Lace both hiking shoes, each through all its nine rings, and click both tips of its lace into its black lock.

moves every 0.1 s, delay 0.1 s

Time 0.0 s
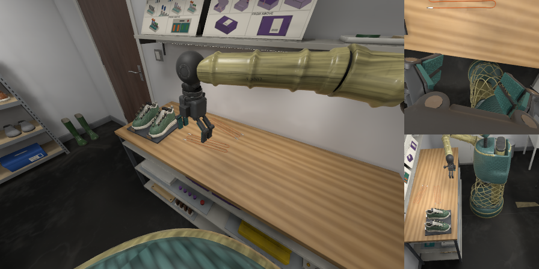C538 R491578355500600499575500434112e597516300 E541539

hold
R500499500
R500495500e500495500
R500491500e500490500
R500487500e500486500
R500483500e500483500
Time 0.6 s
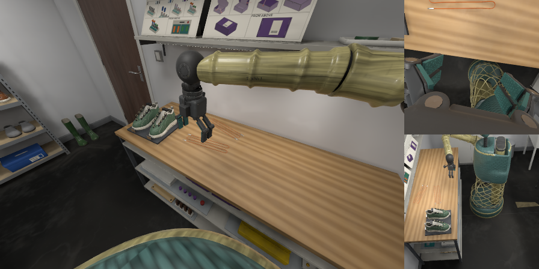C538 R491578355500600499575500434112e597516300 E541539

R500478500e500480500
R500475499e500478499
R500476499e500479499
R500480500e500481500
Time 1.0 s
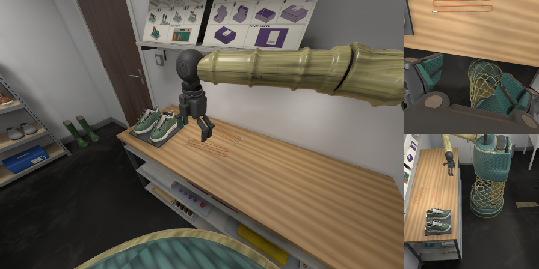C538 R491577355500600499575500434112e597516300 E541539

R499481500e500481501
R499479500e500479500
R500478500e500478500
R500479500e500479500
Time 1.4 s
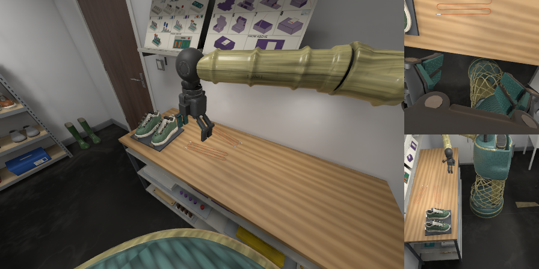C538 R490577355500600499575500434112e597516300 E541539

R500481500e500480500
R500482500e500481500
R500480500e500480500
R500480500e500480500
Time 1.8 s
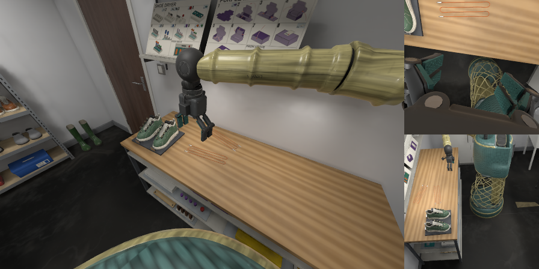C538 R491577355500600499575500434112e597516300 E541539

R500479500e500480500
R500480499e500481500
R500481500e500481500
R499481500e500481500
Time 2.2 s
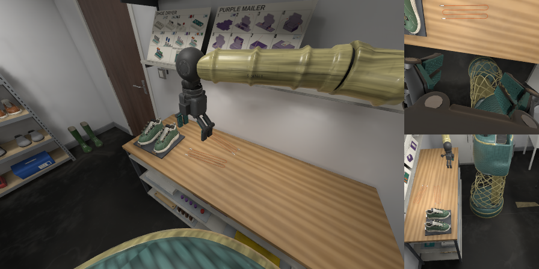C538 R491576355500600499575500434112e597515300 E541539

R499481500e500481500
R500481500e500481500
R500481500e500480500
R500481500e500480500
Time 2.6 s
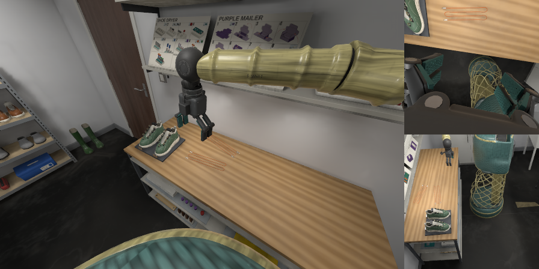C538 R491576355500600499575500434112e597515300 E541539

R500480499e500480500
R500480499e500481500
R500481500e500481500
R500481500e500481500
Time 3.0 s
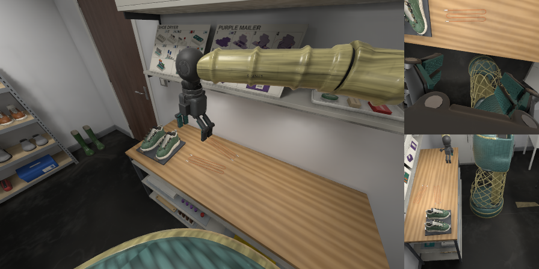C538 R491576355500600499575500434112e597515300 E541539

R500481500e500481500
R500484500e500483501
R500489500e500485502
R500494500e500490501
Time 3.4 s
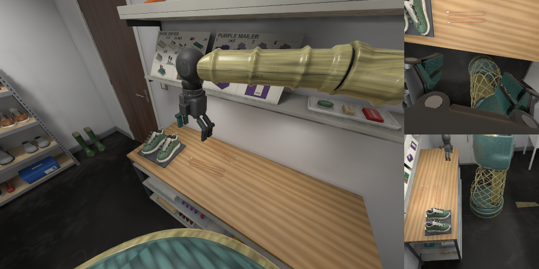C538 R491577355500600499575500434112e597516300 E541539

R500497500
hold
hold
hold
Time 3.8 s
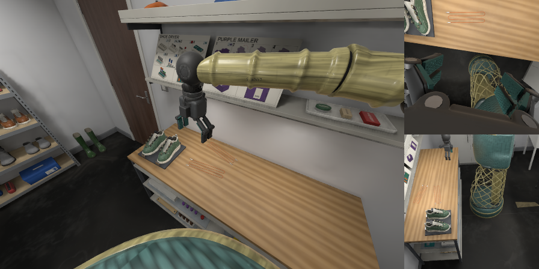C538 R491578355500600499575500434112e597516300 E541539

hold
hold
B500500503
B500500509
B500500515
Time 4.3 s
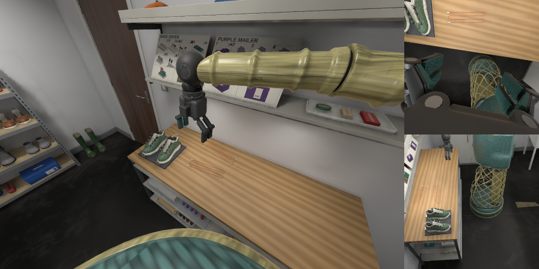C538 R491578355500600499575500434112e597516300 E541539

B500500521
R498500500 B500500527
B500500533
B500500538
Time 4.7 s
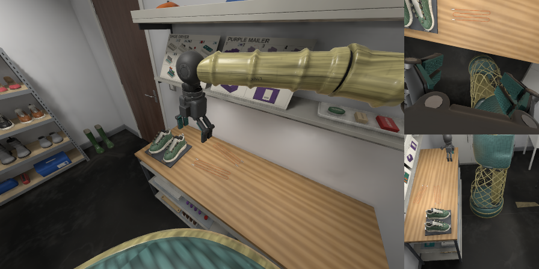C538 R490578355499600499575500434112e597516300 E541539

B500500543
B500500547
B500500552
B500500557
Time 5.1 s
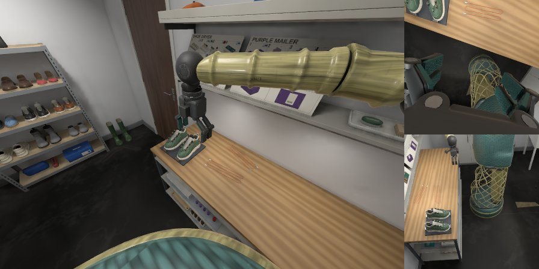C538 R490578355500600499575500434112e597516300 E541539

R499500500 B500500562
B500500565
B500500569
B500500572
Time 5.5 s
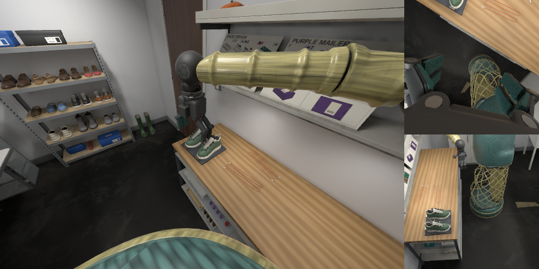C538 R490578355500600499575500434112e597516300 E541539

R499499500 B500500575
B500500577
B500500580
B500500581
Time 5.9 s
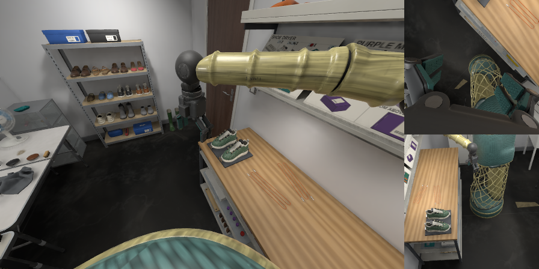C538 R490578355500600499575500434112e597516301 E541539

B500500583
B500500583
B500500584
B500500584
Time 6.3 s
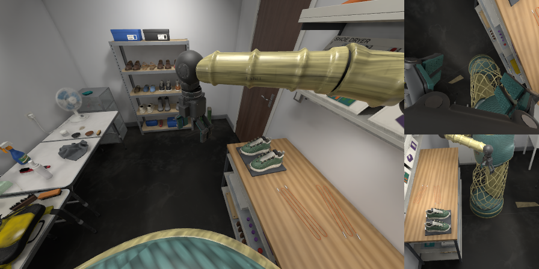C538 R490578355500600499575500434112e597516301 E541539

B500500583
B500500582
B500500581
B500500580
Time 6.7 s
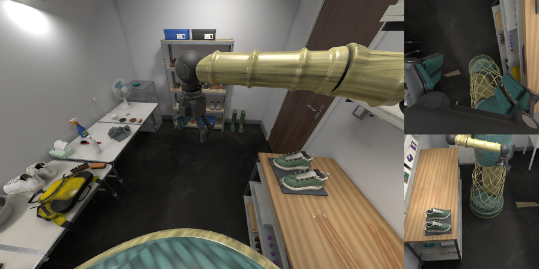C538 R490578355500600499575500434112e597516300 E541539

B500500578
B500500575
B500500571
R500500499 B500500569
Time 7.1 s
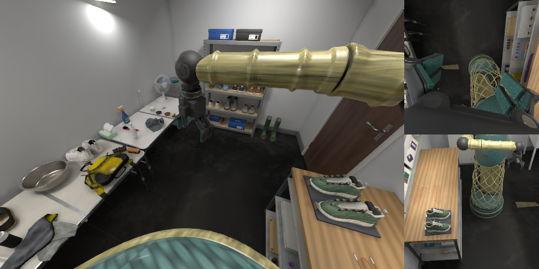C538 R490578355500600499575500434112e597516300 E541539

B500500565
B500500561
B500500557
B500500552
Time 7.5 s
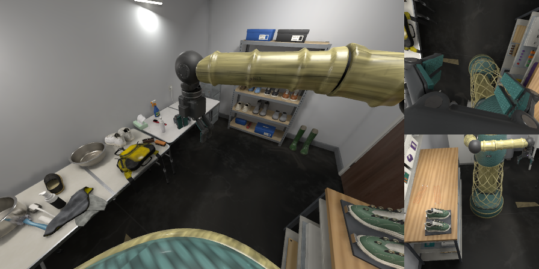C538 R490578355500600499575500434112e597516300 E541539

B500500547
R501500500 B500500543
B500500538
B500500532
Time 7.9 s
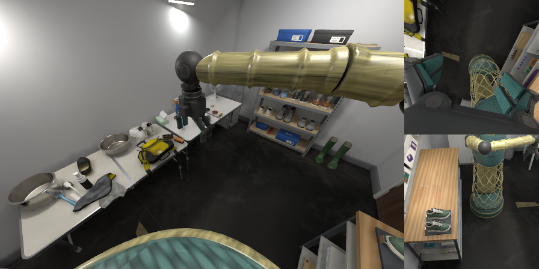C538 R490578355500600499575500434112e597516301 E541539

B500500526
R501499499 B500500520
B500500515
B500500509
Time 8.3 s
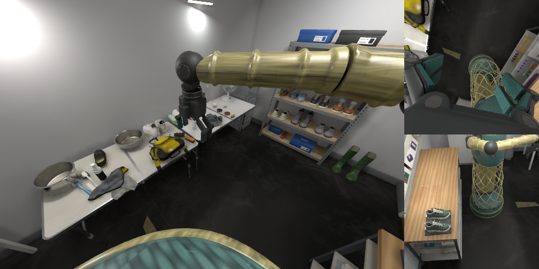C538 R490578355500600499575500434112e597516300 E541539

hold
hold
hold
B502500500
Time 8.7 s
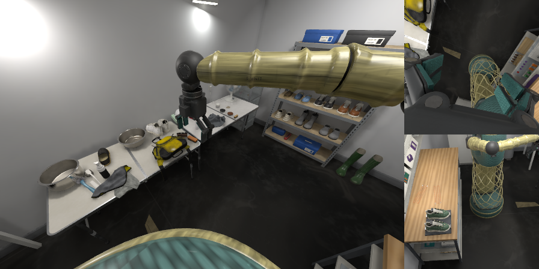C538 R490578355500600499575500434112e597516300 E541539

B506500501
B512500501
B518500501
B523500501
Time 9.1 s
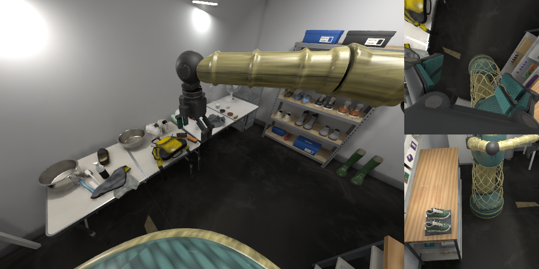C538 R491578355500600500575500434112e598516301 E541539

B529500502
B535500502
B540500503
B545500503
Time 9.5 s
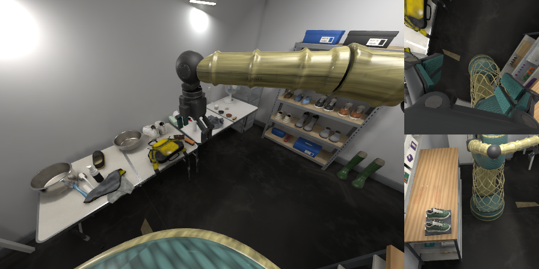C538 R491578355500600500575500434112e598516301 E541539

B549500503
B552500504
B557500504
B560500504
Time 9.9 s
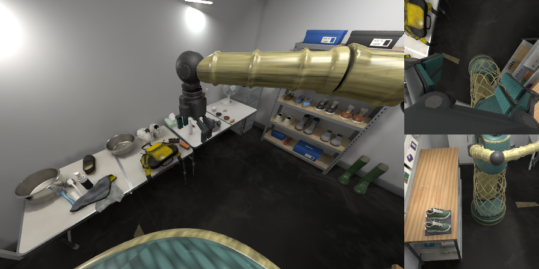C538 R490578355500600499575500434112e597516301 E541539

B563500504
B564500504
B566500505
B567501505
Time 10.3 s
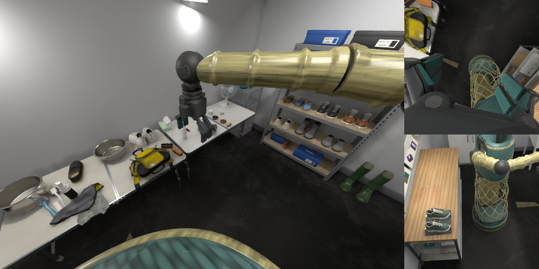C538 R490578355500600499575500434112e597516300 E541539

B568501505
B567500503
B567500502
B566500504
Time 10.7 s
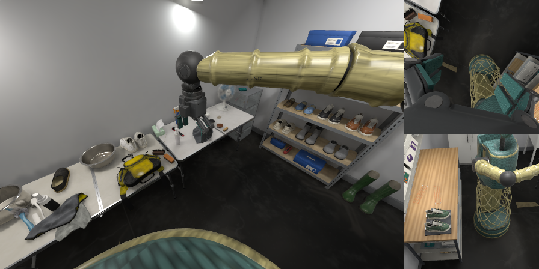C538 R490578355500600499575500434112e597516300 E541539

B564500505
B562500505
B559500504
B556500504
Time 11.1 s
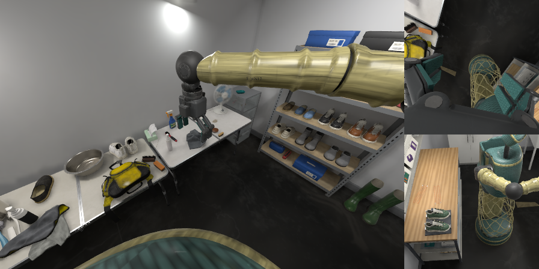C538 R490578355500600499575500434112e597516300 E541539

B552500504
B547500503
B544500503
B539500503
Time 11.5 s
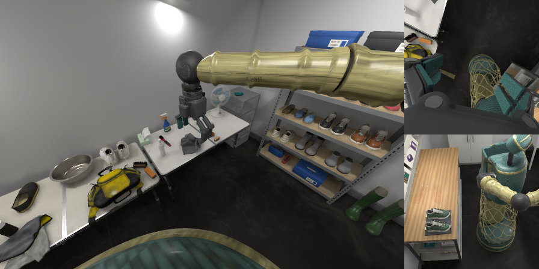C538 R490578355499600499575500434112e597516300 E541539

B534500502
B528500502
B522500502
B517500501
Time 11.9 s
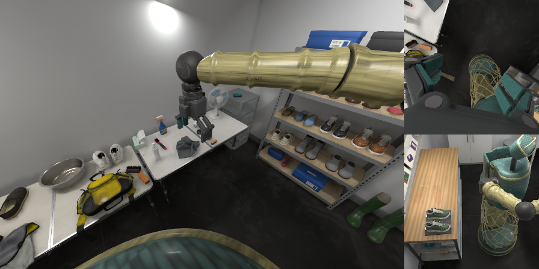C538 R490578355499600499575500434112e597516300 E541539

B511500500
hold
B501500497
B500500492
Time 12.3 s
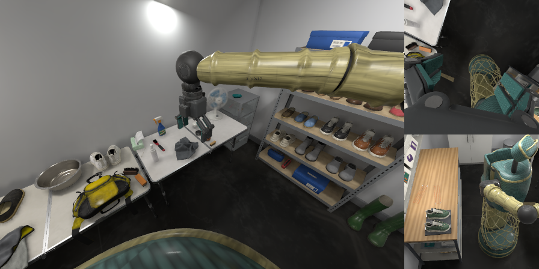C538 R490578355499600499575500434112e597516300 E541539

B500500486
B500500479
B499500473
R501499499 B499500467
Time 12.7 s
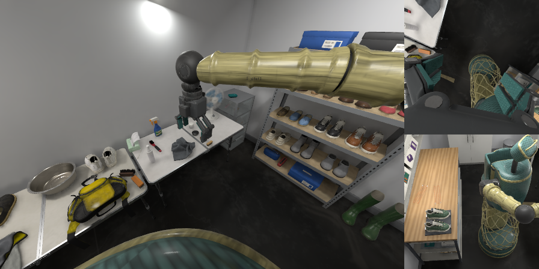C538 R490578355500600499575500434112e597516300 E541539

B500500462
B500500457
B500500452
B500500446
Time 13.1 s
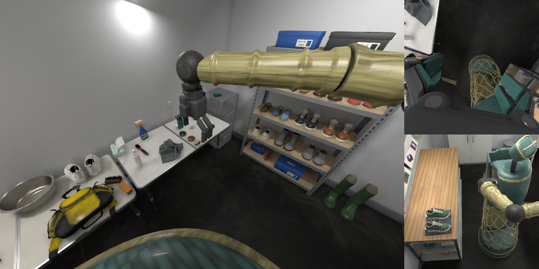C538 R491578355500600499575500434112e598516300 E541539

R500500499 B500500441
B500500437
B500500434
B500500430
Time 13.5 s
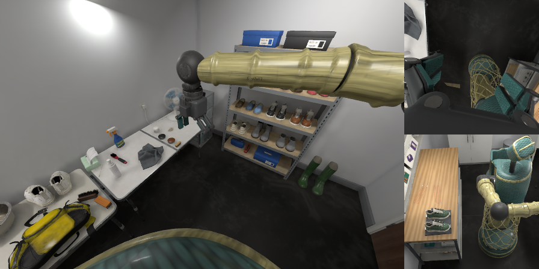C538 R491578355500600499575500434112e598516300 E541539

B500500427
R500499499 B500500424
B500500421
B500500419
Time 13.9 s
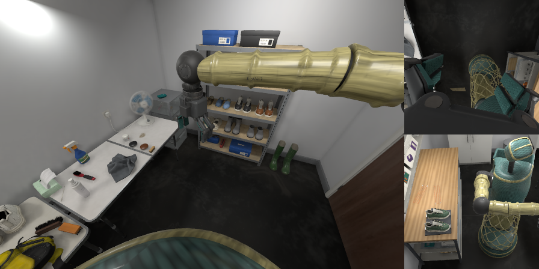C538 R491578355500600499575500434112e598516300 E541539

B500500418
B500500418
B500500417
R500500500 B499500416
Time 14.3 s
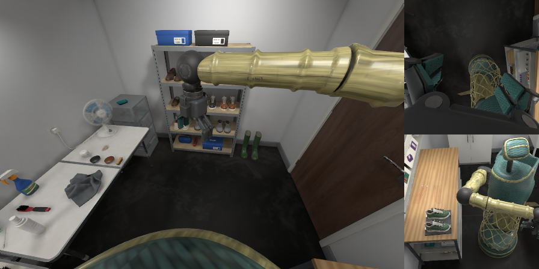C538 R491578355499600499575500434112e598516300 E541539

B499500417
B500500418
B500500420
B500500422
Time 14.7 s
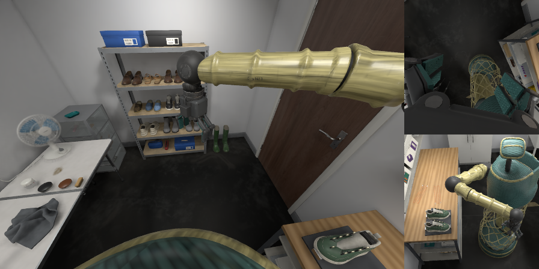C538 R491578355499600499575500434112e598516300 E541539

B500500424
B500500426
B500500429
B500500433
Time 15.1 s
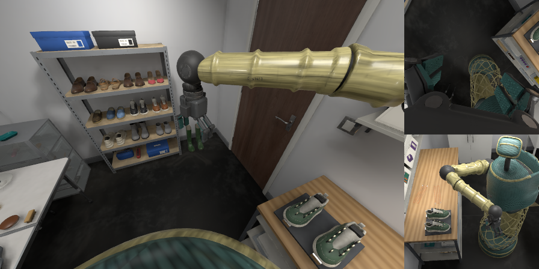C538 R491578355499600499575500434112e598516300 E541539

B500500438
B500500443
B500500446
R499500499 B500500451
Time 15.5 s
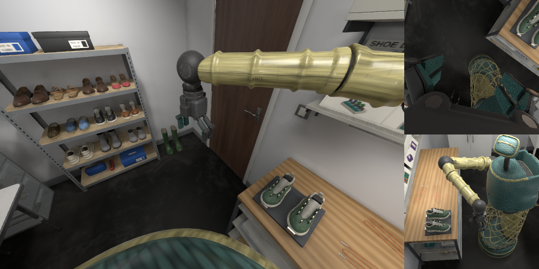C538 R491578355499600499575500434112e598516300 E541539

B500500457
R499500500 B500500463
B500500468
B500500474
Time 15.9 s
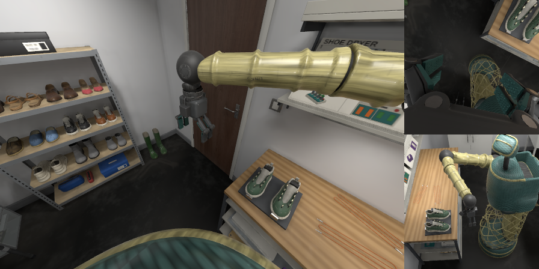C538 R491578355499600499575500434112e598516300 E541539

B500500480
R499500500 B500500486
R498500500 B500500492
hold
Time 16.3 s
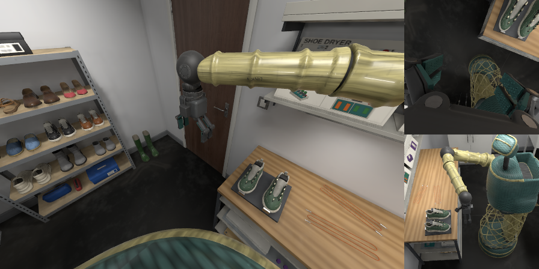C538 R491578355499600499575500434112e597516300 E541539

hold
hold
hold
E494501
E472506
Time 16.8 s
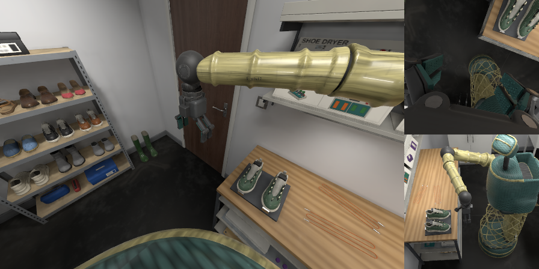C538 R490578355500600499575500434112e597516300 E541539

E440512
E407519
E384524
E374526
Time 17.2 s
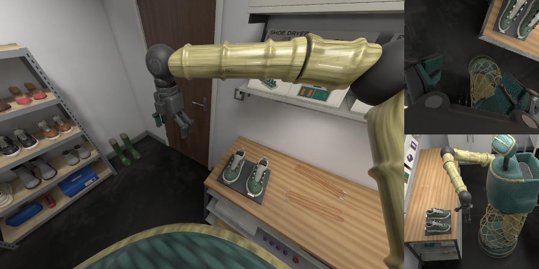C540 R464577351500600499587500451112e580515320 E529541

E381525
E403520
E437513
hold
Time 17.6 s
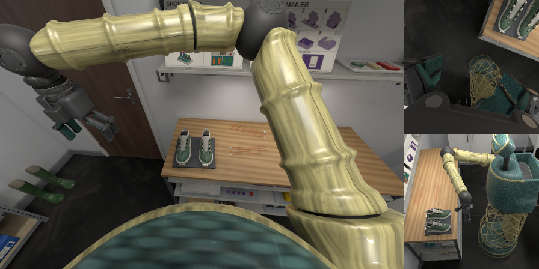C547 R409575320500600499600500501112e525513351 E499547

hold
hold
hold
hold
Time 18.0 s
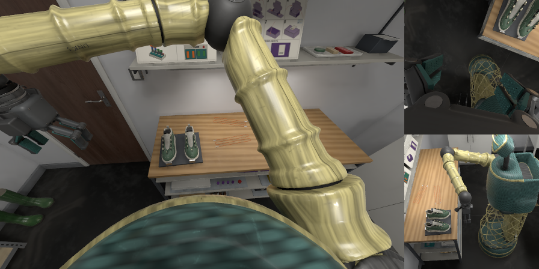C548 R400575310500600499599500512112e512513354 E493549

hold
R505503503500500500460
R510506506501501500460
R517509511502502500460
R524513515502502500460
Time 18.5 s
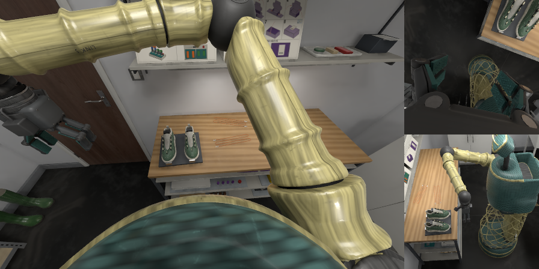C548 R403577312500600500599500511090e514513355 E493549

R531518520502502500460
R537521525503503500460
R541522527504504500472
R543524527504504499500
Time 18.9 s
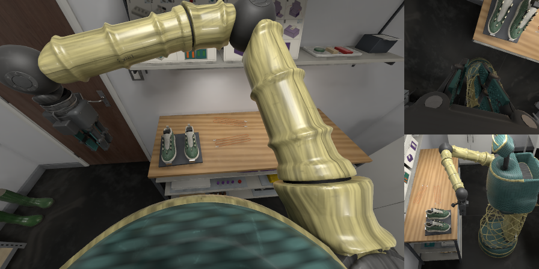C548 R418585322500600505600500507021e528515359 E493549

R543525527504503499500
R542525528504503500500
R543524528504504500500
R543524528504504499500
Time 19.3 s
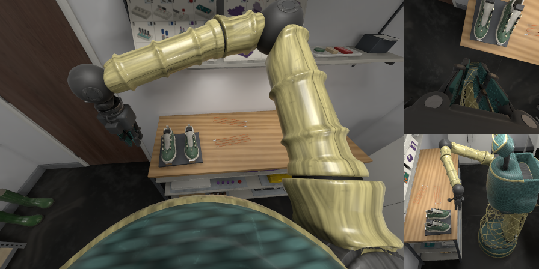C548 R437597334500599510600500501020e547518363 E493549

R543524527504503499500
R542524527504503499500e543513502
R542524528504504499500
R542525528504504500500
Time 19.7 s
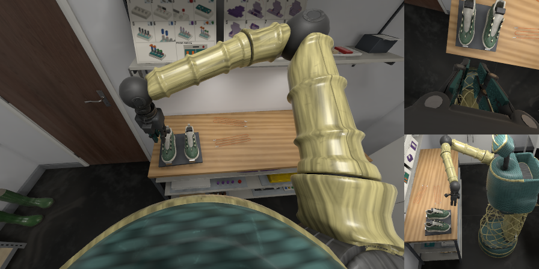C548 R456608347502599516600499496020e567523365 E493549

R542524527504504500500
R543524527504504499500
R543524528504503499500e542516494
R542524528504503500500e542518493
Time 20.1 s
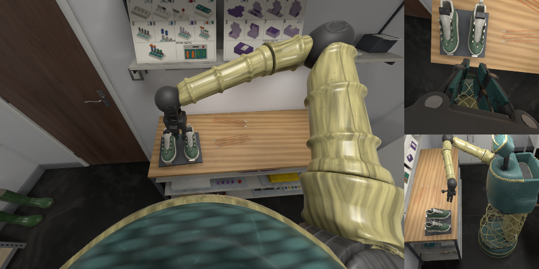C548 R475619359503598522600499490020e585528363 E493549

R542524527504504500500e539516491
R539522525504504499500e534515491
R533519521503503499500
R526515517502502499500
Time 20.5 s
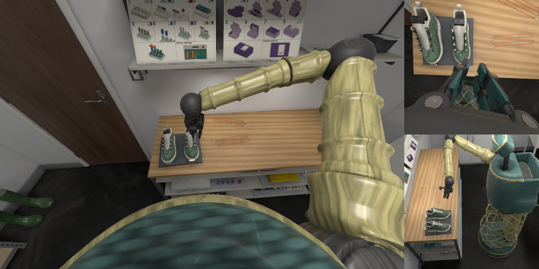C548 R493630370504596527599500485020e603536359 E493549

R518510512502502500500
R511506507502501500500
R505503503
hold
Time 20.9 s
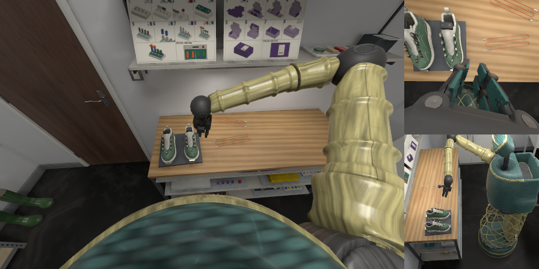C548 R500634375505596529599500483020e611539356 E493549

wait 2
R500499500
hold
R500499500
hold
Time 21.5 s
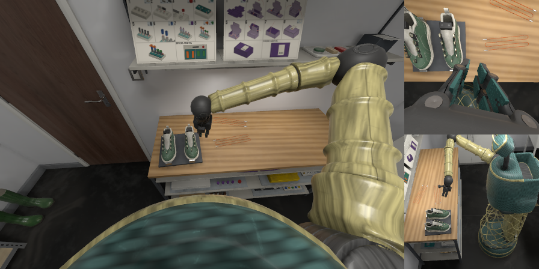C548 R501634375505596529599500483020e611539356 E493549

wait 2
R503505503499503500500
R508510506498507501500
R513518510498512502500
R518525514497516503500e513519498
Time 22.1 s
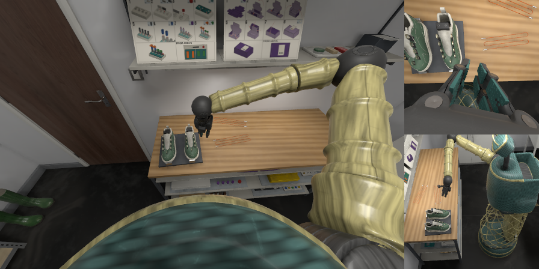C548 R502636377506596527598500478020e613541356 E493549

R523533518495520504500e516527497
R528538522495525505500e519529495
R530541523495527504500e517527495
R531542524496528503500e513527496
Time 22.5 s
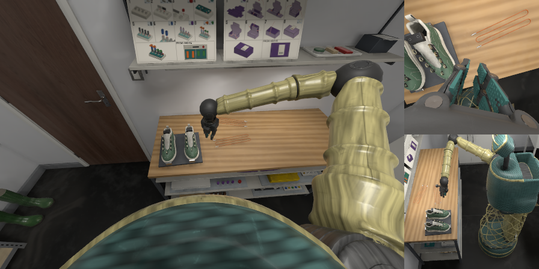C548 R512650384507598519586503449020e619551355 E493549

R531543524497529503500e511528496
R530543524497528503500e510527496
R530542523497527502500e508524497
R529540522498527501500e505522498
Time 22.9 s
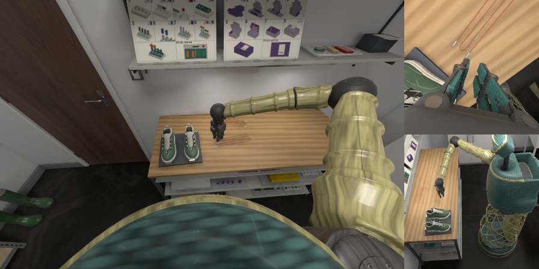C548 R526669395509599508556502417020e624563353 E493549

R524537518499523501500e504521498
R516533513500517501500
R509528508500509500500
R504527504500503500500
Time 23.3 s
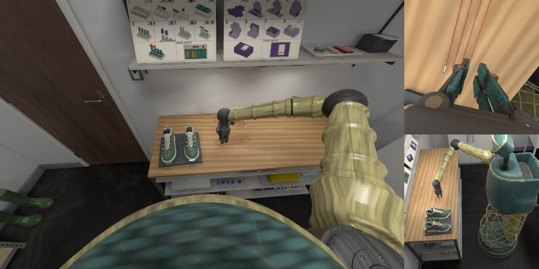C548 R536686403509600502524500403020e625572352 E493549

R500522501
R500516500
R500508500
R499502500
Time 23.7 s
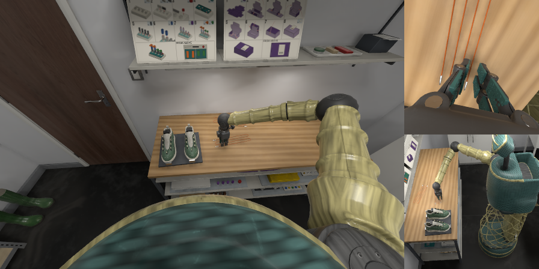C548 R538696404510600501521499402020e623577354 E493549

hold
hold
hold
hold
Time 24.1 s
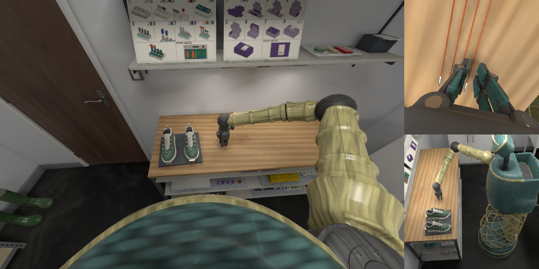C548 R538697404509600502521500402020e623578354 E493549

R499500499500500500494
R497501499
R496502499
R496502499501499499500
R496502499
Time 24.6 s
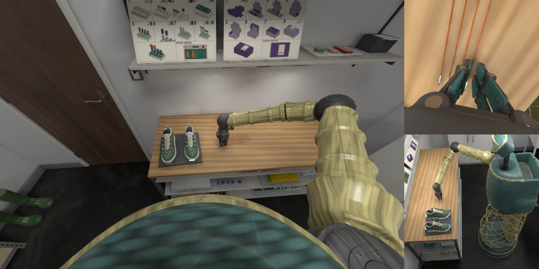C548 R537697404509600502521500402014e622578354 E493549

R496502499500499500500
R496502499
R496502499
R496502499e499506500
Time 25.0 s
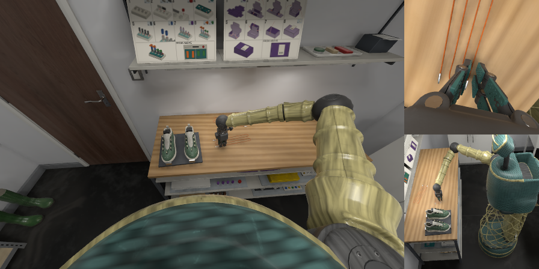C548 R535698404510599502523500403014e621578355 E493549

R496502499500499500500e499506500
R497503500e498503501
R498503500e497501502
R500502500
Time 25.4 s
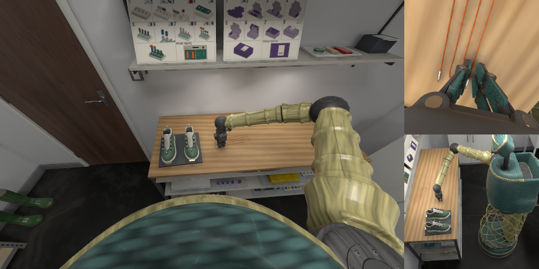C548 R533700404510599502524500403014e620581356 E493549

R500502500
R500502500
R499502499
R499502499
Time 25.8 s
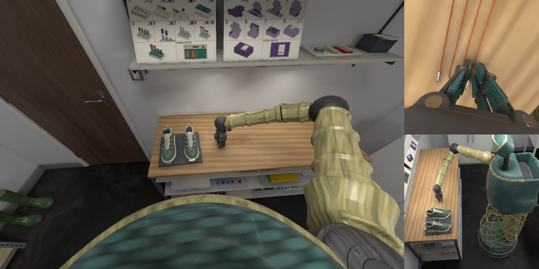C548 R534700404510599502524500403014e619580356 E493549

R499503500
R500500500
hold
hold
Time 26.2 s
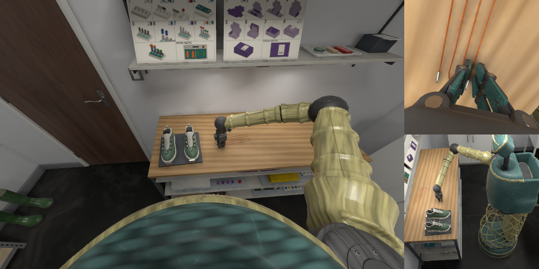C548 R534701404510600502524500403014e619581356 E493549

hold
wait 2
R500501500
R500503500500500500486
hold
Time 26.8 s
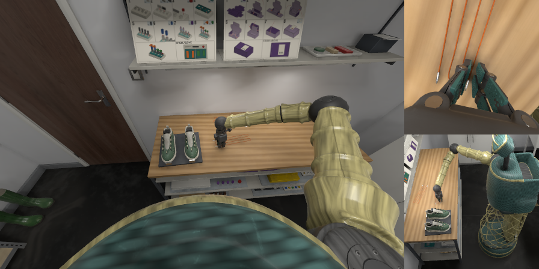C548 R534701404510600502524500403014e619580356 E493549

hold
hold
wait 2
R499496499
R497489495
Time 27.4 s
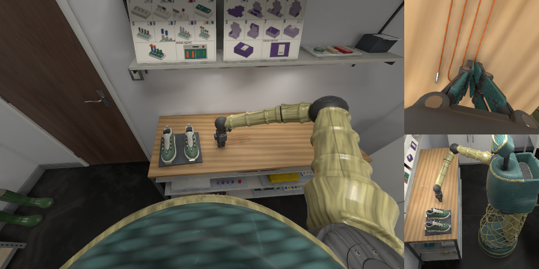C548 R534701404509600502524500403005e619581356 E493549

R493484486501501499500
R489483475502501499500
R483488463504502499500
R479494454504502499500e498501501
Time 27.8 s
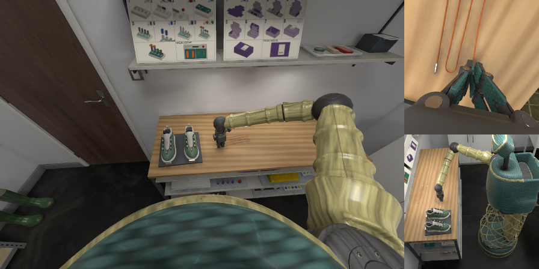C548 R531695397510599504523501403005e621577355 E493549

R477498449504502498500e493505504
R475498447505503498500e488506507
R472496448505503499500e481506510
R468496452505503499500e473508514
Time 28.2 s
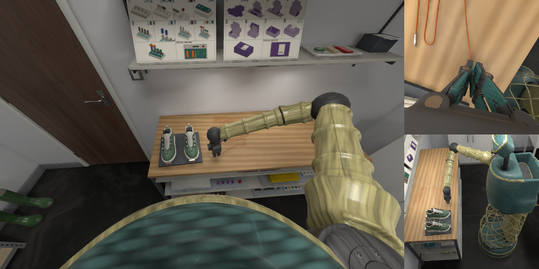C548 R521693375513599511519509402005e618578357 E493549

R459495464505503498500e460509520
R450493476504503498500e447510523
R443491482504503499500e441510522
R442490484505503499500e440508520
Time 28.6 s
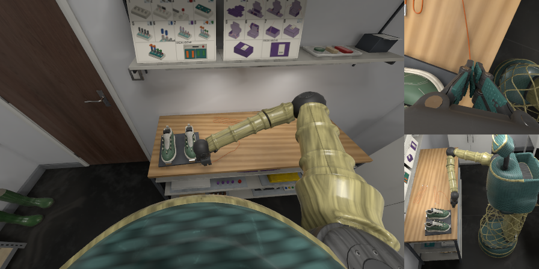C548 R503690359516597518515516402005e601581365 E493549

R445487485505503499500e439506516
R446483485505503499500e440502513
R447479486505503499500e441498510
R448477485505502499500e442496507
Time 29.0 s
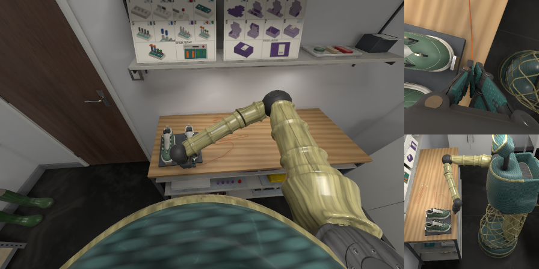C548 R479685352519595525511523403005e573584372 E493549

R448475484505502499500e441494504
R449475487505503499500e442493501
R456476498506504500500e453491499
R467479511506504500500e466489498
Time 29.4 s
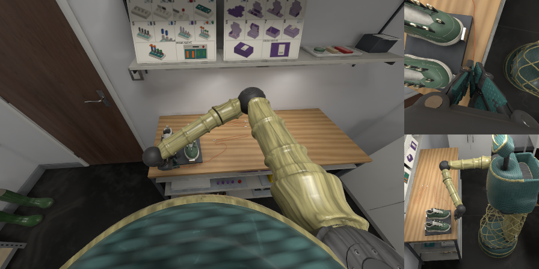C548 R456674346522592531507530405005e547582374 E493549

R491486531506504499500e493488500
R513495546506503499500e518490502
R517503549504502500500
R512508542502501500500
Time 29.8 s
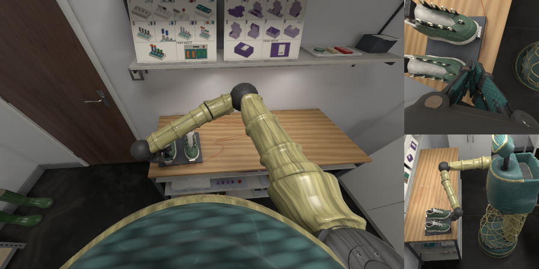C548 R450668358525589538502539408005e543577375 E493549

R504512530502501500500
R500515519
R500516508
R502514501
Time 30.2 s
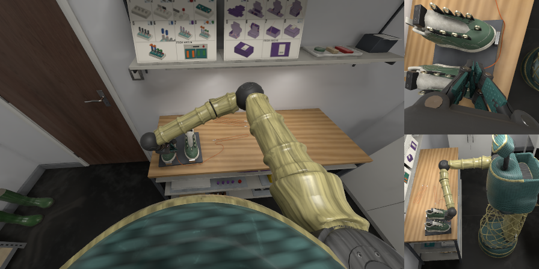C548 R453673372526588539501541409005e547577375 E493549

R502508498
hold
hold
hold
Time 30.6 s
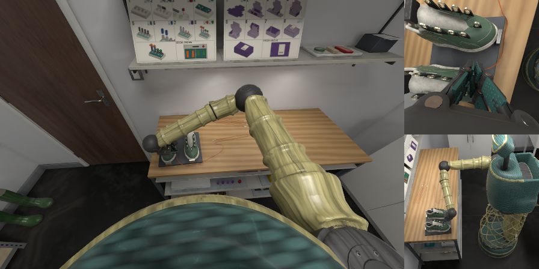C548 R453677373526588540501541409005e547579375 E493549

hold
hold
R499500499
hold
hold
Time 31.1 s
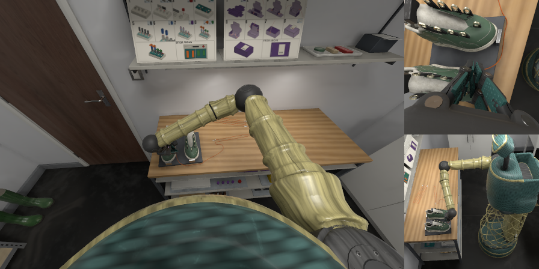C548 R453677372526588540501541409005e546579375 E493549

R500500500
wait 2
R499501500
R498503501
R498504502
R498504502
R497503502
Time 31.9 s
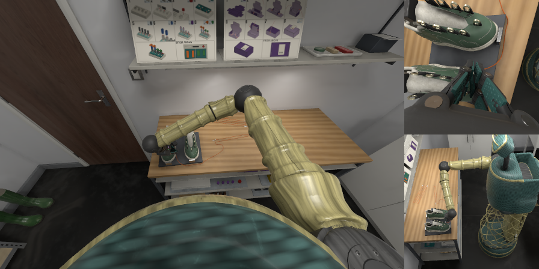C548 R453678373526588540501541409005e546580374 E493549

R495501501
R494500500
R494500499
R495501500
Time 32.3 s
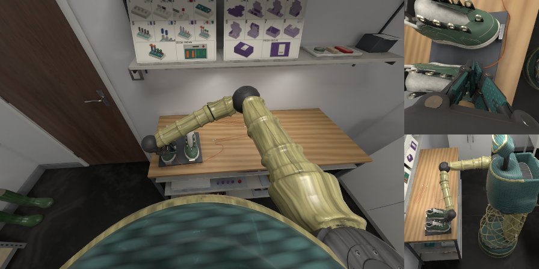C548 R451679374526588540501541409005e544581374 E493549

R495501500
R495500500e496505499
R494500501
R494501501
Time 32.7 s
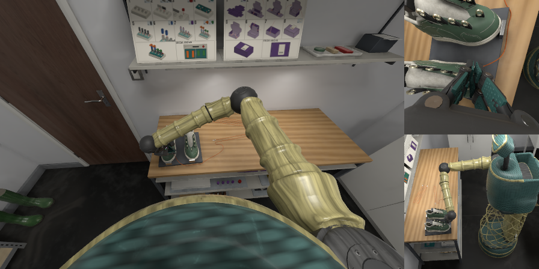C548 R449679373526588540501541409005e542582374 E493549

R495501499
R496500499
hold
hold
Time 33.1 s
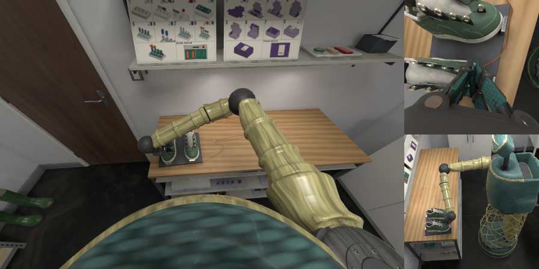C548 R446680374526588540501541409005e540583374 E493549

R500500500
hold
R500500500500500500510
R500500500500500500506
hold
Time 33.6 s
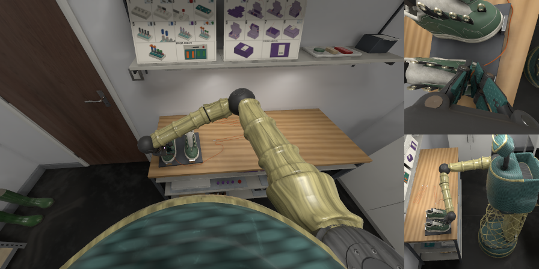C548 R446680374526588540501541409015e540583374 E493549

hold
R500498499
R501493497
R501490495
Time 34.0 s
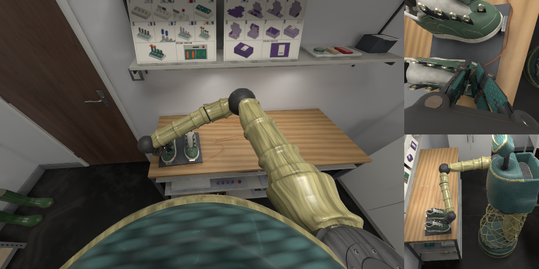C548 R446679373526588540501541409012e540583374 E493549

R501490495
R501492496
R501496499
hold
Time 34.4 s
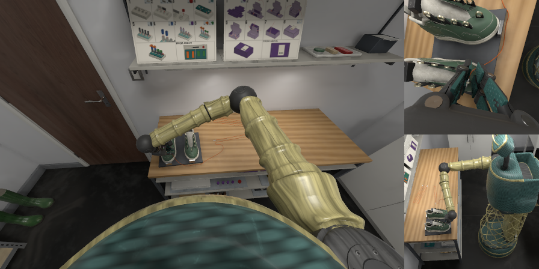C548 R447676372526588540501541409012e541580374 E493549

hold
hold
R495500499499497501500
R490501499498493503500
R484502499497489506500
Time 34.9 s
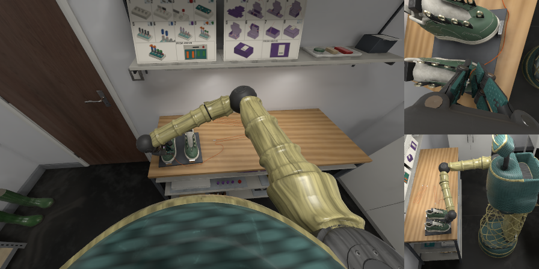C548 R446676372525588540502540409012e541580374 E493549

R480503499495485508500
R478502499495483509500
R478502499495484509500e511508500
R484504499496488507500
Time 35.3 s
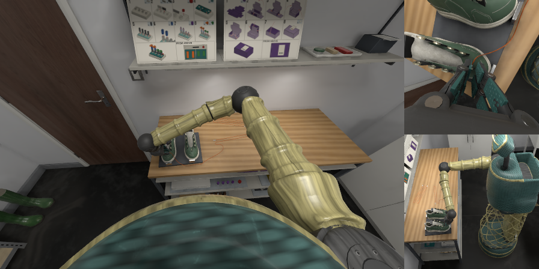C548 R438677371507593537517536408012e544581374 E493549

R491507501498493504500
R496507502499496502500
R498506502
R500506502
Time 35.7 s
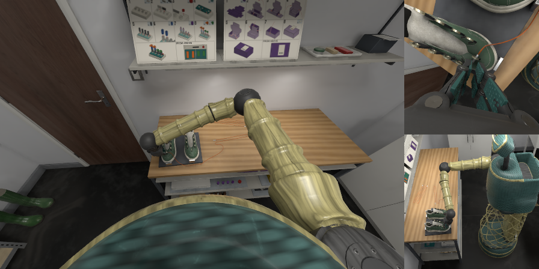C548 R433679372496594534526533410012e546584374 E493549

R500506502
R500506502
R499506502
hold
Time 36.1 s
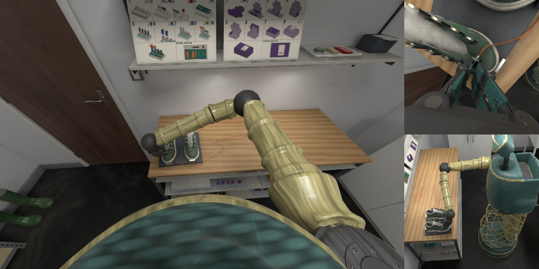C548 R433682373496594534527533410012e546585374 E493549

hold
hold
R500502500500500500488
hold
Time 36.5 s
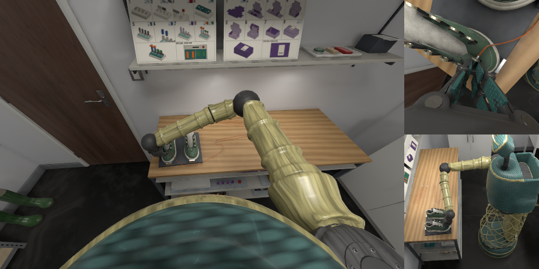C548 R433682373496594534527533410011e545586374 E493549

hold
hold
hold
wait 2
R497500500
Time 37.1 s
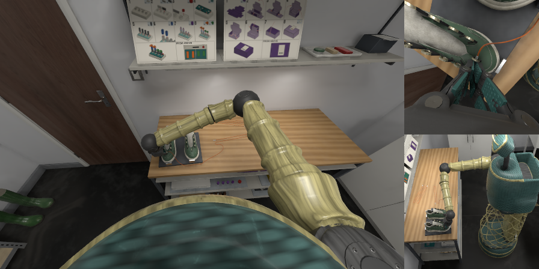C548 R433683373496594534527533410005e545586374 E493549

R493499499
R489499497
R485499495
R483499495
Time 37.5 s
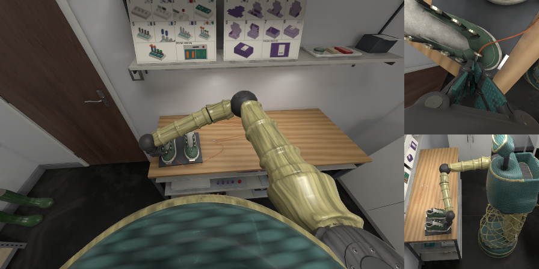C548 R429683372496594533527533409005e543586374 E493549

R481499495e483504498
R476499496497502501500e481508497
R471499498493504500500e478509496
R462499497489504500500e468513493
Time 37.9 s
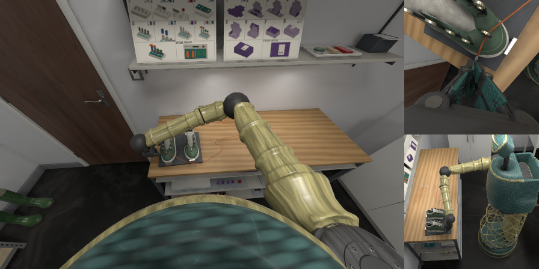C548 R420682370497595530524530408005e535587373 E493549

R453500496487505500500e462516490
R447501495487503500500e455516487
R445502493487499499500e450517483
R447504489489490499500e449517480
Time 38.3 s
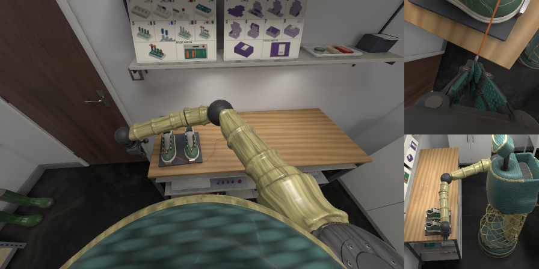C548 R398682369499599511520511403005e518593368 E493549

R457506487492482499500
R490507490496473499500
R525506495499466500500
R544506498499463501500
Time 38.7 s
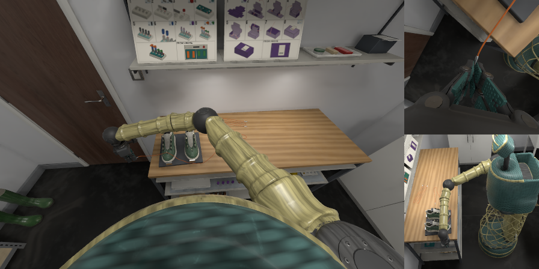C548 R388685364501600501550500414005e503599362 E493549

R548506497499463500500
R545507496500464499500
R541509494500465498500e537497510
R533513490499468499500e527502506
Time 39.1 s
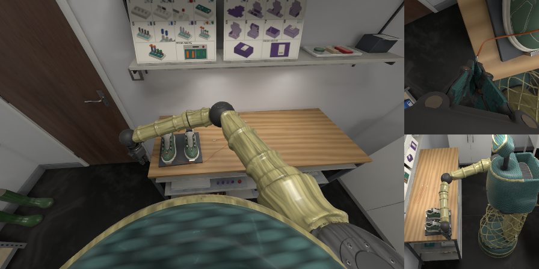C548 R407688362499600501588501453005e520596369 E493549

R524516485499471499500e517503503
R517518483500474499500e509504501
R512517482500477499500e506505500
R508514484500484500500
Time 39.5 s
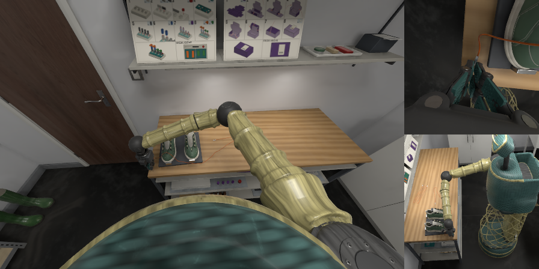C548 R416695356500600500600500495005e529597370 E493549

R506512487500491500500
R504510488500496500500
R501509488
R500506489
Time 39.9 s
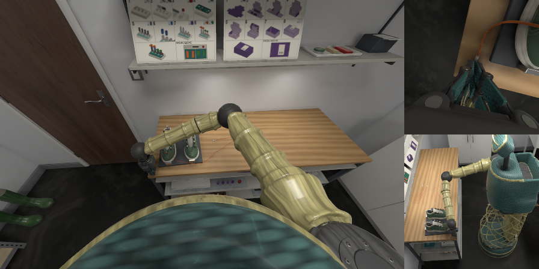C548 R419700350500600500600500507005e529599370 E493549

R501504492
R501502496
R500501498
hold
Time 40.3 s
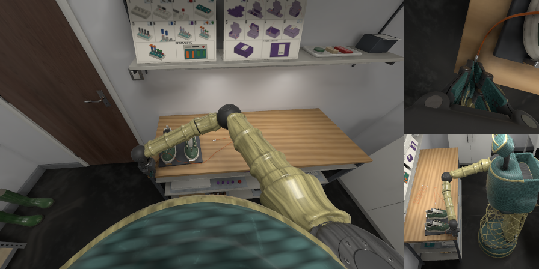C548 R419701347500600500600500507005e529600370 E493549

hold
R500500500500500500514
hold
hold
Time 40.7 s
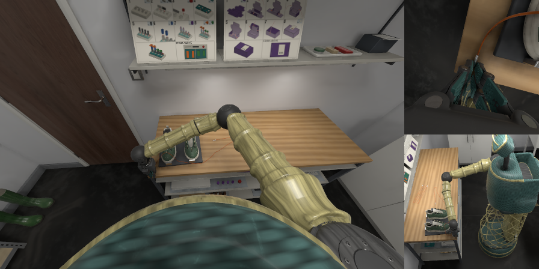C548 R419701347500600500600500507016e529600370 E493549

R500501500
R500500500
R500495502
R499490506
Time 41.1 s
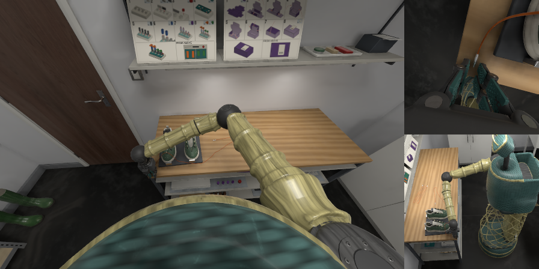C548 R419701347500600500600500507020e529600370 E493549

R498491517502500500500
R498495527504500500500
R498498532505500500500e501496501
R498499532505500501500
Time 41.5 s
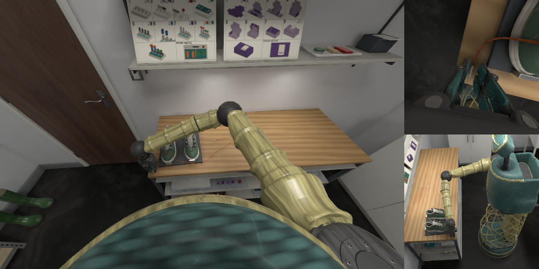C548 R418698356500600504600500507020e529597370 E493549

R498499525504500501500
R499499517504500500500
R499500508
hold
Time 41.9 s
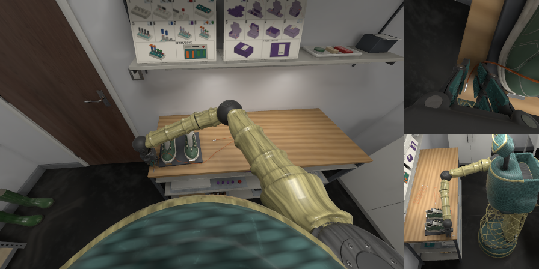C548 R418698366499600510600500507020e529595371 E493549

hold
hold
R500501495502500500494
R500502490505499501500
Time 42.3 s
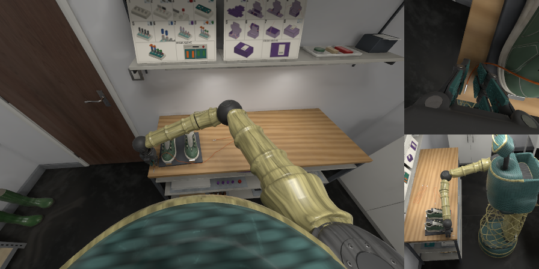C548 R418698366499599510600500507020e529595371 E493549

R500503487506499501500
R500503488505499501500
R500501493503499500500
hold
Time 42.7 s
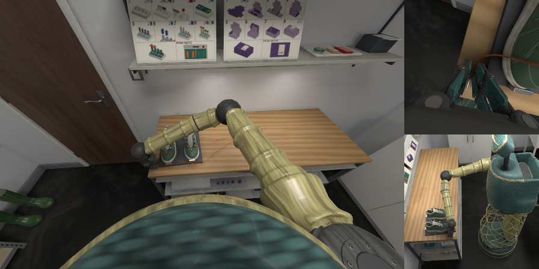C548 R418699361498598518600501509014e527594371 E493549

hold
hold
R500501500
R500502500
R500502500
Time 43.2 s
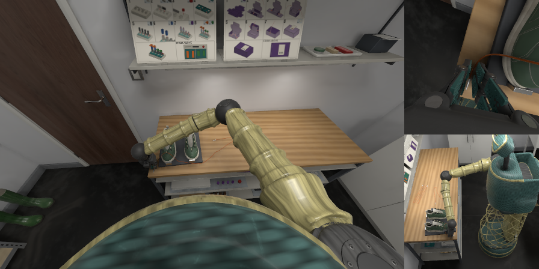C548 R418699361498598518600500509014e527594370 E493549

R500502500
R500503500
R500503500
R500500500
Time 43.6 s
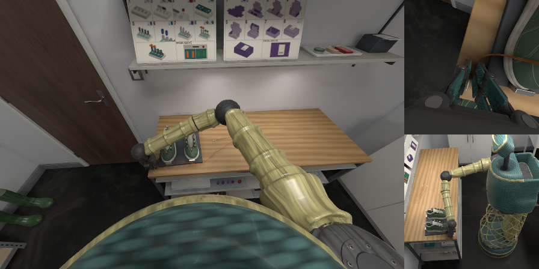C548 R418700361498598518600500509014e527595370 E493549

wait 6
R500502500
R500503500500500500493
R500503500500500500493
R500503500501500500494
hold
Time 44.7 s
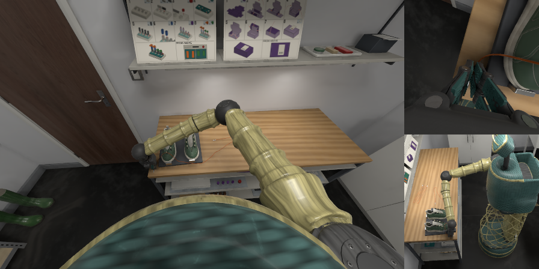C548 R418701361498598518600500509005e527595370 E493549

R500503500500500500500
hold
hold
hold
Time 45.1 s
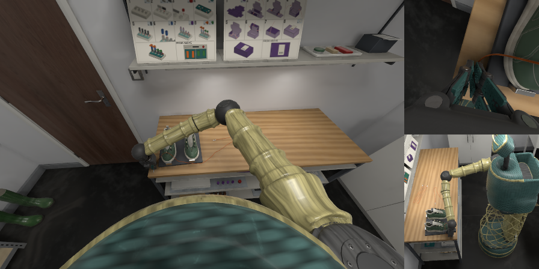C548 R418701361498598518600500509005e527595370 E493549

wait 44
R500502500
hold
hold
R500500500
hold
hold
hold
R500500500500500500507
hold
hold
hold
hold
hold
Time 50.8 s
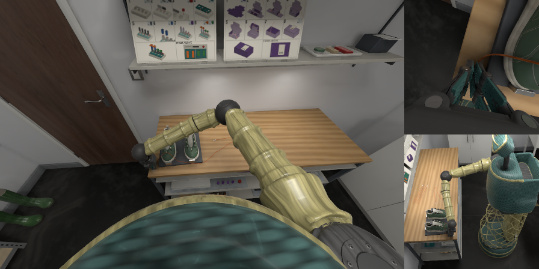C548 R418701361498598518600500509006e527594370 E493549

hold
hold
R500501500500500500494
R500501500500500500494
R500501500500500500488
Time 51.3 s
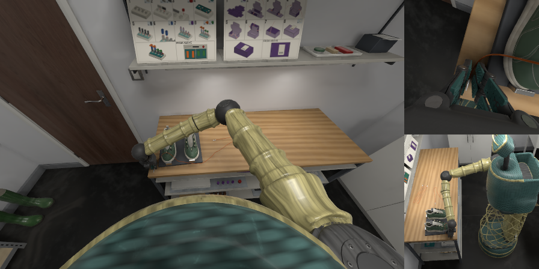C548 R418700361498598518600500509012e527594370 E493549

hold
hold
hold
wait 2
R501494501
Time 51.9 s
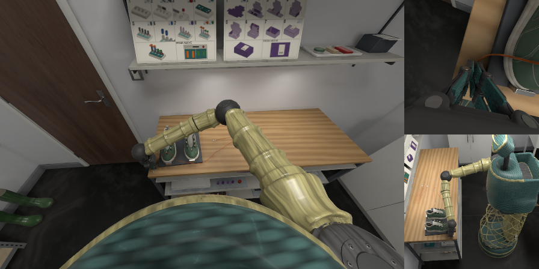C548 R418701361498598518600500509005e527595370 E493549

R503488502501501500500
R507482504502506501500
R510478505502513501500
R514477506503522502500
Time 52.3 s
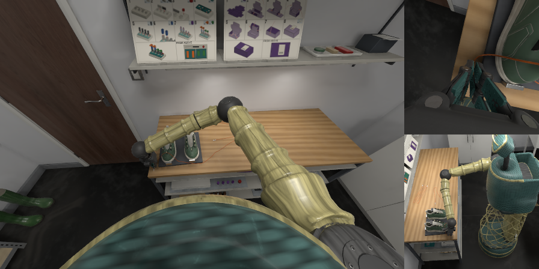C548 R420694362498598520600501502005e529591371 E493549

R516479505505530503500e513494503
R517479505509534504500e510497502
R518479503511535504500e505497501
R517479502512535504500e504497501
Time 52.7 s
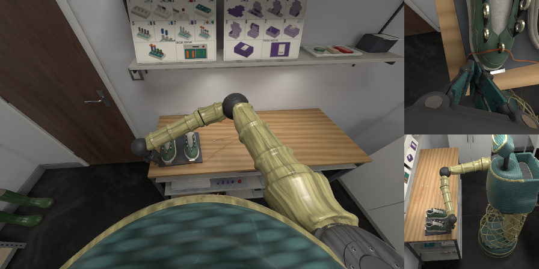C548 R427685364505596529590508458005e534588373 E493549

R516481501512535505500e500499500
R515482501512535506500e500500500
R514481500512535506500e501503500
R513483500510535507500e501509499
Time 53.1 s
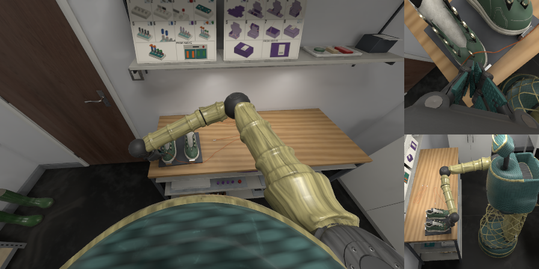C548 R435676365516590540555526421005e536587373 E493549

R514485503509533508500
R516490512507524506500
R518496521504515504500
R518501526502508502500
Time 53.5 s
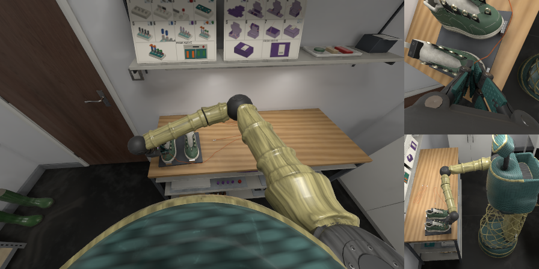C548 R441670369525587542515540409005e539590373 E493549

R515505526
R509509520
R502510511
R500506504
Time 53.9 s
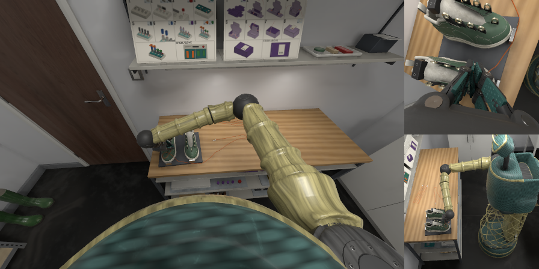C548 R447673379526587542510541409005e546589373 E493549

hold
R500500500
hold
hold
R498501500
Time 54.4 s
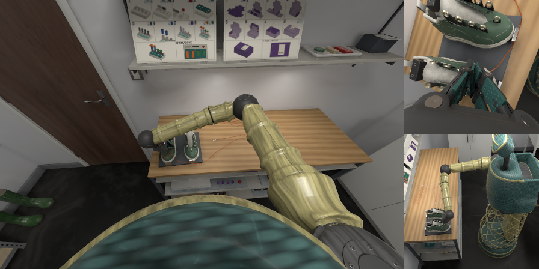C548 R447674379526587542511541409005e546590373 E493549

R497502501
R497503501e498506499
R497503500
R498503500
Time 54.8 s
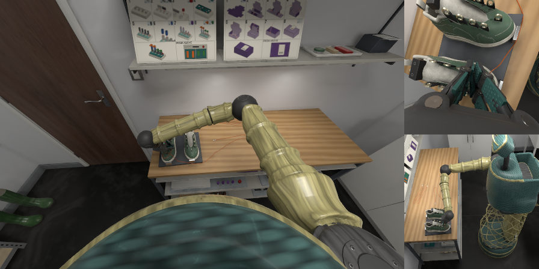C548 R446675380526587542511541409005e545591373 E493549

R497502501
R496501500
R495500500
R495500500
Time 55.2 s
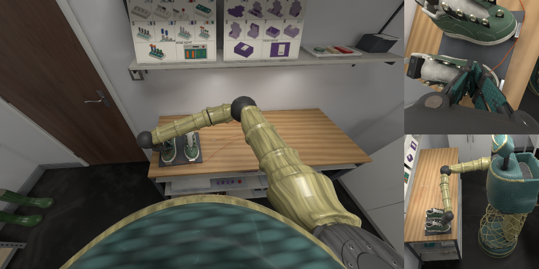C548 R444676380526587542511541409005e544592373 E493549

R496500499
R496500499
R495501500
R495501500
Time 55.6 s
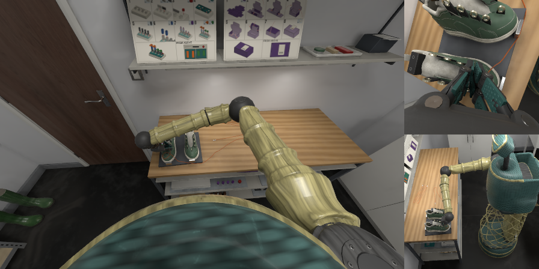C548 R442676380526587542511541409005e542592373 E493549

R495500499
R495500499
R495500499
hold
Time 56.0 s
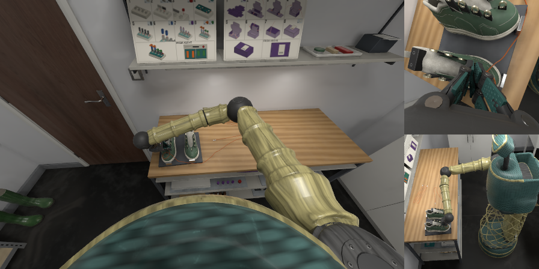C548 R440677380526587542511541409005e539593373 E493549

hold
hold
R500500500500500500510
R500500500500500500506
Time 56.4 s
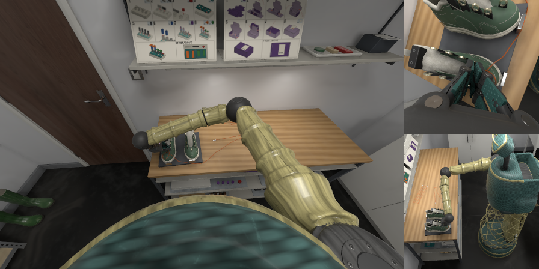C548 R439677379526587542511541409005e539593372 E493549

hold
hold
R500498499
R501493497
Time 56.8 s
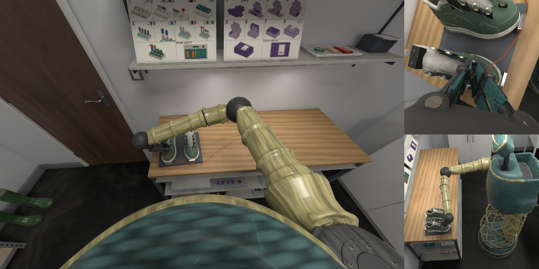C548 R439677379526587542511541409012e539593372 E493549

R502490496
R502489496
R501492496
hold
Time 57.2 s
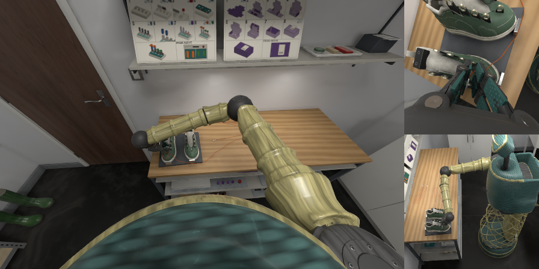C548 R440673378525587542511541409012e540590373 E493549

hold
hold
R494501500500498503506
R487502499499496507500
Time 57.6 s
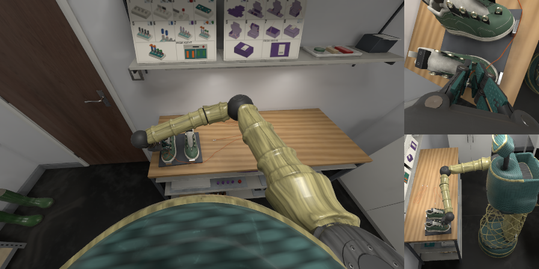C548 R440672378525587542511541409012e540590373 E493549

R479502498498495512500e509511499
R474503499498493515500
R476506500499493515500
R481509501499494512500
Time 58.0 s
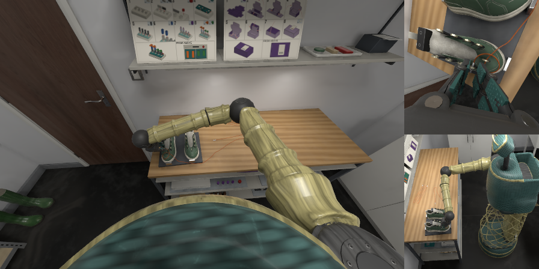C548 R430674377505591541511541409018e542594373 E493549

R488511503499496507500
R496510505
R499510504500500501500
R500507503
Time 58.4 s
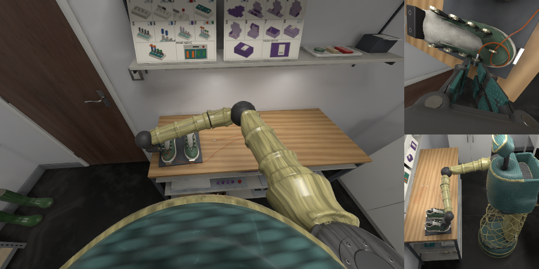C548 R426678379495591540511541409018e545598372 E493549

R500504501
hold
hold
R500499500500500500482
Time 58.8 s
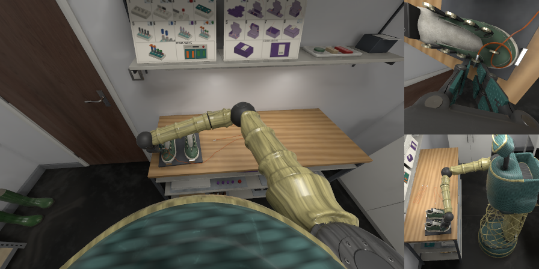C548 R426680379495591540511541409018e545599372 E493549

hold
hold
hold
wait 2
R497500499
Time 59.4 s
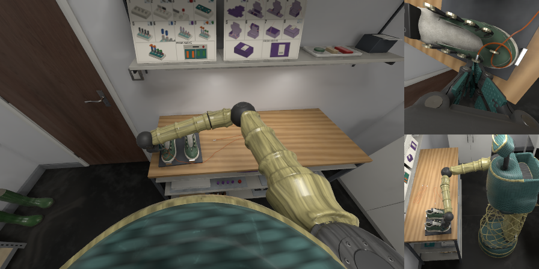C548 R426680379495591540511541409004e545599372 E493549

R493500499
R489499498
R486499498e488504498
R483498498
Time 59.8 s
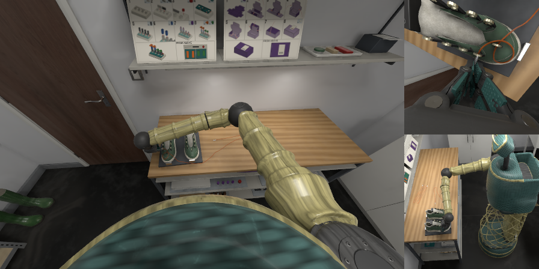C548 R422680379495591540511541409004e542599372 E493549

R480498496499499500500
R477499490496495499500
R475501482493491497500
R470501475489487495500e473502495
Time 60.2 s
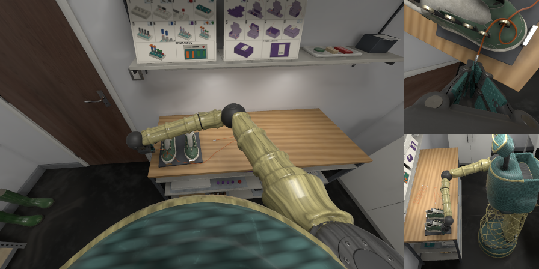C548 R413680375495593536516536408004e534600370 E493549

R465501472487484494500e466505492
R466502473487485494500e467505491
R470502476489487495500e470504491
R478501482492490497500e477505492
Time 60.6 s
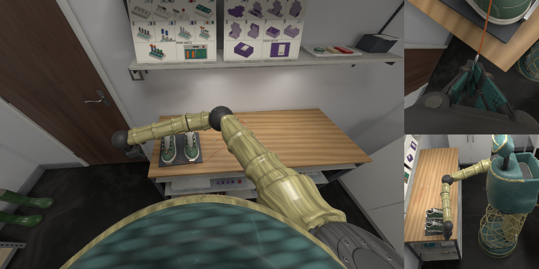C548 R399680364497598517539517410004e520601367 E493549

R486500488494493498500
R493500494
hold
hold
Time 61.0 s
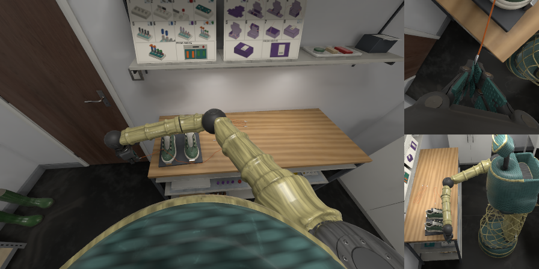C548 R393680359499600510547509412004e512603365 E493549

hold
R495500496499498500500
R488500492497496499500
R480501487496494499500
R477502485495492499500
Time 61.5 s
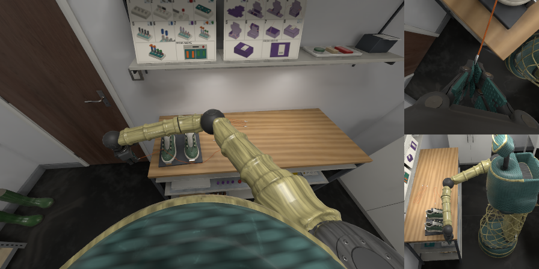C548 R391680358499600508550507414004e509603364 E493549

R490504489495485499500
R509506496496477499500
R531509507498472500500e529502511
R547511515499470500500e543502515
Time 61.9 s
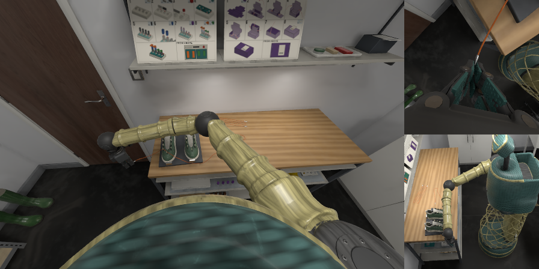C548 R387682353500600501569501427004e506604362 E493549

R553512517499469499500e548499515
R549511515500470499500
R538514505500473499500
R527518494500475499500
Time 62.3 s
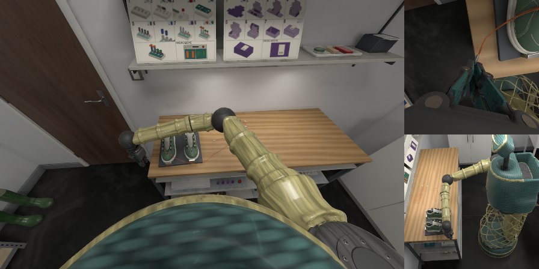C548 R408687360499600500594501466004e525603368 E493549

R517520486500478499500
R512518483500481499500
R508515484500487499500e505507499
R504512487500493500500
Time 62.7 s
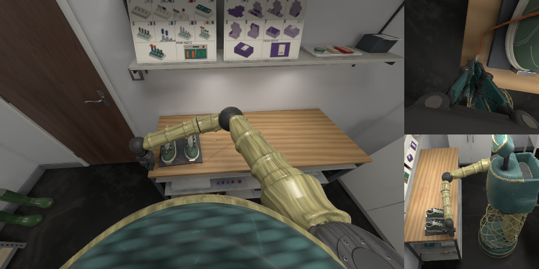C548 R417695355500600500600500500004e532604369 E493549

R502510488499497500500
R501509488
R501507489500500500500
R500504491
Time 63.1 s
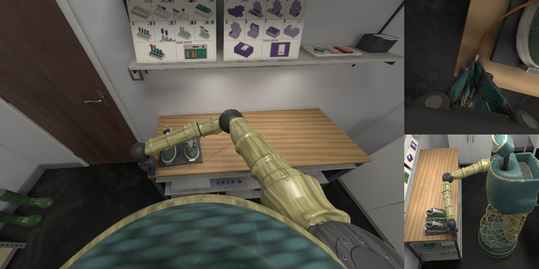C548 R419700349500600500600500507004e532607368 E493549

hold
R500500499
hold
hold
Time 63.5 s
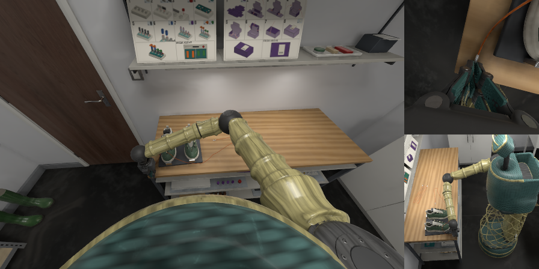C548 R419701347500600500600500507004e532607368 E493549

R500500500500500500514
hold
hold
hold
R500499500
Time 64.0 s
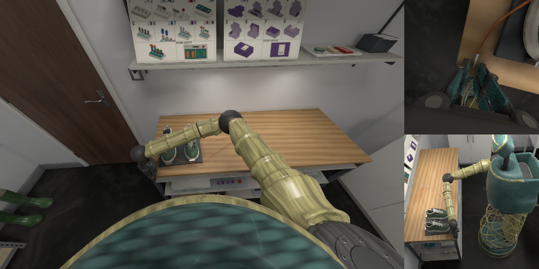C548 R419701347500600500600500507020e532607368 E493549

R500495502
R499490506
R499490517502500500500
R498494527504500500500e502493502
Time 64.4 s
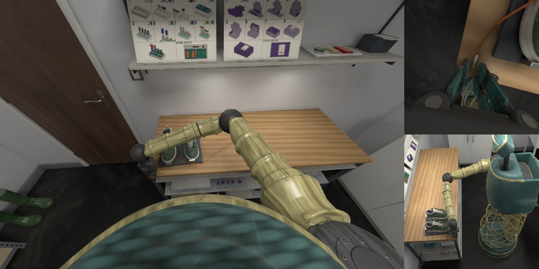C548 R419699348500600500600500507020e532606369 E493549

R498498532505500500500e501496501
R498500532506500501500
R498500525505500501500
R499499516503500500500
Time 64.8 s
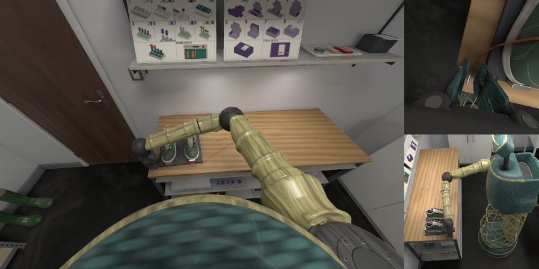C548 R418698361499600507600500507020e532603369 E493549

R499499508
hold
hold
hold
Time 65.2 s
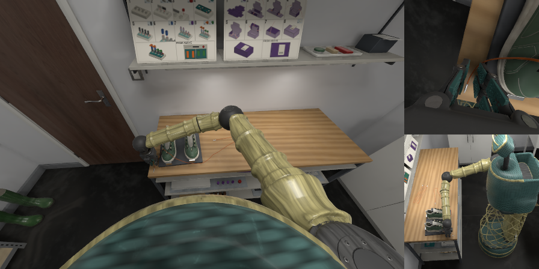C548 R417698366499600509600500507020e532602370 E493549

R500500498501500500494
R500501497502500500500
R500502496502500500500
R500502495502500500500
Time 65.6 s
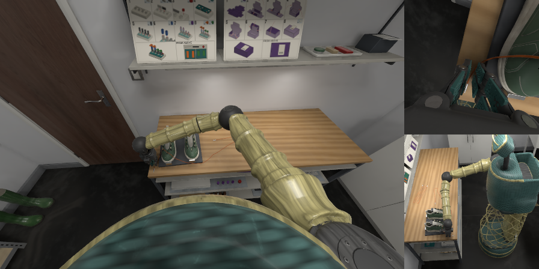C548 R418698365499599511600500507014e531602370 E493549

R500502495503501500500
R501501495503501500500
R501501495502501500500
R501502496502500501500
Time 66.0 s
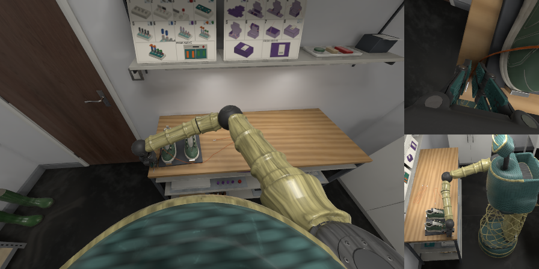C548 R418699363499599515600500506014e531602370 E493549

R500502496502500501500
R500502495502501500500
R500502496502501500500
R500502498
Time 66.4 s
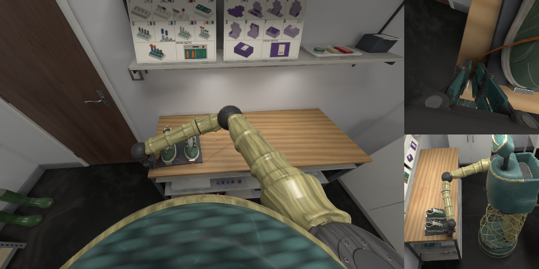C548 R418700361499598518600500505014e530602369 E493549

R500502500
R500503500
R500503500
R500500500
hold
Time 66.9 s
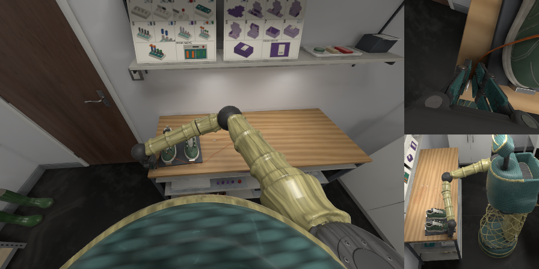C548 R418700361499598519600500505014e530602369 E493549

hold
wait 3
R500502500
R500503500500500500486
hold
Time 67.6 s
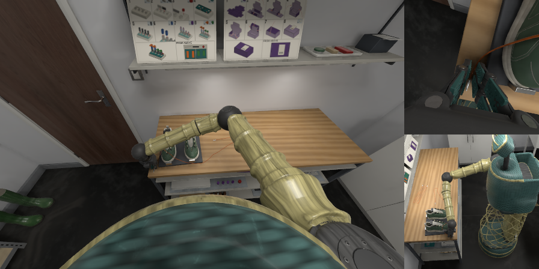C548 R418700361499598519600501505014e530602369 E493549

hold
hold
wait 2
R499496501
R498490503501499500500
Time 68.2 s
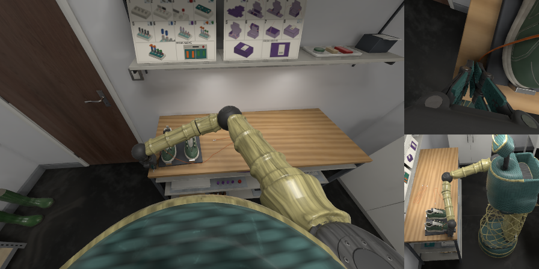C548 R418701361499598519600500505005e530602369 E493549

R496481507501496499500
R493475511501491499500
R489472515502481499500e498478504
R486471518504472499500e498475504
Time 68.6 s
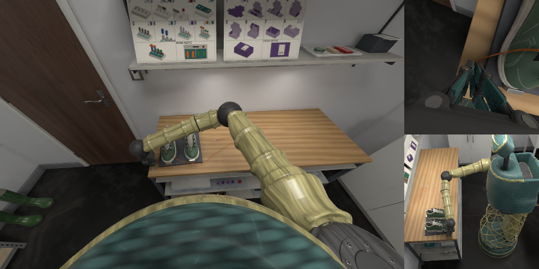C548 R416693364498598520599500512005e529596371 E493549

R484470519507468498500e495470503
R484469519511467498500e496467503
R485469517512466499500e499467503
R487471515512466498500e500470502
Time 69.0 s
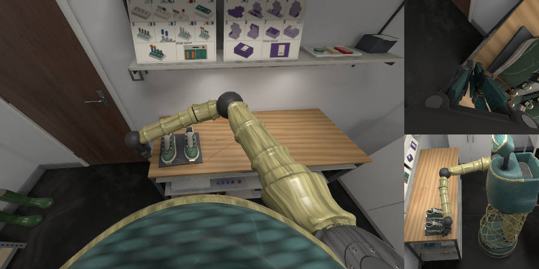C548 R410680373489596527583493555005e527584372 E493549

R492473514512467497500e505469502
R499479512512467497500e510471502
R513487509512466496500e521474503
R526494506511467495500e531478504
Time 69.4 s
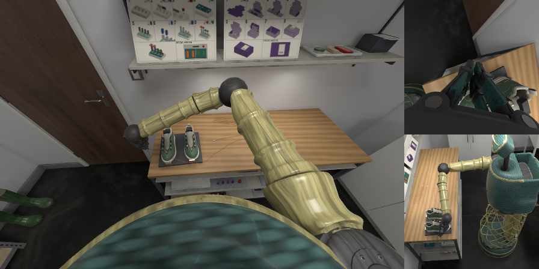C548 R406668379476590536545477587005e530569373 E493549

R532499504510469494500e533479503
R533502503509472494500e529479501
R531504503505481495500e525480500
R528503504502490497500e512470497
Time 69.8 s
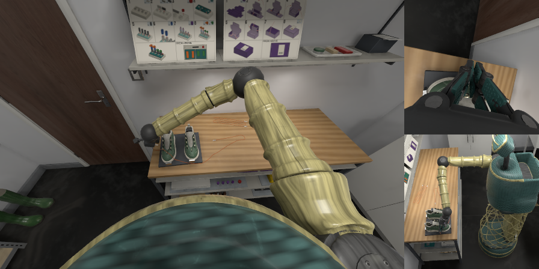C548 R419668381466587536498461592005e543560374 E493549

R525505504e504470496
R521505505e501476496
R516505505500500499500e504487498
R512505504e507497500
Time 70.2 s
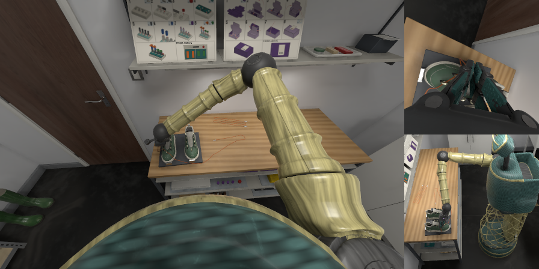C548 R430670383464587535489459591005e547549373 E493549

R507503502e504499500
hold
hold
hold
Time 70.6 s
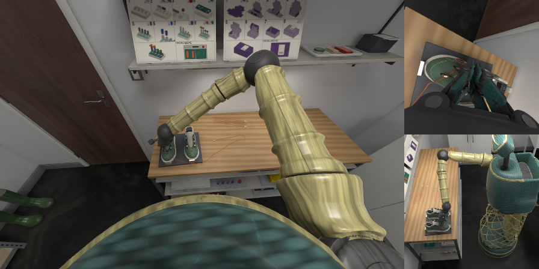C548 R434671384465587535489459591005e549548373 E493549

R500500500
R501502501
R502504501
R502505501
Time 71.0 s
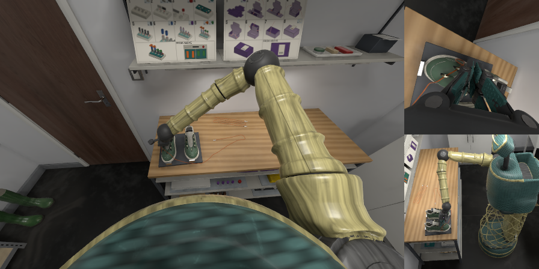C548 R434672384465587535489459591005e549548373 E493549

R502505501
R504503501
R505501501
R505500501
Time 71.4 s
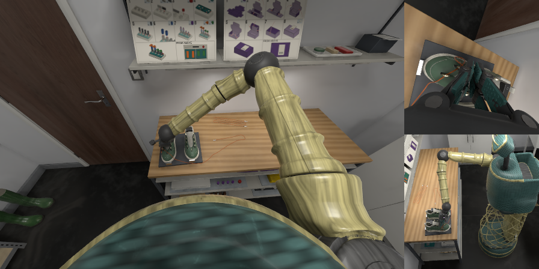C548 R435674384465587535489459591005e550549373 E493549

R504500501
R504500501
R505501501
R505501500
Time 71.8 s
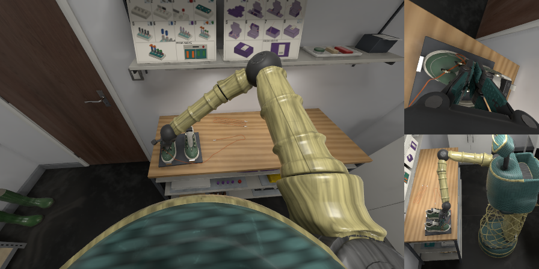C548 R437674385465587535489459591005e551549373 E493549

R505500500
R505500501
R504500501e506502500
R502500500
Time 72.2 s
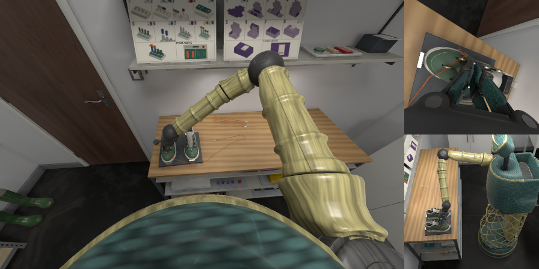C548 R439674386465587535489459591005e553548373 E493549

hold
hold
hold
R500500499500500500510
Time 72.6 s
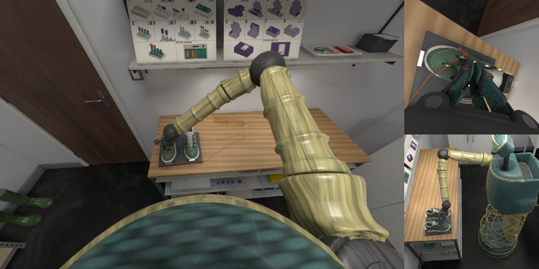C548 R440674386465587535489459591005e554549373 E493549

R500500500500500500506
R500500500
hold
R500498498
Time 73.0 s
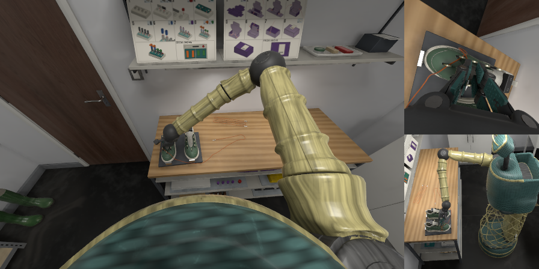C548 R440674386465587535489459591012e554549373 E493549

R500493497
R499490496
R499490495
R499492496
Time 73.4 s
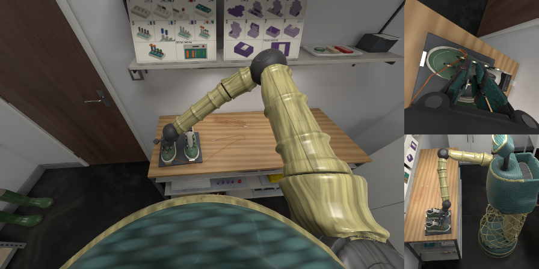C548 R440671384465587535489459591012e554546372 E493549

hold
hold
hold
R505501501500502497506e498498500
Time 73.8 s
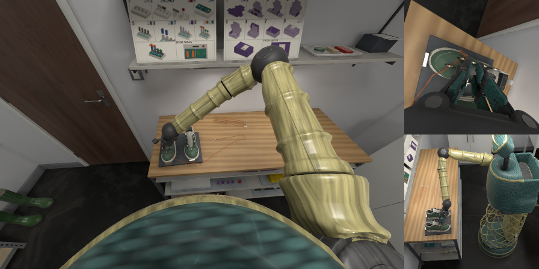C548 R440669383465587535489459591012e554545372 E493549

R512501502501504493500e494493499
R520502503502505488500
R526504504502507485500
R524506506501507485500
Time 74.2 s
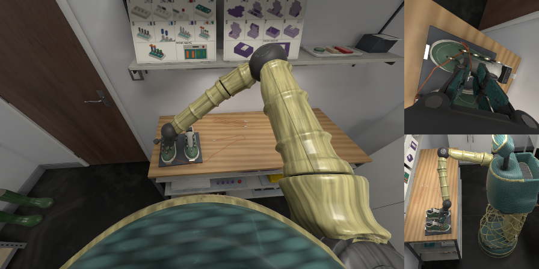C548 R445670384476589538489459591018e551542371 E493549

R518508506501506488500
R510510506501503493500
R503511505e495508502
R500509504500501499500e497509502
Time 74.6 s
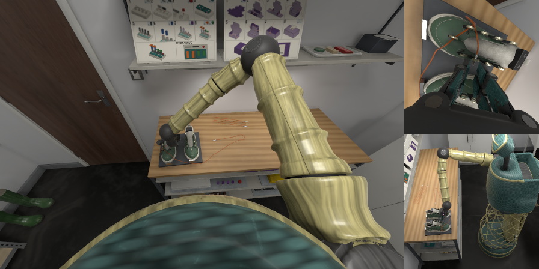C548 R453674387494591540489459591018e543538370 E493549

R500507504e497506501
R500504502e499504501
hold
hold
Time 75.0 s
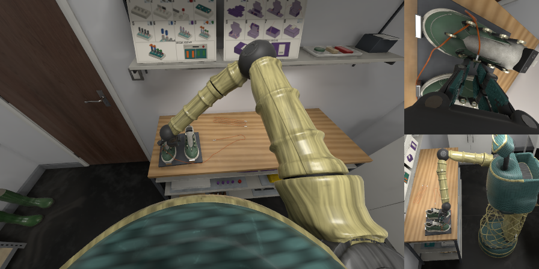C548 R453677388495591540489459591018e543541371 E493549

R500500499500500500482
hold
R499500500
hold
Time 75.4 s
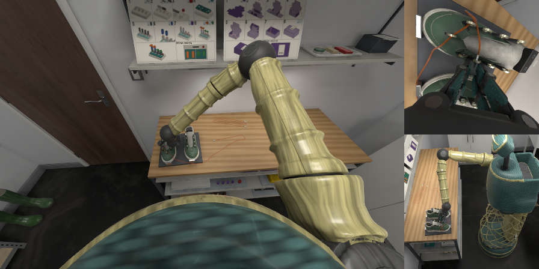C548 R453677388495591540489459591005e543541371 E493549

hold
hold
R503500500
R506500500
R510499501
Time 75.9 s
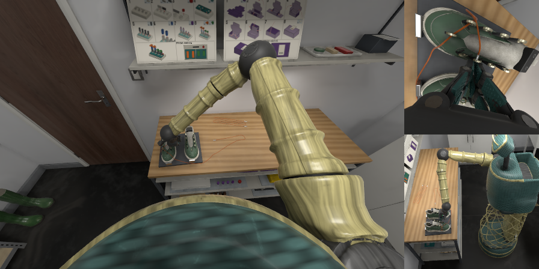C548 R454677388495591540489459591004e543541371 E493549

R513499502
R514498502
R513496501
R512494498
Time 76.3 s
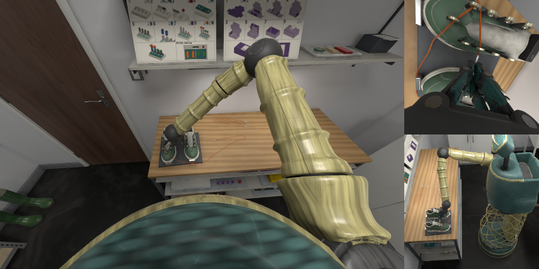C548 R460677389495591540489459591004e547539371 E493549

R510494495500501500500e513496499
R509497487497507502500
R508500480494515505500
R509501473492522508500
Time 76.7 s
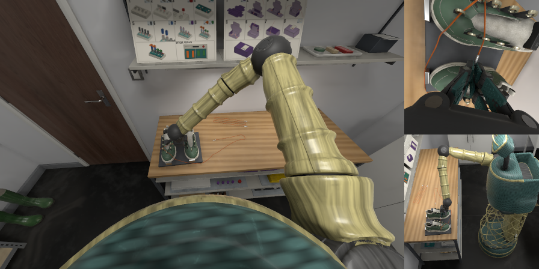C548 R464674385496592538498462592004e552538370 E493549

R511501466490527509500e525515503
R511500462489531509500e526518503
R510500460488534508500
R508499460488535507500
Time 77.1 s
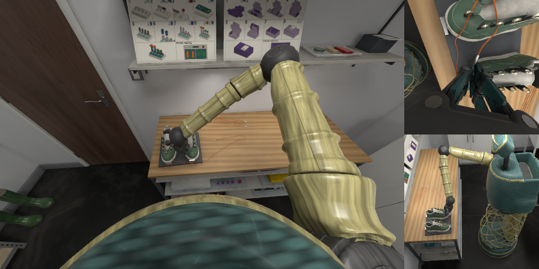C548 R468675370497597526542478588004e562544371 E493549

R507498459488534505500
R513500457489529503500e518515500
R521502455492522502500e521516499
R528505452494516502500
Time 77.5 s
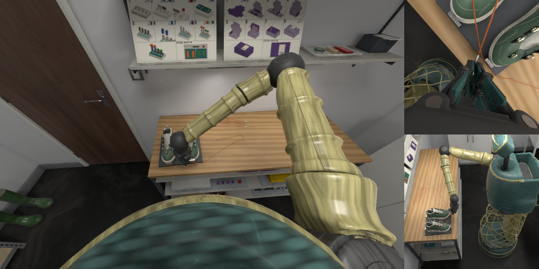C548 R474674351499599510579494561004e570549372 E493549

R531506451495512501500
R532508449495510500500e521514498
R530508453495511499500e520519498
R518508468496518500500
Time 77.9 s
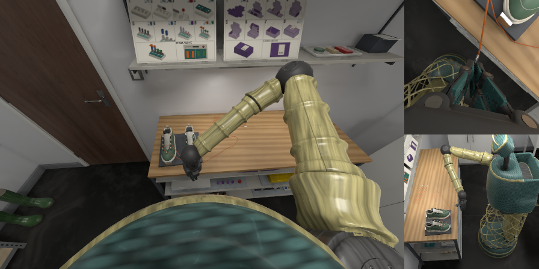C548 R488677329499600503589499545004e580556371 E493549

R502509486497525500500
R484510508498531500500e496524502
R471511524499535500500e490526503
R467510531500537501500e487523504
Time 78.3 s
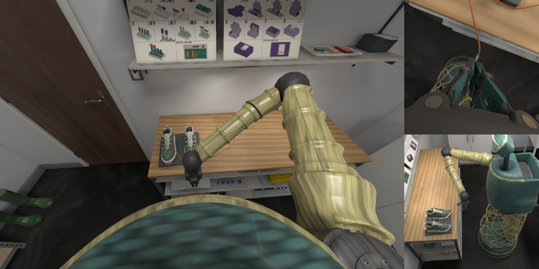C548 R486680327500600500600500505004e583564371 E493549

R467509531501537501500e486520504
R467510531501537501500e482521503
R467511530500537501500e482524502
R467510529501537501500e482521502
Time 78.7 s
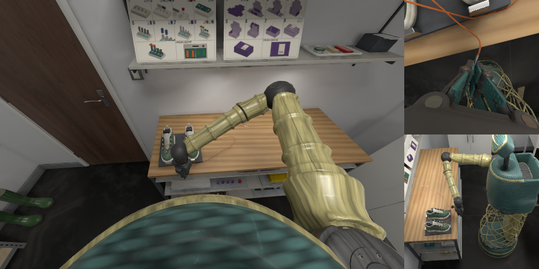C548 R471685340500600499586500450004e576575373 E493549

R470513524501536501500e480523501
R473515519501534501500e482521501
R475516514501533501500e483522500
R478516510501530501500e485522499
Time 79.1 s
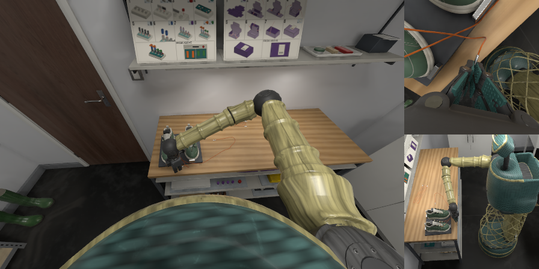C548 R458691350500600499548499412004e567584373 E493549

R480514508500526500500e484521498
R484513505500518500500
R487511502501511501500
R487509500501505501500
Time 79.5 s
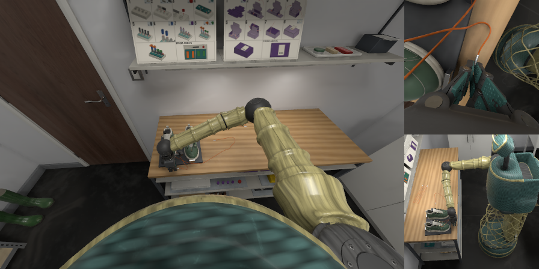C548 R450698353500600499515499401004e561594373 E493549

R488508499
R489507499
R491505499500500500500
R495502499
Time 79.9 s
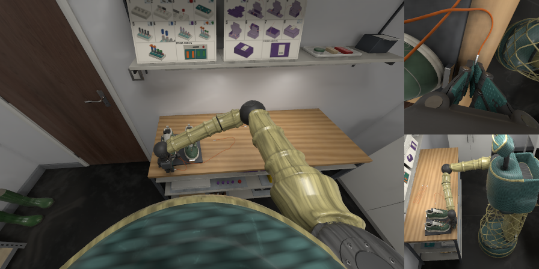C548 R445701353500600500512500401004e555597372 E493549

R499500500
hold
hold
R500500500500500500514
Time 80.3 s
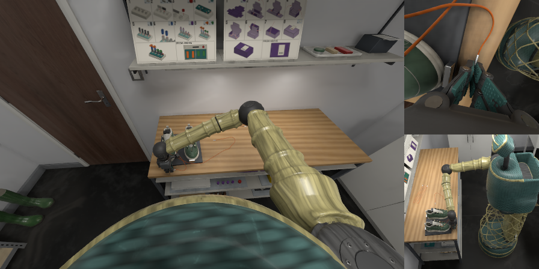C548 R444702353500600500512500401004e554597372 E493549

hold
R500500499
hold
R500500499
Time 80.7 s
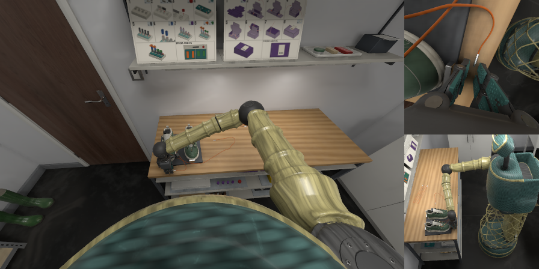C548 R444701353500600500512500401020e554597372 E493549

R502495500
R506490501
R517491502500500498500
R528495503501500496500
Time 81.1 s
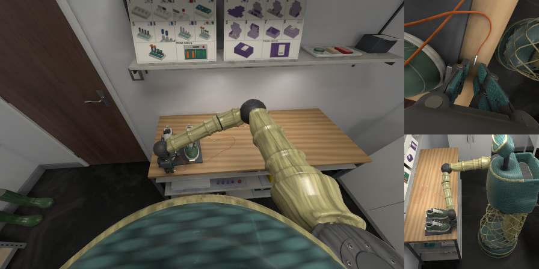C548 R447699353500600500512500401020e556596373 E493549

R532498503501500495500e519494500
R532499504500500494500
R525500503500500495500
R516500502
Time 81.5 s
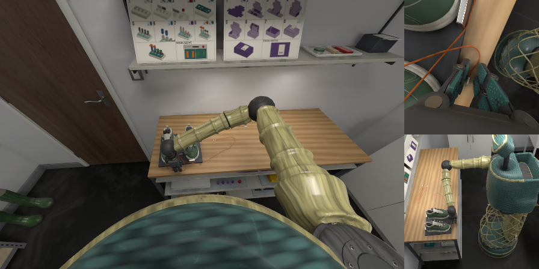C548 R460698355507600501512500401020e563592373 E493549

R507500500500500498500
hold
R500500500
hold
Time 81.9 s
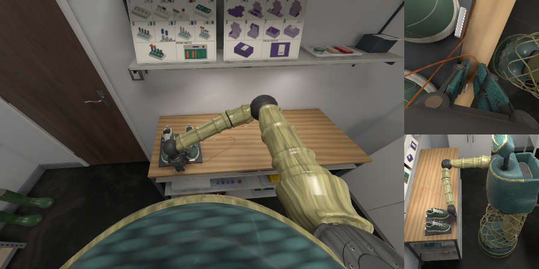C548 R463698355510600501512500401020e566590373 E493549

R500500500500500500494
R498501500
R496502499500500499500
R495502499500500498500
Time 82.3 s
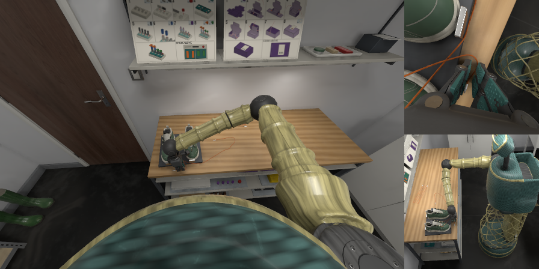C548 R463698355510600501512500401014e565590373 E493549

R495501499501500498500
R496501500501500498500
R497502500500500498500
R496502500500500498500
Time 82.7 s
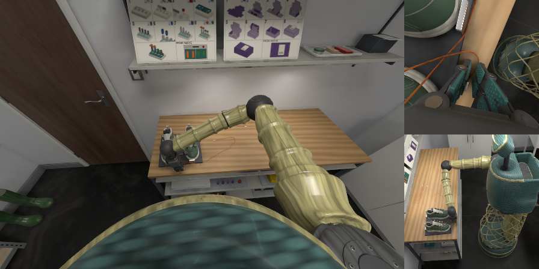C548 R461699355513599502512500401014e561591373 E493549

R495502499500500498500
R496501499500500498500
R497502499
R498502500501500499500
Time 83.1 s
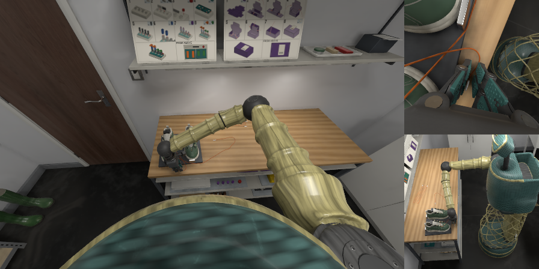C548 R459700355516599502512500401014e558591373 E493549

R499502500
R499502500
R500503499
R500500500
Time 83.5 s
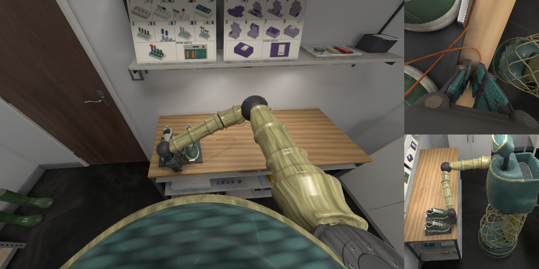C548 R459700355517599502512500401014e556591373 E493549

hold
hold
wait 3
R500501499
R500503499500500500486
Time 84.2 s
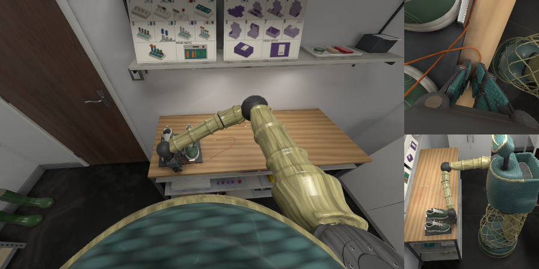C548 R459700355516599502512500401014e556591373 E493549

hold
hold
hold
hold
hold
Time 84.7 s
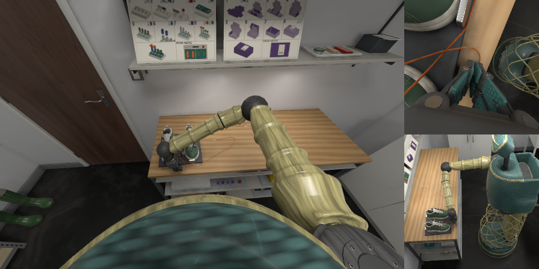C548 R459701355516599502512500401005e556591373 E493549

R499496502
R499489505
R499477506502500500500
R499468508504500501500
R499459515508500501500e504472502
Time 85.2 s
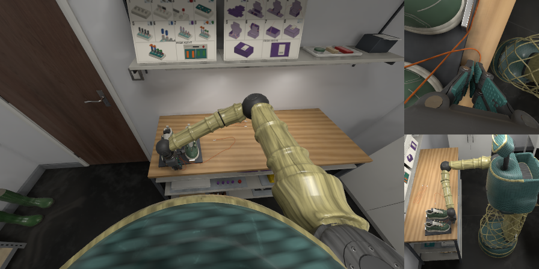C548 R459695356516599503512502401005e557588374 E493549

R499455522513501500500
R499459534516501498500
R500466544517502495500
R499470548516503494500e486472500
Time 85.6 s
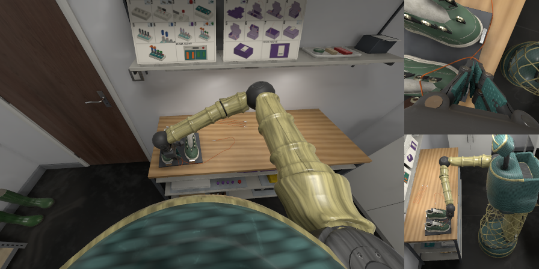C548 R458678367516596521511519403005e557574375 E493549

R497473546515502494500e483477499
R490482537511501496500e480486499
R481491527507500498500e476493499
R478499516e476501499
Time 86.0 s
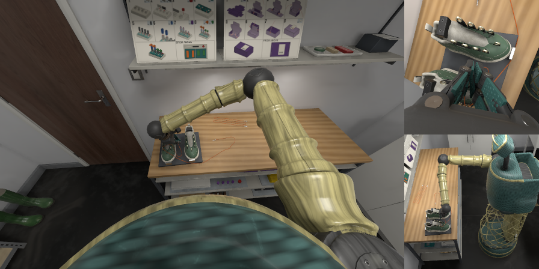C548 R456666386524589539511538408005e550563375 E493549

R479504507e479506499
R483505502501500500500e482507499
R487505501e486506499
R492503500e494506500
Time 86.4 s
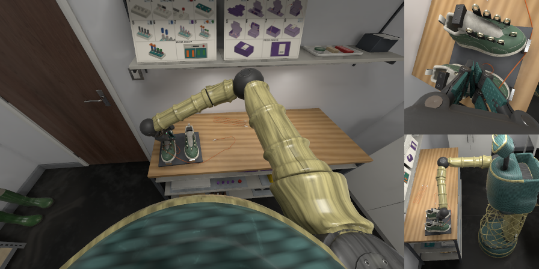C548 R448666391526587542511541409005e541563374 E493549

Re497501500
hold
hold
hold
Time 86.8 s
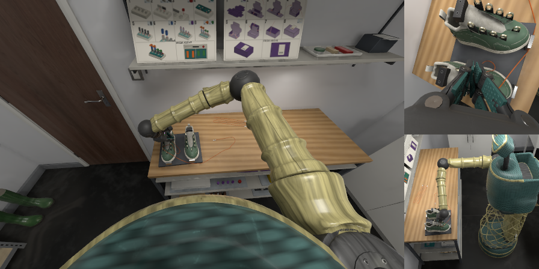C548 R446668391525587543511541410005e539565374 E493549

R500500500
R499502501
R498504501
R497504501
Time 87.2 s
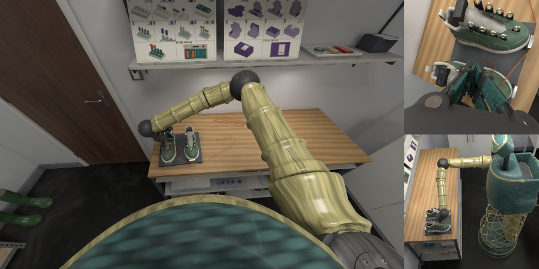C548 R446668391525587543511541409005e539565374 E493549

R497504502
R496502501
R495501500
R495501499
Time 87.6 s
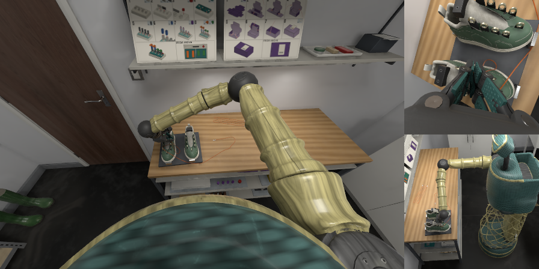C548 R444669392525587542511541409005e537566374 E493549

R495501499
R494500499
R494500499
R495501500
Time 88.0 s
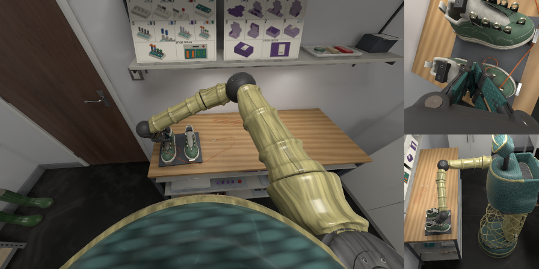C548 R442670392525587543511541409005e535566374 E493549

R495501500
R495500500
R495500499
hold
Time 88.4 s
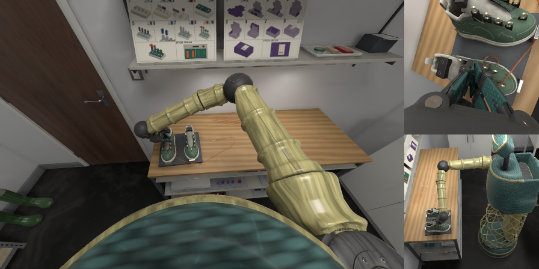C548 R440670392525587543511541409005e533567373 E493549

hold
R500500500
hold
R500500500500500500510
R500500500500500500506
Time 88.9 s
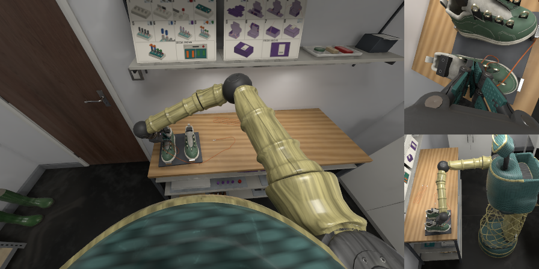C548 R439670392525587543511541410005e532567373 E493549

hold
hold
R500499499
R500495497
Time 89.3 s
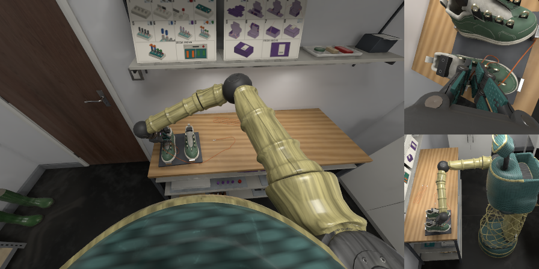C548 R439670392525587543511541409012e532567373 E493549

R501491496
R502490496
R502491496
R500494498
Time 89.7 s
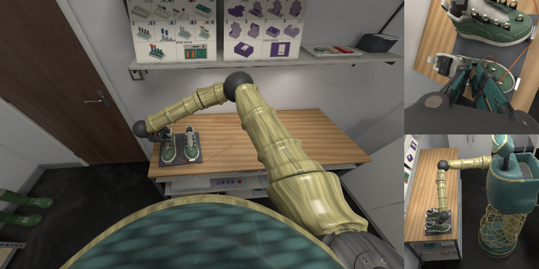C548 R439667390525587543511541410012e533565373 E493549

hold
hold
hold
R495501499499499503506
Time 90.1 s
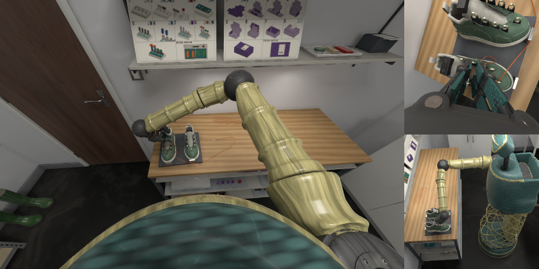C548 R439666390525587543511541410012e533564373 E493549

R488501499499497507500e508508502
R480502499499495512500
R474504498498493516500
R475508499498493515500
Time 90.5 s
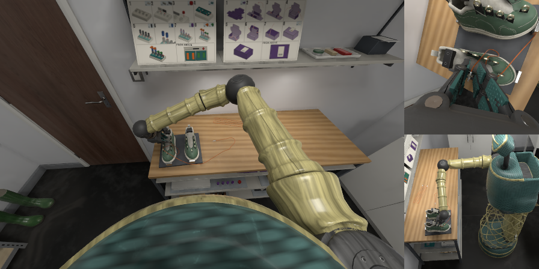C548 R434669389515590542510541409018e536569374 E493549

R480508502498494512500
R489510503499496507500
R496511504
R499510504
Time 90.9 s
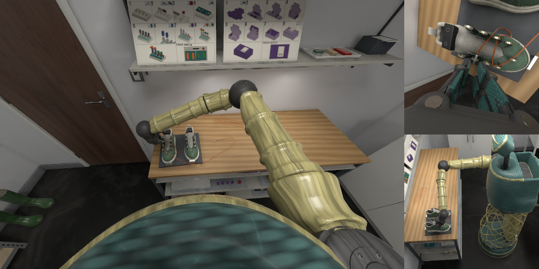C548 R426672390496592540511540409018e540575374 E493549

R499507503
hold
R500501500
hold
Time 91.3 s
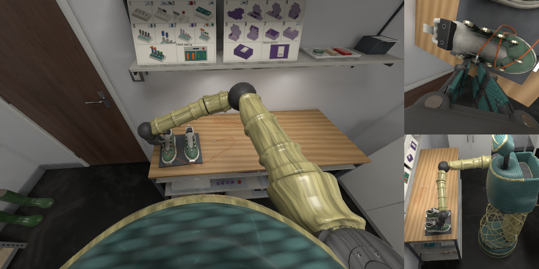C548 R425676391495592540511540409018e539577374 E493549

R500500500500500500482
hold
hold
hold
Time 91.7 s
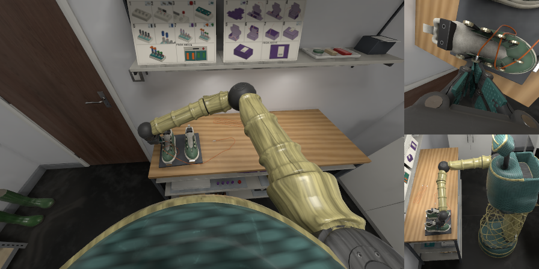C548 R425676391495592540511540409004e539577374 E493549

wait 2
R497500500
R494499499
R489499498
R485499498
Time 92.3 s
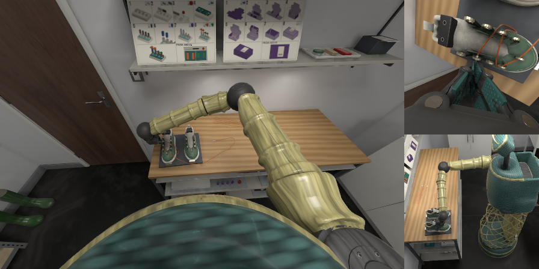C548 R423676391495592540511540409004e538577374 E493549

R482498497
R482498496500499500500
R486499489498494498500
R489500479495487495500
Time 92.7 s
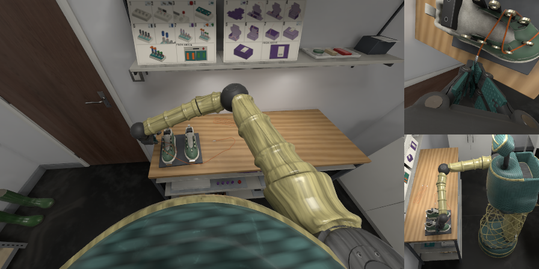C548 R416675389495592539513540409004e531577373 E493549

R490501471493480492500
R489502464491475490500e486500497
R488501459489471490500
R487501457488470491500
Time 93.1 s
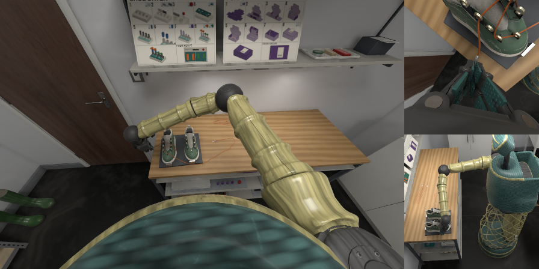C548 R411677375496596527547526415004e526578372 E493549

R487501456488470492500
R484499455489473494500
R477500454491482496500e475511493
R470502453493491498500
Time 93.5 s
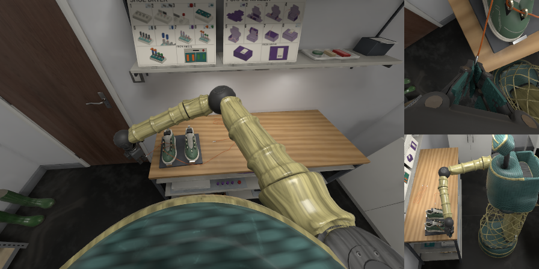C548 R405677356498600509579507440004e518578370 E493549

R467503454494495499500
R471502460495495499500
R493510484497490499500
R516516513498485500500
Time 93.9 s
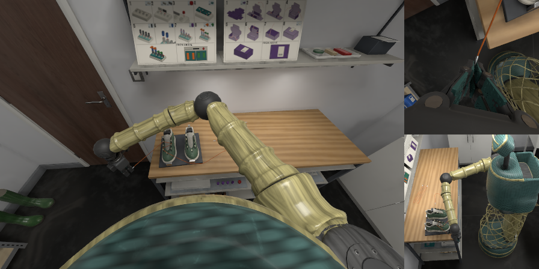C548 R393677338500600501586500448004e504582365 E493549

R532519532498483501500
R537519538500483501500
R535517536500484500500
R531517532500484499500
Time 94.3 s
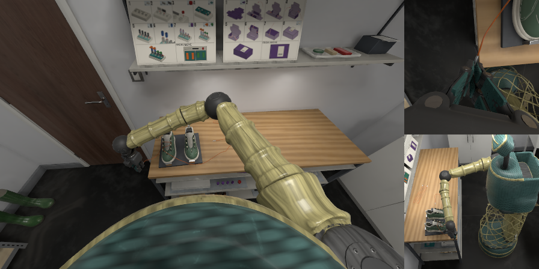C548 R405685351499600500596501472004e515584368 E493549

R525518520501485499500
R520520506501485500500
R514521493500486500500e510511501
R509520484500487500500e503513499
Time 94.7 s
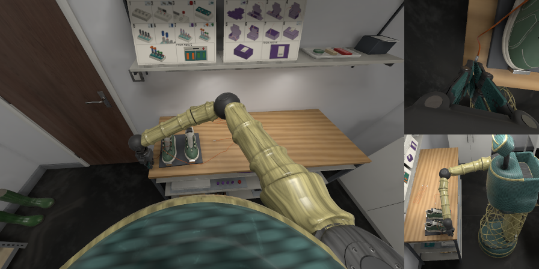C548 R416694357499600500600501495004e525586371 E493549

R506517484500491499500
R503512487500495500500
R502510488
R502508488
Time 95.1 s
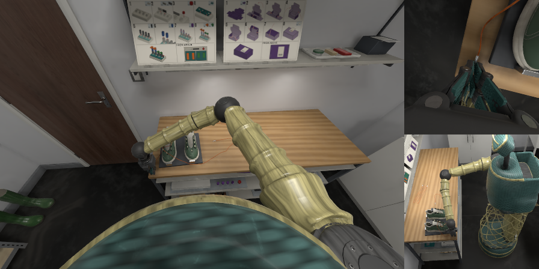C548 R419701351500600500600500507004e526591371 E493549

R501506490
R500504492
R500502495
hold
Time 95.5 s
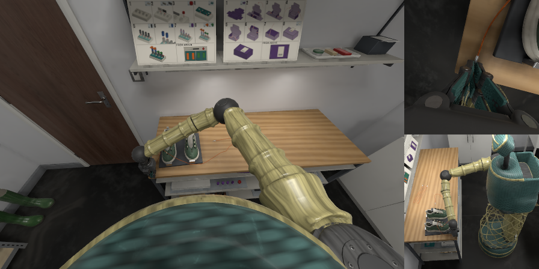C548 R419703347499600499600501507004e525593370 E493549

hold
hold
R500500500500500500514
hold
hold
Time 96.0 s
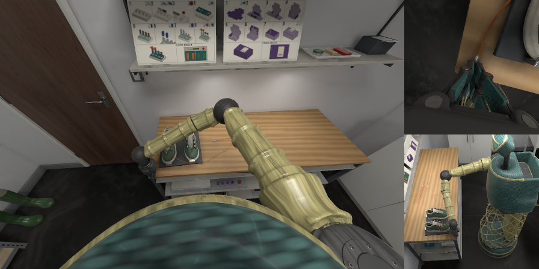C548 R419703347499600499600501507010e525593370 E493549

hold
R499496501
R499491503
R499490511502500500500
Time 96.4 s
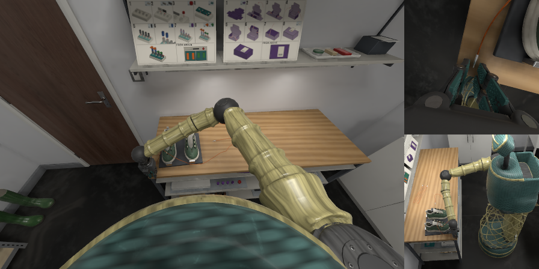C548 R419702347499600499600501507020e525592370 E493549

R499493522504500500500
R498497530505500500500
R498499534505500500500e502496501
R498499529504500500500e500500500
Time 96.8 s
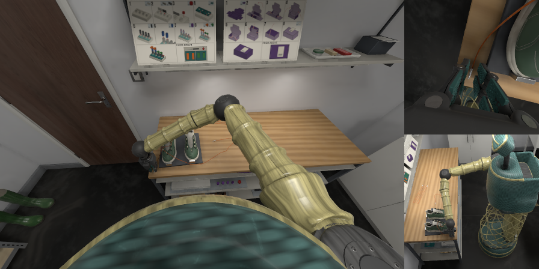C548 R418700358499600505600500507020e525589371 E493549

R498499521504500500500
R499500512
hold
hold
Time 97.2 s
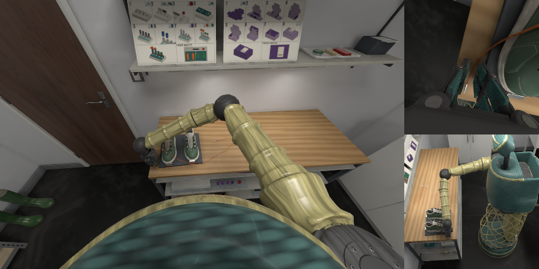C548 R418700366499600509600500507020e525588371 E493549

R500499500
hold
hold
R500502494502500501494
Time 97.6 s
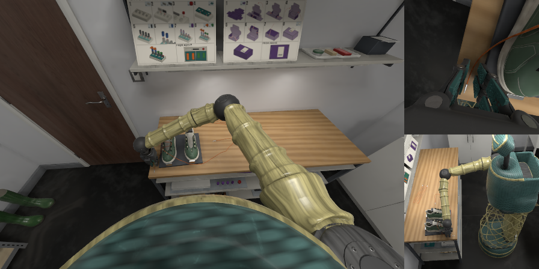C548 R418700366499600509600500507020e525588371 E493549

R500503489504500501500
R500503488505500500500
R500503489504500500500
R500503493503500500500
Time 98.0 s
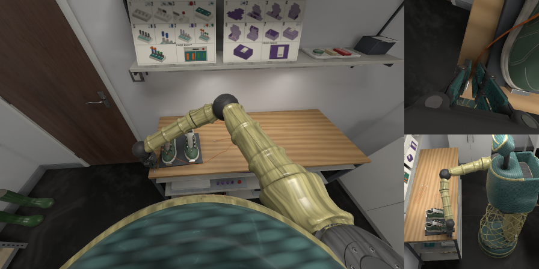C548 R418701362499599515600500507014e523588371 E493549

hold
hold
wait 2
R500501500
R500502500
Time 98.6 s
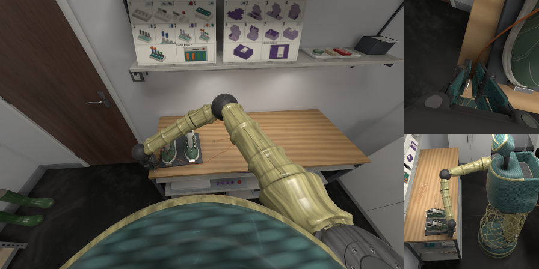C548 R418702361499599517600500507014e522587370 E493549

R500502500
R500503500
R500503500
R500503500
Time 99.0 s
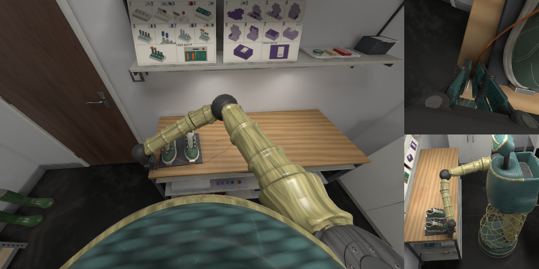C548 R418703361499599517600500507014e522588370 E493549

R500500500
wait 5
R500502500
R500503500500500500486
hold
hold
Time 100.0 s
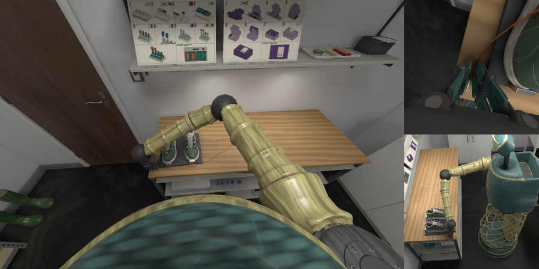C548 R417703361499599517600500507014e522588370 E493549

hold
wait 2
R500497501
R499490504
R496480509501496500500
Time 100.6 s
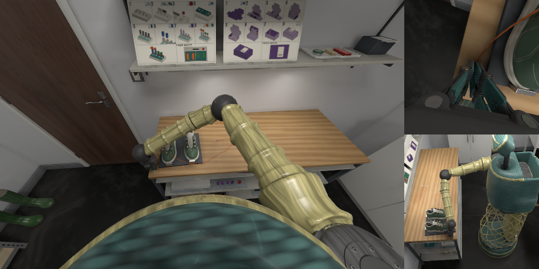C548 R418703361499599517600500507005e522588370 E493549

R493474513502491500500
R490470520504482499500
R486468525506473498500
R484465528508468498500e501472501
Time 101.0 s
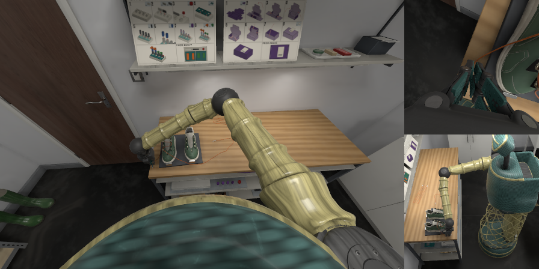C548 R415692367496598520597499522005e522579371 E493549

R484464528510467499500
R485465528512467499500
R486466527513467498500
R488467525513466497500
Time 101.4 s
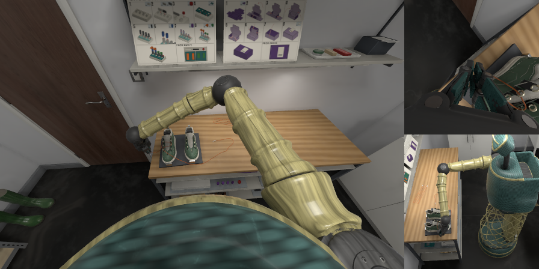C548 R408677380486594530575491566005e522566371 E493549

R493469523512466496500e511475500
R507478519511467496500e520479502
R521487515511467495500e527477502
R533495510510468494500e533478502
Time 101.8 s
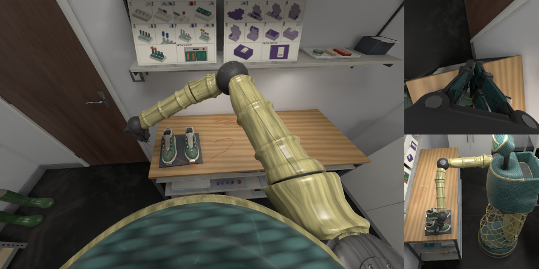C548 R406665390473589536532473591005e527554371 E493549

R538500506509472494500e536482502
R536503505506481496500e528482500
R531505504502491498500e513475496
R525505505e501471493
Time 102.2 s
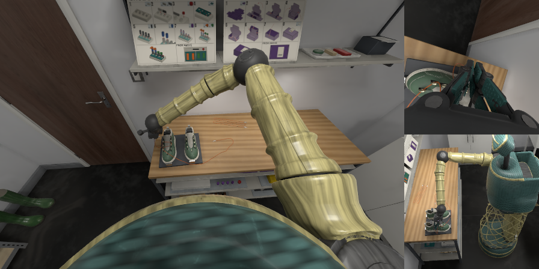C548 R421664393465587535492460591005e540545372 E493549

R520504504500500499500e498477494
R516505503e499485496
R513504504e499490497
R508503503e499494498
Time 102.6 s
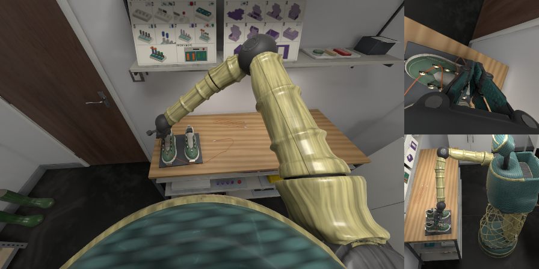C548 R431666395465587535489459591005e541536370 E493549

hold
hold
R499500499
hold
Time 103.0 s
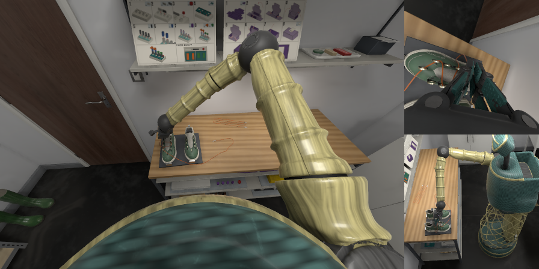C548 R433667396465587535489459591005e541534369 E493549

hold
R501502501e497497499
R502503501e493495498
R501504501e492494497
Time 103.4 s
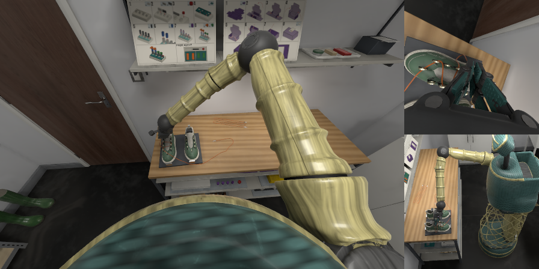C548 R433667396465587535490459591005e540534369 E493549

R502504501e492495497
R503503501e496495498
R504500501e501498500
R505500501
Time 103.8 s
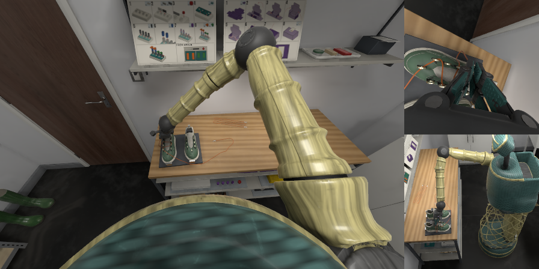C548 R434669396465587535490459591005e537532368 E493549

R505501501
R505501500
R505501500
R505501501
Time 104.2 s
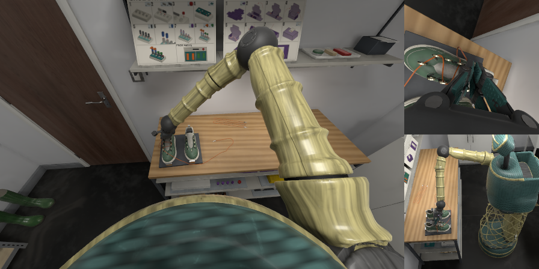C548 R436669397465587535490459591005e539532368 E493549

R505500501
R505500501
R505500501
hold
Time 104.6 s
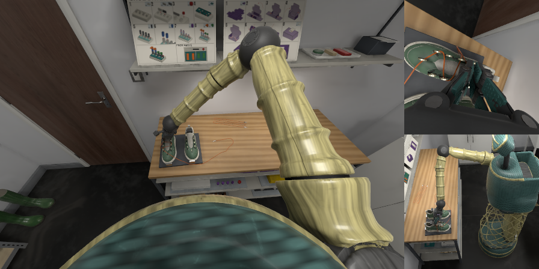C548 R438669397465587535490459591005e541532368 E493549

hold
hold
R500500500500500500510
R500500500500500500506
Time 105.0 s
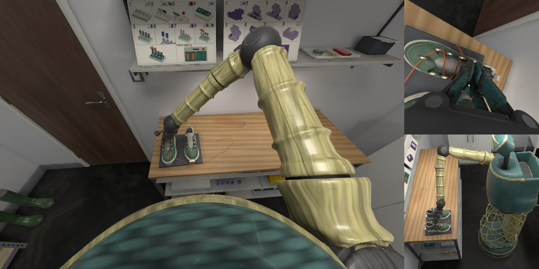C548 R439670397465587535490459591005e542532368 E493549

hold
hold
R499497498
R499493496
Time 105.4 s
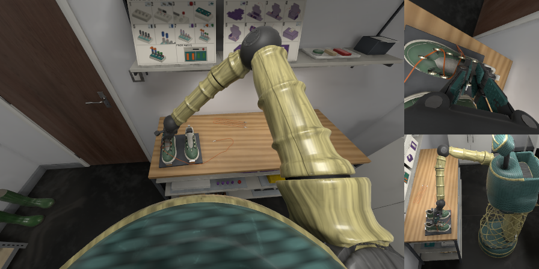C548 R439670398465587535490459591012e542532368 E493549

R500490495
R500490495e504494498
R499493496
hold
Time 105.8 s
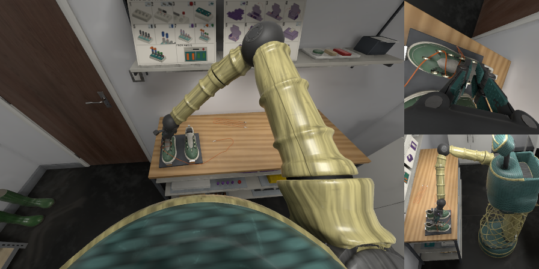C548 R439666396465587535490459591012e542529367 E493549

hold
R500500500
hold
R503500500500500498506
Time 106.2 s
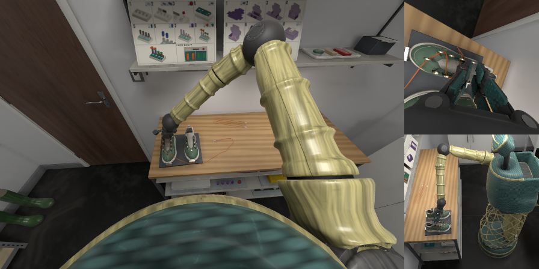C548 R439665395465587535489459591012e543528367 E493549

R508501501501502495500
R515501503502504491500
R523503504502506486500e475482486
R526505505501507484500e473485486
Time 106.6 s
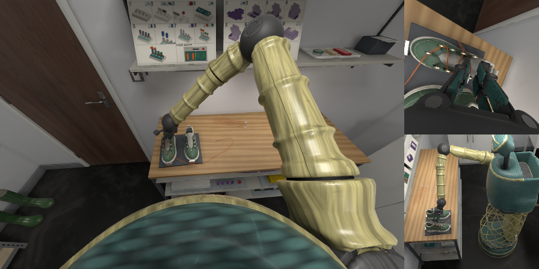C548 R443665396472589537489459591018e538524365 E493549

R522507505501507486500
R514507506501505490500
R506511505
R501511505
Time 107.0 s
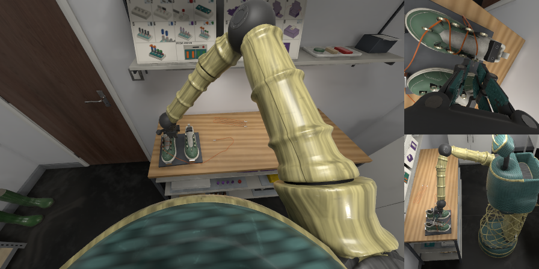C548 R452666399494591540489460591018e529518361 E493549

R500509504
R499505502
R499502500
hold
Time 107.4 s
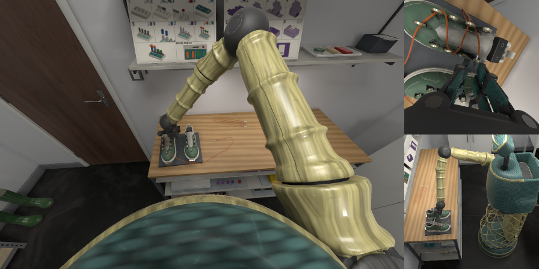C548 R452670400495592540489460591018e527521362 E493549

hold
R500499500501500500482
hold
hold
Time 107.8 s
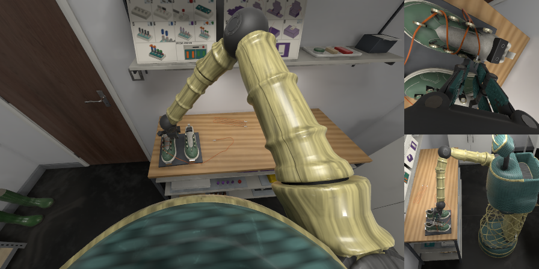C548 R452670400495591541489459591015e527521362 E493549

hold
hold
hold
R503500500
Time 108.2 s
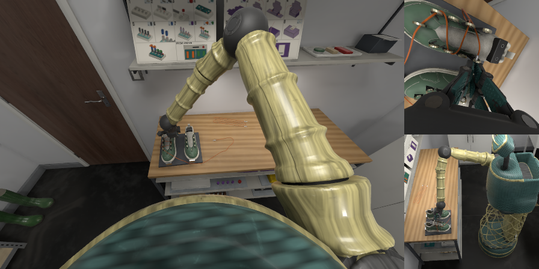C548 R452670400495591541489459591004e527521362 E493549

R506500501
R510500501
R514499501
R514497502
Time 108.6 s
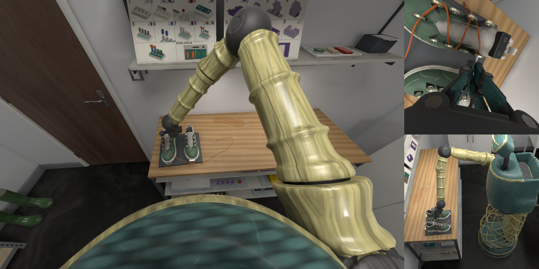C548 R455670400495591541489459590004e528521362 E493549

R513496502
R512495498
R509495494499501500500
R505497488497507502500e510499501
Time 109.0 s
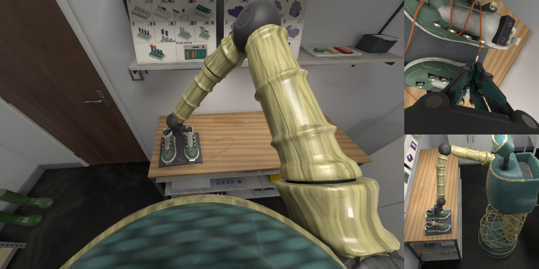C548 R461668400495591541489459591004e533518362 E493549

R501500482496514505500
R500502476494521508500
R499502470492527509500
R498501465491531510500
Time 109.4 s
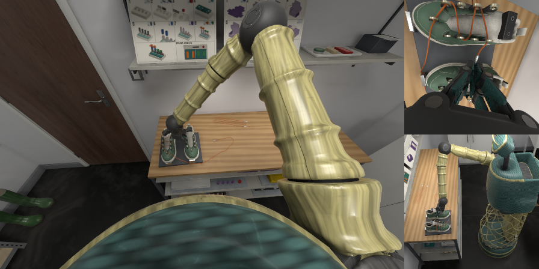C548 R462668391496594535516466593004e537519363 E493549

R496501464491533510500
R495500464491533509500e510509505
R493499464491534508500
R492499465491535507500
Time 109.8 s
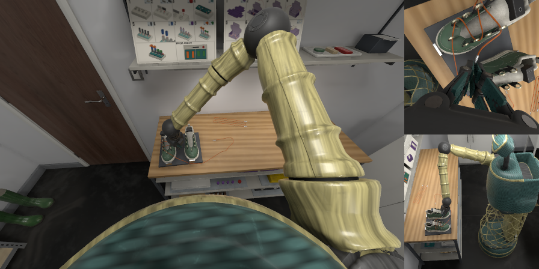C548 R460668376498597524564483575004e542522365 E493549

R491498466491534506500
R492498465491533505500
R494499463492529504500
R503501456494515502500
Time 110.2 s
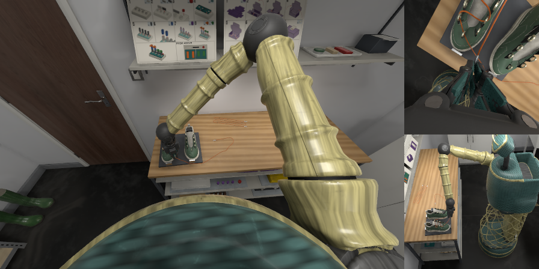C548 R457667360499599512594497534004e542525366 E493549

R512504448496501500500
R516505445496495500500
R516505443496494499500
R516505444496495499500
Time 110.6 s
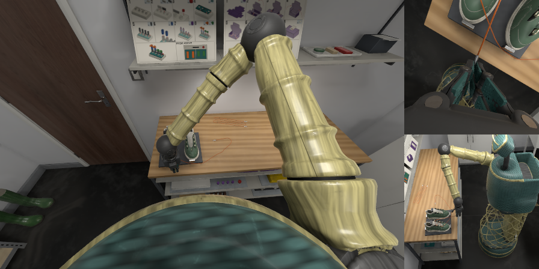C548 R462669337499600506595500531004e540524366 E493549

R515506446496494499500e490508502
R514508455496491499500
R512512470497487499500
R505516505498480499500
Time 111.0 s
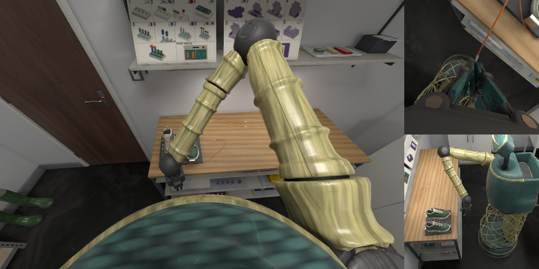C548 R468672316500600501590500543004e536527366 E493549

R498520538499473499500
R496522553499471499500
R496521555501471500500e504507503
R496520553502471501500e505511504
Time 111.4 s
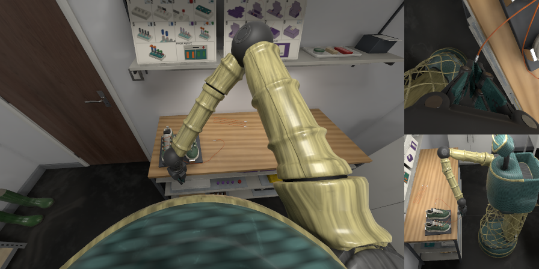C548 R468681331500600499566501575004e534529366 E493549

R498520549501471500500e505513505
R505520538501472500500
R512521526501474500500
R517520516501476500500
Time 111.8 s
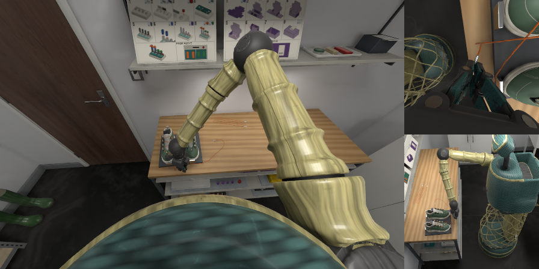C548 R469691350500600499529501596004e537535368 E493549

R519517511501479500500
R516514507500485500500
R513512504500492499500
R512510502501496500500
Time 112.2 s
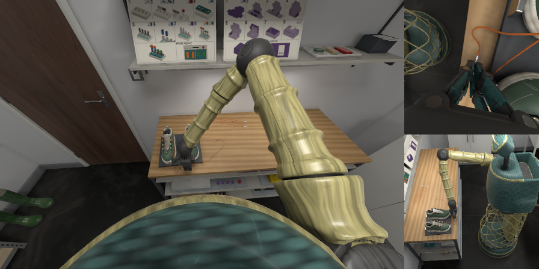C548 R476698355500600499502501600004e540539370 E493549

R512508500
R510506500500500500500
R508504500
hold
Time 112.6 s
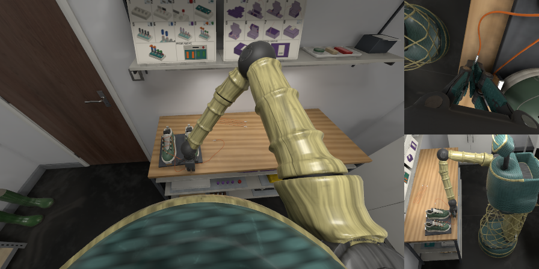C548 R481702355499600500499500600004e542541371 E493549

hold
R500500500
hold
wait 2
R500500499500500500514
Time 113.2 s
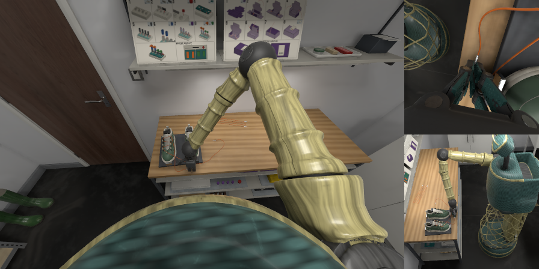C548 R482702355500600500500500600004e543541371 E493549

hold
hold
hold
R499497500
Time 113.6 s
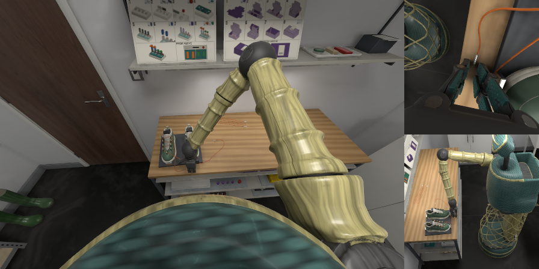C548 R482702355500600500500500600020e543541371 E493549

R497492500
R489490500500500501500
R477492500500500503500
R468496500500500505500
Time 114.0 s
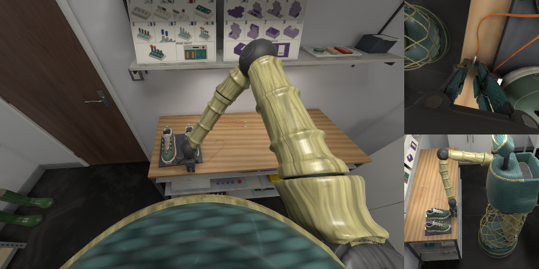C548 R479699355499600500500500600020e542539370 E493549

R466499500500500505500
R471500499500500505500
R478499499500500504500
R488499500
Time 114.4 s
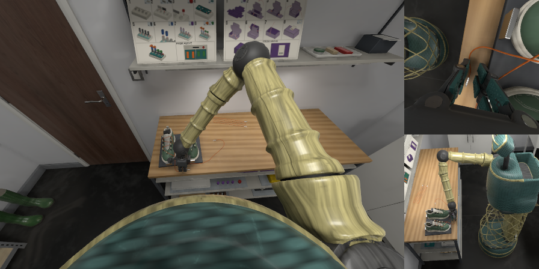C548 R466698355492600500500500600020e538542370 E493549

R495500500500500501500
R499500500500500501500
hold
hold
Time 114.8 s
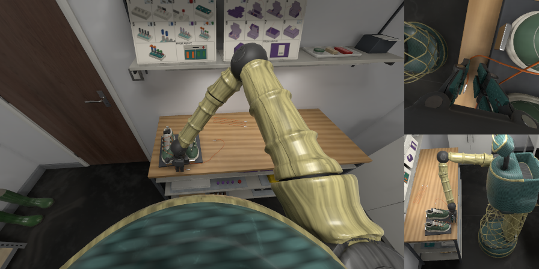C548 R463698355490600500500500600020e537542371 E493549

R506502499500500501494e507503501
R511504499e512503502
R513504499500500501500e512504502
R512503499500500501500
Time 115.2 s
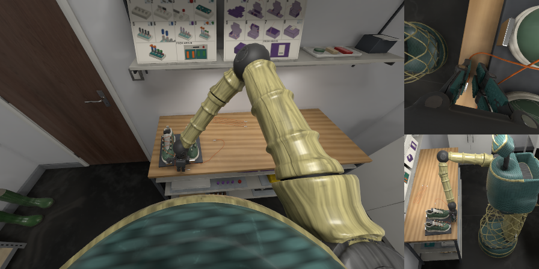C548 R465699355489599500500500600014e540543371 E493549

R508502499500500501500
hold
hold
hold
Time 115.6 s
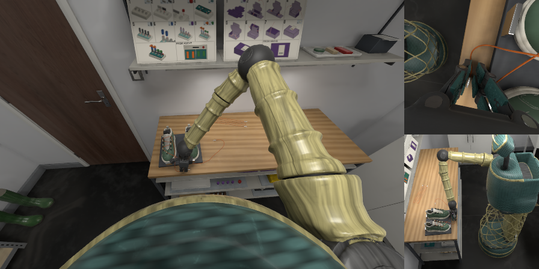C548 R469700355488599500500500600014e543544372 E493549

R499501500
R500502500
R500502500
R500502500
R500503500
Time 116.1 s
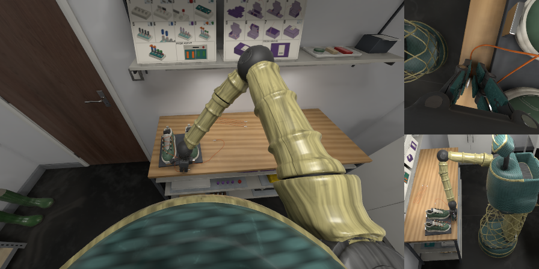C548 R469700355488599500500500600014e543544372 E493549

R500503500
R500500500
hold
hold
hold
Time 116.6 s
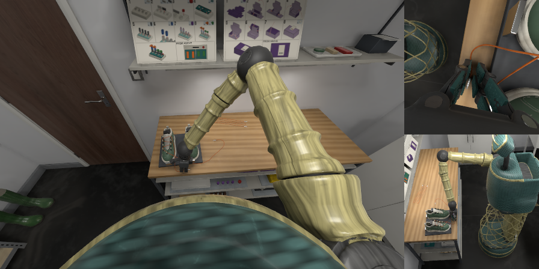C548 R469701355488599500500500600014e542545372 E493549

hold
hold
R499502500
R499503500500500500486
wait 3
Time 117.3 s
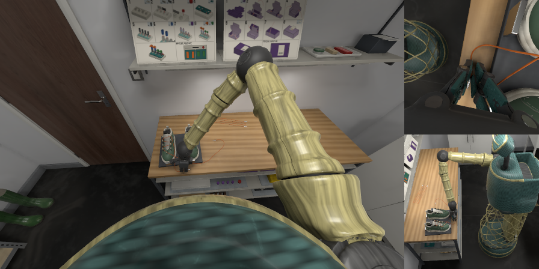C548 R469701355488599500500500600005e542545372 E493549

hold
hold
R500496501
R500487501501501501500
R500475503503503502500
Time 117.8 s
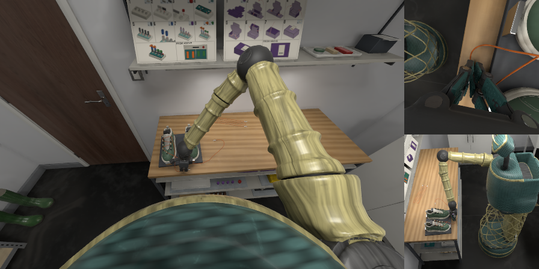C548 R469700355488599500500500600005e542544371 E493549

R500466506506506504500e521478496
R500460511510510507500e538485497
R500455517514515511500e555496498
R498452524516518517500e568511498
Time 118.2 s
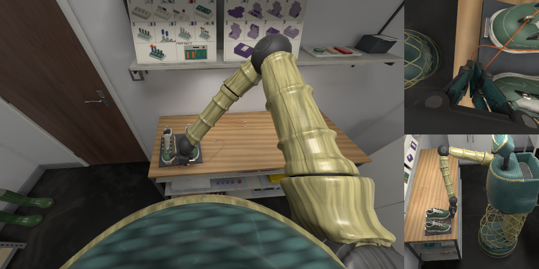C548 R469684359481597514513489599005e552536370 E493549

R494452531516518521500e571524498
R491453536516518523500e568534497
R490455540515518525500e560541495
R486458542515518528500e550551495
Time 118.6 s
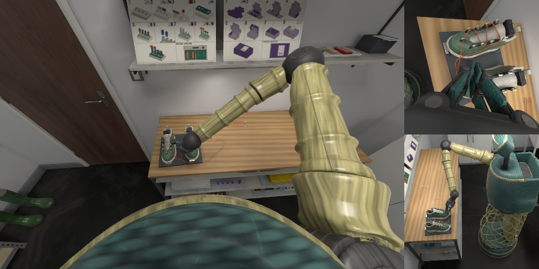C548 R465664373461581543545476586005e580544369 E493549

R481461542514517530500e539562495
R476468543513515532500e518555498
R471476543513513534500e494536505
R469486535515508532500
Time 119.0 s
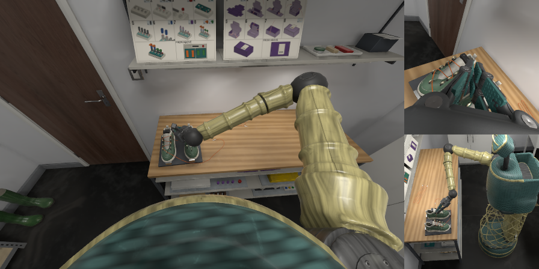C548 R456646392445549568573489567005e595564367 E493549

R473499523518503526500e485552504
R481509515520501522500
R486511512521500518500
R489516507518500514500
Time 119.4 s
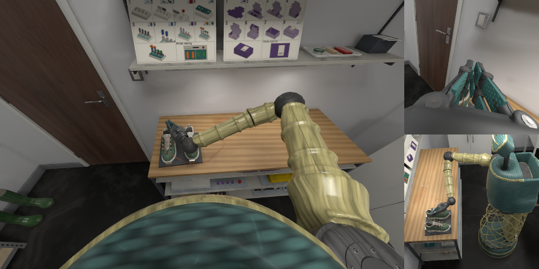C548 R446647402438507578578501562005e589585369 E493549

R491517503511500509500
R494518501506500504500
R497517500
R500513500
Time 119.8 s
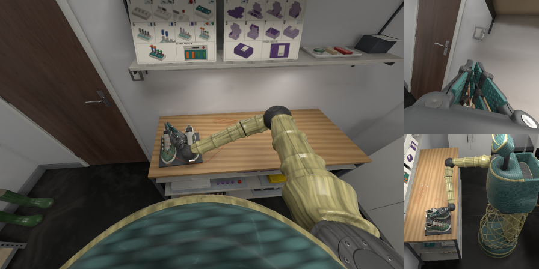C548 R443654404438488578578500562005e583601368 E493549

R500507500
hold
hold
hold
R500501500
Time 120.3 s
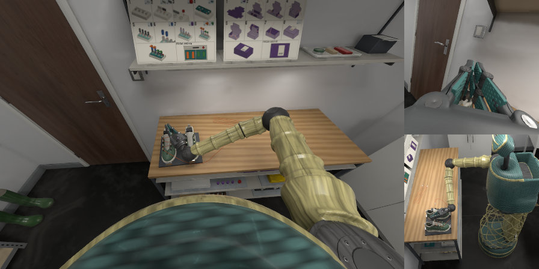C548 R443657404438488578578500562005e582603368 E493549

R499502500e501505499
R499503500
R499503501
R498502501
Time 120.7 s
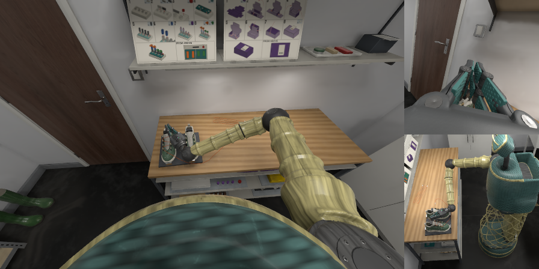C548 R443657404438488578578500562005e582604367 E493549

R499503500
R500503500
R500503500
R500503500
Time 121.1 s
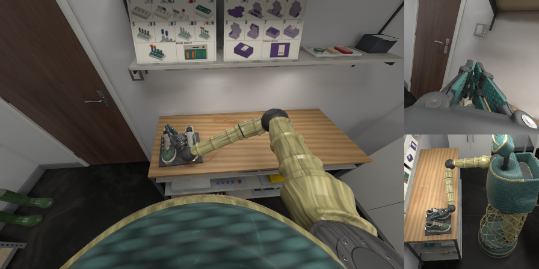C548 R443658405438488578578500562005e582604367 E493549

R499503500
R499504500
R500505500
R500505500
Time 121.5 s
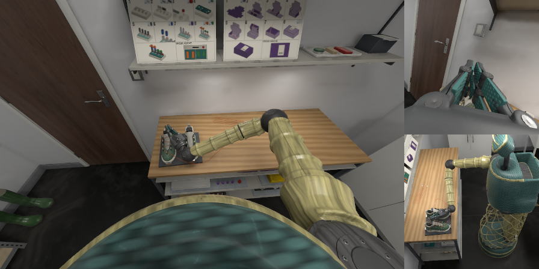C548 R442659405438488578578500562005e581605367 E493549

R500506500
R500505500
R499505500
R499505500
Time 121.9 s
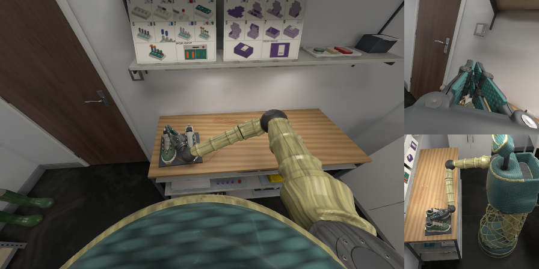C548 R442660405438487578578500562005e581606367 E493549

hold
hold
R500502500499500499510
R500500500499500499508
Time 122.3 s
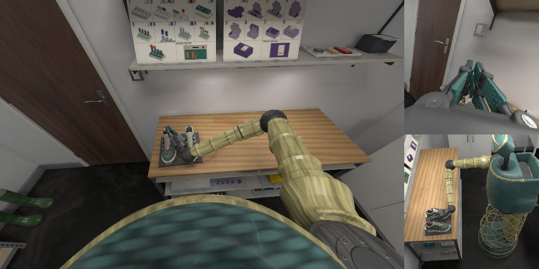C548 R442660405438487578578500562005e581606367 E493549

R500499500
R500498498499500500500
R503497494
R507494491500500500506
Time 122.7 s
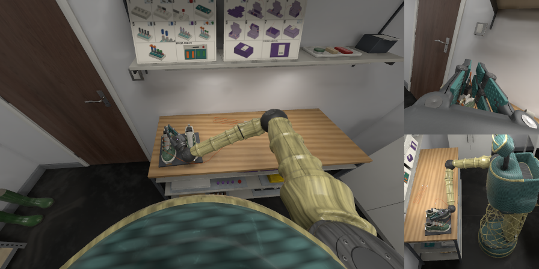C548 R443660404438488578578500562014e581605367 E493549

R509486491
R511478493498500500500e517489498
R521477500490500501500
R533482505480499502500
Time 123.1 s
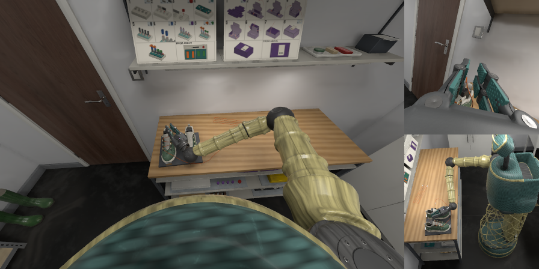C548 R448653401438491578578502562020e587602367 E493549

R545487511472500504500
R554494514468502505500e557462481
R558496515466506506500e556463477
R557496515467509507500e552465475
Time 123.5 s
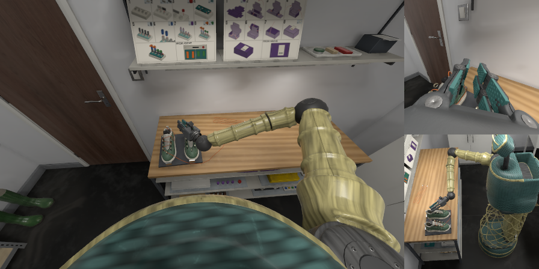C548 R469649406440521577579533552020e609587361 E493549

R557496515468512508500e544466475
R557497516469515509500e539467476
R556500515471519509500
R554505515472522509500
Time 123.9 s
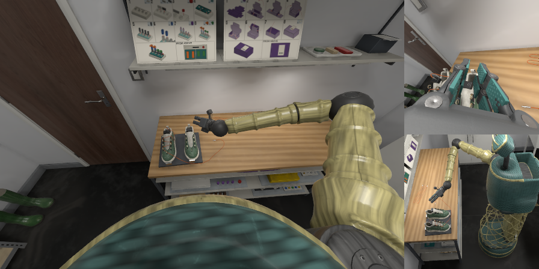C548 R494647412450549571579560513020e629573350 E493549

R546520512472524506500e508483492
R537532510472525502500e495488503
R531540509472525498500e484491512
R528542508473526496500
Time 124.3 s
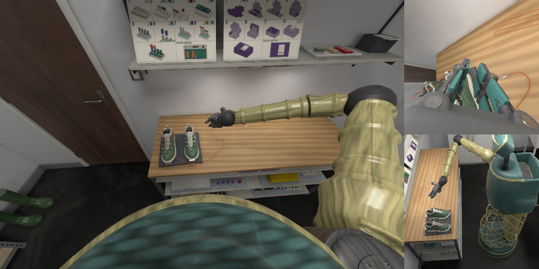C548 R513657417469574559568561459020e634564345 E493549

R527543506473527495500
R527541505473527493500e472503520
R526538505474525492500
R523537504476524492500
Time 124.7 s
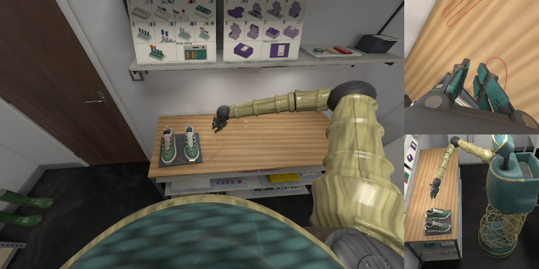C548 R525675419495595531546530417020e625564352 E493549

R517532503479521492500
R512528502483516494500
R507528501491509496500
R504529500
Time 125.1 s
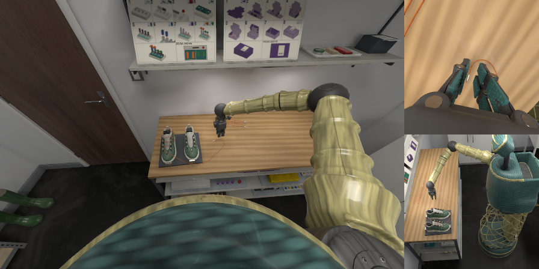C548 R533689420509600502522500402020e614570359 E493549

R502523500
R501516500
R499508500
hold
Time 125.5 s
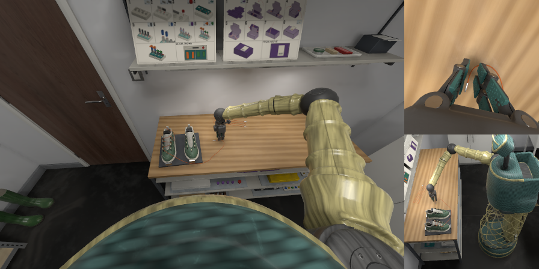C548 R533699420510600502521499402020e610575361 E493549

hold
hold
R499500499500500500494
R497501499500500499500
R496502499501499498500e496504502
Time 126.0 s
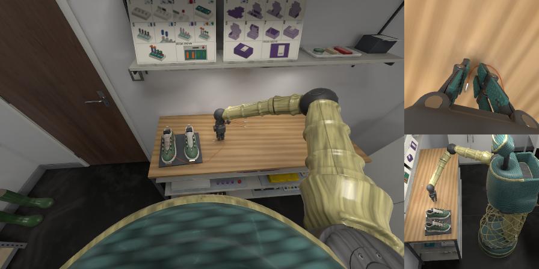C548 R533699420510600502521500402019e610576361 E493549

R495502499501499497500
R495502498
R495501498500499498500
R495502498501499497500
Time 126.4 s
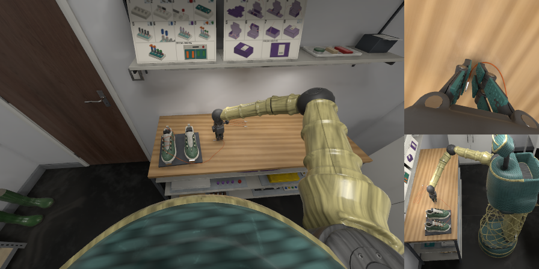C548 R531699420513599503522500402014e608576362 E493549

R495502499
R496502499500500499500
R498502499500500499500
R499502500
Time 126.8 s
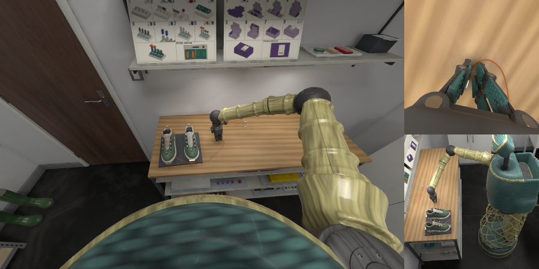C548 R530700419516599504523500403014e605576364 E493549

R500502500
R500503500
R500500500
hold
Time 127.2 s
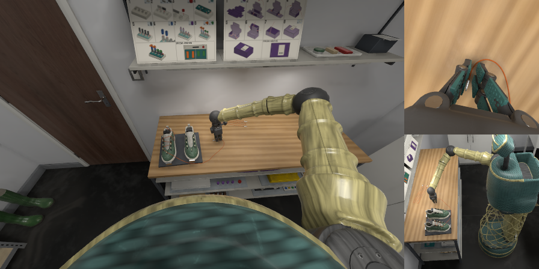C548 R530701420516599504523500403014e604577364 E493549

hold
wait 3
R499501500
R499503500500500500486
hold
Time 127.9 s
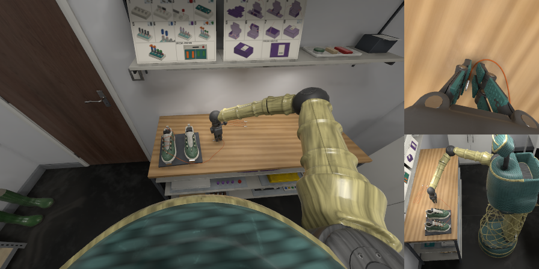C548 R530701420516599504523500403014e604576364 E493549

hold
hold
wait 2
R500496499
R499490496501499500500
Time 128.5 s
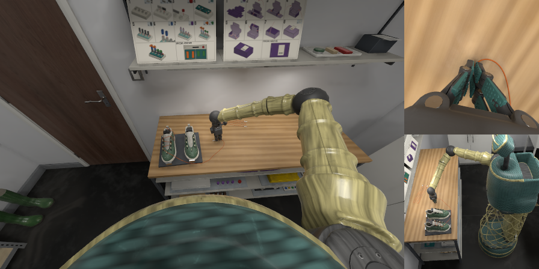C548 R529701419516599503523500403005e604577364 E493549

R496485489501495500500
R494484480501490500500
R491487472502480501500
R488492466502472501500
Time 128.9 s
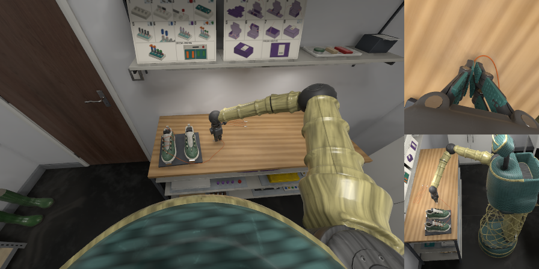C548 R528695413515599508535502406005e607572363 E493549

R486494461503467500500e512489494
R484495457504466499500e510490495
R483494455506466497500e503491498
R481494454507465496500e497489501
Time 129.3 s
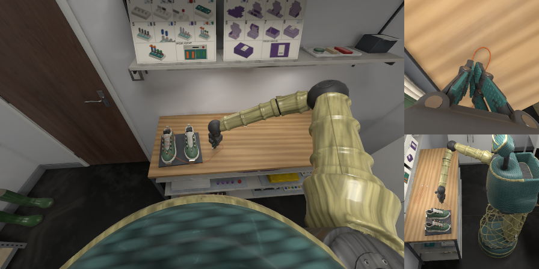C548 R521692395508598520576507435005e612567360 E493549

R480495452507465495500e491489504
R480494452507466494500e486491506
R476493454507467494500e479492509
R469492460507467494500e471494512
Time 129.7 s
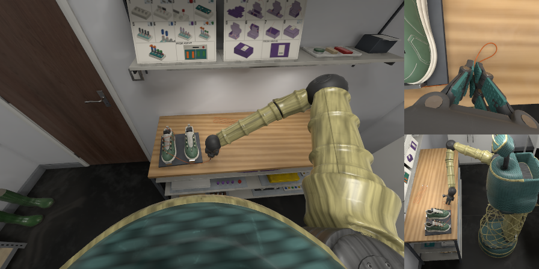C548 R512690374501594534599505484004e609563362 E493549

R459490470507467494500e458491515
R450490478507467494500e447487517
R446489481507468493500e440483517
R446488482508468493500e437482513
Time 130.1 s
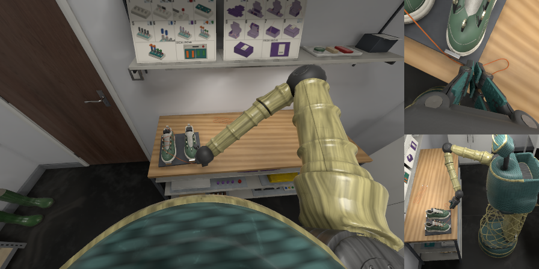C548 R494685361490590542594495535004e591558368 E493549

R446487485508467493500e437478508
R446487488507467493500e440473504
R447485495507467492500e439466498
R448485500507467492500e443462493
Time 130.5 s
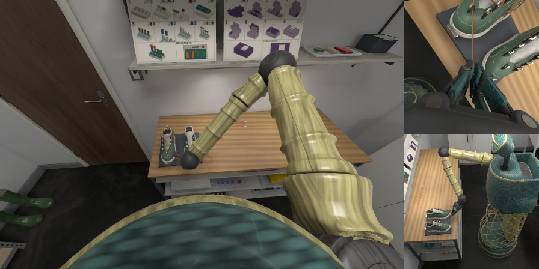C548 R470680355477587544564479574004e562548372 E493549

R452484506507467491500e448458488
R458484512507467491500e452455483
R465485519506468490500e458455480
R470486525506470490500e459458477
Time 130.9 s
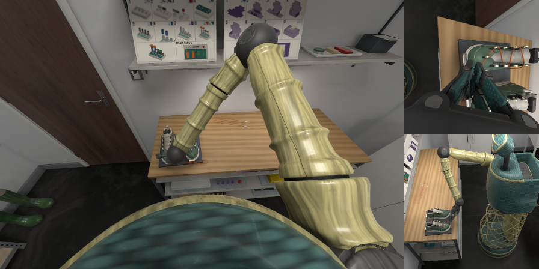C548 R450673359467586539516464592004e538530367 E493549

R472491528504480494500
R473497527501491497500
R476502525500497499500
R481505523
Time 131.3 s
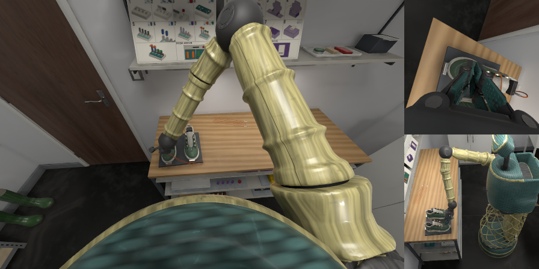C548 R437670372465587534489460591004e521517359 E493549

R489507516
R496509509e500512506
R500506504e505510506
Re504504503
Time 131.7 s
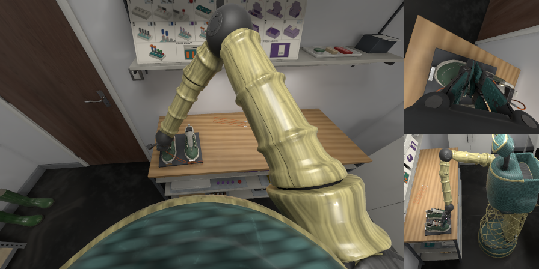C548 R433674378465587534489460591004e515520358 E493549

hold
hold
hold
R501501501
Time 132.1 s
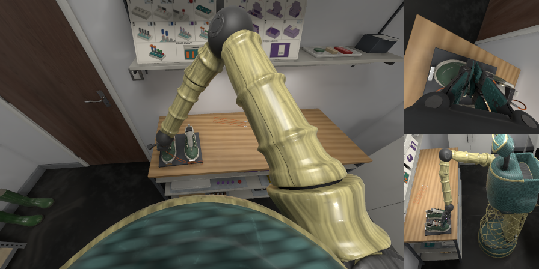C548 R433674378465587534489460591004e516521359 E493549

R502503501
R503504501
R503503501
R503503501
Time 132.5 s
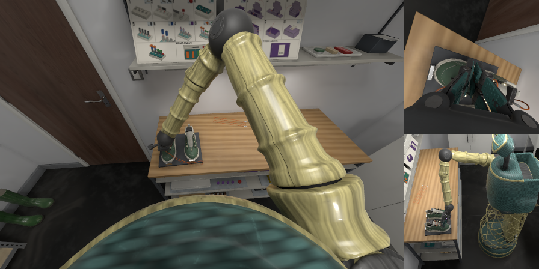C548 R434675378465587534489460591004e517522360 E493549

R503503500
R504502500
R505501501
R505501501
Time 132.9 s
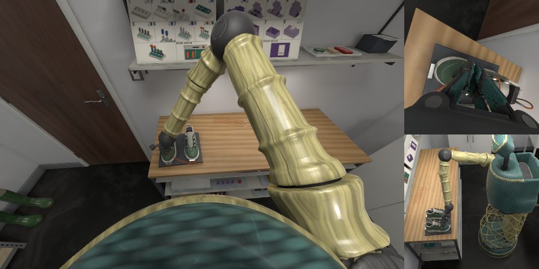C548 R436676379465587534489460591004e518523360 E493549

R505501501
R505500500
R505500500
R505501501
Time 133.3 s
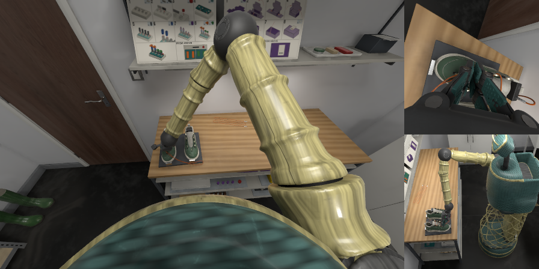C548 R438677379465587534489460591004e520523361 E493549

R505501501
R505501501
R504500500
R503500500
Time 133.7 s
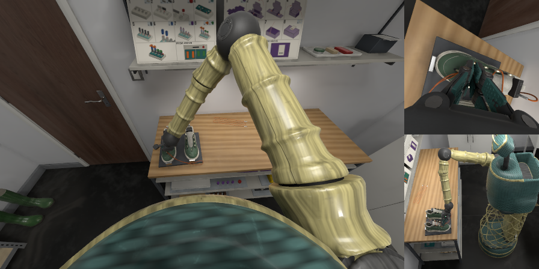C548 R440677379465587534489460591004e522523362 E493549

hold
hold
hold
R499500500501500500510
R500500500501500500506
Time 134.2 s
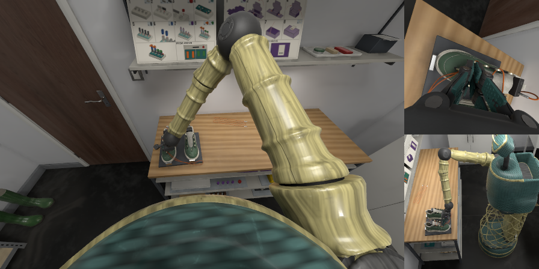C548 R441677380465587535489460591004e523523362 E493549

R500500500500500500500
hold
R500497499
R500493496
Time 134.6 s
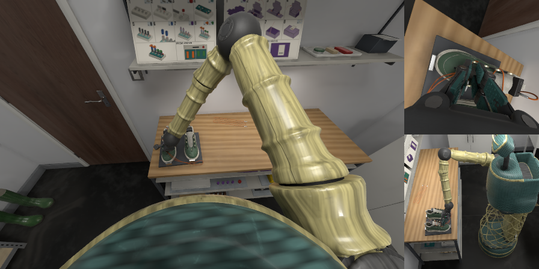C548 R441677379465587535489459591012e523524362 E493549

R499490495
R499490495
R499492496
hold
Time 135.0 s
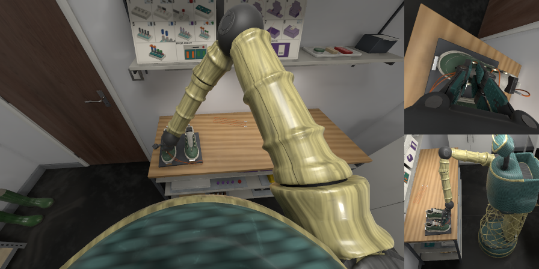C548 R440673378465587535489459591012e523520361 E493549

hold
hold
hold
R506501501500502497506e492494495
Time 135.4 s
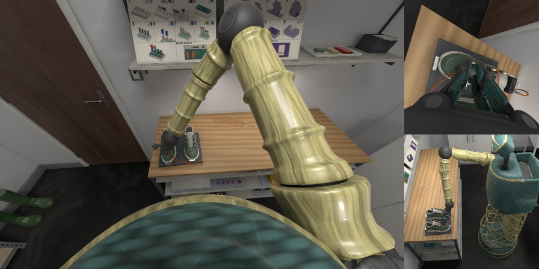C548 R440673377465587535489459591012e522519360 E493549

R513502502501503493500e478486487
R520502503502505488500e458478475
R525503504502507484500e450478470
R524506506502507485500e459489477
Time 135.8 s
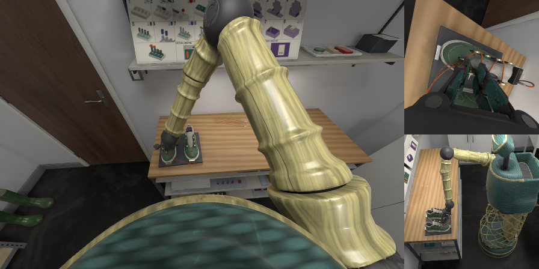C548 R447674379479590538489459591018e513514354 E493549

R519509507501506488500e474500488
R511511506500503492500e490508500
R504511505500501497500e503513508
R500509504e509513511
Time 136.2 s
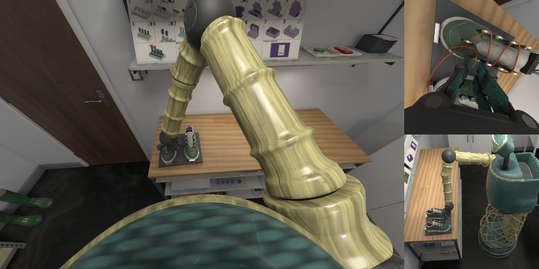C548 R454678381495592540489460591018e502513349 E493549

R499507502e509511510
Re507507507
R500501501
hold
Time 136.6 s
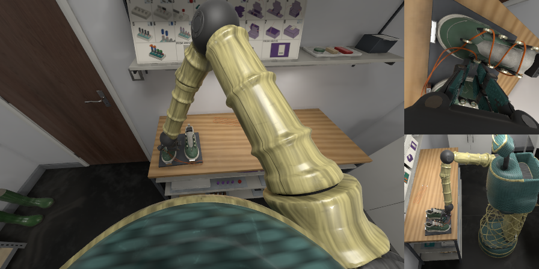C548 R454680382495591540489460591018e506517353 E493549

R500500500500500500482
hold
hold
hold
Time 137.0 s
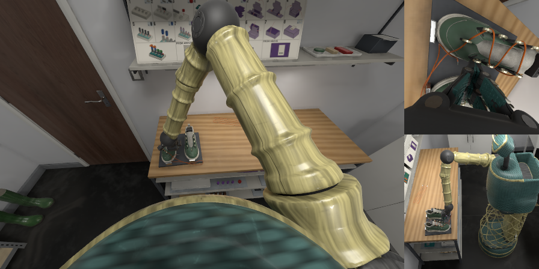C548 R454680383495591540489460591000e506517354 E493549

hold
hold
hold
hold
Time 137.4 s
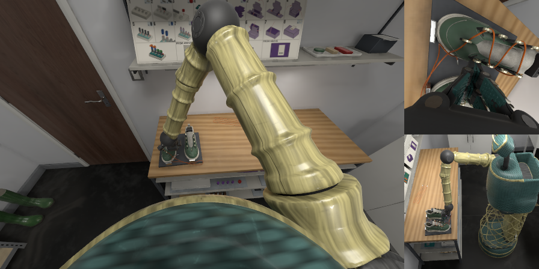C548 R454680383495591540489460591000e506517354 E493549

hold
R505499500500500500520
R512500500499500500500
R515506494493500499500
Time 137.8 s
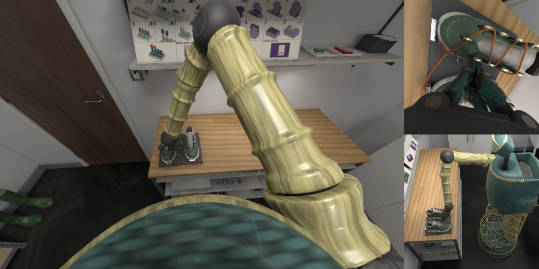C548 R456680383495592540489460591010e507517354 E493549

R515513487488499498500
R508517488488499498500e494505500
R502518492491500499500e504514508
R501517498495500499500e511519513
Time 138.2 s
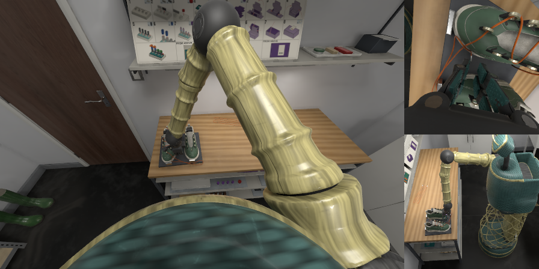C548 R460686378497597526488474596020e507518354 E493549

R502514501e511517512
R501508501e506510507
hold
hold
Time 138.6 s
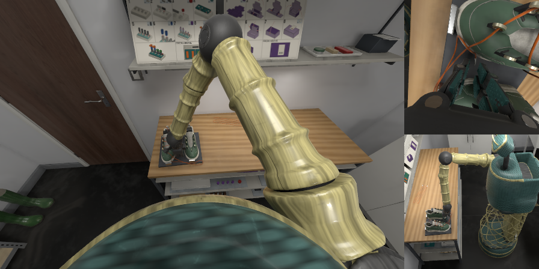C548 R460691378497597523487477597020e510524358 E493549

hold
hold
R500502501
R499504501
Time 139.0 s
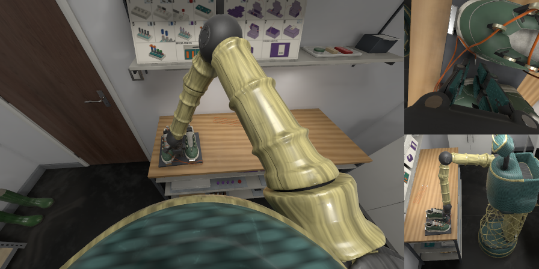C548 R460691378497597523487477596020e510524358 E493549

R499505501
R500504502
R501504502
R500504501
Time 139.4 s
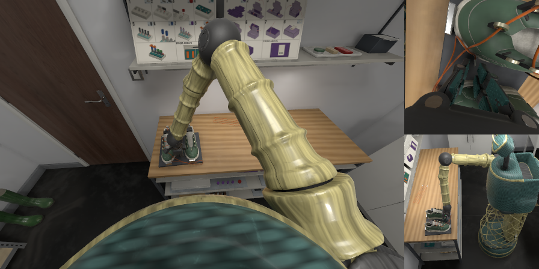C548 R460693379497597523487477597020e510526359 E493549

R499505501
R500505501
R500505501
R500504501
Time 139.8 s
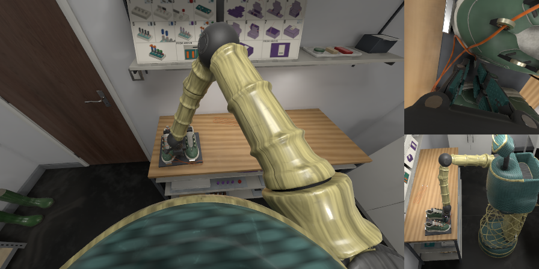C548 R461695380497597523487477596020e509528360 E493549

R500504501
R500504501
R499503500
hold
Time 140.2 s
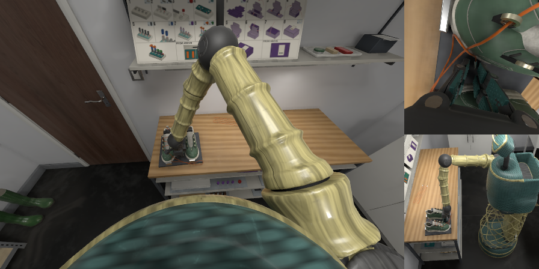C548 R461697380497597523487477597020e509530360 E493549

R500500500500500500480
hold
hold
hold
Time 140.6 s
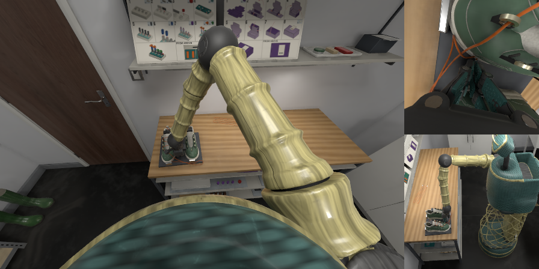C548 R460697380497597523487477597005e509530360 E493549

hold
hold
hold
R500494498
R500487497
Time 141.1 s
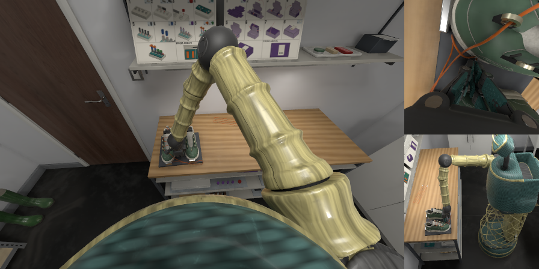C548 R461697380497597523487477597005e509530360 E493549

R500481495
R500479492
R501483485498502498500
R501488477496503496500
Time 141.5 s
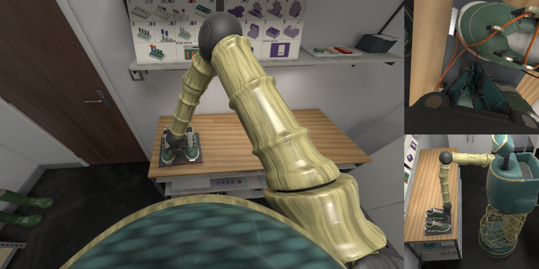C548 R461689377497597523488477597005e510523358 E493549

R501493467494505493500e507499502
R501497462492507491500e516511511
R506505464489508487500e513524515
R511511471488508483500e514537519
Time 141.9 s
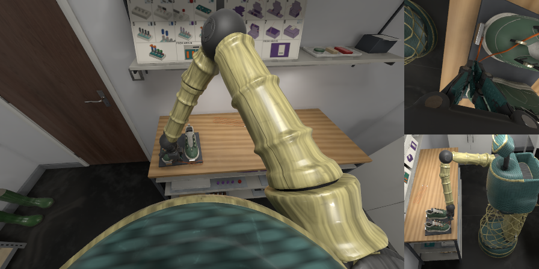C548 R461686363510599513494488599005e512522358 E493549

R514516481491505487500e511535516
R518518492495503493500e507522510
R519518497e504514506
R517516499e504510504
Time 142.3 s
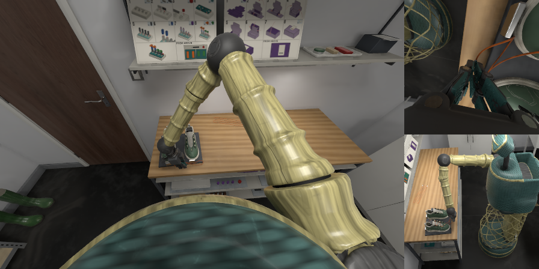C548 R468693355527596500500500600005e516535364 E493549

R513512500e502506502
R509507500
R509505500
R509505500
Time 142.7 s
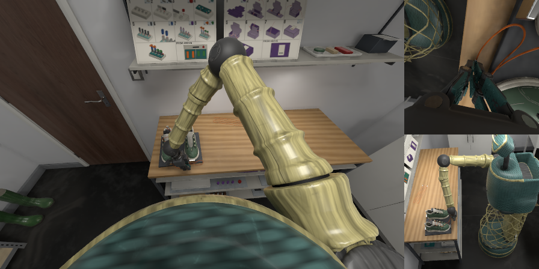C548 R474698355527596500500500600005e517537365 E493549

R508505500
R507504500
R504502500
R501501499
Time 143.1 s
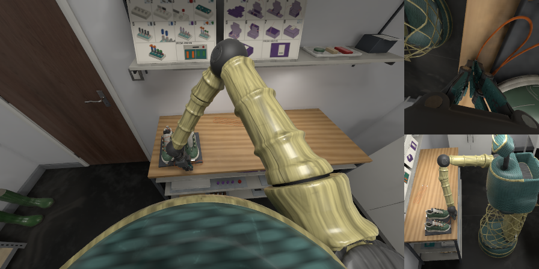C548 R477700355527596500500500600005e519538366 E493549

hold
R500500500
hold
hold
R500500500500500500514
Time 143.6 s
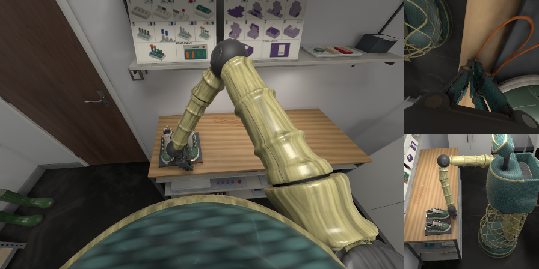C548 R477700355527596500500500600005e519539366 E493549

hold
hold
hold
R498497499
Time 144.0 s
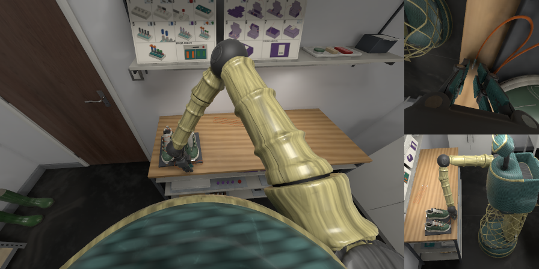C548 R477700355527596500500500600020e519539366 E493549

R495494499500500501500
R489493500500500505500
R482496500500500513500
R478498500500499518500e518496503
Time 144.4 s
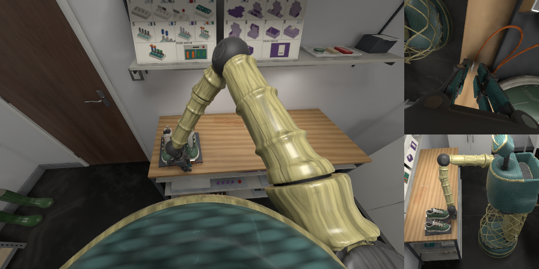C548 R474698355521598500500500600020e520537366 E493549

R477499500500499519500e519499504
R479500500500500517500e517501504
R484500501500500513500e512501503
R490500500500500508500
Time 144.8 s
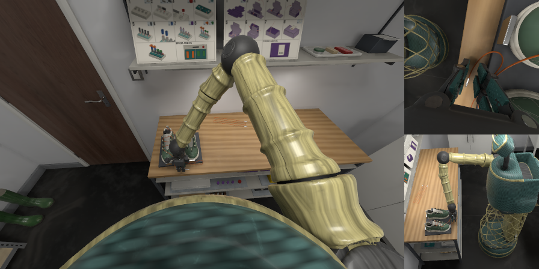C548 R464698355495600500500500600020e527537368 E493549

hold
hold
hold
R501500500500500501494
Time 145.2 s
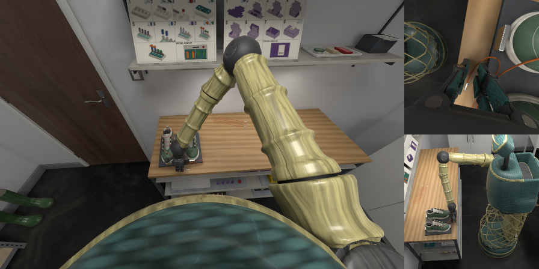C548 R462698355490600500500500600020e529537368 E493549

R503501500
R504502500500500502500
R504503499
R504503499499500502500
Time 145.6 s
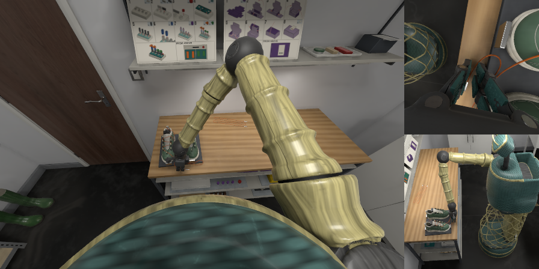C548 R464699355488599500500500600014e531538369 E493549

R504502499
R504502500500500502500
R504502500
R503502500500500501500
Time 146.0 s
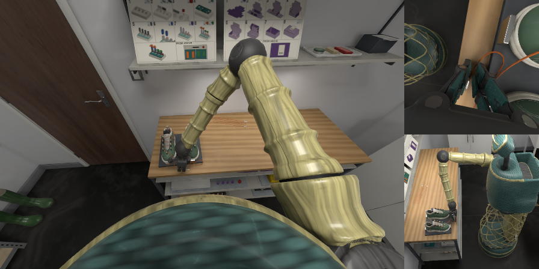C548 R466700355486599500500500600014e534539369 E493549

R501503500
R500503500
R500502500
R500502500
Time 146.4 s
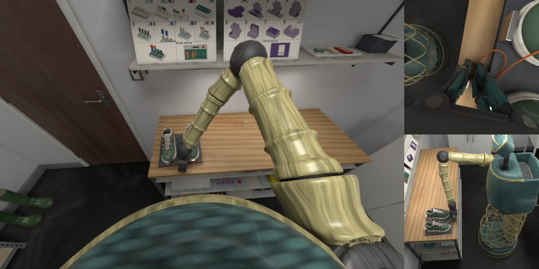C548 R466701355485599500500500600014e535540370 E493549

R500500500
hold
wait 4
R500502500
R500503500500500500486
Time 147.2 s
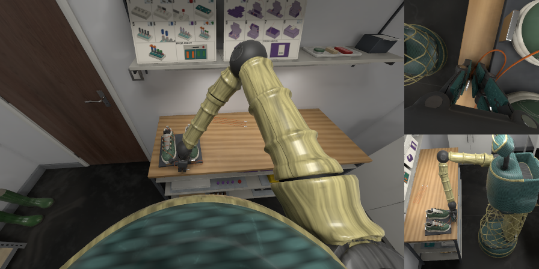C548 R466701355485599500500500600014e535540370 E493549

hold
R500503501
hold
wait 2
R498496501
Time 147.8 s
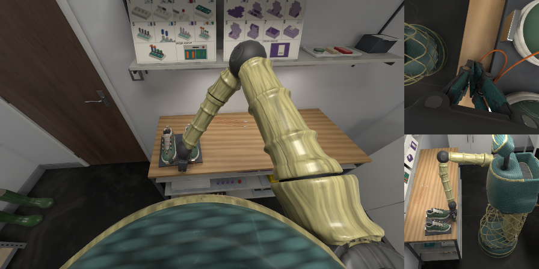C548 R466701355485599499500501600005e535540370 E493549

R496489501
R492479501502500501500
R487470500503499501500
R481461500506498501500e497470490
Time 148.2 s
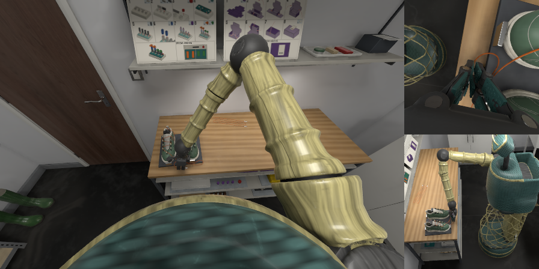C548 R464694355484599502500498600005e534536369 E493549

R477455501509497502500e497468488
R476451501510497503500e500465487
R477448501510496505500e504466486
R478448503512495506500e510469487
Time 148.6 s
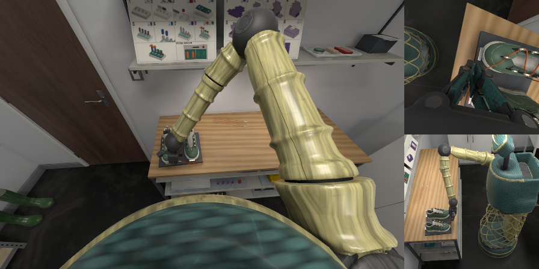C548 R454674356480597514496485599005e533522363 E493549

R480455507513495507500e514480492
R483489515513495507500e515515509
R484524524512495507500e510548523
R481532531509496506500e502548521
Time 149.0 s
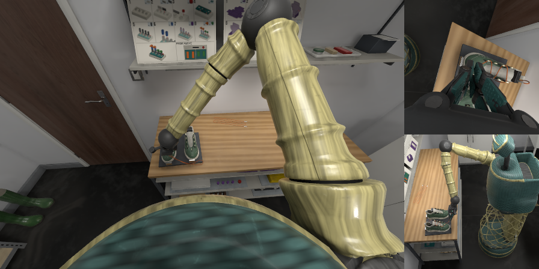C548 R445662361469590530490466593005e538515362 E493549

R479522532505498503500e492530511
R478512527502499501500e485515503
R480508522e483509500
R487510516e488509501
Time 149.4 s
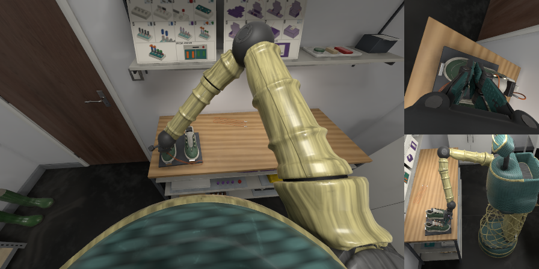C548 R436671374465587535489460591005e535529367 E493549

R496511511e496510503
R500507505
hold
hold
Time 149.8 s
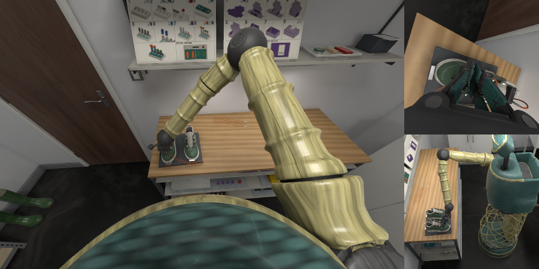C548 R434674378465587534489460591005e531532367 E493549

hold
hold
hold
hold
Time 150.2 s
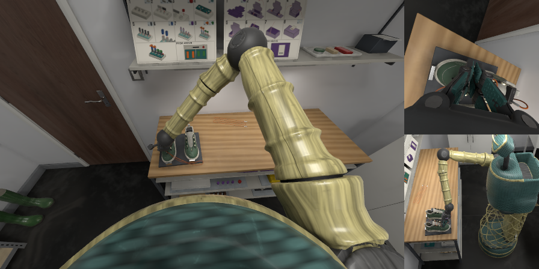C548 R434674377465587535489460591005e531532367 E493549

hold
R500500500
hold
R499497499
R498491496
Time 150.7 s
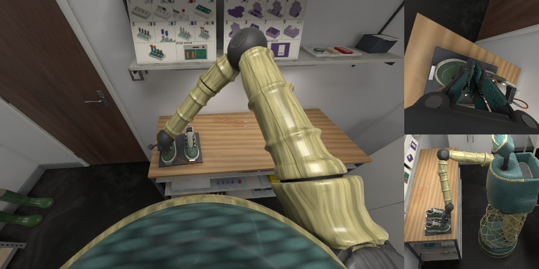C548 R434674377465587535489460591005e531532367 E493549

R496484493
R495477489e497479492
R494470486e497473489
R493464484e496467485
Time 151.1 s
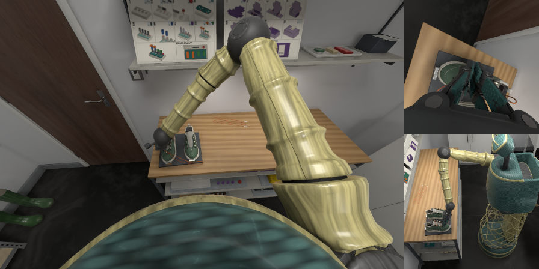C548 R432666374465587535489459591005e531526365 E493549

R495471485e497473487
R500486488e500487494
R505506495e504506504
R510524503e507523512
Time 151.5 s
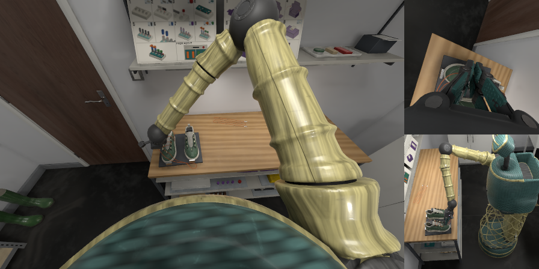C548 R431656368465587535489459591005e530516360 E493549

R510531509e507529514
R506528514e504526511
R501521516e500519507
R498515515e498513504
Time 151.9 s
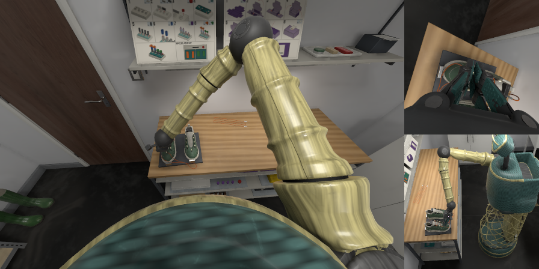C548 R434669373465587534489460591005e532526365 E493549

R499512512e498510503
R500511508e498509503
R500507504e500508503
hold
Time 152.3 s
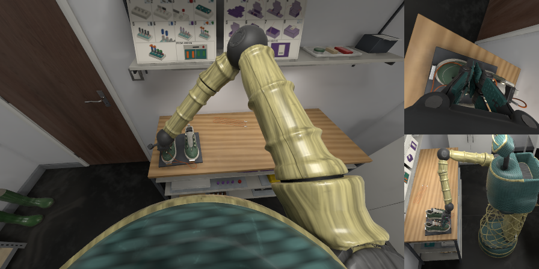C548 R434674378465587534489460591005e531531366 E493549

hold
hold
hold
R500501500
R501502501
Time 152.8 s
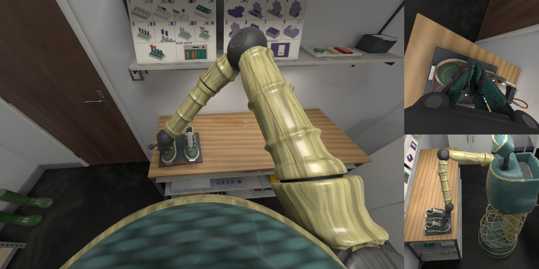C548 R434674378465587535489460591005e531532367 E493549

R502503501
R502503501
R501503501
R501503501
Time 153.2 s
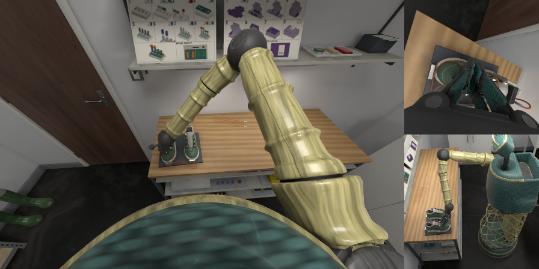C548 R435676378465587535489459591005e532533367 E493549

R503502501
R504501501
R505501501
R505501501
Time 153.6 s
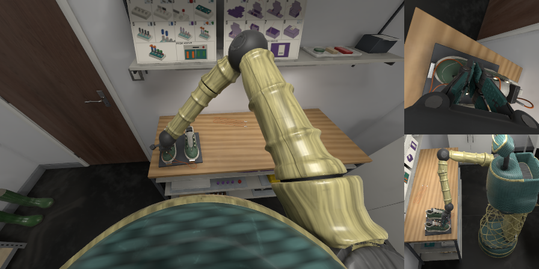C548 R436677379465587535489459591005e533534368 E493549

R505501501
R505501501
R505500501
R505500500
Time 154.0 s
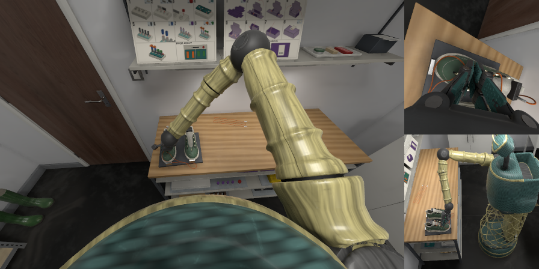C548 R438677379465587535489460591005e534534368 E493549

R505501500
R505501501e507503502
R504500501
R502500500
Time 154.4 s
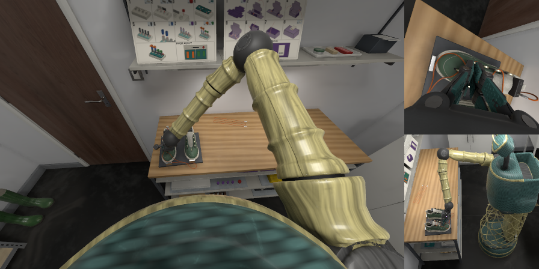C548 R440677379465587535489460591005e537534368 E493549

hold
hold
R500500500500500500510
R500500500500500500506
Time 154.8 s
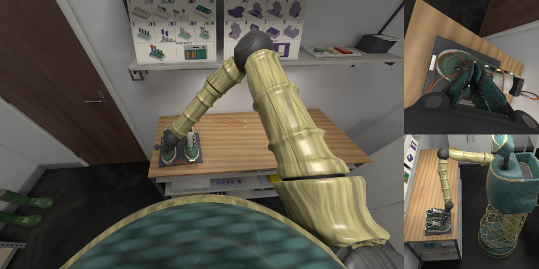C548 R441678379465587535489460591005e538535369 E493549

hold
hold
hold
R500497499
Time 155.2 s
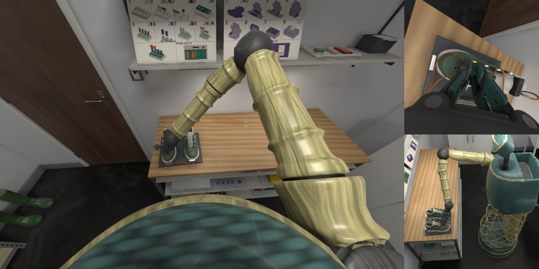C548 R441678379465587535489460591012e537535369 E493549

R500493497
R499490495
R499490495
R500492497
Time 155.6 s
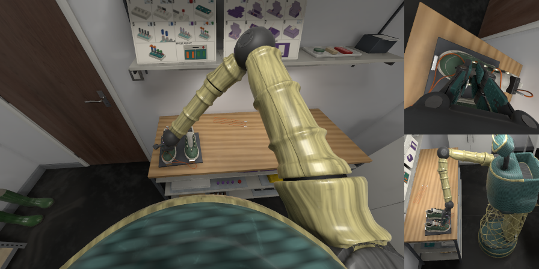C548 R440674378465587535489460591012e537532368 E493549

hold
hold
R500501500500500499506
R505501500501501496500
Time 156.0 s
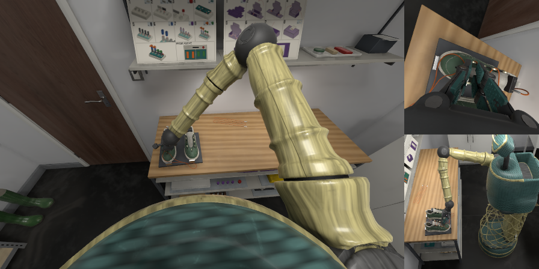C548 R441673378465587535489460591012e537530367 E493549

R511502501501503493500e484488493
R519503503501506489500e474481488
R525503505502507485500e465477484
R524505505502507484500e464483485
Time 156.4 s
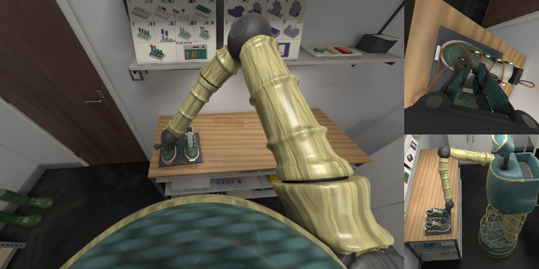C548 R447674379479590538489459591018e530524364 E493549

R518508505502506487500e470492489
R510510505501503493500e481501495
R504511506
R500510505500500499500
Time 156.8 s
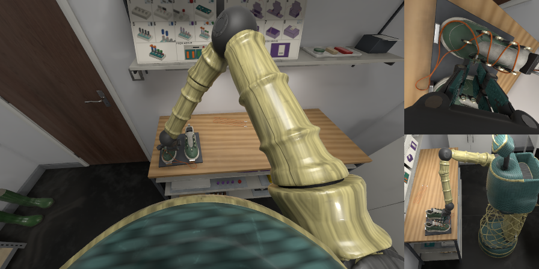C548 R454678381495591540489459591018e519521360 E493549

R499507503
R499504501
hold
hold
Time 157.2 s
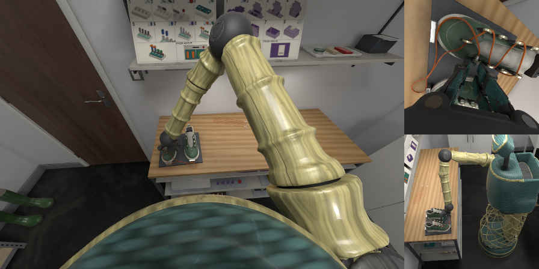C548 R454680382495591541489459591018e517523360 E493549

R500500500500500500482
hold
hold
R500500499
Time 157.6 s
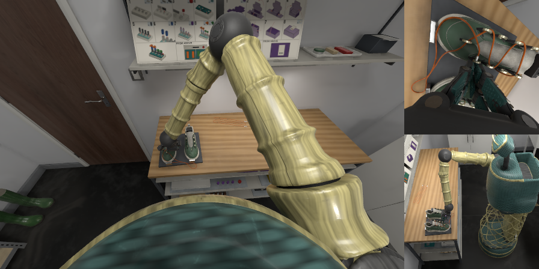C548 R454680382495591541489459591004e517523360 E493549

hold
hold
R503500500
R506500500
R510499501
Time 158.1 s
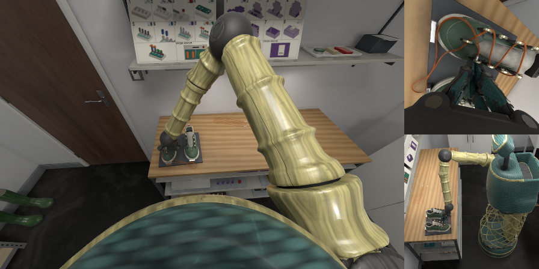C548 R454681382495591541489459591004e517523360 E493549

R513499502
R514498502
R514496501e514497502
R512494498
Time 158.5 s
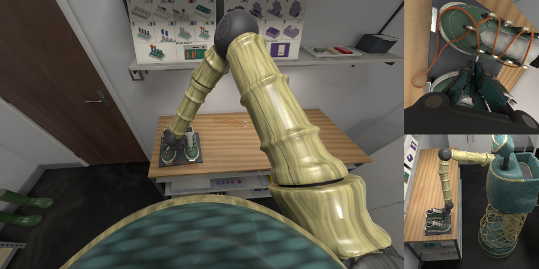C548 R459680383495591540489459591004e521522361 E493549

R510494495500501500500
R509496488497507502500
R508499481494514504500
R511501474492521507500
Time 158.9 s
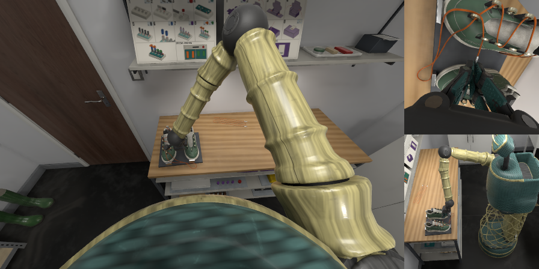C548 R464678380496592539494461592004e527520361 E493549

R514502469490526508500e532509510
R515500465489529508500
R514499462488532508500
R512499461487533506500
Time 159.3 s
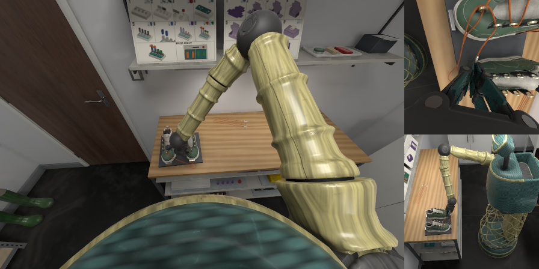C548 R470678367498596527532475591004e538523365 E493549

R513499460488532505500e528511506
R519501459490527504500e530513506
R526504458492521502500e528513505
R531507456493517501500
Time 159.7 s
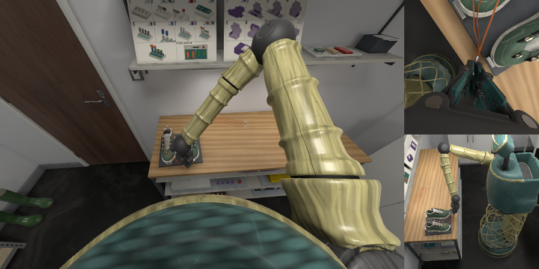C548 R477678349499599512572493569004e551528367 E493549

R532509456494515500500
R528509461495517500500
R519508470495521500500e524524505
R499508492497527501500
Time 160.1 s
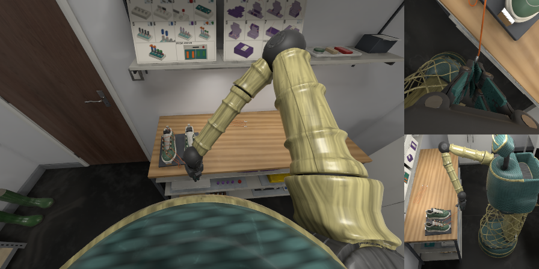C548 R490681331500600503588499547004e562535369 E493549

R479507513499532500500
R470507521499535500500
R468506522500535501500e495522505
R470506522501535501500e494523505
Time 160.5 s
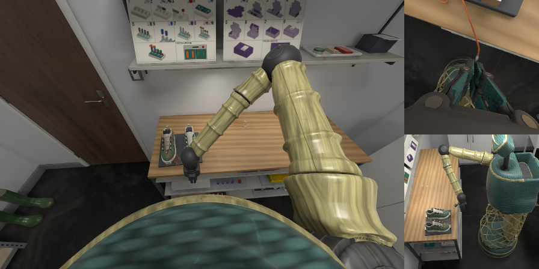C548 R484684332501600499600499502004e564545371 E493549

R471506522501536501500
R470506522501536501500
R469507522500535501500
R471509519500534501500
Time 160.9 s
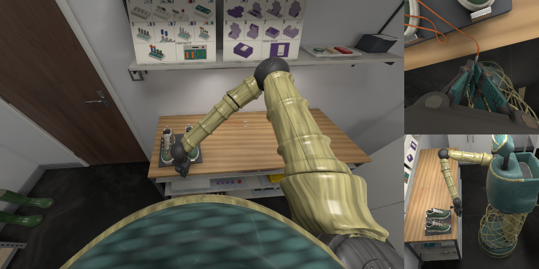C548 R471687342501600500586499449004e559554373 E493549

R474511516501534501500
R476513514501534501500
R477515511501531501500e486525501
R480514508501527500500
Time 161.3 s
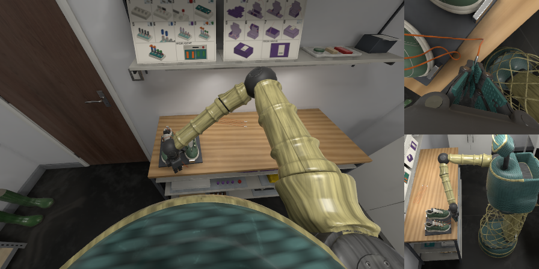C548 R459692350500600500548500412004e552563375 E493549

R484512507500523500500
R486509505500516501500
R487510501500509501500
R488509500
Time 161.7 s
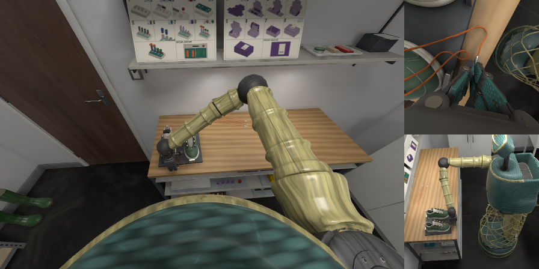C548 R451696353500600499516499401004e547570375 E493549

R489508499
R490506499
R492504499
R495502499
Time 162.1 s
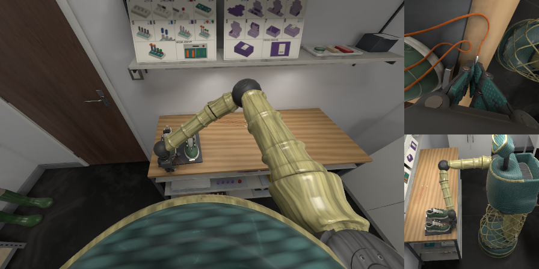C548 R446700353500600500513500401004e543573374 E493549

hold
hold
hold
R500499500500501500514
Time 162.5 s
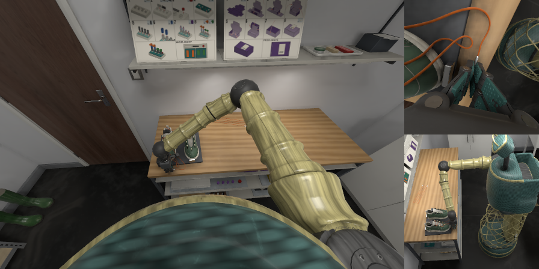C548 R445700353500600500513500401004e541574374 E493549

hold
R500500500
hold
R501497500
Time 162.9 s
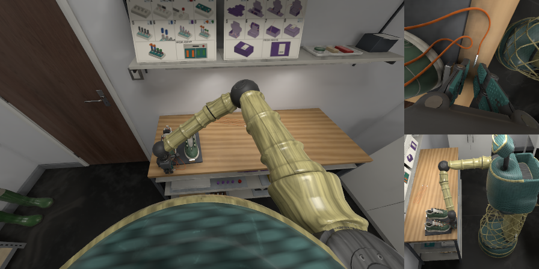C548 R445700353500600500512500401020e541574374 E493549

R503491500
R511490501501500499500
R523493502501500496500
R531497504500500495500
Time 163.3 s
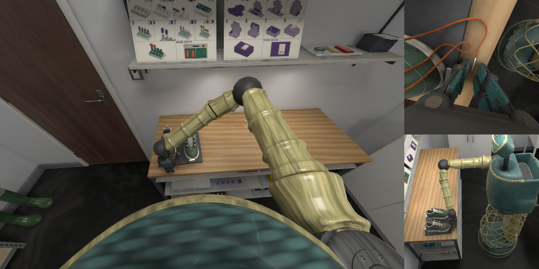C548 R449697353501600501512501401020e543571375 E493549

R533498505500500495500
R529500503500500495500
R520500502500500496500
R511500501
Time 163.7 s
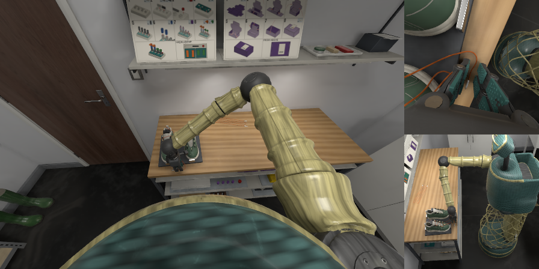C548 R462697355508600501512500401020e550567375 E493549

hold
R501500500500500499500
hold
hold
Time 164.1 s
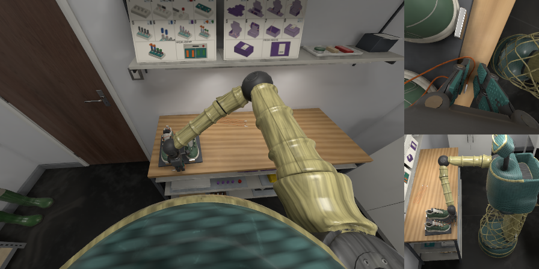C548 R464697355510600501512500401020e551566375 E493549

R499500500501500499494
R497501500
R496502499500499499500
R495502499500499498500
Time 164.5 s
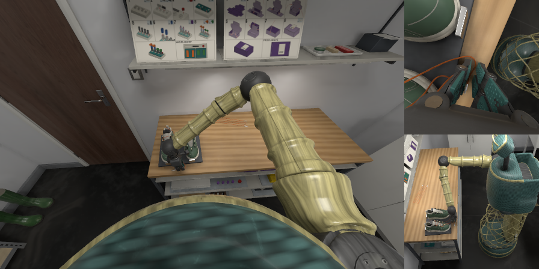C548 R463697355511599502512500401014e550566375 E493549

R495501499
R495501499500499498500
R496502500500499498500
R495502500501500498500
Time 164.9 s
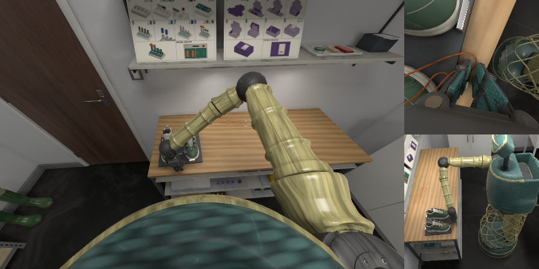C548 R461698355514599502514500401014e546566375 E493549

R495501499501500498500
R495501499500499498500
R497502499
R499503500
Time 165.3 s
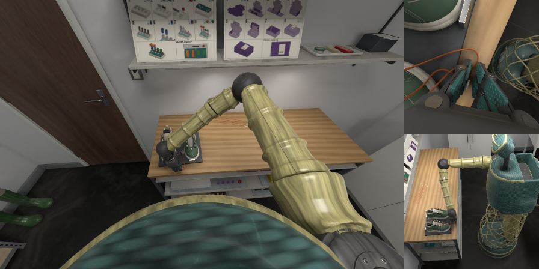C548 R459699355517599502514500401014e542567374 E493549

R500503500
R500503500
R499502499
R500500500
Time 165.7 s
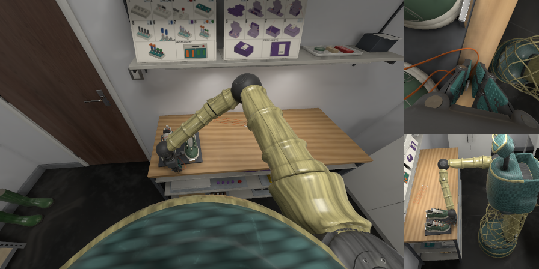C548 R459700355517599502514500401014e541568374 E493549

hold
hold
hold
hold
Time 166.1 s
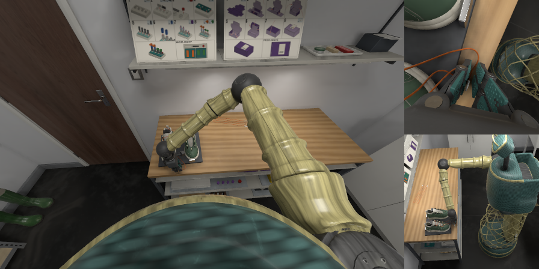C548 R459700355516599502514500401014e541568374 E493549

hold
R499502499
R499503499500500500486
hold
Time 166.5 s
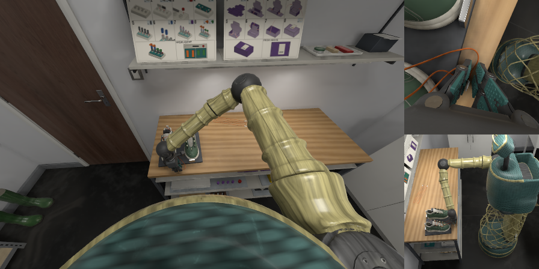C548 R459700355517599502514500401014e541568374 E493549

hold
hold
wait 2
R500497502
R500490504501500499500
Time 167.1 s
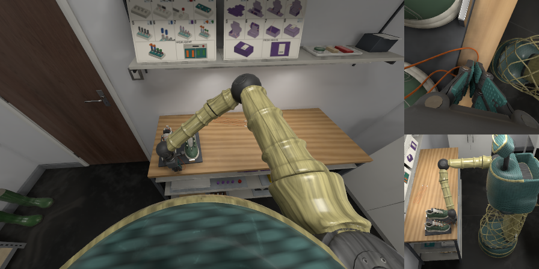C548 R459700355516599502514500401005e541568374 E493549

R499480505502500500500
R499471507504500500500
R499463511508501500500
R499458517513501500500
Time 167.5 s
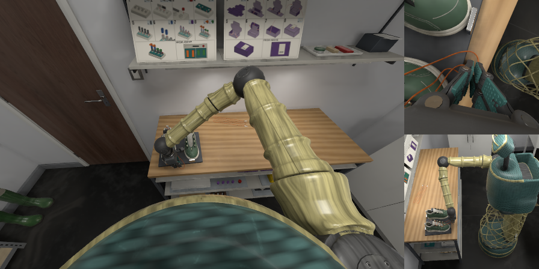C548 R458690358516598507514505401005e542561374 E493549

R500460528516502498500
R501465538518503496500
R499472541518503494500
R496478541517503494500e477482493
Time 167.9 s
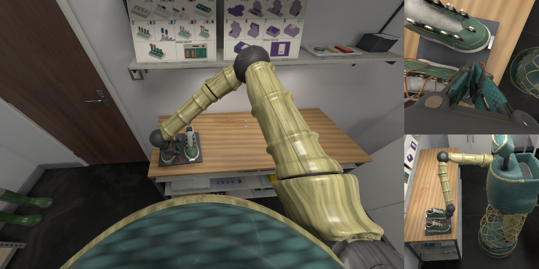C548 R459673372520593530512528405005e539544371 E493549

R488486532512502496500
R482495521
R480502512
R481505506
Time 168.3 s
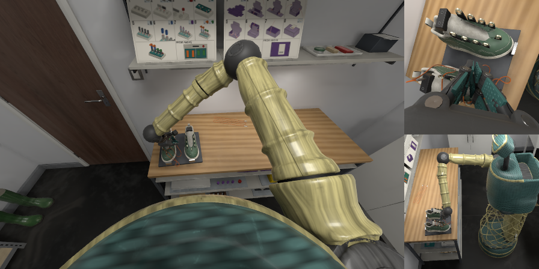C548 R453669384526587542511540409005e530540369 E493549

R484505502
R488504501
R493502499
hold
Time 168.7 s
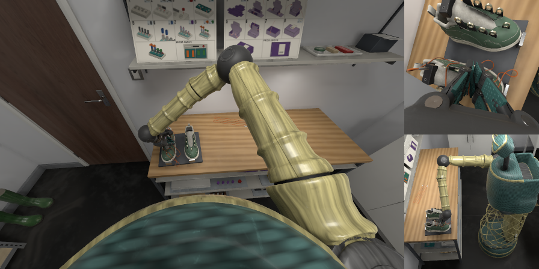C548 R447671385526587542511540409005e525543369 E493549

R500500500
hold
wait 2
R499501501
R498503502
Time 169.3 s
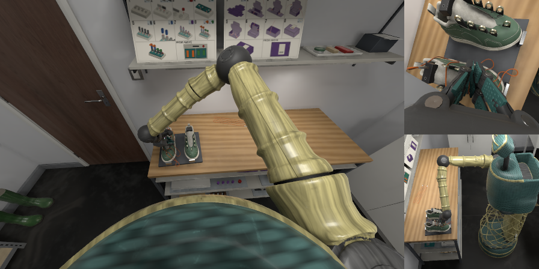C548 R446671385526587542511541409005e524544369 E493549

R498504502
R498504502
R497503501
R495501500
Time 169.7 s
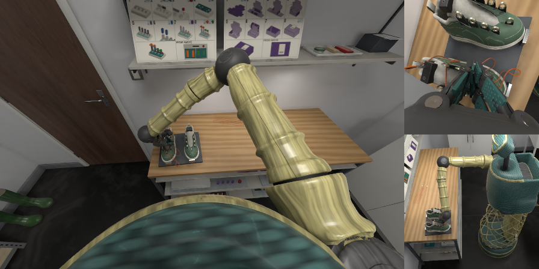C548 R445673386526587542511540409005e523545369 E493549

R494500500
R494500500
R494501500501500500500
R502500500500500500500
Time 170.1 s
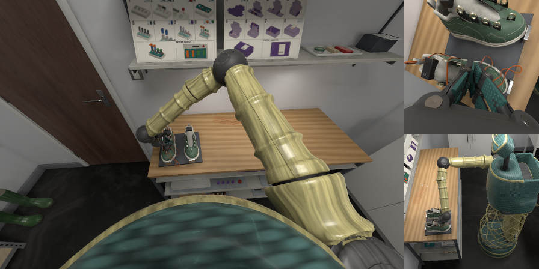C548 R443673386526587542511541409005e521546369 E493549

hold
hold
hold
hold
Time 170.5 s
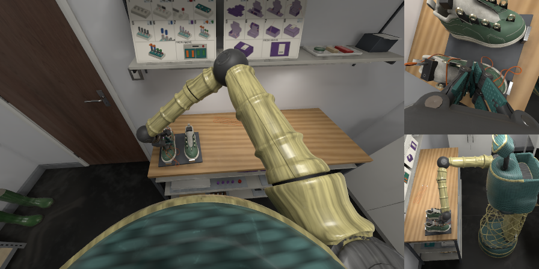C548 R444673386526587542511540409005e521546369 E493549

hold
R499500500501500500500
R497500500
R495500499
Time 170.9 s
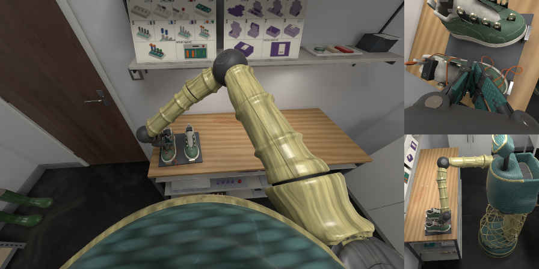C548 R443673386526587543511541410005e521546368 E493549

R495500499
R495501500
R495501500
R495500499
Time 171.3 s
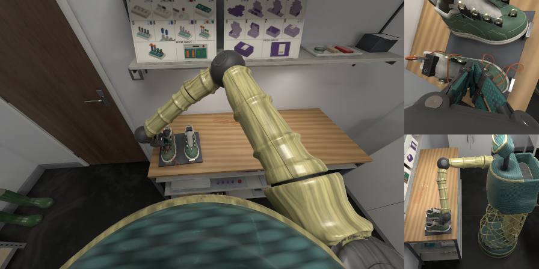C548 R441673386526587542511541409005e519546368 E493549

R495500500
R496500500
hold
hold
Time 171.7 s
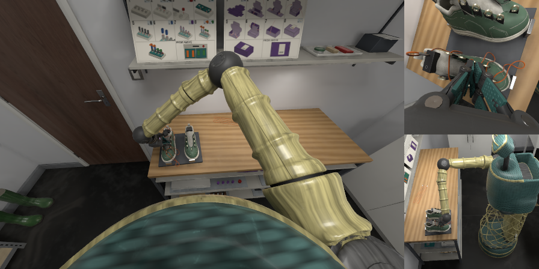C548 R439673386526587543511541410005e518547368 E493549

R500500499500500500510
R500500500500500500506
hold
hold
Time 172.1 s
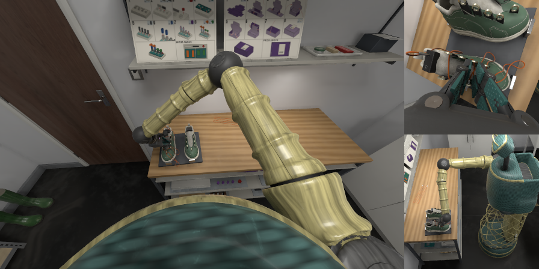C548 R439673386526587543511541410012e518547368 E493549

R500499499
R500496498
R501492496
R502490496
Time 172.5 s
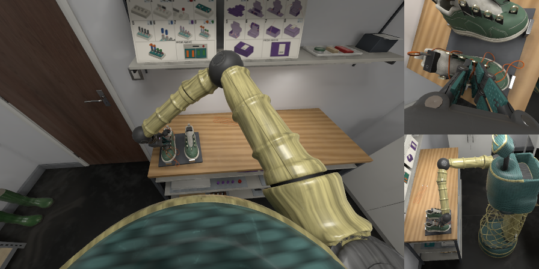C548 R439672385526587543511541410012e518547368 E493549

R502490496
R501494497
R500498498
hold
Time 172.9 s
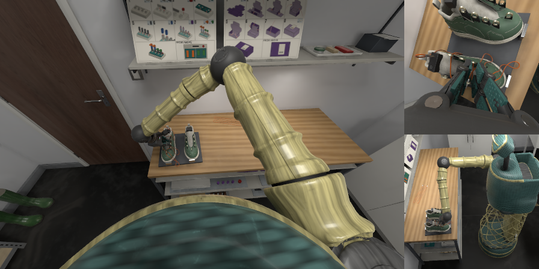C548 R440669384526587543511541410012e519544367 E493549

hold
R494501500499499503506
R487502499499497507500
R480502499499494512500
R474504499498493516500
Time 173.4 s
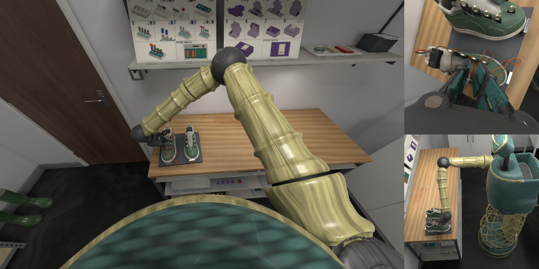C548 R437669384520588542511541409018e520544368 E493549

R476506500498493515500
R481508501498494512500
R488510503499497508500
R496511504
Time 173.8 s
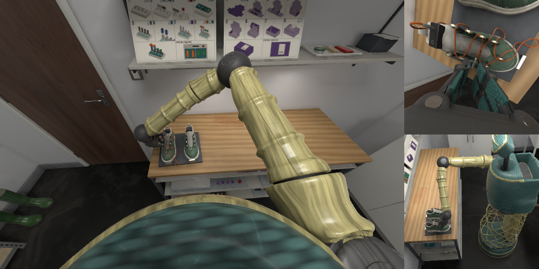C548 R427672384498591540511540409018e526549370 E493549

R499510504
R500507503
R500504501
R500501500
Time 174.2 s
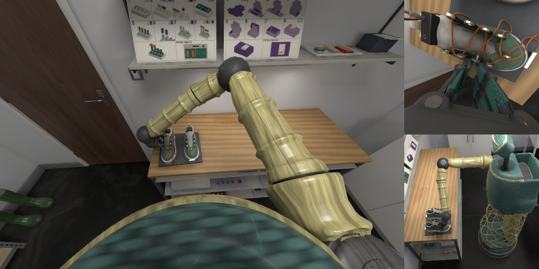C548 R426676385495591540511541409018e526552371 E493549

hold
R500500500500500500482
hold
hold
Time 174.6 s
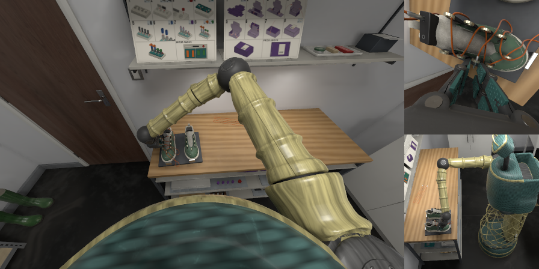C548 R426676385495591540511541409012e526553371 E493549

hold
hold
hold
R497499499
R493499499
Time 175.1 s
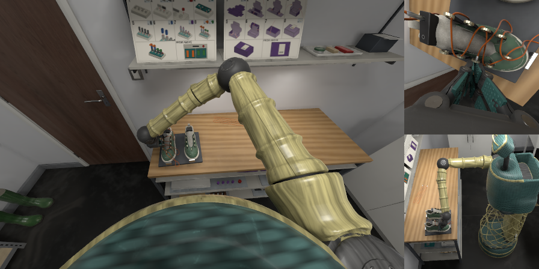C548 R426676385495591540510541409004e526553371 E493549

R489499498
R485499498
R482498498
R482498496500499499500
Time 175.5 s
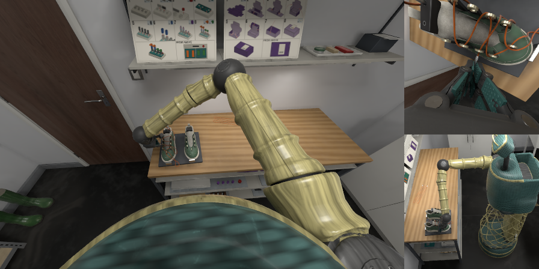C548 R420676385495591540511541409004e522553370 E493549

R483499488497493497500
R483501478493486495500
R481501467490479492500
R477501460488474490500e483510496
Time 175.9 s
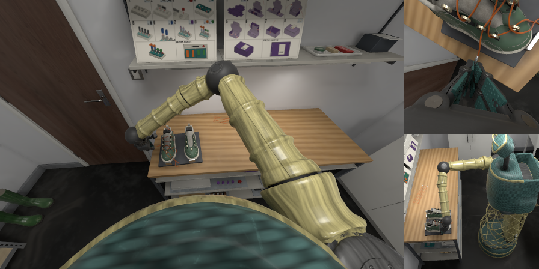C548 R412676377495594533527533409004e516554368 E493549

R475501456486471490500
R473501454484470492500
R467501455487477495500
R464503457491486497500
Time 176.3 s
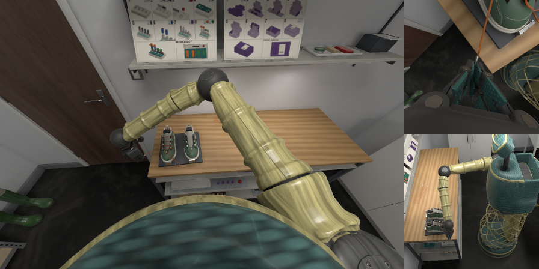C548 R401676358498599511566509425004e508560366 E493549

R468505464493488499500
R480508475494486499500
R508511500497482500500
R535515522499478500500
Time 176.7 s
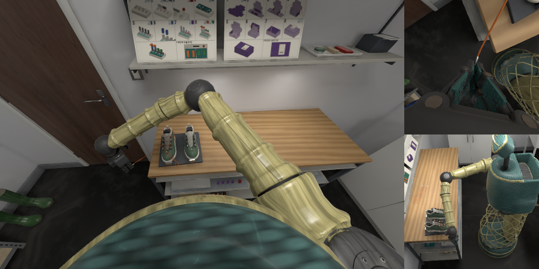C548 R390679345500600501581500441004e497568362 E493549

R548515533499476500500
R547515531500476500500
R540517522500477499500
R531519510500479499500
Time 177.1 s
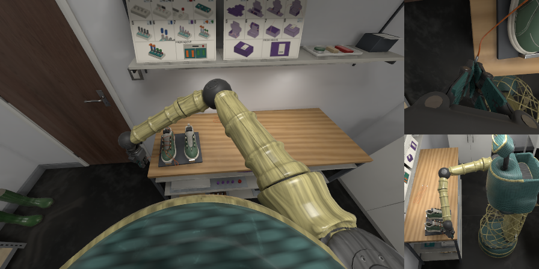C548 R409686357499600500596501474004e512570369 E493549

R521520496500481499500
R513521485500482499500
R507518483501487500500
R504514485501492500500
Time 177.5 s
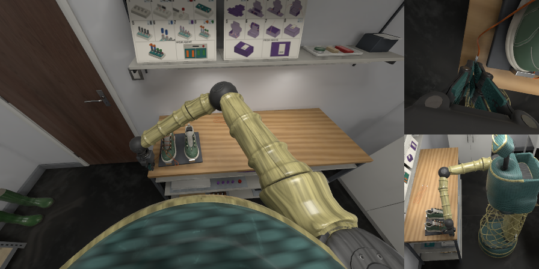C548 R418695355500600500600500502004e519574371 E493549

R503511487
R502509488
R501507489
R500505491
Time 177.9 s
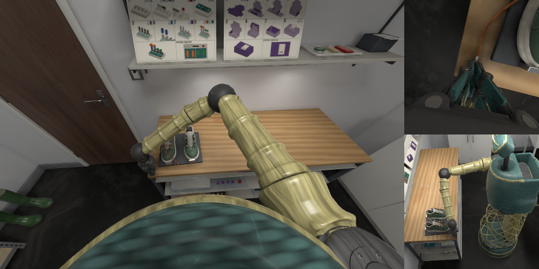C548 R419700349500600500600500507004e518576370 E493549

R500502495
hold
hold
R500500500500500500514
hold
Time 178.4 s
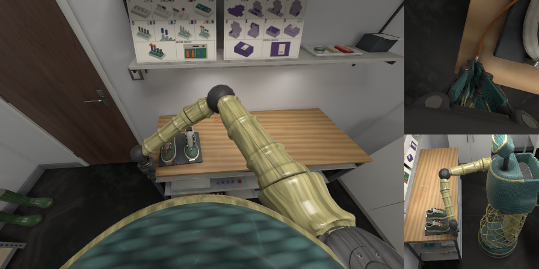C548 R419701347500600500600500507004e517577370 E493549

hold
hold
R500499500
R500494502
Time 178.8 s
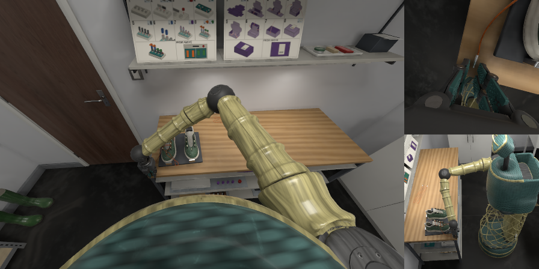C548 R419701347500600500600500507020e517577370 E493549

R500490506
R499491517502500500500
R498495527504500500500
R498497532505500500500
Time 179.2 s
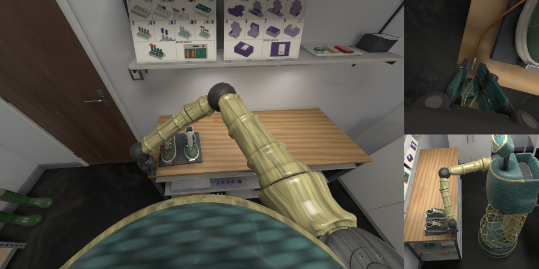C548 R419698351500600502600500507020e518575370 E493549

R498499532505500501500
R498499525504500501500
R499500517503500500500
R499500508502500500500
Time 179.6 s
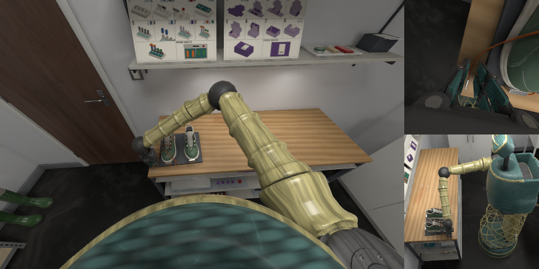C548 R418697364499600508600500507020e518573370 E493549

hold
hold
hold
R500501495502500500494
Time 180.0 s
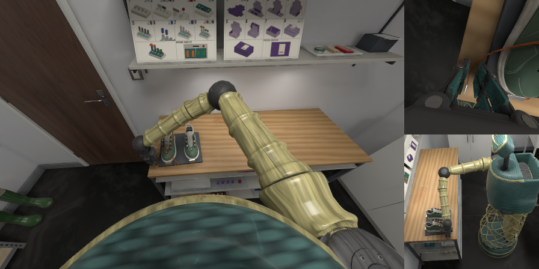C548 R418697366499600510600500507020e518573370 E493549

R500503490504500500500
R500503487505500500500
R500503488504500500500
R501502493502500500500
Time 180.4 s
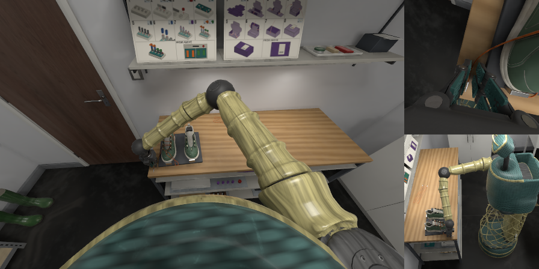C548 R418698363499599515600500507014e516571370 E493549

hold
hold
hold
hold
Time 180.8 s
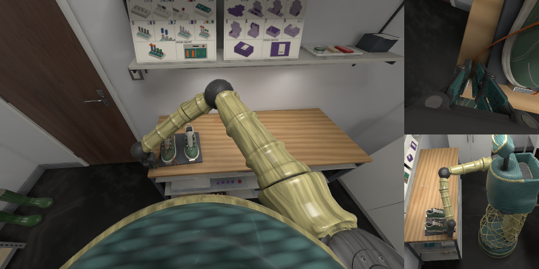C548 R418698361499599516600500507014e515571369 E493549

R500501500
R500502500
R500502500
R499502500
R499503500
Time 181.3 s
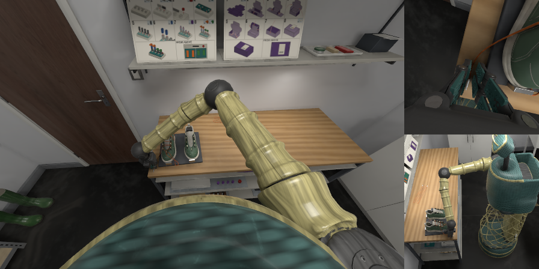C548 R418699361499599516600500507014e514572369 E493549

R500503500
R500503500
R500500500
hold
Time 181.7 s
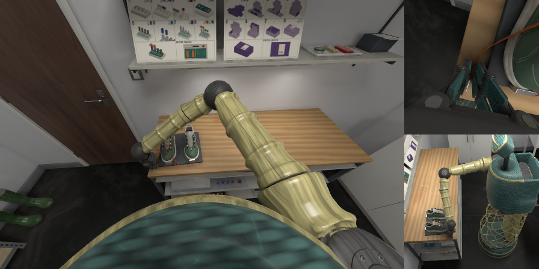C548 R418700361499599516600500507014e514572369 E493549

hold
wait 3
R500502499
R500503499501500500493
R500503499501500500493
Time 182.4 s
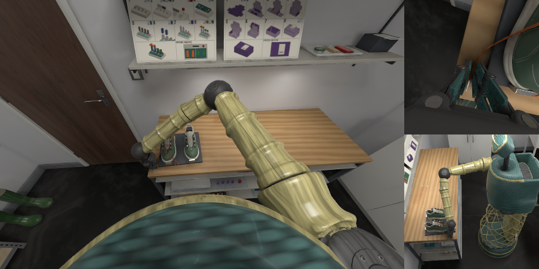C548 R418700361499599517600500507014e514572369 E493549

R500503500500500500493
hold
hold
hold
hold
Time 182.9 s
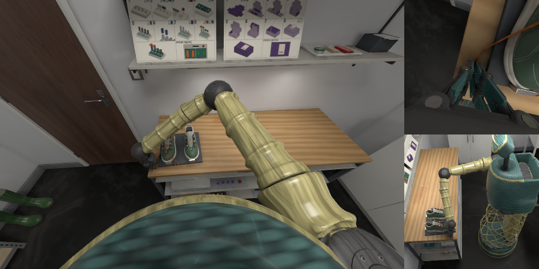C548 R418700361499599516600500507005e514572369 E493549

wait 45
R500500500500500500500
hold
hold
hold
R500500500500500500507
hold
hold
hold
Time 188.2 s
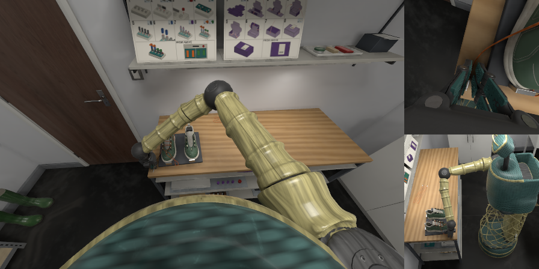C548 R418700361499599516600500507013e514572369 E493549

R500501500500500500494
R500501500500500500494
R500501500500500500494
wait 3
R500500500501500500492
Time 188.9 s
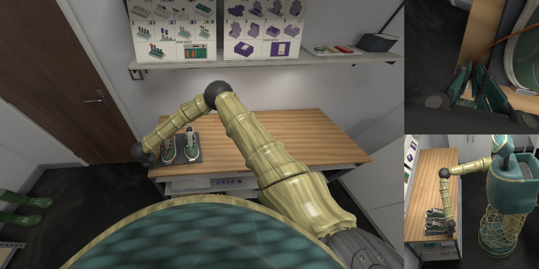C548 R418700361499599516600500507008e514572369 E493549

R500500500
hold
hold
R499496501
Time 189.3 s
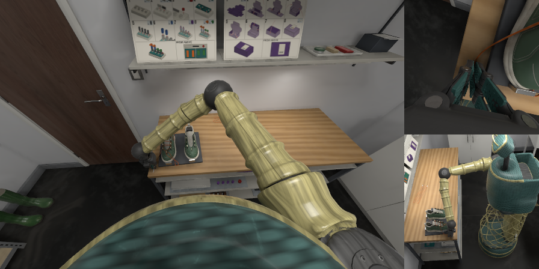C548 R418700361499599517600500507005e514572369 E493549

R499490504500499500500
R497482508501496500500
R493476512502491500500
R489471518504481499500
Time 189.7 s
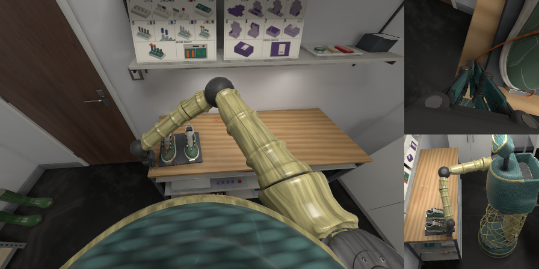C548 R417694364498598518599500512005e515569369 E493549

R487470522506473499500
R485468524509469499500
R485468524511467498500
R485467522512467498500
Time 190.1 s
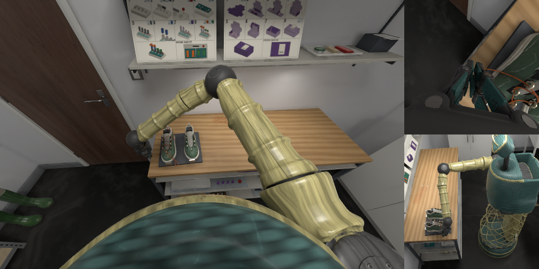C548 R411681373490596526586495551005e515558369 E493549

R486468521512467498500e503475497
R490471520512467497500e508477498
R496475518512467497500
R510483514512467496500
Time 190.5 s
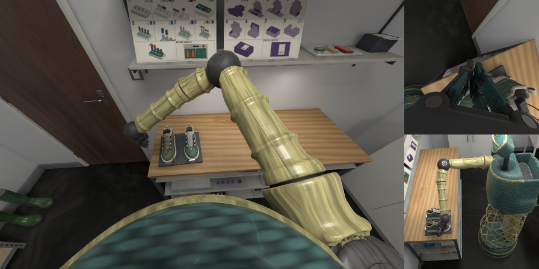C548 R405667383478591535550480584005e516546367 E493549

R523491509511467495500
R532497506510469494500e528479501
R536501505509472494500e528483501
R534504504506481495500e526489502
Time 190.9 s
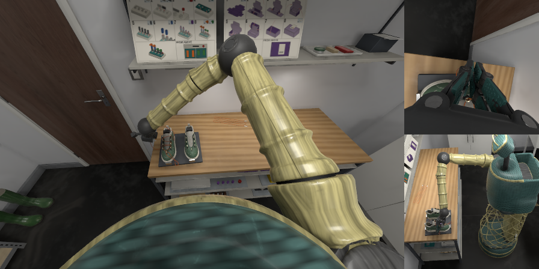C548 R416664387467587536502462593005e525536367 E493549

R530504504502491497500
R525505505
R520505505
R516505504500500500500
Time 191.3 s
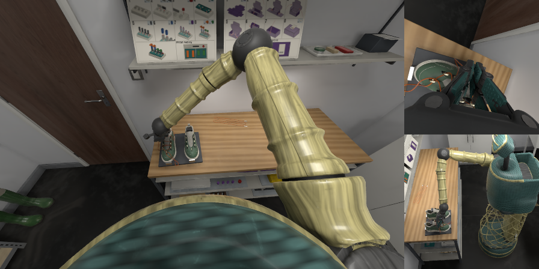C548 R429666389465587535489459591005e536533368 E493549

R513505503e513505503
R507503502
hold
hold
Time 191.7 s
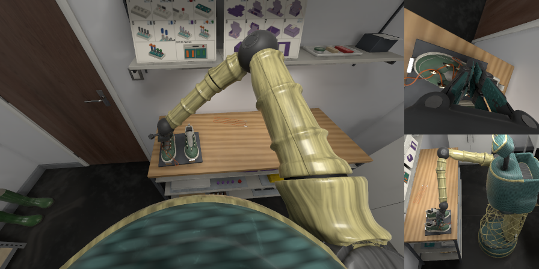C548 R433668390465587534489459591005e540534369 E493549

R499500499
hold
R501501500
R502503501
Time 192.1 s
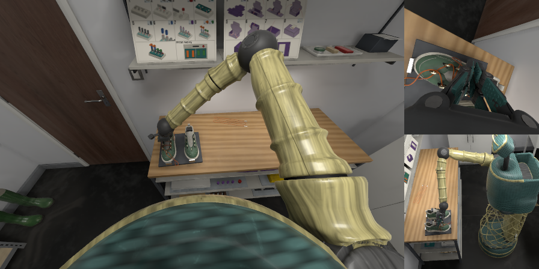C548 R433668390465587535489459591005e540534369 E493549

R502504501
R502503501
R503502501
R504501501
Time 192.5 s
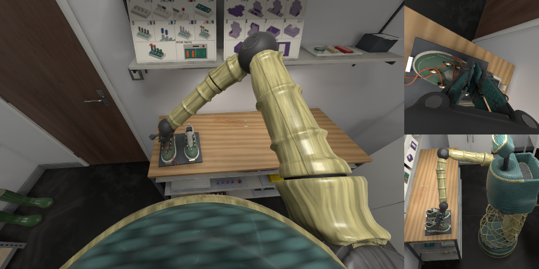C548 R434669390465587535489459591005e541535369 E493549

R505500500
R505500501
R505500501
R504500501
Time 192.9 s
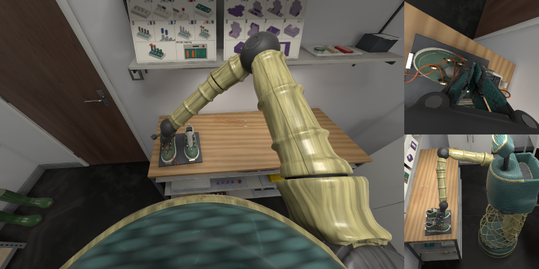C548 R436670391465587535489459591005e543535369 E493549

R505501501
R505501501
R505501501
R505500500
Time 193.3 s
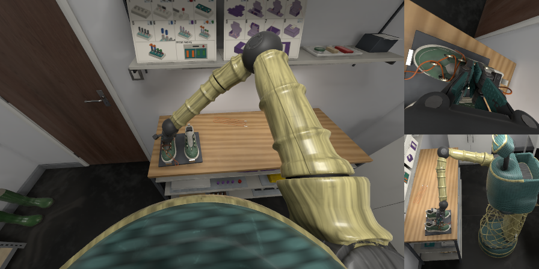C548 R439670391465587535489459591005e544535369 E493549

R503500500
hold
hold
hold
R500500500500500500510
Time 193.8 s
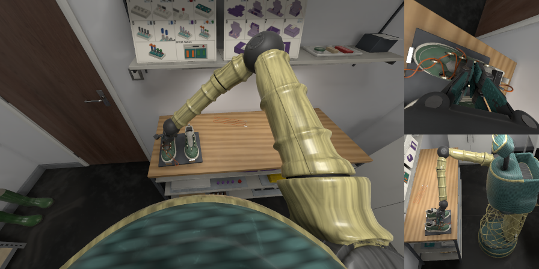C548 R440670392465587535489459591005e545535369 E493549

R500500500500500500506
Re503503501
hold
R500497498
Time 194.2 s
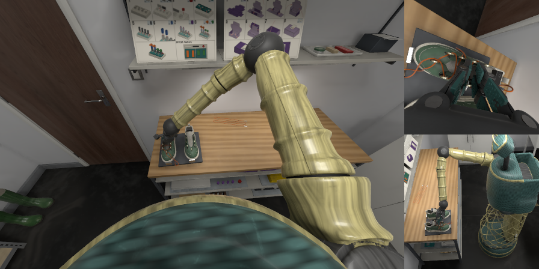C548 R440670392465587535489459591012e546535370 E493549

R500493496
R499490495
R499490495
R499493496
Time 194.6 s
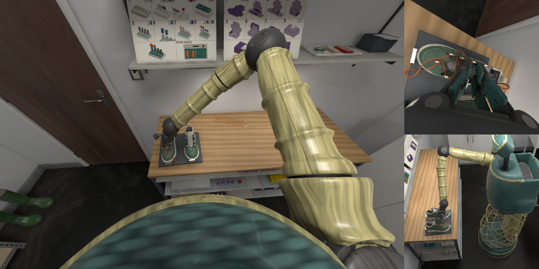C548 R440667390465587535489459591012e546533369 E493549

hold
R500499500
R500499500
hold
hold
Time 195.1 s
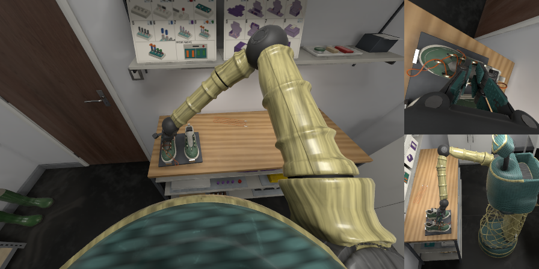C548 R440666389465587535489459591012e546531368 E493549

R505501501501502497506
R512502502501503493500e489491496
R520502503501505488500e480483492
R525504504502507484500e472480490
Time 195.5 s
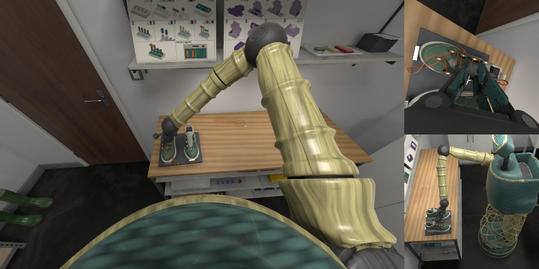C548 R442666390470588536489459591018e544529367 E493549

R523506505502507485500
R519509506502506488500
R511510507501504492500
R503510505
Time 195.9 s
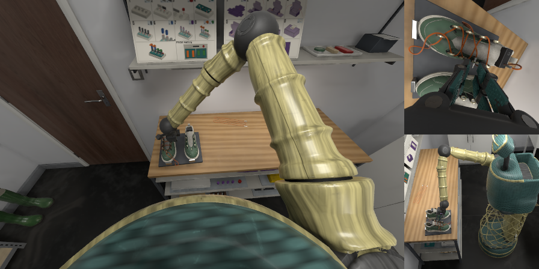C548 R452669392492591540489459591018e534523364 E493549

R499509504
R499507503
R500504501
hold
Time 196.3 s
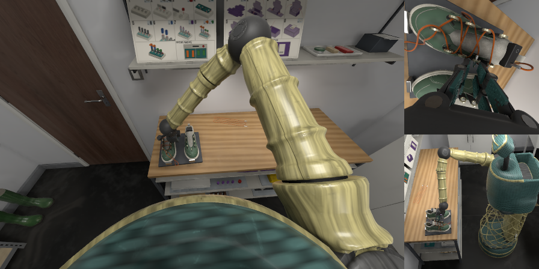C548 R453673394495591540489459591018e531526365 E493549

R500500500
R500500500500500500491
R500500500500500500491
R500500500500500500491
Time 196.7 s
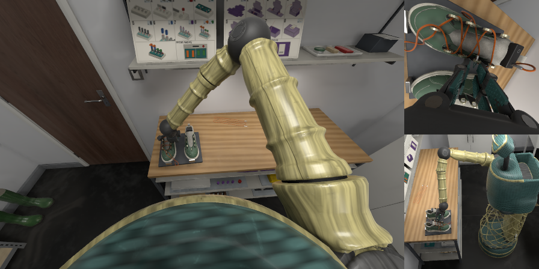C548 R453673394495591540489459591012e531526365 E493549

R500500499500500500492
hold
R499500500
R499500500
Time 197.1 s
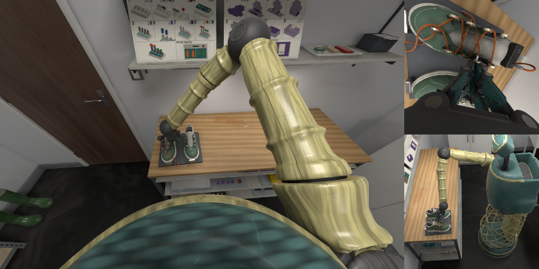C548 R453673394495591541489459591004e531526365 E493549

hold
hold
R503500500
R506500500
R510499501
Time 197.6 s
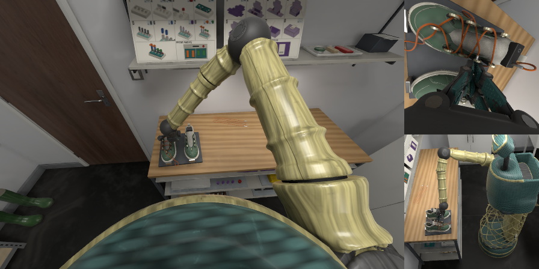C548 R454673394495591541489459591004e531526365 E493549

R513498502
R514498502e514497501
R514497501e515498501
R512495498
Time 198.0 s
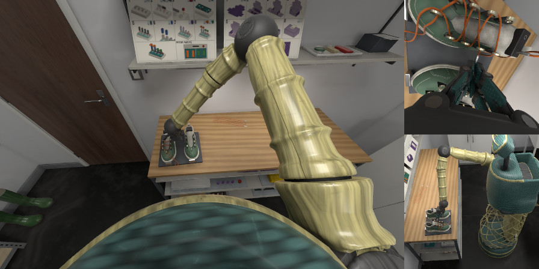C548 R459672395495591540489459591004e535525365 E493549

R510494495500501500500
R507496488498507502500
R506499481495514505500
R507501474492521508500
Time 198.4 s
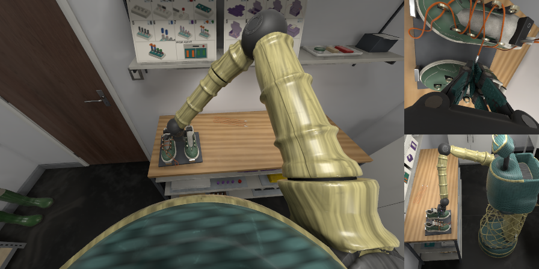C548 R463670391496592539497461592004e540523365 E493549

R508502468491526509500
R508501464490530509500e522510505
R507500461489533508500e524512506
R505499461488534507500e520512505
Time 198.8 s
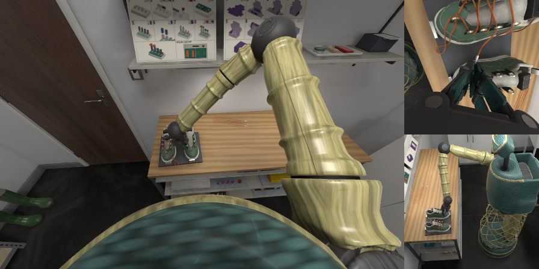C548 R467671377497596527540476588004e548526367 E493549

R505499462489534506500
R506499461490532505500
R509499458491528504500
R517502455493520502500
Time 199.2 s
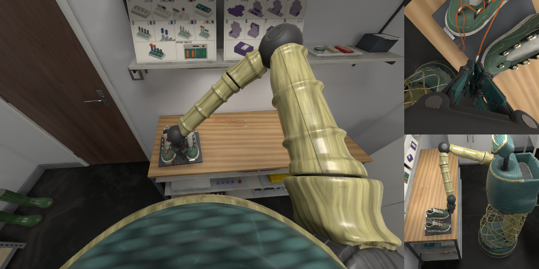C548 R469670359499599513580493560004e556530368 E493549

R525505452495512501500
R528506450495509500500e515507501
R528506450495508500500e515511502
R529507450496508500500e515513503
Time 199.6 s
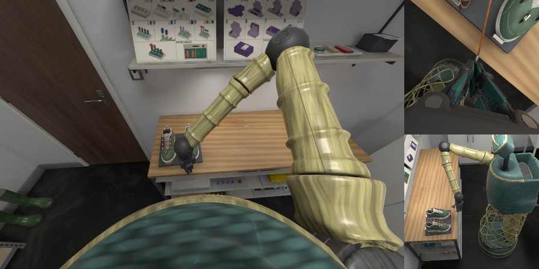C548 R480672338499600505590498543004e562532369 E493549

R526507454496510500500e512516503
R511509473497518500500e509521505
R494511496498526500500e504524506
R480514516499532500500e497526506
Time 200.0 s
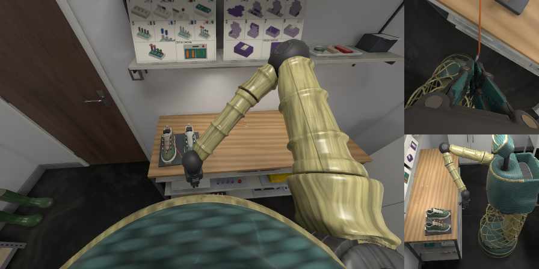C548 R488675322500600501598500522004e567540370 E493549

R472514528499535500500e495525506
R470513532500536501500e494524505
R470513532501536501500e493523505
R470513531501536501500
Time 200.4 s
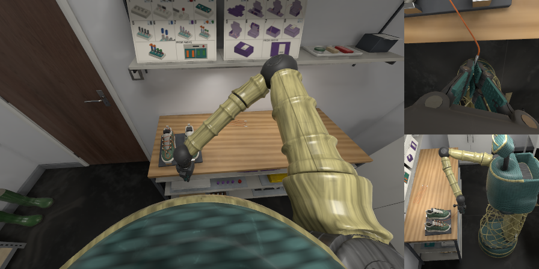C548 R476681334501600500595499468004e565551373 E493549

R469513531501536501500
R471514528501534501500
R473514523500533501500
R476515517500532501500
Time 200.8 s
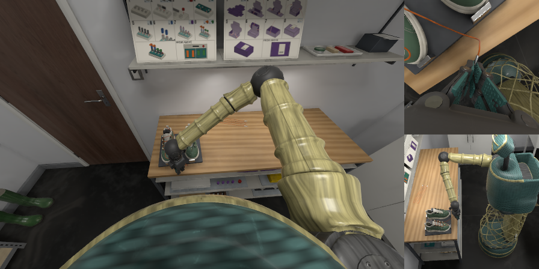C548 R463688347501600500565499424004e559561374 E493549

R477516513501531501500e485525501
R479516509501528501500
R482513507501523501500
R485510505501516501500
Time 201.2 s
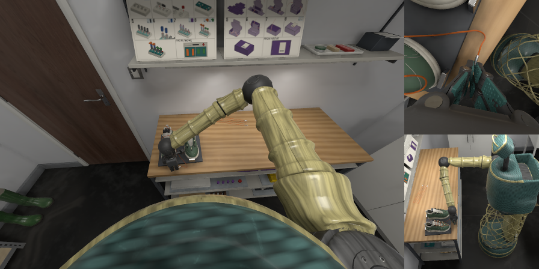C548 R453693352500600500525500403004e553570375 E493549

R487510502500509500500
R488509500500504500500
R488508499
R490506499
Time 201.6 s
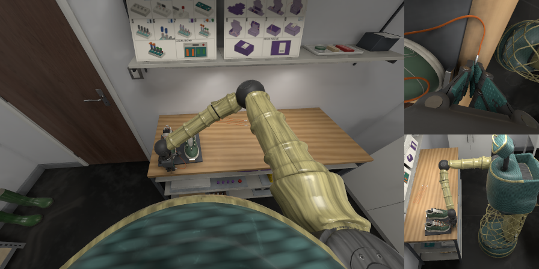C548 R448698353500600500512500401004e547574375 E493549

R492504499
R495502499
hold
hold
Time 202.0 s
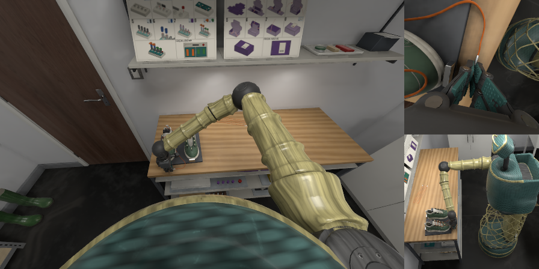C548 R445699353500600500512500401004e543576375 E493549

hold
R500500499500500500514
hold
R500500500
hold
R502497500
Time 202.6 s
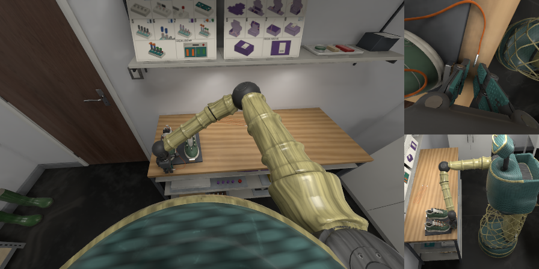C548 R445699353500600500512500401020e544576375 E493549

R504492500
R511490501500500499500
R522493502500500497500
R530496504501500495500
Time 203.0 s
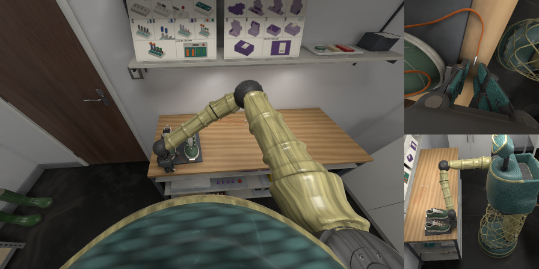C548 R447696353501600500512500401020e546574375 E493549

R533498504501500494500
R528500503500500495500
R521500503500500496500
R512500502
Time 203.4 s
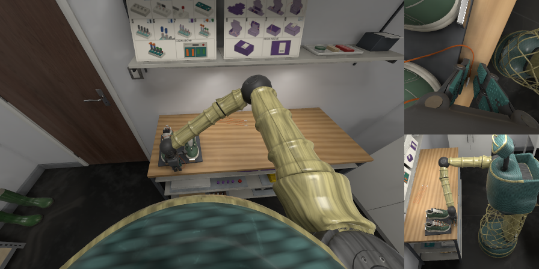C548 R460696355508600501512500401020e553569375 E493549

R504500500
hold
hold
R500500500500500499494
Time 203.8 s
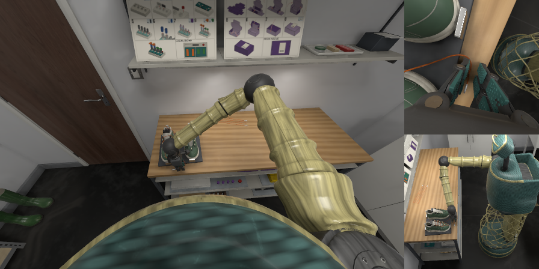C548 R464695355509600501512500401020e554568375 E493549

R498501500
R496501500501500499500
R495501500501499498500
R495502499500499498500
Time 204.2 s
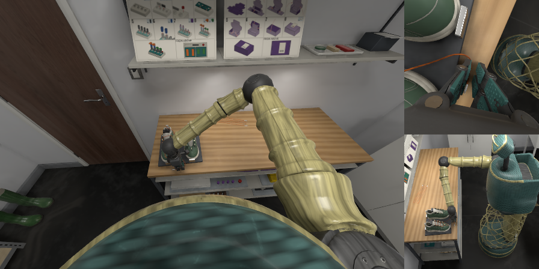C548 R463696355511599502512500401014e552568375 E493549

R495502499500500498500
R496502499500500498500
R496501500500499498500
R496501500500499498500
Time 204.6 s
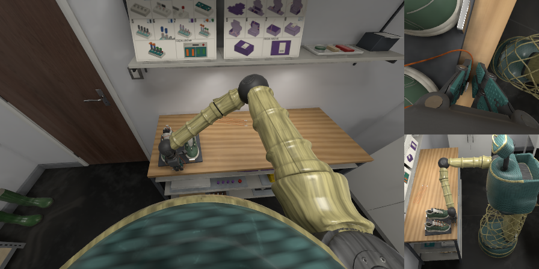C548 R461697355514599502513500401014e548569375 E493549

R495502499501500498500
R496502499
R497502500500500499500
R499502500
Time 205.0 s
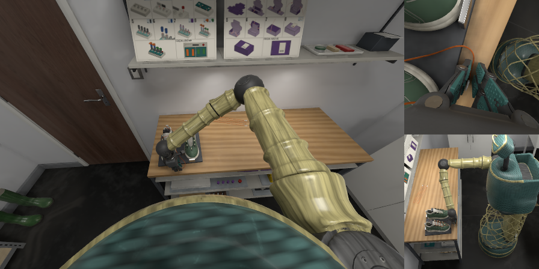C548 R459697355516599503514500401014e544569375 E493549

R500503500
R500503500
R500500500
hold
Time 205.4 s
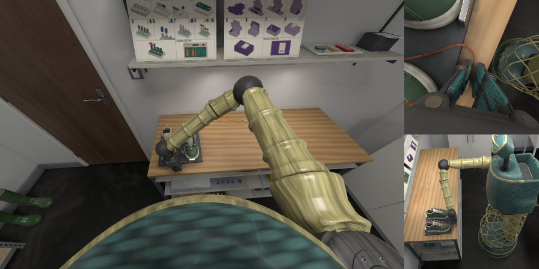C548 R459698355517599502514500401014e543570375 E493549

hold
hold
hold
hold
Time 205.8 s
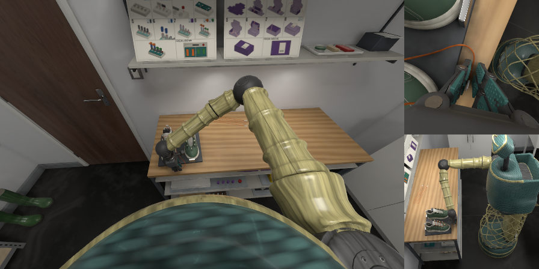C548 R459698355517599502514500401014e544570375 E493549

R500502500
R500503500500500500486
hold
R500503501
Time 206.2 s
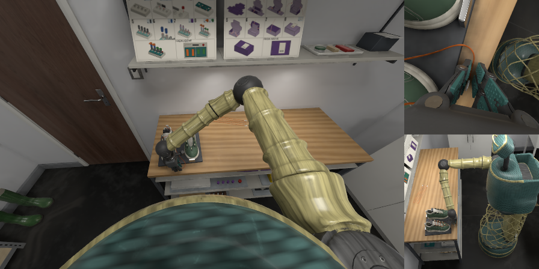C548 R459698355517599502514500401012e544570375 E493549

hold
hold
hold
R500496502
R500490504
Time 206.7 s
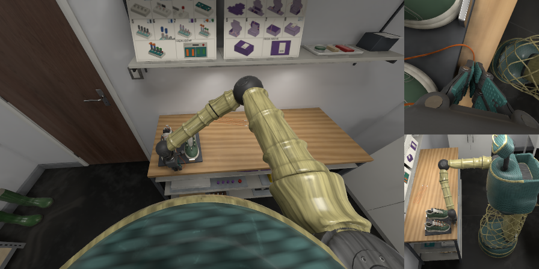C548 R459698355517599502514500401004e544570375 E493549

R499479506502500500500
R499471507503500501500
R498462511506500502500
R498458517510500502500
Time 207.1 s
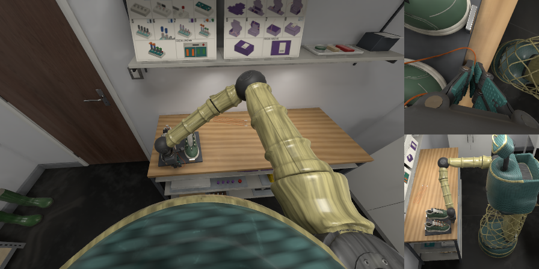C548 R459690358516599505514503401005e546564374 E493549

R499459529512501499500
R500464539513502496500
R499468546514503495500
R498471548514503495500
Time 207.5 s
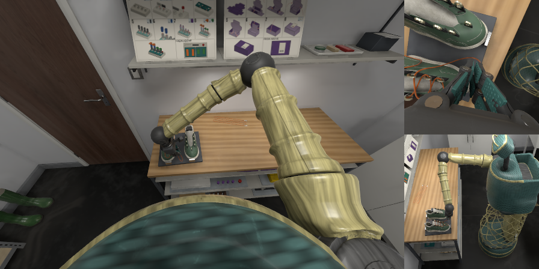C548 R458673370517596521513519403005e545548373 E493549

R497474545514502495500
R495477541513502496500
R487485532509501497500
R481494522
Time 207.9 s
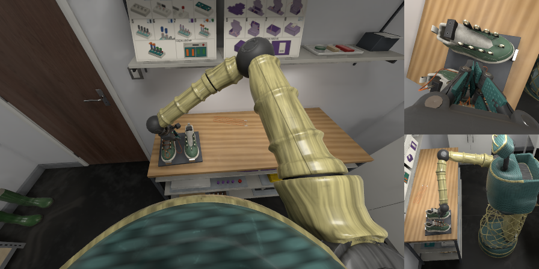C548 R457661390525589539511538408005e539538370 E493549

R478501512e483509502
R480504506
R484506502
R488506500
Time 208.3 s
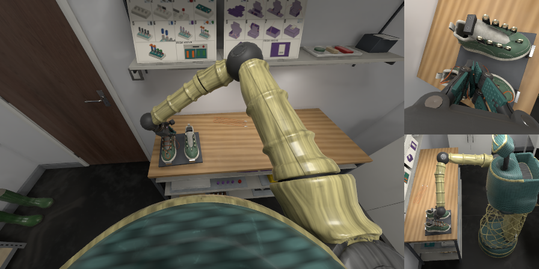C548 R448662397526587542511540409005e531542370 E493549

R493502500
hold
hold
hold
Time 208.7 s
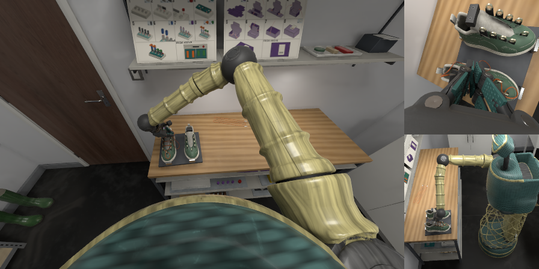C548 R445664397526587542511541409005e528544370 E493549

R499500500
R498502501
R498504501
R498504502
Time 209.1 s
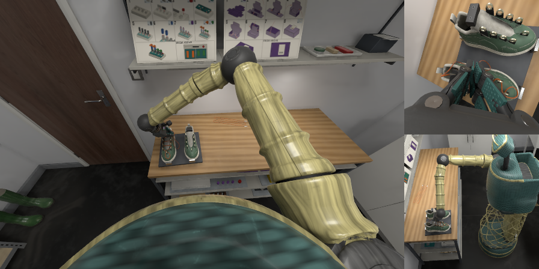C548 R445664397526587542511540409005e528544370 E493549

R497503502
R496502501
R496501500
R495501499
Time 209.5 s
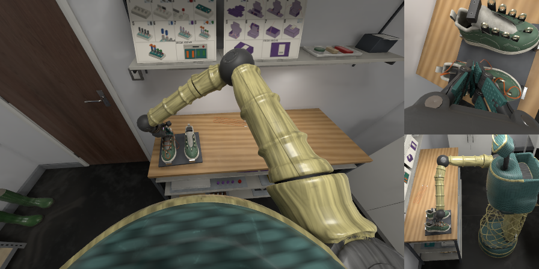C548 R443666398526587542511540409005e527546370 E493549

R495500499
R495500500
R494500500
R494501499
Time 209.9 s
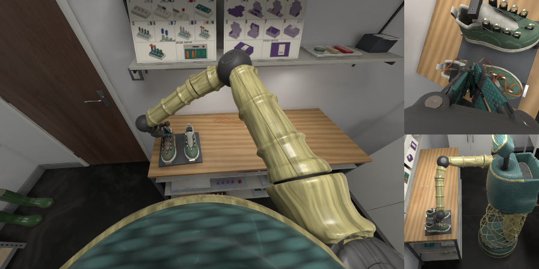C548 R441666398526587542511540409005e525547369 E493549

R495501499
R495500499
R496500499
R497500500
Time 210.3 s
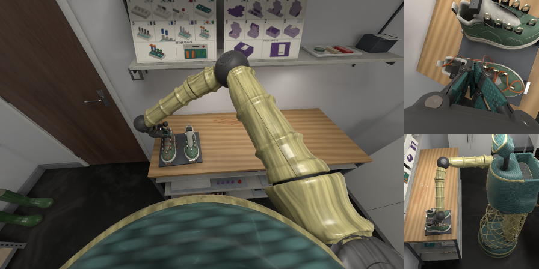C548 R439666398526587542511540409005e523547369 E493549

R499500500
hold
hold
R500500500501500500510
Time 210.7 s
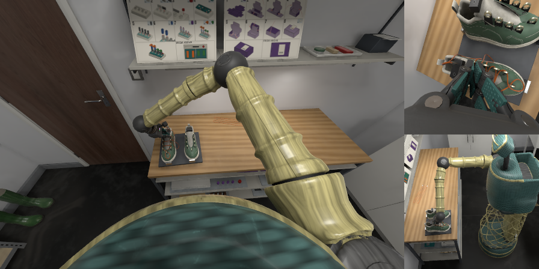C548 R438666398526587542511541409005e522548369 E493549

R500500500500500500506
R500500499500500500500
hold
R500499500
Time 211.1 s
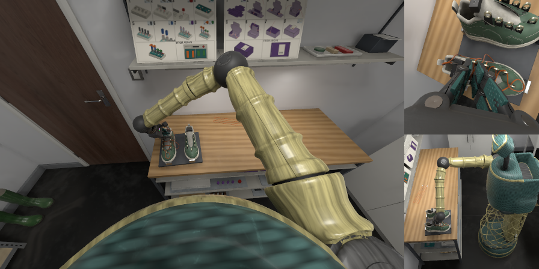C548 R438666397526587542511541409012e522547369 E493549

R500495498
R501491496
R502490495
R502490496
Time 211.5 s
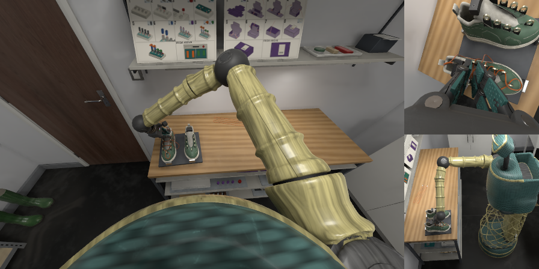C548 R439664396526587543511541410012e523546369 E493549

R501494498
hold
hold
hold
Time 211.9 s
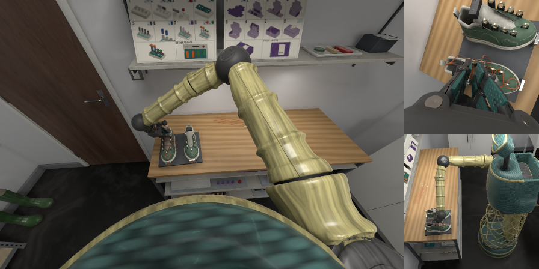C548 R439662396526587543511541410012e524544369 E493549

hold
R494501499499499503506
R487502499499497508500
R480503499499495512500
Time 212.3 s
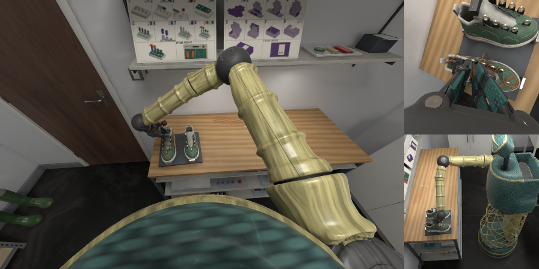C548 R437662396522588542511541409017e524544369 E493549

R474504499498493515500
R475506499498493515500
R480508501499494513500
R488510503
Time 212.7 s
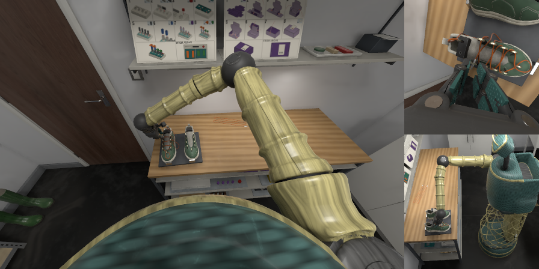C548 R427665395500591541511541409018e529548371 E493549

R496510504500499503500
R499510503
R500508503
hold
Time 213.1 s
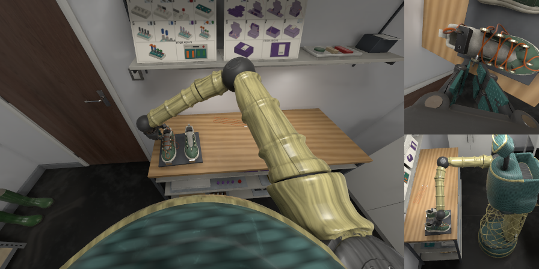C548 R425669397495591541511541409018e530553372 E493549

R500500501
hold
R500500500500500500482
R500500500
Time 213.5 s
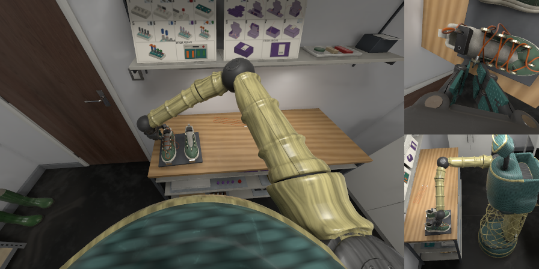C548 R425670397495591541511541409018e530553372 E493549

hold
hold
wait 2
Re505509502
Re513523505
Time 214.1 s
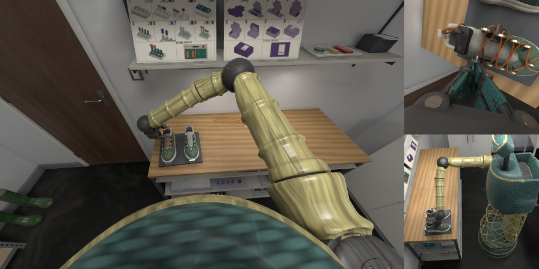C548 R425670397495591541511541409004e530554372 E493549

Re515529505
Re514530504
Re515533504
Re514533503
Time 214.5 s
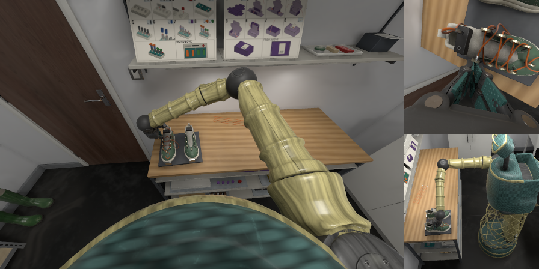C548 R425668397495591540511541409004e536563374 E493549

Re513532501
Re511534500
R500500500500500500500e510532499
Re509536497
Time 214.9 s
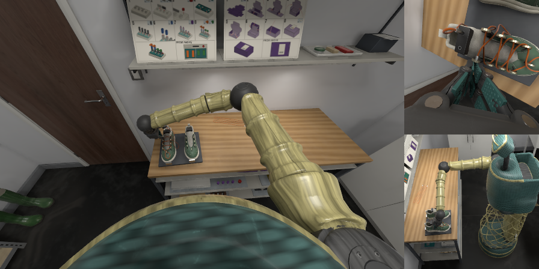C548 R425669397495591541511541409004e542579374 E493549

Re508535496
Re506534495
Re505533495
Re505531494
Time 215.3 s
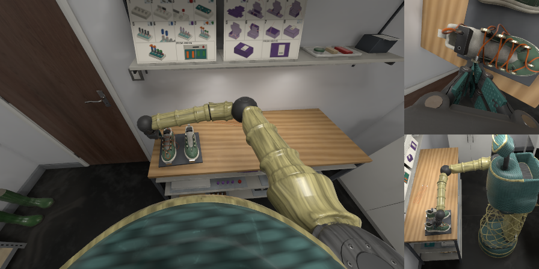C548 R425670397495591540511541409004e546595373 E493549

R499501499e501522495
R496500499e496503499
R491500499e490494501
R487499498
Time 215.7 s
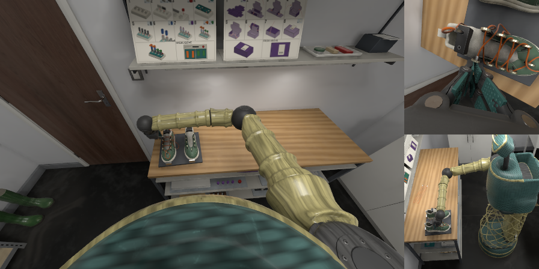C548 R424670397495591541511541409004e546603371 E493549

R483498497
R481498497
R485497497501499504500
R491495495504497512500
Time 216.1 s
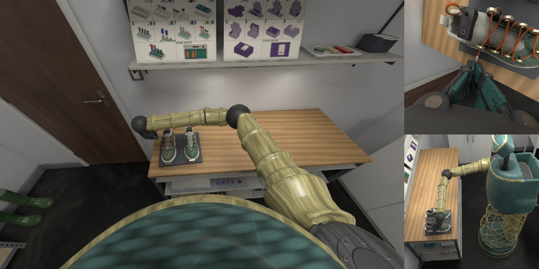C548 R417669396495591541511541409004e539601371 E493549

R498494494505495520500e538518498
R500492493503494528500e552528494
R499491492498493533500e560535489
R498491491493491535500e561539483
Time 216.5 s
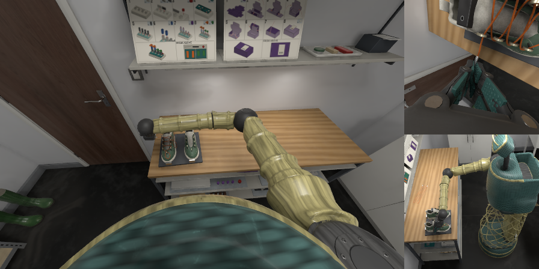C548 R414667394468584544504547412004e552608370 E493549

R498492491490489531500e552532483
R498494492488486525500e538516488
R496496493487485520500e525507493
R494497494488484511500e509503497
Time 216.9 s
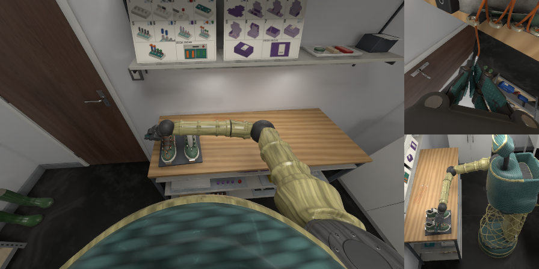C548 R413663390429566525499534406004e573620364 E493549

R492499494490483501500e492502501
R490499494490482496500e480506501
R487500492492482491500e469504503
R483502489496482481500e451481513
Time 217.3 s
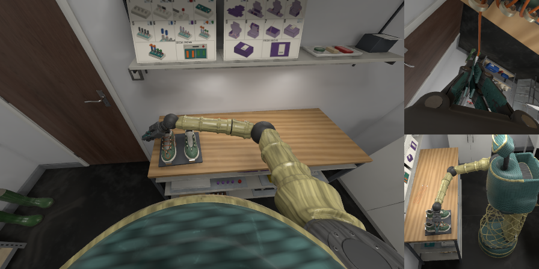C548 R410662388422563495521519404004e571622363 E493549

R479504486502483471500e434457520
R478507485508488465500
R479509486513494464500
R483510489519499466500
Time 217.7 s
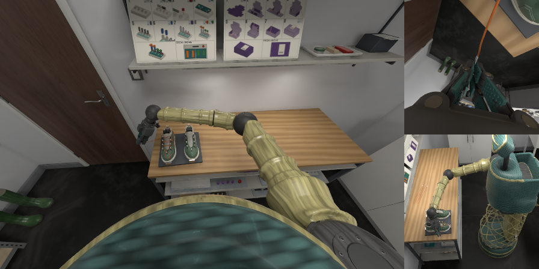C548 R402664382454587480548505412004e546608369 E493549

R482510489521501471500
R472507483516501480500
R461505477510499488500e436490481
R454504472504496494500
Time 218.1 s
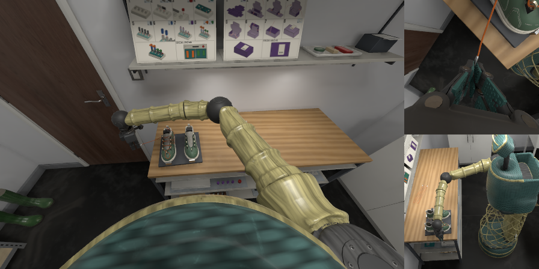C548 R392669376494600503552506414004e513589368 E493549

R450503469499495498500
R449502469497495500500
R456502472497494500500
R478501483498490500500
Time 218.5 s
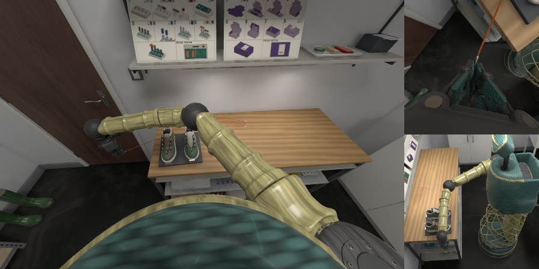C548 R371670363500600503558502418004e489591357 E493549

R505500498498485500500
R533498513498483501500
R551498523499482501500
R557498526500481500500e556496528
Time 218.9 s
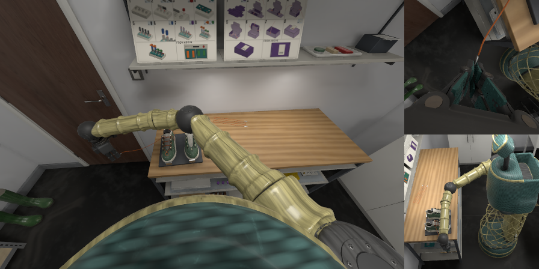C548 R371670360500600500573500432004e489591357 E493549

R556498525500480499500e554491524
R555498525499480499500e552485521
R554498524499482499500e550489517
R550499522500483499500
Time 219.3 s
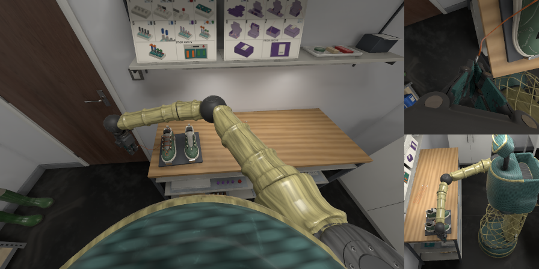C548 R395669371499600500590501457004e513586368 E493549

R540504514500485499500
R525513498500488499500
R513520484500491499500
R507523479500492500500
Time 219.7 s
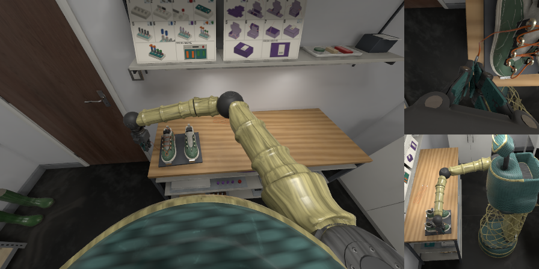C548 R412672376499600500598501478004e528586372 E493549

R506522478500492500500
R506522478500493500500
R506523478500493500500
R505523477500492500500e501515498
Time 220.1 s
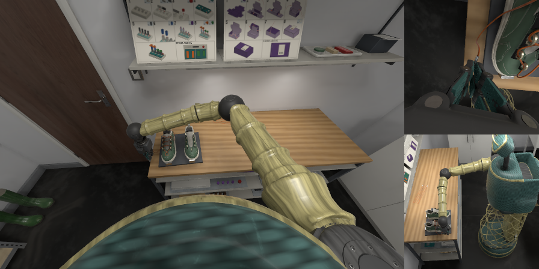C548 R415682367500600500599500490004e530590372 E493549

R505523478500493500500
R505523478500493500500
R505521479500493500500
R504518481500495500500
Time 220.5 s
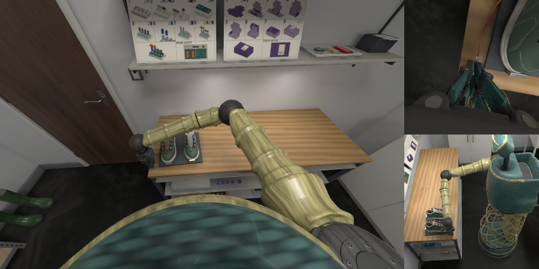C548 R417692357499600500600501501004e530596371 E493549

R502514485499497500500
R501511486
R501509487
R501506489
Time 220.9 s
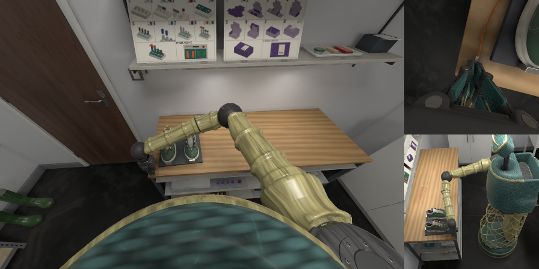C548 R419699349499600500600501507004e530599370 E493549

R500503493
R500501497
hold
R500500500
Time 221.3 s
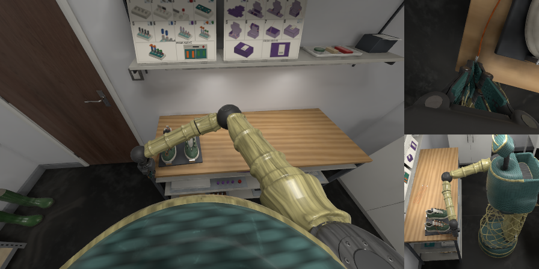C548 R419701346499600500600501507004e529600370 E493549

hold
R500500499501500500514
hold
hold
hold
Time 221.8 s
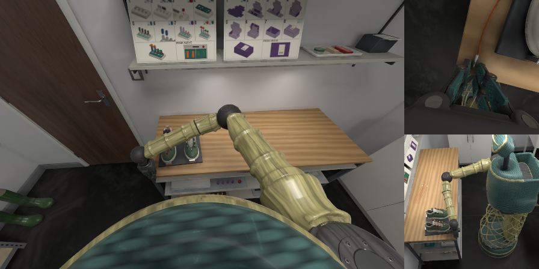C548 R419701346499600500600501507020e529600370 E493549

R500498501
R500493503e502498501
R499490508e502498501
R498492519502500500500
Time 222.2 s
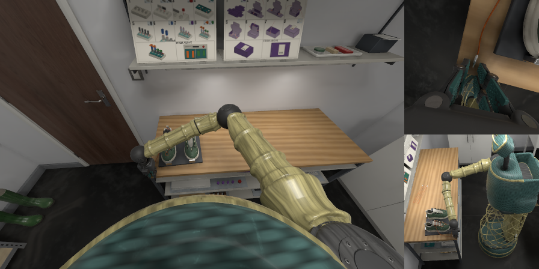C548 R419700346500600500600500507020e529600370 E493549

R498495529504500500500
R498498532505500500500
R498500530505500500500
R499499523505500500500
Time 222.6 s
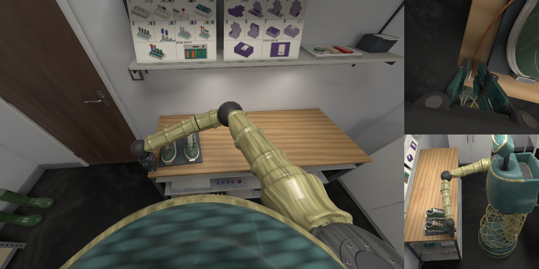C548 R418697357500600505600500507020e529597370 E493549

R499499515
R499500507
R500500501
hold
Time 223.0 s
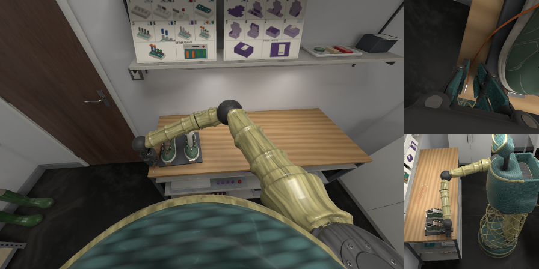C548 R418697365500600509600500507020e529595371 E493549

hold
R500502494501500501494e500505499
R500504489502500501500
R500504487
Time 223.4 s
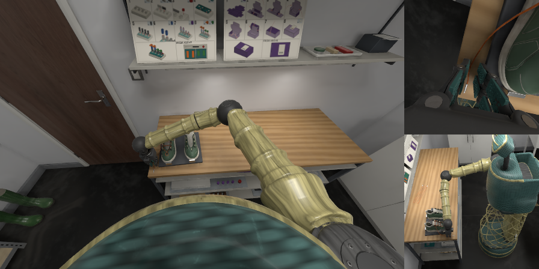C548 R418698364499599510600500507019e529596371 E493549

R500503488501500500500
R500502492
hold
hold
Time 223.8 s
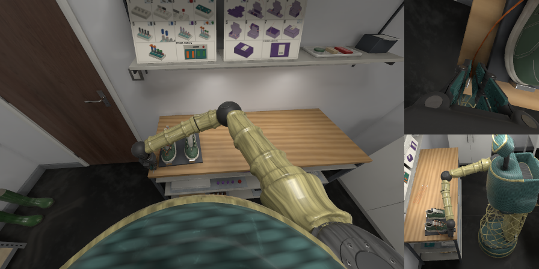C548 R418699359499599512600501507014e529597370 E493549

R500500500
R500501500
R500502500
R500503500
R500503500
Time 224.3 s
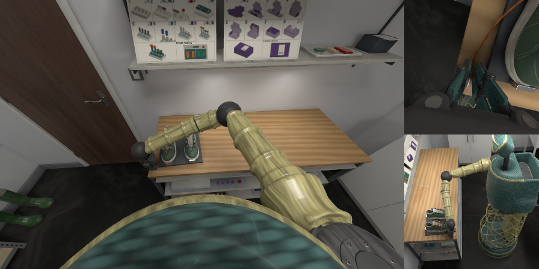C548 R418700359499599512600501507014e528597370 E493549

R500502500
R500502499
R500503499
R500500500
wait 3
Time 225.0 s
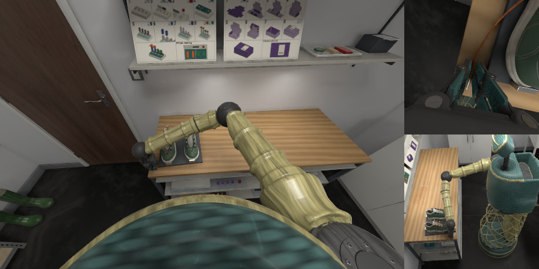C548 R418701359499599512600500507014e528597370 E493549

hold
hold
R500502499
R500503499501500500486
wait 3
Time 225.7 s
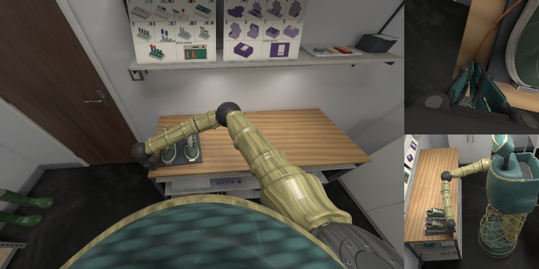C548 R418701359499599512600500507005e528597370 E493549

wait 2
R499497500
R499489500
R499478503502501499500
R498469507505503497500
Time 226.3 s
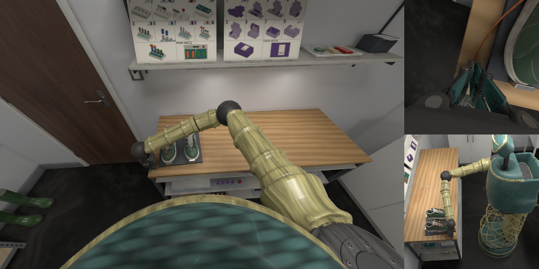C548 R418698359499599513600500507005e528596370 E493549

R496461512512506495500e484469501
R495454518518508493500e472462498
R495450522523510492500e466455495
R496449525526511492500e464456492
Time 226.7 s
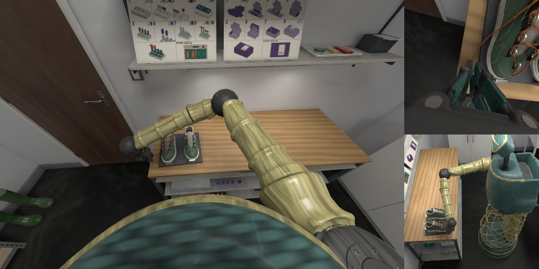C548 R416679366509594533600492496005e522582371 E493549

R501450530528511493500e467459490
R507454536530510494500
R512459540532509495500
R515460542533509496500
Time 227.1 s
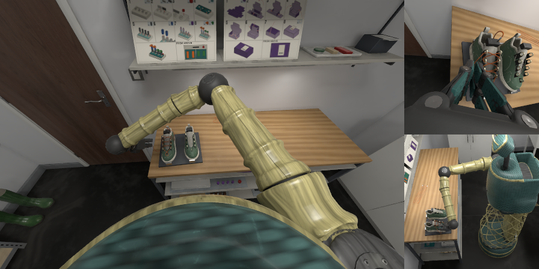C548 R418659381524571566597489476005e509564367 E493549

R517465541534508497500
R518472538534506497500e480489490
R519487529533504494500
R520501519531501490500
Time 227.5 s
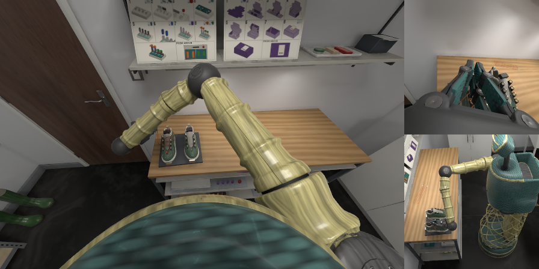C548 R425646398535530589593500463005e500554363 E493549

R516509511527500489500
R512512506522500491500
R509515503514500495500
R506516502506500498500e487515494
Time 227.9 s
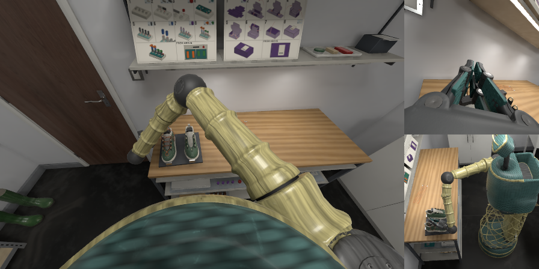C548 R432650403537490593593500463005e488561358 E493549

R503515501
R500513500
R500508499
hold
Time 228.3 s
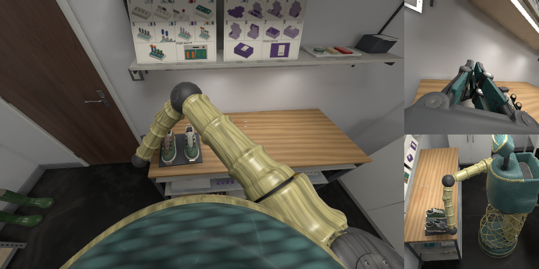C548 R433656403537487592593500463005e485567356 E493549

R500500500
hold
R500500500
R500501501
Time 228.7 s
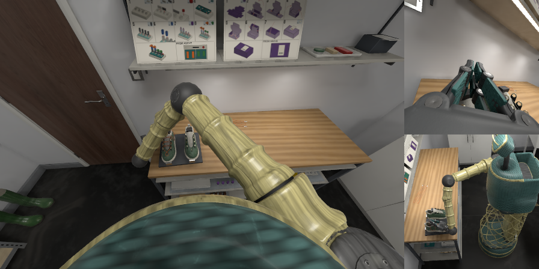C548 R433656403537488592593500463005e485567356 E493549

R500502501
R500503501
R500503501
R500503501
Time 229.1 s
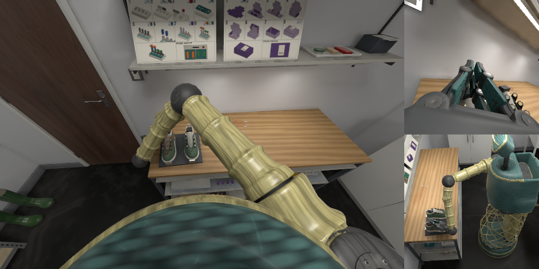C548 R433657404537488592593500463005e484568356 E493549

R500503500
R500503500
R500503500
R500503500
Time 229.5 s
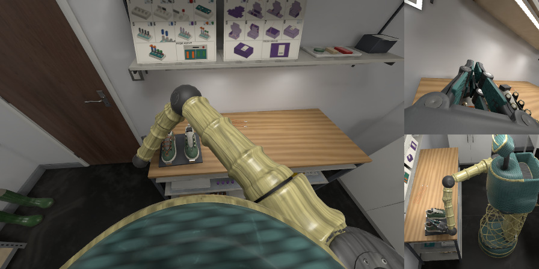C548 R433658404537487592593500463005e484569356 E493549

R500503500
R500504500
R500505500
R500506500
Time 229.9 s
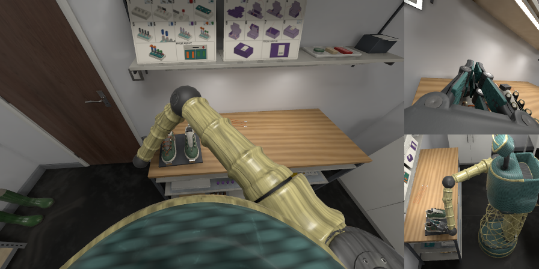C548 R433659404537487592593501463005e484570356 E493549

R500506500
R500506500
R500505500
R500505500
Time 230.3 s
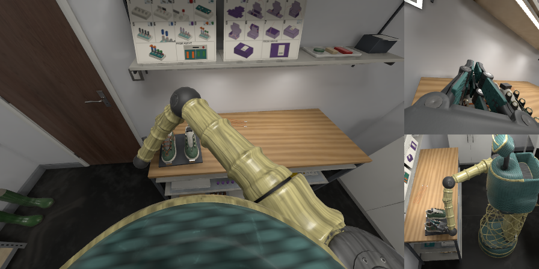C548 R433660404537486592593501463005e483571356 E493549

hold
hold
hold
R500501500499500500510
R500499500499500500508
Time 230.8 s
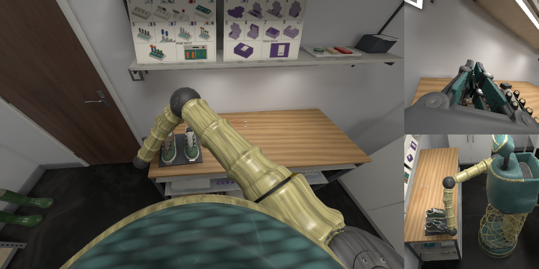C548 R433660404537486592593501463005e483571356 E493549

R500498500
R500497499498500501500
R499497496496500502500
R498494493492500503506
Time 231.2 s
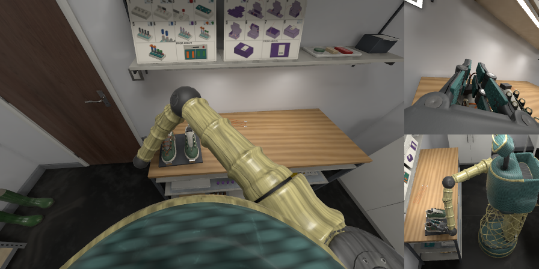C548 R433660403537488592593500463014e484570356 E493549

R498485492488500504500
R501475494487499505500
R515474503491491501500
R531478513495481497500
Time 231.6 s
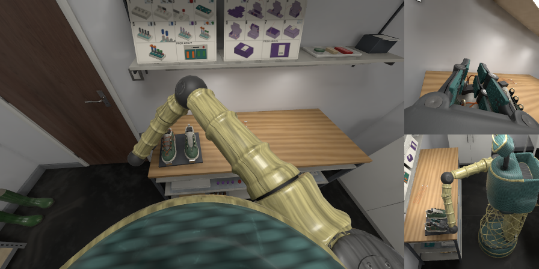C548 R432654400536505593593500464020e490560359 E493549

R545487520493478496500e555449514
R551495522488479497500
R553499522485481499500
R553498522484483500500
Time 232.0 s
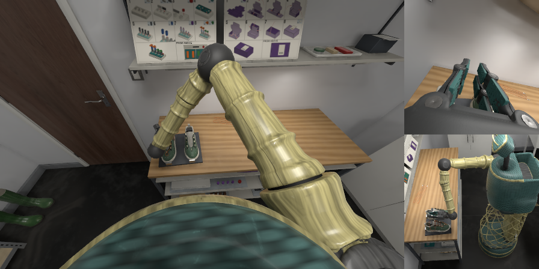C548 R450647408507516598600493494020e513538364 E493549

R553498521484485500500
R554498522485486500500e579469497
R554499522487486499500e578476494
R555499522489486499500e575481490
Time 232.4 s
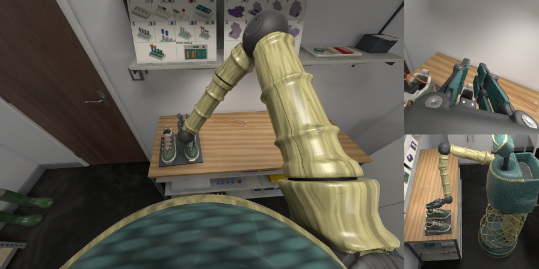C548 R473646417484538591598495519020e546521365 E493549

R554498522491486498500e572485486
R553499522492486497500e568490484
R553505522492486496500e563497485
R552512522492486495500e558506487
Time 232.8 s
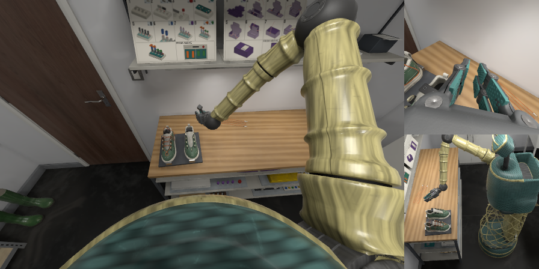C548 R497646426467552579592497540020e577515359 E493549

R551519521492485493500e552514489
R549524520492485492500e548520490
R549526519493484491500
R549526518493484489500
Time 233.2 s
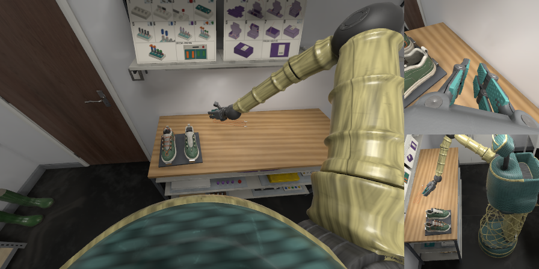C548 R519654436456564563580495560020e601520354 E493549

R549525519493484488500
R547525519492484487500
R548525518491484486500
R548525518491485485500
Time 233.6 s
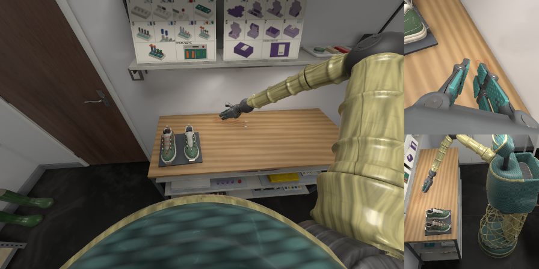C548 R541665444455578544561490579020e616533352 E493549

R548525518491485484500
R548525518490485483500
R546524518489487482500
R543523517489489482500
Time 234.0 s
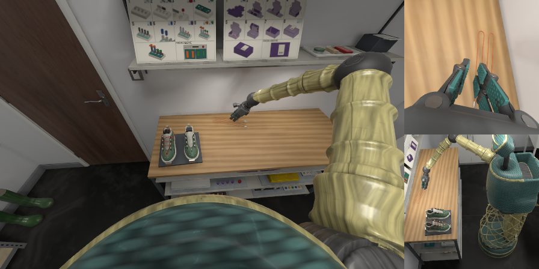C548 R563677452467592522537492593020e616545355 E493549

R535523514490491484500
R527524511492493486500
R515525507496496491500
R505526503
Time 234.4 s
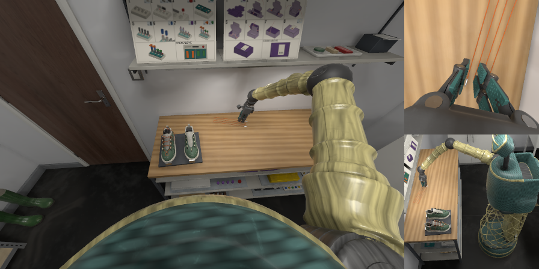C548 R580688458487599503522500598020e604556363 E493549

R501522501
R499515500
R498508500
hold
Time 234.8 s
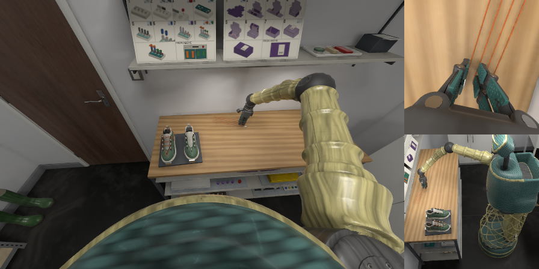C548 R582697459490599502521500598020e600564365 E493549

hold
hold
R500500499500500500494
R501501499
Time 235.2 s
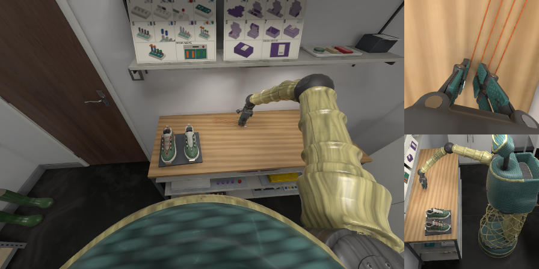C548 R582698459490599502521500598020e600564365 E493549

R502501498500501500500
R502502497500502500500
R502502497500502500500
R502502498
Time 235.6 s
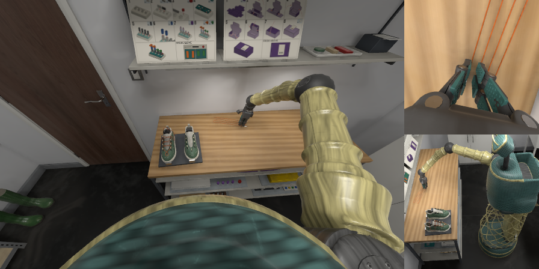C548 R583699459490599502522500598014e601564365 E493549

R503502498500501500500
R503502497500502500500
R502502497
R501502499
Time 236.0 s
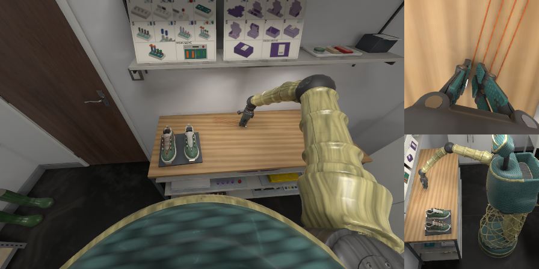C548 R584700458490599503524500597014e602564365 E493549

R500502500
R499502500
R499502499
R500502499
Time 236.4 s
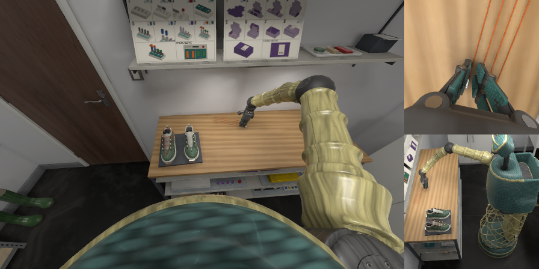C548 R585701457490599503525500597014e602565365 E493549

R499499500
R500499500
hold
hold
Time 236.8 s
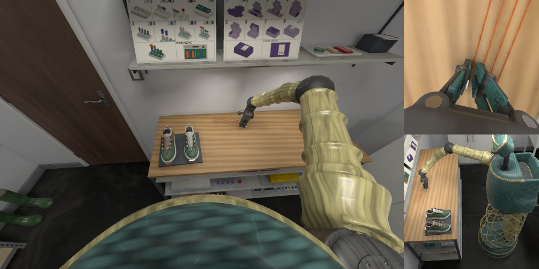C548 R585701457490599503525500597014e601565365 E493549

hold
hold
R499501499
R499503499500500500486
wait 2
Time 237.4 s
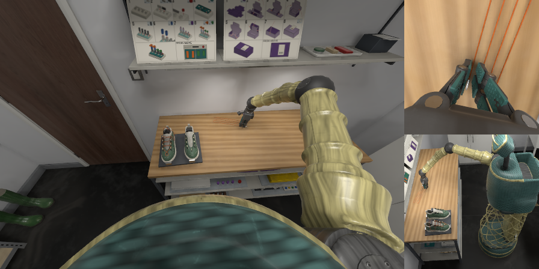C548 R585702457490599503525500597011e601566365 E493549

R500502501
R500502501500500500500
hold
hold
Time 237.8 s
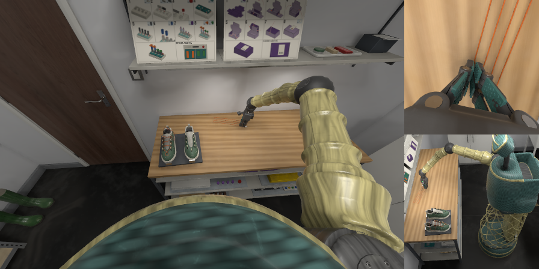C548 R585702458490599502525500597005e601566365 E493549

R499496499
R497489496500501501500
R492483490500504503500
R487480483500509506500
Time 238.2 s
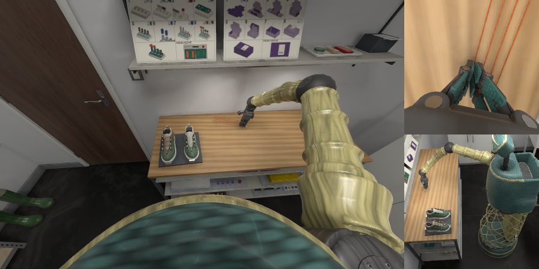C548 R584700456490599502526500597005e602563364 E493549

R481483475499517512500
R476487469499525517500
R475490465498529518500
R474491463496532517500
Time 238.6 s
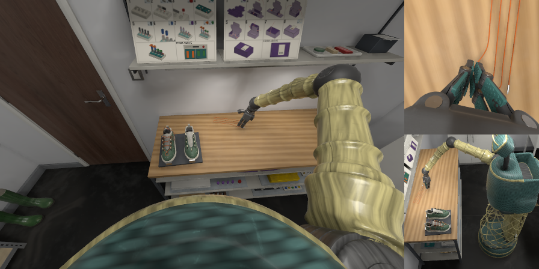C548 R577693447475597507548506587005e612553359 E493549

R473492462494533516500
R474493461492533514500
R475494460491533513500
R475496459490533512500
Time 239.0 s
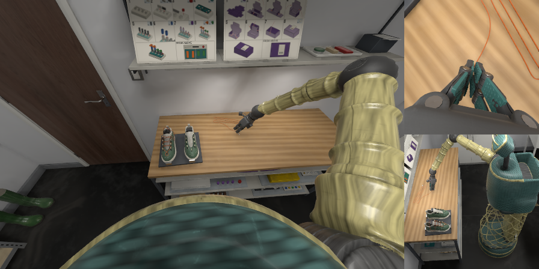C548 R565689430460590517581527552005e621544351 E493549

R474497457489533510500
R472497456488533508500
R471497453486533505500
R470497451486532503500
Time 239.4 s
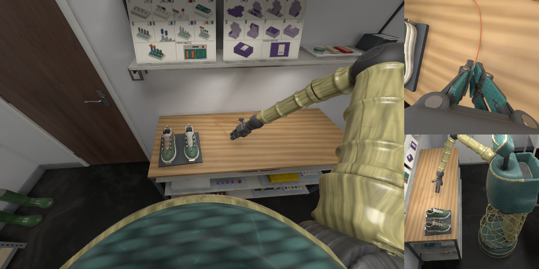C548 R553688411457587525590544501005e621535349 E493549

R469496451486530500500
R468495452487528498500
R464487459489527496500
R461478468492525494500
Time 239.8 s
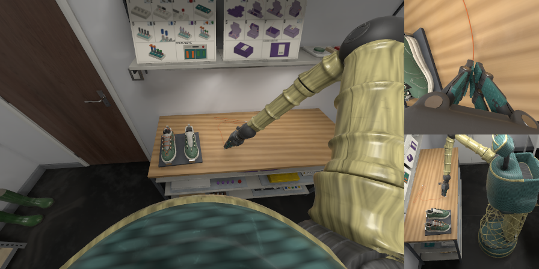C548 R540686390468592524577540451005e604523354 E493549

R460471479496522493500
R460467487499521493500e425460495
R460464491501519494500e432462488
R460463491502519494500e438465483
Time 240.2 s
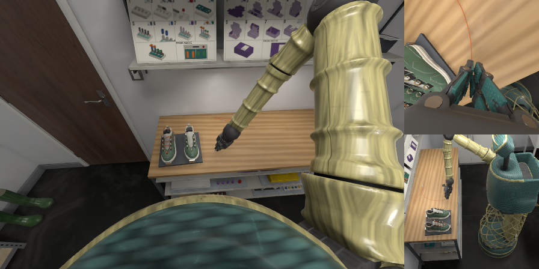C548 R524674379487595526557529423005e572505355 E493549

R458464492504520493500e435467479
R455464494506521494500e426468472
R453466499507523495500e423473469
R452470505508525495500e431482471
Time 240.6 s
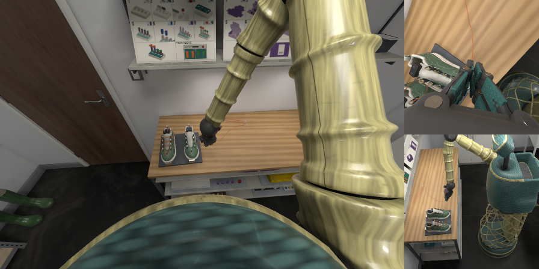C548 R505658376505594534534530411005e541490345 E493549

R460484508507523496500e446497483
R472502508506520498500
R489519507505512500500
R505533503502504500500e488527518
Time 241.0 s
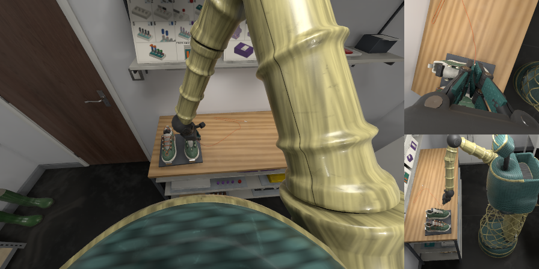C548 R489651379524589539504539408005e517488338 E493549

R512538500e510534530
R513537500e512534530
R511533500e503528521
R507526498
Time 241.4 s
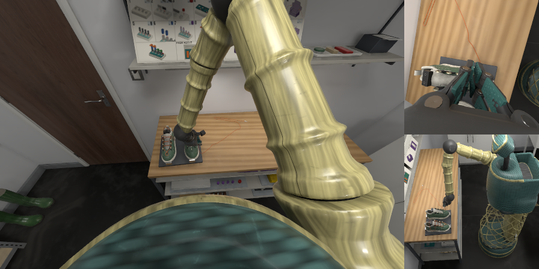C548 R492666379526588539501540408005e516501348 E493549

R503519497
R502515497
R502510498
hold
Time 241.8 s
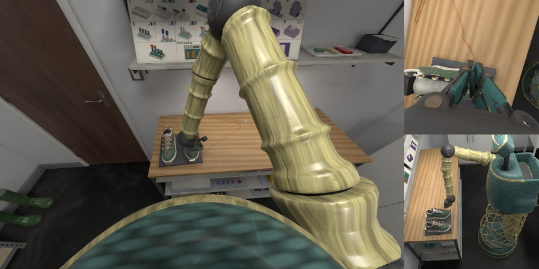C548 R494676379526588539501540408005e515510353 E493549

hold
hold
hold
R500501500
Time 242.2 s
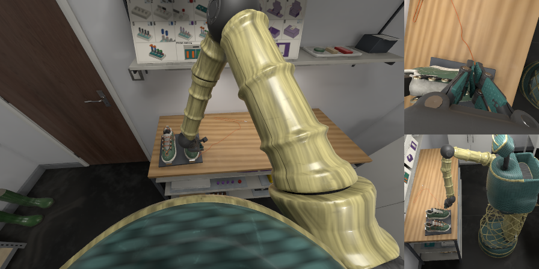C548 R494677378526588539501540408005e515510354 E493549

R499503500
R497504500
R497504500
R497503500
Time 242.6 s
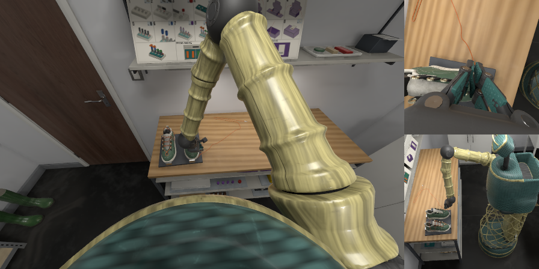C548 R494678378526588539501540408005e514512354 E493549

R496502500
R495501500
R495501500
R495500500
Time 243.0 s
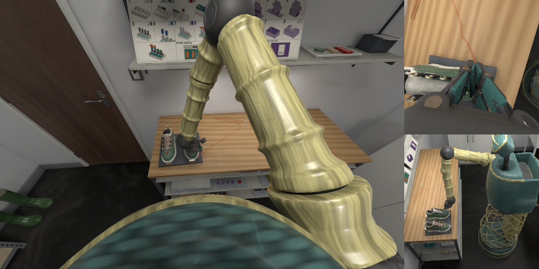C548 R492679379526588539501540408005e513513354 E493549

R495500500
R495501500
R495501500
R495500500
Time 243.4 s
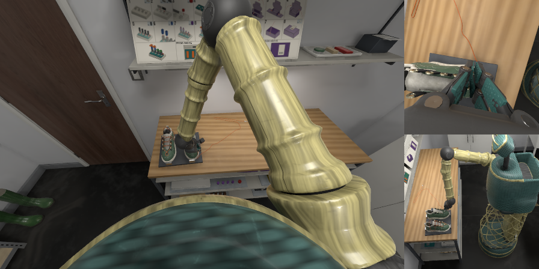C548 R490679379526588539501540408005e512513354 E493549

R495500500
R495501500
hold
hold
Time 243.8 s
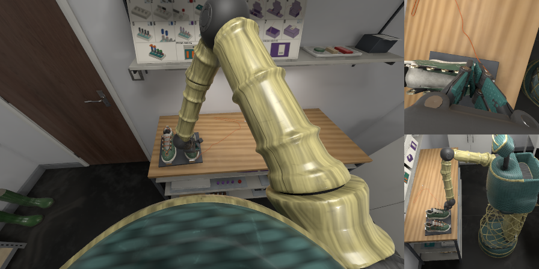C548 R488680379526588539501540408005e511514354 E493549

hold
R500499499500500500510
R500499499500500500506
R500500500
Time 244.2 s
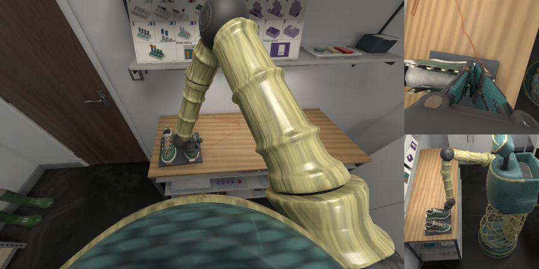C548 R487679379526588539501540408008e510514354 E493549

hold
R500499499
R501495497
R501491496
R501489496
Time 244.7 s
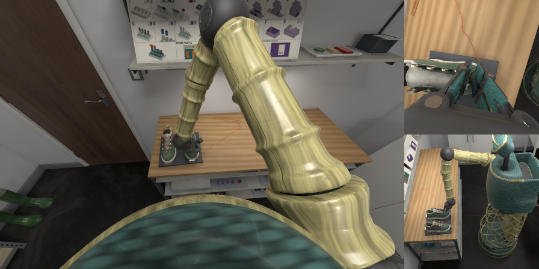C548 R488679378526588539501540408012e511513353 E493549

R502491497
R501495498
hold
hold
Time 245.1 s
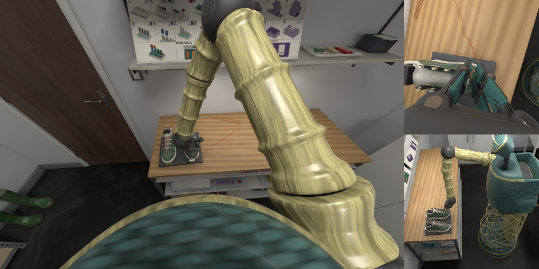C548 R488675377526588539501540408012e512510352 E493549

R495501499500497502500
R490501499499494504500
R485502499497489506500
R479503499495485508500
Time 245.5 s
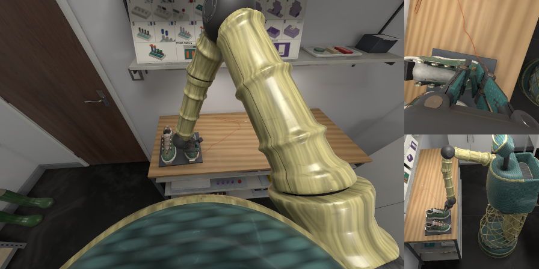C548 R486675377521589540504540408012e513510352 E493549

R477503499495484508500
R478503499496485508500
R484504500497488507500
R491506501498492504500
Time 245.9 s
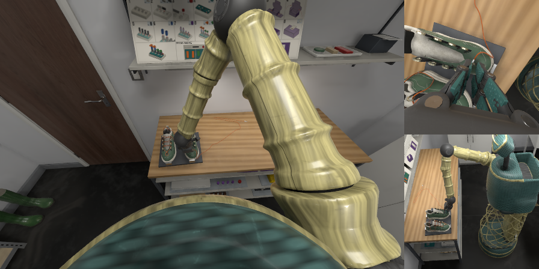C548 R477677376502593536521535409012e520511355 E493549

R496506502
R498506502
R499506502500500501500
R500506502
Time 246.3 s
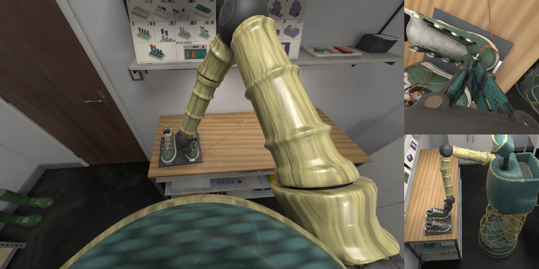C548 R474680377496594534526534410012e522514357 E493549

R501506503
R500506502
R499503501
R499501501
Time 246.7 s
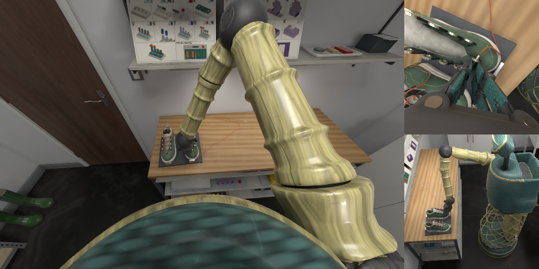C548 R474682378495594534526534410012e523517359 E493549

hold
R500501501500500500488
hold
hold
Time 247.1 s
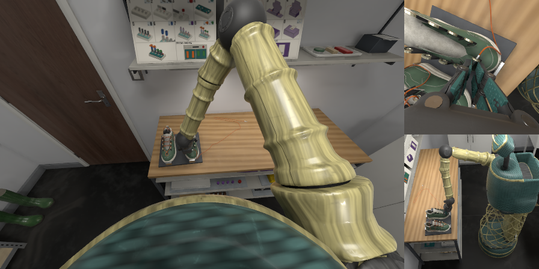C548 R474682378496594534526534410012e522517359 E493549

hold
hold
hold
R497500499
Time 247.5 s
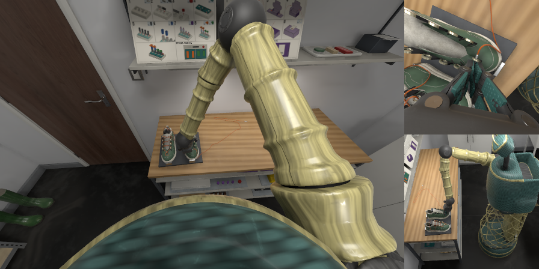C548 R474682378496594534526534410005e523517359 E493549

R494499498
R489498497
R485499496
R483499494
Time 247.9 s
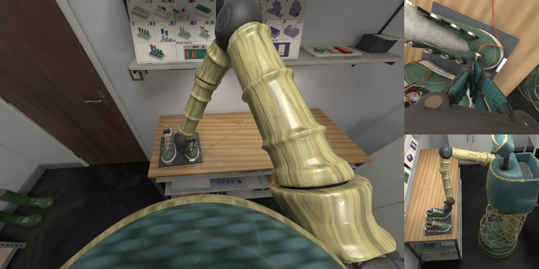C548 R470682377496594534526534410005e520517358 E493549

R482499493500499500500
R488499487499493498500
R495499478498485495500
R498499468496478492500e488492491
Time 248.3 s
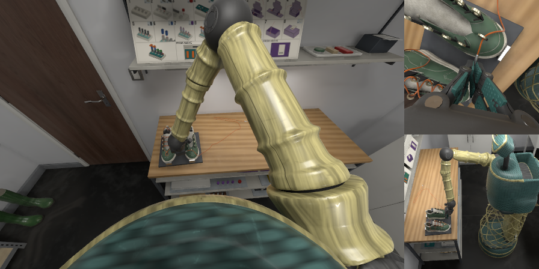C548 R465682372495594533533532412005e514516356 E493549

R499498461495474490500e495495495
R500497458493470491500e495492494
R500497456491468491500e497493495
R499497456490468492500e502496499
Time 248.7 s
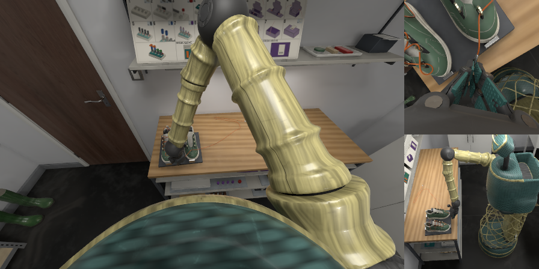C548 R464681355496597523571519432005e510513353 E493549

R498497457489470493500e494494494
R490501455490484496500e497508503
R480507451492500498500e497522511
R478511456493510499500e501533517
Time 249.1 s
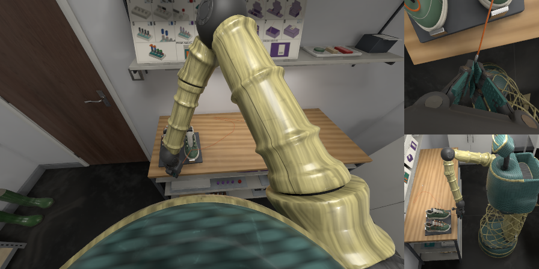C548 R461680335499600508590504457005e509513353 E493549

R480512467493515500500e507536519
R493510502495522501500e519526518
R506508538498529501500
R513508554500531501500
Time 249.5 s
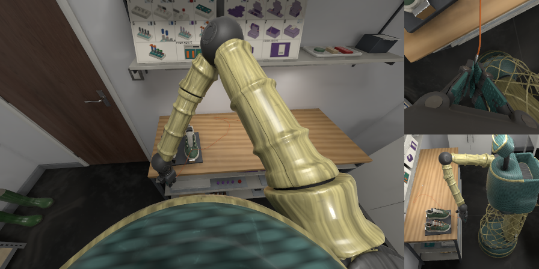C548 R456685329500600500575500434005e512526360 E493549

R513508554501531501500
R504511543501528501500
R493514529500525500500
R485518517501522500500
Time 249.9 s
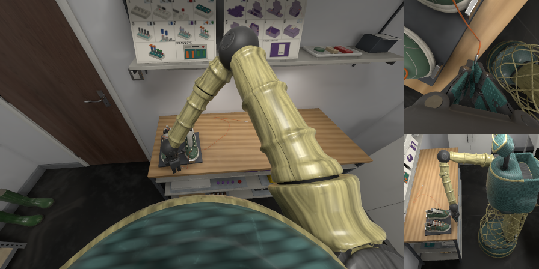C548 R458690349499600499538500408005e524531365 E493549

R481519510501519500500
R482517505501513500500
R485513502501508500500
R487510500500504501500
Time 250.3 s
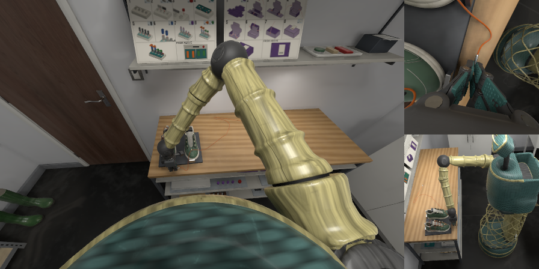C548 R451697354500600500514500401005e519540367 E493549

R488508499e490508499
R490506499
R491504498
R495502499
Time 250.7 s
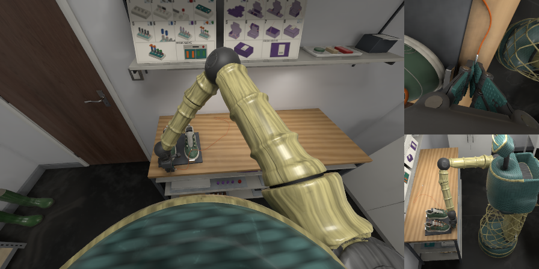C548 R446701353500600500512500401005e515544366 E493549

hold
R500500500
hold
R500499500500500500514
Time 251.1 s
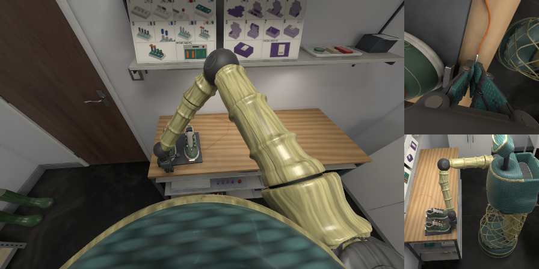C548 R445701353499600500512500401005e513545366 E493549

R500499500
hold
hold
hold
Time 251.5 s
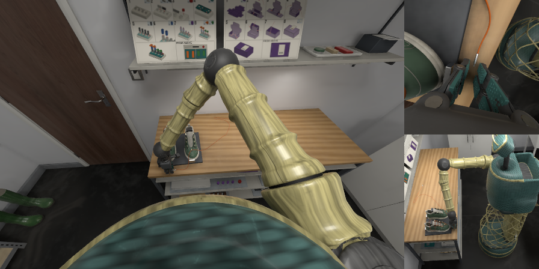C548 R445701353499600500512500401020e514545366 E493549

R502495500
R505490500
R515490502501500498500
R527494503501500495500
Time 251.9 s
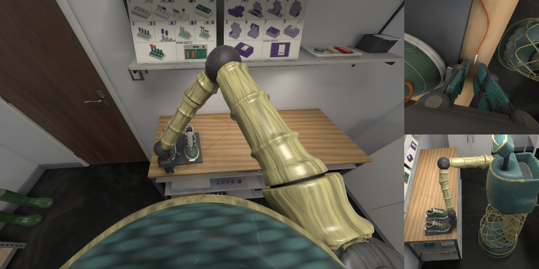C548 R447698354500600500512500401020e515543366 E493549

R532498504500500494500
R533500504500500495500
R526500503500500496500
R517500501500500497500
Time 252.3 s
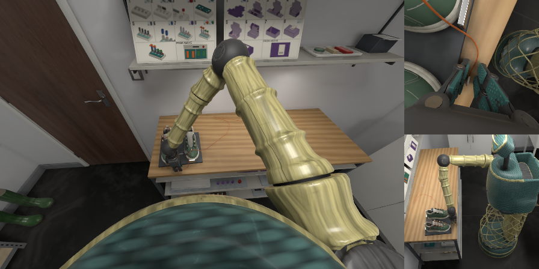C548 R461698355507600501512500401020e520539366 E493549

R509500500
hold
R500500500500500499500
R499500500
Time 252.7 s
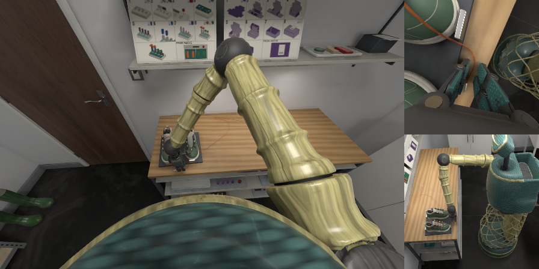C548 R464698355509600501512500401020e522538367 E493549

hold
R500500500500500500494
R499501500
R497501500501500499500
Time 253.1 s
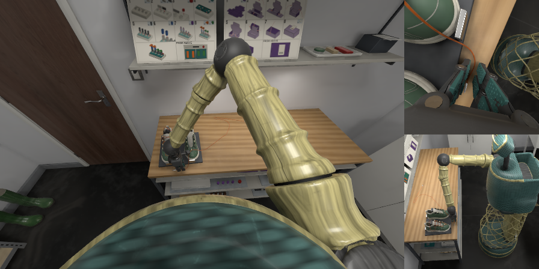C548 R464698356510600501512500401014e522538367 E493549

R495501499501499498500
R495502499500499498500
R496502499500499498500
R496502500500499498500
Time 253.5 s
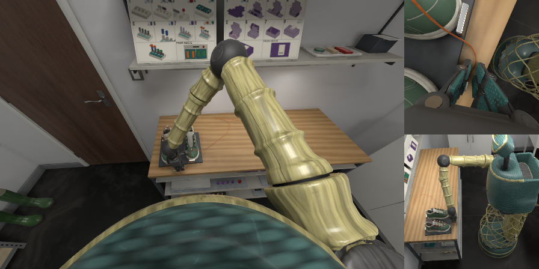C548 R462698355512599502513500401014e519539366 E493549

R496501500501500498500
R496501500501500498500
R496502500500499498500
R496502499500499498500e492502498
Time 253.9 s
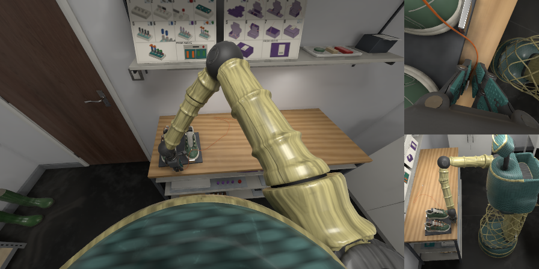C548 R461699355515599503514500401014e516540366 E493549

R498502500e493501498
R499502500e496501499
R500503500
R500503500
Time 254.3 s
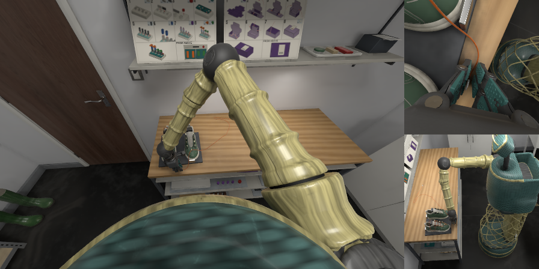C548 R460700355517599503514500401014e513541365 E493549

R500500500
hold
hold
hold
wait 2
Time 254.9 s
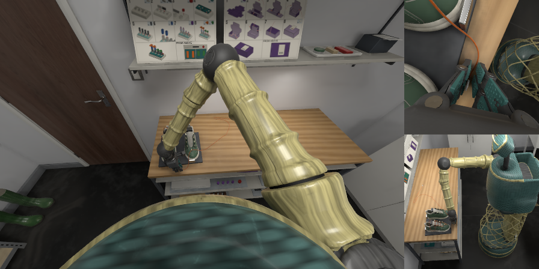C548 R460700355517599503514500401014e513541365 E493549

hold
R500502500
R500503500500500500486
hold
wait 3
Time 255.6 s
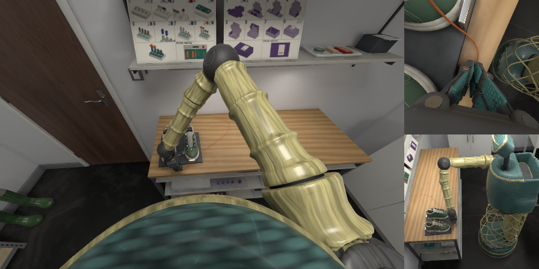C548 R460701355516599502514500401005e513542365 E493549

hold
R501496502
R503489504
R508479506503501499500
R515470509507501499500
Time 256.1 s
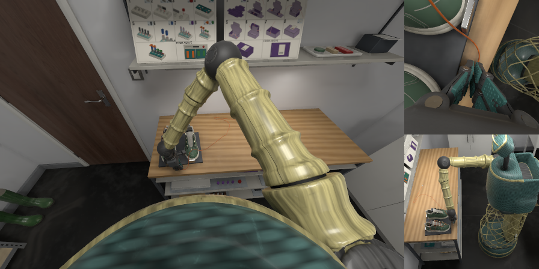C548 R461697356517599503514501401005e514540365 E493549

R522464514513501498500
R527460519518502496500
R530458522521503495500e487453474
R532460524521503495500e504466485
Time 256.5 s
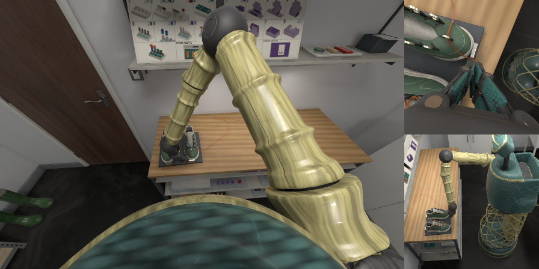C548 R471681364521595524512522403005e512521358 E493549

R530471528516502497500e514480494
R527485532509501498500
R522497532504501498500
R515504528
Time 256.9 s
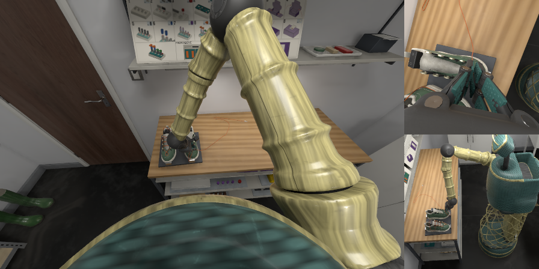C548 R484670376525587542511540409005e516510353 E493549

R508509519501500500500
R503509512
R501506505
hold
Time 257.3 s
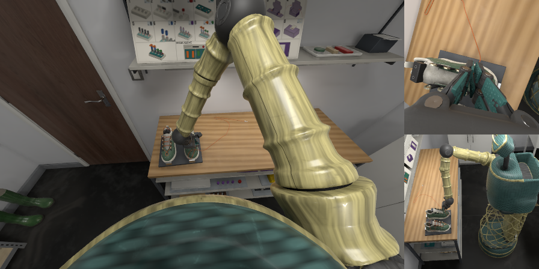C548 R487674384526587542511541409005e520513356 E493549

hold
hold
hold
R498501501
R497502501
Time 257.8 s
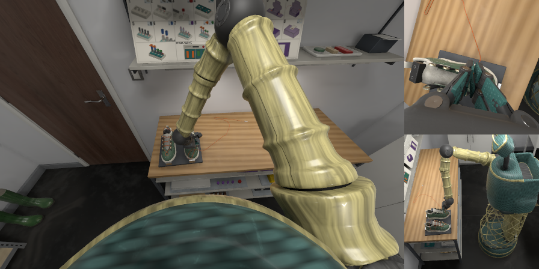C548 R487674384525587543511541409005e520513356 E493549

R497503500
R498502501
R498502501
R497502501
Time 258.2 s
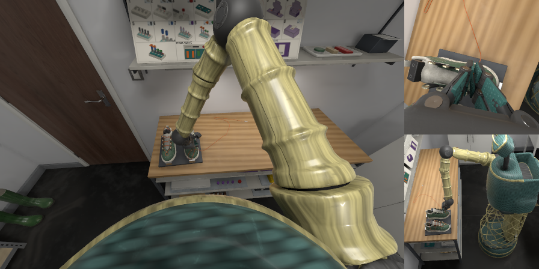C548 R486675384525587542511541409005e519514357 E493549

R496502500
R495501499
R495501499
R495500499
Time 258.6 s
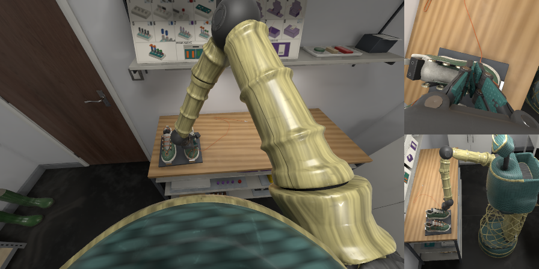C548 R484676385525587542511541409005e518515357 E493549

R495500500
R495500500
R495501500
R495501500
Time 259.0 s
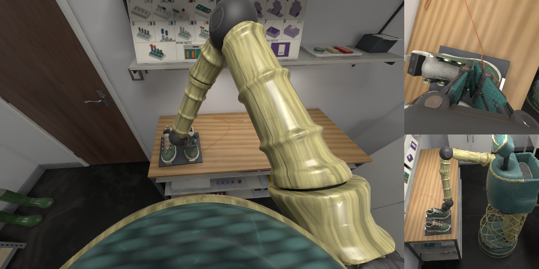C548 R482676384525587542511541409005e516516357 E493549

R495500499
R496500499
R497500499
hold
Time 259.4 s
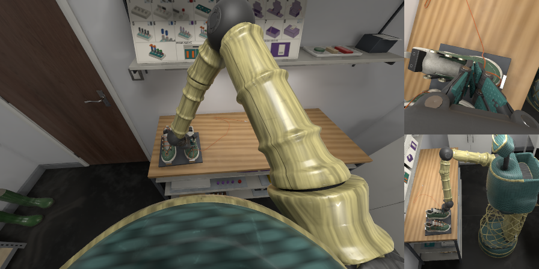C548 R480677384526587543511541410005e515517357 E493549

R500500500
hold
R500500500500500500510
R500500500500500500506
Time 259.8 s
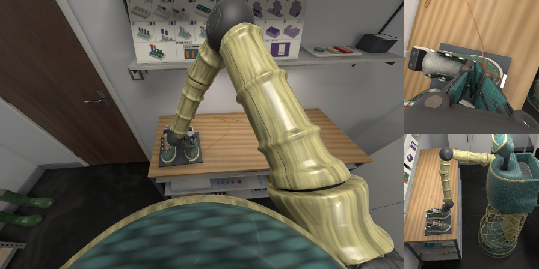C548 R480677384525587543511541409006e515517357 E493549

hold
hold
R500499499
R501495497
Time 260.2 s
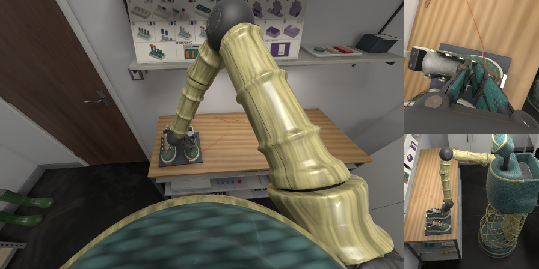C548 R480677384525587542511541409012e515517357 E493549

R501492496
R501490496
R501490496
R501494498
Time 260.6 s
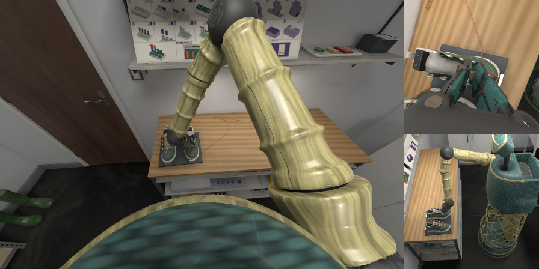C548 R480673383525587543511541410012e516514356 E493549

hold
R500500500
hold
R499500499500500500506
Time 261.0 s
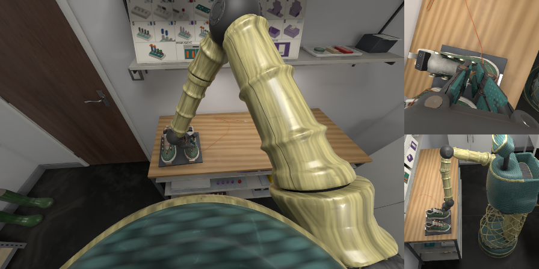C548 R481672382525587542511541409012e516513355 E493549

R494501499499498503500
R488502499499496507500
R480502499499495512500
R474503499498493515500
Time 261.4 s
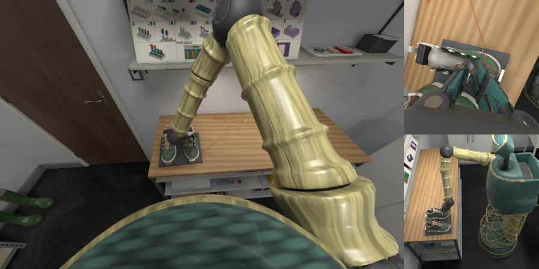C548 R477673382517589542511541409018e519513356 E493549

R475506500498493515500
R480508501498495512500
R489510503499497507500
R496510505
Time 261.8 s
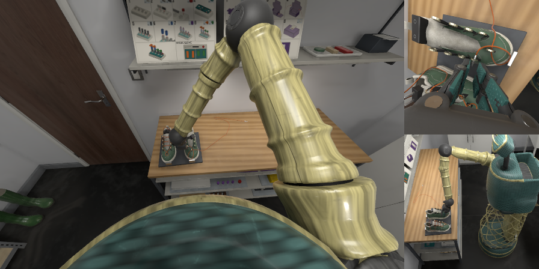C548 R467676382497591540511540409018e528517360 E493549

R499509504
R499507503
R500504502
hold
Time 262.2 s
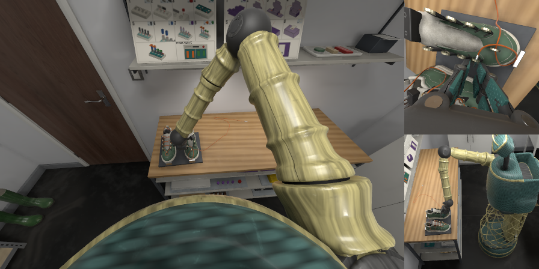C548 R466680384495591540511541409018e529522363 E493549

hold
R500499499500500500482
hold
R499500500
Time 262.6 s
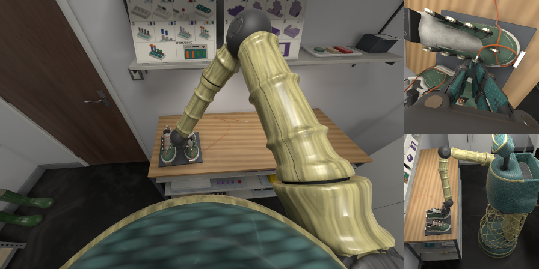C548 R467680384495591540511541409006e529522363 E493549

hold
R500500500
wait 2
R497500500
R493500499
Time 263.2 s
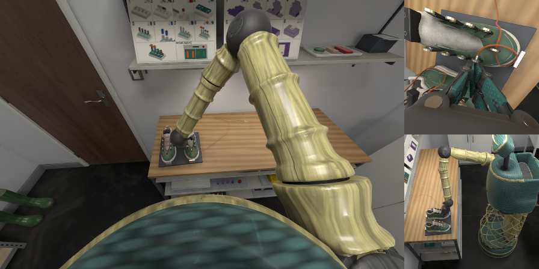C548 R466680384495591540511541409004e529522363 E493549

R489500498
R487499498
R486497498
R487496497
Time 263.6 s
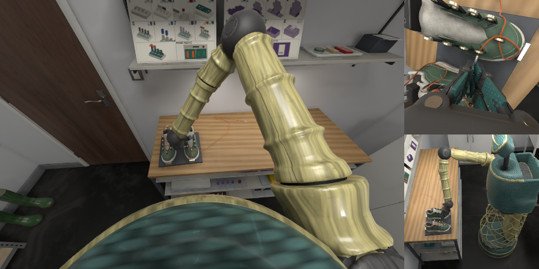C548 R462680383495591540511541409004e526523362 E493549

R489495495
R491494493500499500500
R493496486498492497500
R495499479495485494500
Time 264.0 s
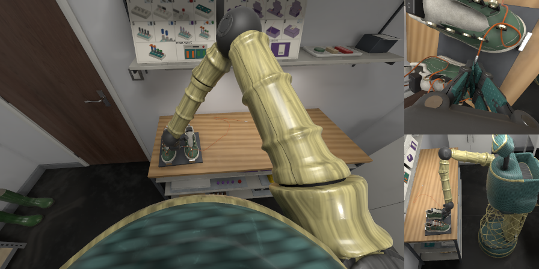C548 R457677381495592540513540409004e522521361 E493549

R495500470493479491500
R494501464492474489500
R494500461491470489500
R495499459490468490500
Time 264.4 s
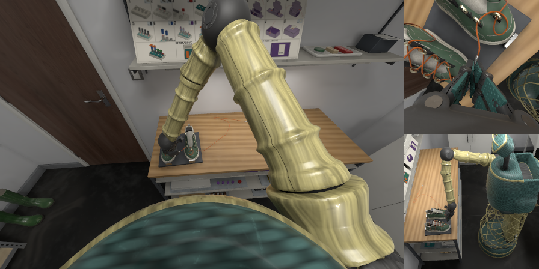C548 R455678367496596528549527417004e512515355 E493549

R497498460489468491500e488490490
R497497462489469492500e513504508
R491501457491473494500e513513513
R484506451492480497500e499518509
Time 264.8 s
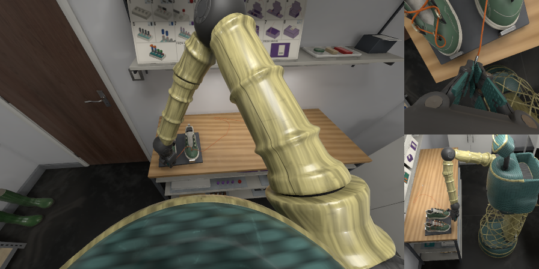C548 R453677349498599512585508448004e508512352 E493549

R477508447494484498500e495526511
R475508446495486498500e493530512
R485508460495482499500e502532515
R497509480496476500500e509525514
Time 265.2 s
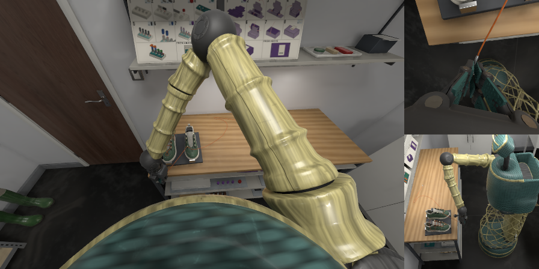C548 R444680326500600503596501471004e506522356 E493549

R510509503497470500500e515514511
R520507520499465499500e522505510
R525507529500463499500e527502510
R527507531500463500500e526501508
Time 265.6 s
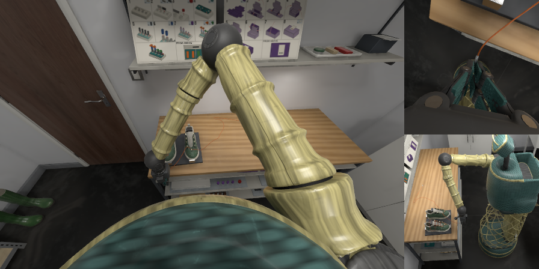C548 R449683330500600500598500519004e512529361 E493549

R527507531501463500500e527500508
R526507531501463499500e519496504
R525508528501463499500e514496502
R524509526500464499500e517500504
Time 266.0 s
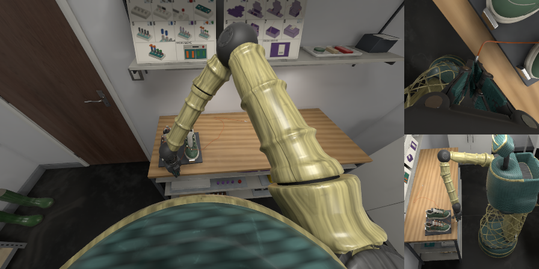C548 R460687343500600500572500569004e523529364 E493549

R524512522500465499500
R524515518501466500500
R522516514501469500500
R518514511500473500500
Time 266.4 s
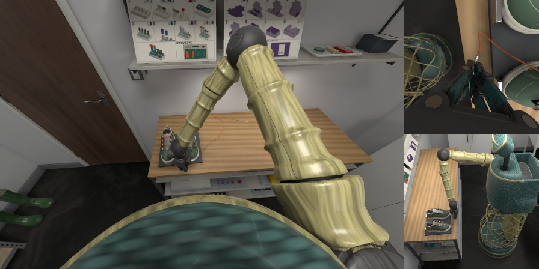C548 R471693352499600500528500596004e530531366 E493549

R515512508500480499500
R513511505501487499500
R512510503501493500500
R511509501
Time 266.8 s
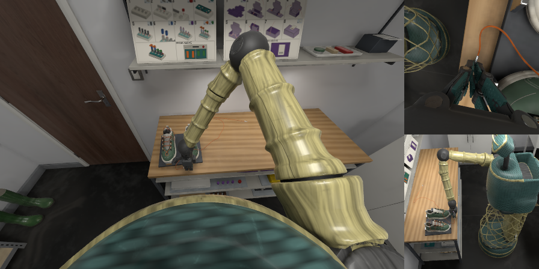C548 R478698355500600500501500600004e534534368 E493549

R511507500
R509505500
R505502500
hold
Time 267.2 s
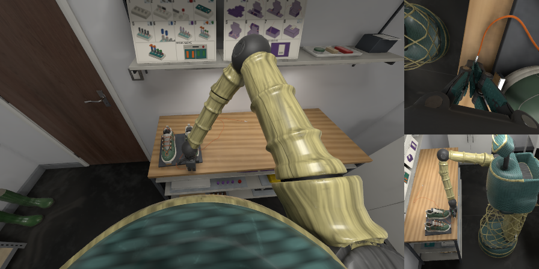C548 R482701355500600500500500600004e536536369 E493549

hold
R500500500500500500514
hold
hold
R500500499
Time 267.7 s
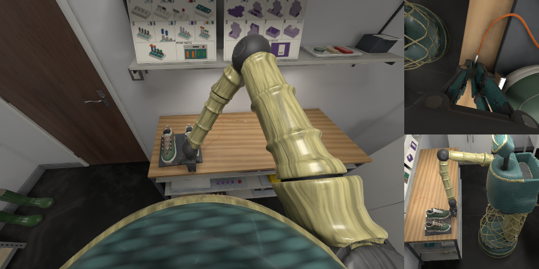C548 R482701356500600500500500600018e536536369 E493549

hold
R498496499
R496490499
R486490500500500501500
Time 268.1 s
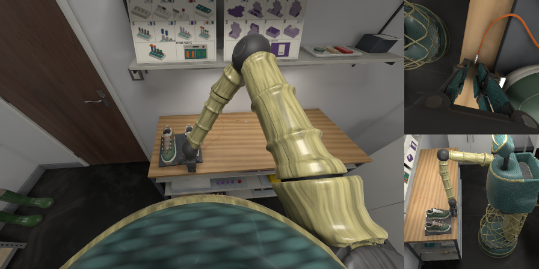C548 R482701355500600500500500600020e536536369 E493549

R475494500499500503500
R468497500499500505500
R467499500500500506500
R472500499500500505500
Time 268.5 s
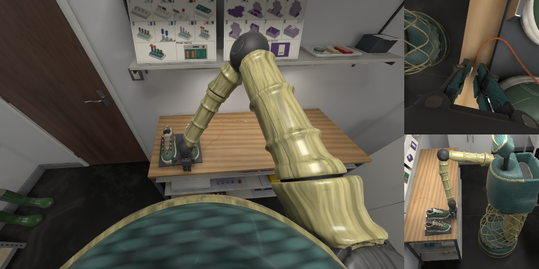C548 R473697356496600500500500600020e534535368 E493549

R481500500500500504500
R489499500
hold
hold
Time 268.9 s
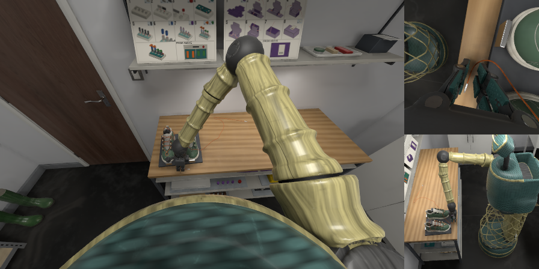C548 R463697355490600500500500600020e531537368 E493549

R500500500500500500494
R501501500
R503501500500500501500
R505502500500501502500
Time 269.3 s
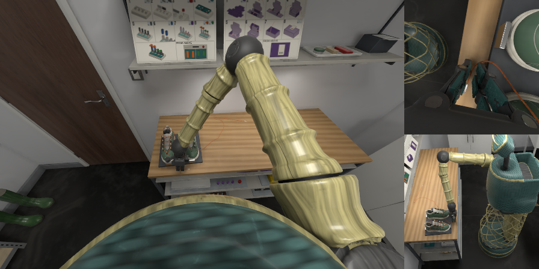C548 R463698355490599500500500600014e531537369 E493549

R505502500501501502500
R504502500501500502500
R504502500500500502500
R505502500500501502500
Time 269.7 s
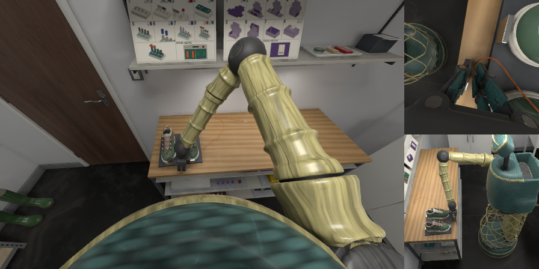C548 R465698355487599500501500600014e534538369 E493549

R505501500500501502500
R504501500500501502500
R504502500
R503502500500500501500
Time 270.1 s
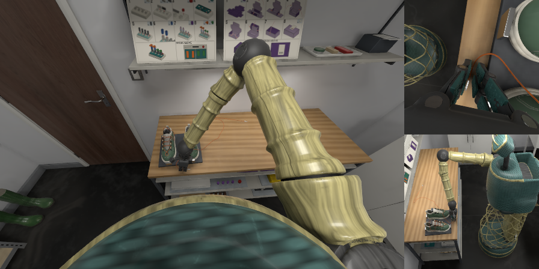C548 R467699355484599501502500600014e538540370 E493549

R501502500
R500503500
R499503500
R500500500
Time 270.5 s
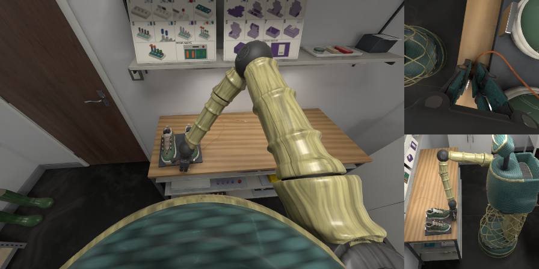C548 R468700356483599500502500600014e540541371 E493549

hold
hold
hold
hold
hold
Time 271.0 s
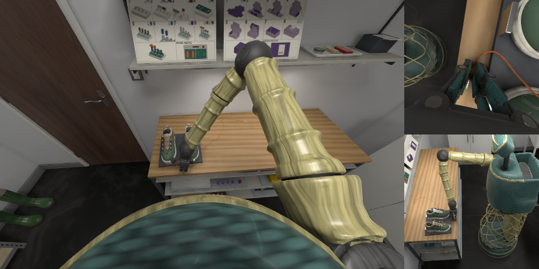C548 R468700356483599500502500600014e540541371 E493549

R499502500
R499503500500500500486
hold
hold
hold
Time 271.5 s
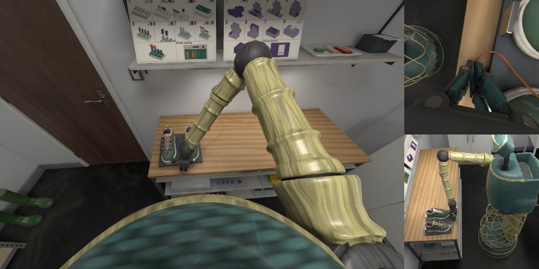C548 R468701356484599500502500600005e539541371 E493549

hold
hold
R499497502
R499490504
R500480506501499501500
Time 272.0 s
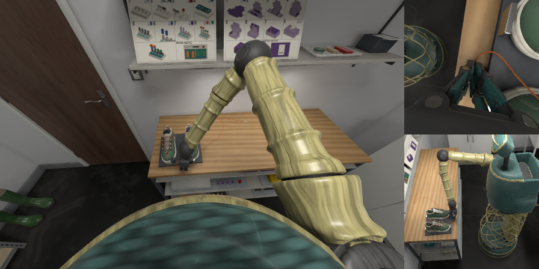C548 R468700356483599500502500600005e539540370 E493549

R499472508504499501500
R498464513509497501500e511471492
R496458518513495502500e518473492
R493460528515494505500e527481495
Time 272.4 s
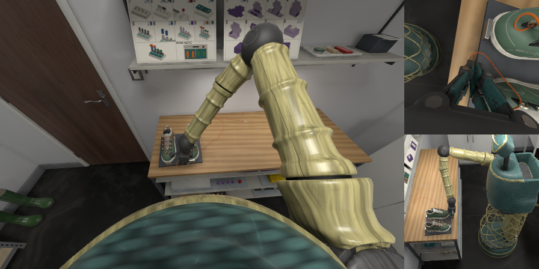C548 R468686361481598509498490600005e542530368 E493549

R490464537517493507500e535494499
R491471542517492508500
R494477541516493508500
R503486534510496506500e533510502
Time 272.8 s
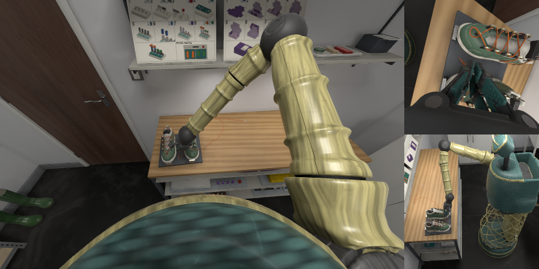C548 R464671377469591530490466594005e555525366 E493549

R512494526505498503500e527506500
R517501517e520504499
R517505510
R515506506
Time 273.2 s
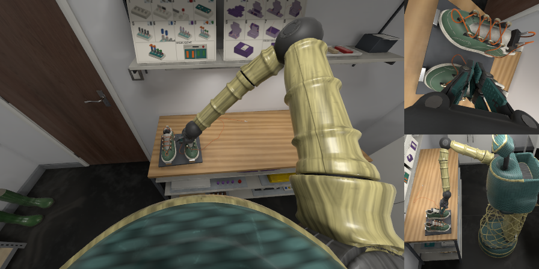C548 R469669387465587535489459591005e566527366 E493549

R512505504
R506503501
hold
hold
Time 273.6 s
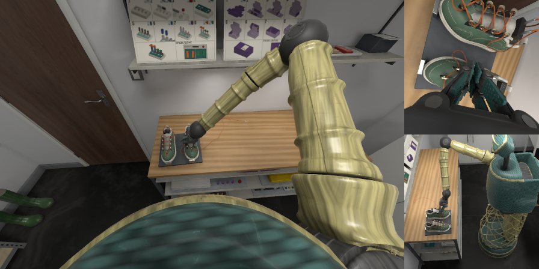C548 R473671389465587535489459591005e570528366 E493549

hold
R500500500
R501501501
R501503501
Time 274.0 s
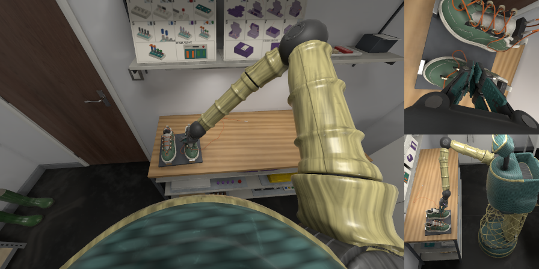C548 R473671389465587535489459591005e570528366 E493549

R501505501
R502505501
R503502501
R504500501
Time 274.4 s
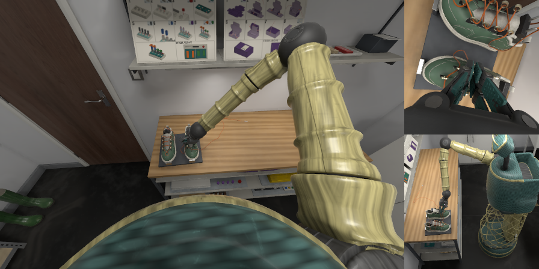C548 R474673389465587535489459591005e571529366 E493549

R505500501e507502500
R505501501
R505501501
R505501501
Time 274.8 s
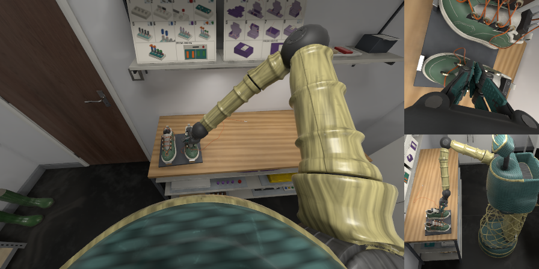C548 R476674390465587535489459591005e573530366 E493549

R504500500
R504500500
R505500501
R505501501
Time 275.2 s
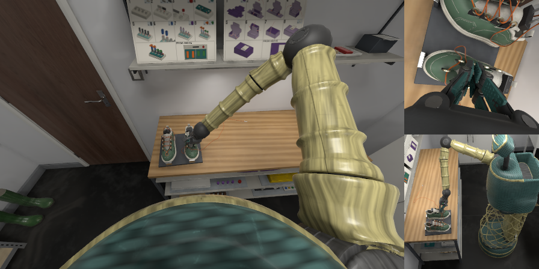C548 R478674390465587535489459591005e575530366 E493549

hold
hold
hold
hold
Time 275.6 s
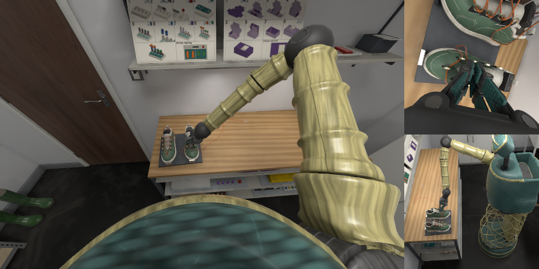C548 R479674390465587535489459591005e576531366 E493549

R500499500500500500510
R500499500500500500506
hold
hold
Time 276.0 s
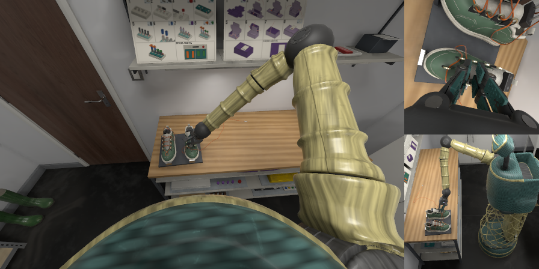C548 R479674390465587535489459591012e576530366 E493549

hold
R500496498
R500492496
R499489495
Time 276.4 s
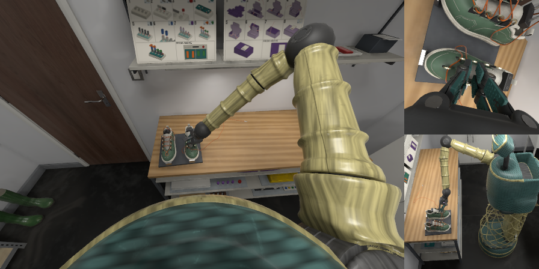C548 R479673390465587535489459591012e576530366 E493549

R499490495e502493497
hold
hold
R500500500
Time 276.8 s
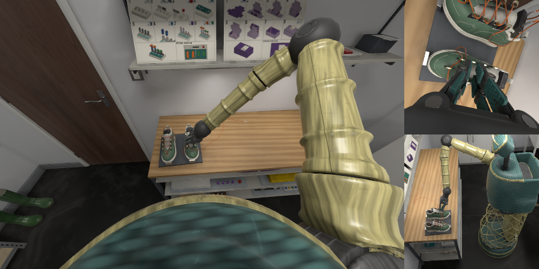C548 R479670388465587535489459591012e576527365 E493549

hold
R500499499500500499506
R505501500500501497500
R511502502501503493500
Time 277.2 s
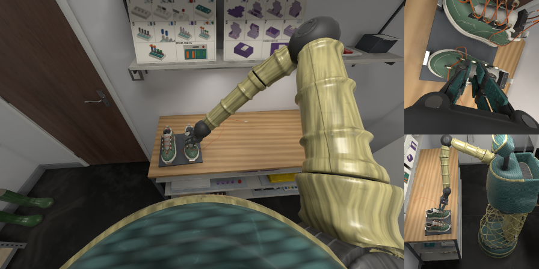C548 R480670388466587535489459591018e576526364 E493549

R519503503502506488500
R525504504502507485500e460476494
R523505505501507485500e461482495
R519507506501506487500e465490497
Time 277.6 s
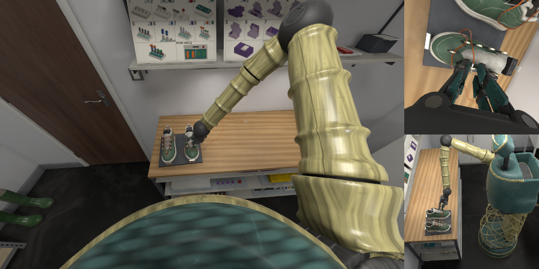C548 R489671390485591539489459591018e564518363 E493549

R511510506e477499501
R503512505e489507504
R500510504e495509504
R499507503500500499500e497508503
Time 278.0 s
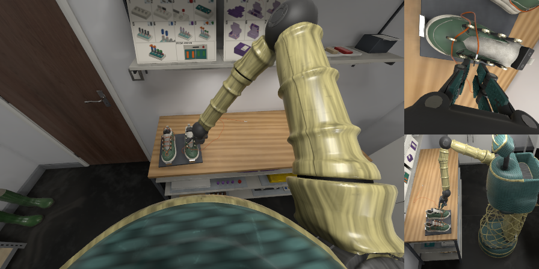C548 R493676392494591540489460591018e555517363 E493549

Re499503501
R499501500
hold
R500500500500500500482
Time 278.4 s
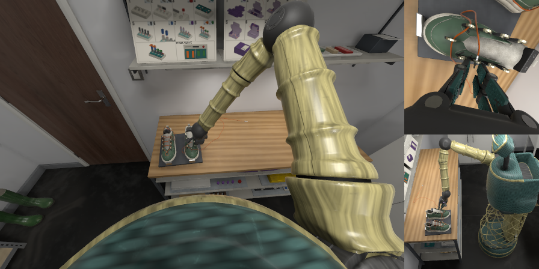C548 R492677393495591540489460591018e554519364 E493549

hold
hold
hold
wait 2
R503500500
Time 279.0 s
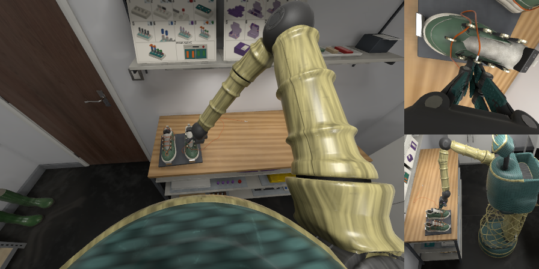C548 R492677393495591540489460591004e554519364 E493549

R506499500
R510499501
R514499502
R518498502
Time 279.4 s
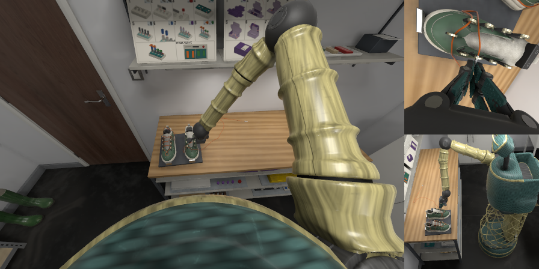C548 R495677393495591540489460591004e556519364 E493549

R520498501500501500500e519498498
R522502494496506501500e518499498
R526507487491512502500e516498498
R533510480487517503500
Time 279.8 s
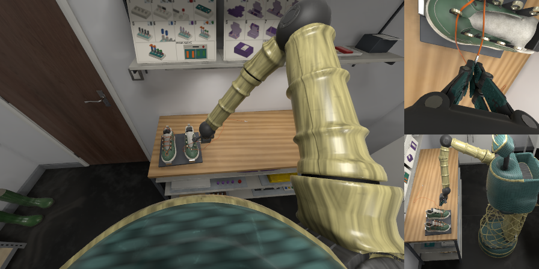C548 R504677393496592538493462592004e563518363 E493549

R540512475484521504500
R545515472483522504500e521497495
R548517472484519503500e525502496
R550520476487512501500e526507498
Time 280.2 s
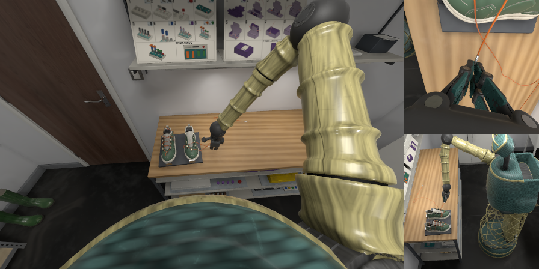C548 R521682383499598518523483596004e573517361 E493549

R550522481491504499500e524512500
R545522485494500499500
R535519488496500499500
R515516495497500499500
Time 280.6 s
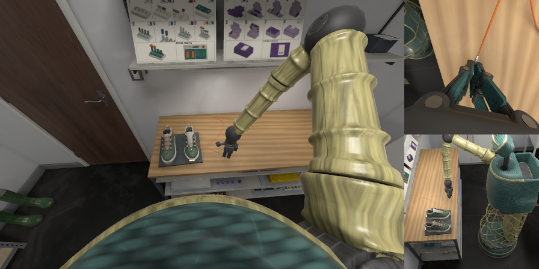C548 R542692374499600503532497595004e584521360 E493549

R494513502498500499500
R481510506
R477507507
R481506506
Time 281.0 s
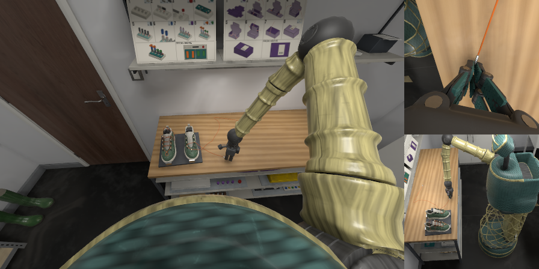C548 R542698373500600500532500595004e582526363 E493549

R486506505
R490506503
R493505502
R496503501
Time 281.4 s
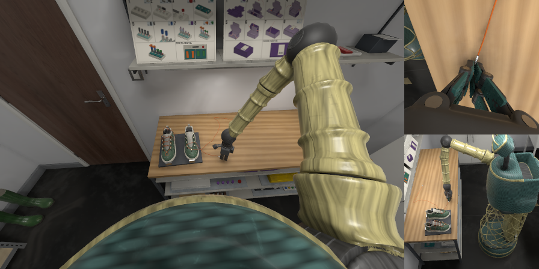C548 R536701376500600500533500595004e576530366 E493549

hold
hold
R500500500500500500514
hold
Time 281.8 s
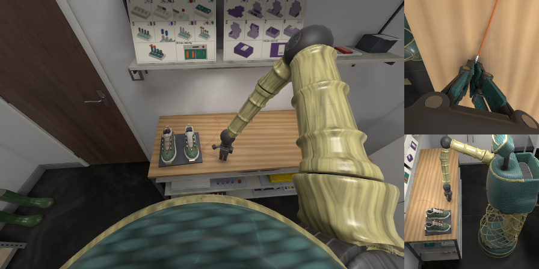C548 R535702376500600500533500595004e576531366 E493549

hold
hold
R499499500
R497495500
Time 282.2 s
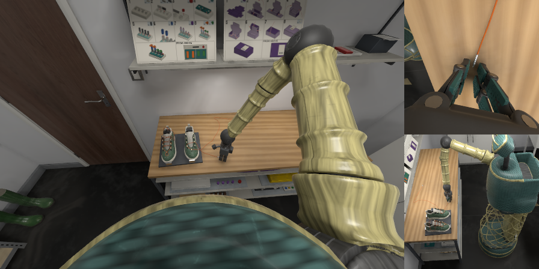C548 R535701376500600500533500595020e576531366 E493549

R492492502500500501500
R482493506501500503500
R474496509502500504500
R470499510502500504500
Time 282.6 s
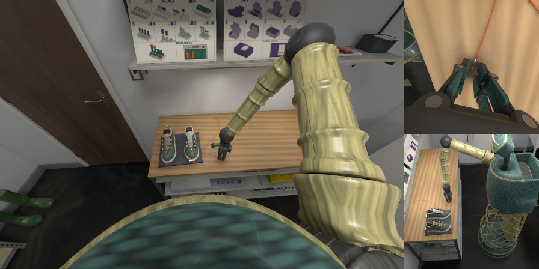C548 R531699378498600501533500595020e575529366 E493549

R470500510501500505500
R477499508501500504500
R485499505501500503500
R492499502
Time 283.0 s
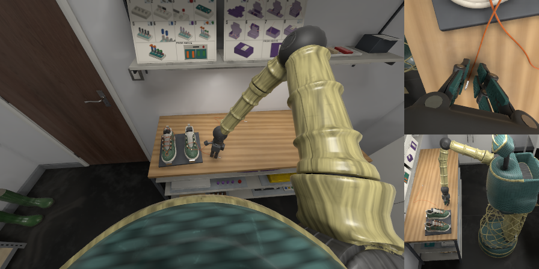C548 R519699382492600503533500595020e572531367 E493549

hold
R500500500
hold
R501500500500500500494
R502500499
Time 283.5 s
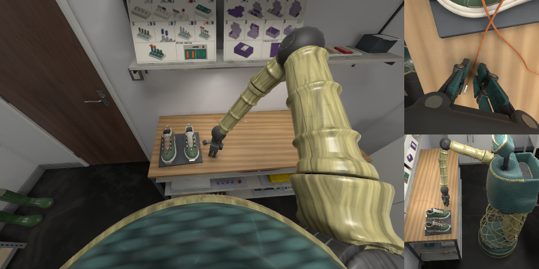C548 R517699382490599503533500595020e571532367 E493549

R503501499
R503501498
R504501498
R504501498
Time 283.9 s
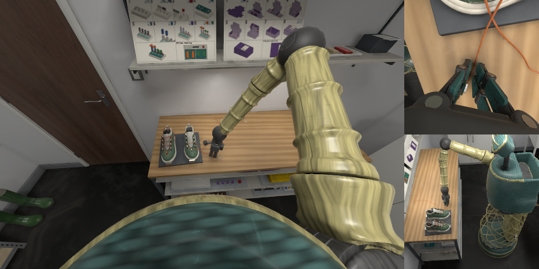C548 R518699382490599503532500595014e572532367 E493549

R504502498
R504502498
R503501498
R503501498
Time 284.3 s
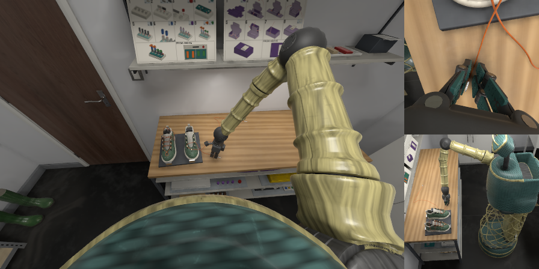C548 R520700381490599503533500595014e573532367 E493549

R503501499
R502502499
R501502500
R500503500
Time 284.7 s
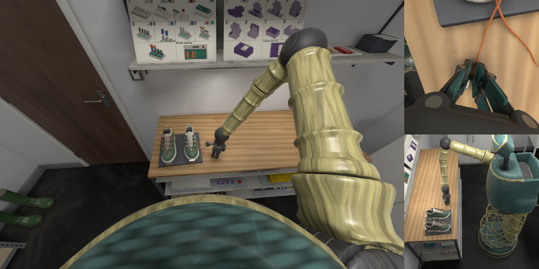C548 R521701380490599503533500595014e573532367 E493549

R500503500
R500500500
hold
hold
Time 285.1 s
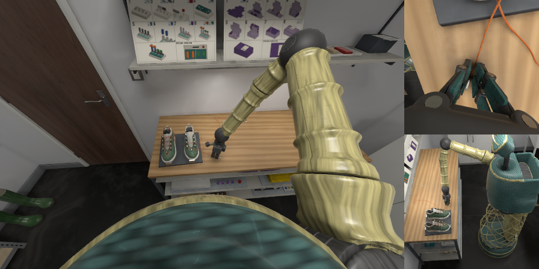C548 R521701381491600503533500595014e573533367 E493549

hold
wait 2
R500501499
R500503499500500500486
hold
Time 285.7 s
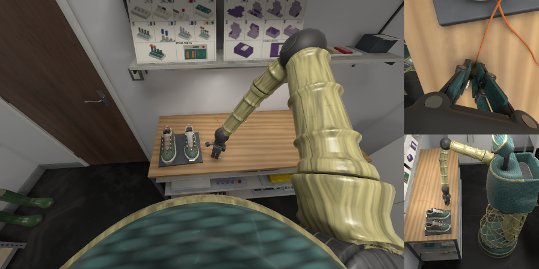C548 R521701380490599503533500595014e573533367 E493549

R500503500
hold
hold
hold
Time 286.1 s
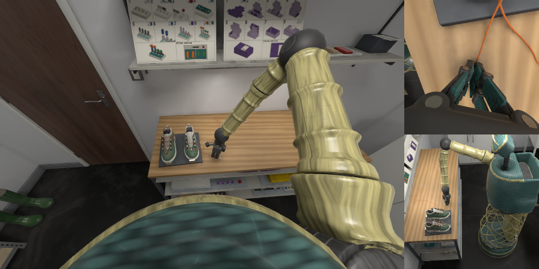C548 R521701380491600503533500594005e573533367 E493549

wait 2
R499496502
R497489504501500501500
R495481506502505501500
R494476509502512501500
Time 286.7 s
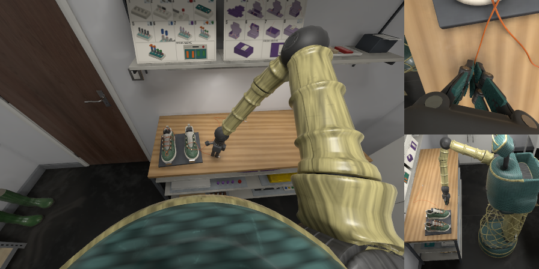C548 R521698381490599504534500594005e573531366 E493549

R493476512504521502500e521492493
R493479515505528504500e532501493
R495480516506532505500e536506493
R495478516507535506500e538511493
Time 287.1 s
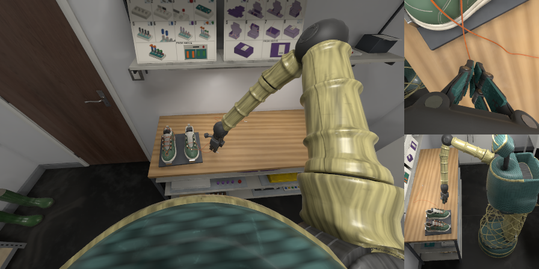C548 R518688387489599514564496577005e581527364 E493549

R494477515508536507500e538513493
R495477514508536507500e532515494
R496477513508536507500e526514495
R496478512508536507500e518513497
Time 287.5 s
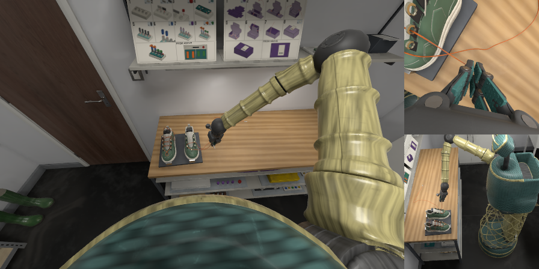C548 R516678394493595530595498531005e597532361 E493549

R496478510508536508500e513512498
R495478509508536508500e508511500
R495480507507536509500
R493482505507536509500
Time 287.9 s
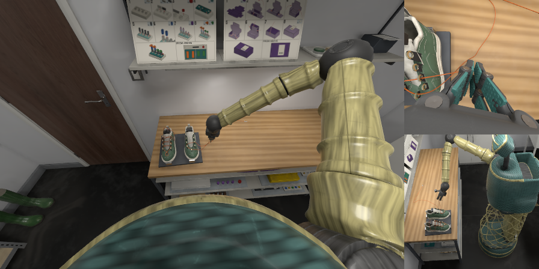C548 R514668398502591542597508477005e603537360 E493549

R489487502507536509500
R484494498507535510500e483516511
R480499495507535510500e480521513
R478501494506535511500
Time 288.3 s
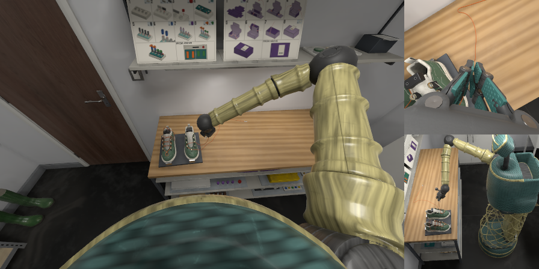C548 R509664399514587547568526432005e599542363 E493549

R476503494505534511500
R475503494505533511500
R474503494504526509500
R473504495502516506500e478514508
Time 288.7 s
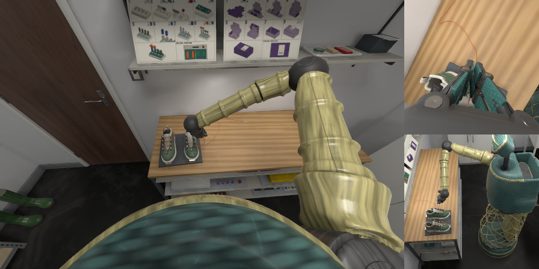C548 R498665396524587544522539411005e588551368 E493549

R474504497501507503500e478512507
R477504498
R480504500
R484505499
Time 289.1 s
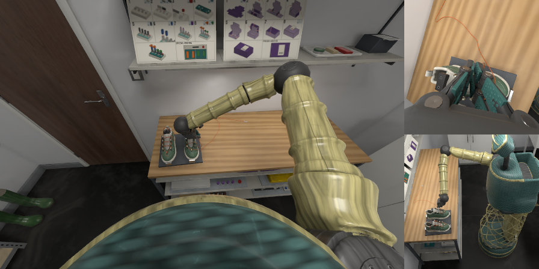C548 R488666395526587542511541409005e578556371 E493549

R491503500
hold
hold
hold
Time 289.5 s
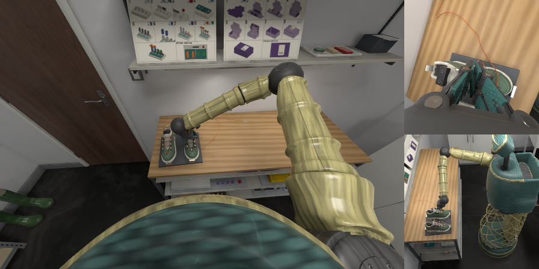C548 R484668395525587542511541409005e574557372 E493549

hold
R498501500
R497503501500501500500
R497504502
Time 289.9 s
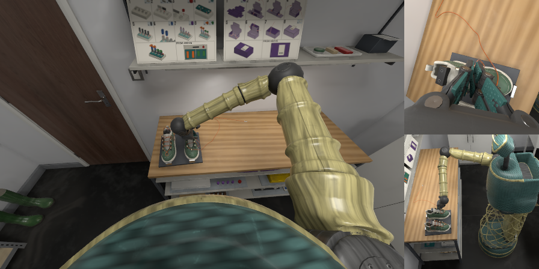C548 R484668395525587542511541409005e574557372 E493549

R497504502
R496503501
R495501500
R495500500
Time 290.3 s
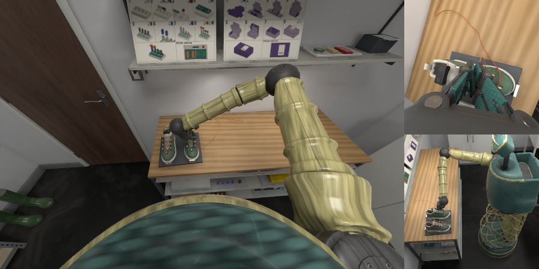C548 R482670396526587542511541409005e572559373 E493549

R495501500
R495501500
R495501499
R495501499
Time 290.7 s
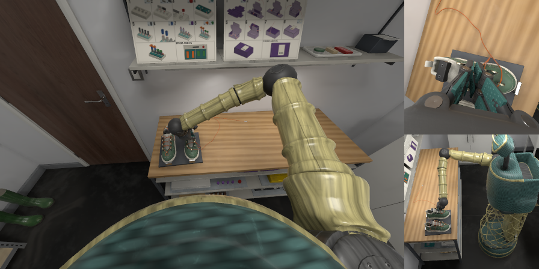C548 R480670396526587542511541409005e570559373 E493549

R494501500
R494500500
R495501500
hold
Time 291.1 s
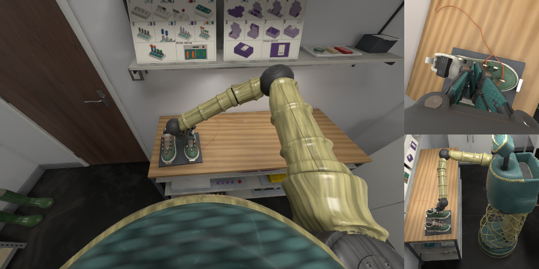C548 R478670396526587542511541409005e567559373 E493549

R499500499
hold
hold
R500500500500500500510
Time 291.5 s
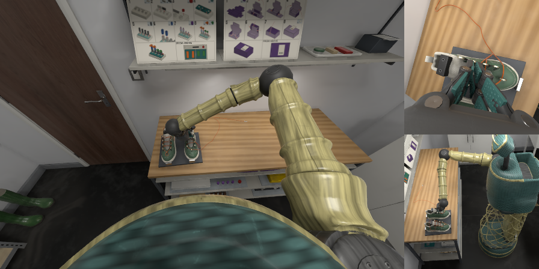C548 R477670396526587542511541409005e566560374 E493549

R500500500500500500506
hold
hold
hold
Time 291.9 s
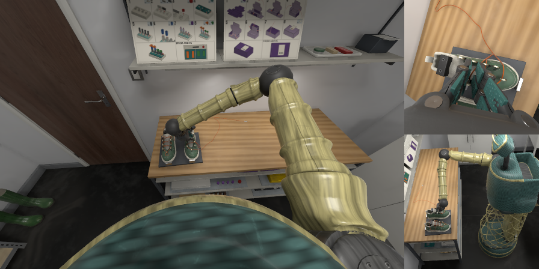C548 R477671396526587542511541409012e566560374 E493549

R500496498
R501492497
R502490496
R502490495
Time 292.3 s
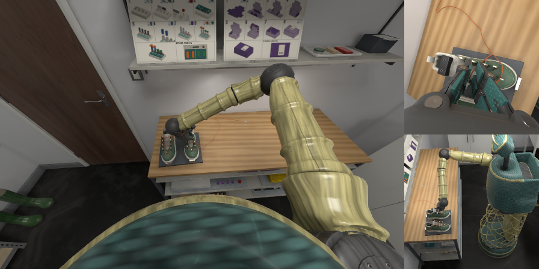C548 R478668395526587542511541409012e567559373 E493549

R501493497e504498499
hold
hold
hold
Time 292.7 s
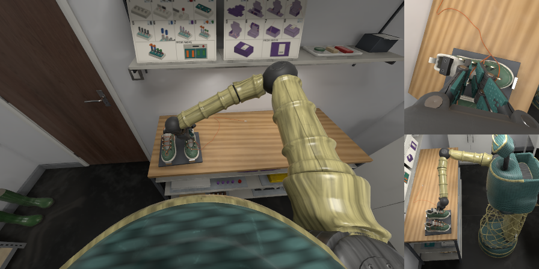C548 R478665394526587542511541409012e568557373 E493549

R494501499500498503506
R487502499499496507500
R479502499498495512500
R474503498498493516500
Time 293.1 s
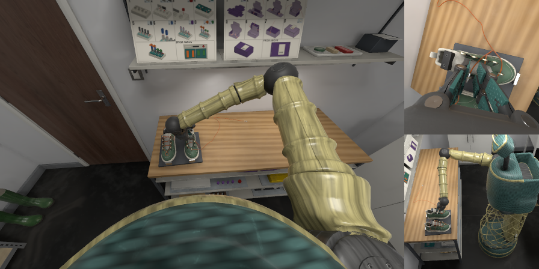C548 R474666394518589542511541409018e570557373 E493549

R475506499499493515500
R480509501499494512500
R488511503499497507500
R496511504500499503500e504513500
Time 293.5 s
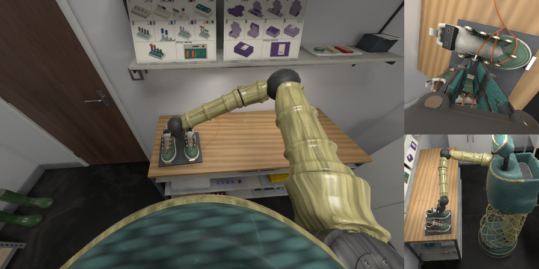C548 R464669394496591541511541409018e574563373 E493549

R499510504
R500507504
R500503502
hold
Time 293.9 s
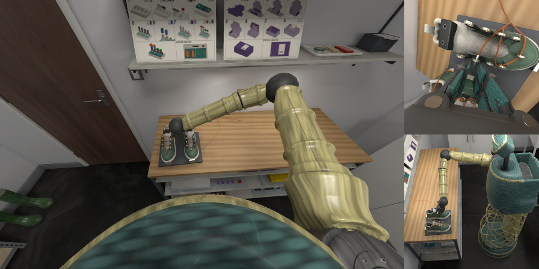C548 R464673396495591541511541409018e575567373 E493549

hold
R500500499500500500482
hold
R500500500
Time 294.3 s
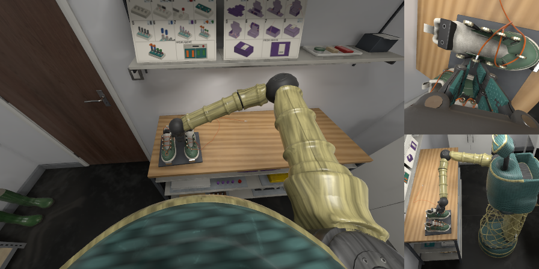C548 R464673396495591541511541409012e575567373 E493549

hold
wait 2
R497500499
R493500499
R489499499
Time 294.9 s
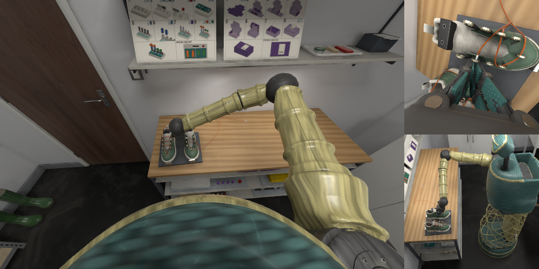C548 R463673396495591541511541409004e574567373 E493549

R487498498
R486498498
R486497498
R488495495
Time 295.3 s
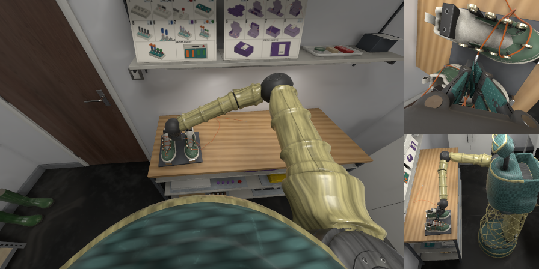C548 R458672395495591541511541409004e570567374 E493549

R491494491500499499500
R495496486498493497500
R498499479496485494500
R499500472494478491500e495490500
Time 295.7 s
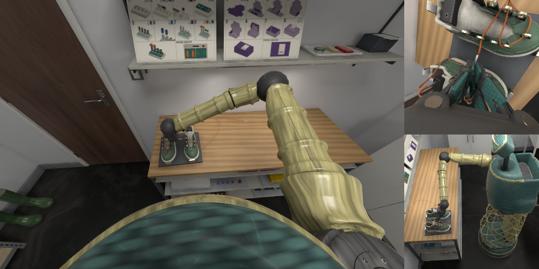C548 R454670391495592539516540410004e566565374 E493549

R499501465493472488500e491488500
R501501461492468488500e493486500
R503500459491466489500e493486499
R504498460490465490500e496486499
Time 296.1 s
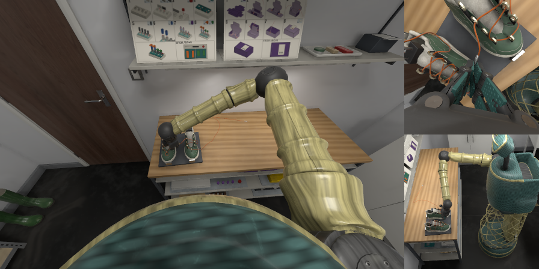C548 R455672376496596528557526422004e563561374 E493549

R505498460490465491500e497490499
R501498458491469493500e494492500
R497501453492475495500e485497500
R490503448494482496500e476502501
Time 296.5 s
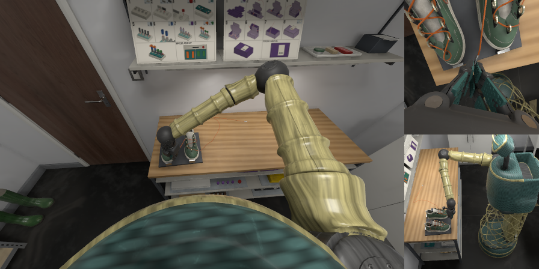C548 R456671358497599513591508458004e560556374 E493549

R485505445495488498500e470508501
R483506442496491499500e467511501
R483506442496492499500
R484507445496491499500
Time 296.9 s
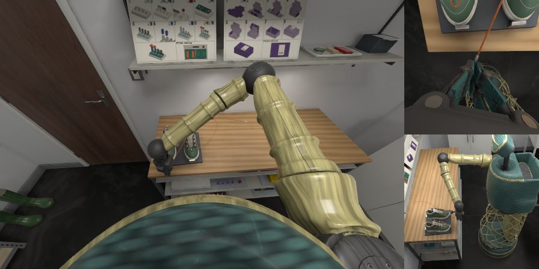C548 R451673334499600505598502479004e548558374 E493549

R487508453496487499500
R501511486497477499500e494507500
R516514521499467500500
R524515539499463500500
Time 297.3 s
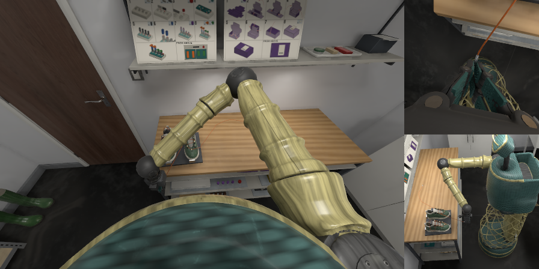C548 R447676317501600501600499502004e537562374 E493549

R525514543500462500500
R523514542500462499500e529494501
R523515540501463499500e524495500
R524515539501464499500e522494500
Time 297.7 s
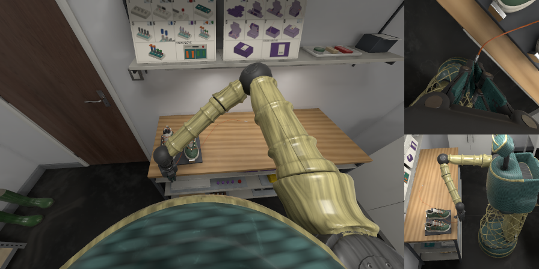C548 R457683335500600499583501556004e549558374 E493549

R524515536501464500500
R522516526501466500500
R521517518501468499500
R520516513500471499500e509502499
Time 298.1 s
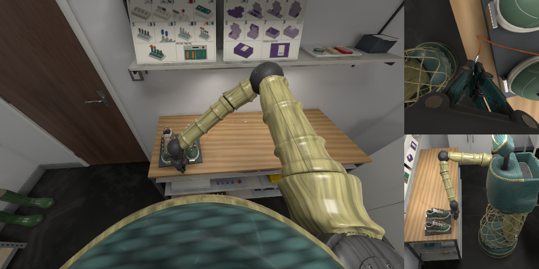C548 R467691350499600500542500591004e558557374 E493549

R519515511500474499500e509504499
R516512508500481500500
R513510505500489500500
R512510502500495500500
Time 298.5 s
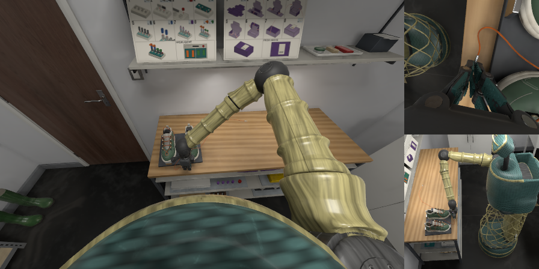C548 R475696355500600500504500600004e562557374 E493549

R511509500
R511507500
R509504500
R504501500
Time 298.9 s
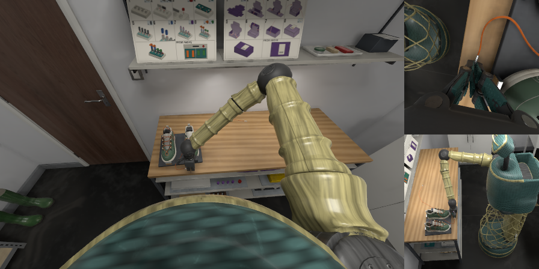C548 R481700355499600500500500600004e565558374 E493549

R501500500
hold
hold
R500500499501500500514
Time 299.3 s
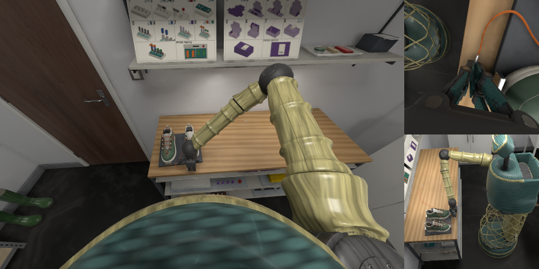C548 R482701355499600500500500600004e566558373 E493549

hold
hold
hold
R498497500
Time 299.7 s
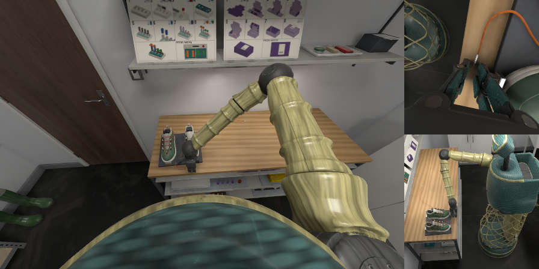C548 R482701355500600501500499600020e566558374 E493549

R496492500
R489490500500500501500
R477493499500500503500
R469496500500500505500e488507502
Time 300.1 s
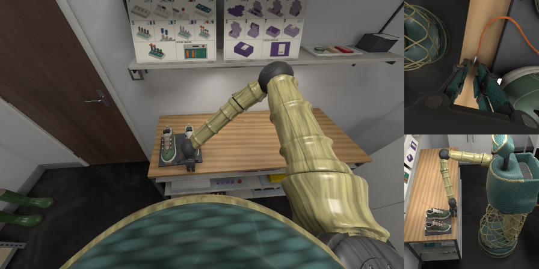C548 R479698355499600501500499600020e565557373 E493549

R467499500500500505500e487511502
R471500500500500505500
R479500499500500504500
R487498500
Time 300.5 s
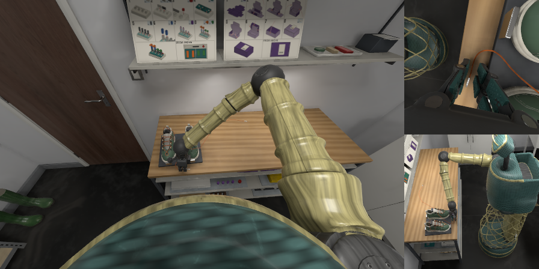C548 R466697355492600500500500600020e559560374 E493549

R495499500500500501500
R499500500
hold
hold
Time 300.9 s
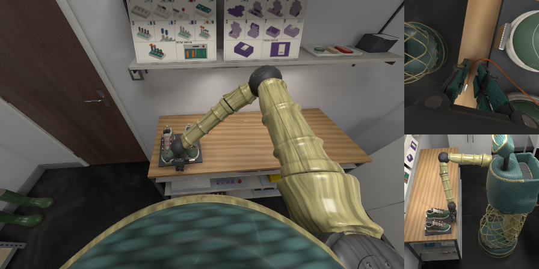C548 R463697355490599500500500600020e557561374 E493549

R501500500500500501494
R503501500
R505502500500500501500
R504502500500501502500
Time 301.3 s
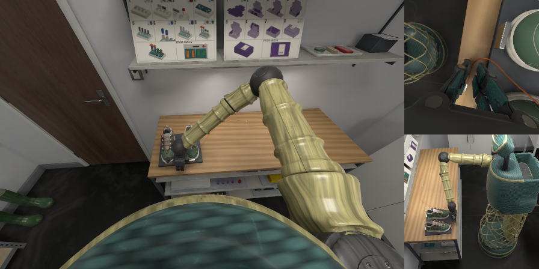C548 R463697355489599500500500600014e559561374 E493549

R504502500500501502500
R504502500500500502500
R504502500500500502500
R504501499500501502500
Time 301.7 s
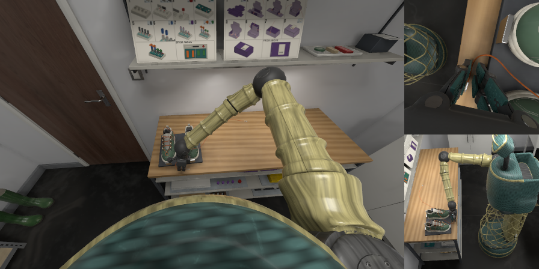C548 R465698355486599500501500600014e562562374 E493549

R504501499500501502500
R505502500
R504502500500500501500
R501502500
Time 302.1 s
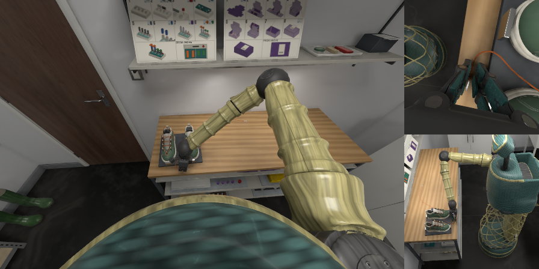C548 R467699355484599501502500600014e565563374 E493549

R500503500
R500503500
R500500500
hold
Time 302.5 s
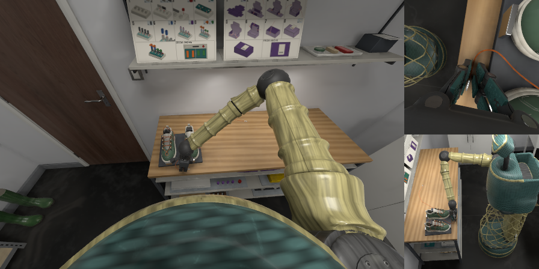C548 R468700355483599500502500600014e566564374 E493549

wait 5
R500502500
R500503500500500500486
hold
hold
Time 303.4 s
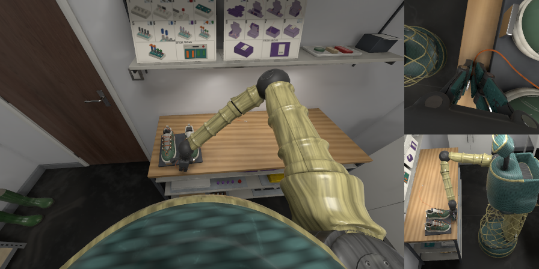C548 R468700355483599500502500600005e566564374 E493549

hold
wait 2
R499496503
R499490504500500501500
R500481505502501505500
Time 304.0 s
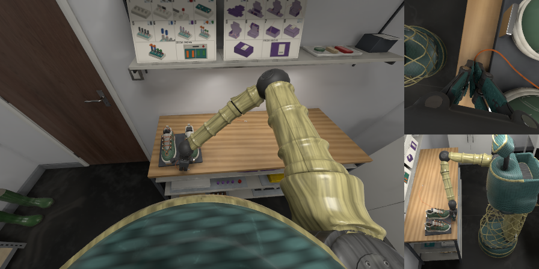C548 R468700356483599500502500600005e566563374 E493549

R502475507504503509500
R503472509506506517500e545492492
R504472511506509525500e560503487
R505471513503508529500e572515481
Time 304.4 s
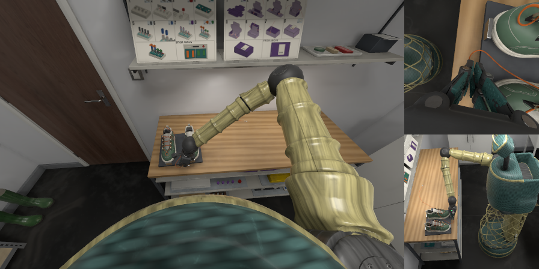C548 R468690359469595507507495600005e578559372 E493549

R505470515500506531500e576524476
R503471522497501528500e559515478
R498472530496492523500
R493475533497486515500
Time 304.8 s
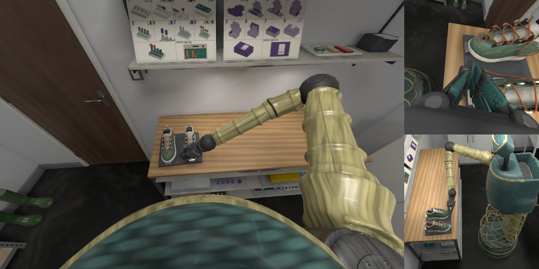C548 R469676366434574512518500598005e605564363 E493549

R492482527500487502500
R491488520504489491500
R491490516505490487500
R491490516506491486500e425436498
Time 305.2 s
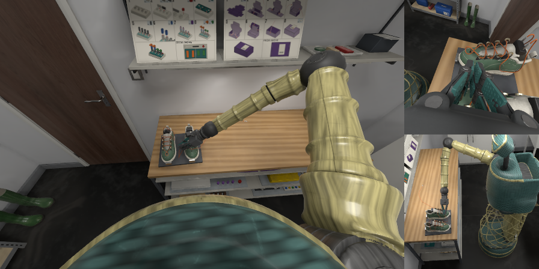C548 R467668378427568498498501600005e591542365 E493549

R491492517509494485500e429446493
R491493516512497484500e427451488
R491492515514498483500e423452481
R491491516518501483500e424456476
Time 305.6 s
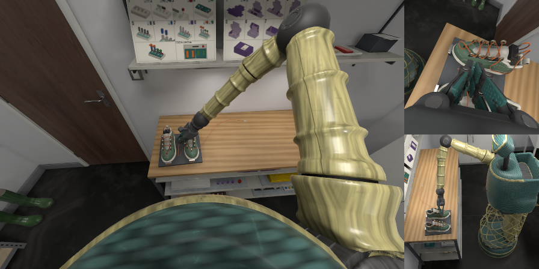C548 R463665385444583501488490599005e560517362 E493549

R491491520524505485500e427465474
R499494521522506490500e450480482
R509497521514505495500e482494494
R517501518507503499500e506502503
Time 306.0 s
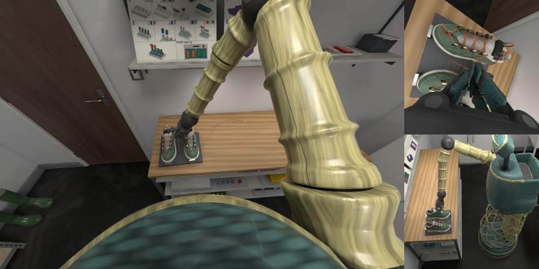C548 R462661394463588529487464593005e533503354 E493549

R519505513502501500500e516506506
R516505508
R513505504
R508504502
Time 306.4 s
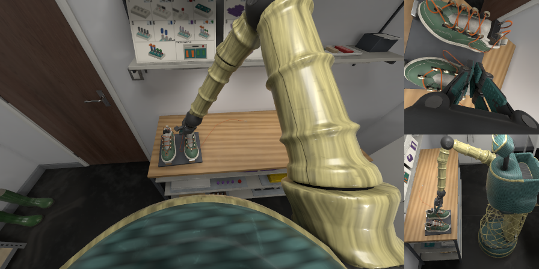C548 R468662400465587534489460591005e537504355 E493549

hold
R501500500
hold
hold
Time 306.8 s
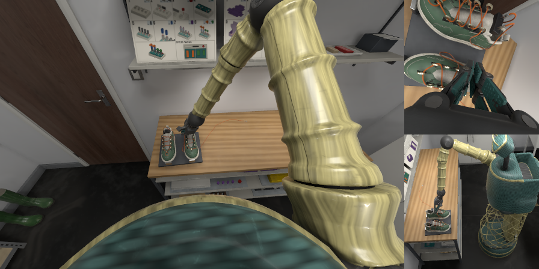C548 R471664401465587535489460591005e539505356 E493549

hold
R500501500
R501503501
R502504501
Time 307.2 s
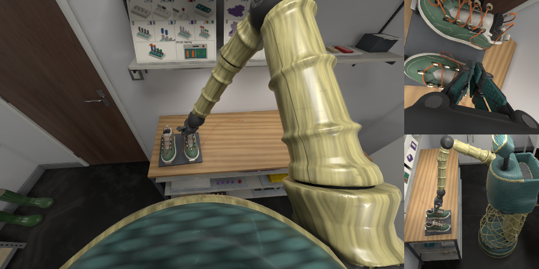C548 R471664401465587535489460591005e539505356 E493549

R503504501
R504503501
R504501501
R505500501
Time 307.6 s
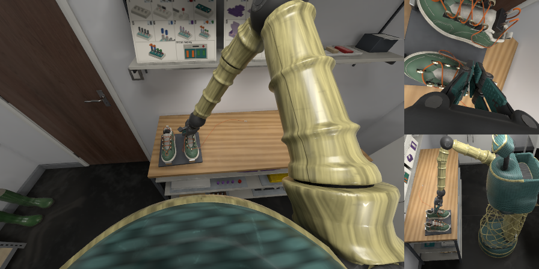C548 R472665401465587535489460591005e541507357 E493549

R505500501
R505500501
R505501500
R504501500
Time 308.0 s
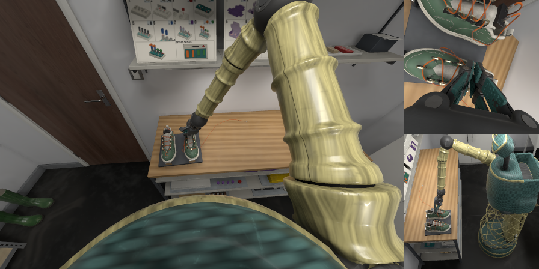C548 R475666402465587535489460591005e543507358 E493549

R504500501
R505500501
R505500501
R504500500
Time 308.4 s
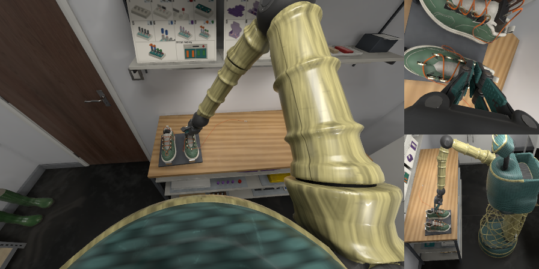C548 R477666402465587535489460591005e545508358 E493549

R502500500
hold
hold
R499500500500500500510
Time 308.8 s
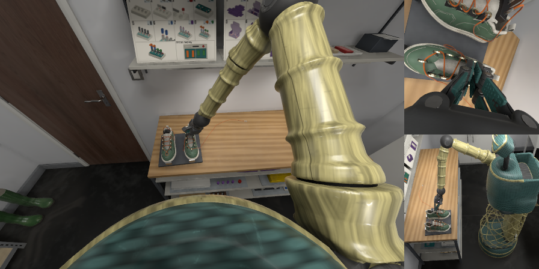C548 R478666402465587535489460591005e546508358 E493549

R500500500500500500506
hold
hold
hold
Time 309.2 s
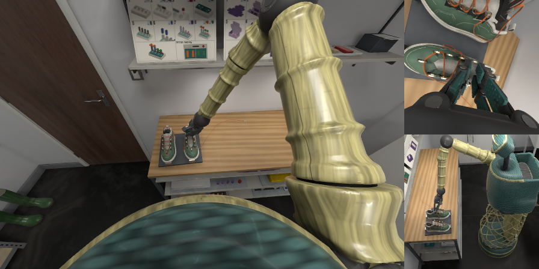C548 R478666402465587534489460591012e546508358 E493549

R499497498
R499493496
R499490496
R499489496
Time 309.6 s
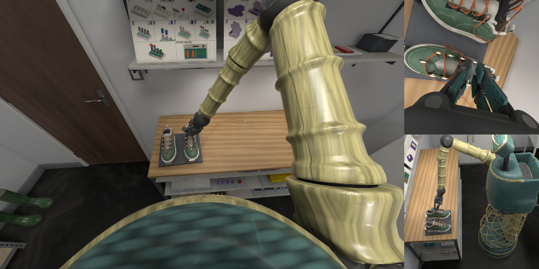C548 R478665401465587534489460591012e546506357 E493549

R500493496
R500497498
hold
hold
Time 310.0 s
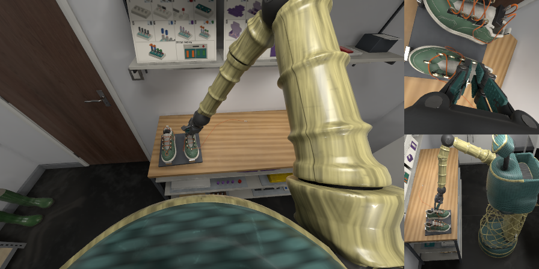C548 R478662400465587535489460591012e546503355 E493549

R501500500500500499506
R505501500501501497500
R511502502501503493500
R519503503501506488500e451486484
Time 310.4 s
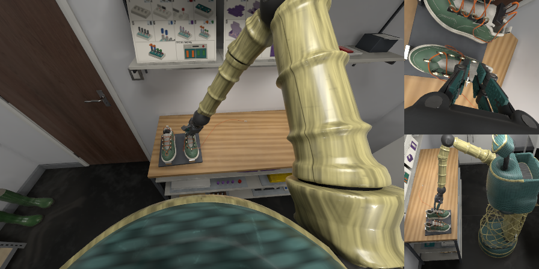C548 R479662400467587535489459591018e543502355 E493549

R524504504502507484500e438487479
R523506505502507485500e435493479
R519509506502506488500
R511510506502503492500
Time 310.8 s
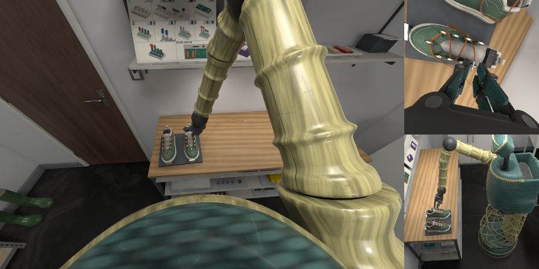C548 R488664402488591539489460591018e521498347 E493549

R503511505
R500509505
R500507504
R500504501
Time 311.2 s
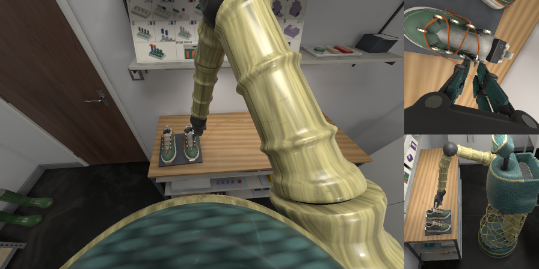C548 R491668405495591541489459590018e511501346 E493549

hold
hold
R500500500500500500482
hold
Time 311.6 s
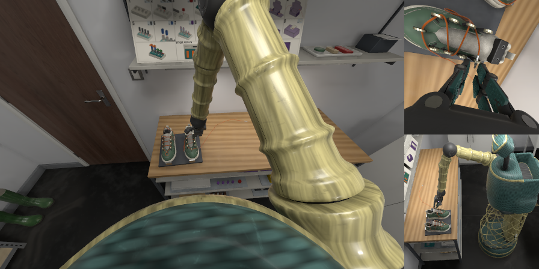C548 R491670405495591541489459590018e510502347 E493549

hold
hold
hold
hold
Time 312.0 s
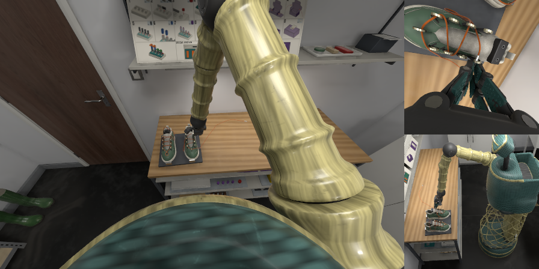C548 R491670405495591541489459590004e510502347 E493549

R503499500
R506499501
R510499501
R515499501
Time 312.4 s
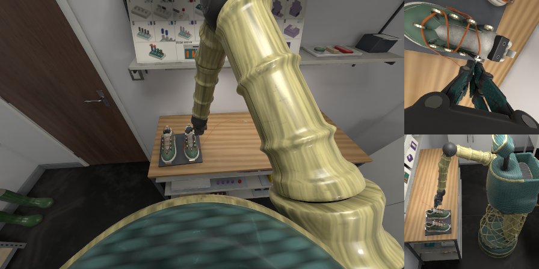C548 R493669405495591541488459590004e512502347 E493549

R518498502
R520499501499501500500
R521503495496506501500
R523507488492511502500
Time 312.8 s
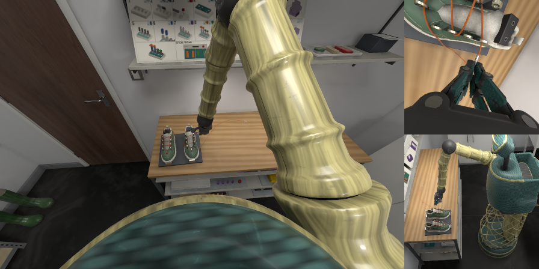C548 R501669405495592540490460591004e519501349 E493549

R530511482488516503500
R537514477485519503500
R543517473483521504500
R546517473483521504500e501510506
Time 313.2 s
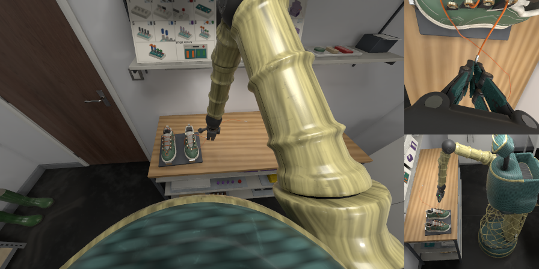C548 R515675397499597522516478596004e521502350 E493549

R549518476488514502500
R551518480494505500500
R552518483497500499500
R553519483497500499500
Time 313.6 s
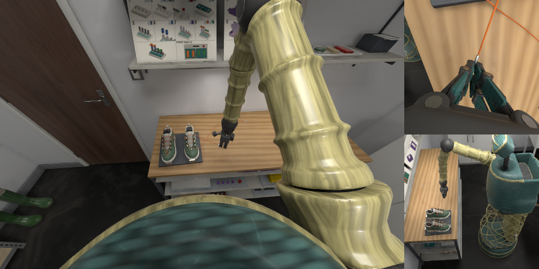C548 R537682387499600508533493594004e532506355 E493549

R551518483497500499500
R550517483497500499500
R547516484497500499500
R541515486497500499500
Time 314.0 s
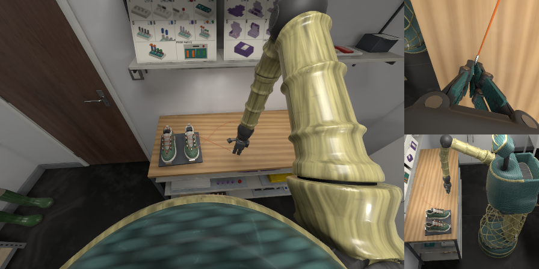C548 R560690379499600503533498595004e555512360 E493549

R525514491
R507511498499500499500
R491508503
R479506506
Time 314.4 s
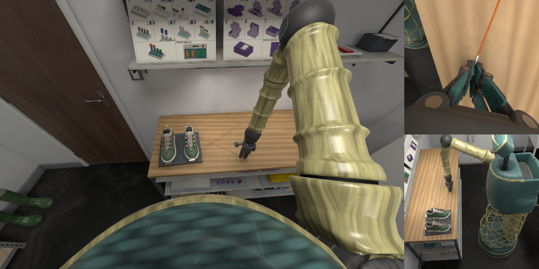C548 R568696376500600500532500595004e564518362 E493549

R475505507
R476505508
R482505507
R487505504
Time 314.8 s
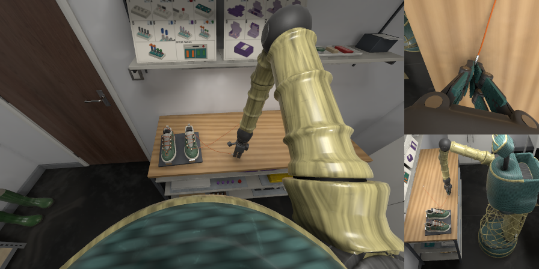C548 R558698380500600500532500595004e554521364 E493549

R491505502
R494505502
R496503501
hold
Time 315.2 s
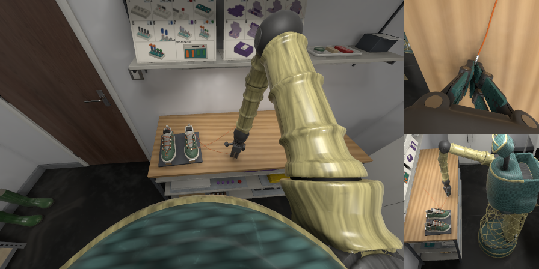C548 R555701381500600500532500595004e550523365 E493549

hold
hold
R500500500500500500514
hold
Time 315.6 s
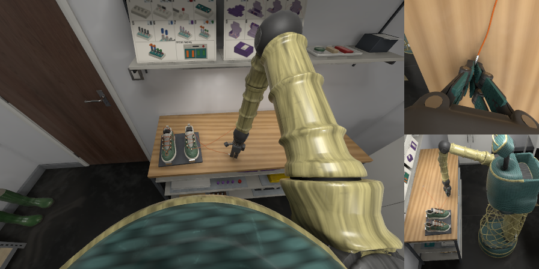C548 R555701381500600500532500595004e550523366 E493549

hold
hold
R498498500
R495494501
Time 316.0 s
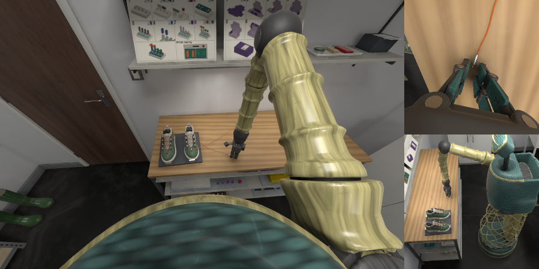C548 R555701381500600500532500595020e550523366 E493549

R487492504500500502500
R477494507501500504500
R472497510502500504500e497499500
R471500511502500505500e497501501
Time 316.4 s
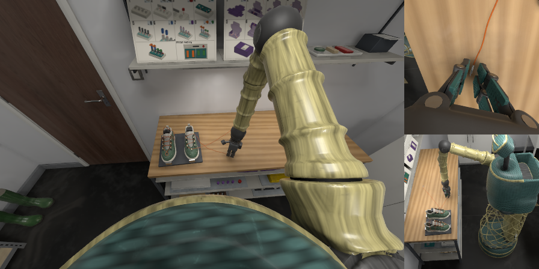C548 R547698383496600501532500595020e548521365 E493549

R473500509501500505500e501502501
R480500506501500503500
R488499503501500502500
R496499501
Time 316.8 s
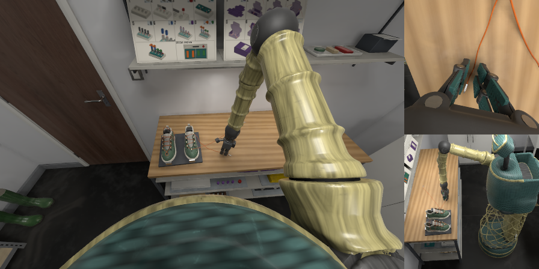C548 R537699387491600503532500595020e547522365 E493549

hold
hold
hold
R505501498500500499494
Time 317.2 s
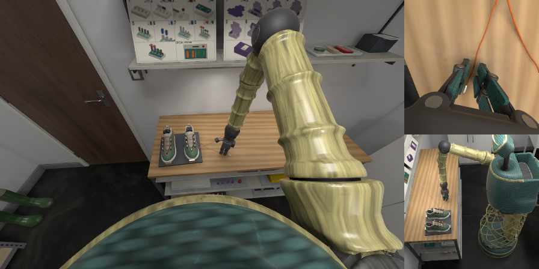C548 R537698387491600503532500595020e547522365 E493549

R510502496499501497500
R512503495499502497500
R511503496499502497500
hold
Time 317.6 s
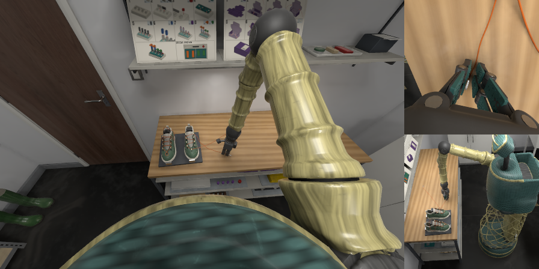C548 R541699385494600502534500594014e546522365 E493549

R502500499
hold
hold
hold
R499501500
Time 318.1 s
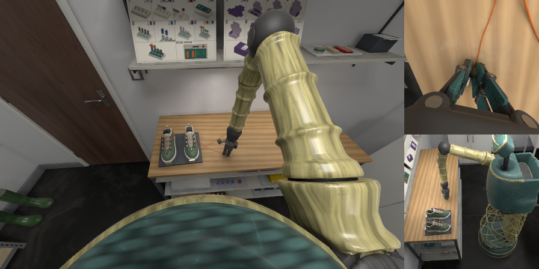C548 R542700385495600502535500594014e545523365 E493549

R499502500
R500502500
R500502500
R500503500
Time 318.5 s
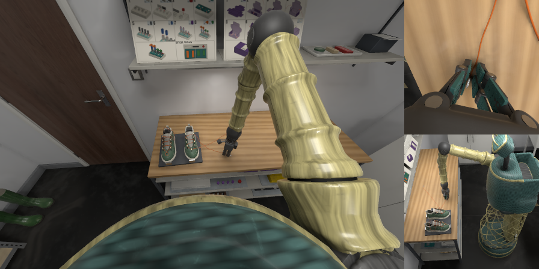C548 R542700385495600502535500594014e545523365 E493549

R500503499
R500500500
hold
hold
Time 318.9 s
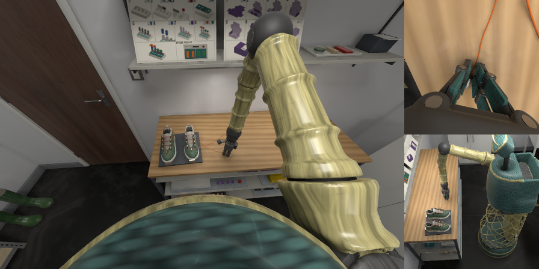C548 R542701385495600502535500594014e544524366 E493549

hold
hold
hold
R500501499
R500503499500500500486
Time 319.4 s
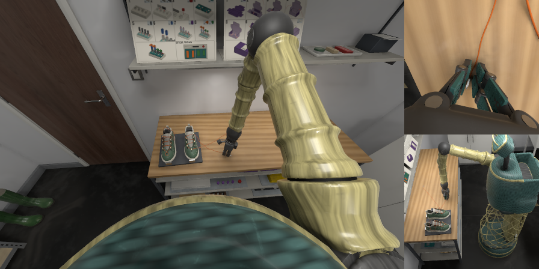C548 R542701385495600502535500594014e545524366 E493549

hold
hold
hold
hold
hold
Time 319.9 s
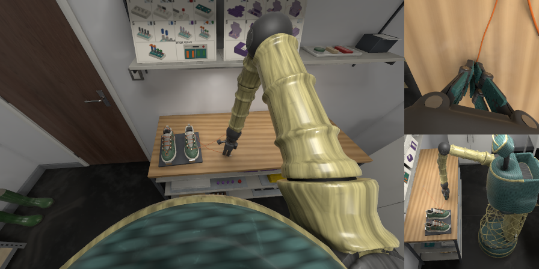C548 R542701385495600502535500594005e544524366 E493549

R500496501
R499488501501500501500
R492478501503501503500
R485471501506503506500
R481474501508505508500
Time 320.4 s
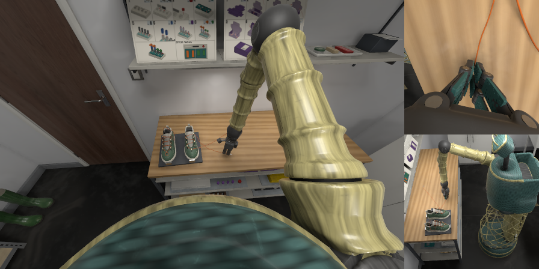C548 R541696385493600504535499594005e548519363 E493549

R479480502509505510500
R478483504510505511500e578507491
R476481504511506511500e572513490
R468475504513508513500e570519489
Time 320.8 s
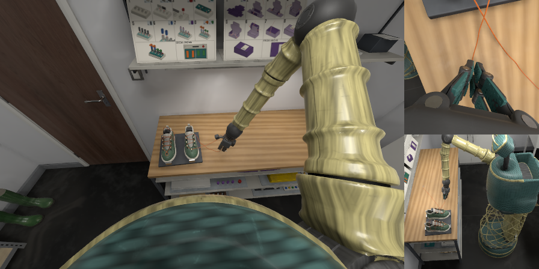C548 R531686386481597518543491590005e576516360 E493549

R459469504515509517500e566526489
R454466505516510520500e558534491
R453463507517510522500e556546492
R456460513517510523500e557557491
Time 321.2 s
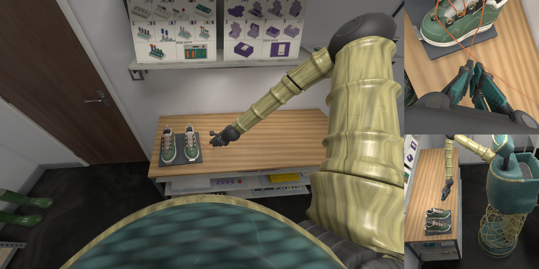C548 R515673389465584541558485580005e602525356 E493549

R463457521516509525500
R470455527516508526500
R474455531516507526500
R475468528517505526500e517558498
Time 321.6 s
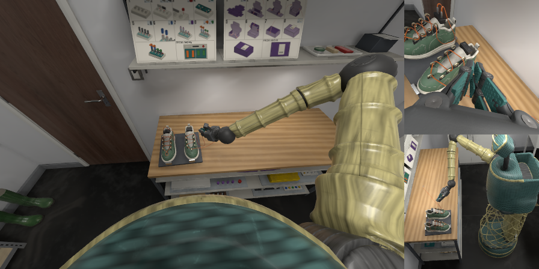C548 R498654397448556565573490567005e622547352 E493549

R474484522519502524500e495550509
R474497515521501522500e483550515
R477508508520500519500
R483516502516499514500
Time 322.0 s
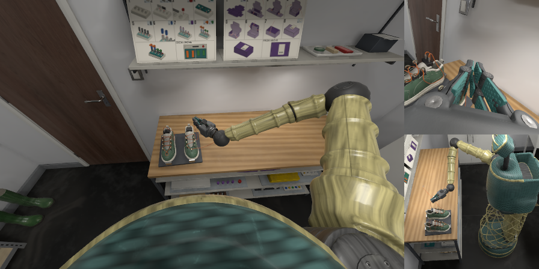C548 R487645408439516578579499562005e622568355 E493549

R489518500509499508500
R493517500504500503500
R496517499
R497513499
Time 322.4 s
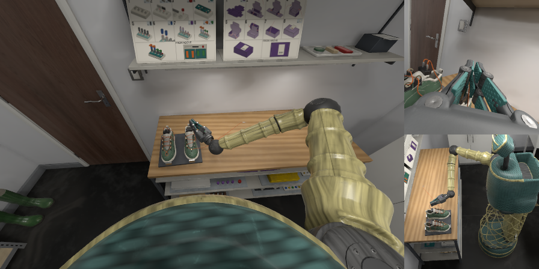C548 R482652409438495578578500562005e615585358 E493549

hold
R500501499
R500500499
hold
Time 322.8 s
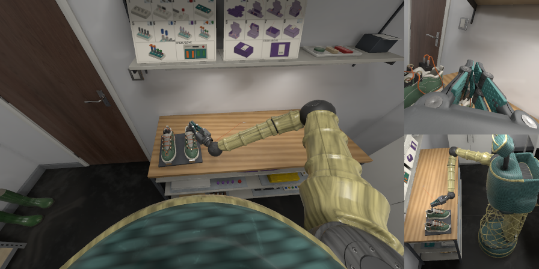C548 R482655409438495578578500562005e614587358 E493549

hold
R499501500
R499502500
R498502501
R498502501
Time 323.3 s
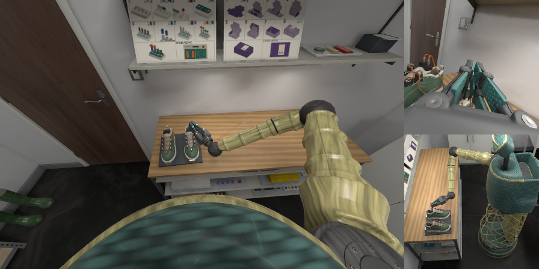C548 R481656409438495578578500562005e614587358 E493549

R498503501
R499503500
R499503500e501505499
R499503500
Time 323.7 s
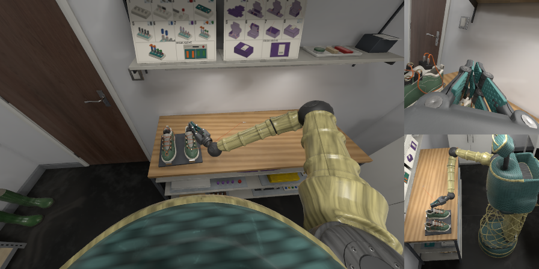C548 R481657410438495578578500562005e613588359 E493549

R500503500
R500503500
R500504500
R500506500
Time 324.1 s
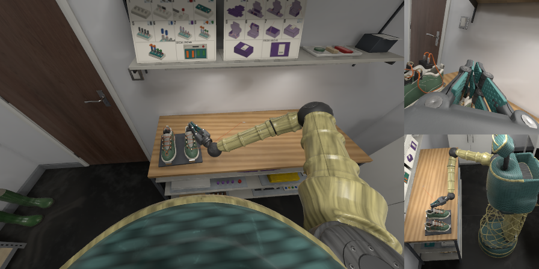C548 R481657410438494578578500562005e613589358 E493549

R500507500
R499507500
R499507500
R500508500
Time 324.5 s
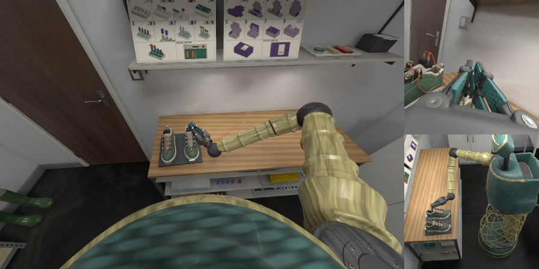C548 R481658410438494578578500562005e613590359 E493549

R500507499
R500505499
hold
hold
R500501499499500499510
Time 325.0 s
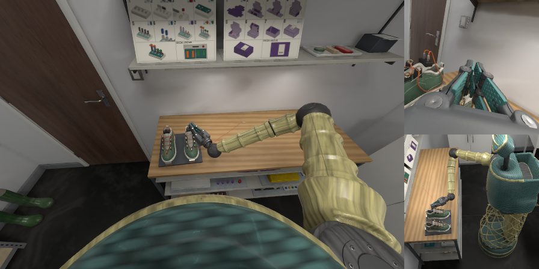C548 R481659410438494578578500562005e612590359 E493549

R500499499499500499508
R499497500
R500497499499500500500
R502497496496500498500
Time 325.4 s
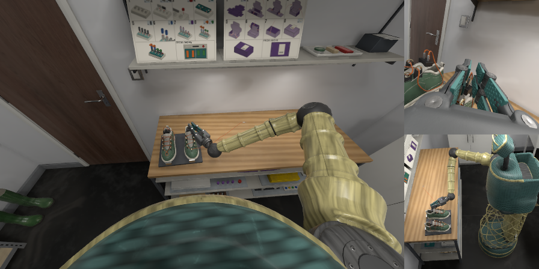C548 R481659410438495578578500562014e613590359 E493549

R505494494493500494506
R507483494490500491500
R509475496490499491500
R518473506502496496500
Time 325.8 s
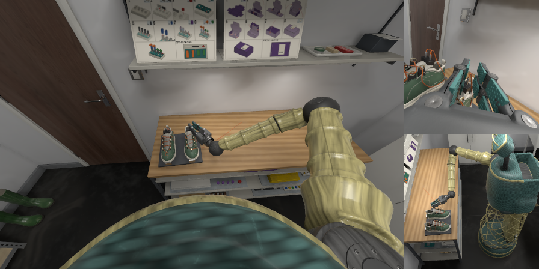C548 R483655408438507578579500562020e616581358 E493549

R530477518513493499500
R541487526513491494500e538492475
R548493531509491486500e537480473
R549498532506491480500e531470475
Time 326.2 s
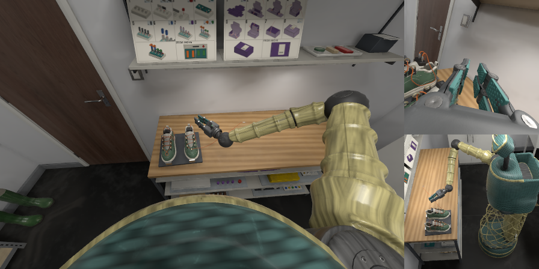C548 R495646414432504573572488568020e629572350 E493549

R547503532503491476500e523468479
R545513531499491474500
R543519530497492475500
R532519521497494482500
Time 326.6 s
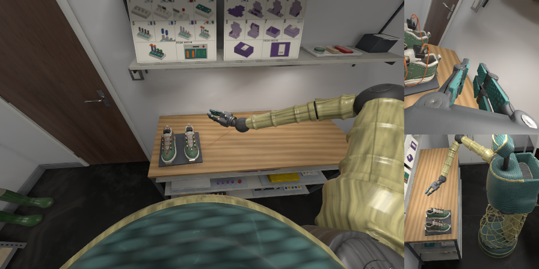C548 R516648428427525563553462576020e639560341 E493549

R520512513498496488500
R513509509498497491500
R511507508498497492500
R513508509498498492500
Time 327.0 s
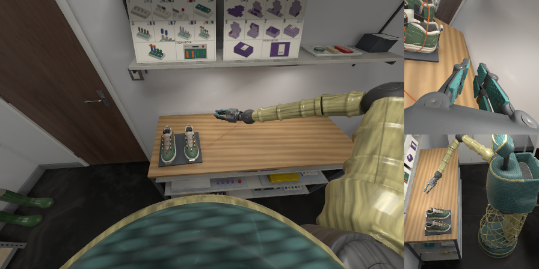C548 R527654435429543556538455581020e641559339 E493549

R514509509498498492500
R513510510498497492500
R513510511497496491500
R515509512496496489500e451447524
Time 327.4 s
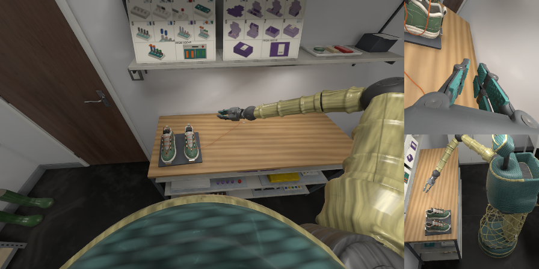C548 R533659439433552552529454584020e635552342 E493549

R517509511496496489500e454459520
R518510510496496489500e455469519
R521514513495496488500e448473521
R524517517494495486500e441479523
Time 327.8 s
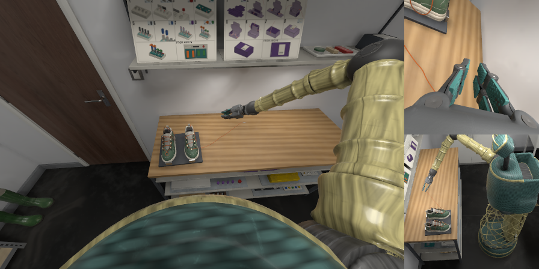C548 R542663445439565545516455588020e616534351 E493549

R525517518493494484500e434485524
R527517518492495483500e426492525
R529518519490496483500e424503524
R529519519490496484500e429516522
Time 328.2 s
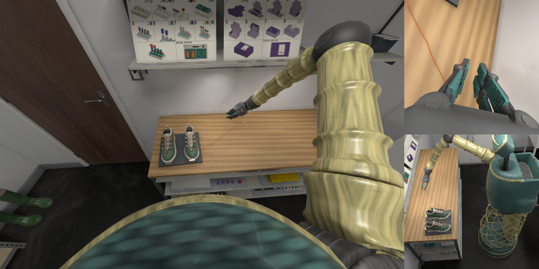C548 R554671452452581533499463593020e589527361 E493549

R533523521488496483500e432531521
R538525524485497480500e438551522
R536527523484499481500e447565518
R529528519486501484500e459573514
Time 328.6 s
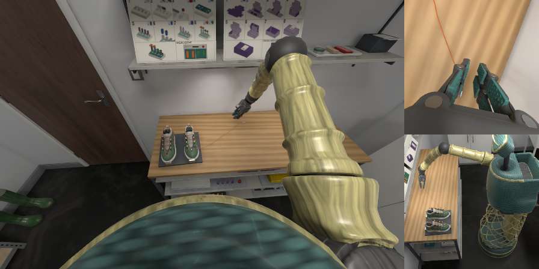C548 R570680462474596513486483598020e561541371 E493549

R517528512490501489500e476563507
R507529506496500495500
R503527502
R501521499
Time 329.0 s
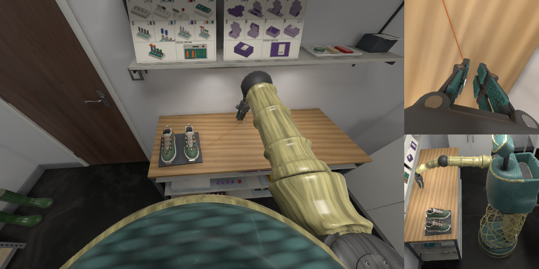C548 R579692468490599498485501599020e551567375 E493549

R500513499
hold
hold
hold
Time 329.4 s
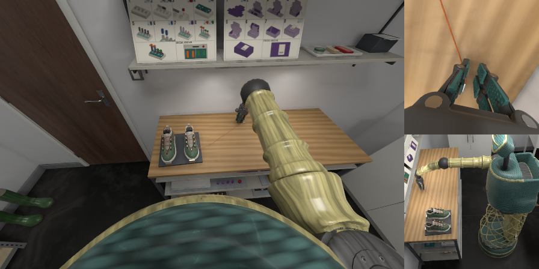C548 R580698468490599498485500599020e552573375 E493549

hold
R499500500500500500494
R501500500
R503501499500500501500
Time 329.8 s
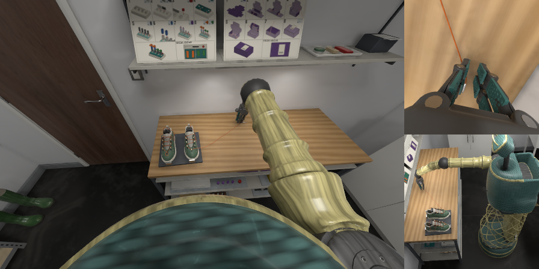C548 R580698468490599499485500599020e552573375 E493549

R505501499500500502500
R505501499499500502500
R504502499499500502500
R503502499500500502500
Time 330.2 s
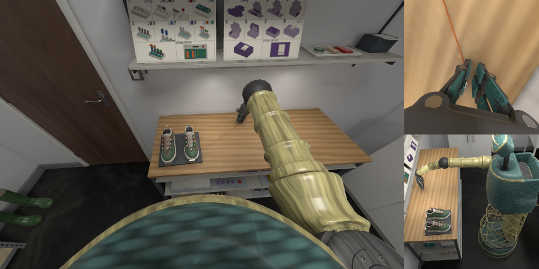C548 R582699468488599498485500599014e554574375 E493549

R504501500500500502500
R504501500500500502500
R504502499500500502500
R503501499
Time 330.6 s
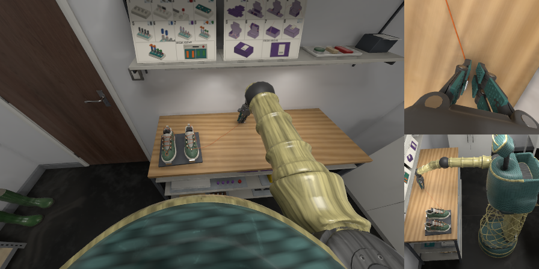C548 R584700468485599498485500599014e558576375 E493549

R502501500
R501502500
R500502499
R500502500
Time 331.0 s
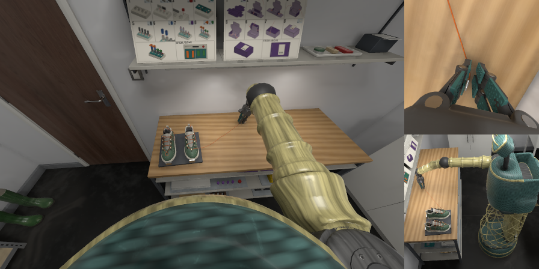C548 R585701468484599498485500599014e559578375 E493549

R500500500
hold
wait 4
R499501500
R499503500500500500486
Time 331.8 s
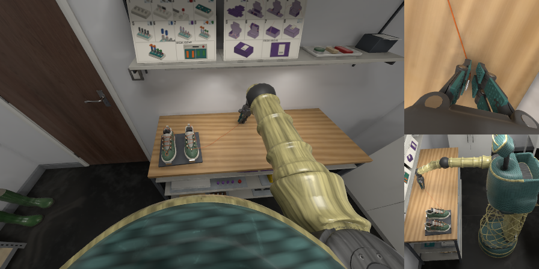C548 R585701468484599498486500599014e559578375 E493549

hold
hold
R499502500500500501500
hold
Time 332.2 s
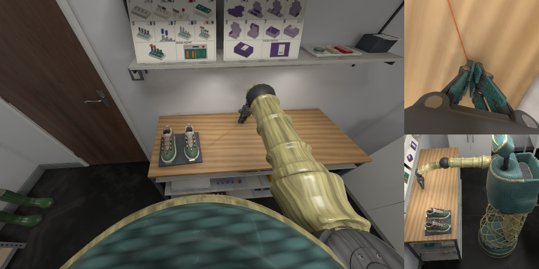C548 R585701468484599497486500599005e559578375 E493549

hold
R499496498
R497489495
R494482486499502500500
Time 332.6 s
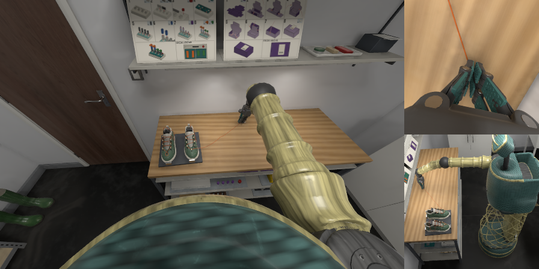C548 R584700467483599498486500599005e559577374 E493549

R489480474498504499500
R483484462497506498500
R479489453495507498500e471454495
R477492448495508498500e472456493
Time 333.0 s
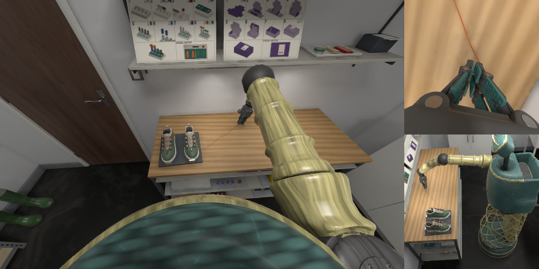C548 R579693454484599496493503600005e550560374 E493549

R477492446495507498500e471458490
R477492444496506498500
R477492444497505498500
R477492445497504499500e480467488
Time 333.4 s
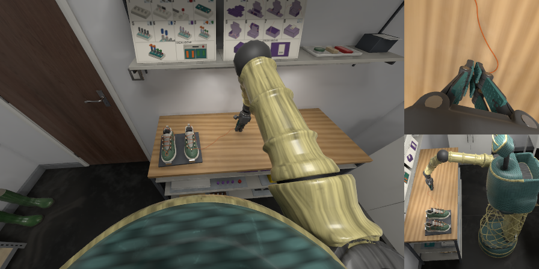C548 R569690431487599493504507600005e538540370 E493549

R478492445498503499500e484467487
R478493444498502499500e487469487
R478493444498502499500
R478492444
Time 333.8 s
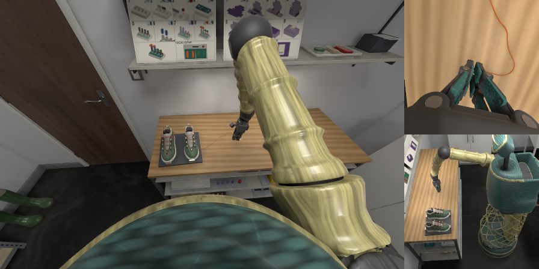C548 R559686406488599492508509599005e531525365 E493549

R478492445e496473487
R478493445499500500500e502474488
R478493446e508475488
R476492447e511476489
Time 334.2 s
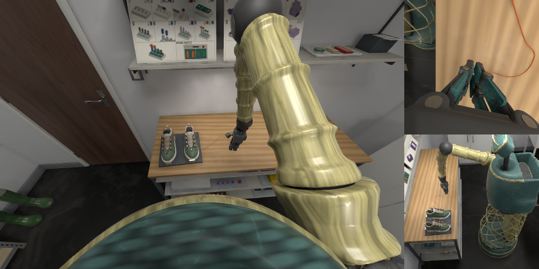C548 R550683382489599492509509599005e530513359 E493549

R470491451500498500500e514477489
R459489466504494501500
R449488480507492502500
R444487489509491503500
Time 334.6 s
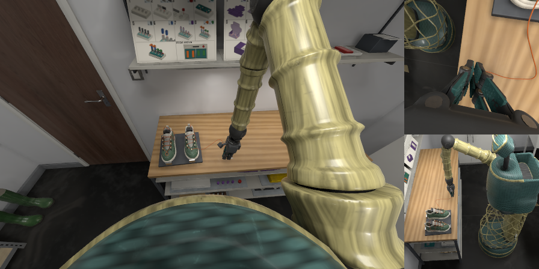C548 R534678364489599495503505600005e538502354 E493549

R442487493510491504500e561503504
R442486496510491505500
R442485499511492506500
R441484507513494507500e540524512
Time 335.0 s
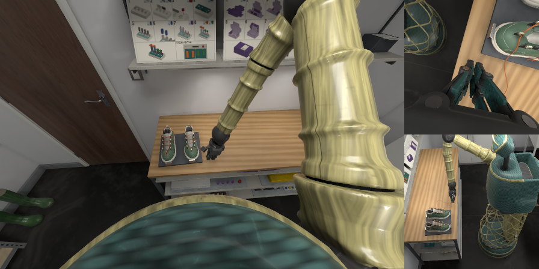C548 R508673360484598508489490599005e557501354 E493549

R443483515514496509500e531528513
R445483520514498510500
R448485523513499510500
R457495528511500509500
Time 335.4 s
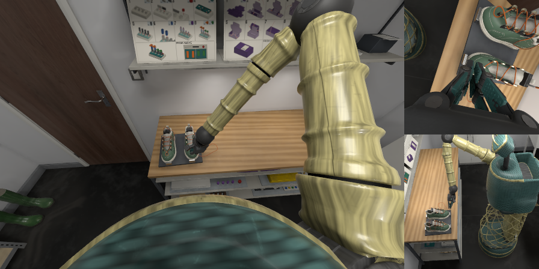C548 R484665367472593526486469594005e568512359 E493549

R468506531508500507500
R483516530504500504500
R494520526e498522509
R499519518e499518507
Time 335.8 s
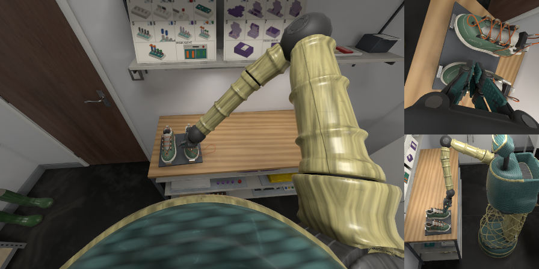C548 R473669379466587534489460591005e569524365 E493549

R501514511e501515505
R501508505e499507502
Re500503501
hold
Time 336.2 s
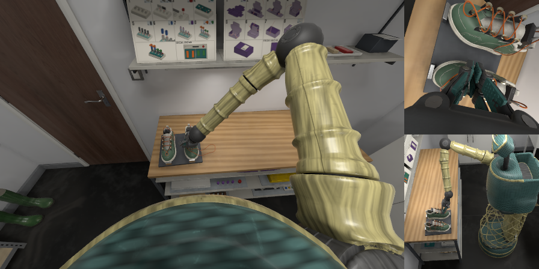C548 R473674383465587535489460591005e569530367 E493549

hold
hold
R501502500e500501500
R503503500e502502500
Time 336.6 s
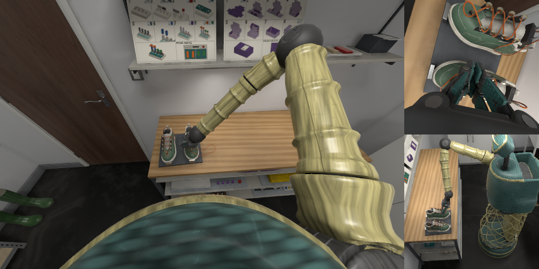C548 R473674383465587535489460591005e569530367 E493549

R503503500e502502500
R503503501e503503501
R503503501e504503501
R504503501e504502500
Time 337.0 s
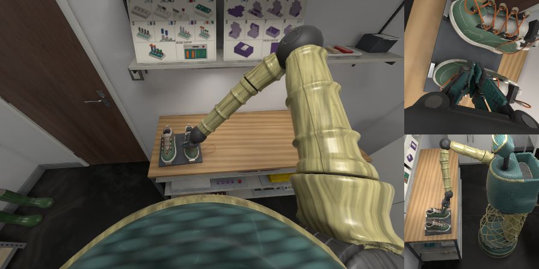C548 R474675384465587535489460591005e570531367 E493549

R505502500e505502500
R505501501e505501500
R499500500e498500500
Re496499500
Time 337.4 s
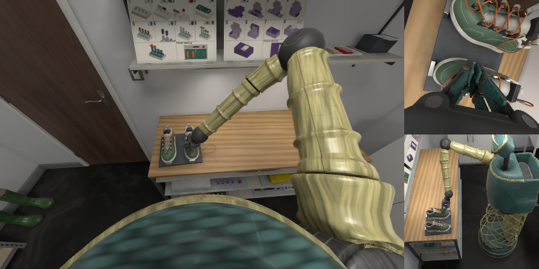C548 R475676384465587534489460591005e572532367 E493549

hold
hold
hold
R500500500
R500499500500499502500
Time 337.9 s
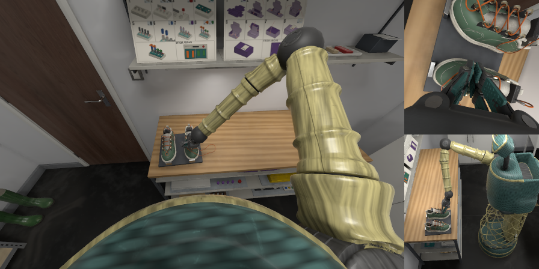C548 R475676384465587534489460591005e571532367 E493549

R501497499500498505500
R503497499500497506500
R505499500
R505501501
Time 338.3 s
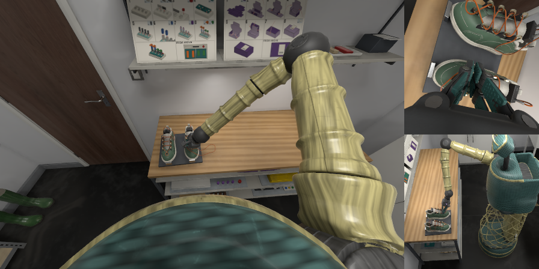C548 R475675383459585533489459591005e578535367 E493549

R498500500
hold
hold
hold
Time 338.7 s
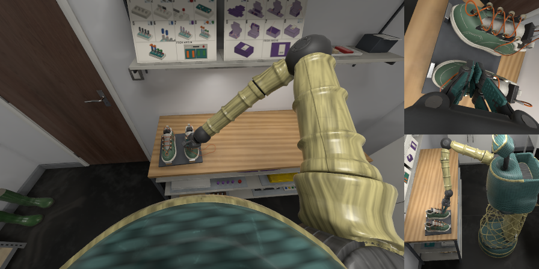C548 R475675383459585533489459590005e579536367 E493549

hold
hold
R499499499
R498499499
hold
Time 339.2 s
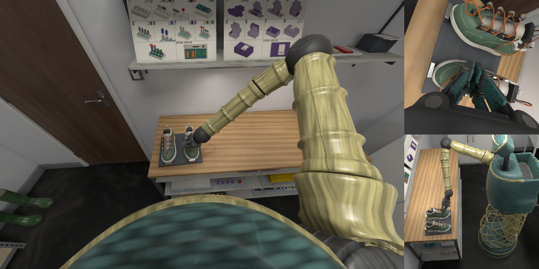C548 R475675383458585533489459590005e579536367 E493549

hold
hold
hold
R499498499
R498496499
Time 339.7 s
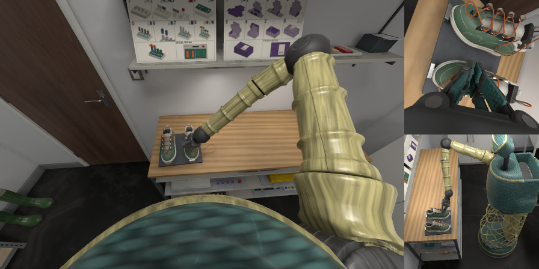C548 R475675383459585533489459590005e579536367 E493549

R497495499
R497495499
R498495499
R498495499
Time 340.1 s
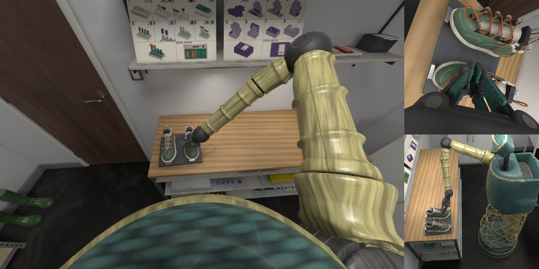C548 R474673383459585533489459590005e578534367 E493549

R498495499
R498495499
R498495499
R498496499
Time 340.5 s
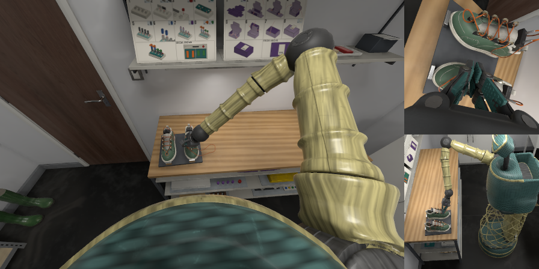C548 R473671382459585533489459590005e577532366 E493549

R498496499
R498495499
R498495499
R497495499
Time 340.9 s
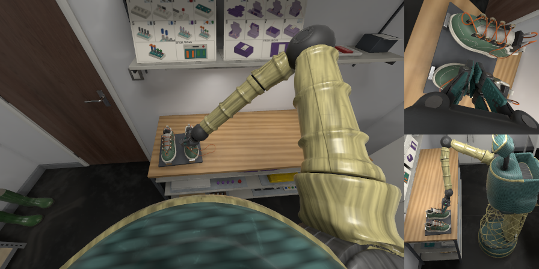C548 R472669382459585533489459590005e577530366 E493549

R497495499
R498496499
R499497499
hold
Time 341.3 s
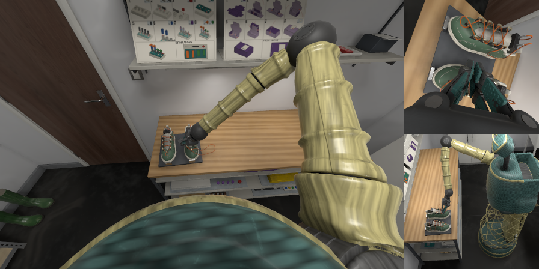C548 R471667382459585533489459590005e576528365 E493549

hold
hold
R506502501
R511505502
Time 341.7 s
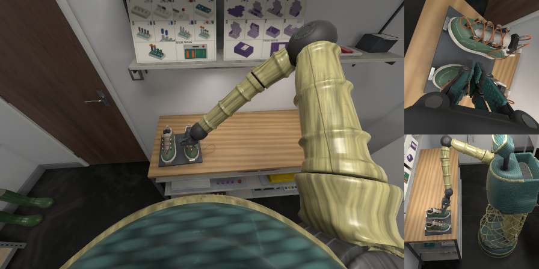C548 R472667382459585533489459590005e576528365 E493549

R512508502
R509512502
R502513502
R497511501e496509504
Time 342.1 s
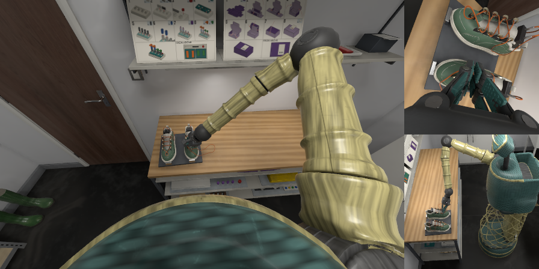C548 R476671383459585533489459590005e580532365 E493549

R497506500
hold
hold
hold
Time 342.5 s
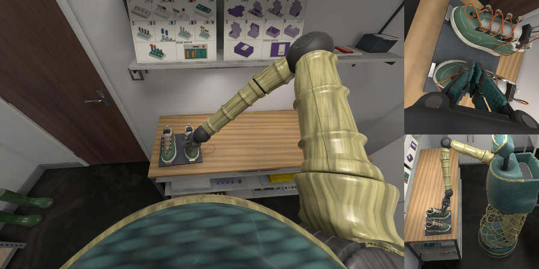C548 R475673383459585533489459590005e579534367 E493549

hold
R500501500
R500503501
R500504501
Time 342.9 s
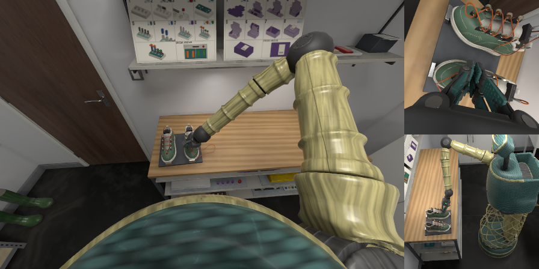C548 R475674383459585533489459590005e579534367 E493549

R500503501
R502503501
R504502501
R504501500
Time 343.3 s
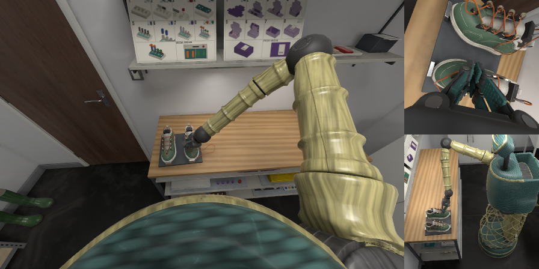C548 R476675384459585533489459590005e580536367 E493549

R504501500
R504501501
R505501501
R505501501
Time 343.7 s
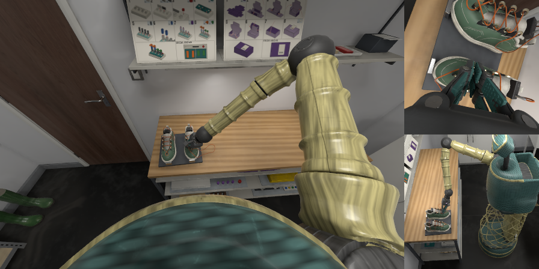C548 R478676384459585533489459590005e582536367 E493549

R505500501
R504500501
R504501501
R503501500
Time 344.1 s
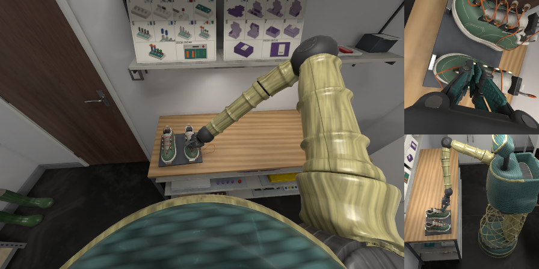C548 R480676385459585533489459590005e584537366 E493549

hold
R500500500
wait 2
R500500500500500500510
R500499500500500500506
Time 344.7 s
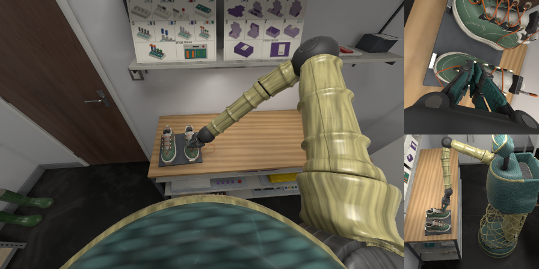C548 R481676385459585533489459590005e585537366 E493549

hold
hold
R500498498
R499494497
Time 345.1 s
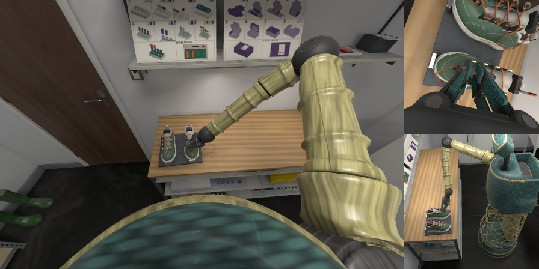C548 R481676385459585533489459590012e585537366 E493549

R499490496
R499489495
R499492496
hold
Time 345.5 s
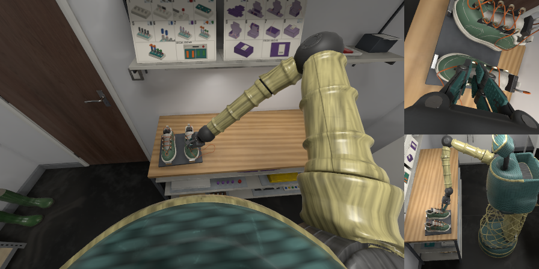C548 R481672383459585533489459590012e585534365 E493549

hold
R500500500
hold
R503500500500501498506
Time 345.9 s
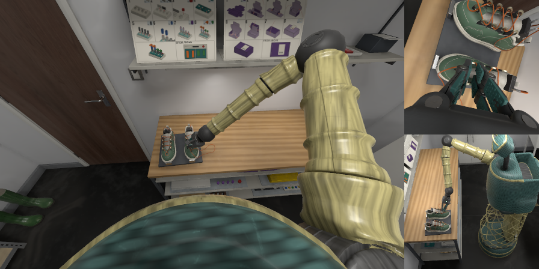C548 R481672383459585533489459590012e585533365 E493549

R508501501500503494500
R513503502501505489500e467475499
R520504504502507484500e451467497
R523505504502509482500
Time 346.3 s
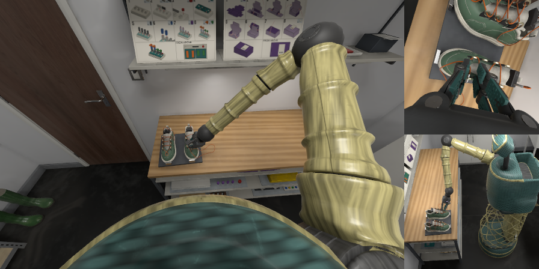C548 R484672383468588535489459591018e577527364 E493549

R522506505502509482500
R516508505501506487500
R508511506501503493500
R503512506
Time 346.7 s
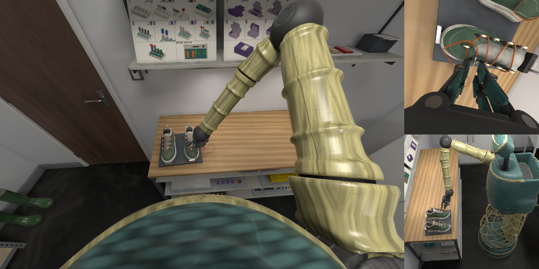C548 R493675385493592540489460591018e558518363 E493549

R500509505
R499506502
hold
hold
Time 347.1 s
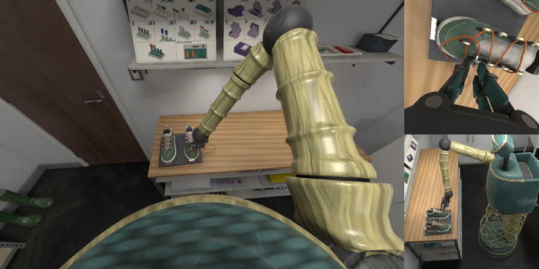C548 R494680387495591540489460591018e555521365 E493549

hold
R500499500500500500482
hold
hold
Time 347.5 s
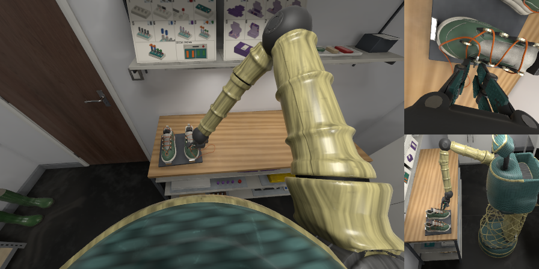C548 R494680387495591540489459591018e555521365 E493549

hold
hold
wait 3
R503500500
R506500501
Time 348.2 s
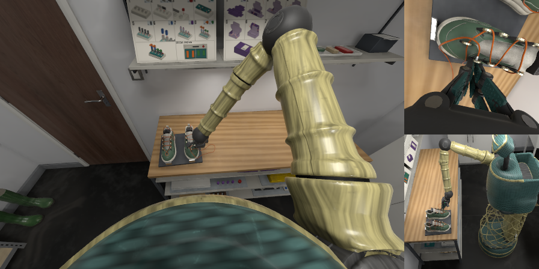C548 R494679387495591540489459591004e555521365 E493549

R510499501
R515499501
R518499502
R520499502499501500500
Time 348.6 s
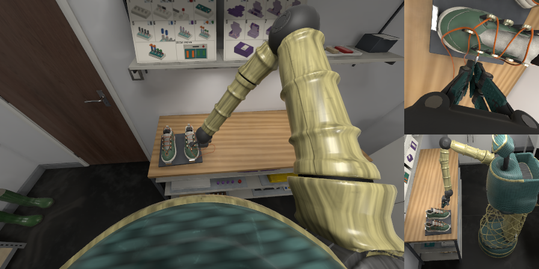C548 R499679388495591540489459591004e559521364 E493549

R523502497495504501500
R528505492491508501500
R537509488487512501500
R545511484484514502500e503486493
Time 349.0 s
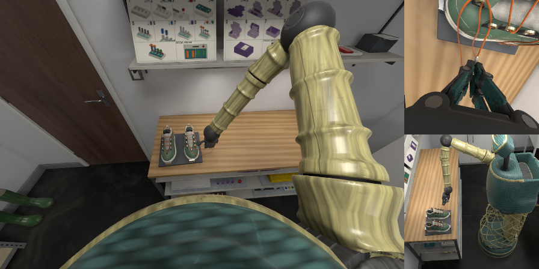C548 R511681386497595532498468595004e566519363 E493549

R550512483483514502500e497485493
R552511484484512501500e491485494
R554511488490507500500e499491496
R556511490495503499500e515499498
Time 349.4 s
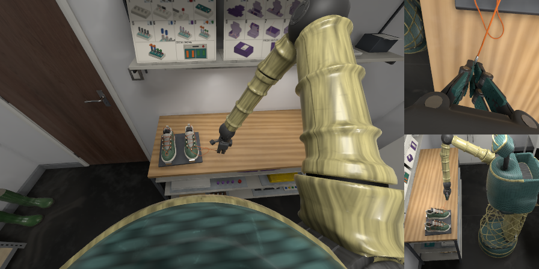C548 R533686379498600510517491598004e568514360 E493549

R559511489496501499500e523502498
R559511489496500499500
R557511490497500499500
R553510490497500499500
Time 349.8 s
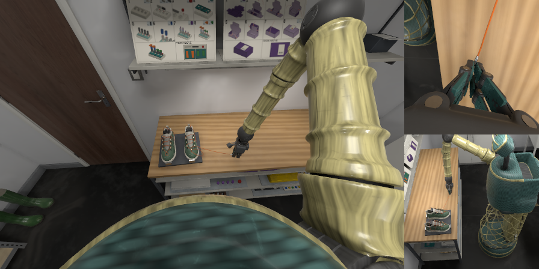C548 R558691374498600504518497598004e576514359 E493549

R548509491497499499500e470504507
R537508494498499498500e467507509
R514510497498500498500e481511508
R491512502e496512506
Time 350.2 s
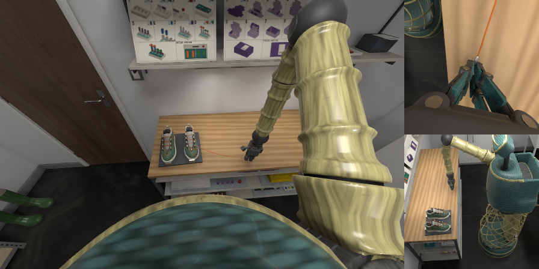C548 R578695371499600500518500598004e570517361 E493549

R484511502e503510504
R485508502
R489506502
R492506501
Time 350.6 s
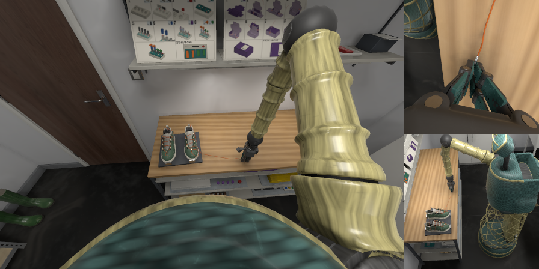C548 R572700372500600499518501598004e569521363 E493549

R496504501
hold
hold
hold
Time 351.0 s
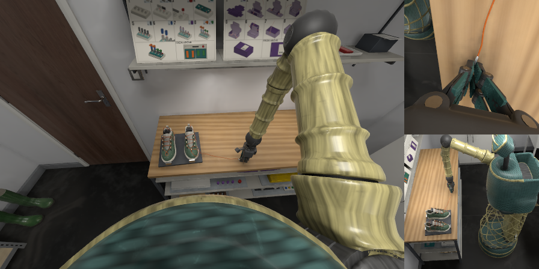C548 R570701372500600499518501598004e571523364 E493549

R499499500500500500514
hold
hold
hold
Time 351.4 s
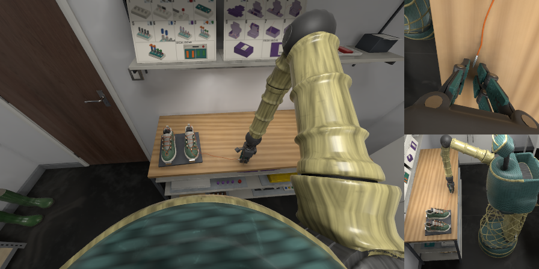C548 R570701372500600499518501598020e570523364 E493549

hold
R497496500
R492492501500500501500
R482493503501500502500
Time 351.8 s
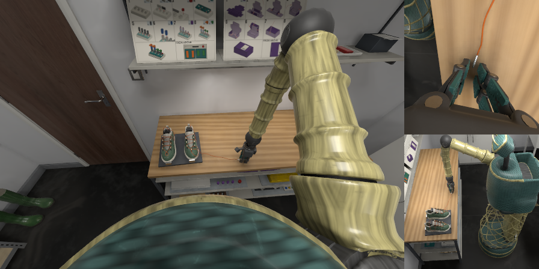C548 R569700372500600499518501598020e568522364 E493549

R473496504501500504500
R470498505501500505500
R469500506501500505500
R475500505501500504500
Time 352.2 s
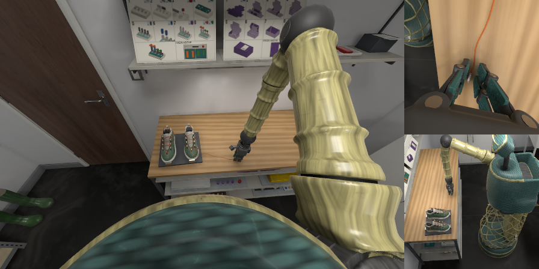C548 R558698374494600501518500598020e567520363 E493549

R483499503500500503500
R492499501500500502500
hold
hold
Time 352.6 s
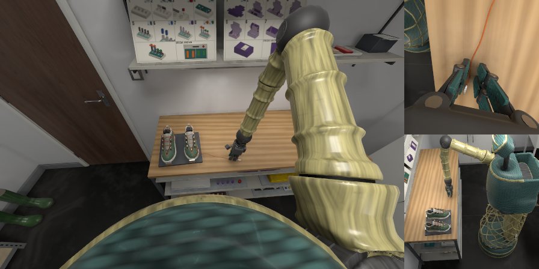C548 R552698375491600501518501598020e565521364 E493549

R501500500
R499500500500500500494
R500500500
R503500499
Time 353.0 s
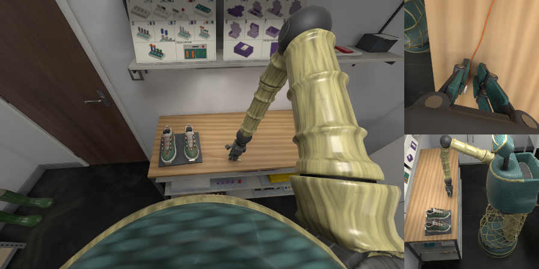C548 R552699375490600501518501598015e566521364 E493549

R505501498
R505502498
R505502499
R504501499e520503498
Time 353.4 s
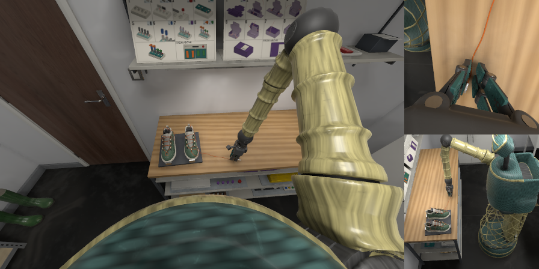C548 R553699375490599501518501598014e570522364 E493549

R504500498e522503497
R505501498e515503498
R505501499e512502498
R503501499e510502499
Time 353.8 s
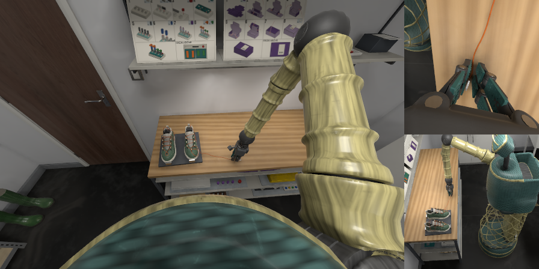C548 R555700374490599501518501598014e578523363 E493549

R501502499e507503500
R501502499e505503500
R501503500e504503500
R500502500e504503500
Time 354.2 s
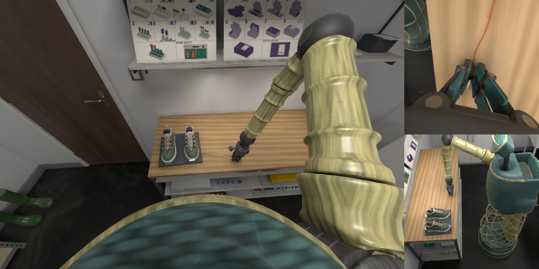C548 R557701374490599501518501598014e581524362 E493549

R500500500e506501499
Re509501498
Re506501499
Re503501500
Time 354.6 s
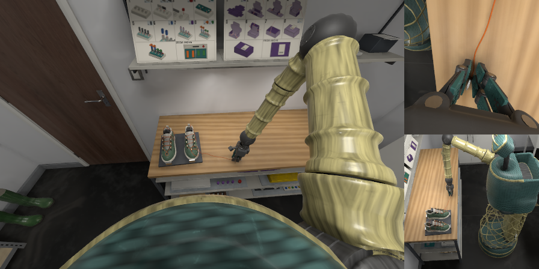C548 R557700374490600501518501598014e583524362 E493549

Re502501500
Re501500500
Re509502498
R499502501e513504498
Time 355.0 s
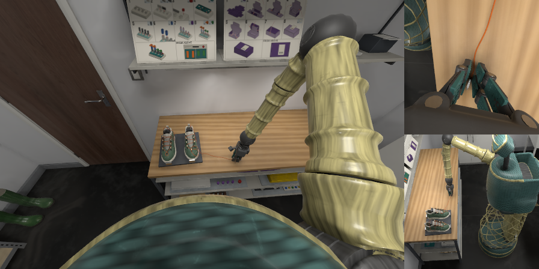C548 R557701374490600501518501598014e583525362 E493549

R500503500501500501486e510505499
Re505504500
R500503501500500500500e505504500
Re506504500
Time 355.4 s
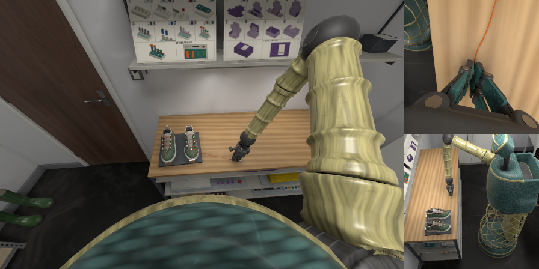C548 R557701374490599501518500598005e585525362 E493549

hold
hold
hold
R498496503
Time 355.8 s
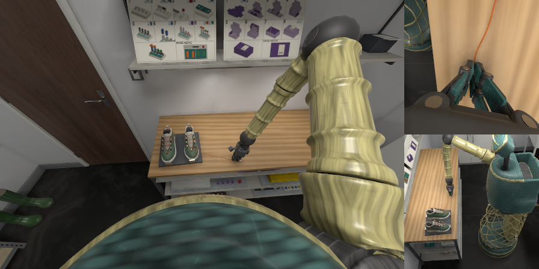C548 R557701374490600501518501598005e585525362 E493549

R496490503e480487500
R492485503500504501500e455480501
R488481506500509502500e442478501
R484481509500517505500e456480498
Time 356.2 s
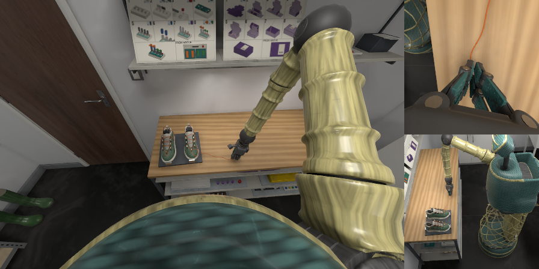C548 R554696375488599502523500597005e576520362 E493549

R483483511499526507500e489487495
R488488510499524507500e511492495
R493493506499515505500e516497496
R494496505500510503500e523502497
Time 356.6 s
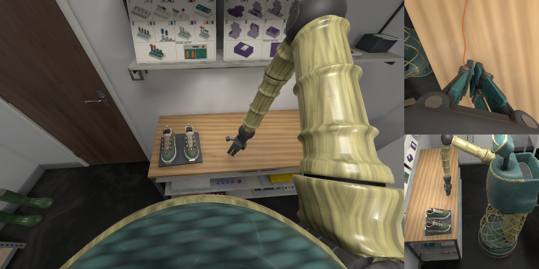C548 R548690380481598506552505585005e566514360 E493549

R494496504500509503500e533503495
R495496503499510503500e549507493
R496496503499510504500e564514489
R496496505500509504500e560515488
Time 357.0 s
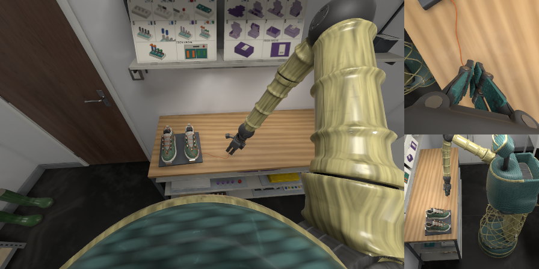C548 R546688381479597508564508576005e582515358 E493549

R494495506500512504500e546514489
R490492507499518505500e549519487
R487490508499524507500e558527483
R487489509499528508500e562536480
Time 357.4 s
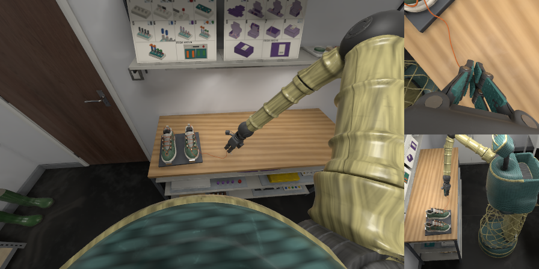C548 R543685384474596513580513559005e606522353 E493549

R486488510499532509500e560543478
R484487510499535509500
R481486509499536509500
R479485508499536508500
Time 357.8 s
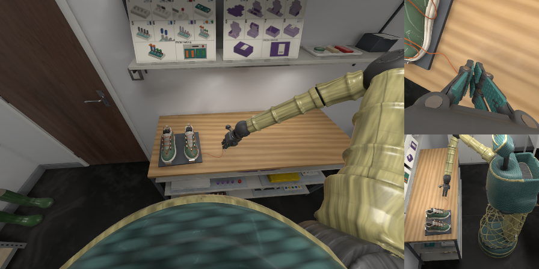C548 R535680388472593524596525514005e629539344 E493549

R479486507500536507500
R477486505501535506500
R475485504501536505500
R472485503501536504500
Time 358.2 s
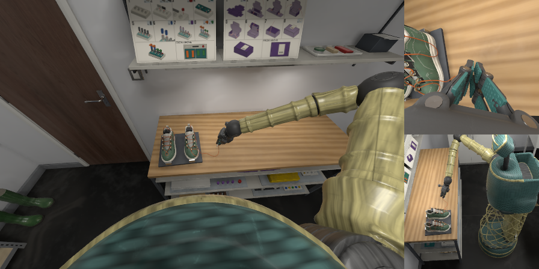C548 R526673392481591538586534462005e634553344 E493549

R469486501502536503500
R466490499503536501500
R464495497503536500500
R468499496502530500500e454524527
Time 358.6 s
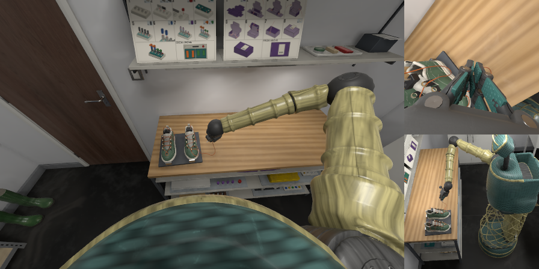C548 R513668392502589546552538424005e620558355 E493549

R479500497501519500500e483546512
R488500498501512500500e499560501
R491501498501510500500e502566496
R490502498501509500500e498568493
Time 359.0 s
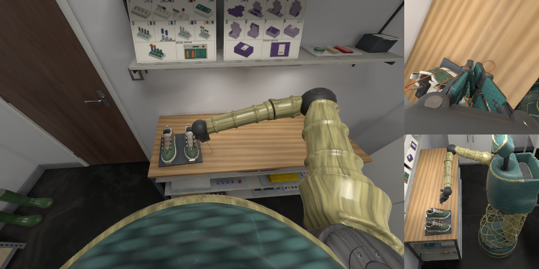C548 R504667391516588544529539412005e609575362 E493549

R488501499502509499500e493564492
R488502498502510499500e487564491
R482503497501509500500e478561492
R475504497501507500500e470555494
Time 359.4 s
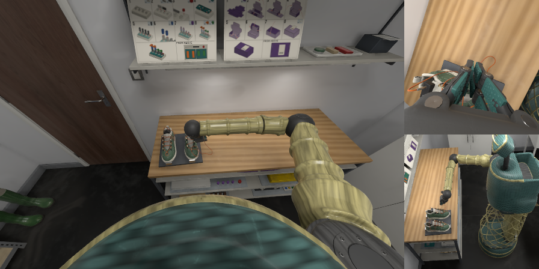C548 R499668390523588542515540409005e606605359 E493549

R473505498501504499500e470536499
R476505499e475518502
R481504500e482510502
R486505500e487507502
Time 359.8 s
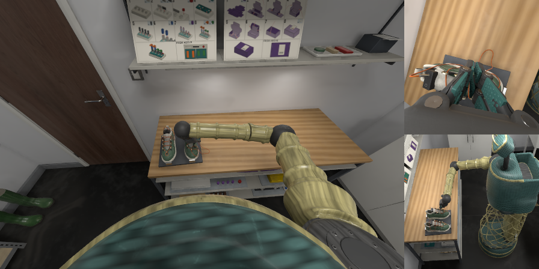C548 R488670390526587541510540409005e594621358 E493549

R492503500e493504501
hold
hold
hold
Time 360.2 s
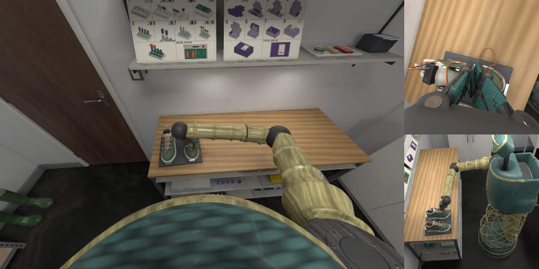C548 R485670390526587542511540409005e590623358 E493549

hold
R499500500e499509496
Re498519492
Re498522490
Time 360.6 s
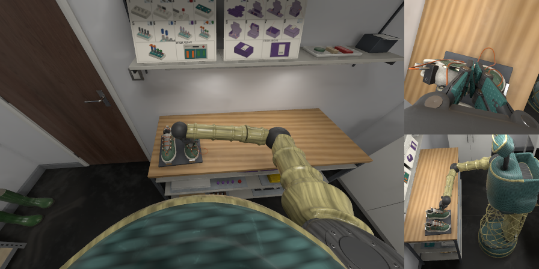C548 R485670390525587541511540409005e590625357 E493549

Re498518491
hold
hold
R500500500
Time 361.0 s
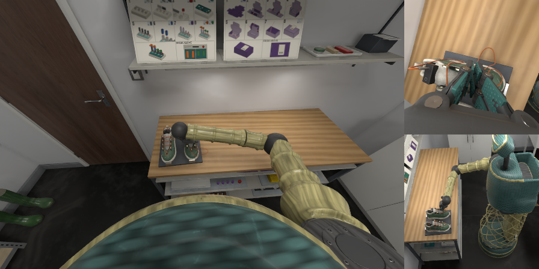C548 R485671390525587542511540409005e589632354 E493549

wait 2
R499501500
R498502501
R497503501
R497504501
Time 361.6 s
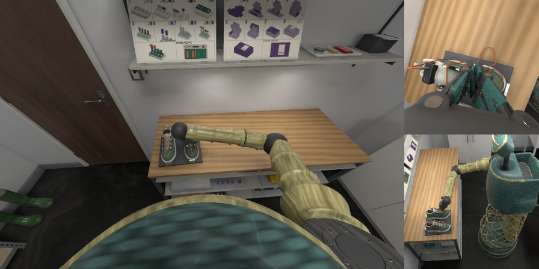C548 R485671390526587542511540409005e589632354 E493549

R496503501
R495501501
R495501500
R495501500
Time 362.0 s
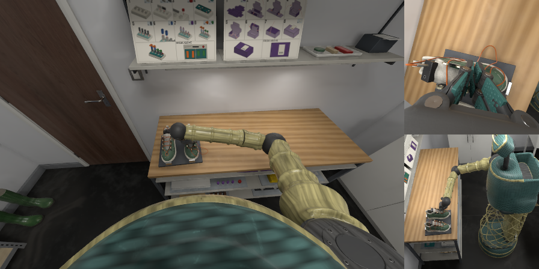C548 R483672391526587542511540409005e587632354 E493549

R495501500
R495500499
R495500499
R495500500e495504499
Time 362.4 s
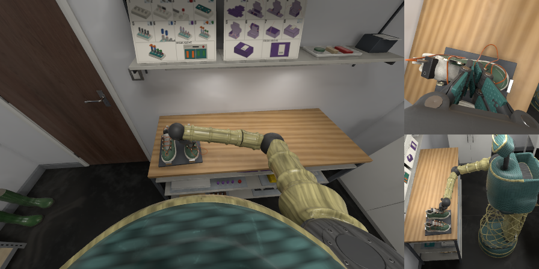C548 R481673390525587542511540409005e585633355 E493549

R495501500
R496501499
R497500500
R498500500
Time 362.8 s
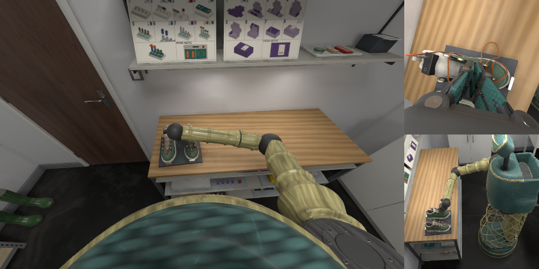C548 R479673390525587542511540409005e583634355 E493549

hold
hold
hold
R500500500500500500510
R500500500500500500506
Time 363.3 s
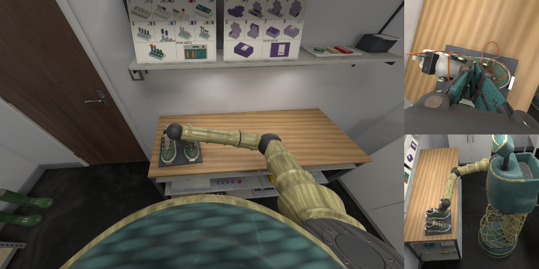C548 R479673390525587542511540409005e583634355 E493549

hold
hold
R500497499
R501493497
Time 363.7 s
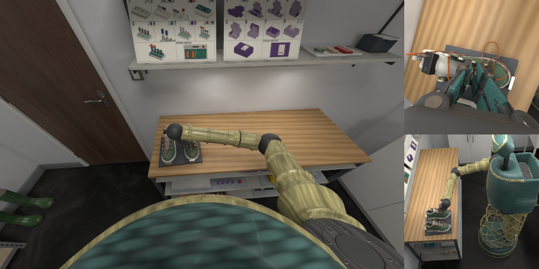C548 R479673390525587542511540409012e583634355 E493549

R501490496
R501490495
R501492496
hold
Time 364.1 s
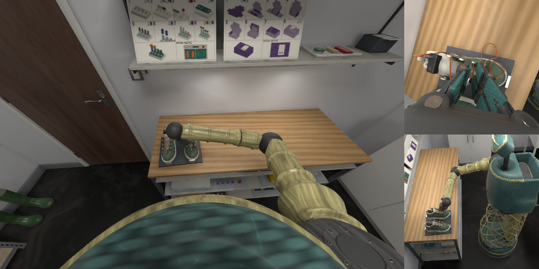C548 R479669389525587542511540409012e583632356 E493549

hold
hold
R494501499500499503506
R487502499500497507500e502507496
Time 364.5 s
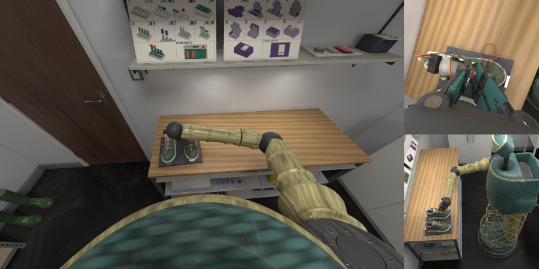C548 R479669388525587542511540409012e584632356 E493549

R479503498499494512500e503511493
R474504498498493515500e505512492
R476506500499493515500e506511492
R480509502499494512500e506511492
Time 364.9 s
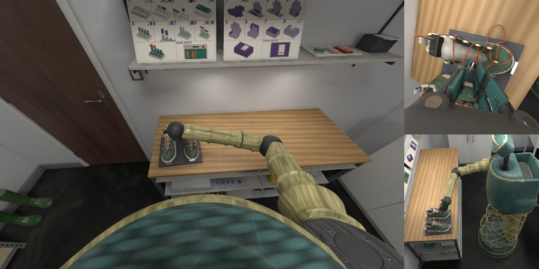C548 R469671388505591541511541409018e584636353 E493549

R488510504499497507500
R496511504500499503500
R499509504
R500507503
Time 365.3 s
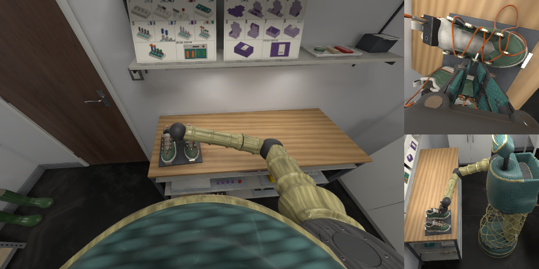C548 R465675389495591541511541409018e586639351 E493549

R500504502
hold
hold
R500499499500500500482
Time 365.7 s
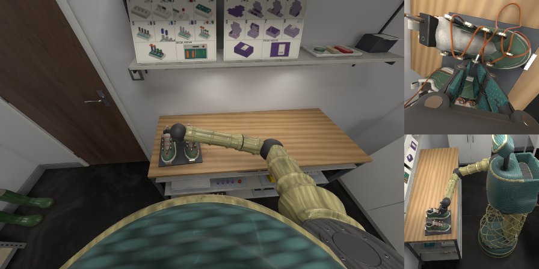C548 R465677390495591541511541409018e586639351 E493549

hold
hold
hold
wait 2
R497500500
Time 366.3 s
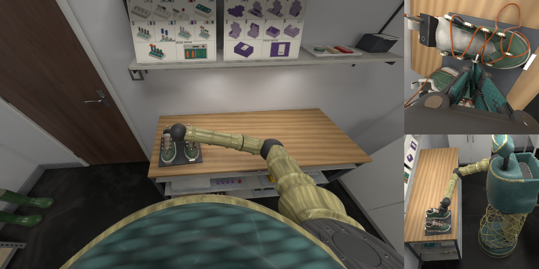C548 R465676390495591541511541409004e586639351 E493549

R493500499
R489499499
R487498498e487503502
R486498498e486503502
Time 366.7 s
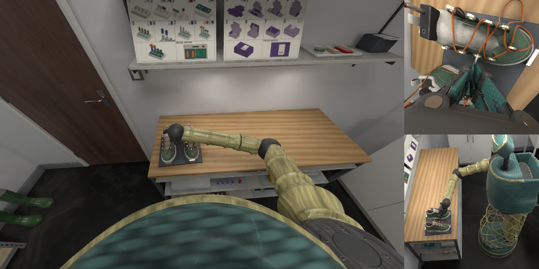C548 R462676390495591541511541409004e583639352 E493549

R486497497e487501502
R489495496e489500502
R491494492500499500500
R494496486498493497500
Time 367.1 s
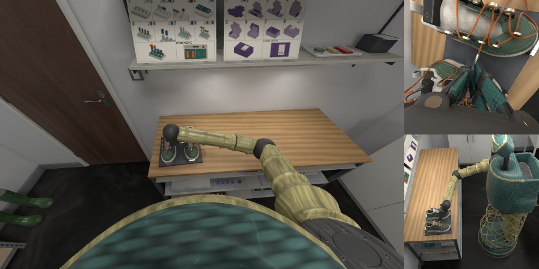C548 R456675388495591541511541409004e578640352 E493549

R497499480496486494500
R497501473494479491500e499491506
R497501466492474489500e497490507
R498500462491470489500e497488508
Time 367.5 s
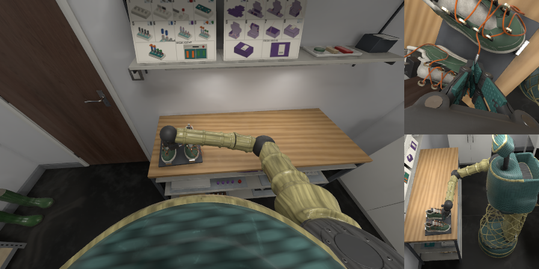C548 R455674378495594533538533413004e576637354 E493549

R499500460491467489500e498487508
R501498460490466490500e498487507
R501497459489467492500e498488506
R497499457490471494500e493493505
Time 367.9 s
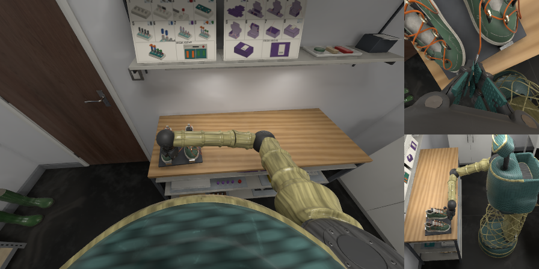C548 R455674360497598518579514440004e575632358 E493549

R492501453492475495500e486488509
R486504449494482497500e478485511
R481505446495487498500e472496506
R480507445495489499500e468510499
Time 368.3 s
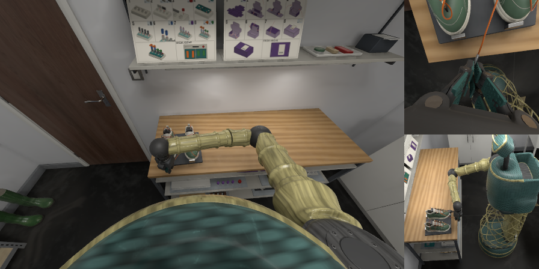C548 R451675339499600508595504468004e570626362 E493549

R481508448495489499500e470513497
R490508466496483499500e481505499
R501509487497476499500e498495502
R512510511498470499500e517485506
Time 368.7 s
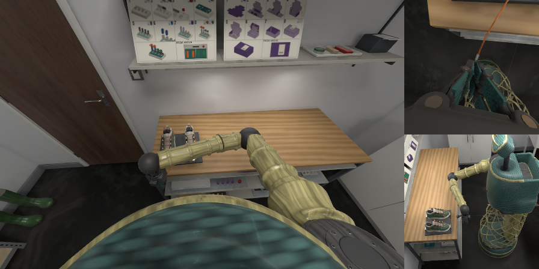C548 R445678321500600502600500492004e558629361 E493549

R521511528499465500500e529477508
R525511535500464500500e534475508
R525510536500464500500e533475506
R524510535500464499500e530477504
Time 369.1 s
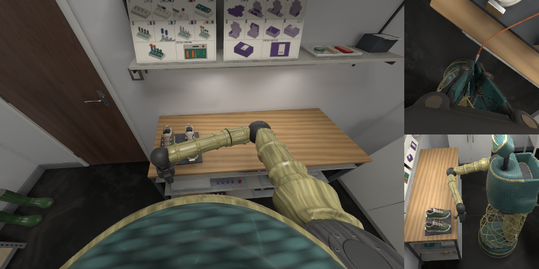C548 R454683333500600500590500543004e568621364 E493549

R524510534501464499500e527478503
R523511531501465500500e525480502
R522512527500466500500e523483500
R522514521500468500500e520486499
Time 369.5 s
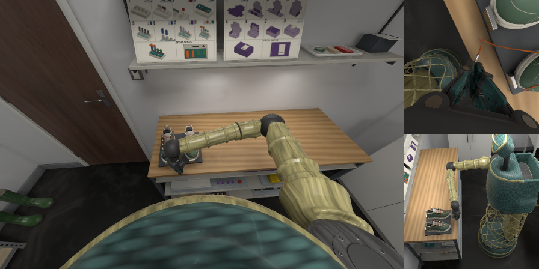C548 R464688347500600500555500583004e580611365 E493549

R521516516501469500500e518490498
R519515512501472499500e515493498
R517513510500476499500e513494498
R514512507500483500500
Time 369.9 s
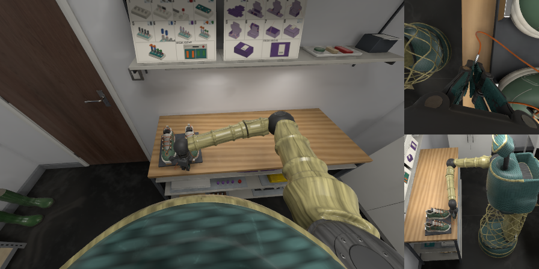C548 R473695354500600500513500599004e588607365 E493549

R512510504500491500500
R512508502501496500500
R512508500
R510507499500500500500
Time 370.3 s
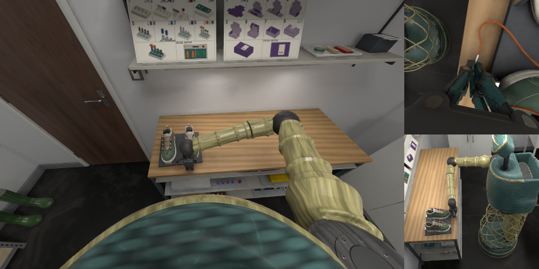C548 R479699356500600501500499600004e593605364 E493549

R508504500
hold
R501500500
hold
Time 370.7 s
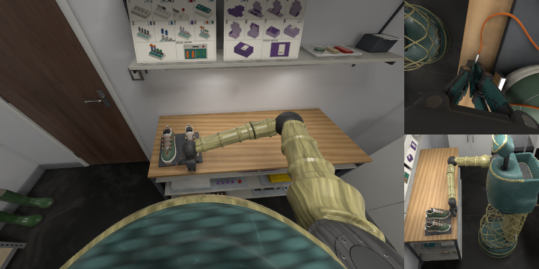C548 R482701355500600500500500600004e596605363 E493549

hold
R500500500500500500514
Re501502499
hold
hold
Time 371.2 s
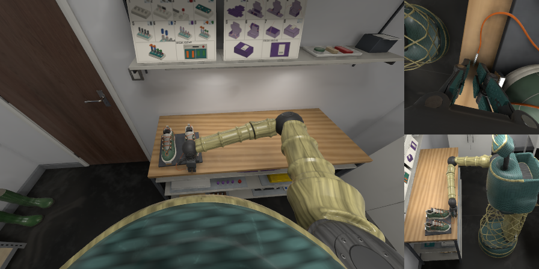C548 R482701356500600500500500600020e596605363 E493549

R498498499
R496492499
R488490500500500501500e494499503
R477492500500500503500e488505503
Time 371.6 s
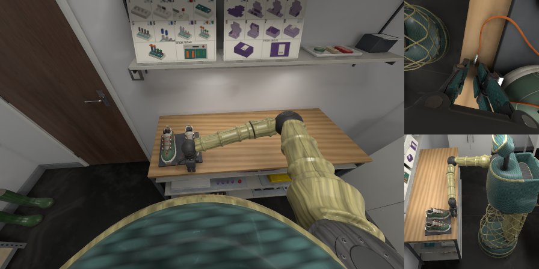C548 R481699355499600500500500600020e596605363 E493549

R469497499500500505500e482507504
R466499500500500505500e481508504
R471500500500500505500
R479500499500500504500
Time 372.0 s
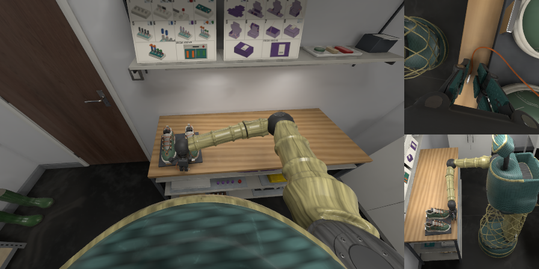C548 R468697355493600500500500600020e588608365 E493549

R488499500
R495499500
hold
hold
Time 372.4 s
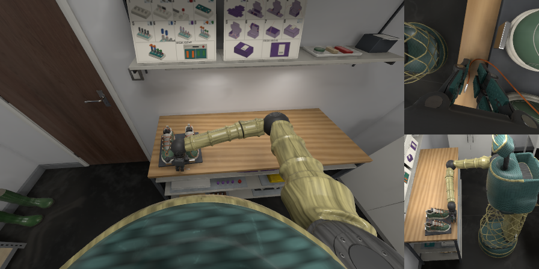C548 R463697355490600500500500600020e584608365 E493549

R501500500500500501494
R502501500
R503502500500500502500
R503502500
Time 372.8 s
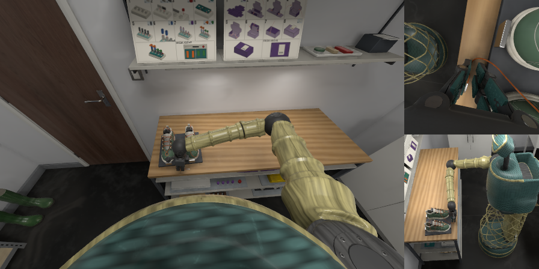C548 R464698356489599500500500600014e585609365 E493549

R504501500500501502500
R504501500500501502500
R504502500500501502500
R504502500e509505496
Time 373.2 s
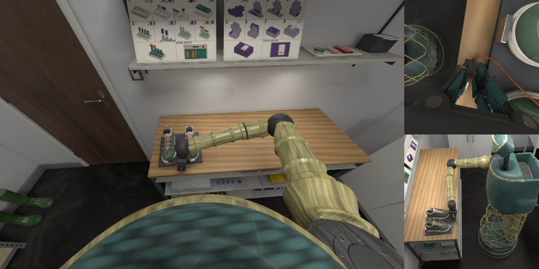C548 R465698356486599500501500600014e588609364 E493549

R504502500500500502500
R504502500500500502500
R504502500500501502500
R502502499
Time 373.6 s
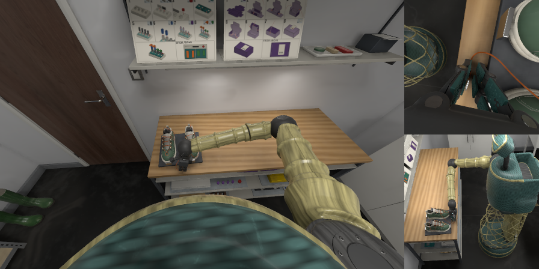C548 R467699356483599500502500600014e592611362 E493549

R500502499
R499502500
R499503500
R500500500
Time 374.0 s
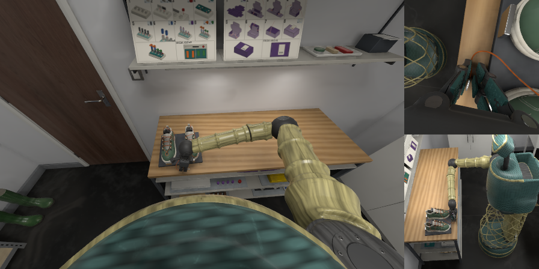C548 R468700356483598500503500600014e593611362 E493549

hold
R499500500
hold
hold
hold
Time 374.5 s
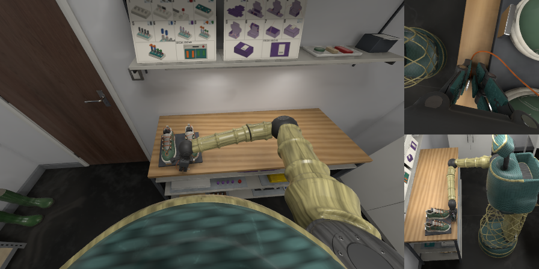C548 R467700356483598500502500600014e593611362 E493549

R500502500
R500503500500500500486
hold
hold
hold
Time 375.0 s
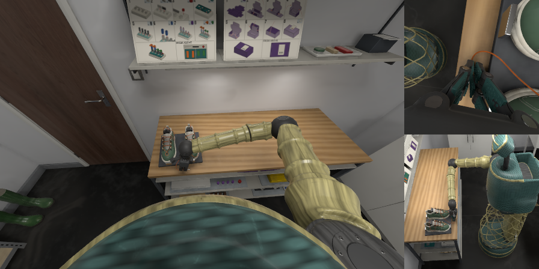C548 R468700355483599500503500600005e593611362 E493549

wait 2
R500496502
R499489505501499500500
R499477507502499500500e502488503
R498468509504499500500e503483504
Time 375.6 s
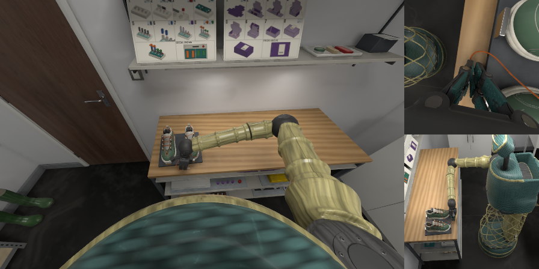C548 R467697357483598501502499600005e593609362 E493549

R497460516509497501500e502476506
R496456523513495502500e503472506
R492458534515494504500e505475504
R489464543515494507500e508481501
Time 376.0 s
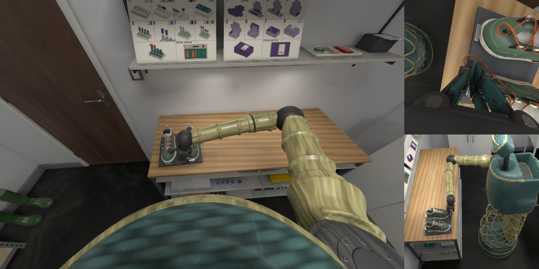C548 R466679365479597515496484599005e595599365 E493549

R489469547515493508500e511486499
R493474546515493508500e511488498
R502482539511495506500e515490496
R512491531506497503500e517494494
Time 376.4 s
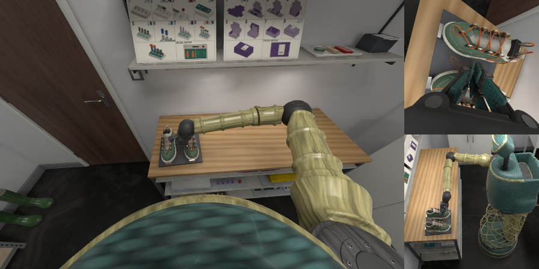C548 R462666385467589532490463592005e598592365 E493549

R517499521e517498493
R518504512501500501500e518501492
R515505507e515502493
R513505504
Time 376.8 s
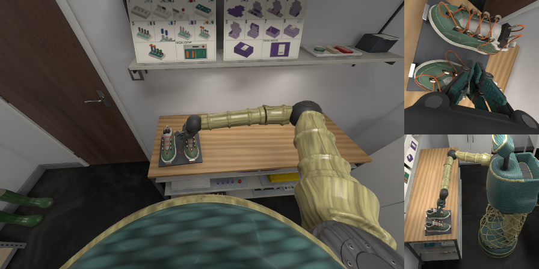C548 R469666394464587535489459591005e606590362 E493549

R507503502
hold
R500501500
hold
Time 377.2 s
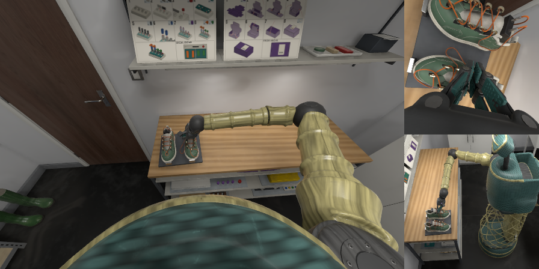C548 R472667395464587535489459591005e609590360 E493549

hold
hold
R500501500
R501503501
R502504501
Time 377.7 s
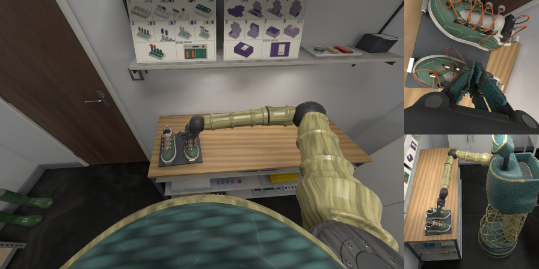C548 R472668395464587535489459591005e609591360 E493549

R502504501
R502503501
R503502501
R504501501
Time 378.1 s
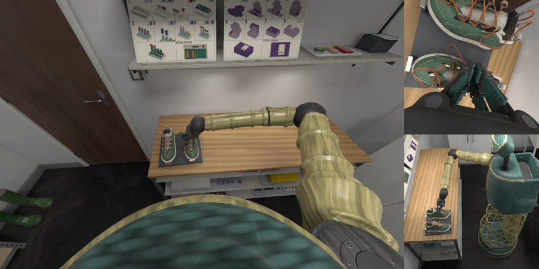C548 R473669395464587535489459591005e609591360 E493549

R505500501
R505500500
R504500500
R504500501
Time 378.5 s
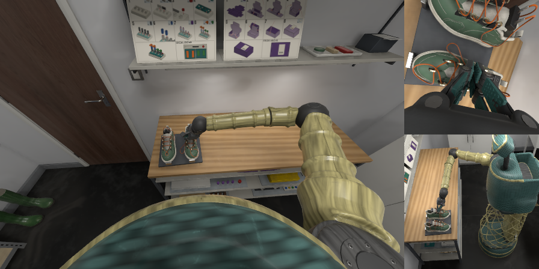C548 R476670396464587535489459591005e611591359 E493549

R505500501
R505501501
R505501501
R504500500
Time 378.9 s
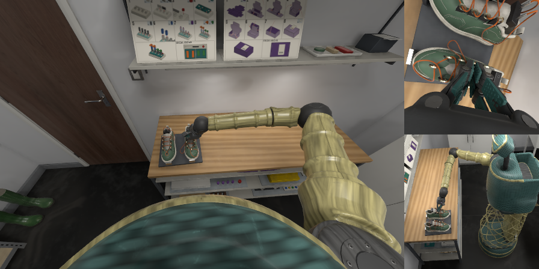C548 R478670396464587535489459591005e613590358 E493549

Re503503498
hold
hold
hold
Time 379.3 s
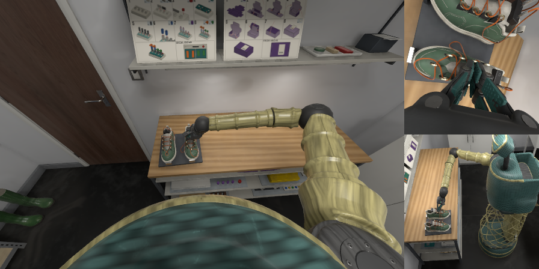C548 R478670396464587535489459591005e614591358 E493549

hold
R499500500500500500510
R500500500500500500506
R500500500
hold
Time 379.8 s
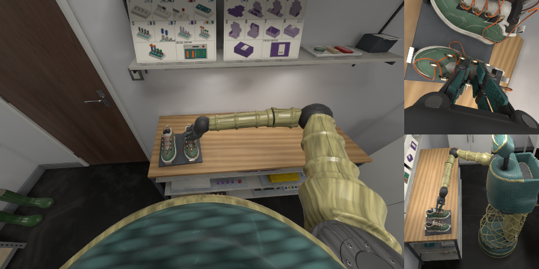C548 R479670396464587535489459591013e614591358 E493549

R499498499
R499494497
R499490496
R499489495
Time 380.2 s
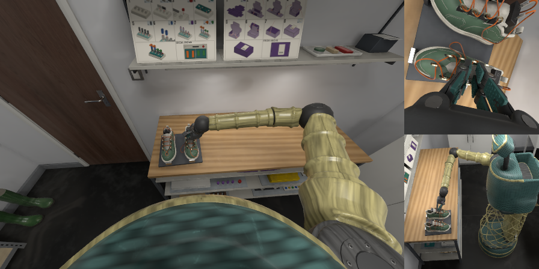C548 R478668395464587535489459591012e614590358 E493549

R499492495
hold
R500499500
hold
hold
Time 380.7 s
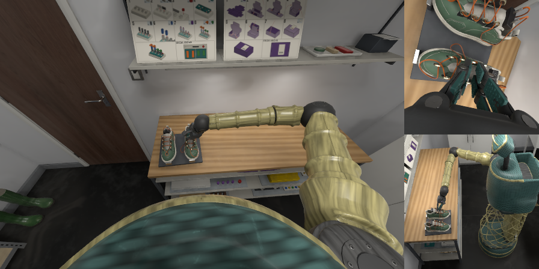C548 R478665394464587535489459591012e615588358 E493549

R505501501501502496506
R512502502501503492500e495495503
R519502503501505488500e494493504
R525504504502507485500e490490506
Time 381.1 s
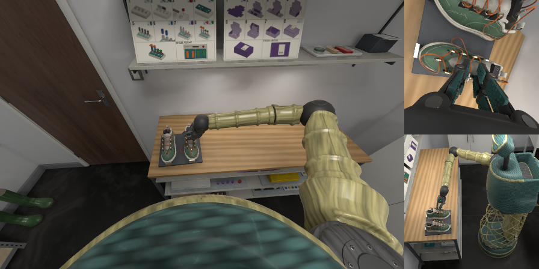C548 R482666395473589537489459591018e614587358 E493549

R524507505502507485500e488491507
R519508506501506487500e490495506
R510510506
R502511505500501497500
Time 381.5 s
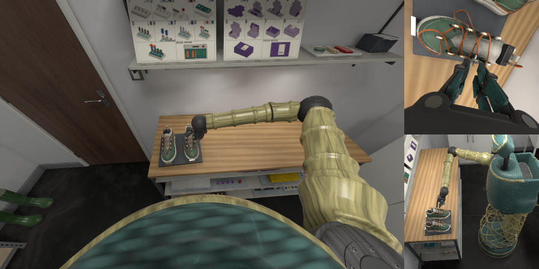C548 R491669397494591540489459591018e610584361 E493549

R499510503
R499507503
hold
R500501500
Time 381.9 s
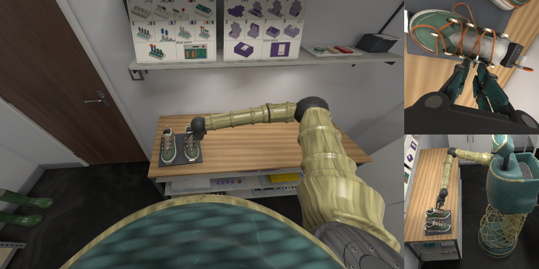C548 R491673399495591540489460591018e608585361 E493549

hold
R500500500500500500482
hold
hold
hold
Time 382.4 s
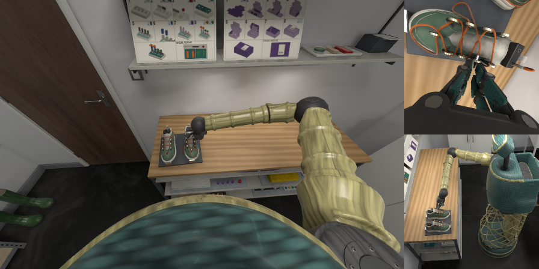C548 R492673399495591540489459591005e608585361 E493549

hold
hold
R502500500
R506499500
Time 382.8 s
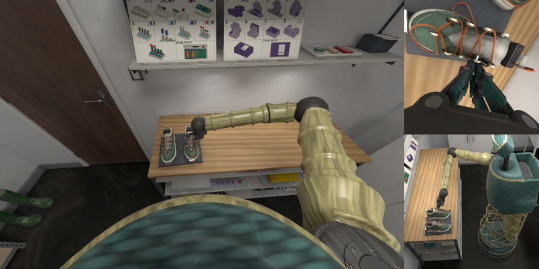C548 R492673399495591540489460591004e608585361 E493549

R511499501
R514499502e514501493
R517498502
R520499501500501500500
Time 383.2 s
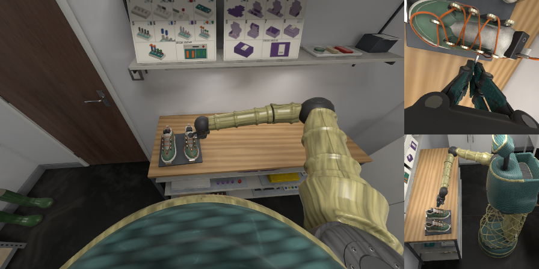C548 R497673400495591540489460591004e612585360 E493549

R523502497496505501500
R527507491491508501500e520501488
R535511487487512501500e525505484
R543514484484515502500e529505480
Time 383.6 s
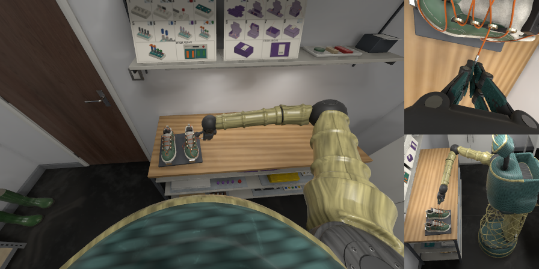C548 R508675397497595532498468595004e621584355 E493549

R548515483484515503500e533502476
R552516482485514502500e536502472
R554516485489508500500e535504470
R555516488494503499500e535501468
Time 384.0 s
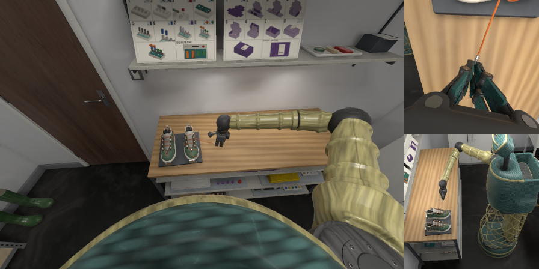C548 R530682390499599510519490598004e635586344 E493549

R555517489496501499500e534499467
R555517489496500499500e531499467
R553517490496500499500e528499468
R549516490497500499500e525497470
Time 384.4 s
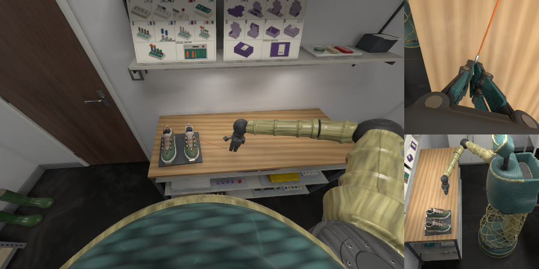C548 R555689385500600504520496598004e650586329 E493549

R540514492498500499500e519498476
R526512495498500500500e511501485
R503510499
R483507504
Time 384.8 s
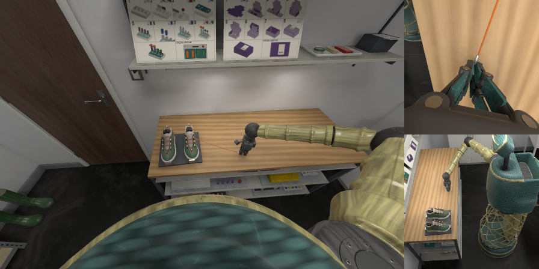C548 R569695382499600500520500598004e658586319 E493549

R474506506
R474506505
R479506503e487508514
R485505502
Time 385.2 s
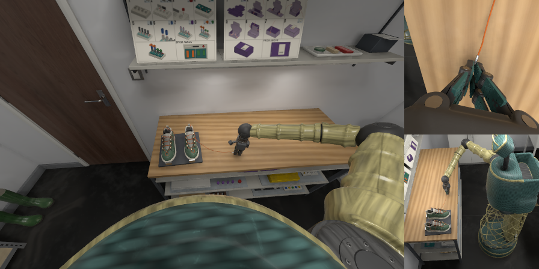C548 R559698384500600500520500598004e652588326 E493549

R490505502
R493506501
R496504500
hold
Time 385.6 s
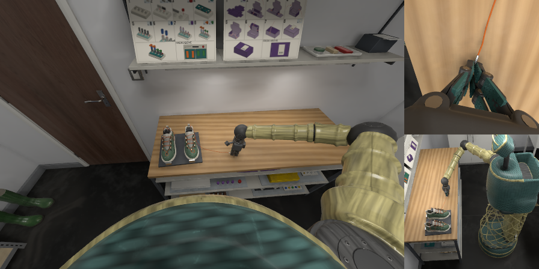C548 R555701385500600500520500598004e649590330 E493549

hold
R500499500500500500514
hold
hold
hold
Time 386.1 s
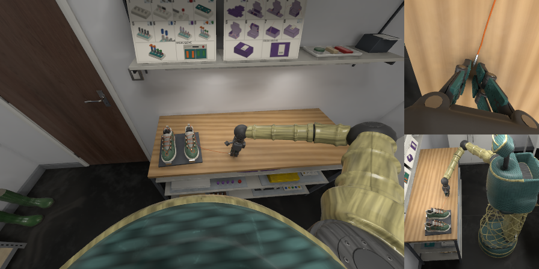C548 R555701385500600500520500598019e649590330 E493549

R499499499
R496495500
R491491502
R481493504500500502500
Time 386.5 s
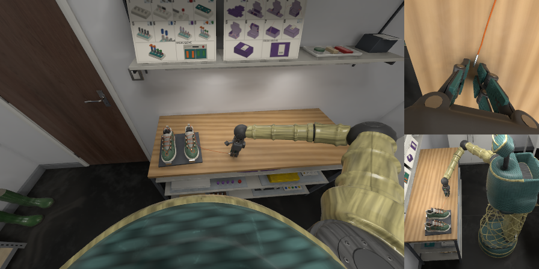C548 R555700385500600500520500598020e648590330 E493549

R473497505501500504500e490505510
R469499506501500505500e488508511
R470499506501500505500e488506511
R476499505501499504500e490504509
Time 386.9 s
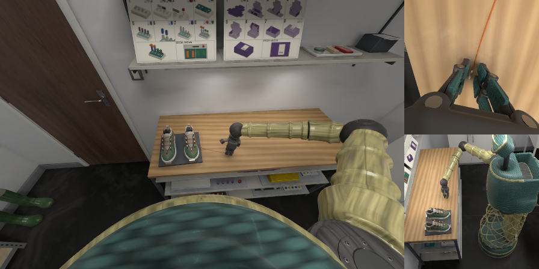C548 R544698387495600501520500598020e644591335 E493549

R483500502501500503500e493503506
R491500501e496503503
hold
hold
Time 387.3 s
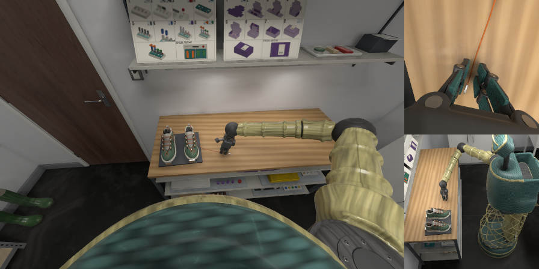C548 R537698389490600502520500598020e641593338 E493549

hold
R500499499500500500494
R501500499
R503501499
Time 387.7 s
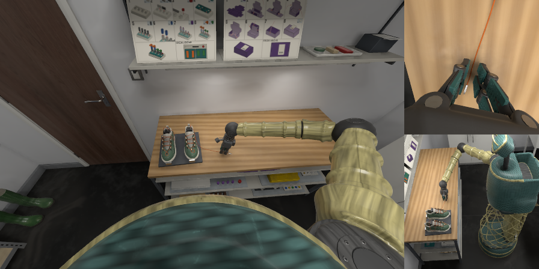C548 R537698388490600502520500598016e641593338 E493549

R504501499
R504501499
R504501499
R504501499500499500500
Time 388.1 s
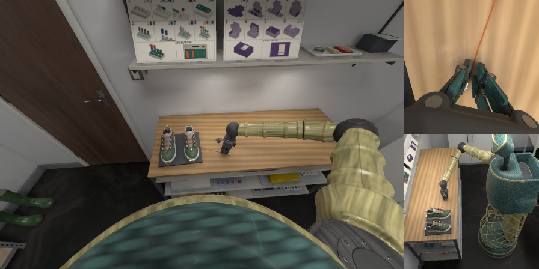C548 R538699388490600502520500598014e642593337 E493549

R503501499
R503501499
R504501499
R504501499
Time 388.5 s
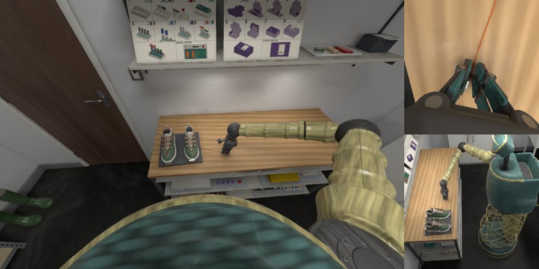C548 R540699388490600502519500598014e643592336 E493549

R502502499
R500502499
R499502500
R500502500
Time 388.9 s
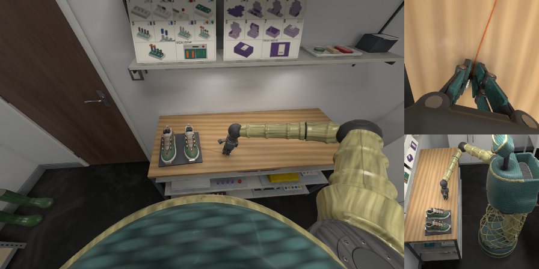C548 R541700387490599502519500598014e643593335 E493549

R500500500
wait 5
R500501500
R500503500500500500486
hold
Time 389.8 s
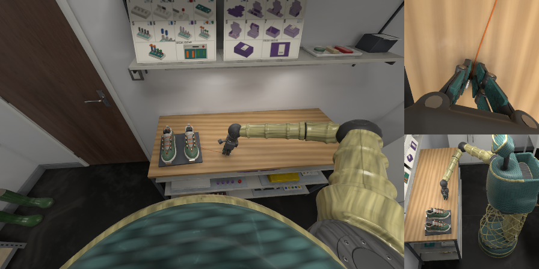C548 R541701388490600502520500598014e643593335 E493549

hold
hold
hold
hold
R498496501
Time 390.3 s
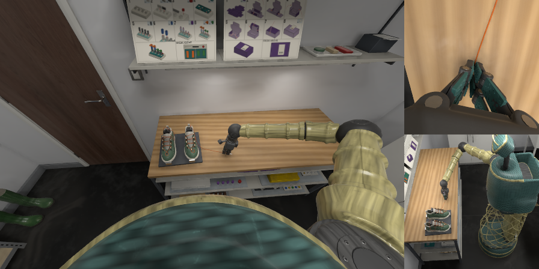C548 R541701388490600502520500598005e643593336 E493549

R496489502500501501500
R494482504500503505500
R492478505499506510500
R492479507497512517500e517500482
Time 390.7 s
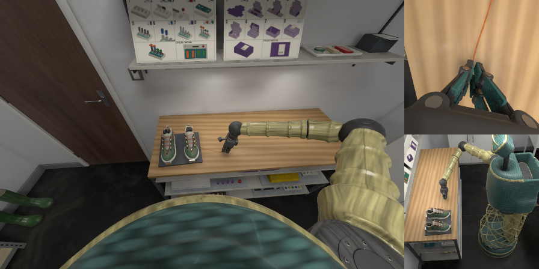C548 R540695389485599502523501597005e644591335 E493549

R493481509496518523500e522506474
R495483510495521526500e523508471
R495484511494524528500
R495486510493525527500
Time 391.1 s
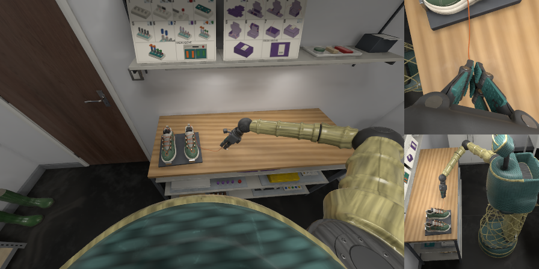C548 R536687393454589504546520587005e652592326 E493549

R496487509492525526500
R496488509492526526500
R496489508491527525500e512516476
R495490507491527524500e511514478
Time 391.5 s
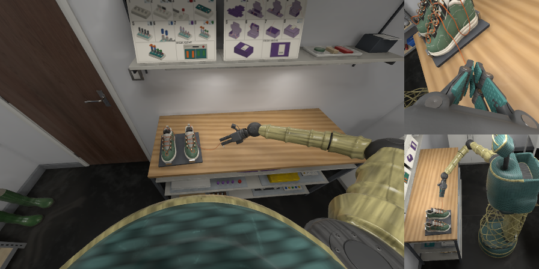C548 R534681397428567518562550561005e659595315 E493549

R495491505490527523500e508512482
R493491505489528522500
R492492504488527520500
R492493502490521515500
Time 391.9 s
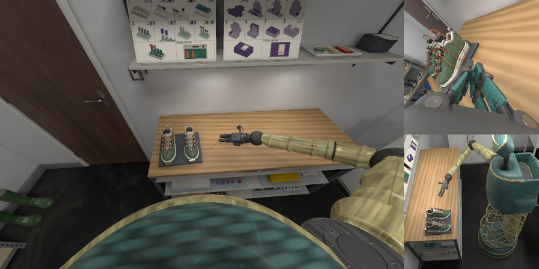C548 R532677400421546541558578524005e662600308 E493549

R493495501493514509500
R494496501493511507500e496485512
R495496501493511506500e496491509
R495496501493512506500
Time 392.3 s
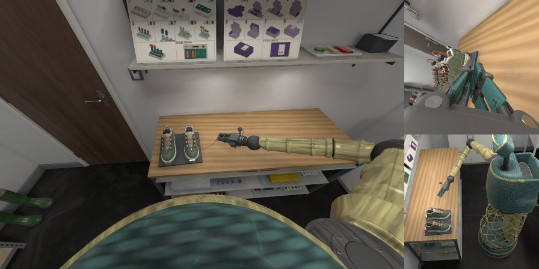C548 R530675401426540553548588501005e661594313 E493549

R491493501491515506500
R487491501488519506500e487482523
R485489503486522505500
R482487502484523503500
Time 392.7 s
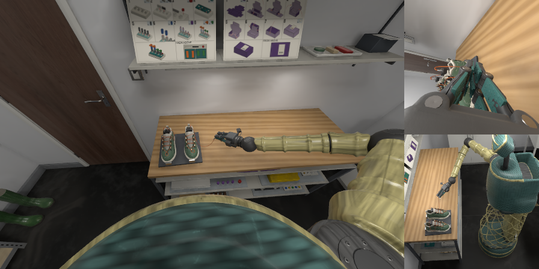C548 R526672402437543565537590476005e658588319 E493549

R480484502483524501500
R477485502482524496500
R472486501481524491500
R470488500482523487500
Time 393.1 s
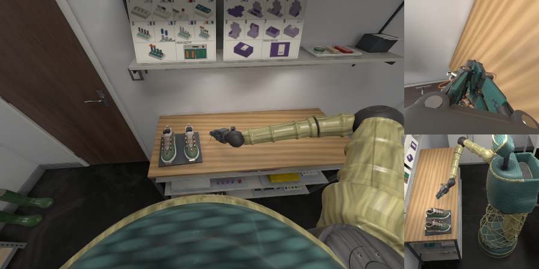C548 R517666403463562569524579443005e645577336 E493549

R469491498483521485500e440493546
R468493498484519484500
R469495498485518483500e428497541
R468494499486518482500
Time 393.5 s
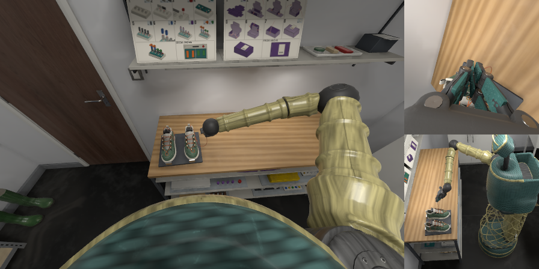C548 R504662402499582557518556419005e619569356 E493549

R467496498489515485500
R467497498494509491500
R471500499497504496500
R477503500
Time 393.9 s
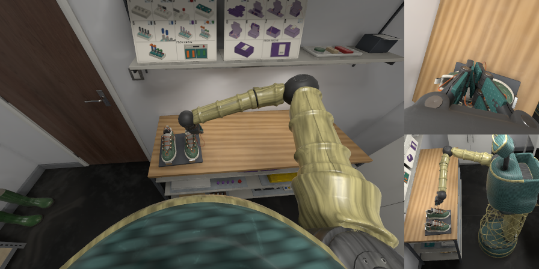C548 R492661401525587543512541410005e591566369 E493549

R481504500
R483504500e486509505
R489503500e492507502
hold
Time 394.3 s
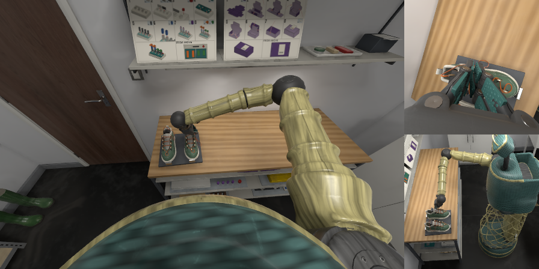C548 R484663401526587542511540409005e581568372 E493549

hold
hold
hold
hold
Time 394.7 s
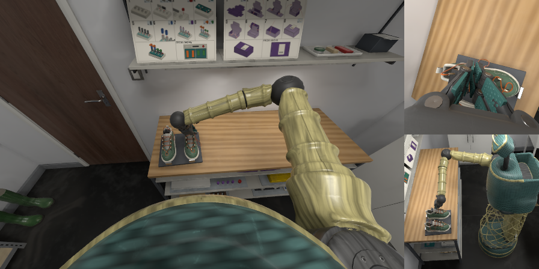C548 R483663401525587542511541409005e580569372 E493549

R499501500
R498502501
R497504502
R496504502
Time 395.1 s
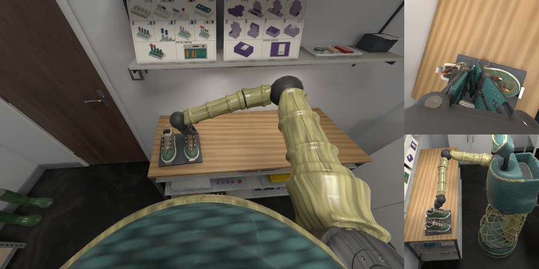C548 R483664402525587542511541409005e580569372 E493549

R496503501
R496501500
R495501500
R495501500
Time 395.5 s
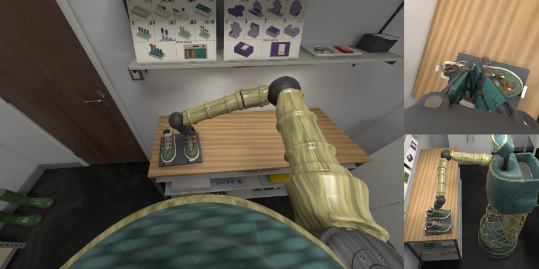C548 R481665402525587542511541409005e578570372 E493549

R495501499
R495501499
R495501499
R495501500
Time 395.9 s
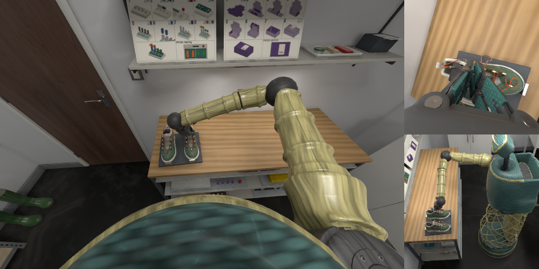C548 R479666402525587542511541409005e576570373 E493549

R495501500
R495500500
R496500499
hold
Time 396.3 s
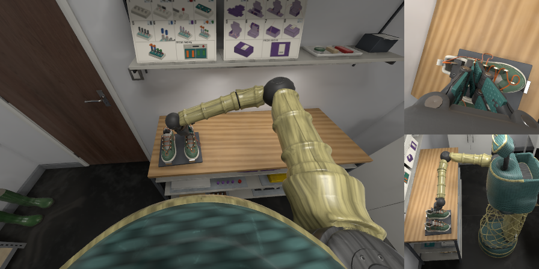C548 R477666402525587542511541409005e574571373 E493549

hold
R500500500500500500510
R500500500500500500506
hold
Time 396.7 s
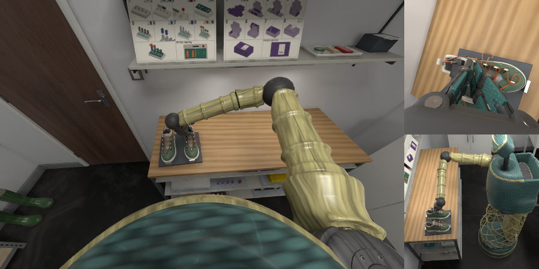C548 R476666402525587542511541409014e573571373 E493549

hold
hold
R500497499
R501492497
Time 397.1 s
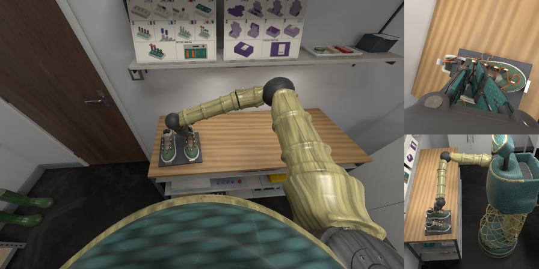C548 R476666402525587542511541409012e573571373 E493549

R501489495
R502490495
R501493497
hold
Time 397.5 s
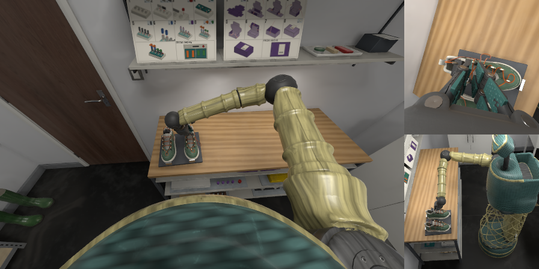C548 R477662400525587542511541409012e575568373 E493549

hold
hold
hold
R494501500500499503506
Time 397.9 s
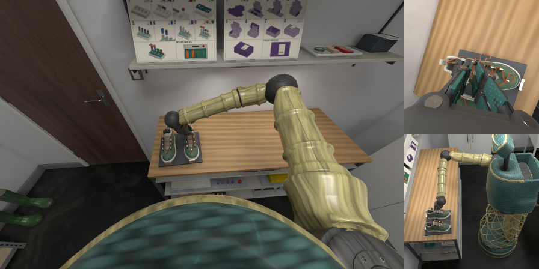C548 R477662400525587542511541409012e575568373 E493549

R487502500499497507500e507509499
R480503499498495512500
R475504498498493515500
R475506499499493515500
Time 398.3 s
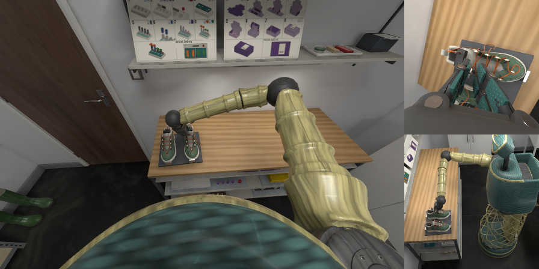C548 R470662400511590542511540409018e577571372 E493549

R480508502499494512500
R489511504499497507500
R496511504
R499509504
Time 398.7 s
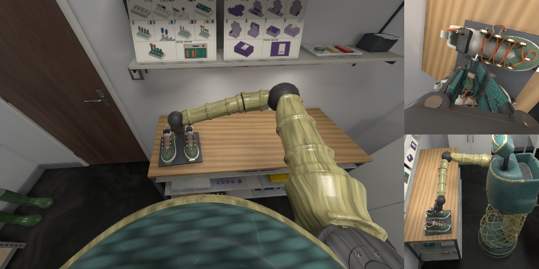C548 R463666401496591540511541409018e580576372 E493549

R499507503
hold
hold
hold
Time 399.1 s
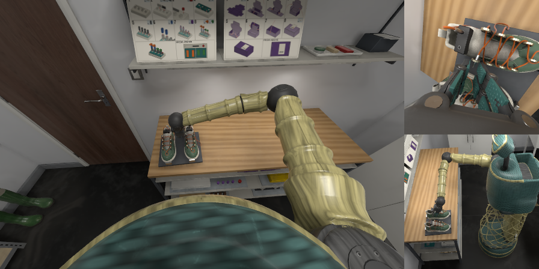C548 R463669402495591540511541409018e580578372 E493549

R500500500500500500482
hold
hold
hold
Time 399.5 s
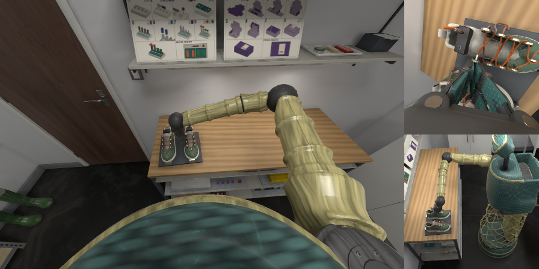C548 R463669402495591540511541409004e580578372 E493549

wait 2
R497500499
R493500499
R489500498e493505501
R487499498
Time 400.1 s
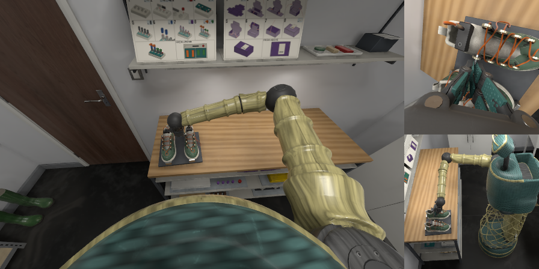C548 R461669402495591540511541409004e578578372 E493549

R486498498
R486496497
R488494496
R491494493500499500500
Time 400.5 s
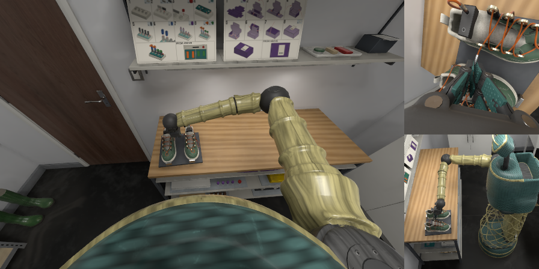C548 R455669401495591540511541409004e573580373 E493549

R495497486498492497500
R499500480496485494500
R500502473495479491500
R501503467493474489500e497489501
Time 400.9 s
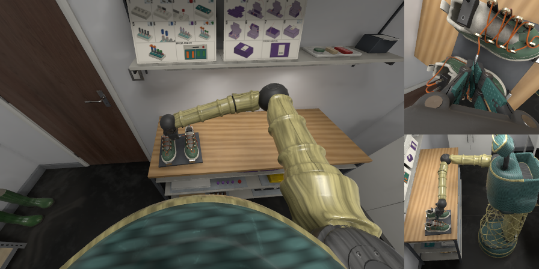C548 R454668393495593536528536411004e571577373 E493549

R502502464492470488500
R503501461491467489500e498490501
R505500461491466490500
R507501462490466491500
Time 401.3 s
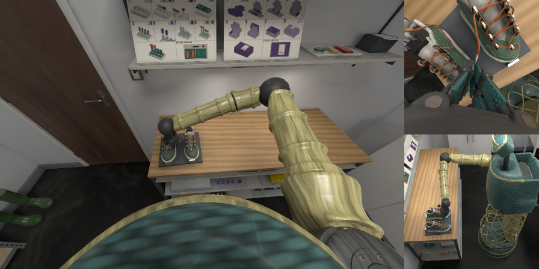C548 R455668377496597523570519432004e570572374 E493549

R507502461490467492500e501493500
R507504458491470494500e501499500
R507510453493479496500e498506501
R507517447495487498500e495512501
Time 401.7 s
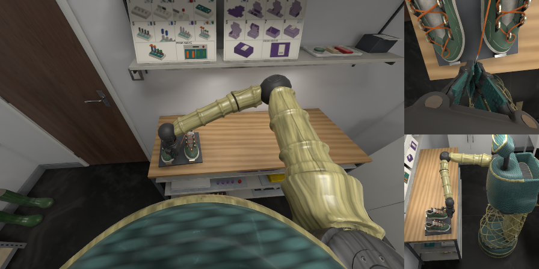C548 R458670359498600509595504470004e570569374 E493549

R507520444496490499500e493514501
R507520447495491499500e492515501
R506518461496491499500e491514500
R504519479496490499500e495513500
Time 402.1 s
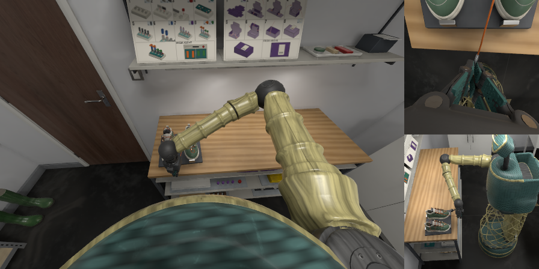C548 R462678336499600503599501485004e566574374 E493549

R501515513497491499500e503504500
R500511544499492499500e510501499
R499507559500492500500
R498508558500492500500
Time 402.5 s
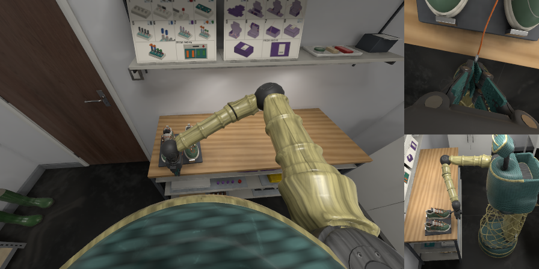C548 R462684345500600499600500499004e567577374 E493549

R498508555501493500500e504501499
R498508550501494500500
R500513532501495501500
R501518513501496501500
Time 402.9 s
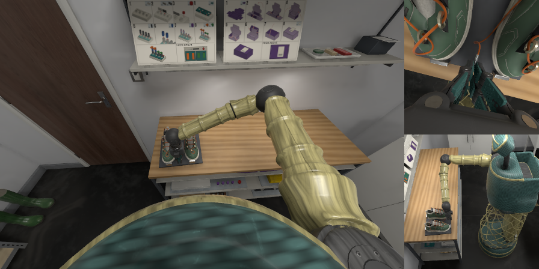C548 R461691368500600499600500510004e569579374 E493549

R501515498
R501512489
R501511486
R501510487
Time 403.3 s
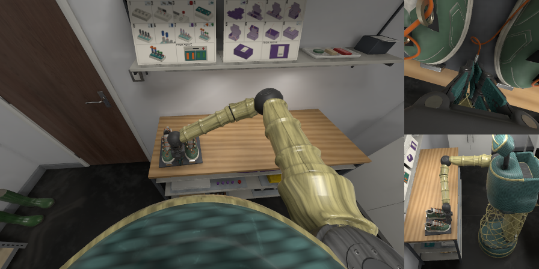C548 R462697367500600500599500512004e568583373 E493549

R501507490
R501504492
hold
R500500498
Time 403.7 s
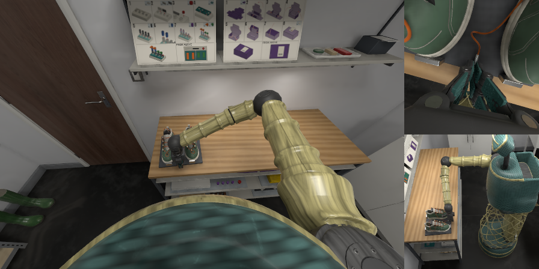C548 R462700362500600500599500512004e568585373 E493549

hold
hold
R500500500500500499514
hold
R500500500500500500500
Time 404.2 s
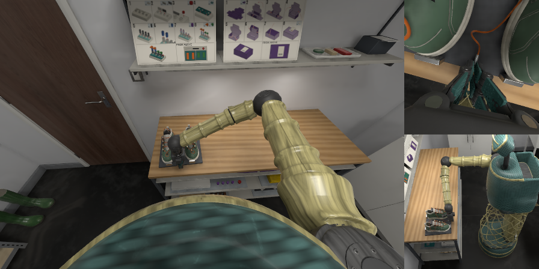C548 R462700362500600500599500512008e567585373 E493549

hold
R500500500
R499496503
R498492508501500500500
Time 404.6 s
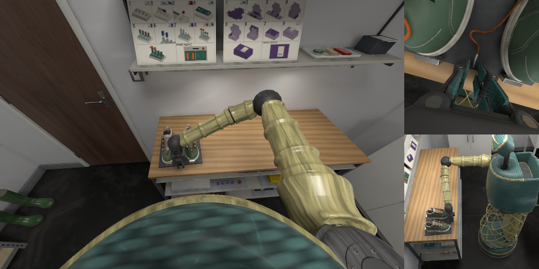C548 R462700362500600500599500512020e567584373 E493549

R498493518503500500500
R497497527504500501500
R496499531505500501500
R496499530505500500500e498500500
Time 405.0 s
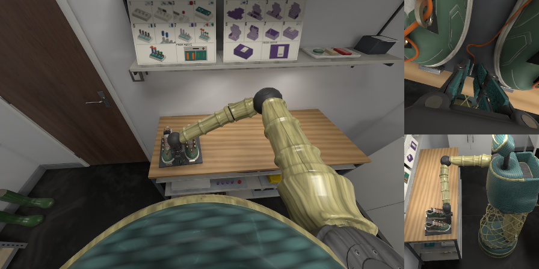C548 R462697370499600503599500512020e567582374 E493549

R497499524504500500500e498502500
R498500516503500501500e499500500
R499500507
R499499503501500500500
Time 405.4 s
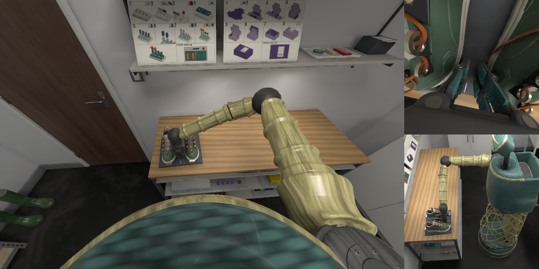C548 R460698381499600509599500512020e566582374 E493549

hold
hold
R500500499500500500494
R500500497501500500500
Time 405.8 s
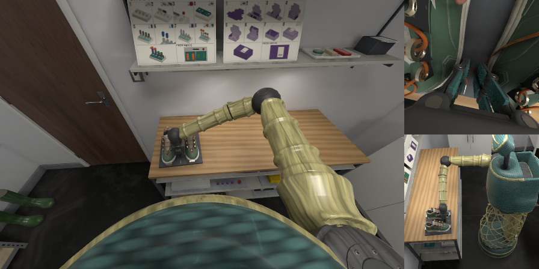C548 R460698381499600510599500512020e566582374 E493549

R500500496502499500500
R499500495
R499501495502499501500
R500501495502499501500
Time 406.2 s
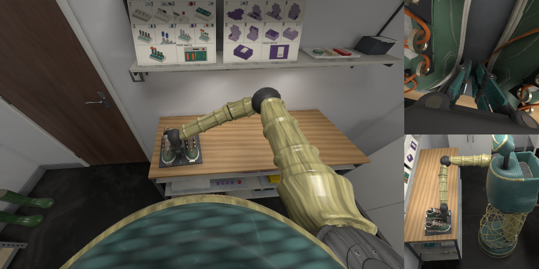C548 R460698380499599512599500513014e566582374 E493549

R500501495502499500500
R500501495502499500500
R499501495501499500500
R499501495502499500500
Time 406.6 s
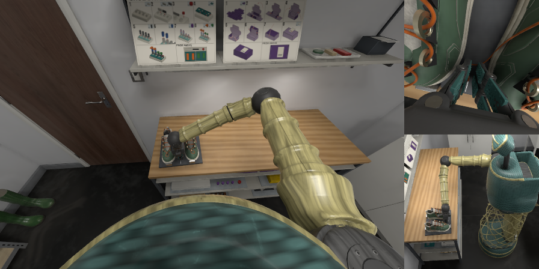C548 R460699378498599515599500515014e566582374 E493549

R500501495502499500500
R500501497
R500502500
R500503500
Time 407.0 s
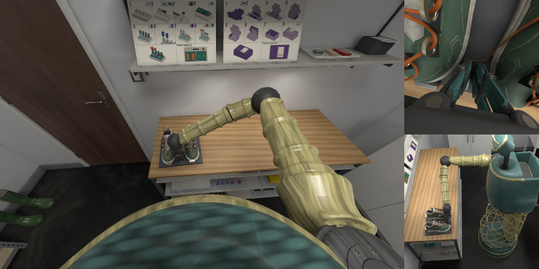C548 R460699376497599517599500516014e565582374 E493549

R500503500
R500500500
hold
hold
hold
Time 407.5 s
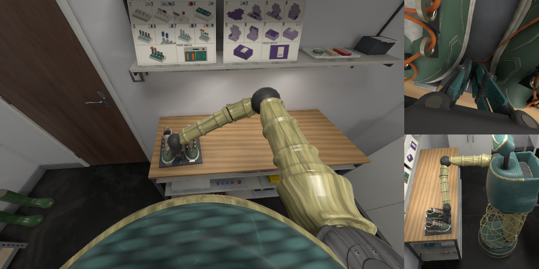C548 R460700376497599517599500516014e565582374 E493549

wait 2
R499502500
R500503500500500500486
R500503500
hold
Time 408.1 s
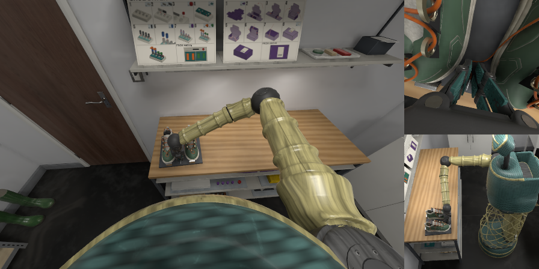C548 R460700376497599516599500516006e565582374 E493549

hold
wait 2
R500496500
R500489499
R500478496502501499500
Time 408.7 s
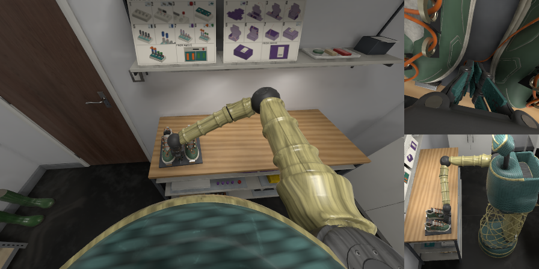C548 R460699376497599517599500516005e565582374 E493549

R501469490505503497500
R502461484510508494500e486474502
R502456482515512492500e476469502
R500452496521514491500e465464501
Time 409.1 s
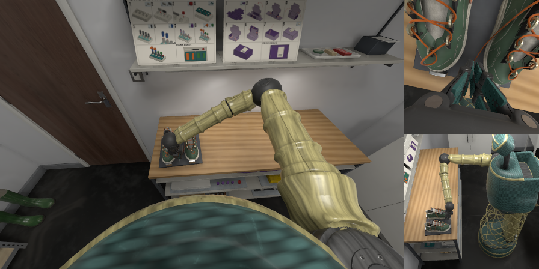C548 R461684371505596528600493507005e563573374 E493549

R498450513525515491500e458464499
R497451526528515492500e456466496
R497452535531514494500e459468495
R502457540533512495500e464475494
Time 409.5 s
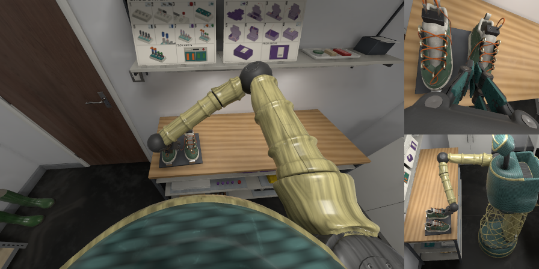C548 R460663378524578558597484481005e547557374 E493549

R507462543534511497500e459469490
R512472542535509498500e448460484
R515480541536507497500e436465479
R515493532534504493500e439493483
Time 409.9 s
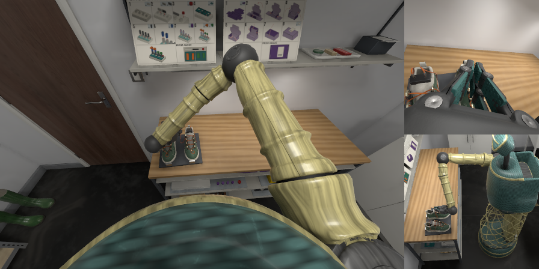C548 R464648397537539584592496461005e529543369 E493549

R514504522531502489500e446518488
R512511514527501489500e448528488
R508513509522500490500
R504514504514500494500
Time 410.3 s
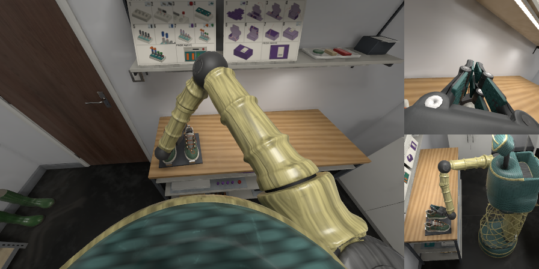C548 R470650406542494591591501458005e504546363 E493549

R503516502506500497500
R502515502502500499500
R501513501
R500508500
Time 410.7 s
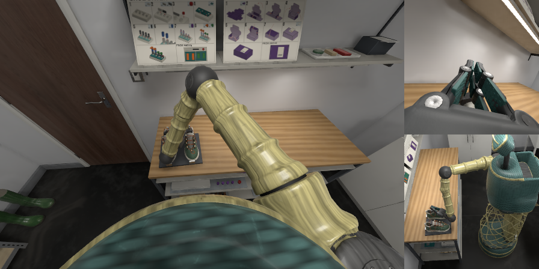C548 R471657407541483590591501458005e498556362 E493549

hold
R500500499
hold
R500500500
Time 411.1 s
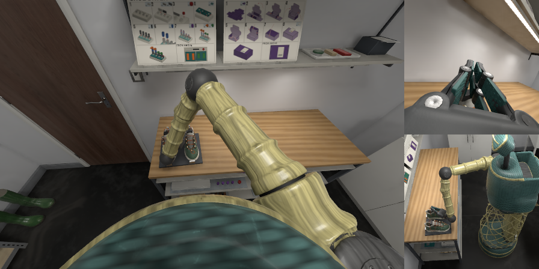C548 R471658407541484590591501458005e498558362 E493549

R500501501
R501502501
R501503501
R501503501
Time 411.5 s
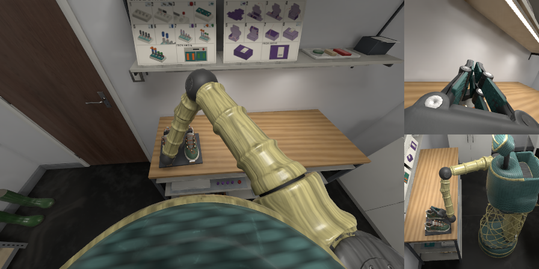C548 R471659408541483590591501458005e498559362 E493549

R501503500
R500503499
R500503500
R500503500
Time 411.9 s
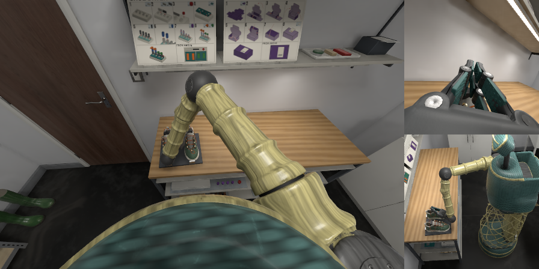C548 R472660408541483590591501458005e498560362 E493549

R500504500
R500504500
R500505499
R500505499
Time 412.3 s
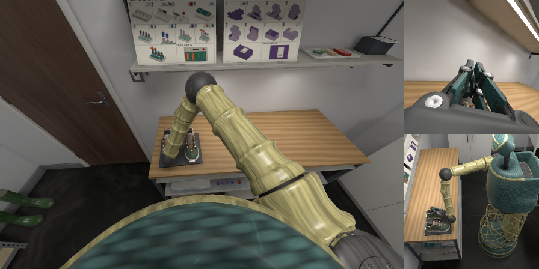C548 R472661408541483590591501458005e497561362 E493549

R500505500
R500504500
R500504500
R500505500
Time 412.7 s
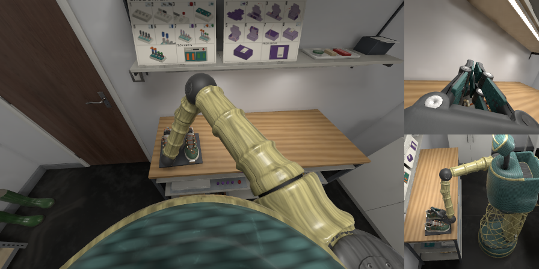C548 R472662408541482589591501458005e497562363 E493549

R500506500
hold
R500504499
hold
R500503499498500500510
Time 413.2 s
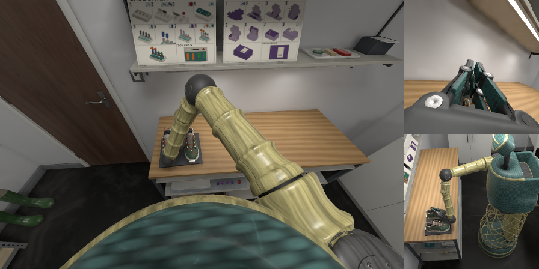C548 R472663408541482589591501458005e497563362 E493549

R500501499498500500508
R500496500
hold
R500497499
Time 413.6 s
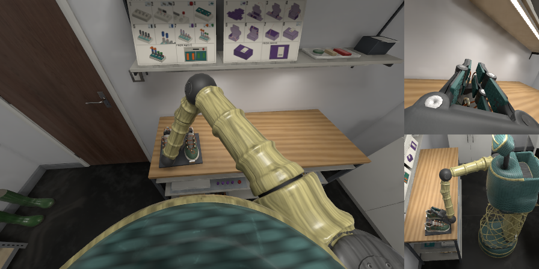C548 R472663408541483590591500459014e497562362 E493549

R498498496497500502500
R497495494493500503506
R497487492490500504500
R499479492487499505522
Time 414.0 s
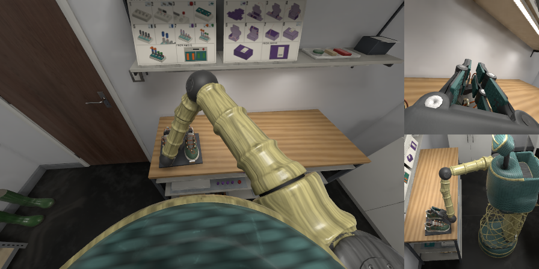C548 R471661406541489590591500459018e499558362 E493549

R509474491484495505500
R521473488483489504500
R535480485482482502500e554441500
R544488482481477500500e563443497
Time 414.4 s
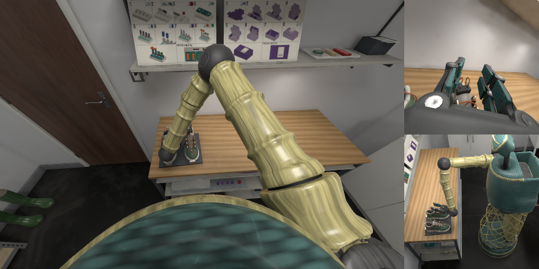C548 R475651402533513593594498467040e512538364 E493549

R548492480481474499500
R549493479481474500500
R546493479482476500500
R543494481483478499500
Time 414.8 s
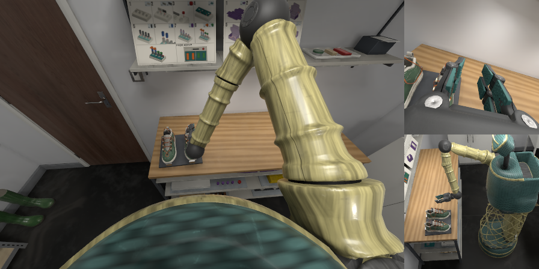C548 R494646393498540592600494505040e541513360 E493549

R537495484486481499500
R530496487488484500500
R521497491491489500500
R515498493494493499500
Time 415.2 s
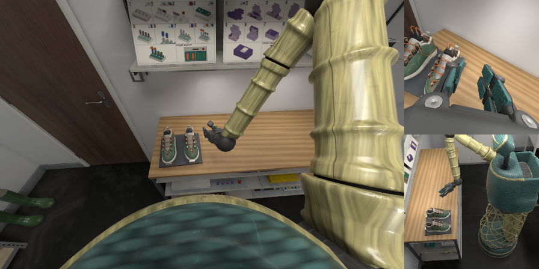C548 R510643386473558577594498534040e570498351 E493549

R507500497497496499500
hold
hold
R500500500
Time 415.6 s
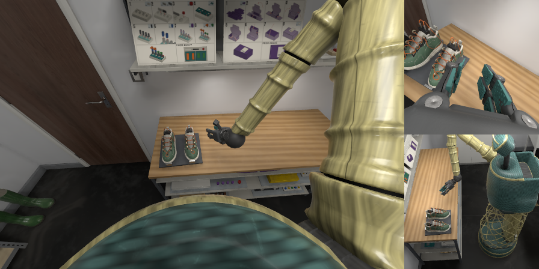C548 R514643384468562571591500541040e578495347 E493549

hold
hold
hold
hold
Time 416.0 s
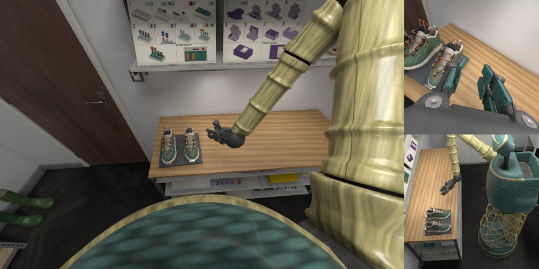C548 R514643384468562571591500541040e578495347 E493549

hold
hold
hold
hold
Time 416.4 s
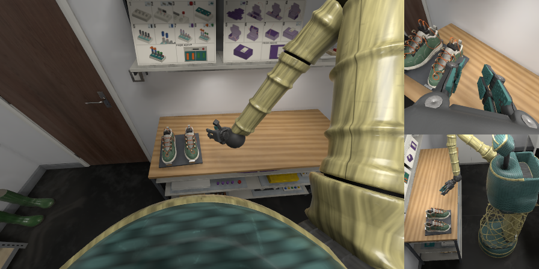C548 R514643384468562571591500541040e578495347 E493549

hold
hold
hold
hold
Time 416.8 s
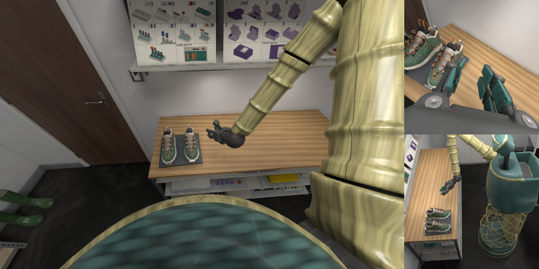C548 R514643384468562571591500541040e578495347 E493549

done
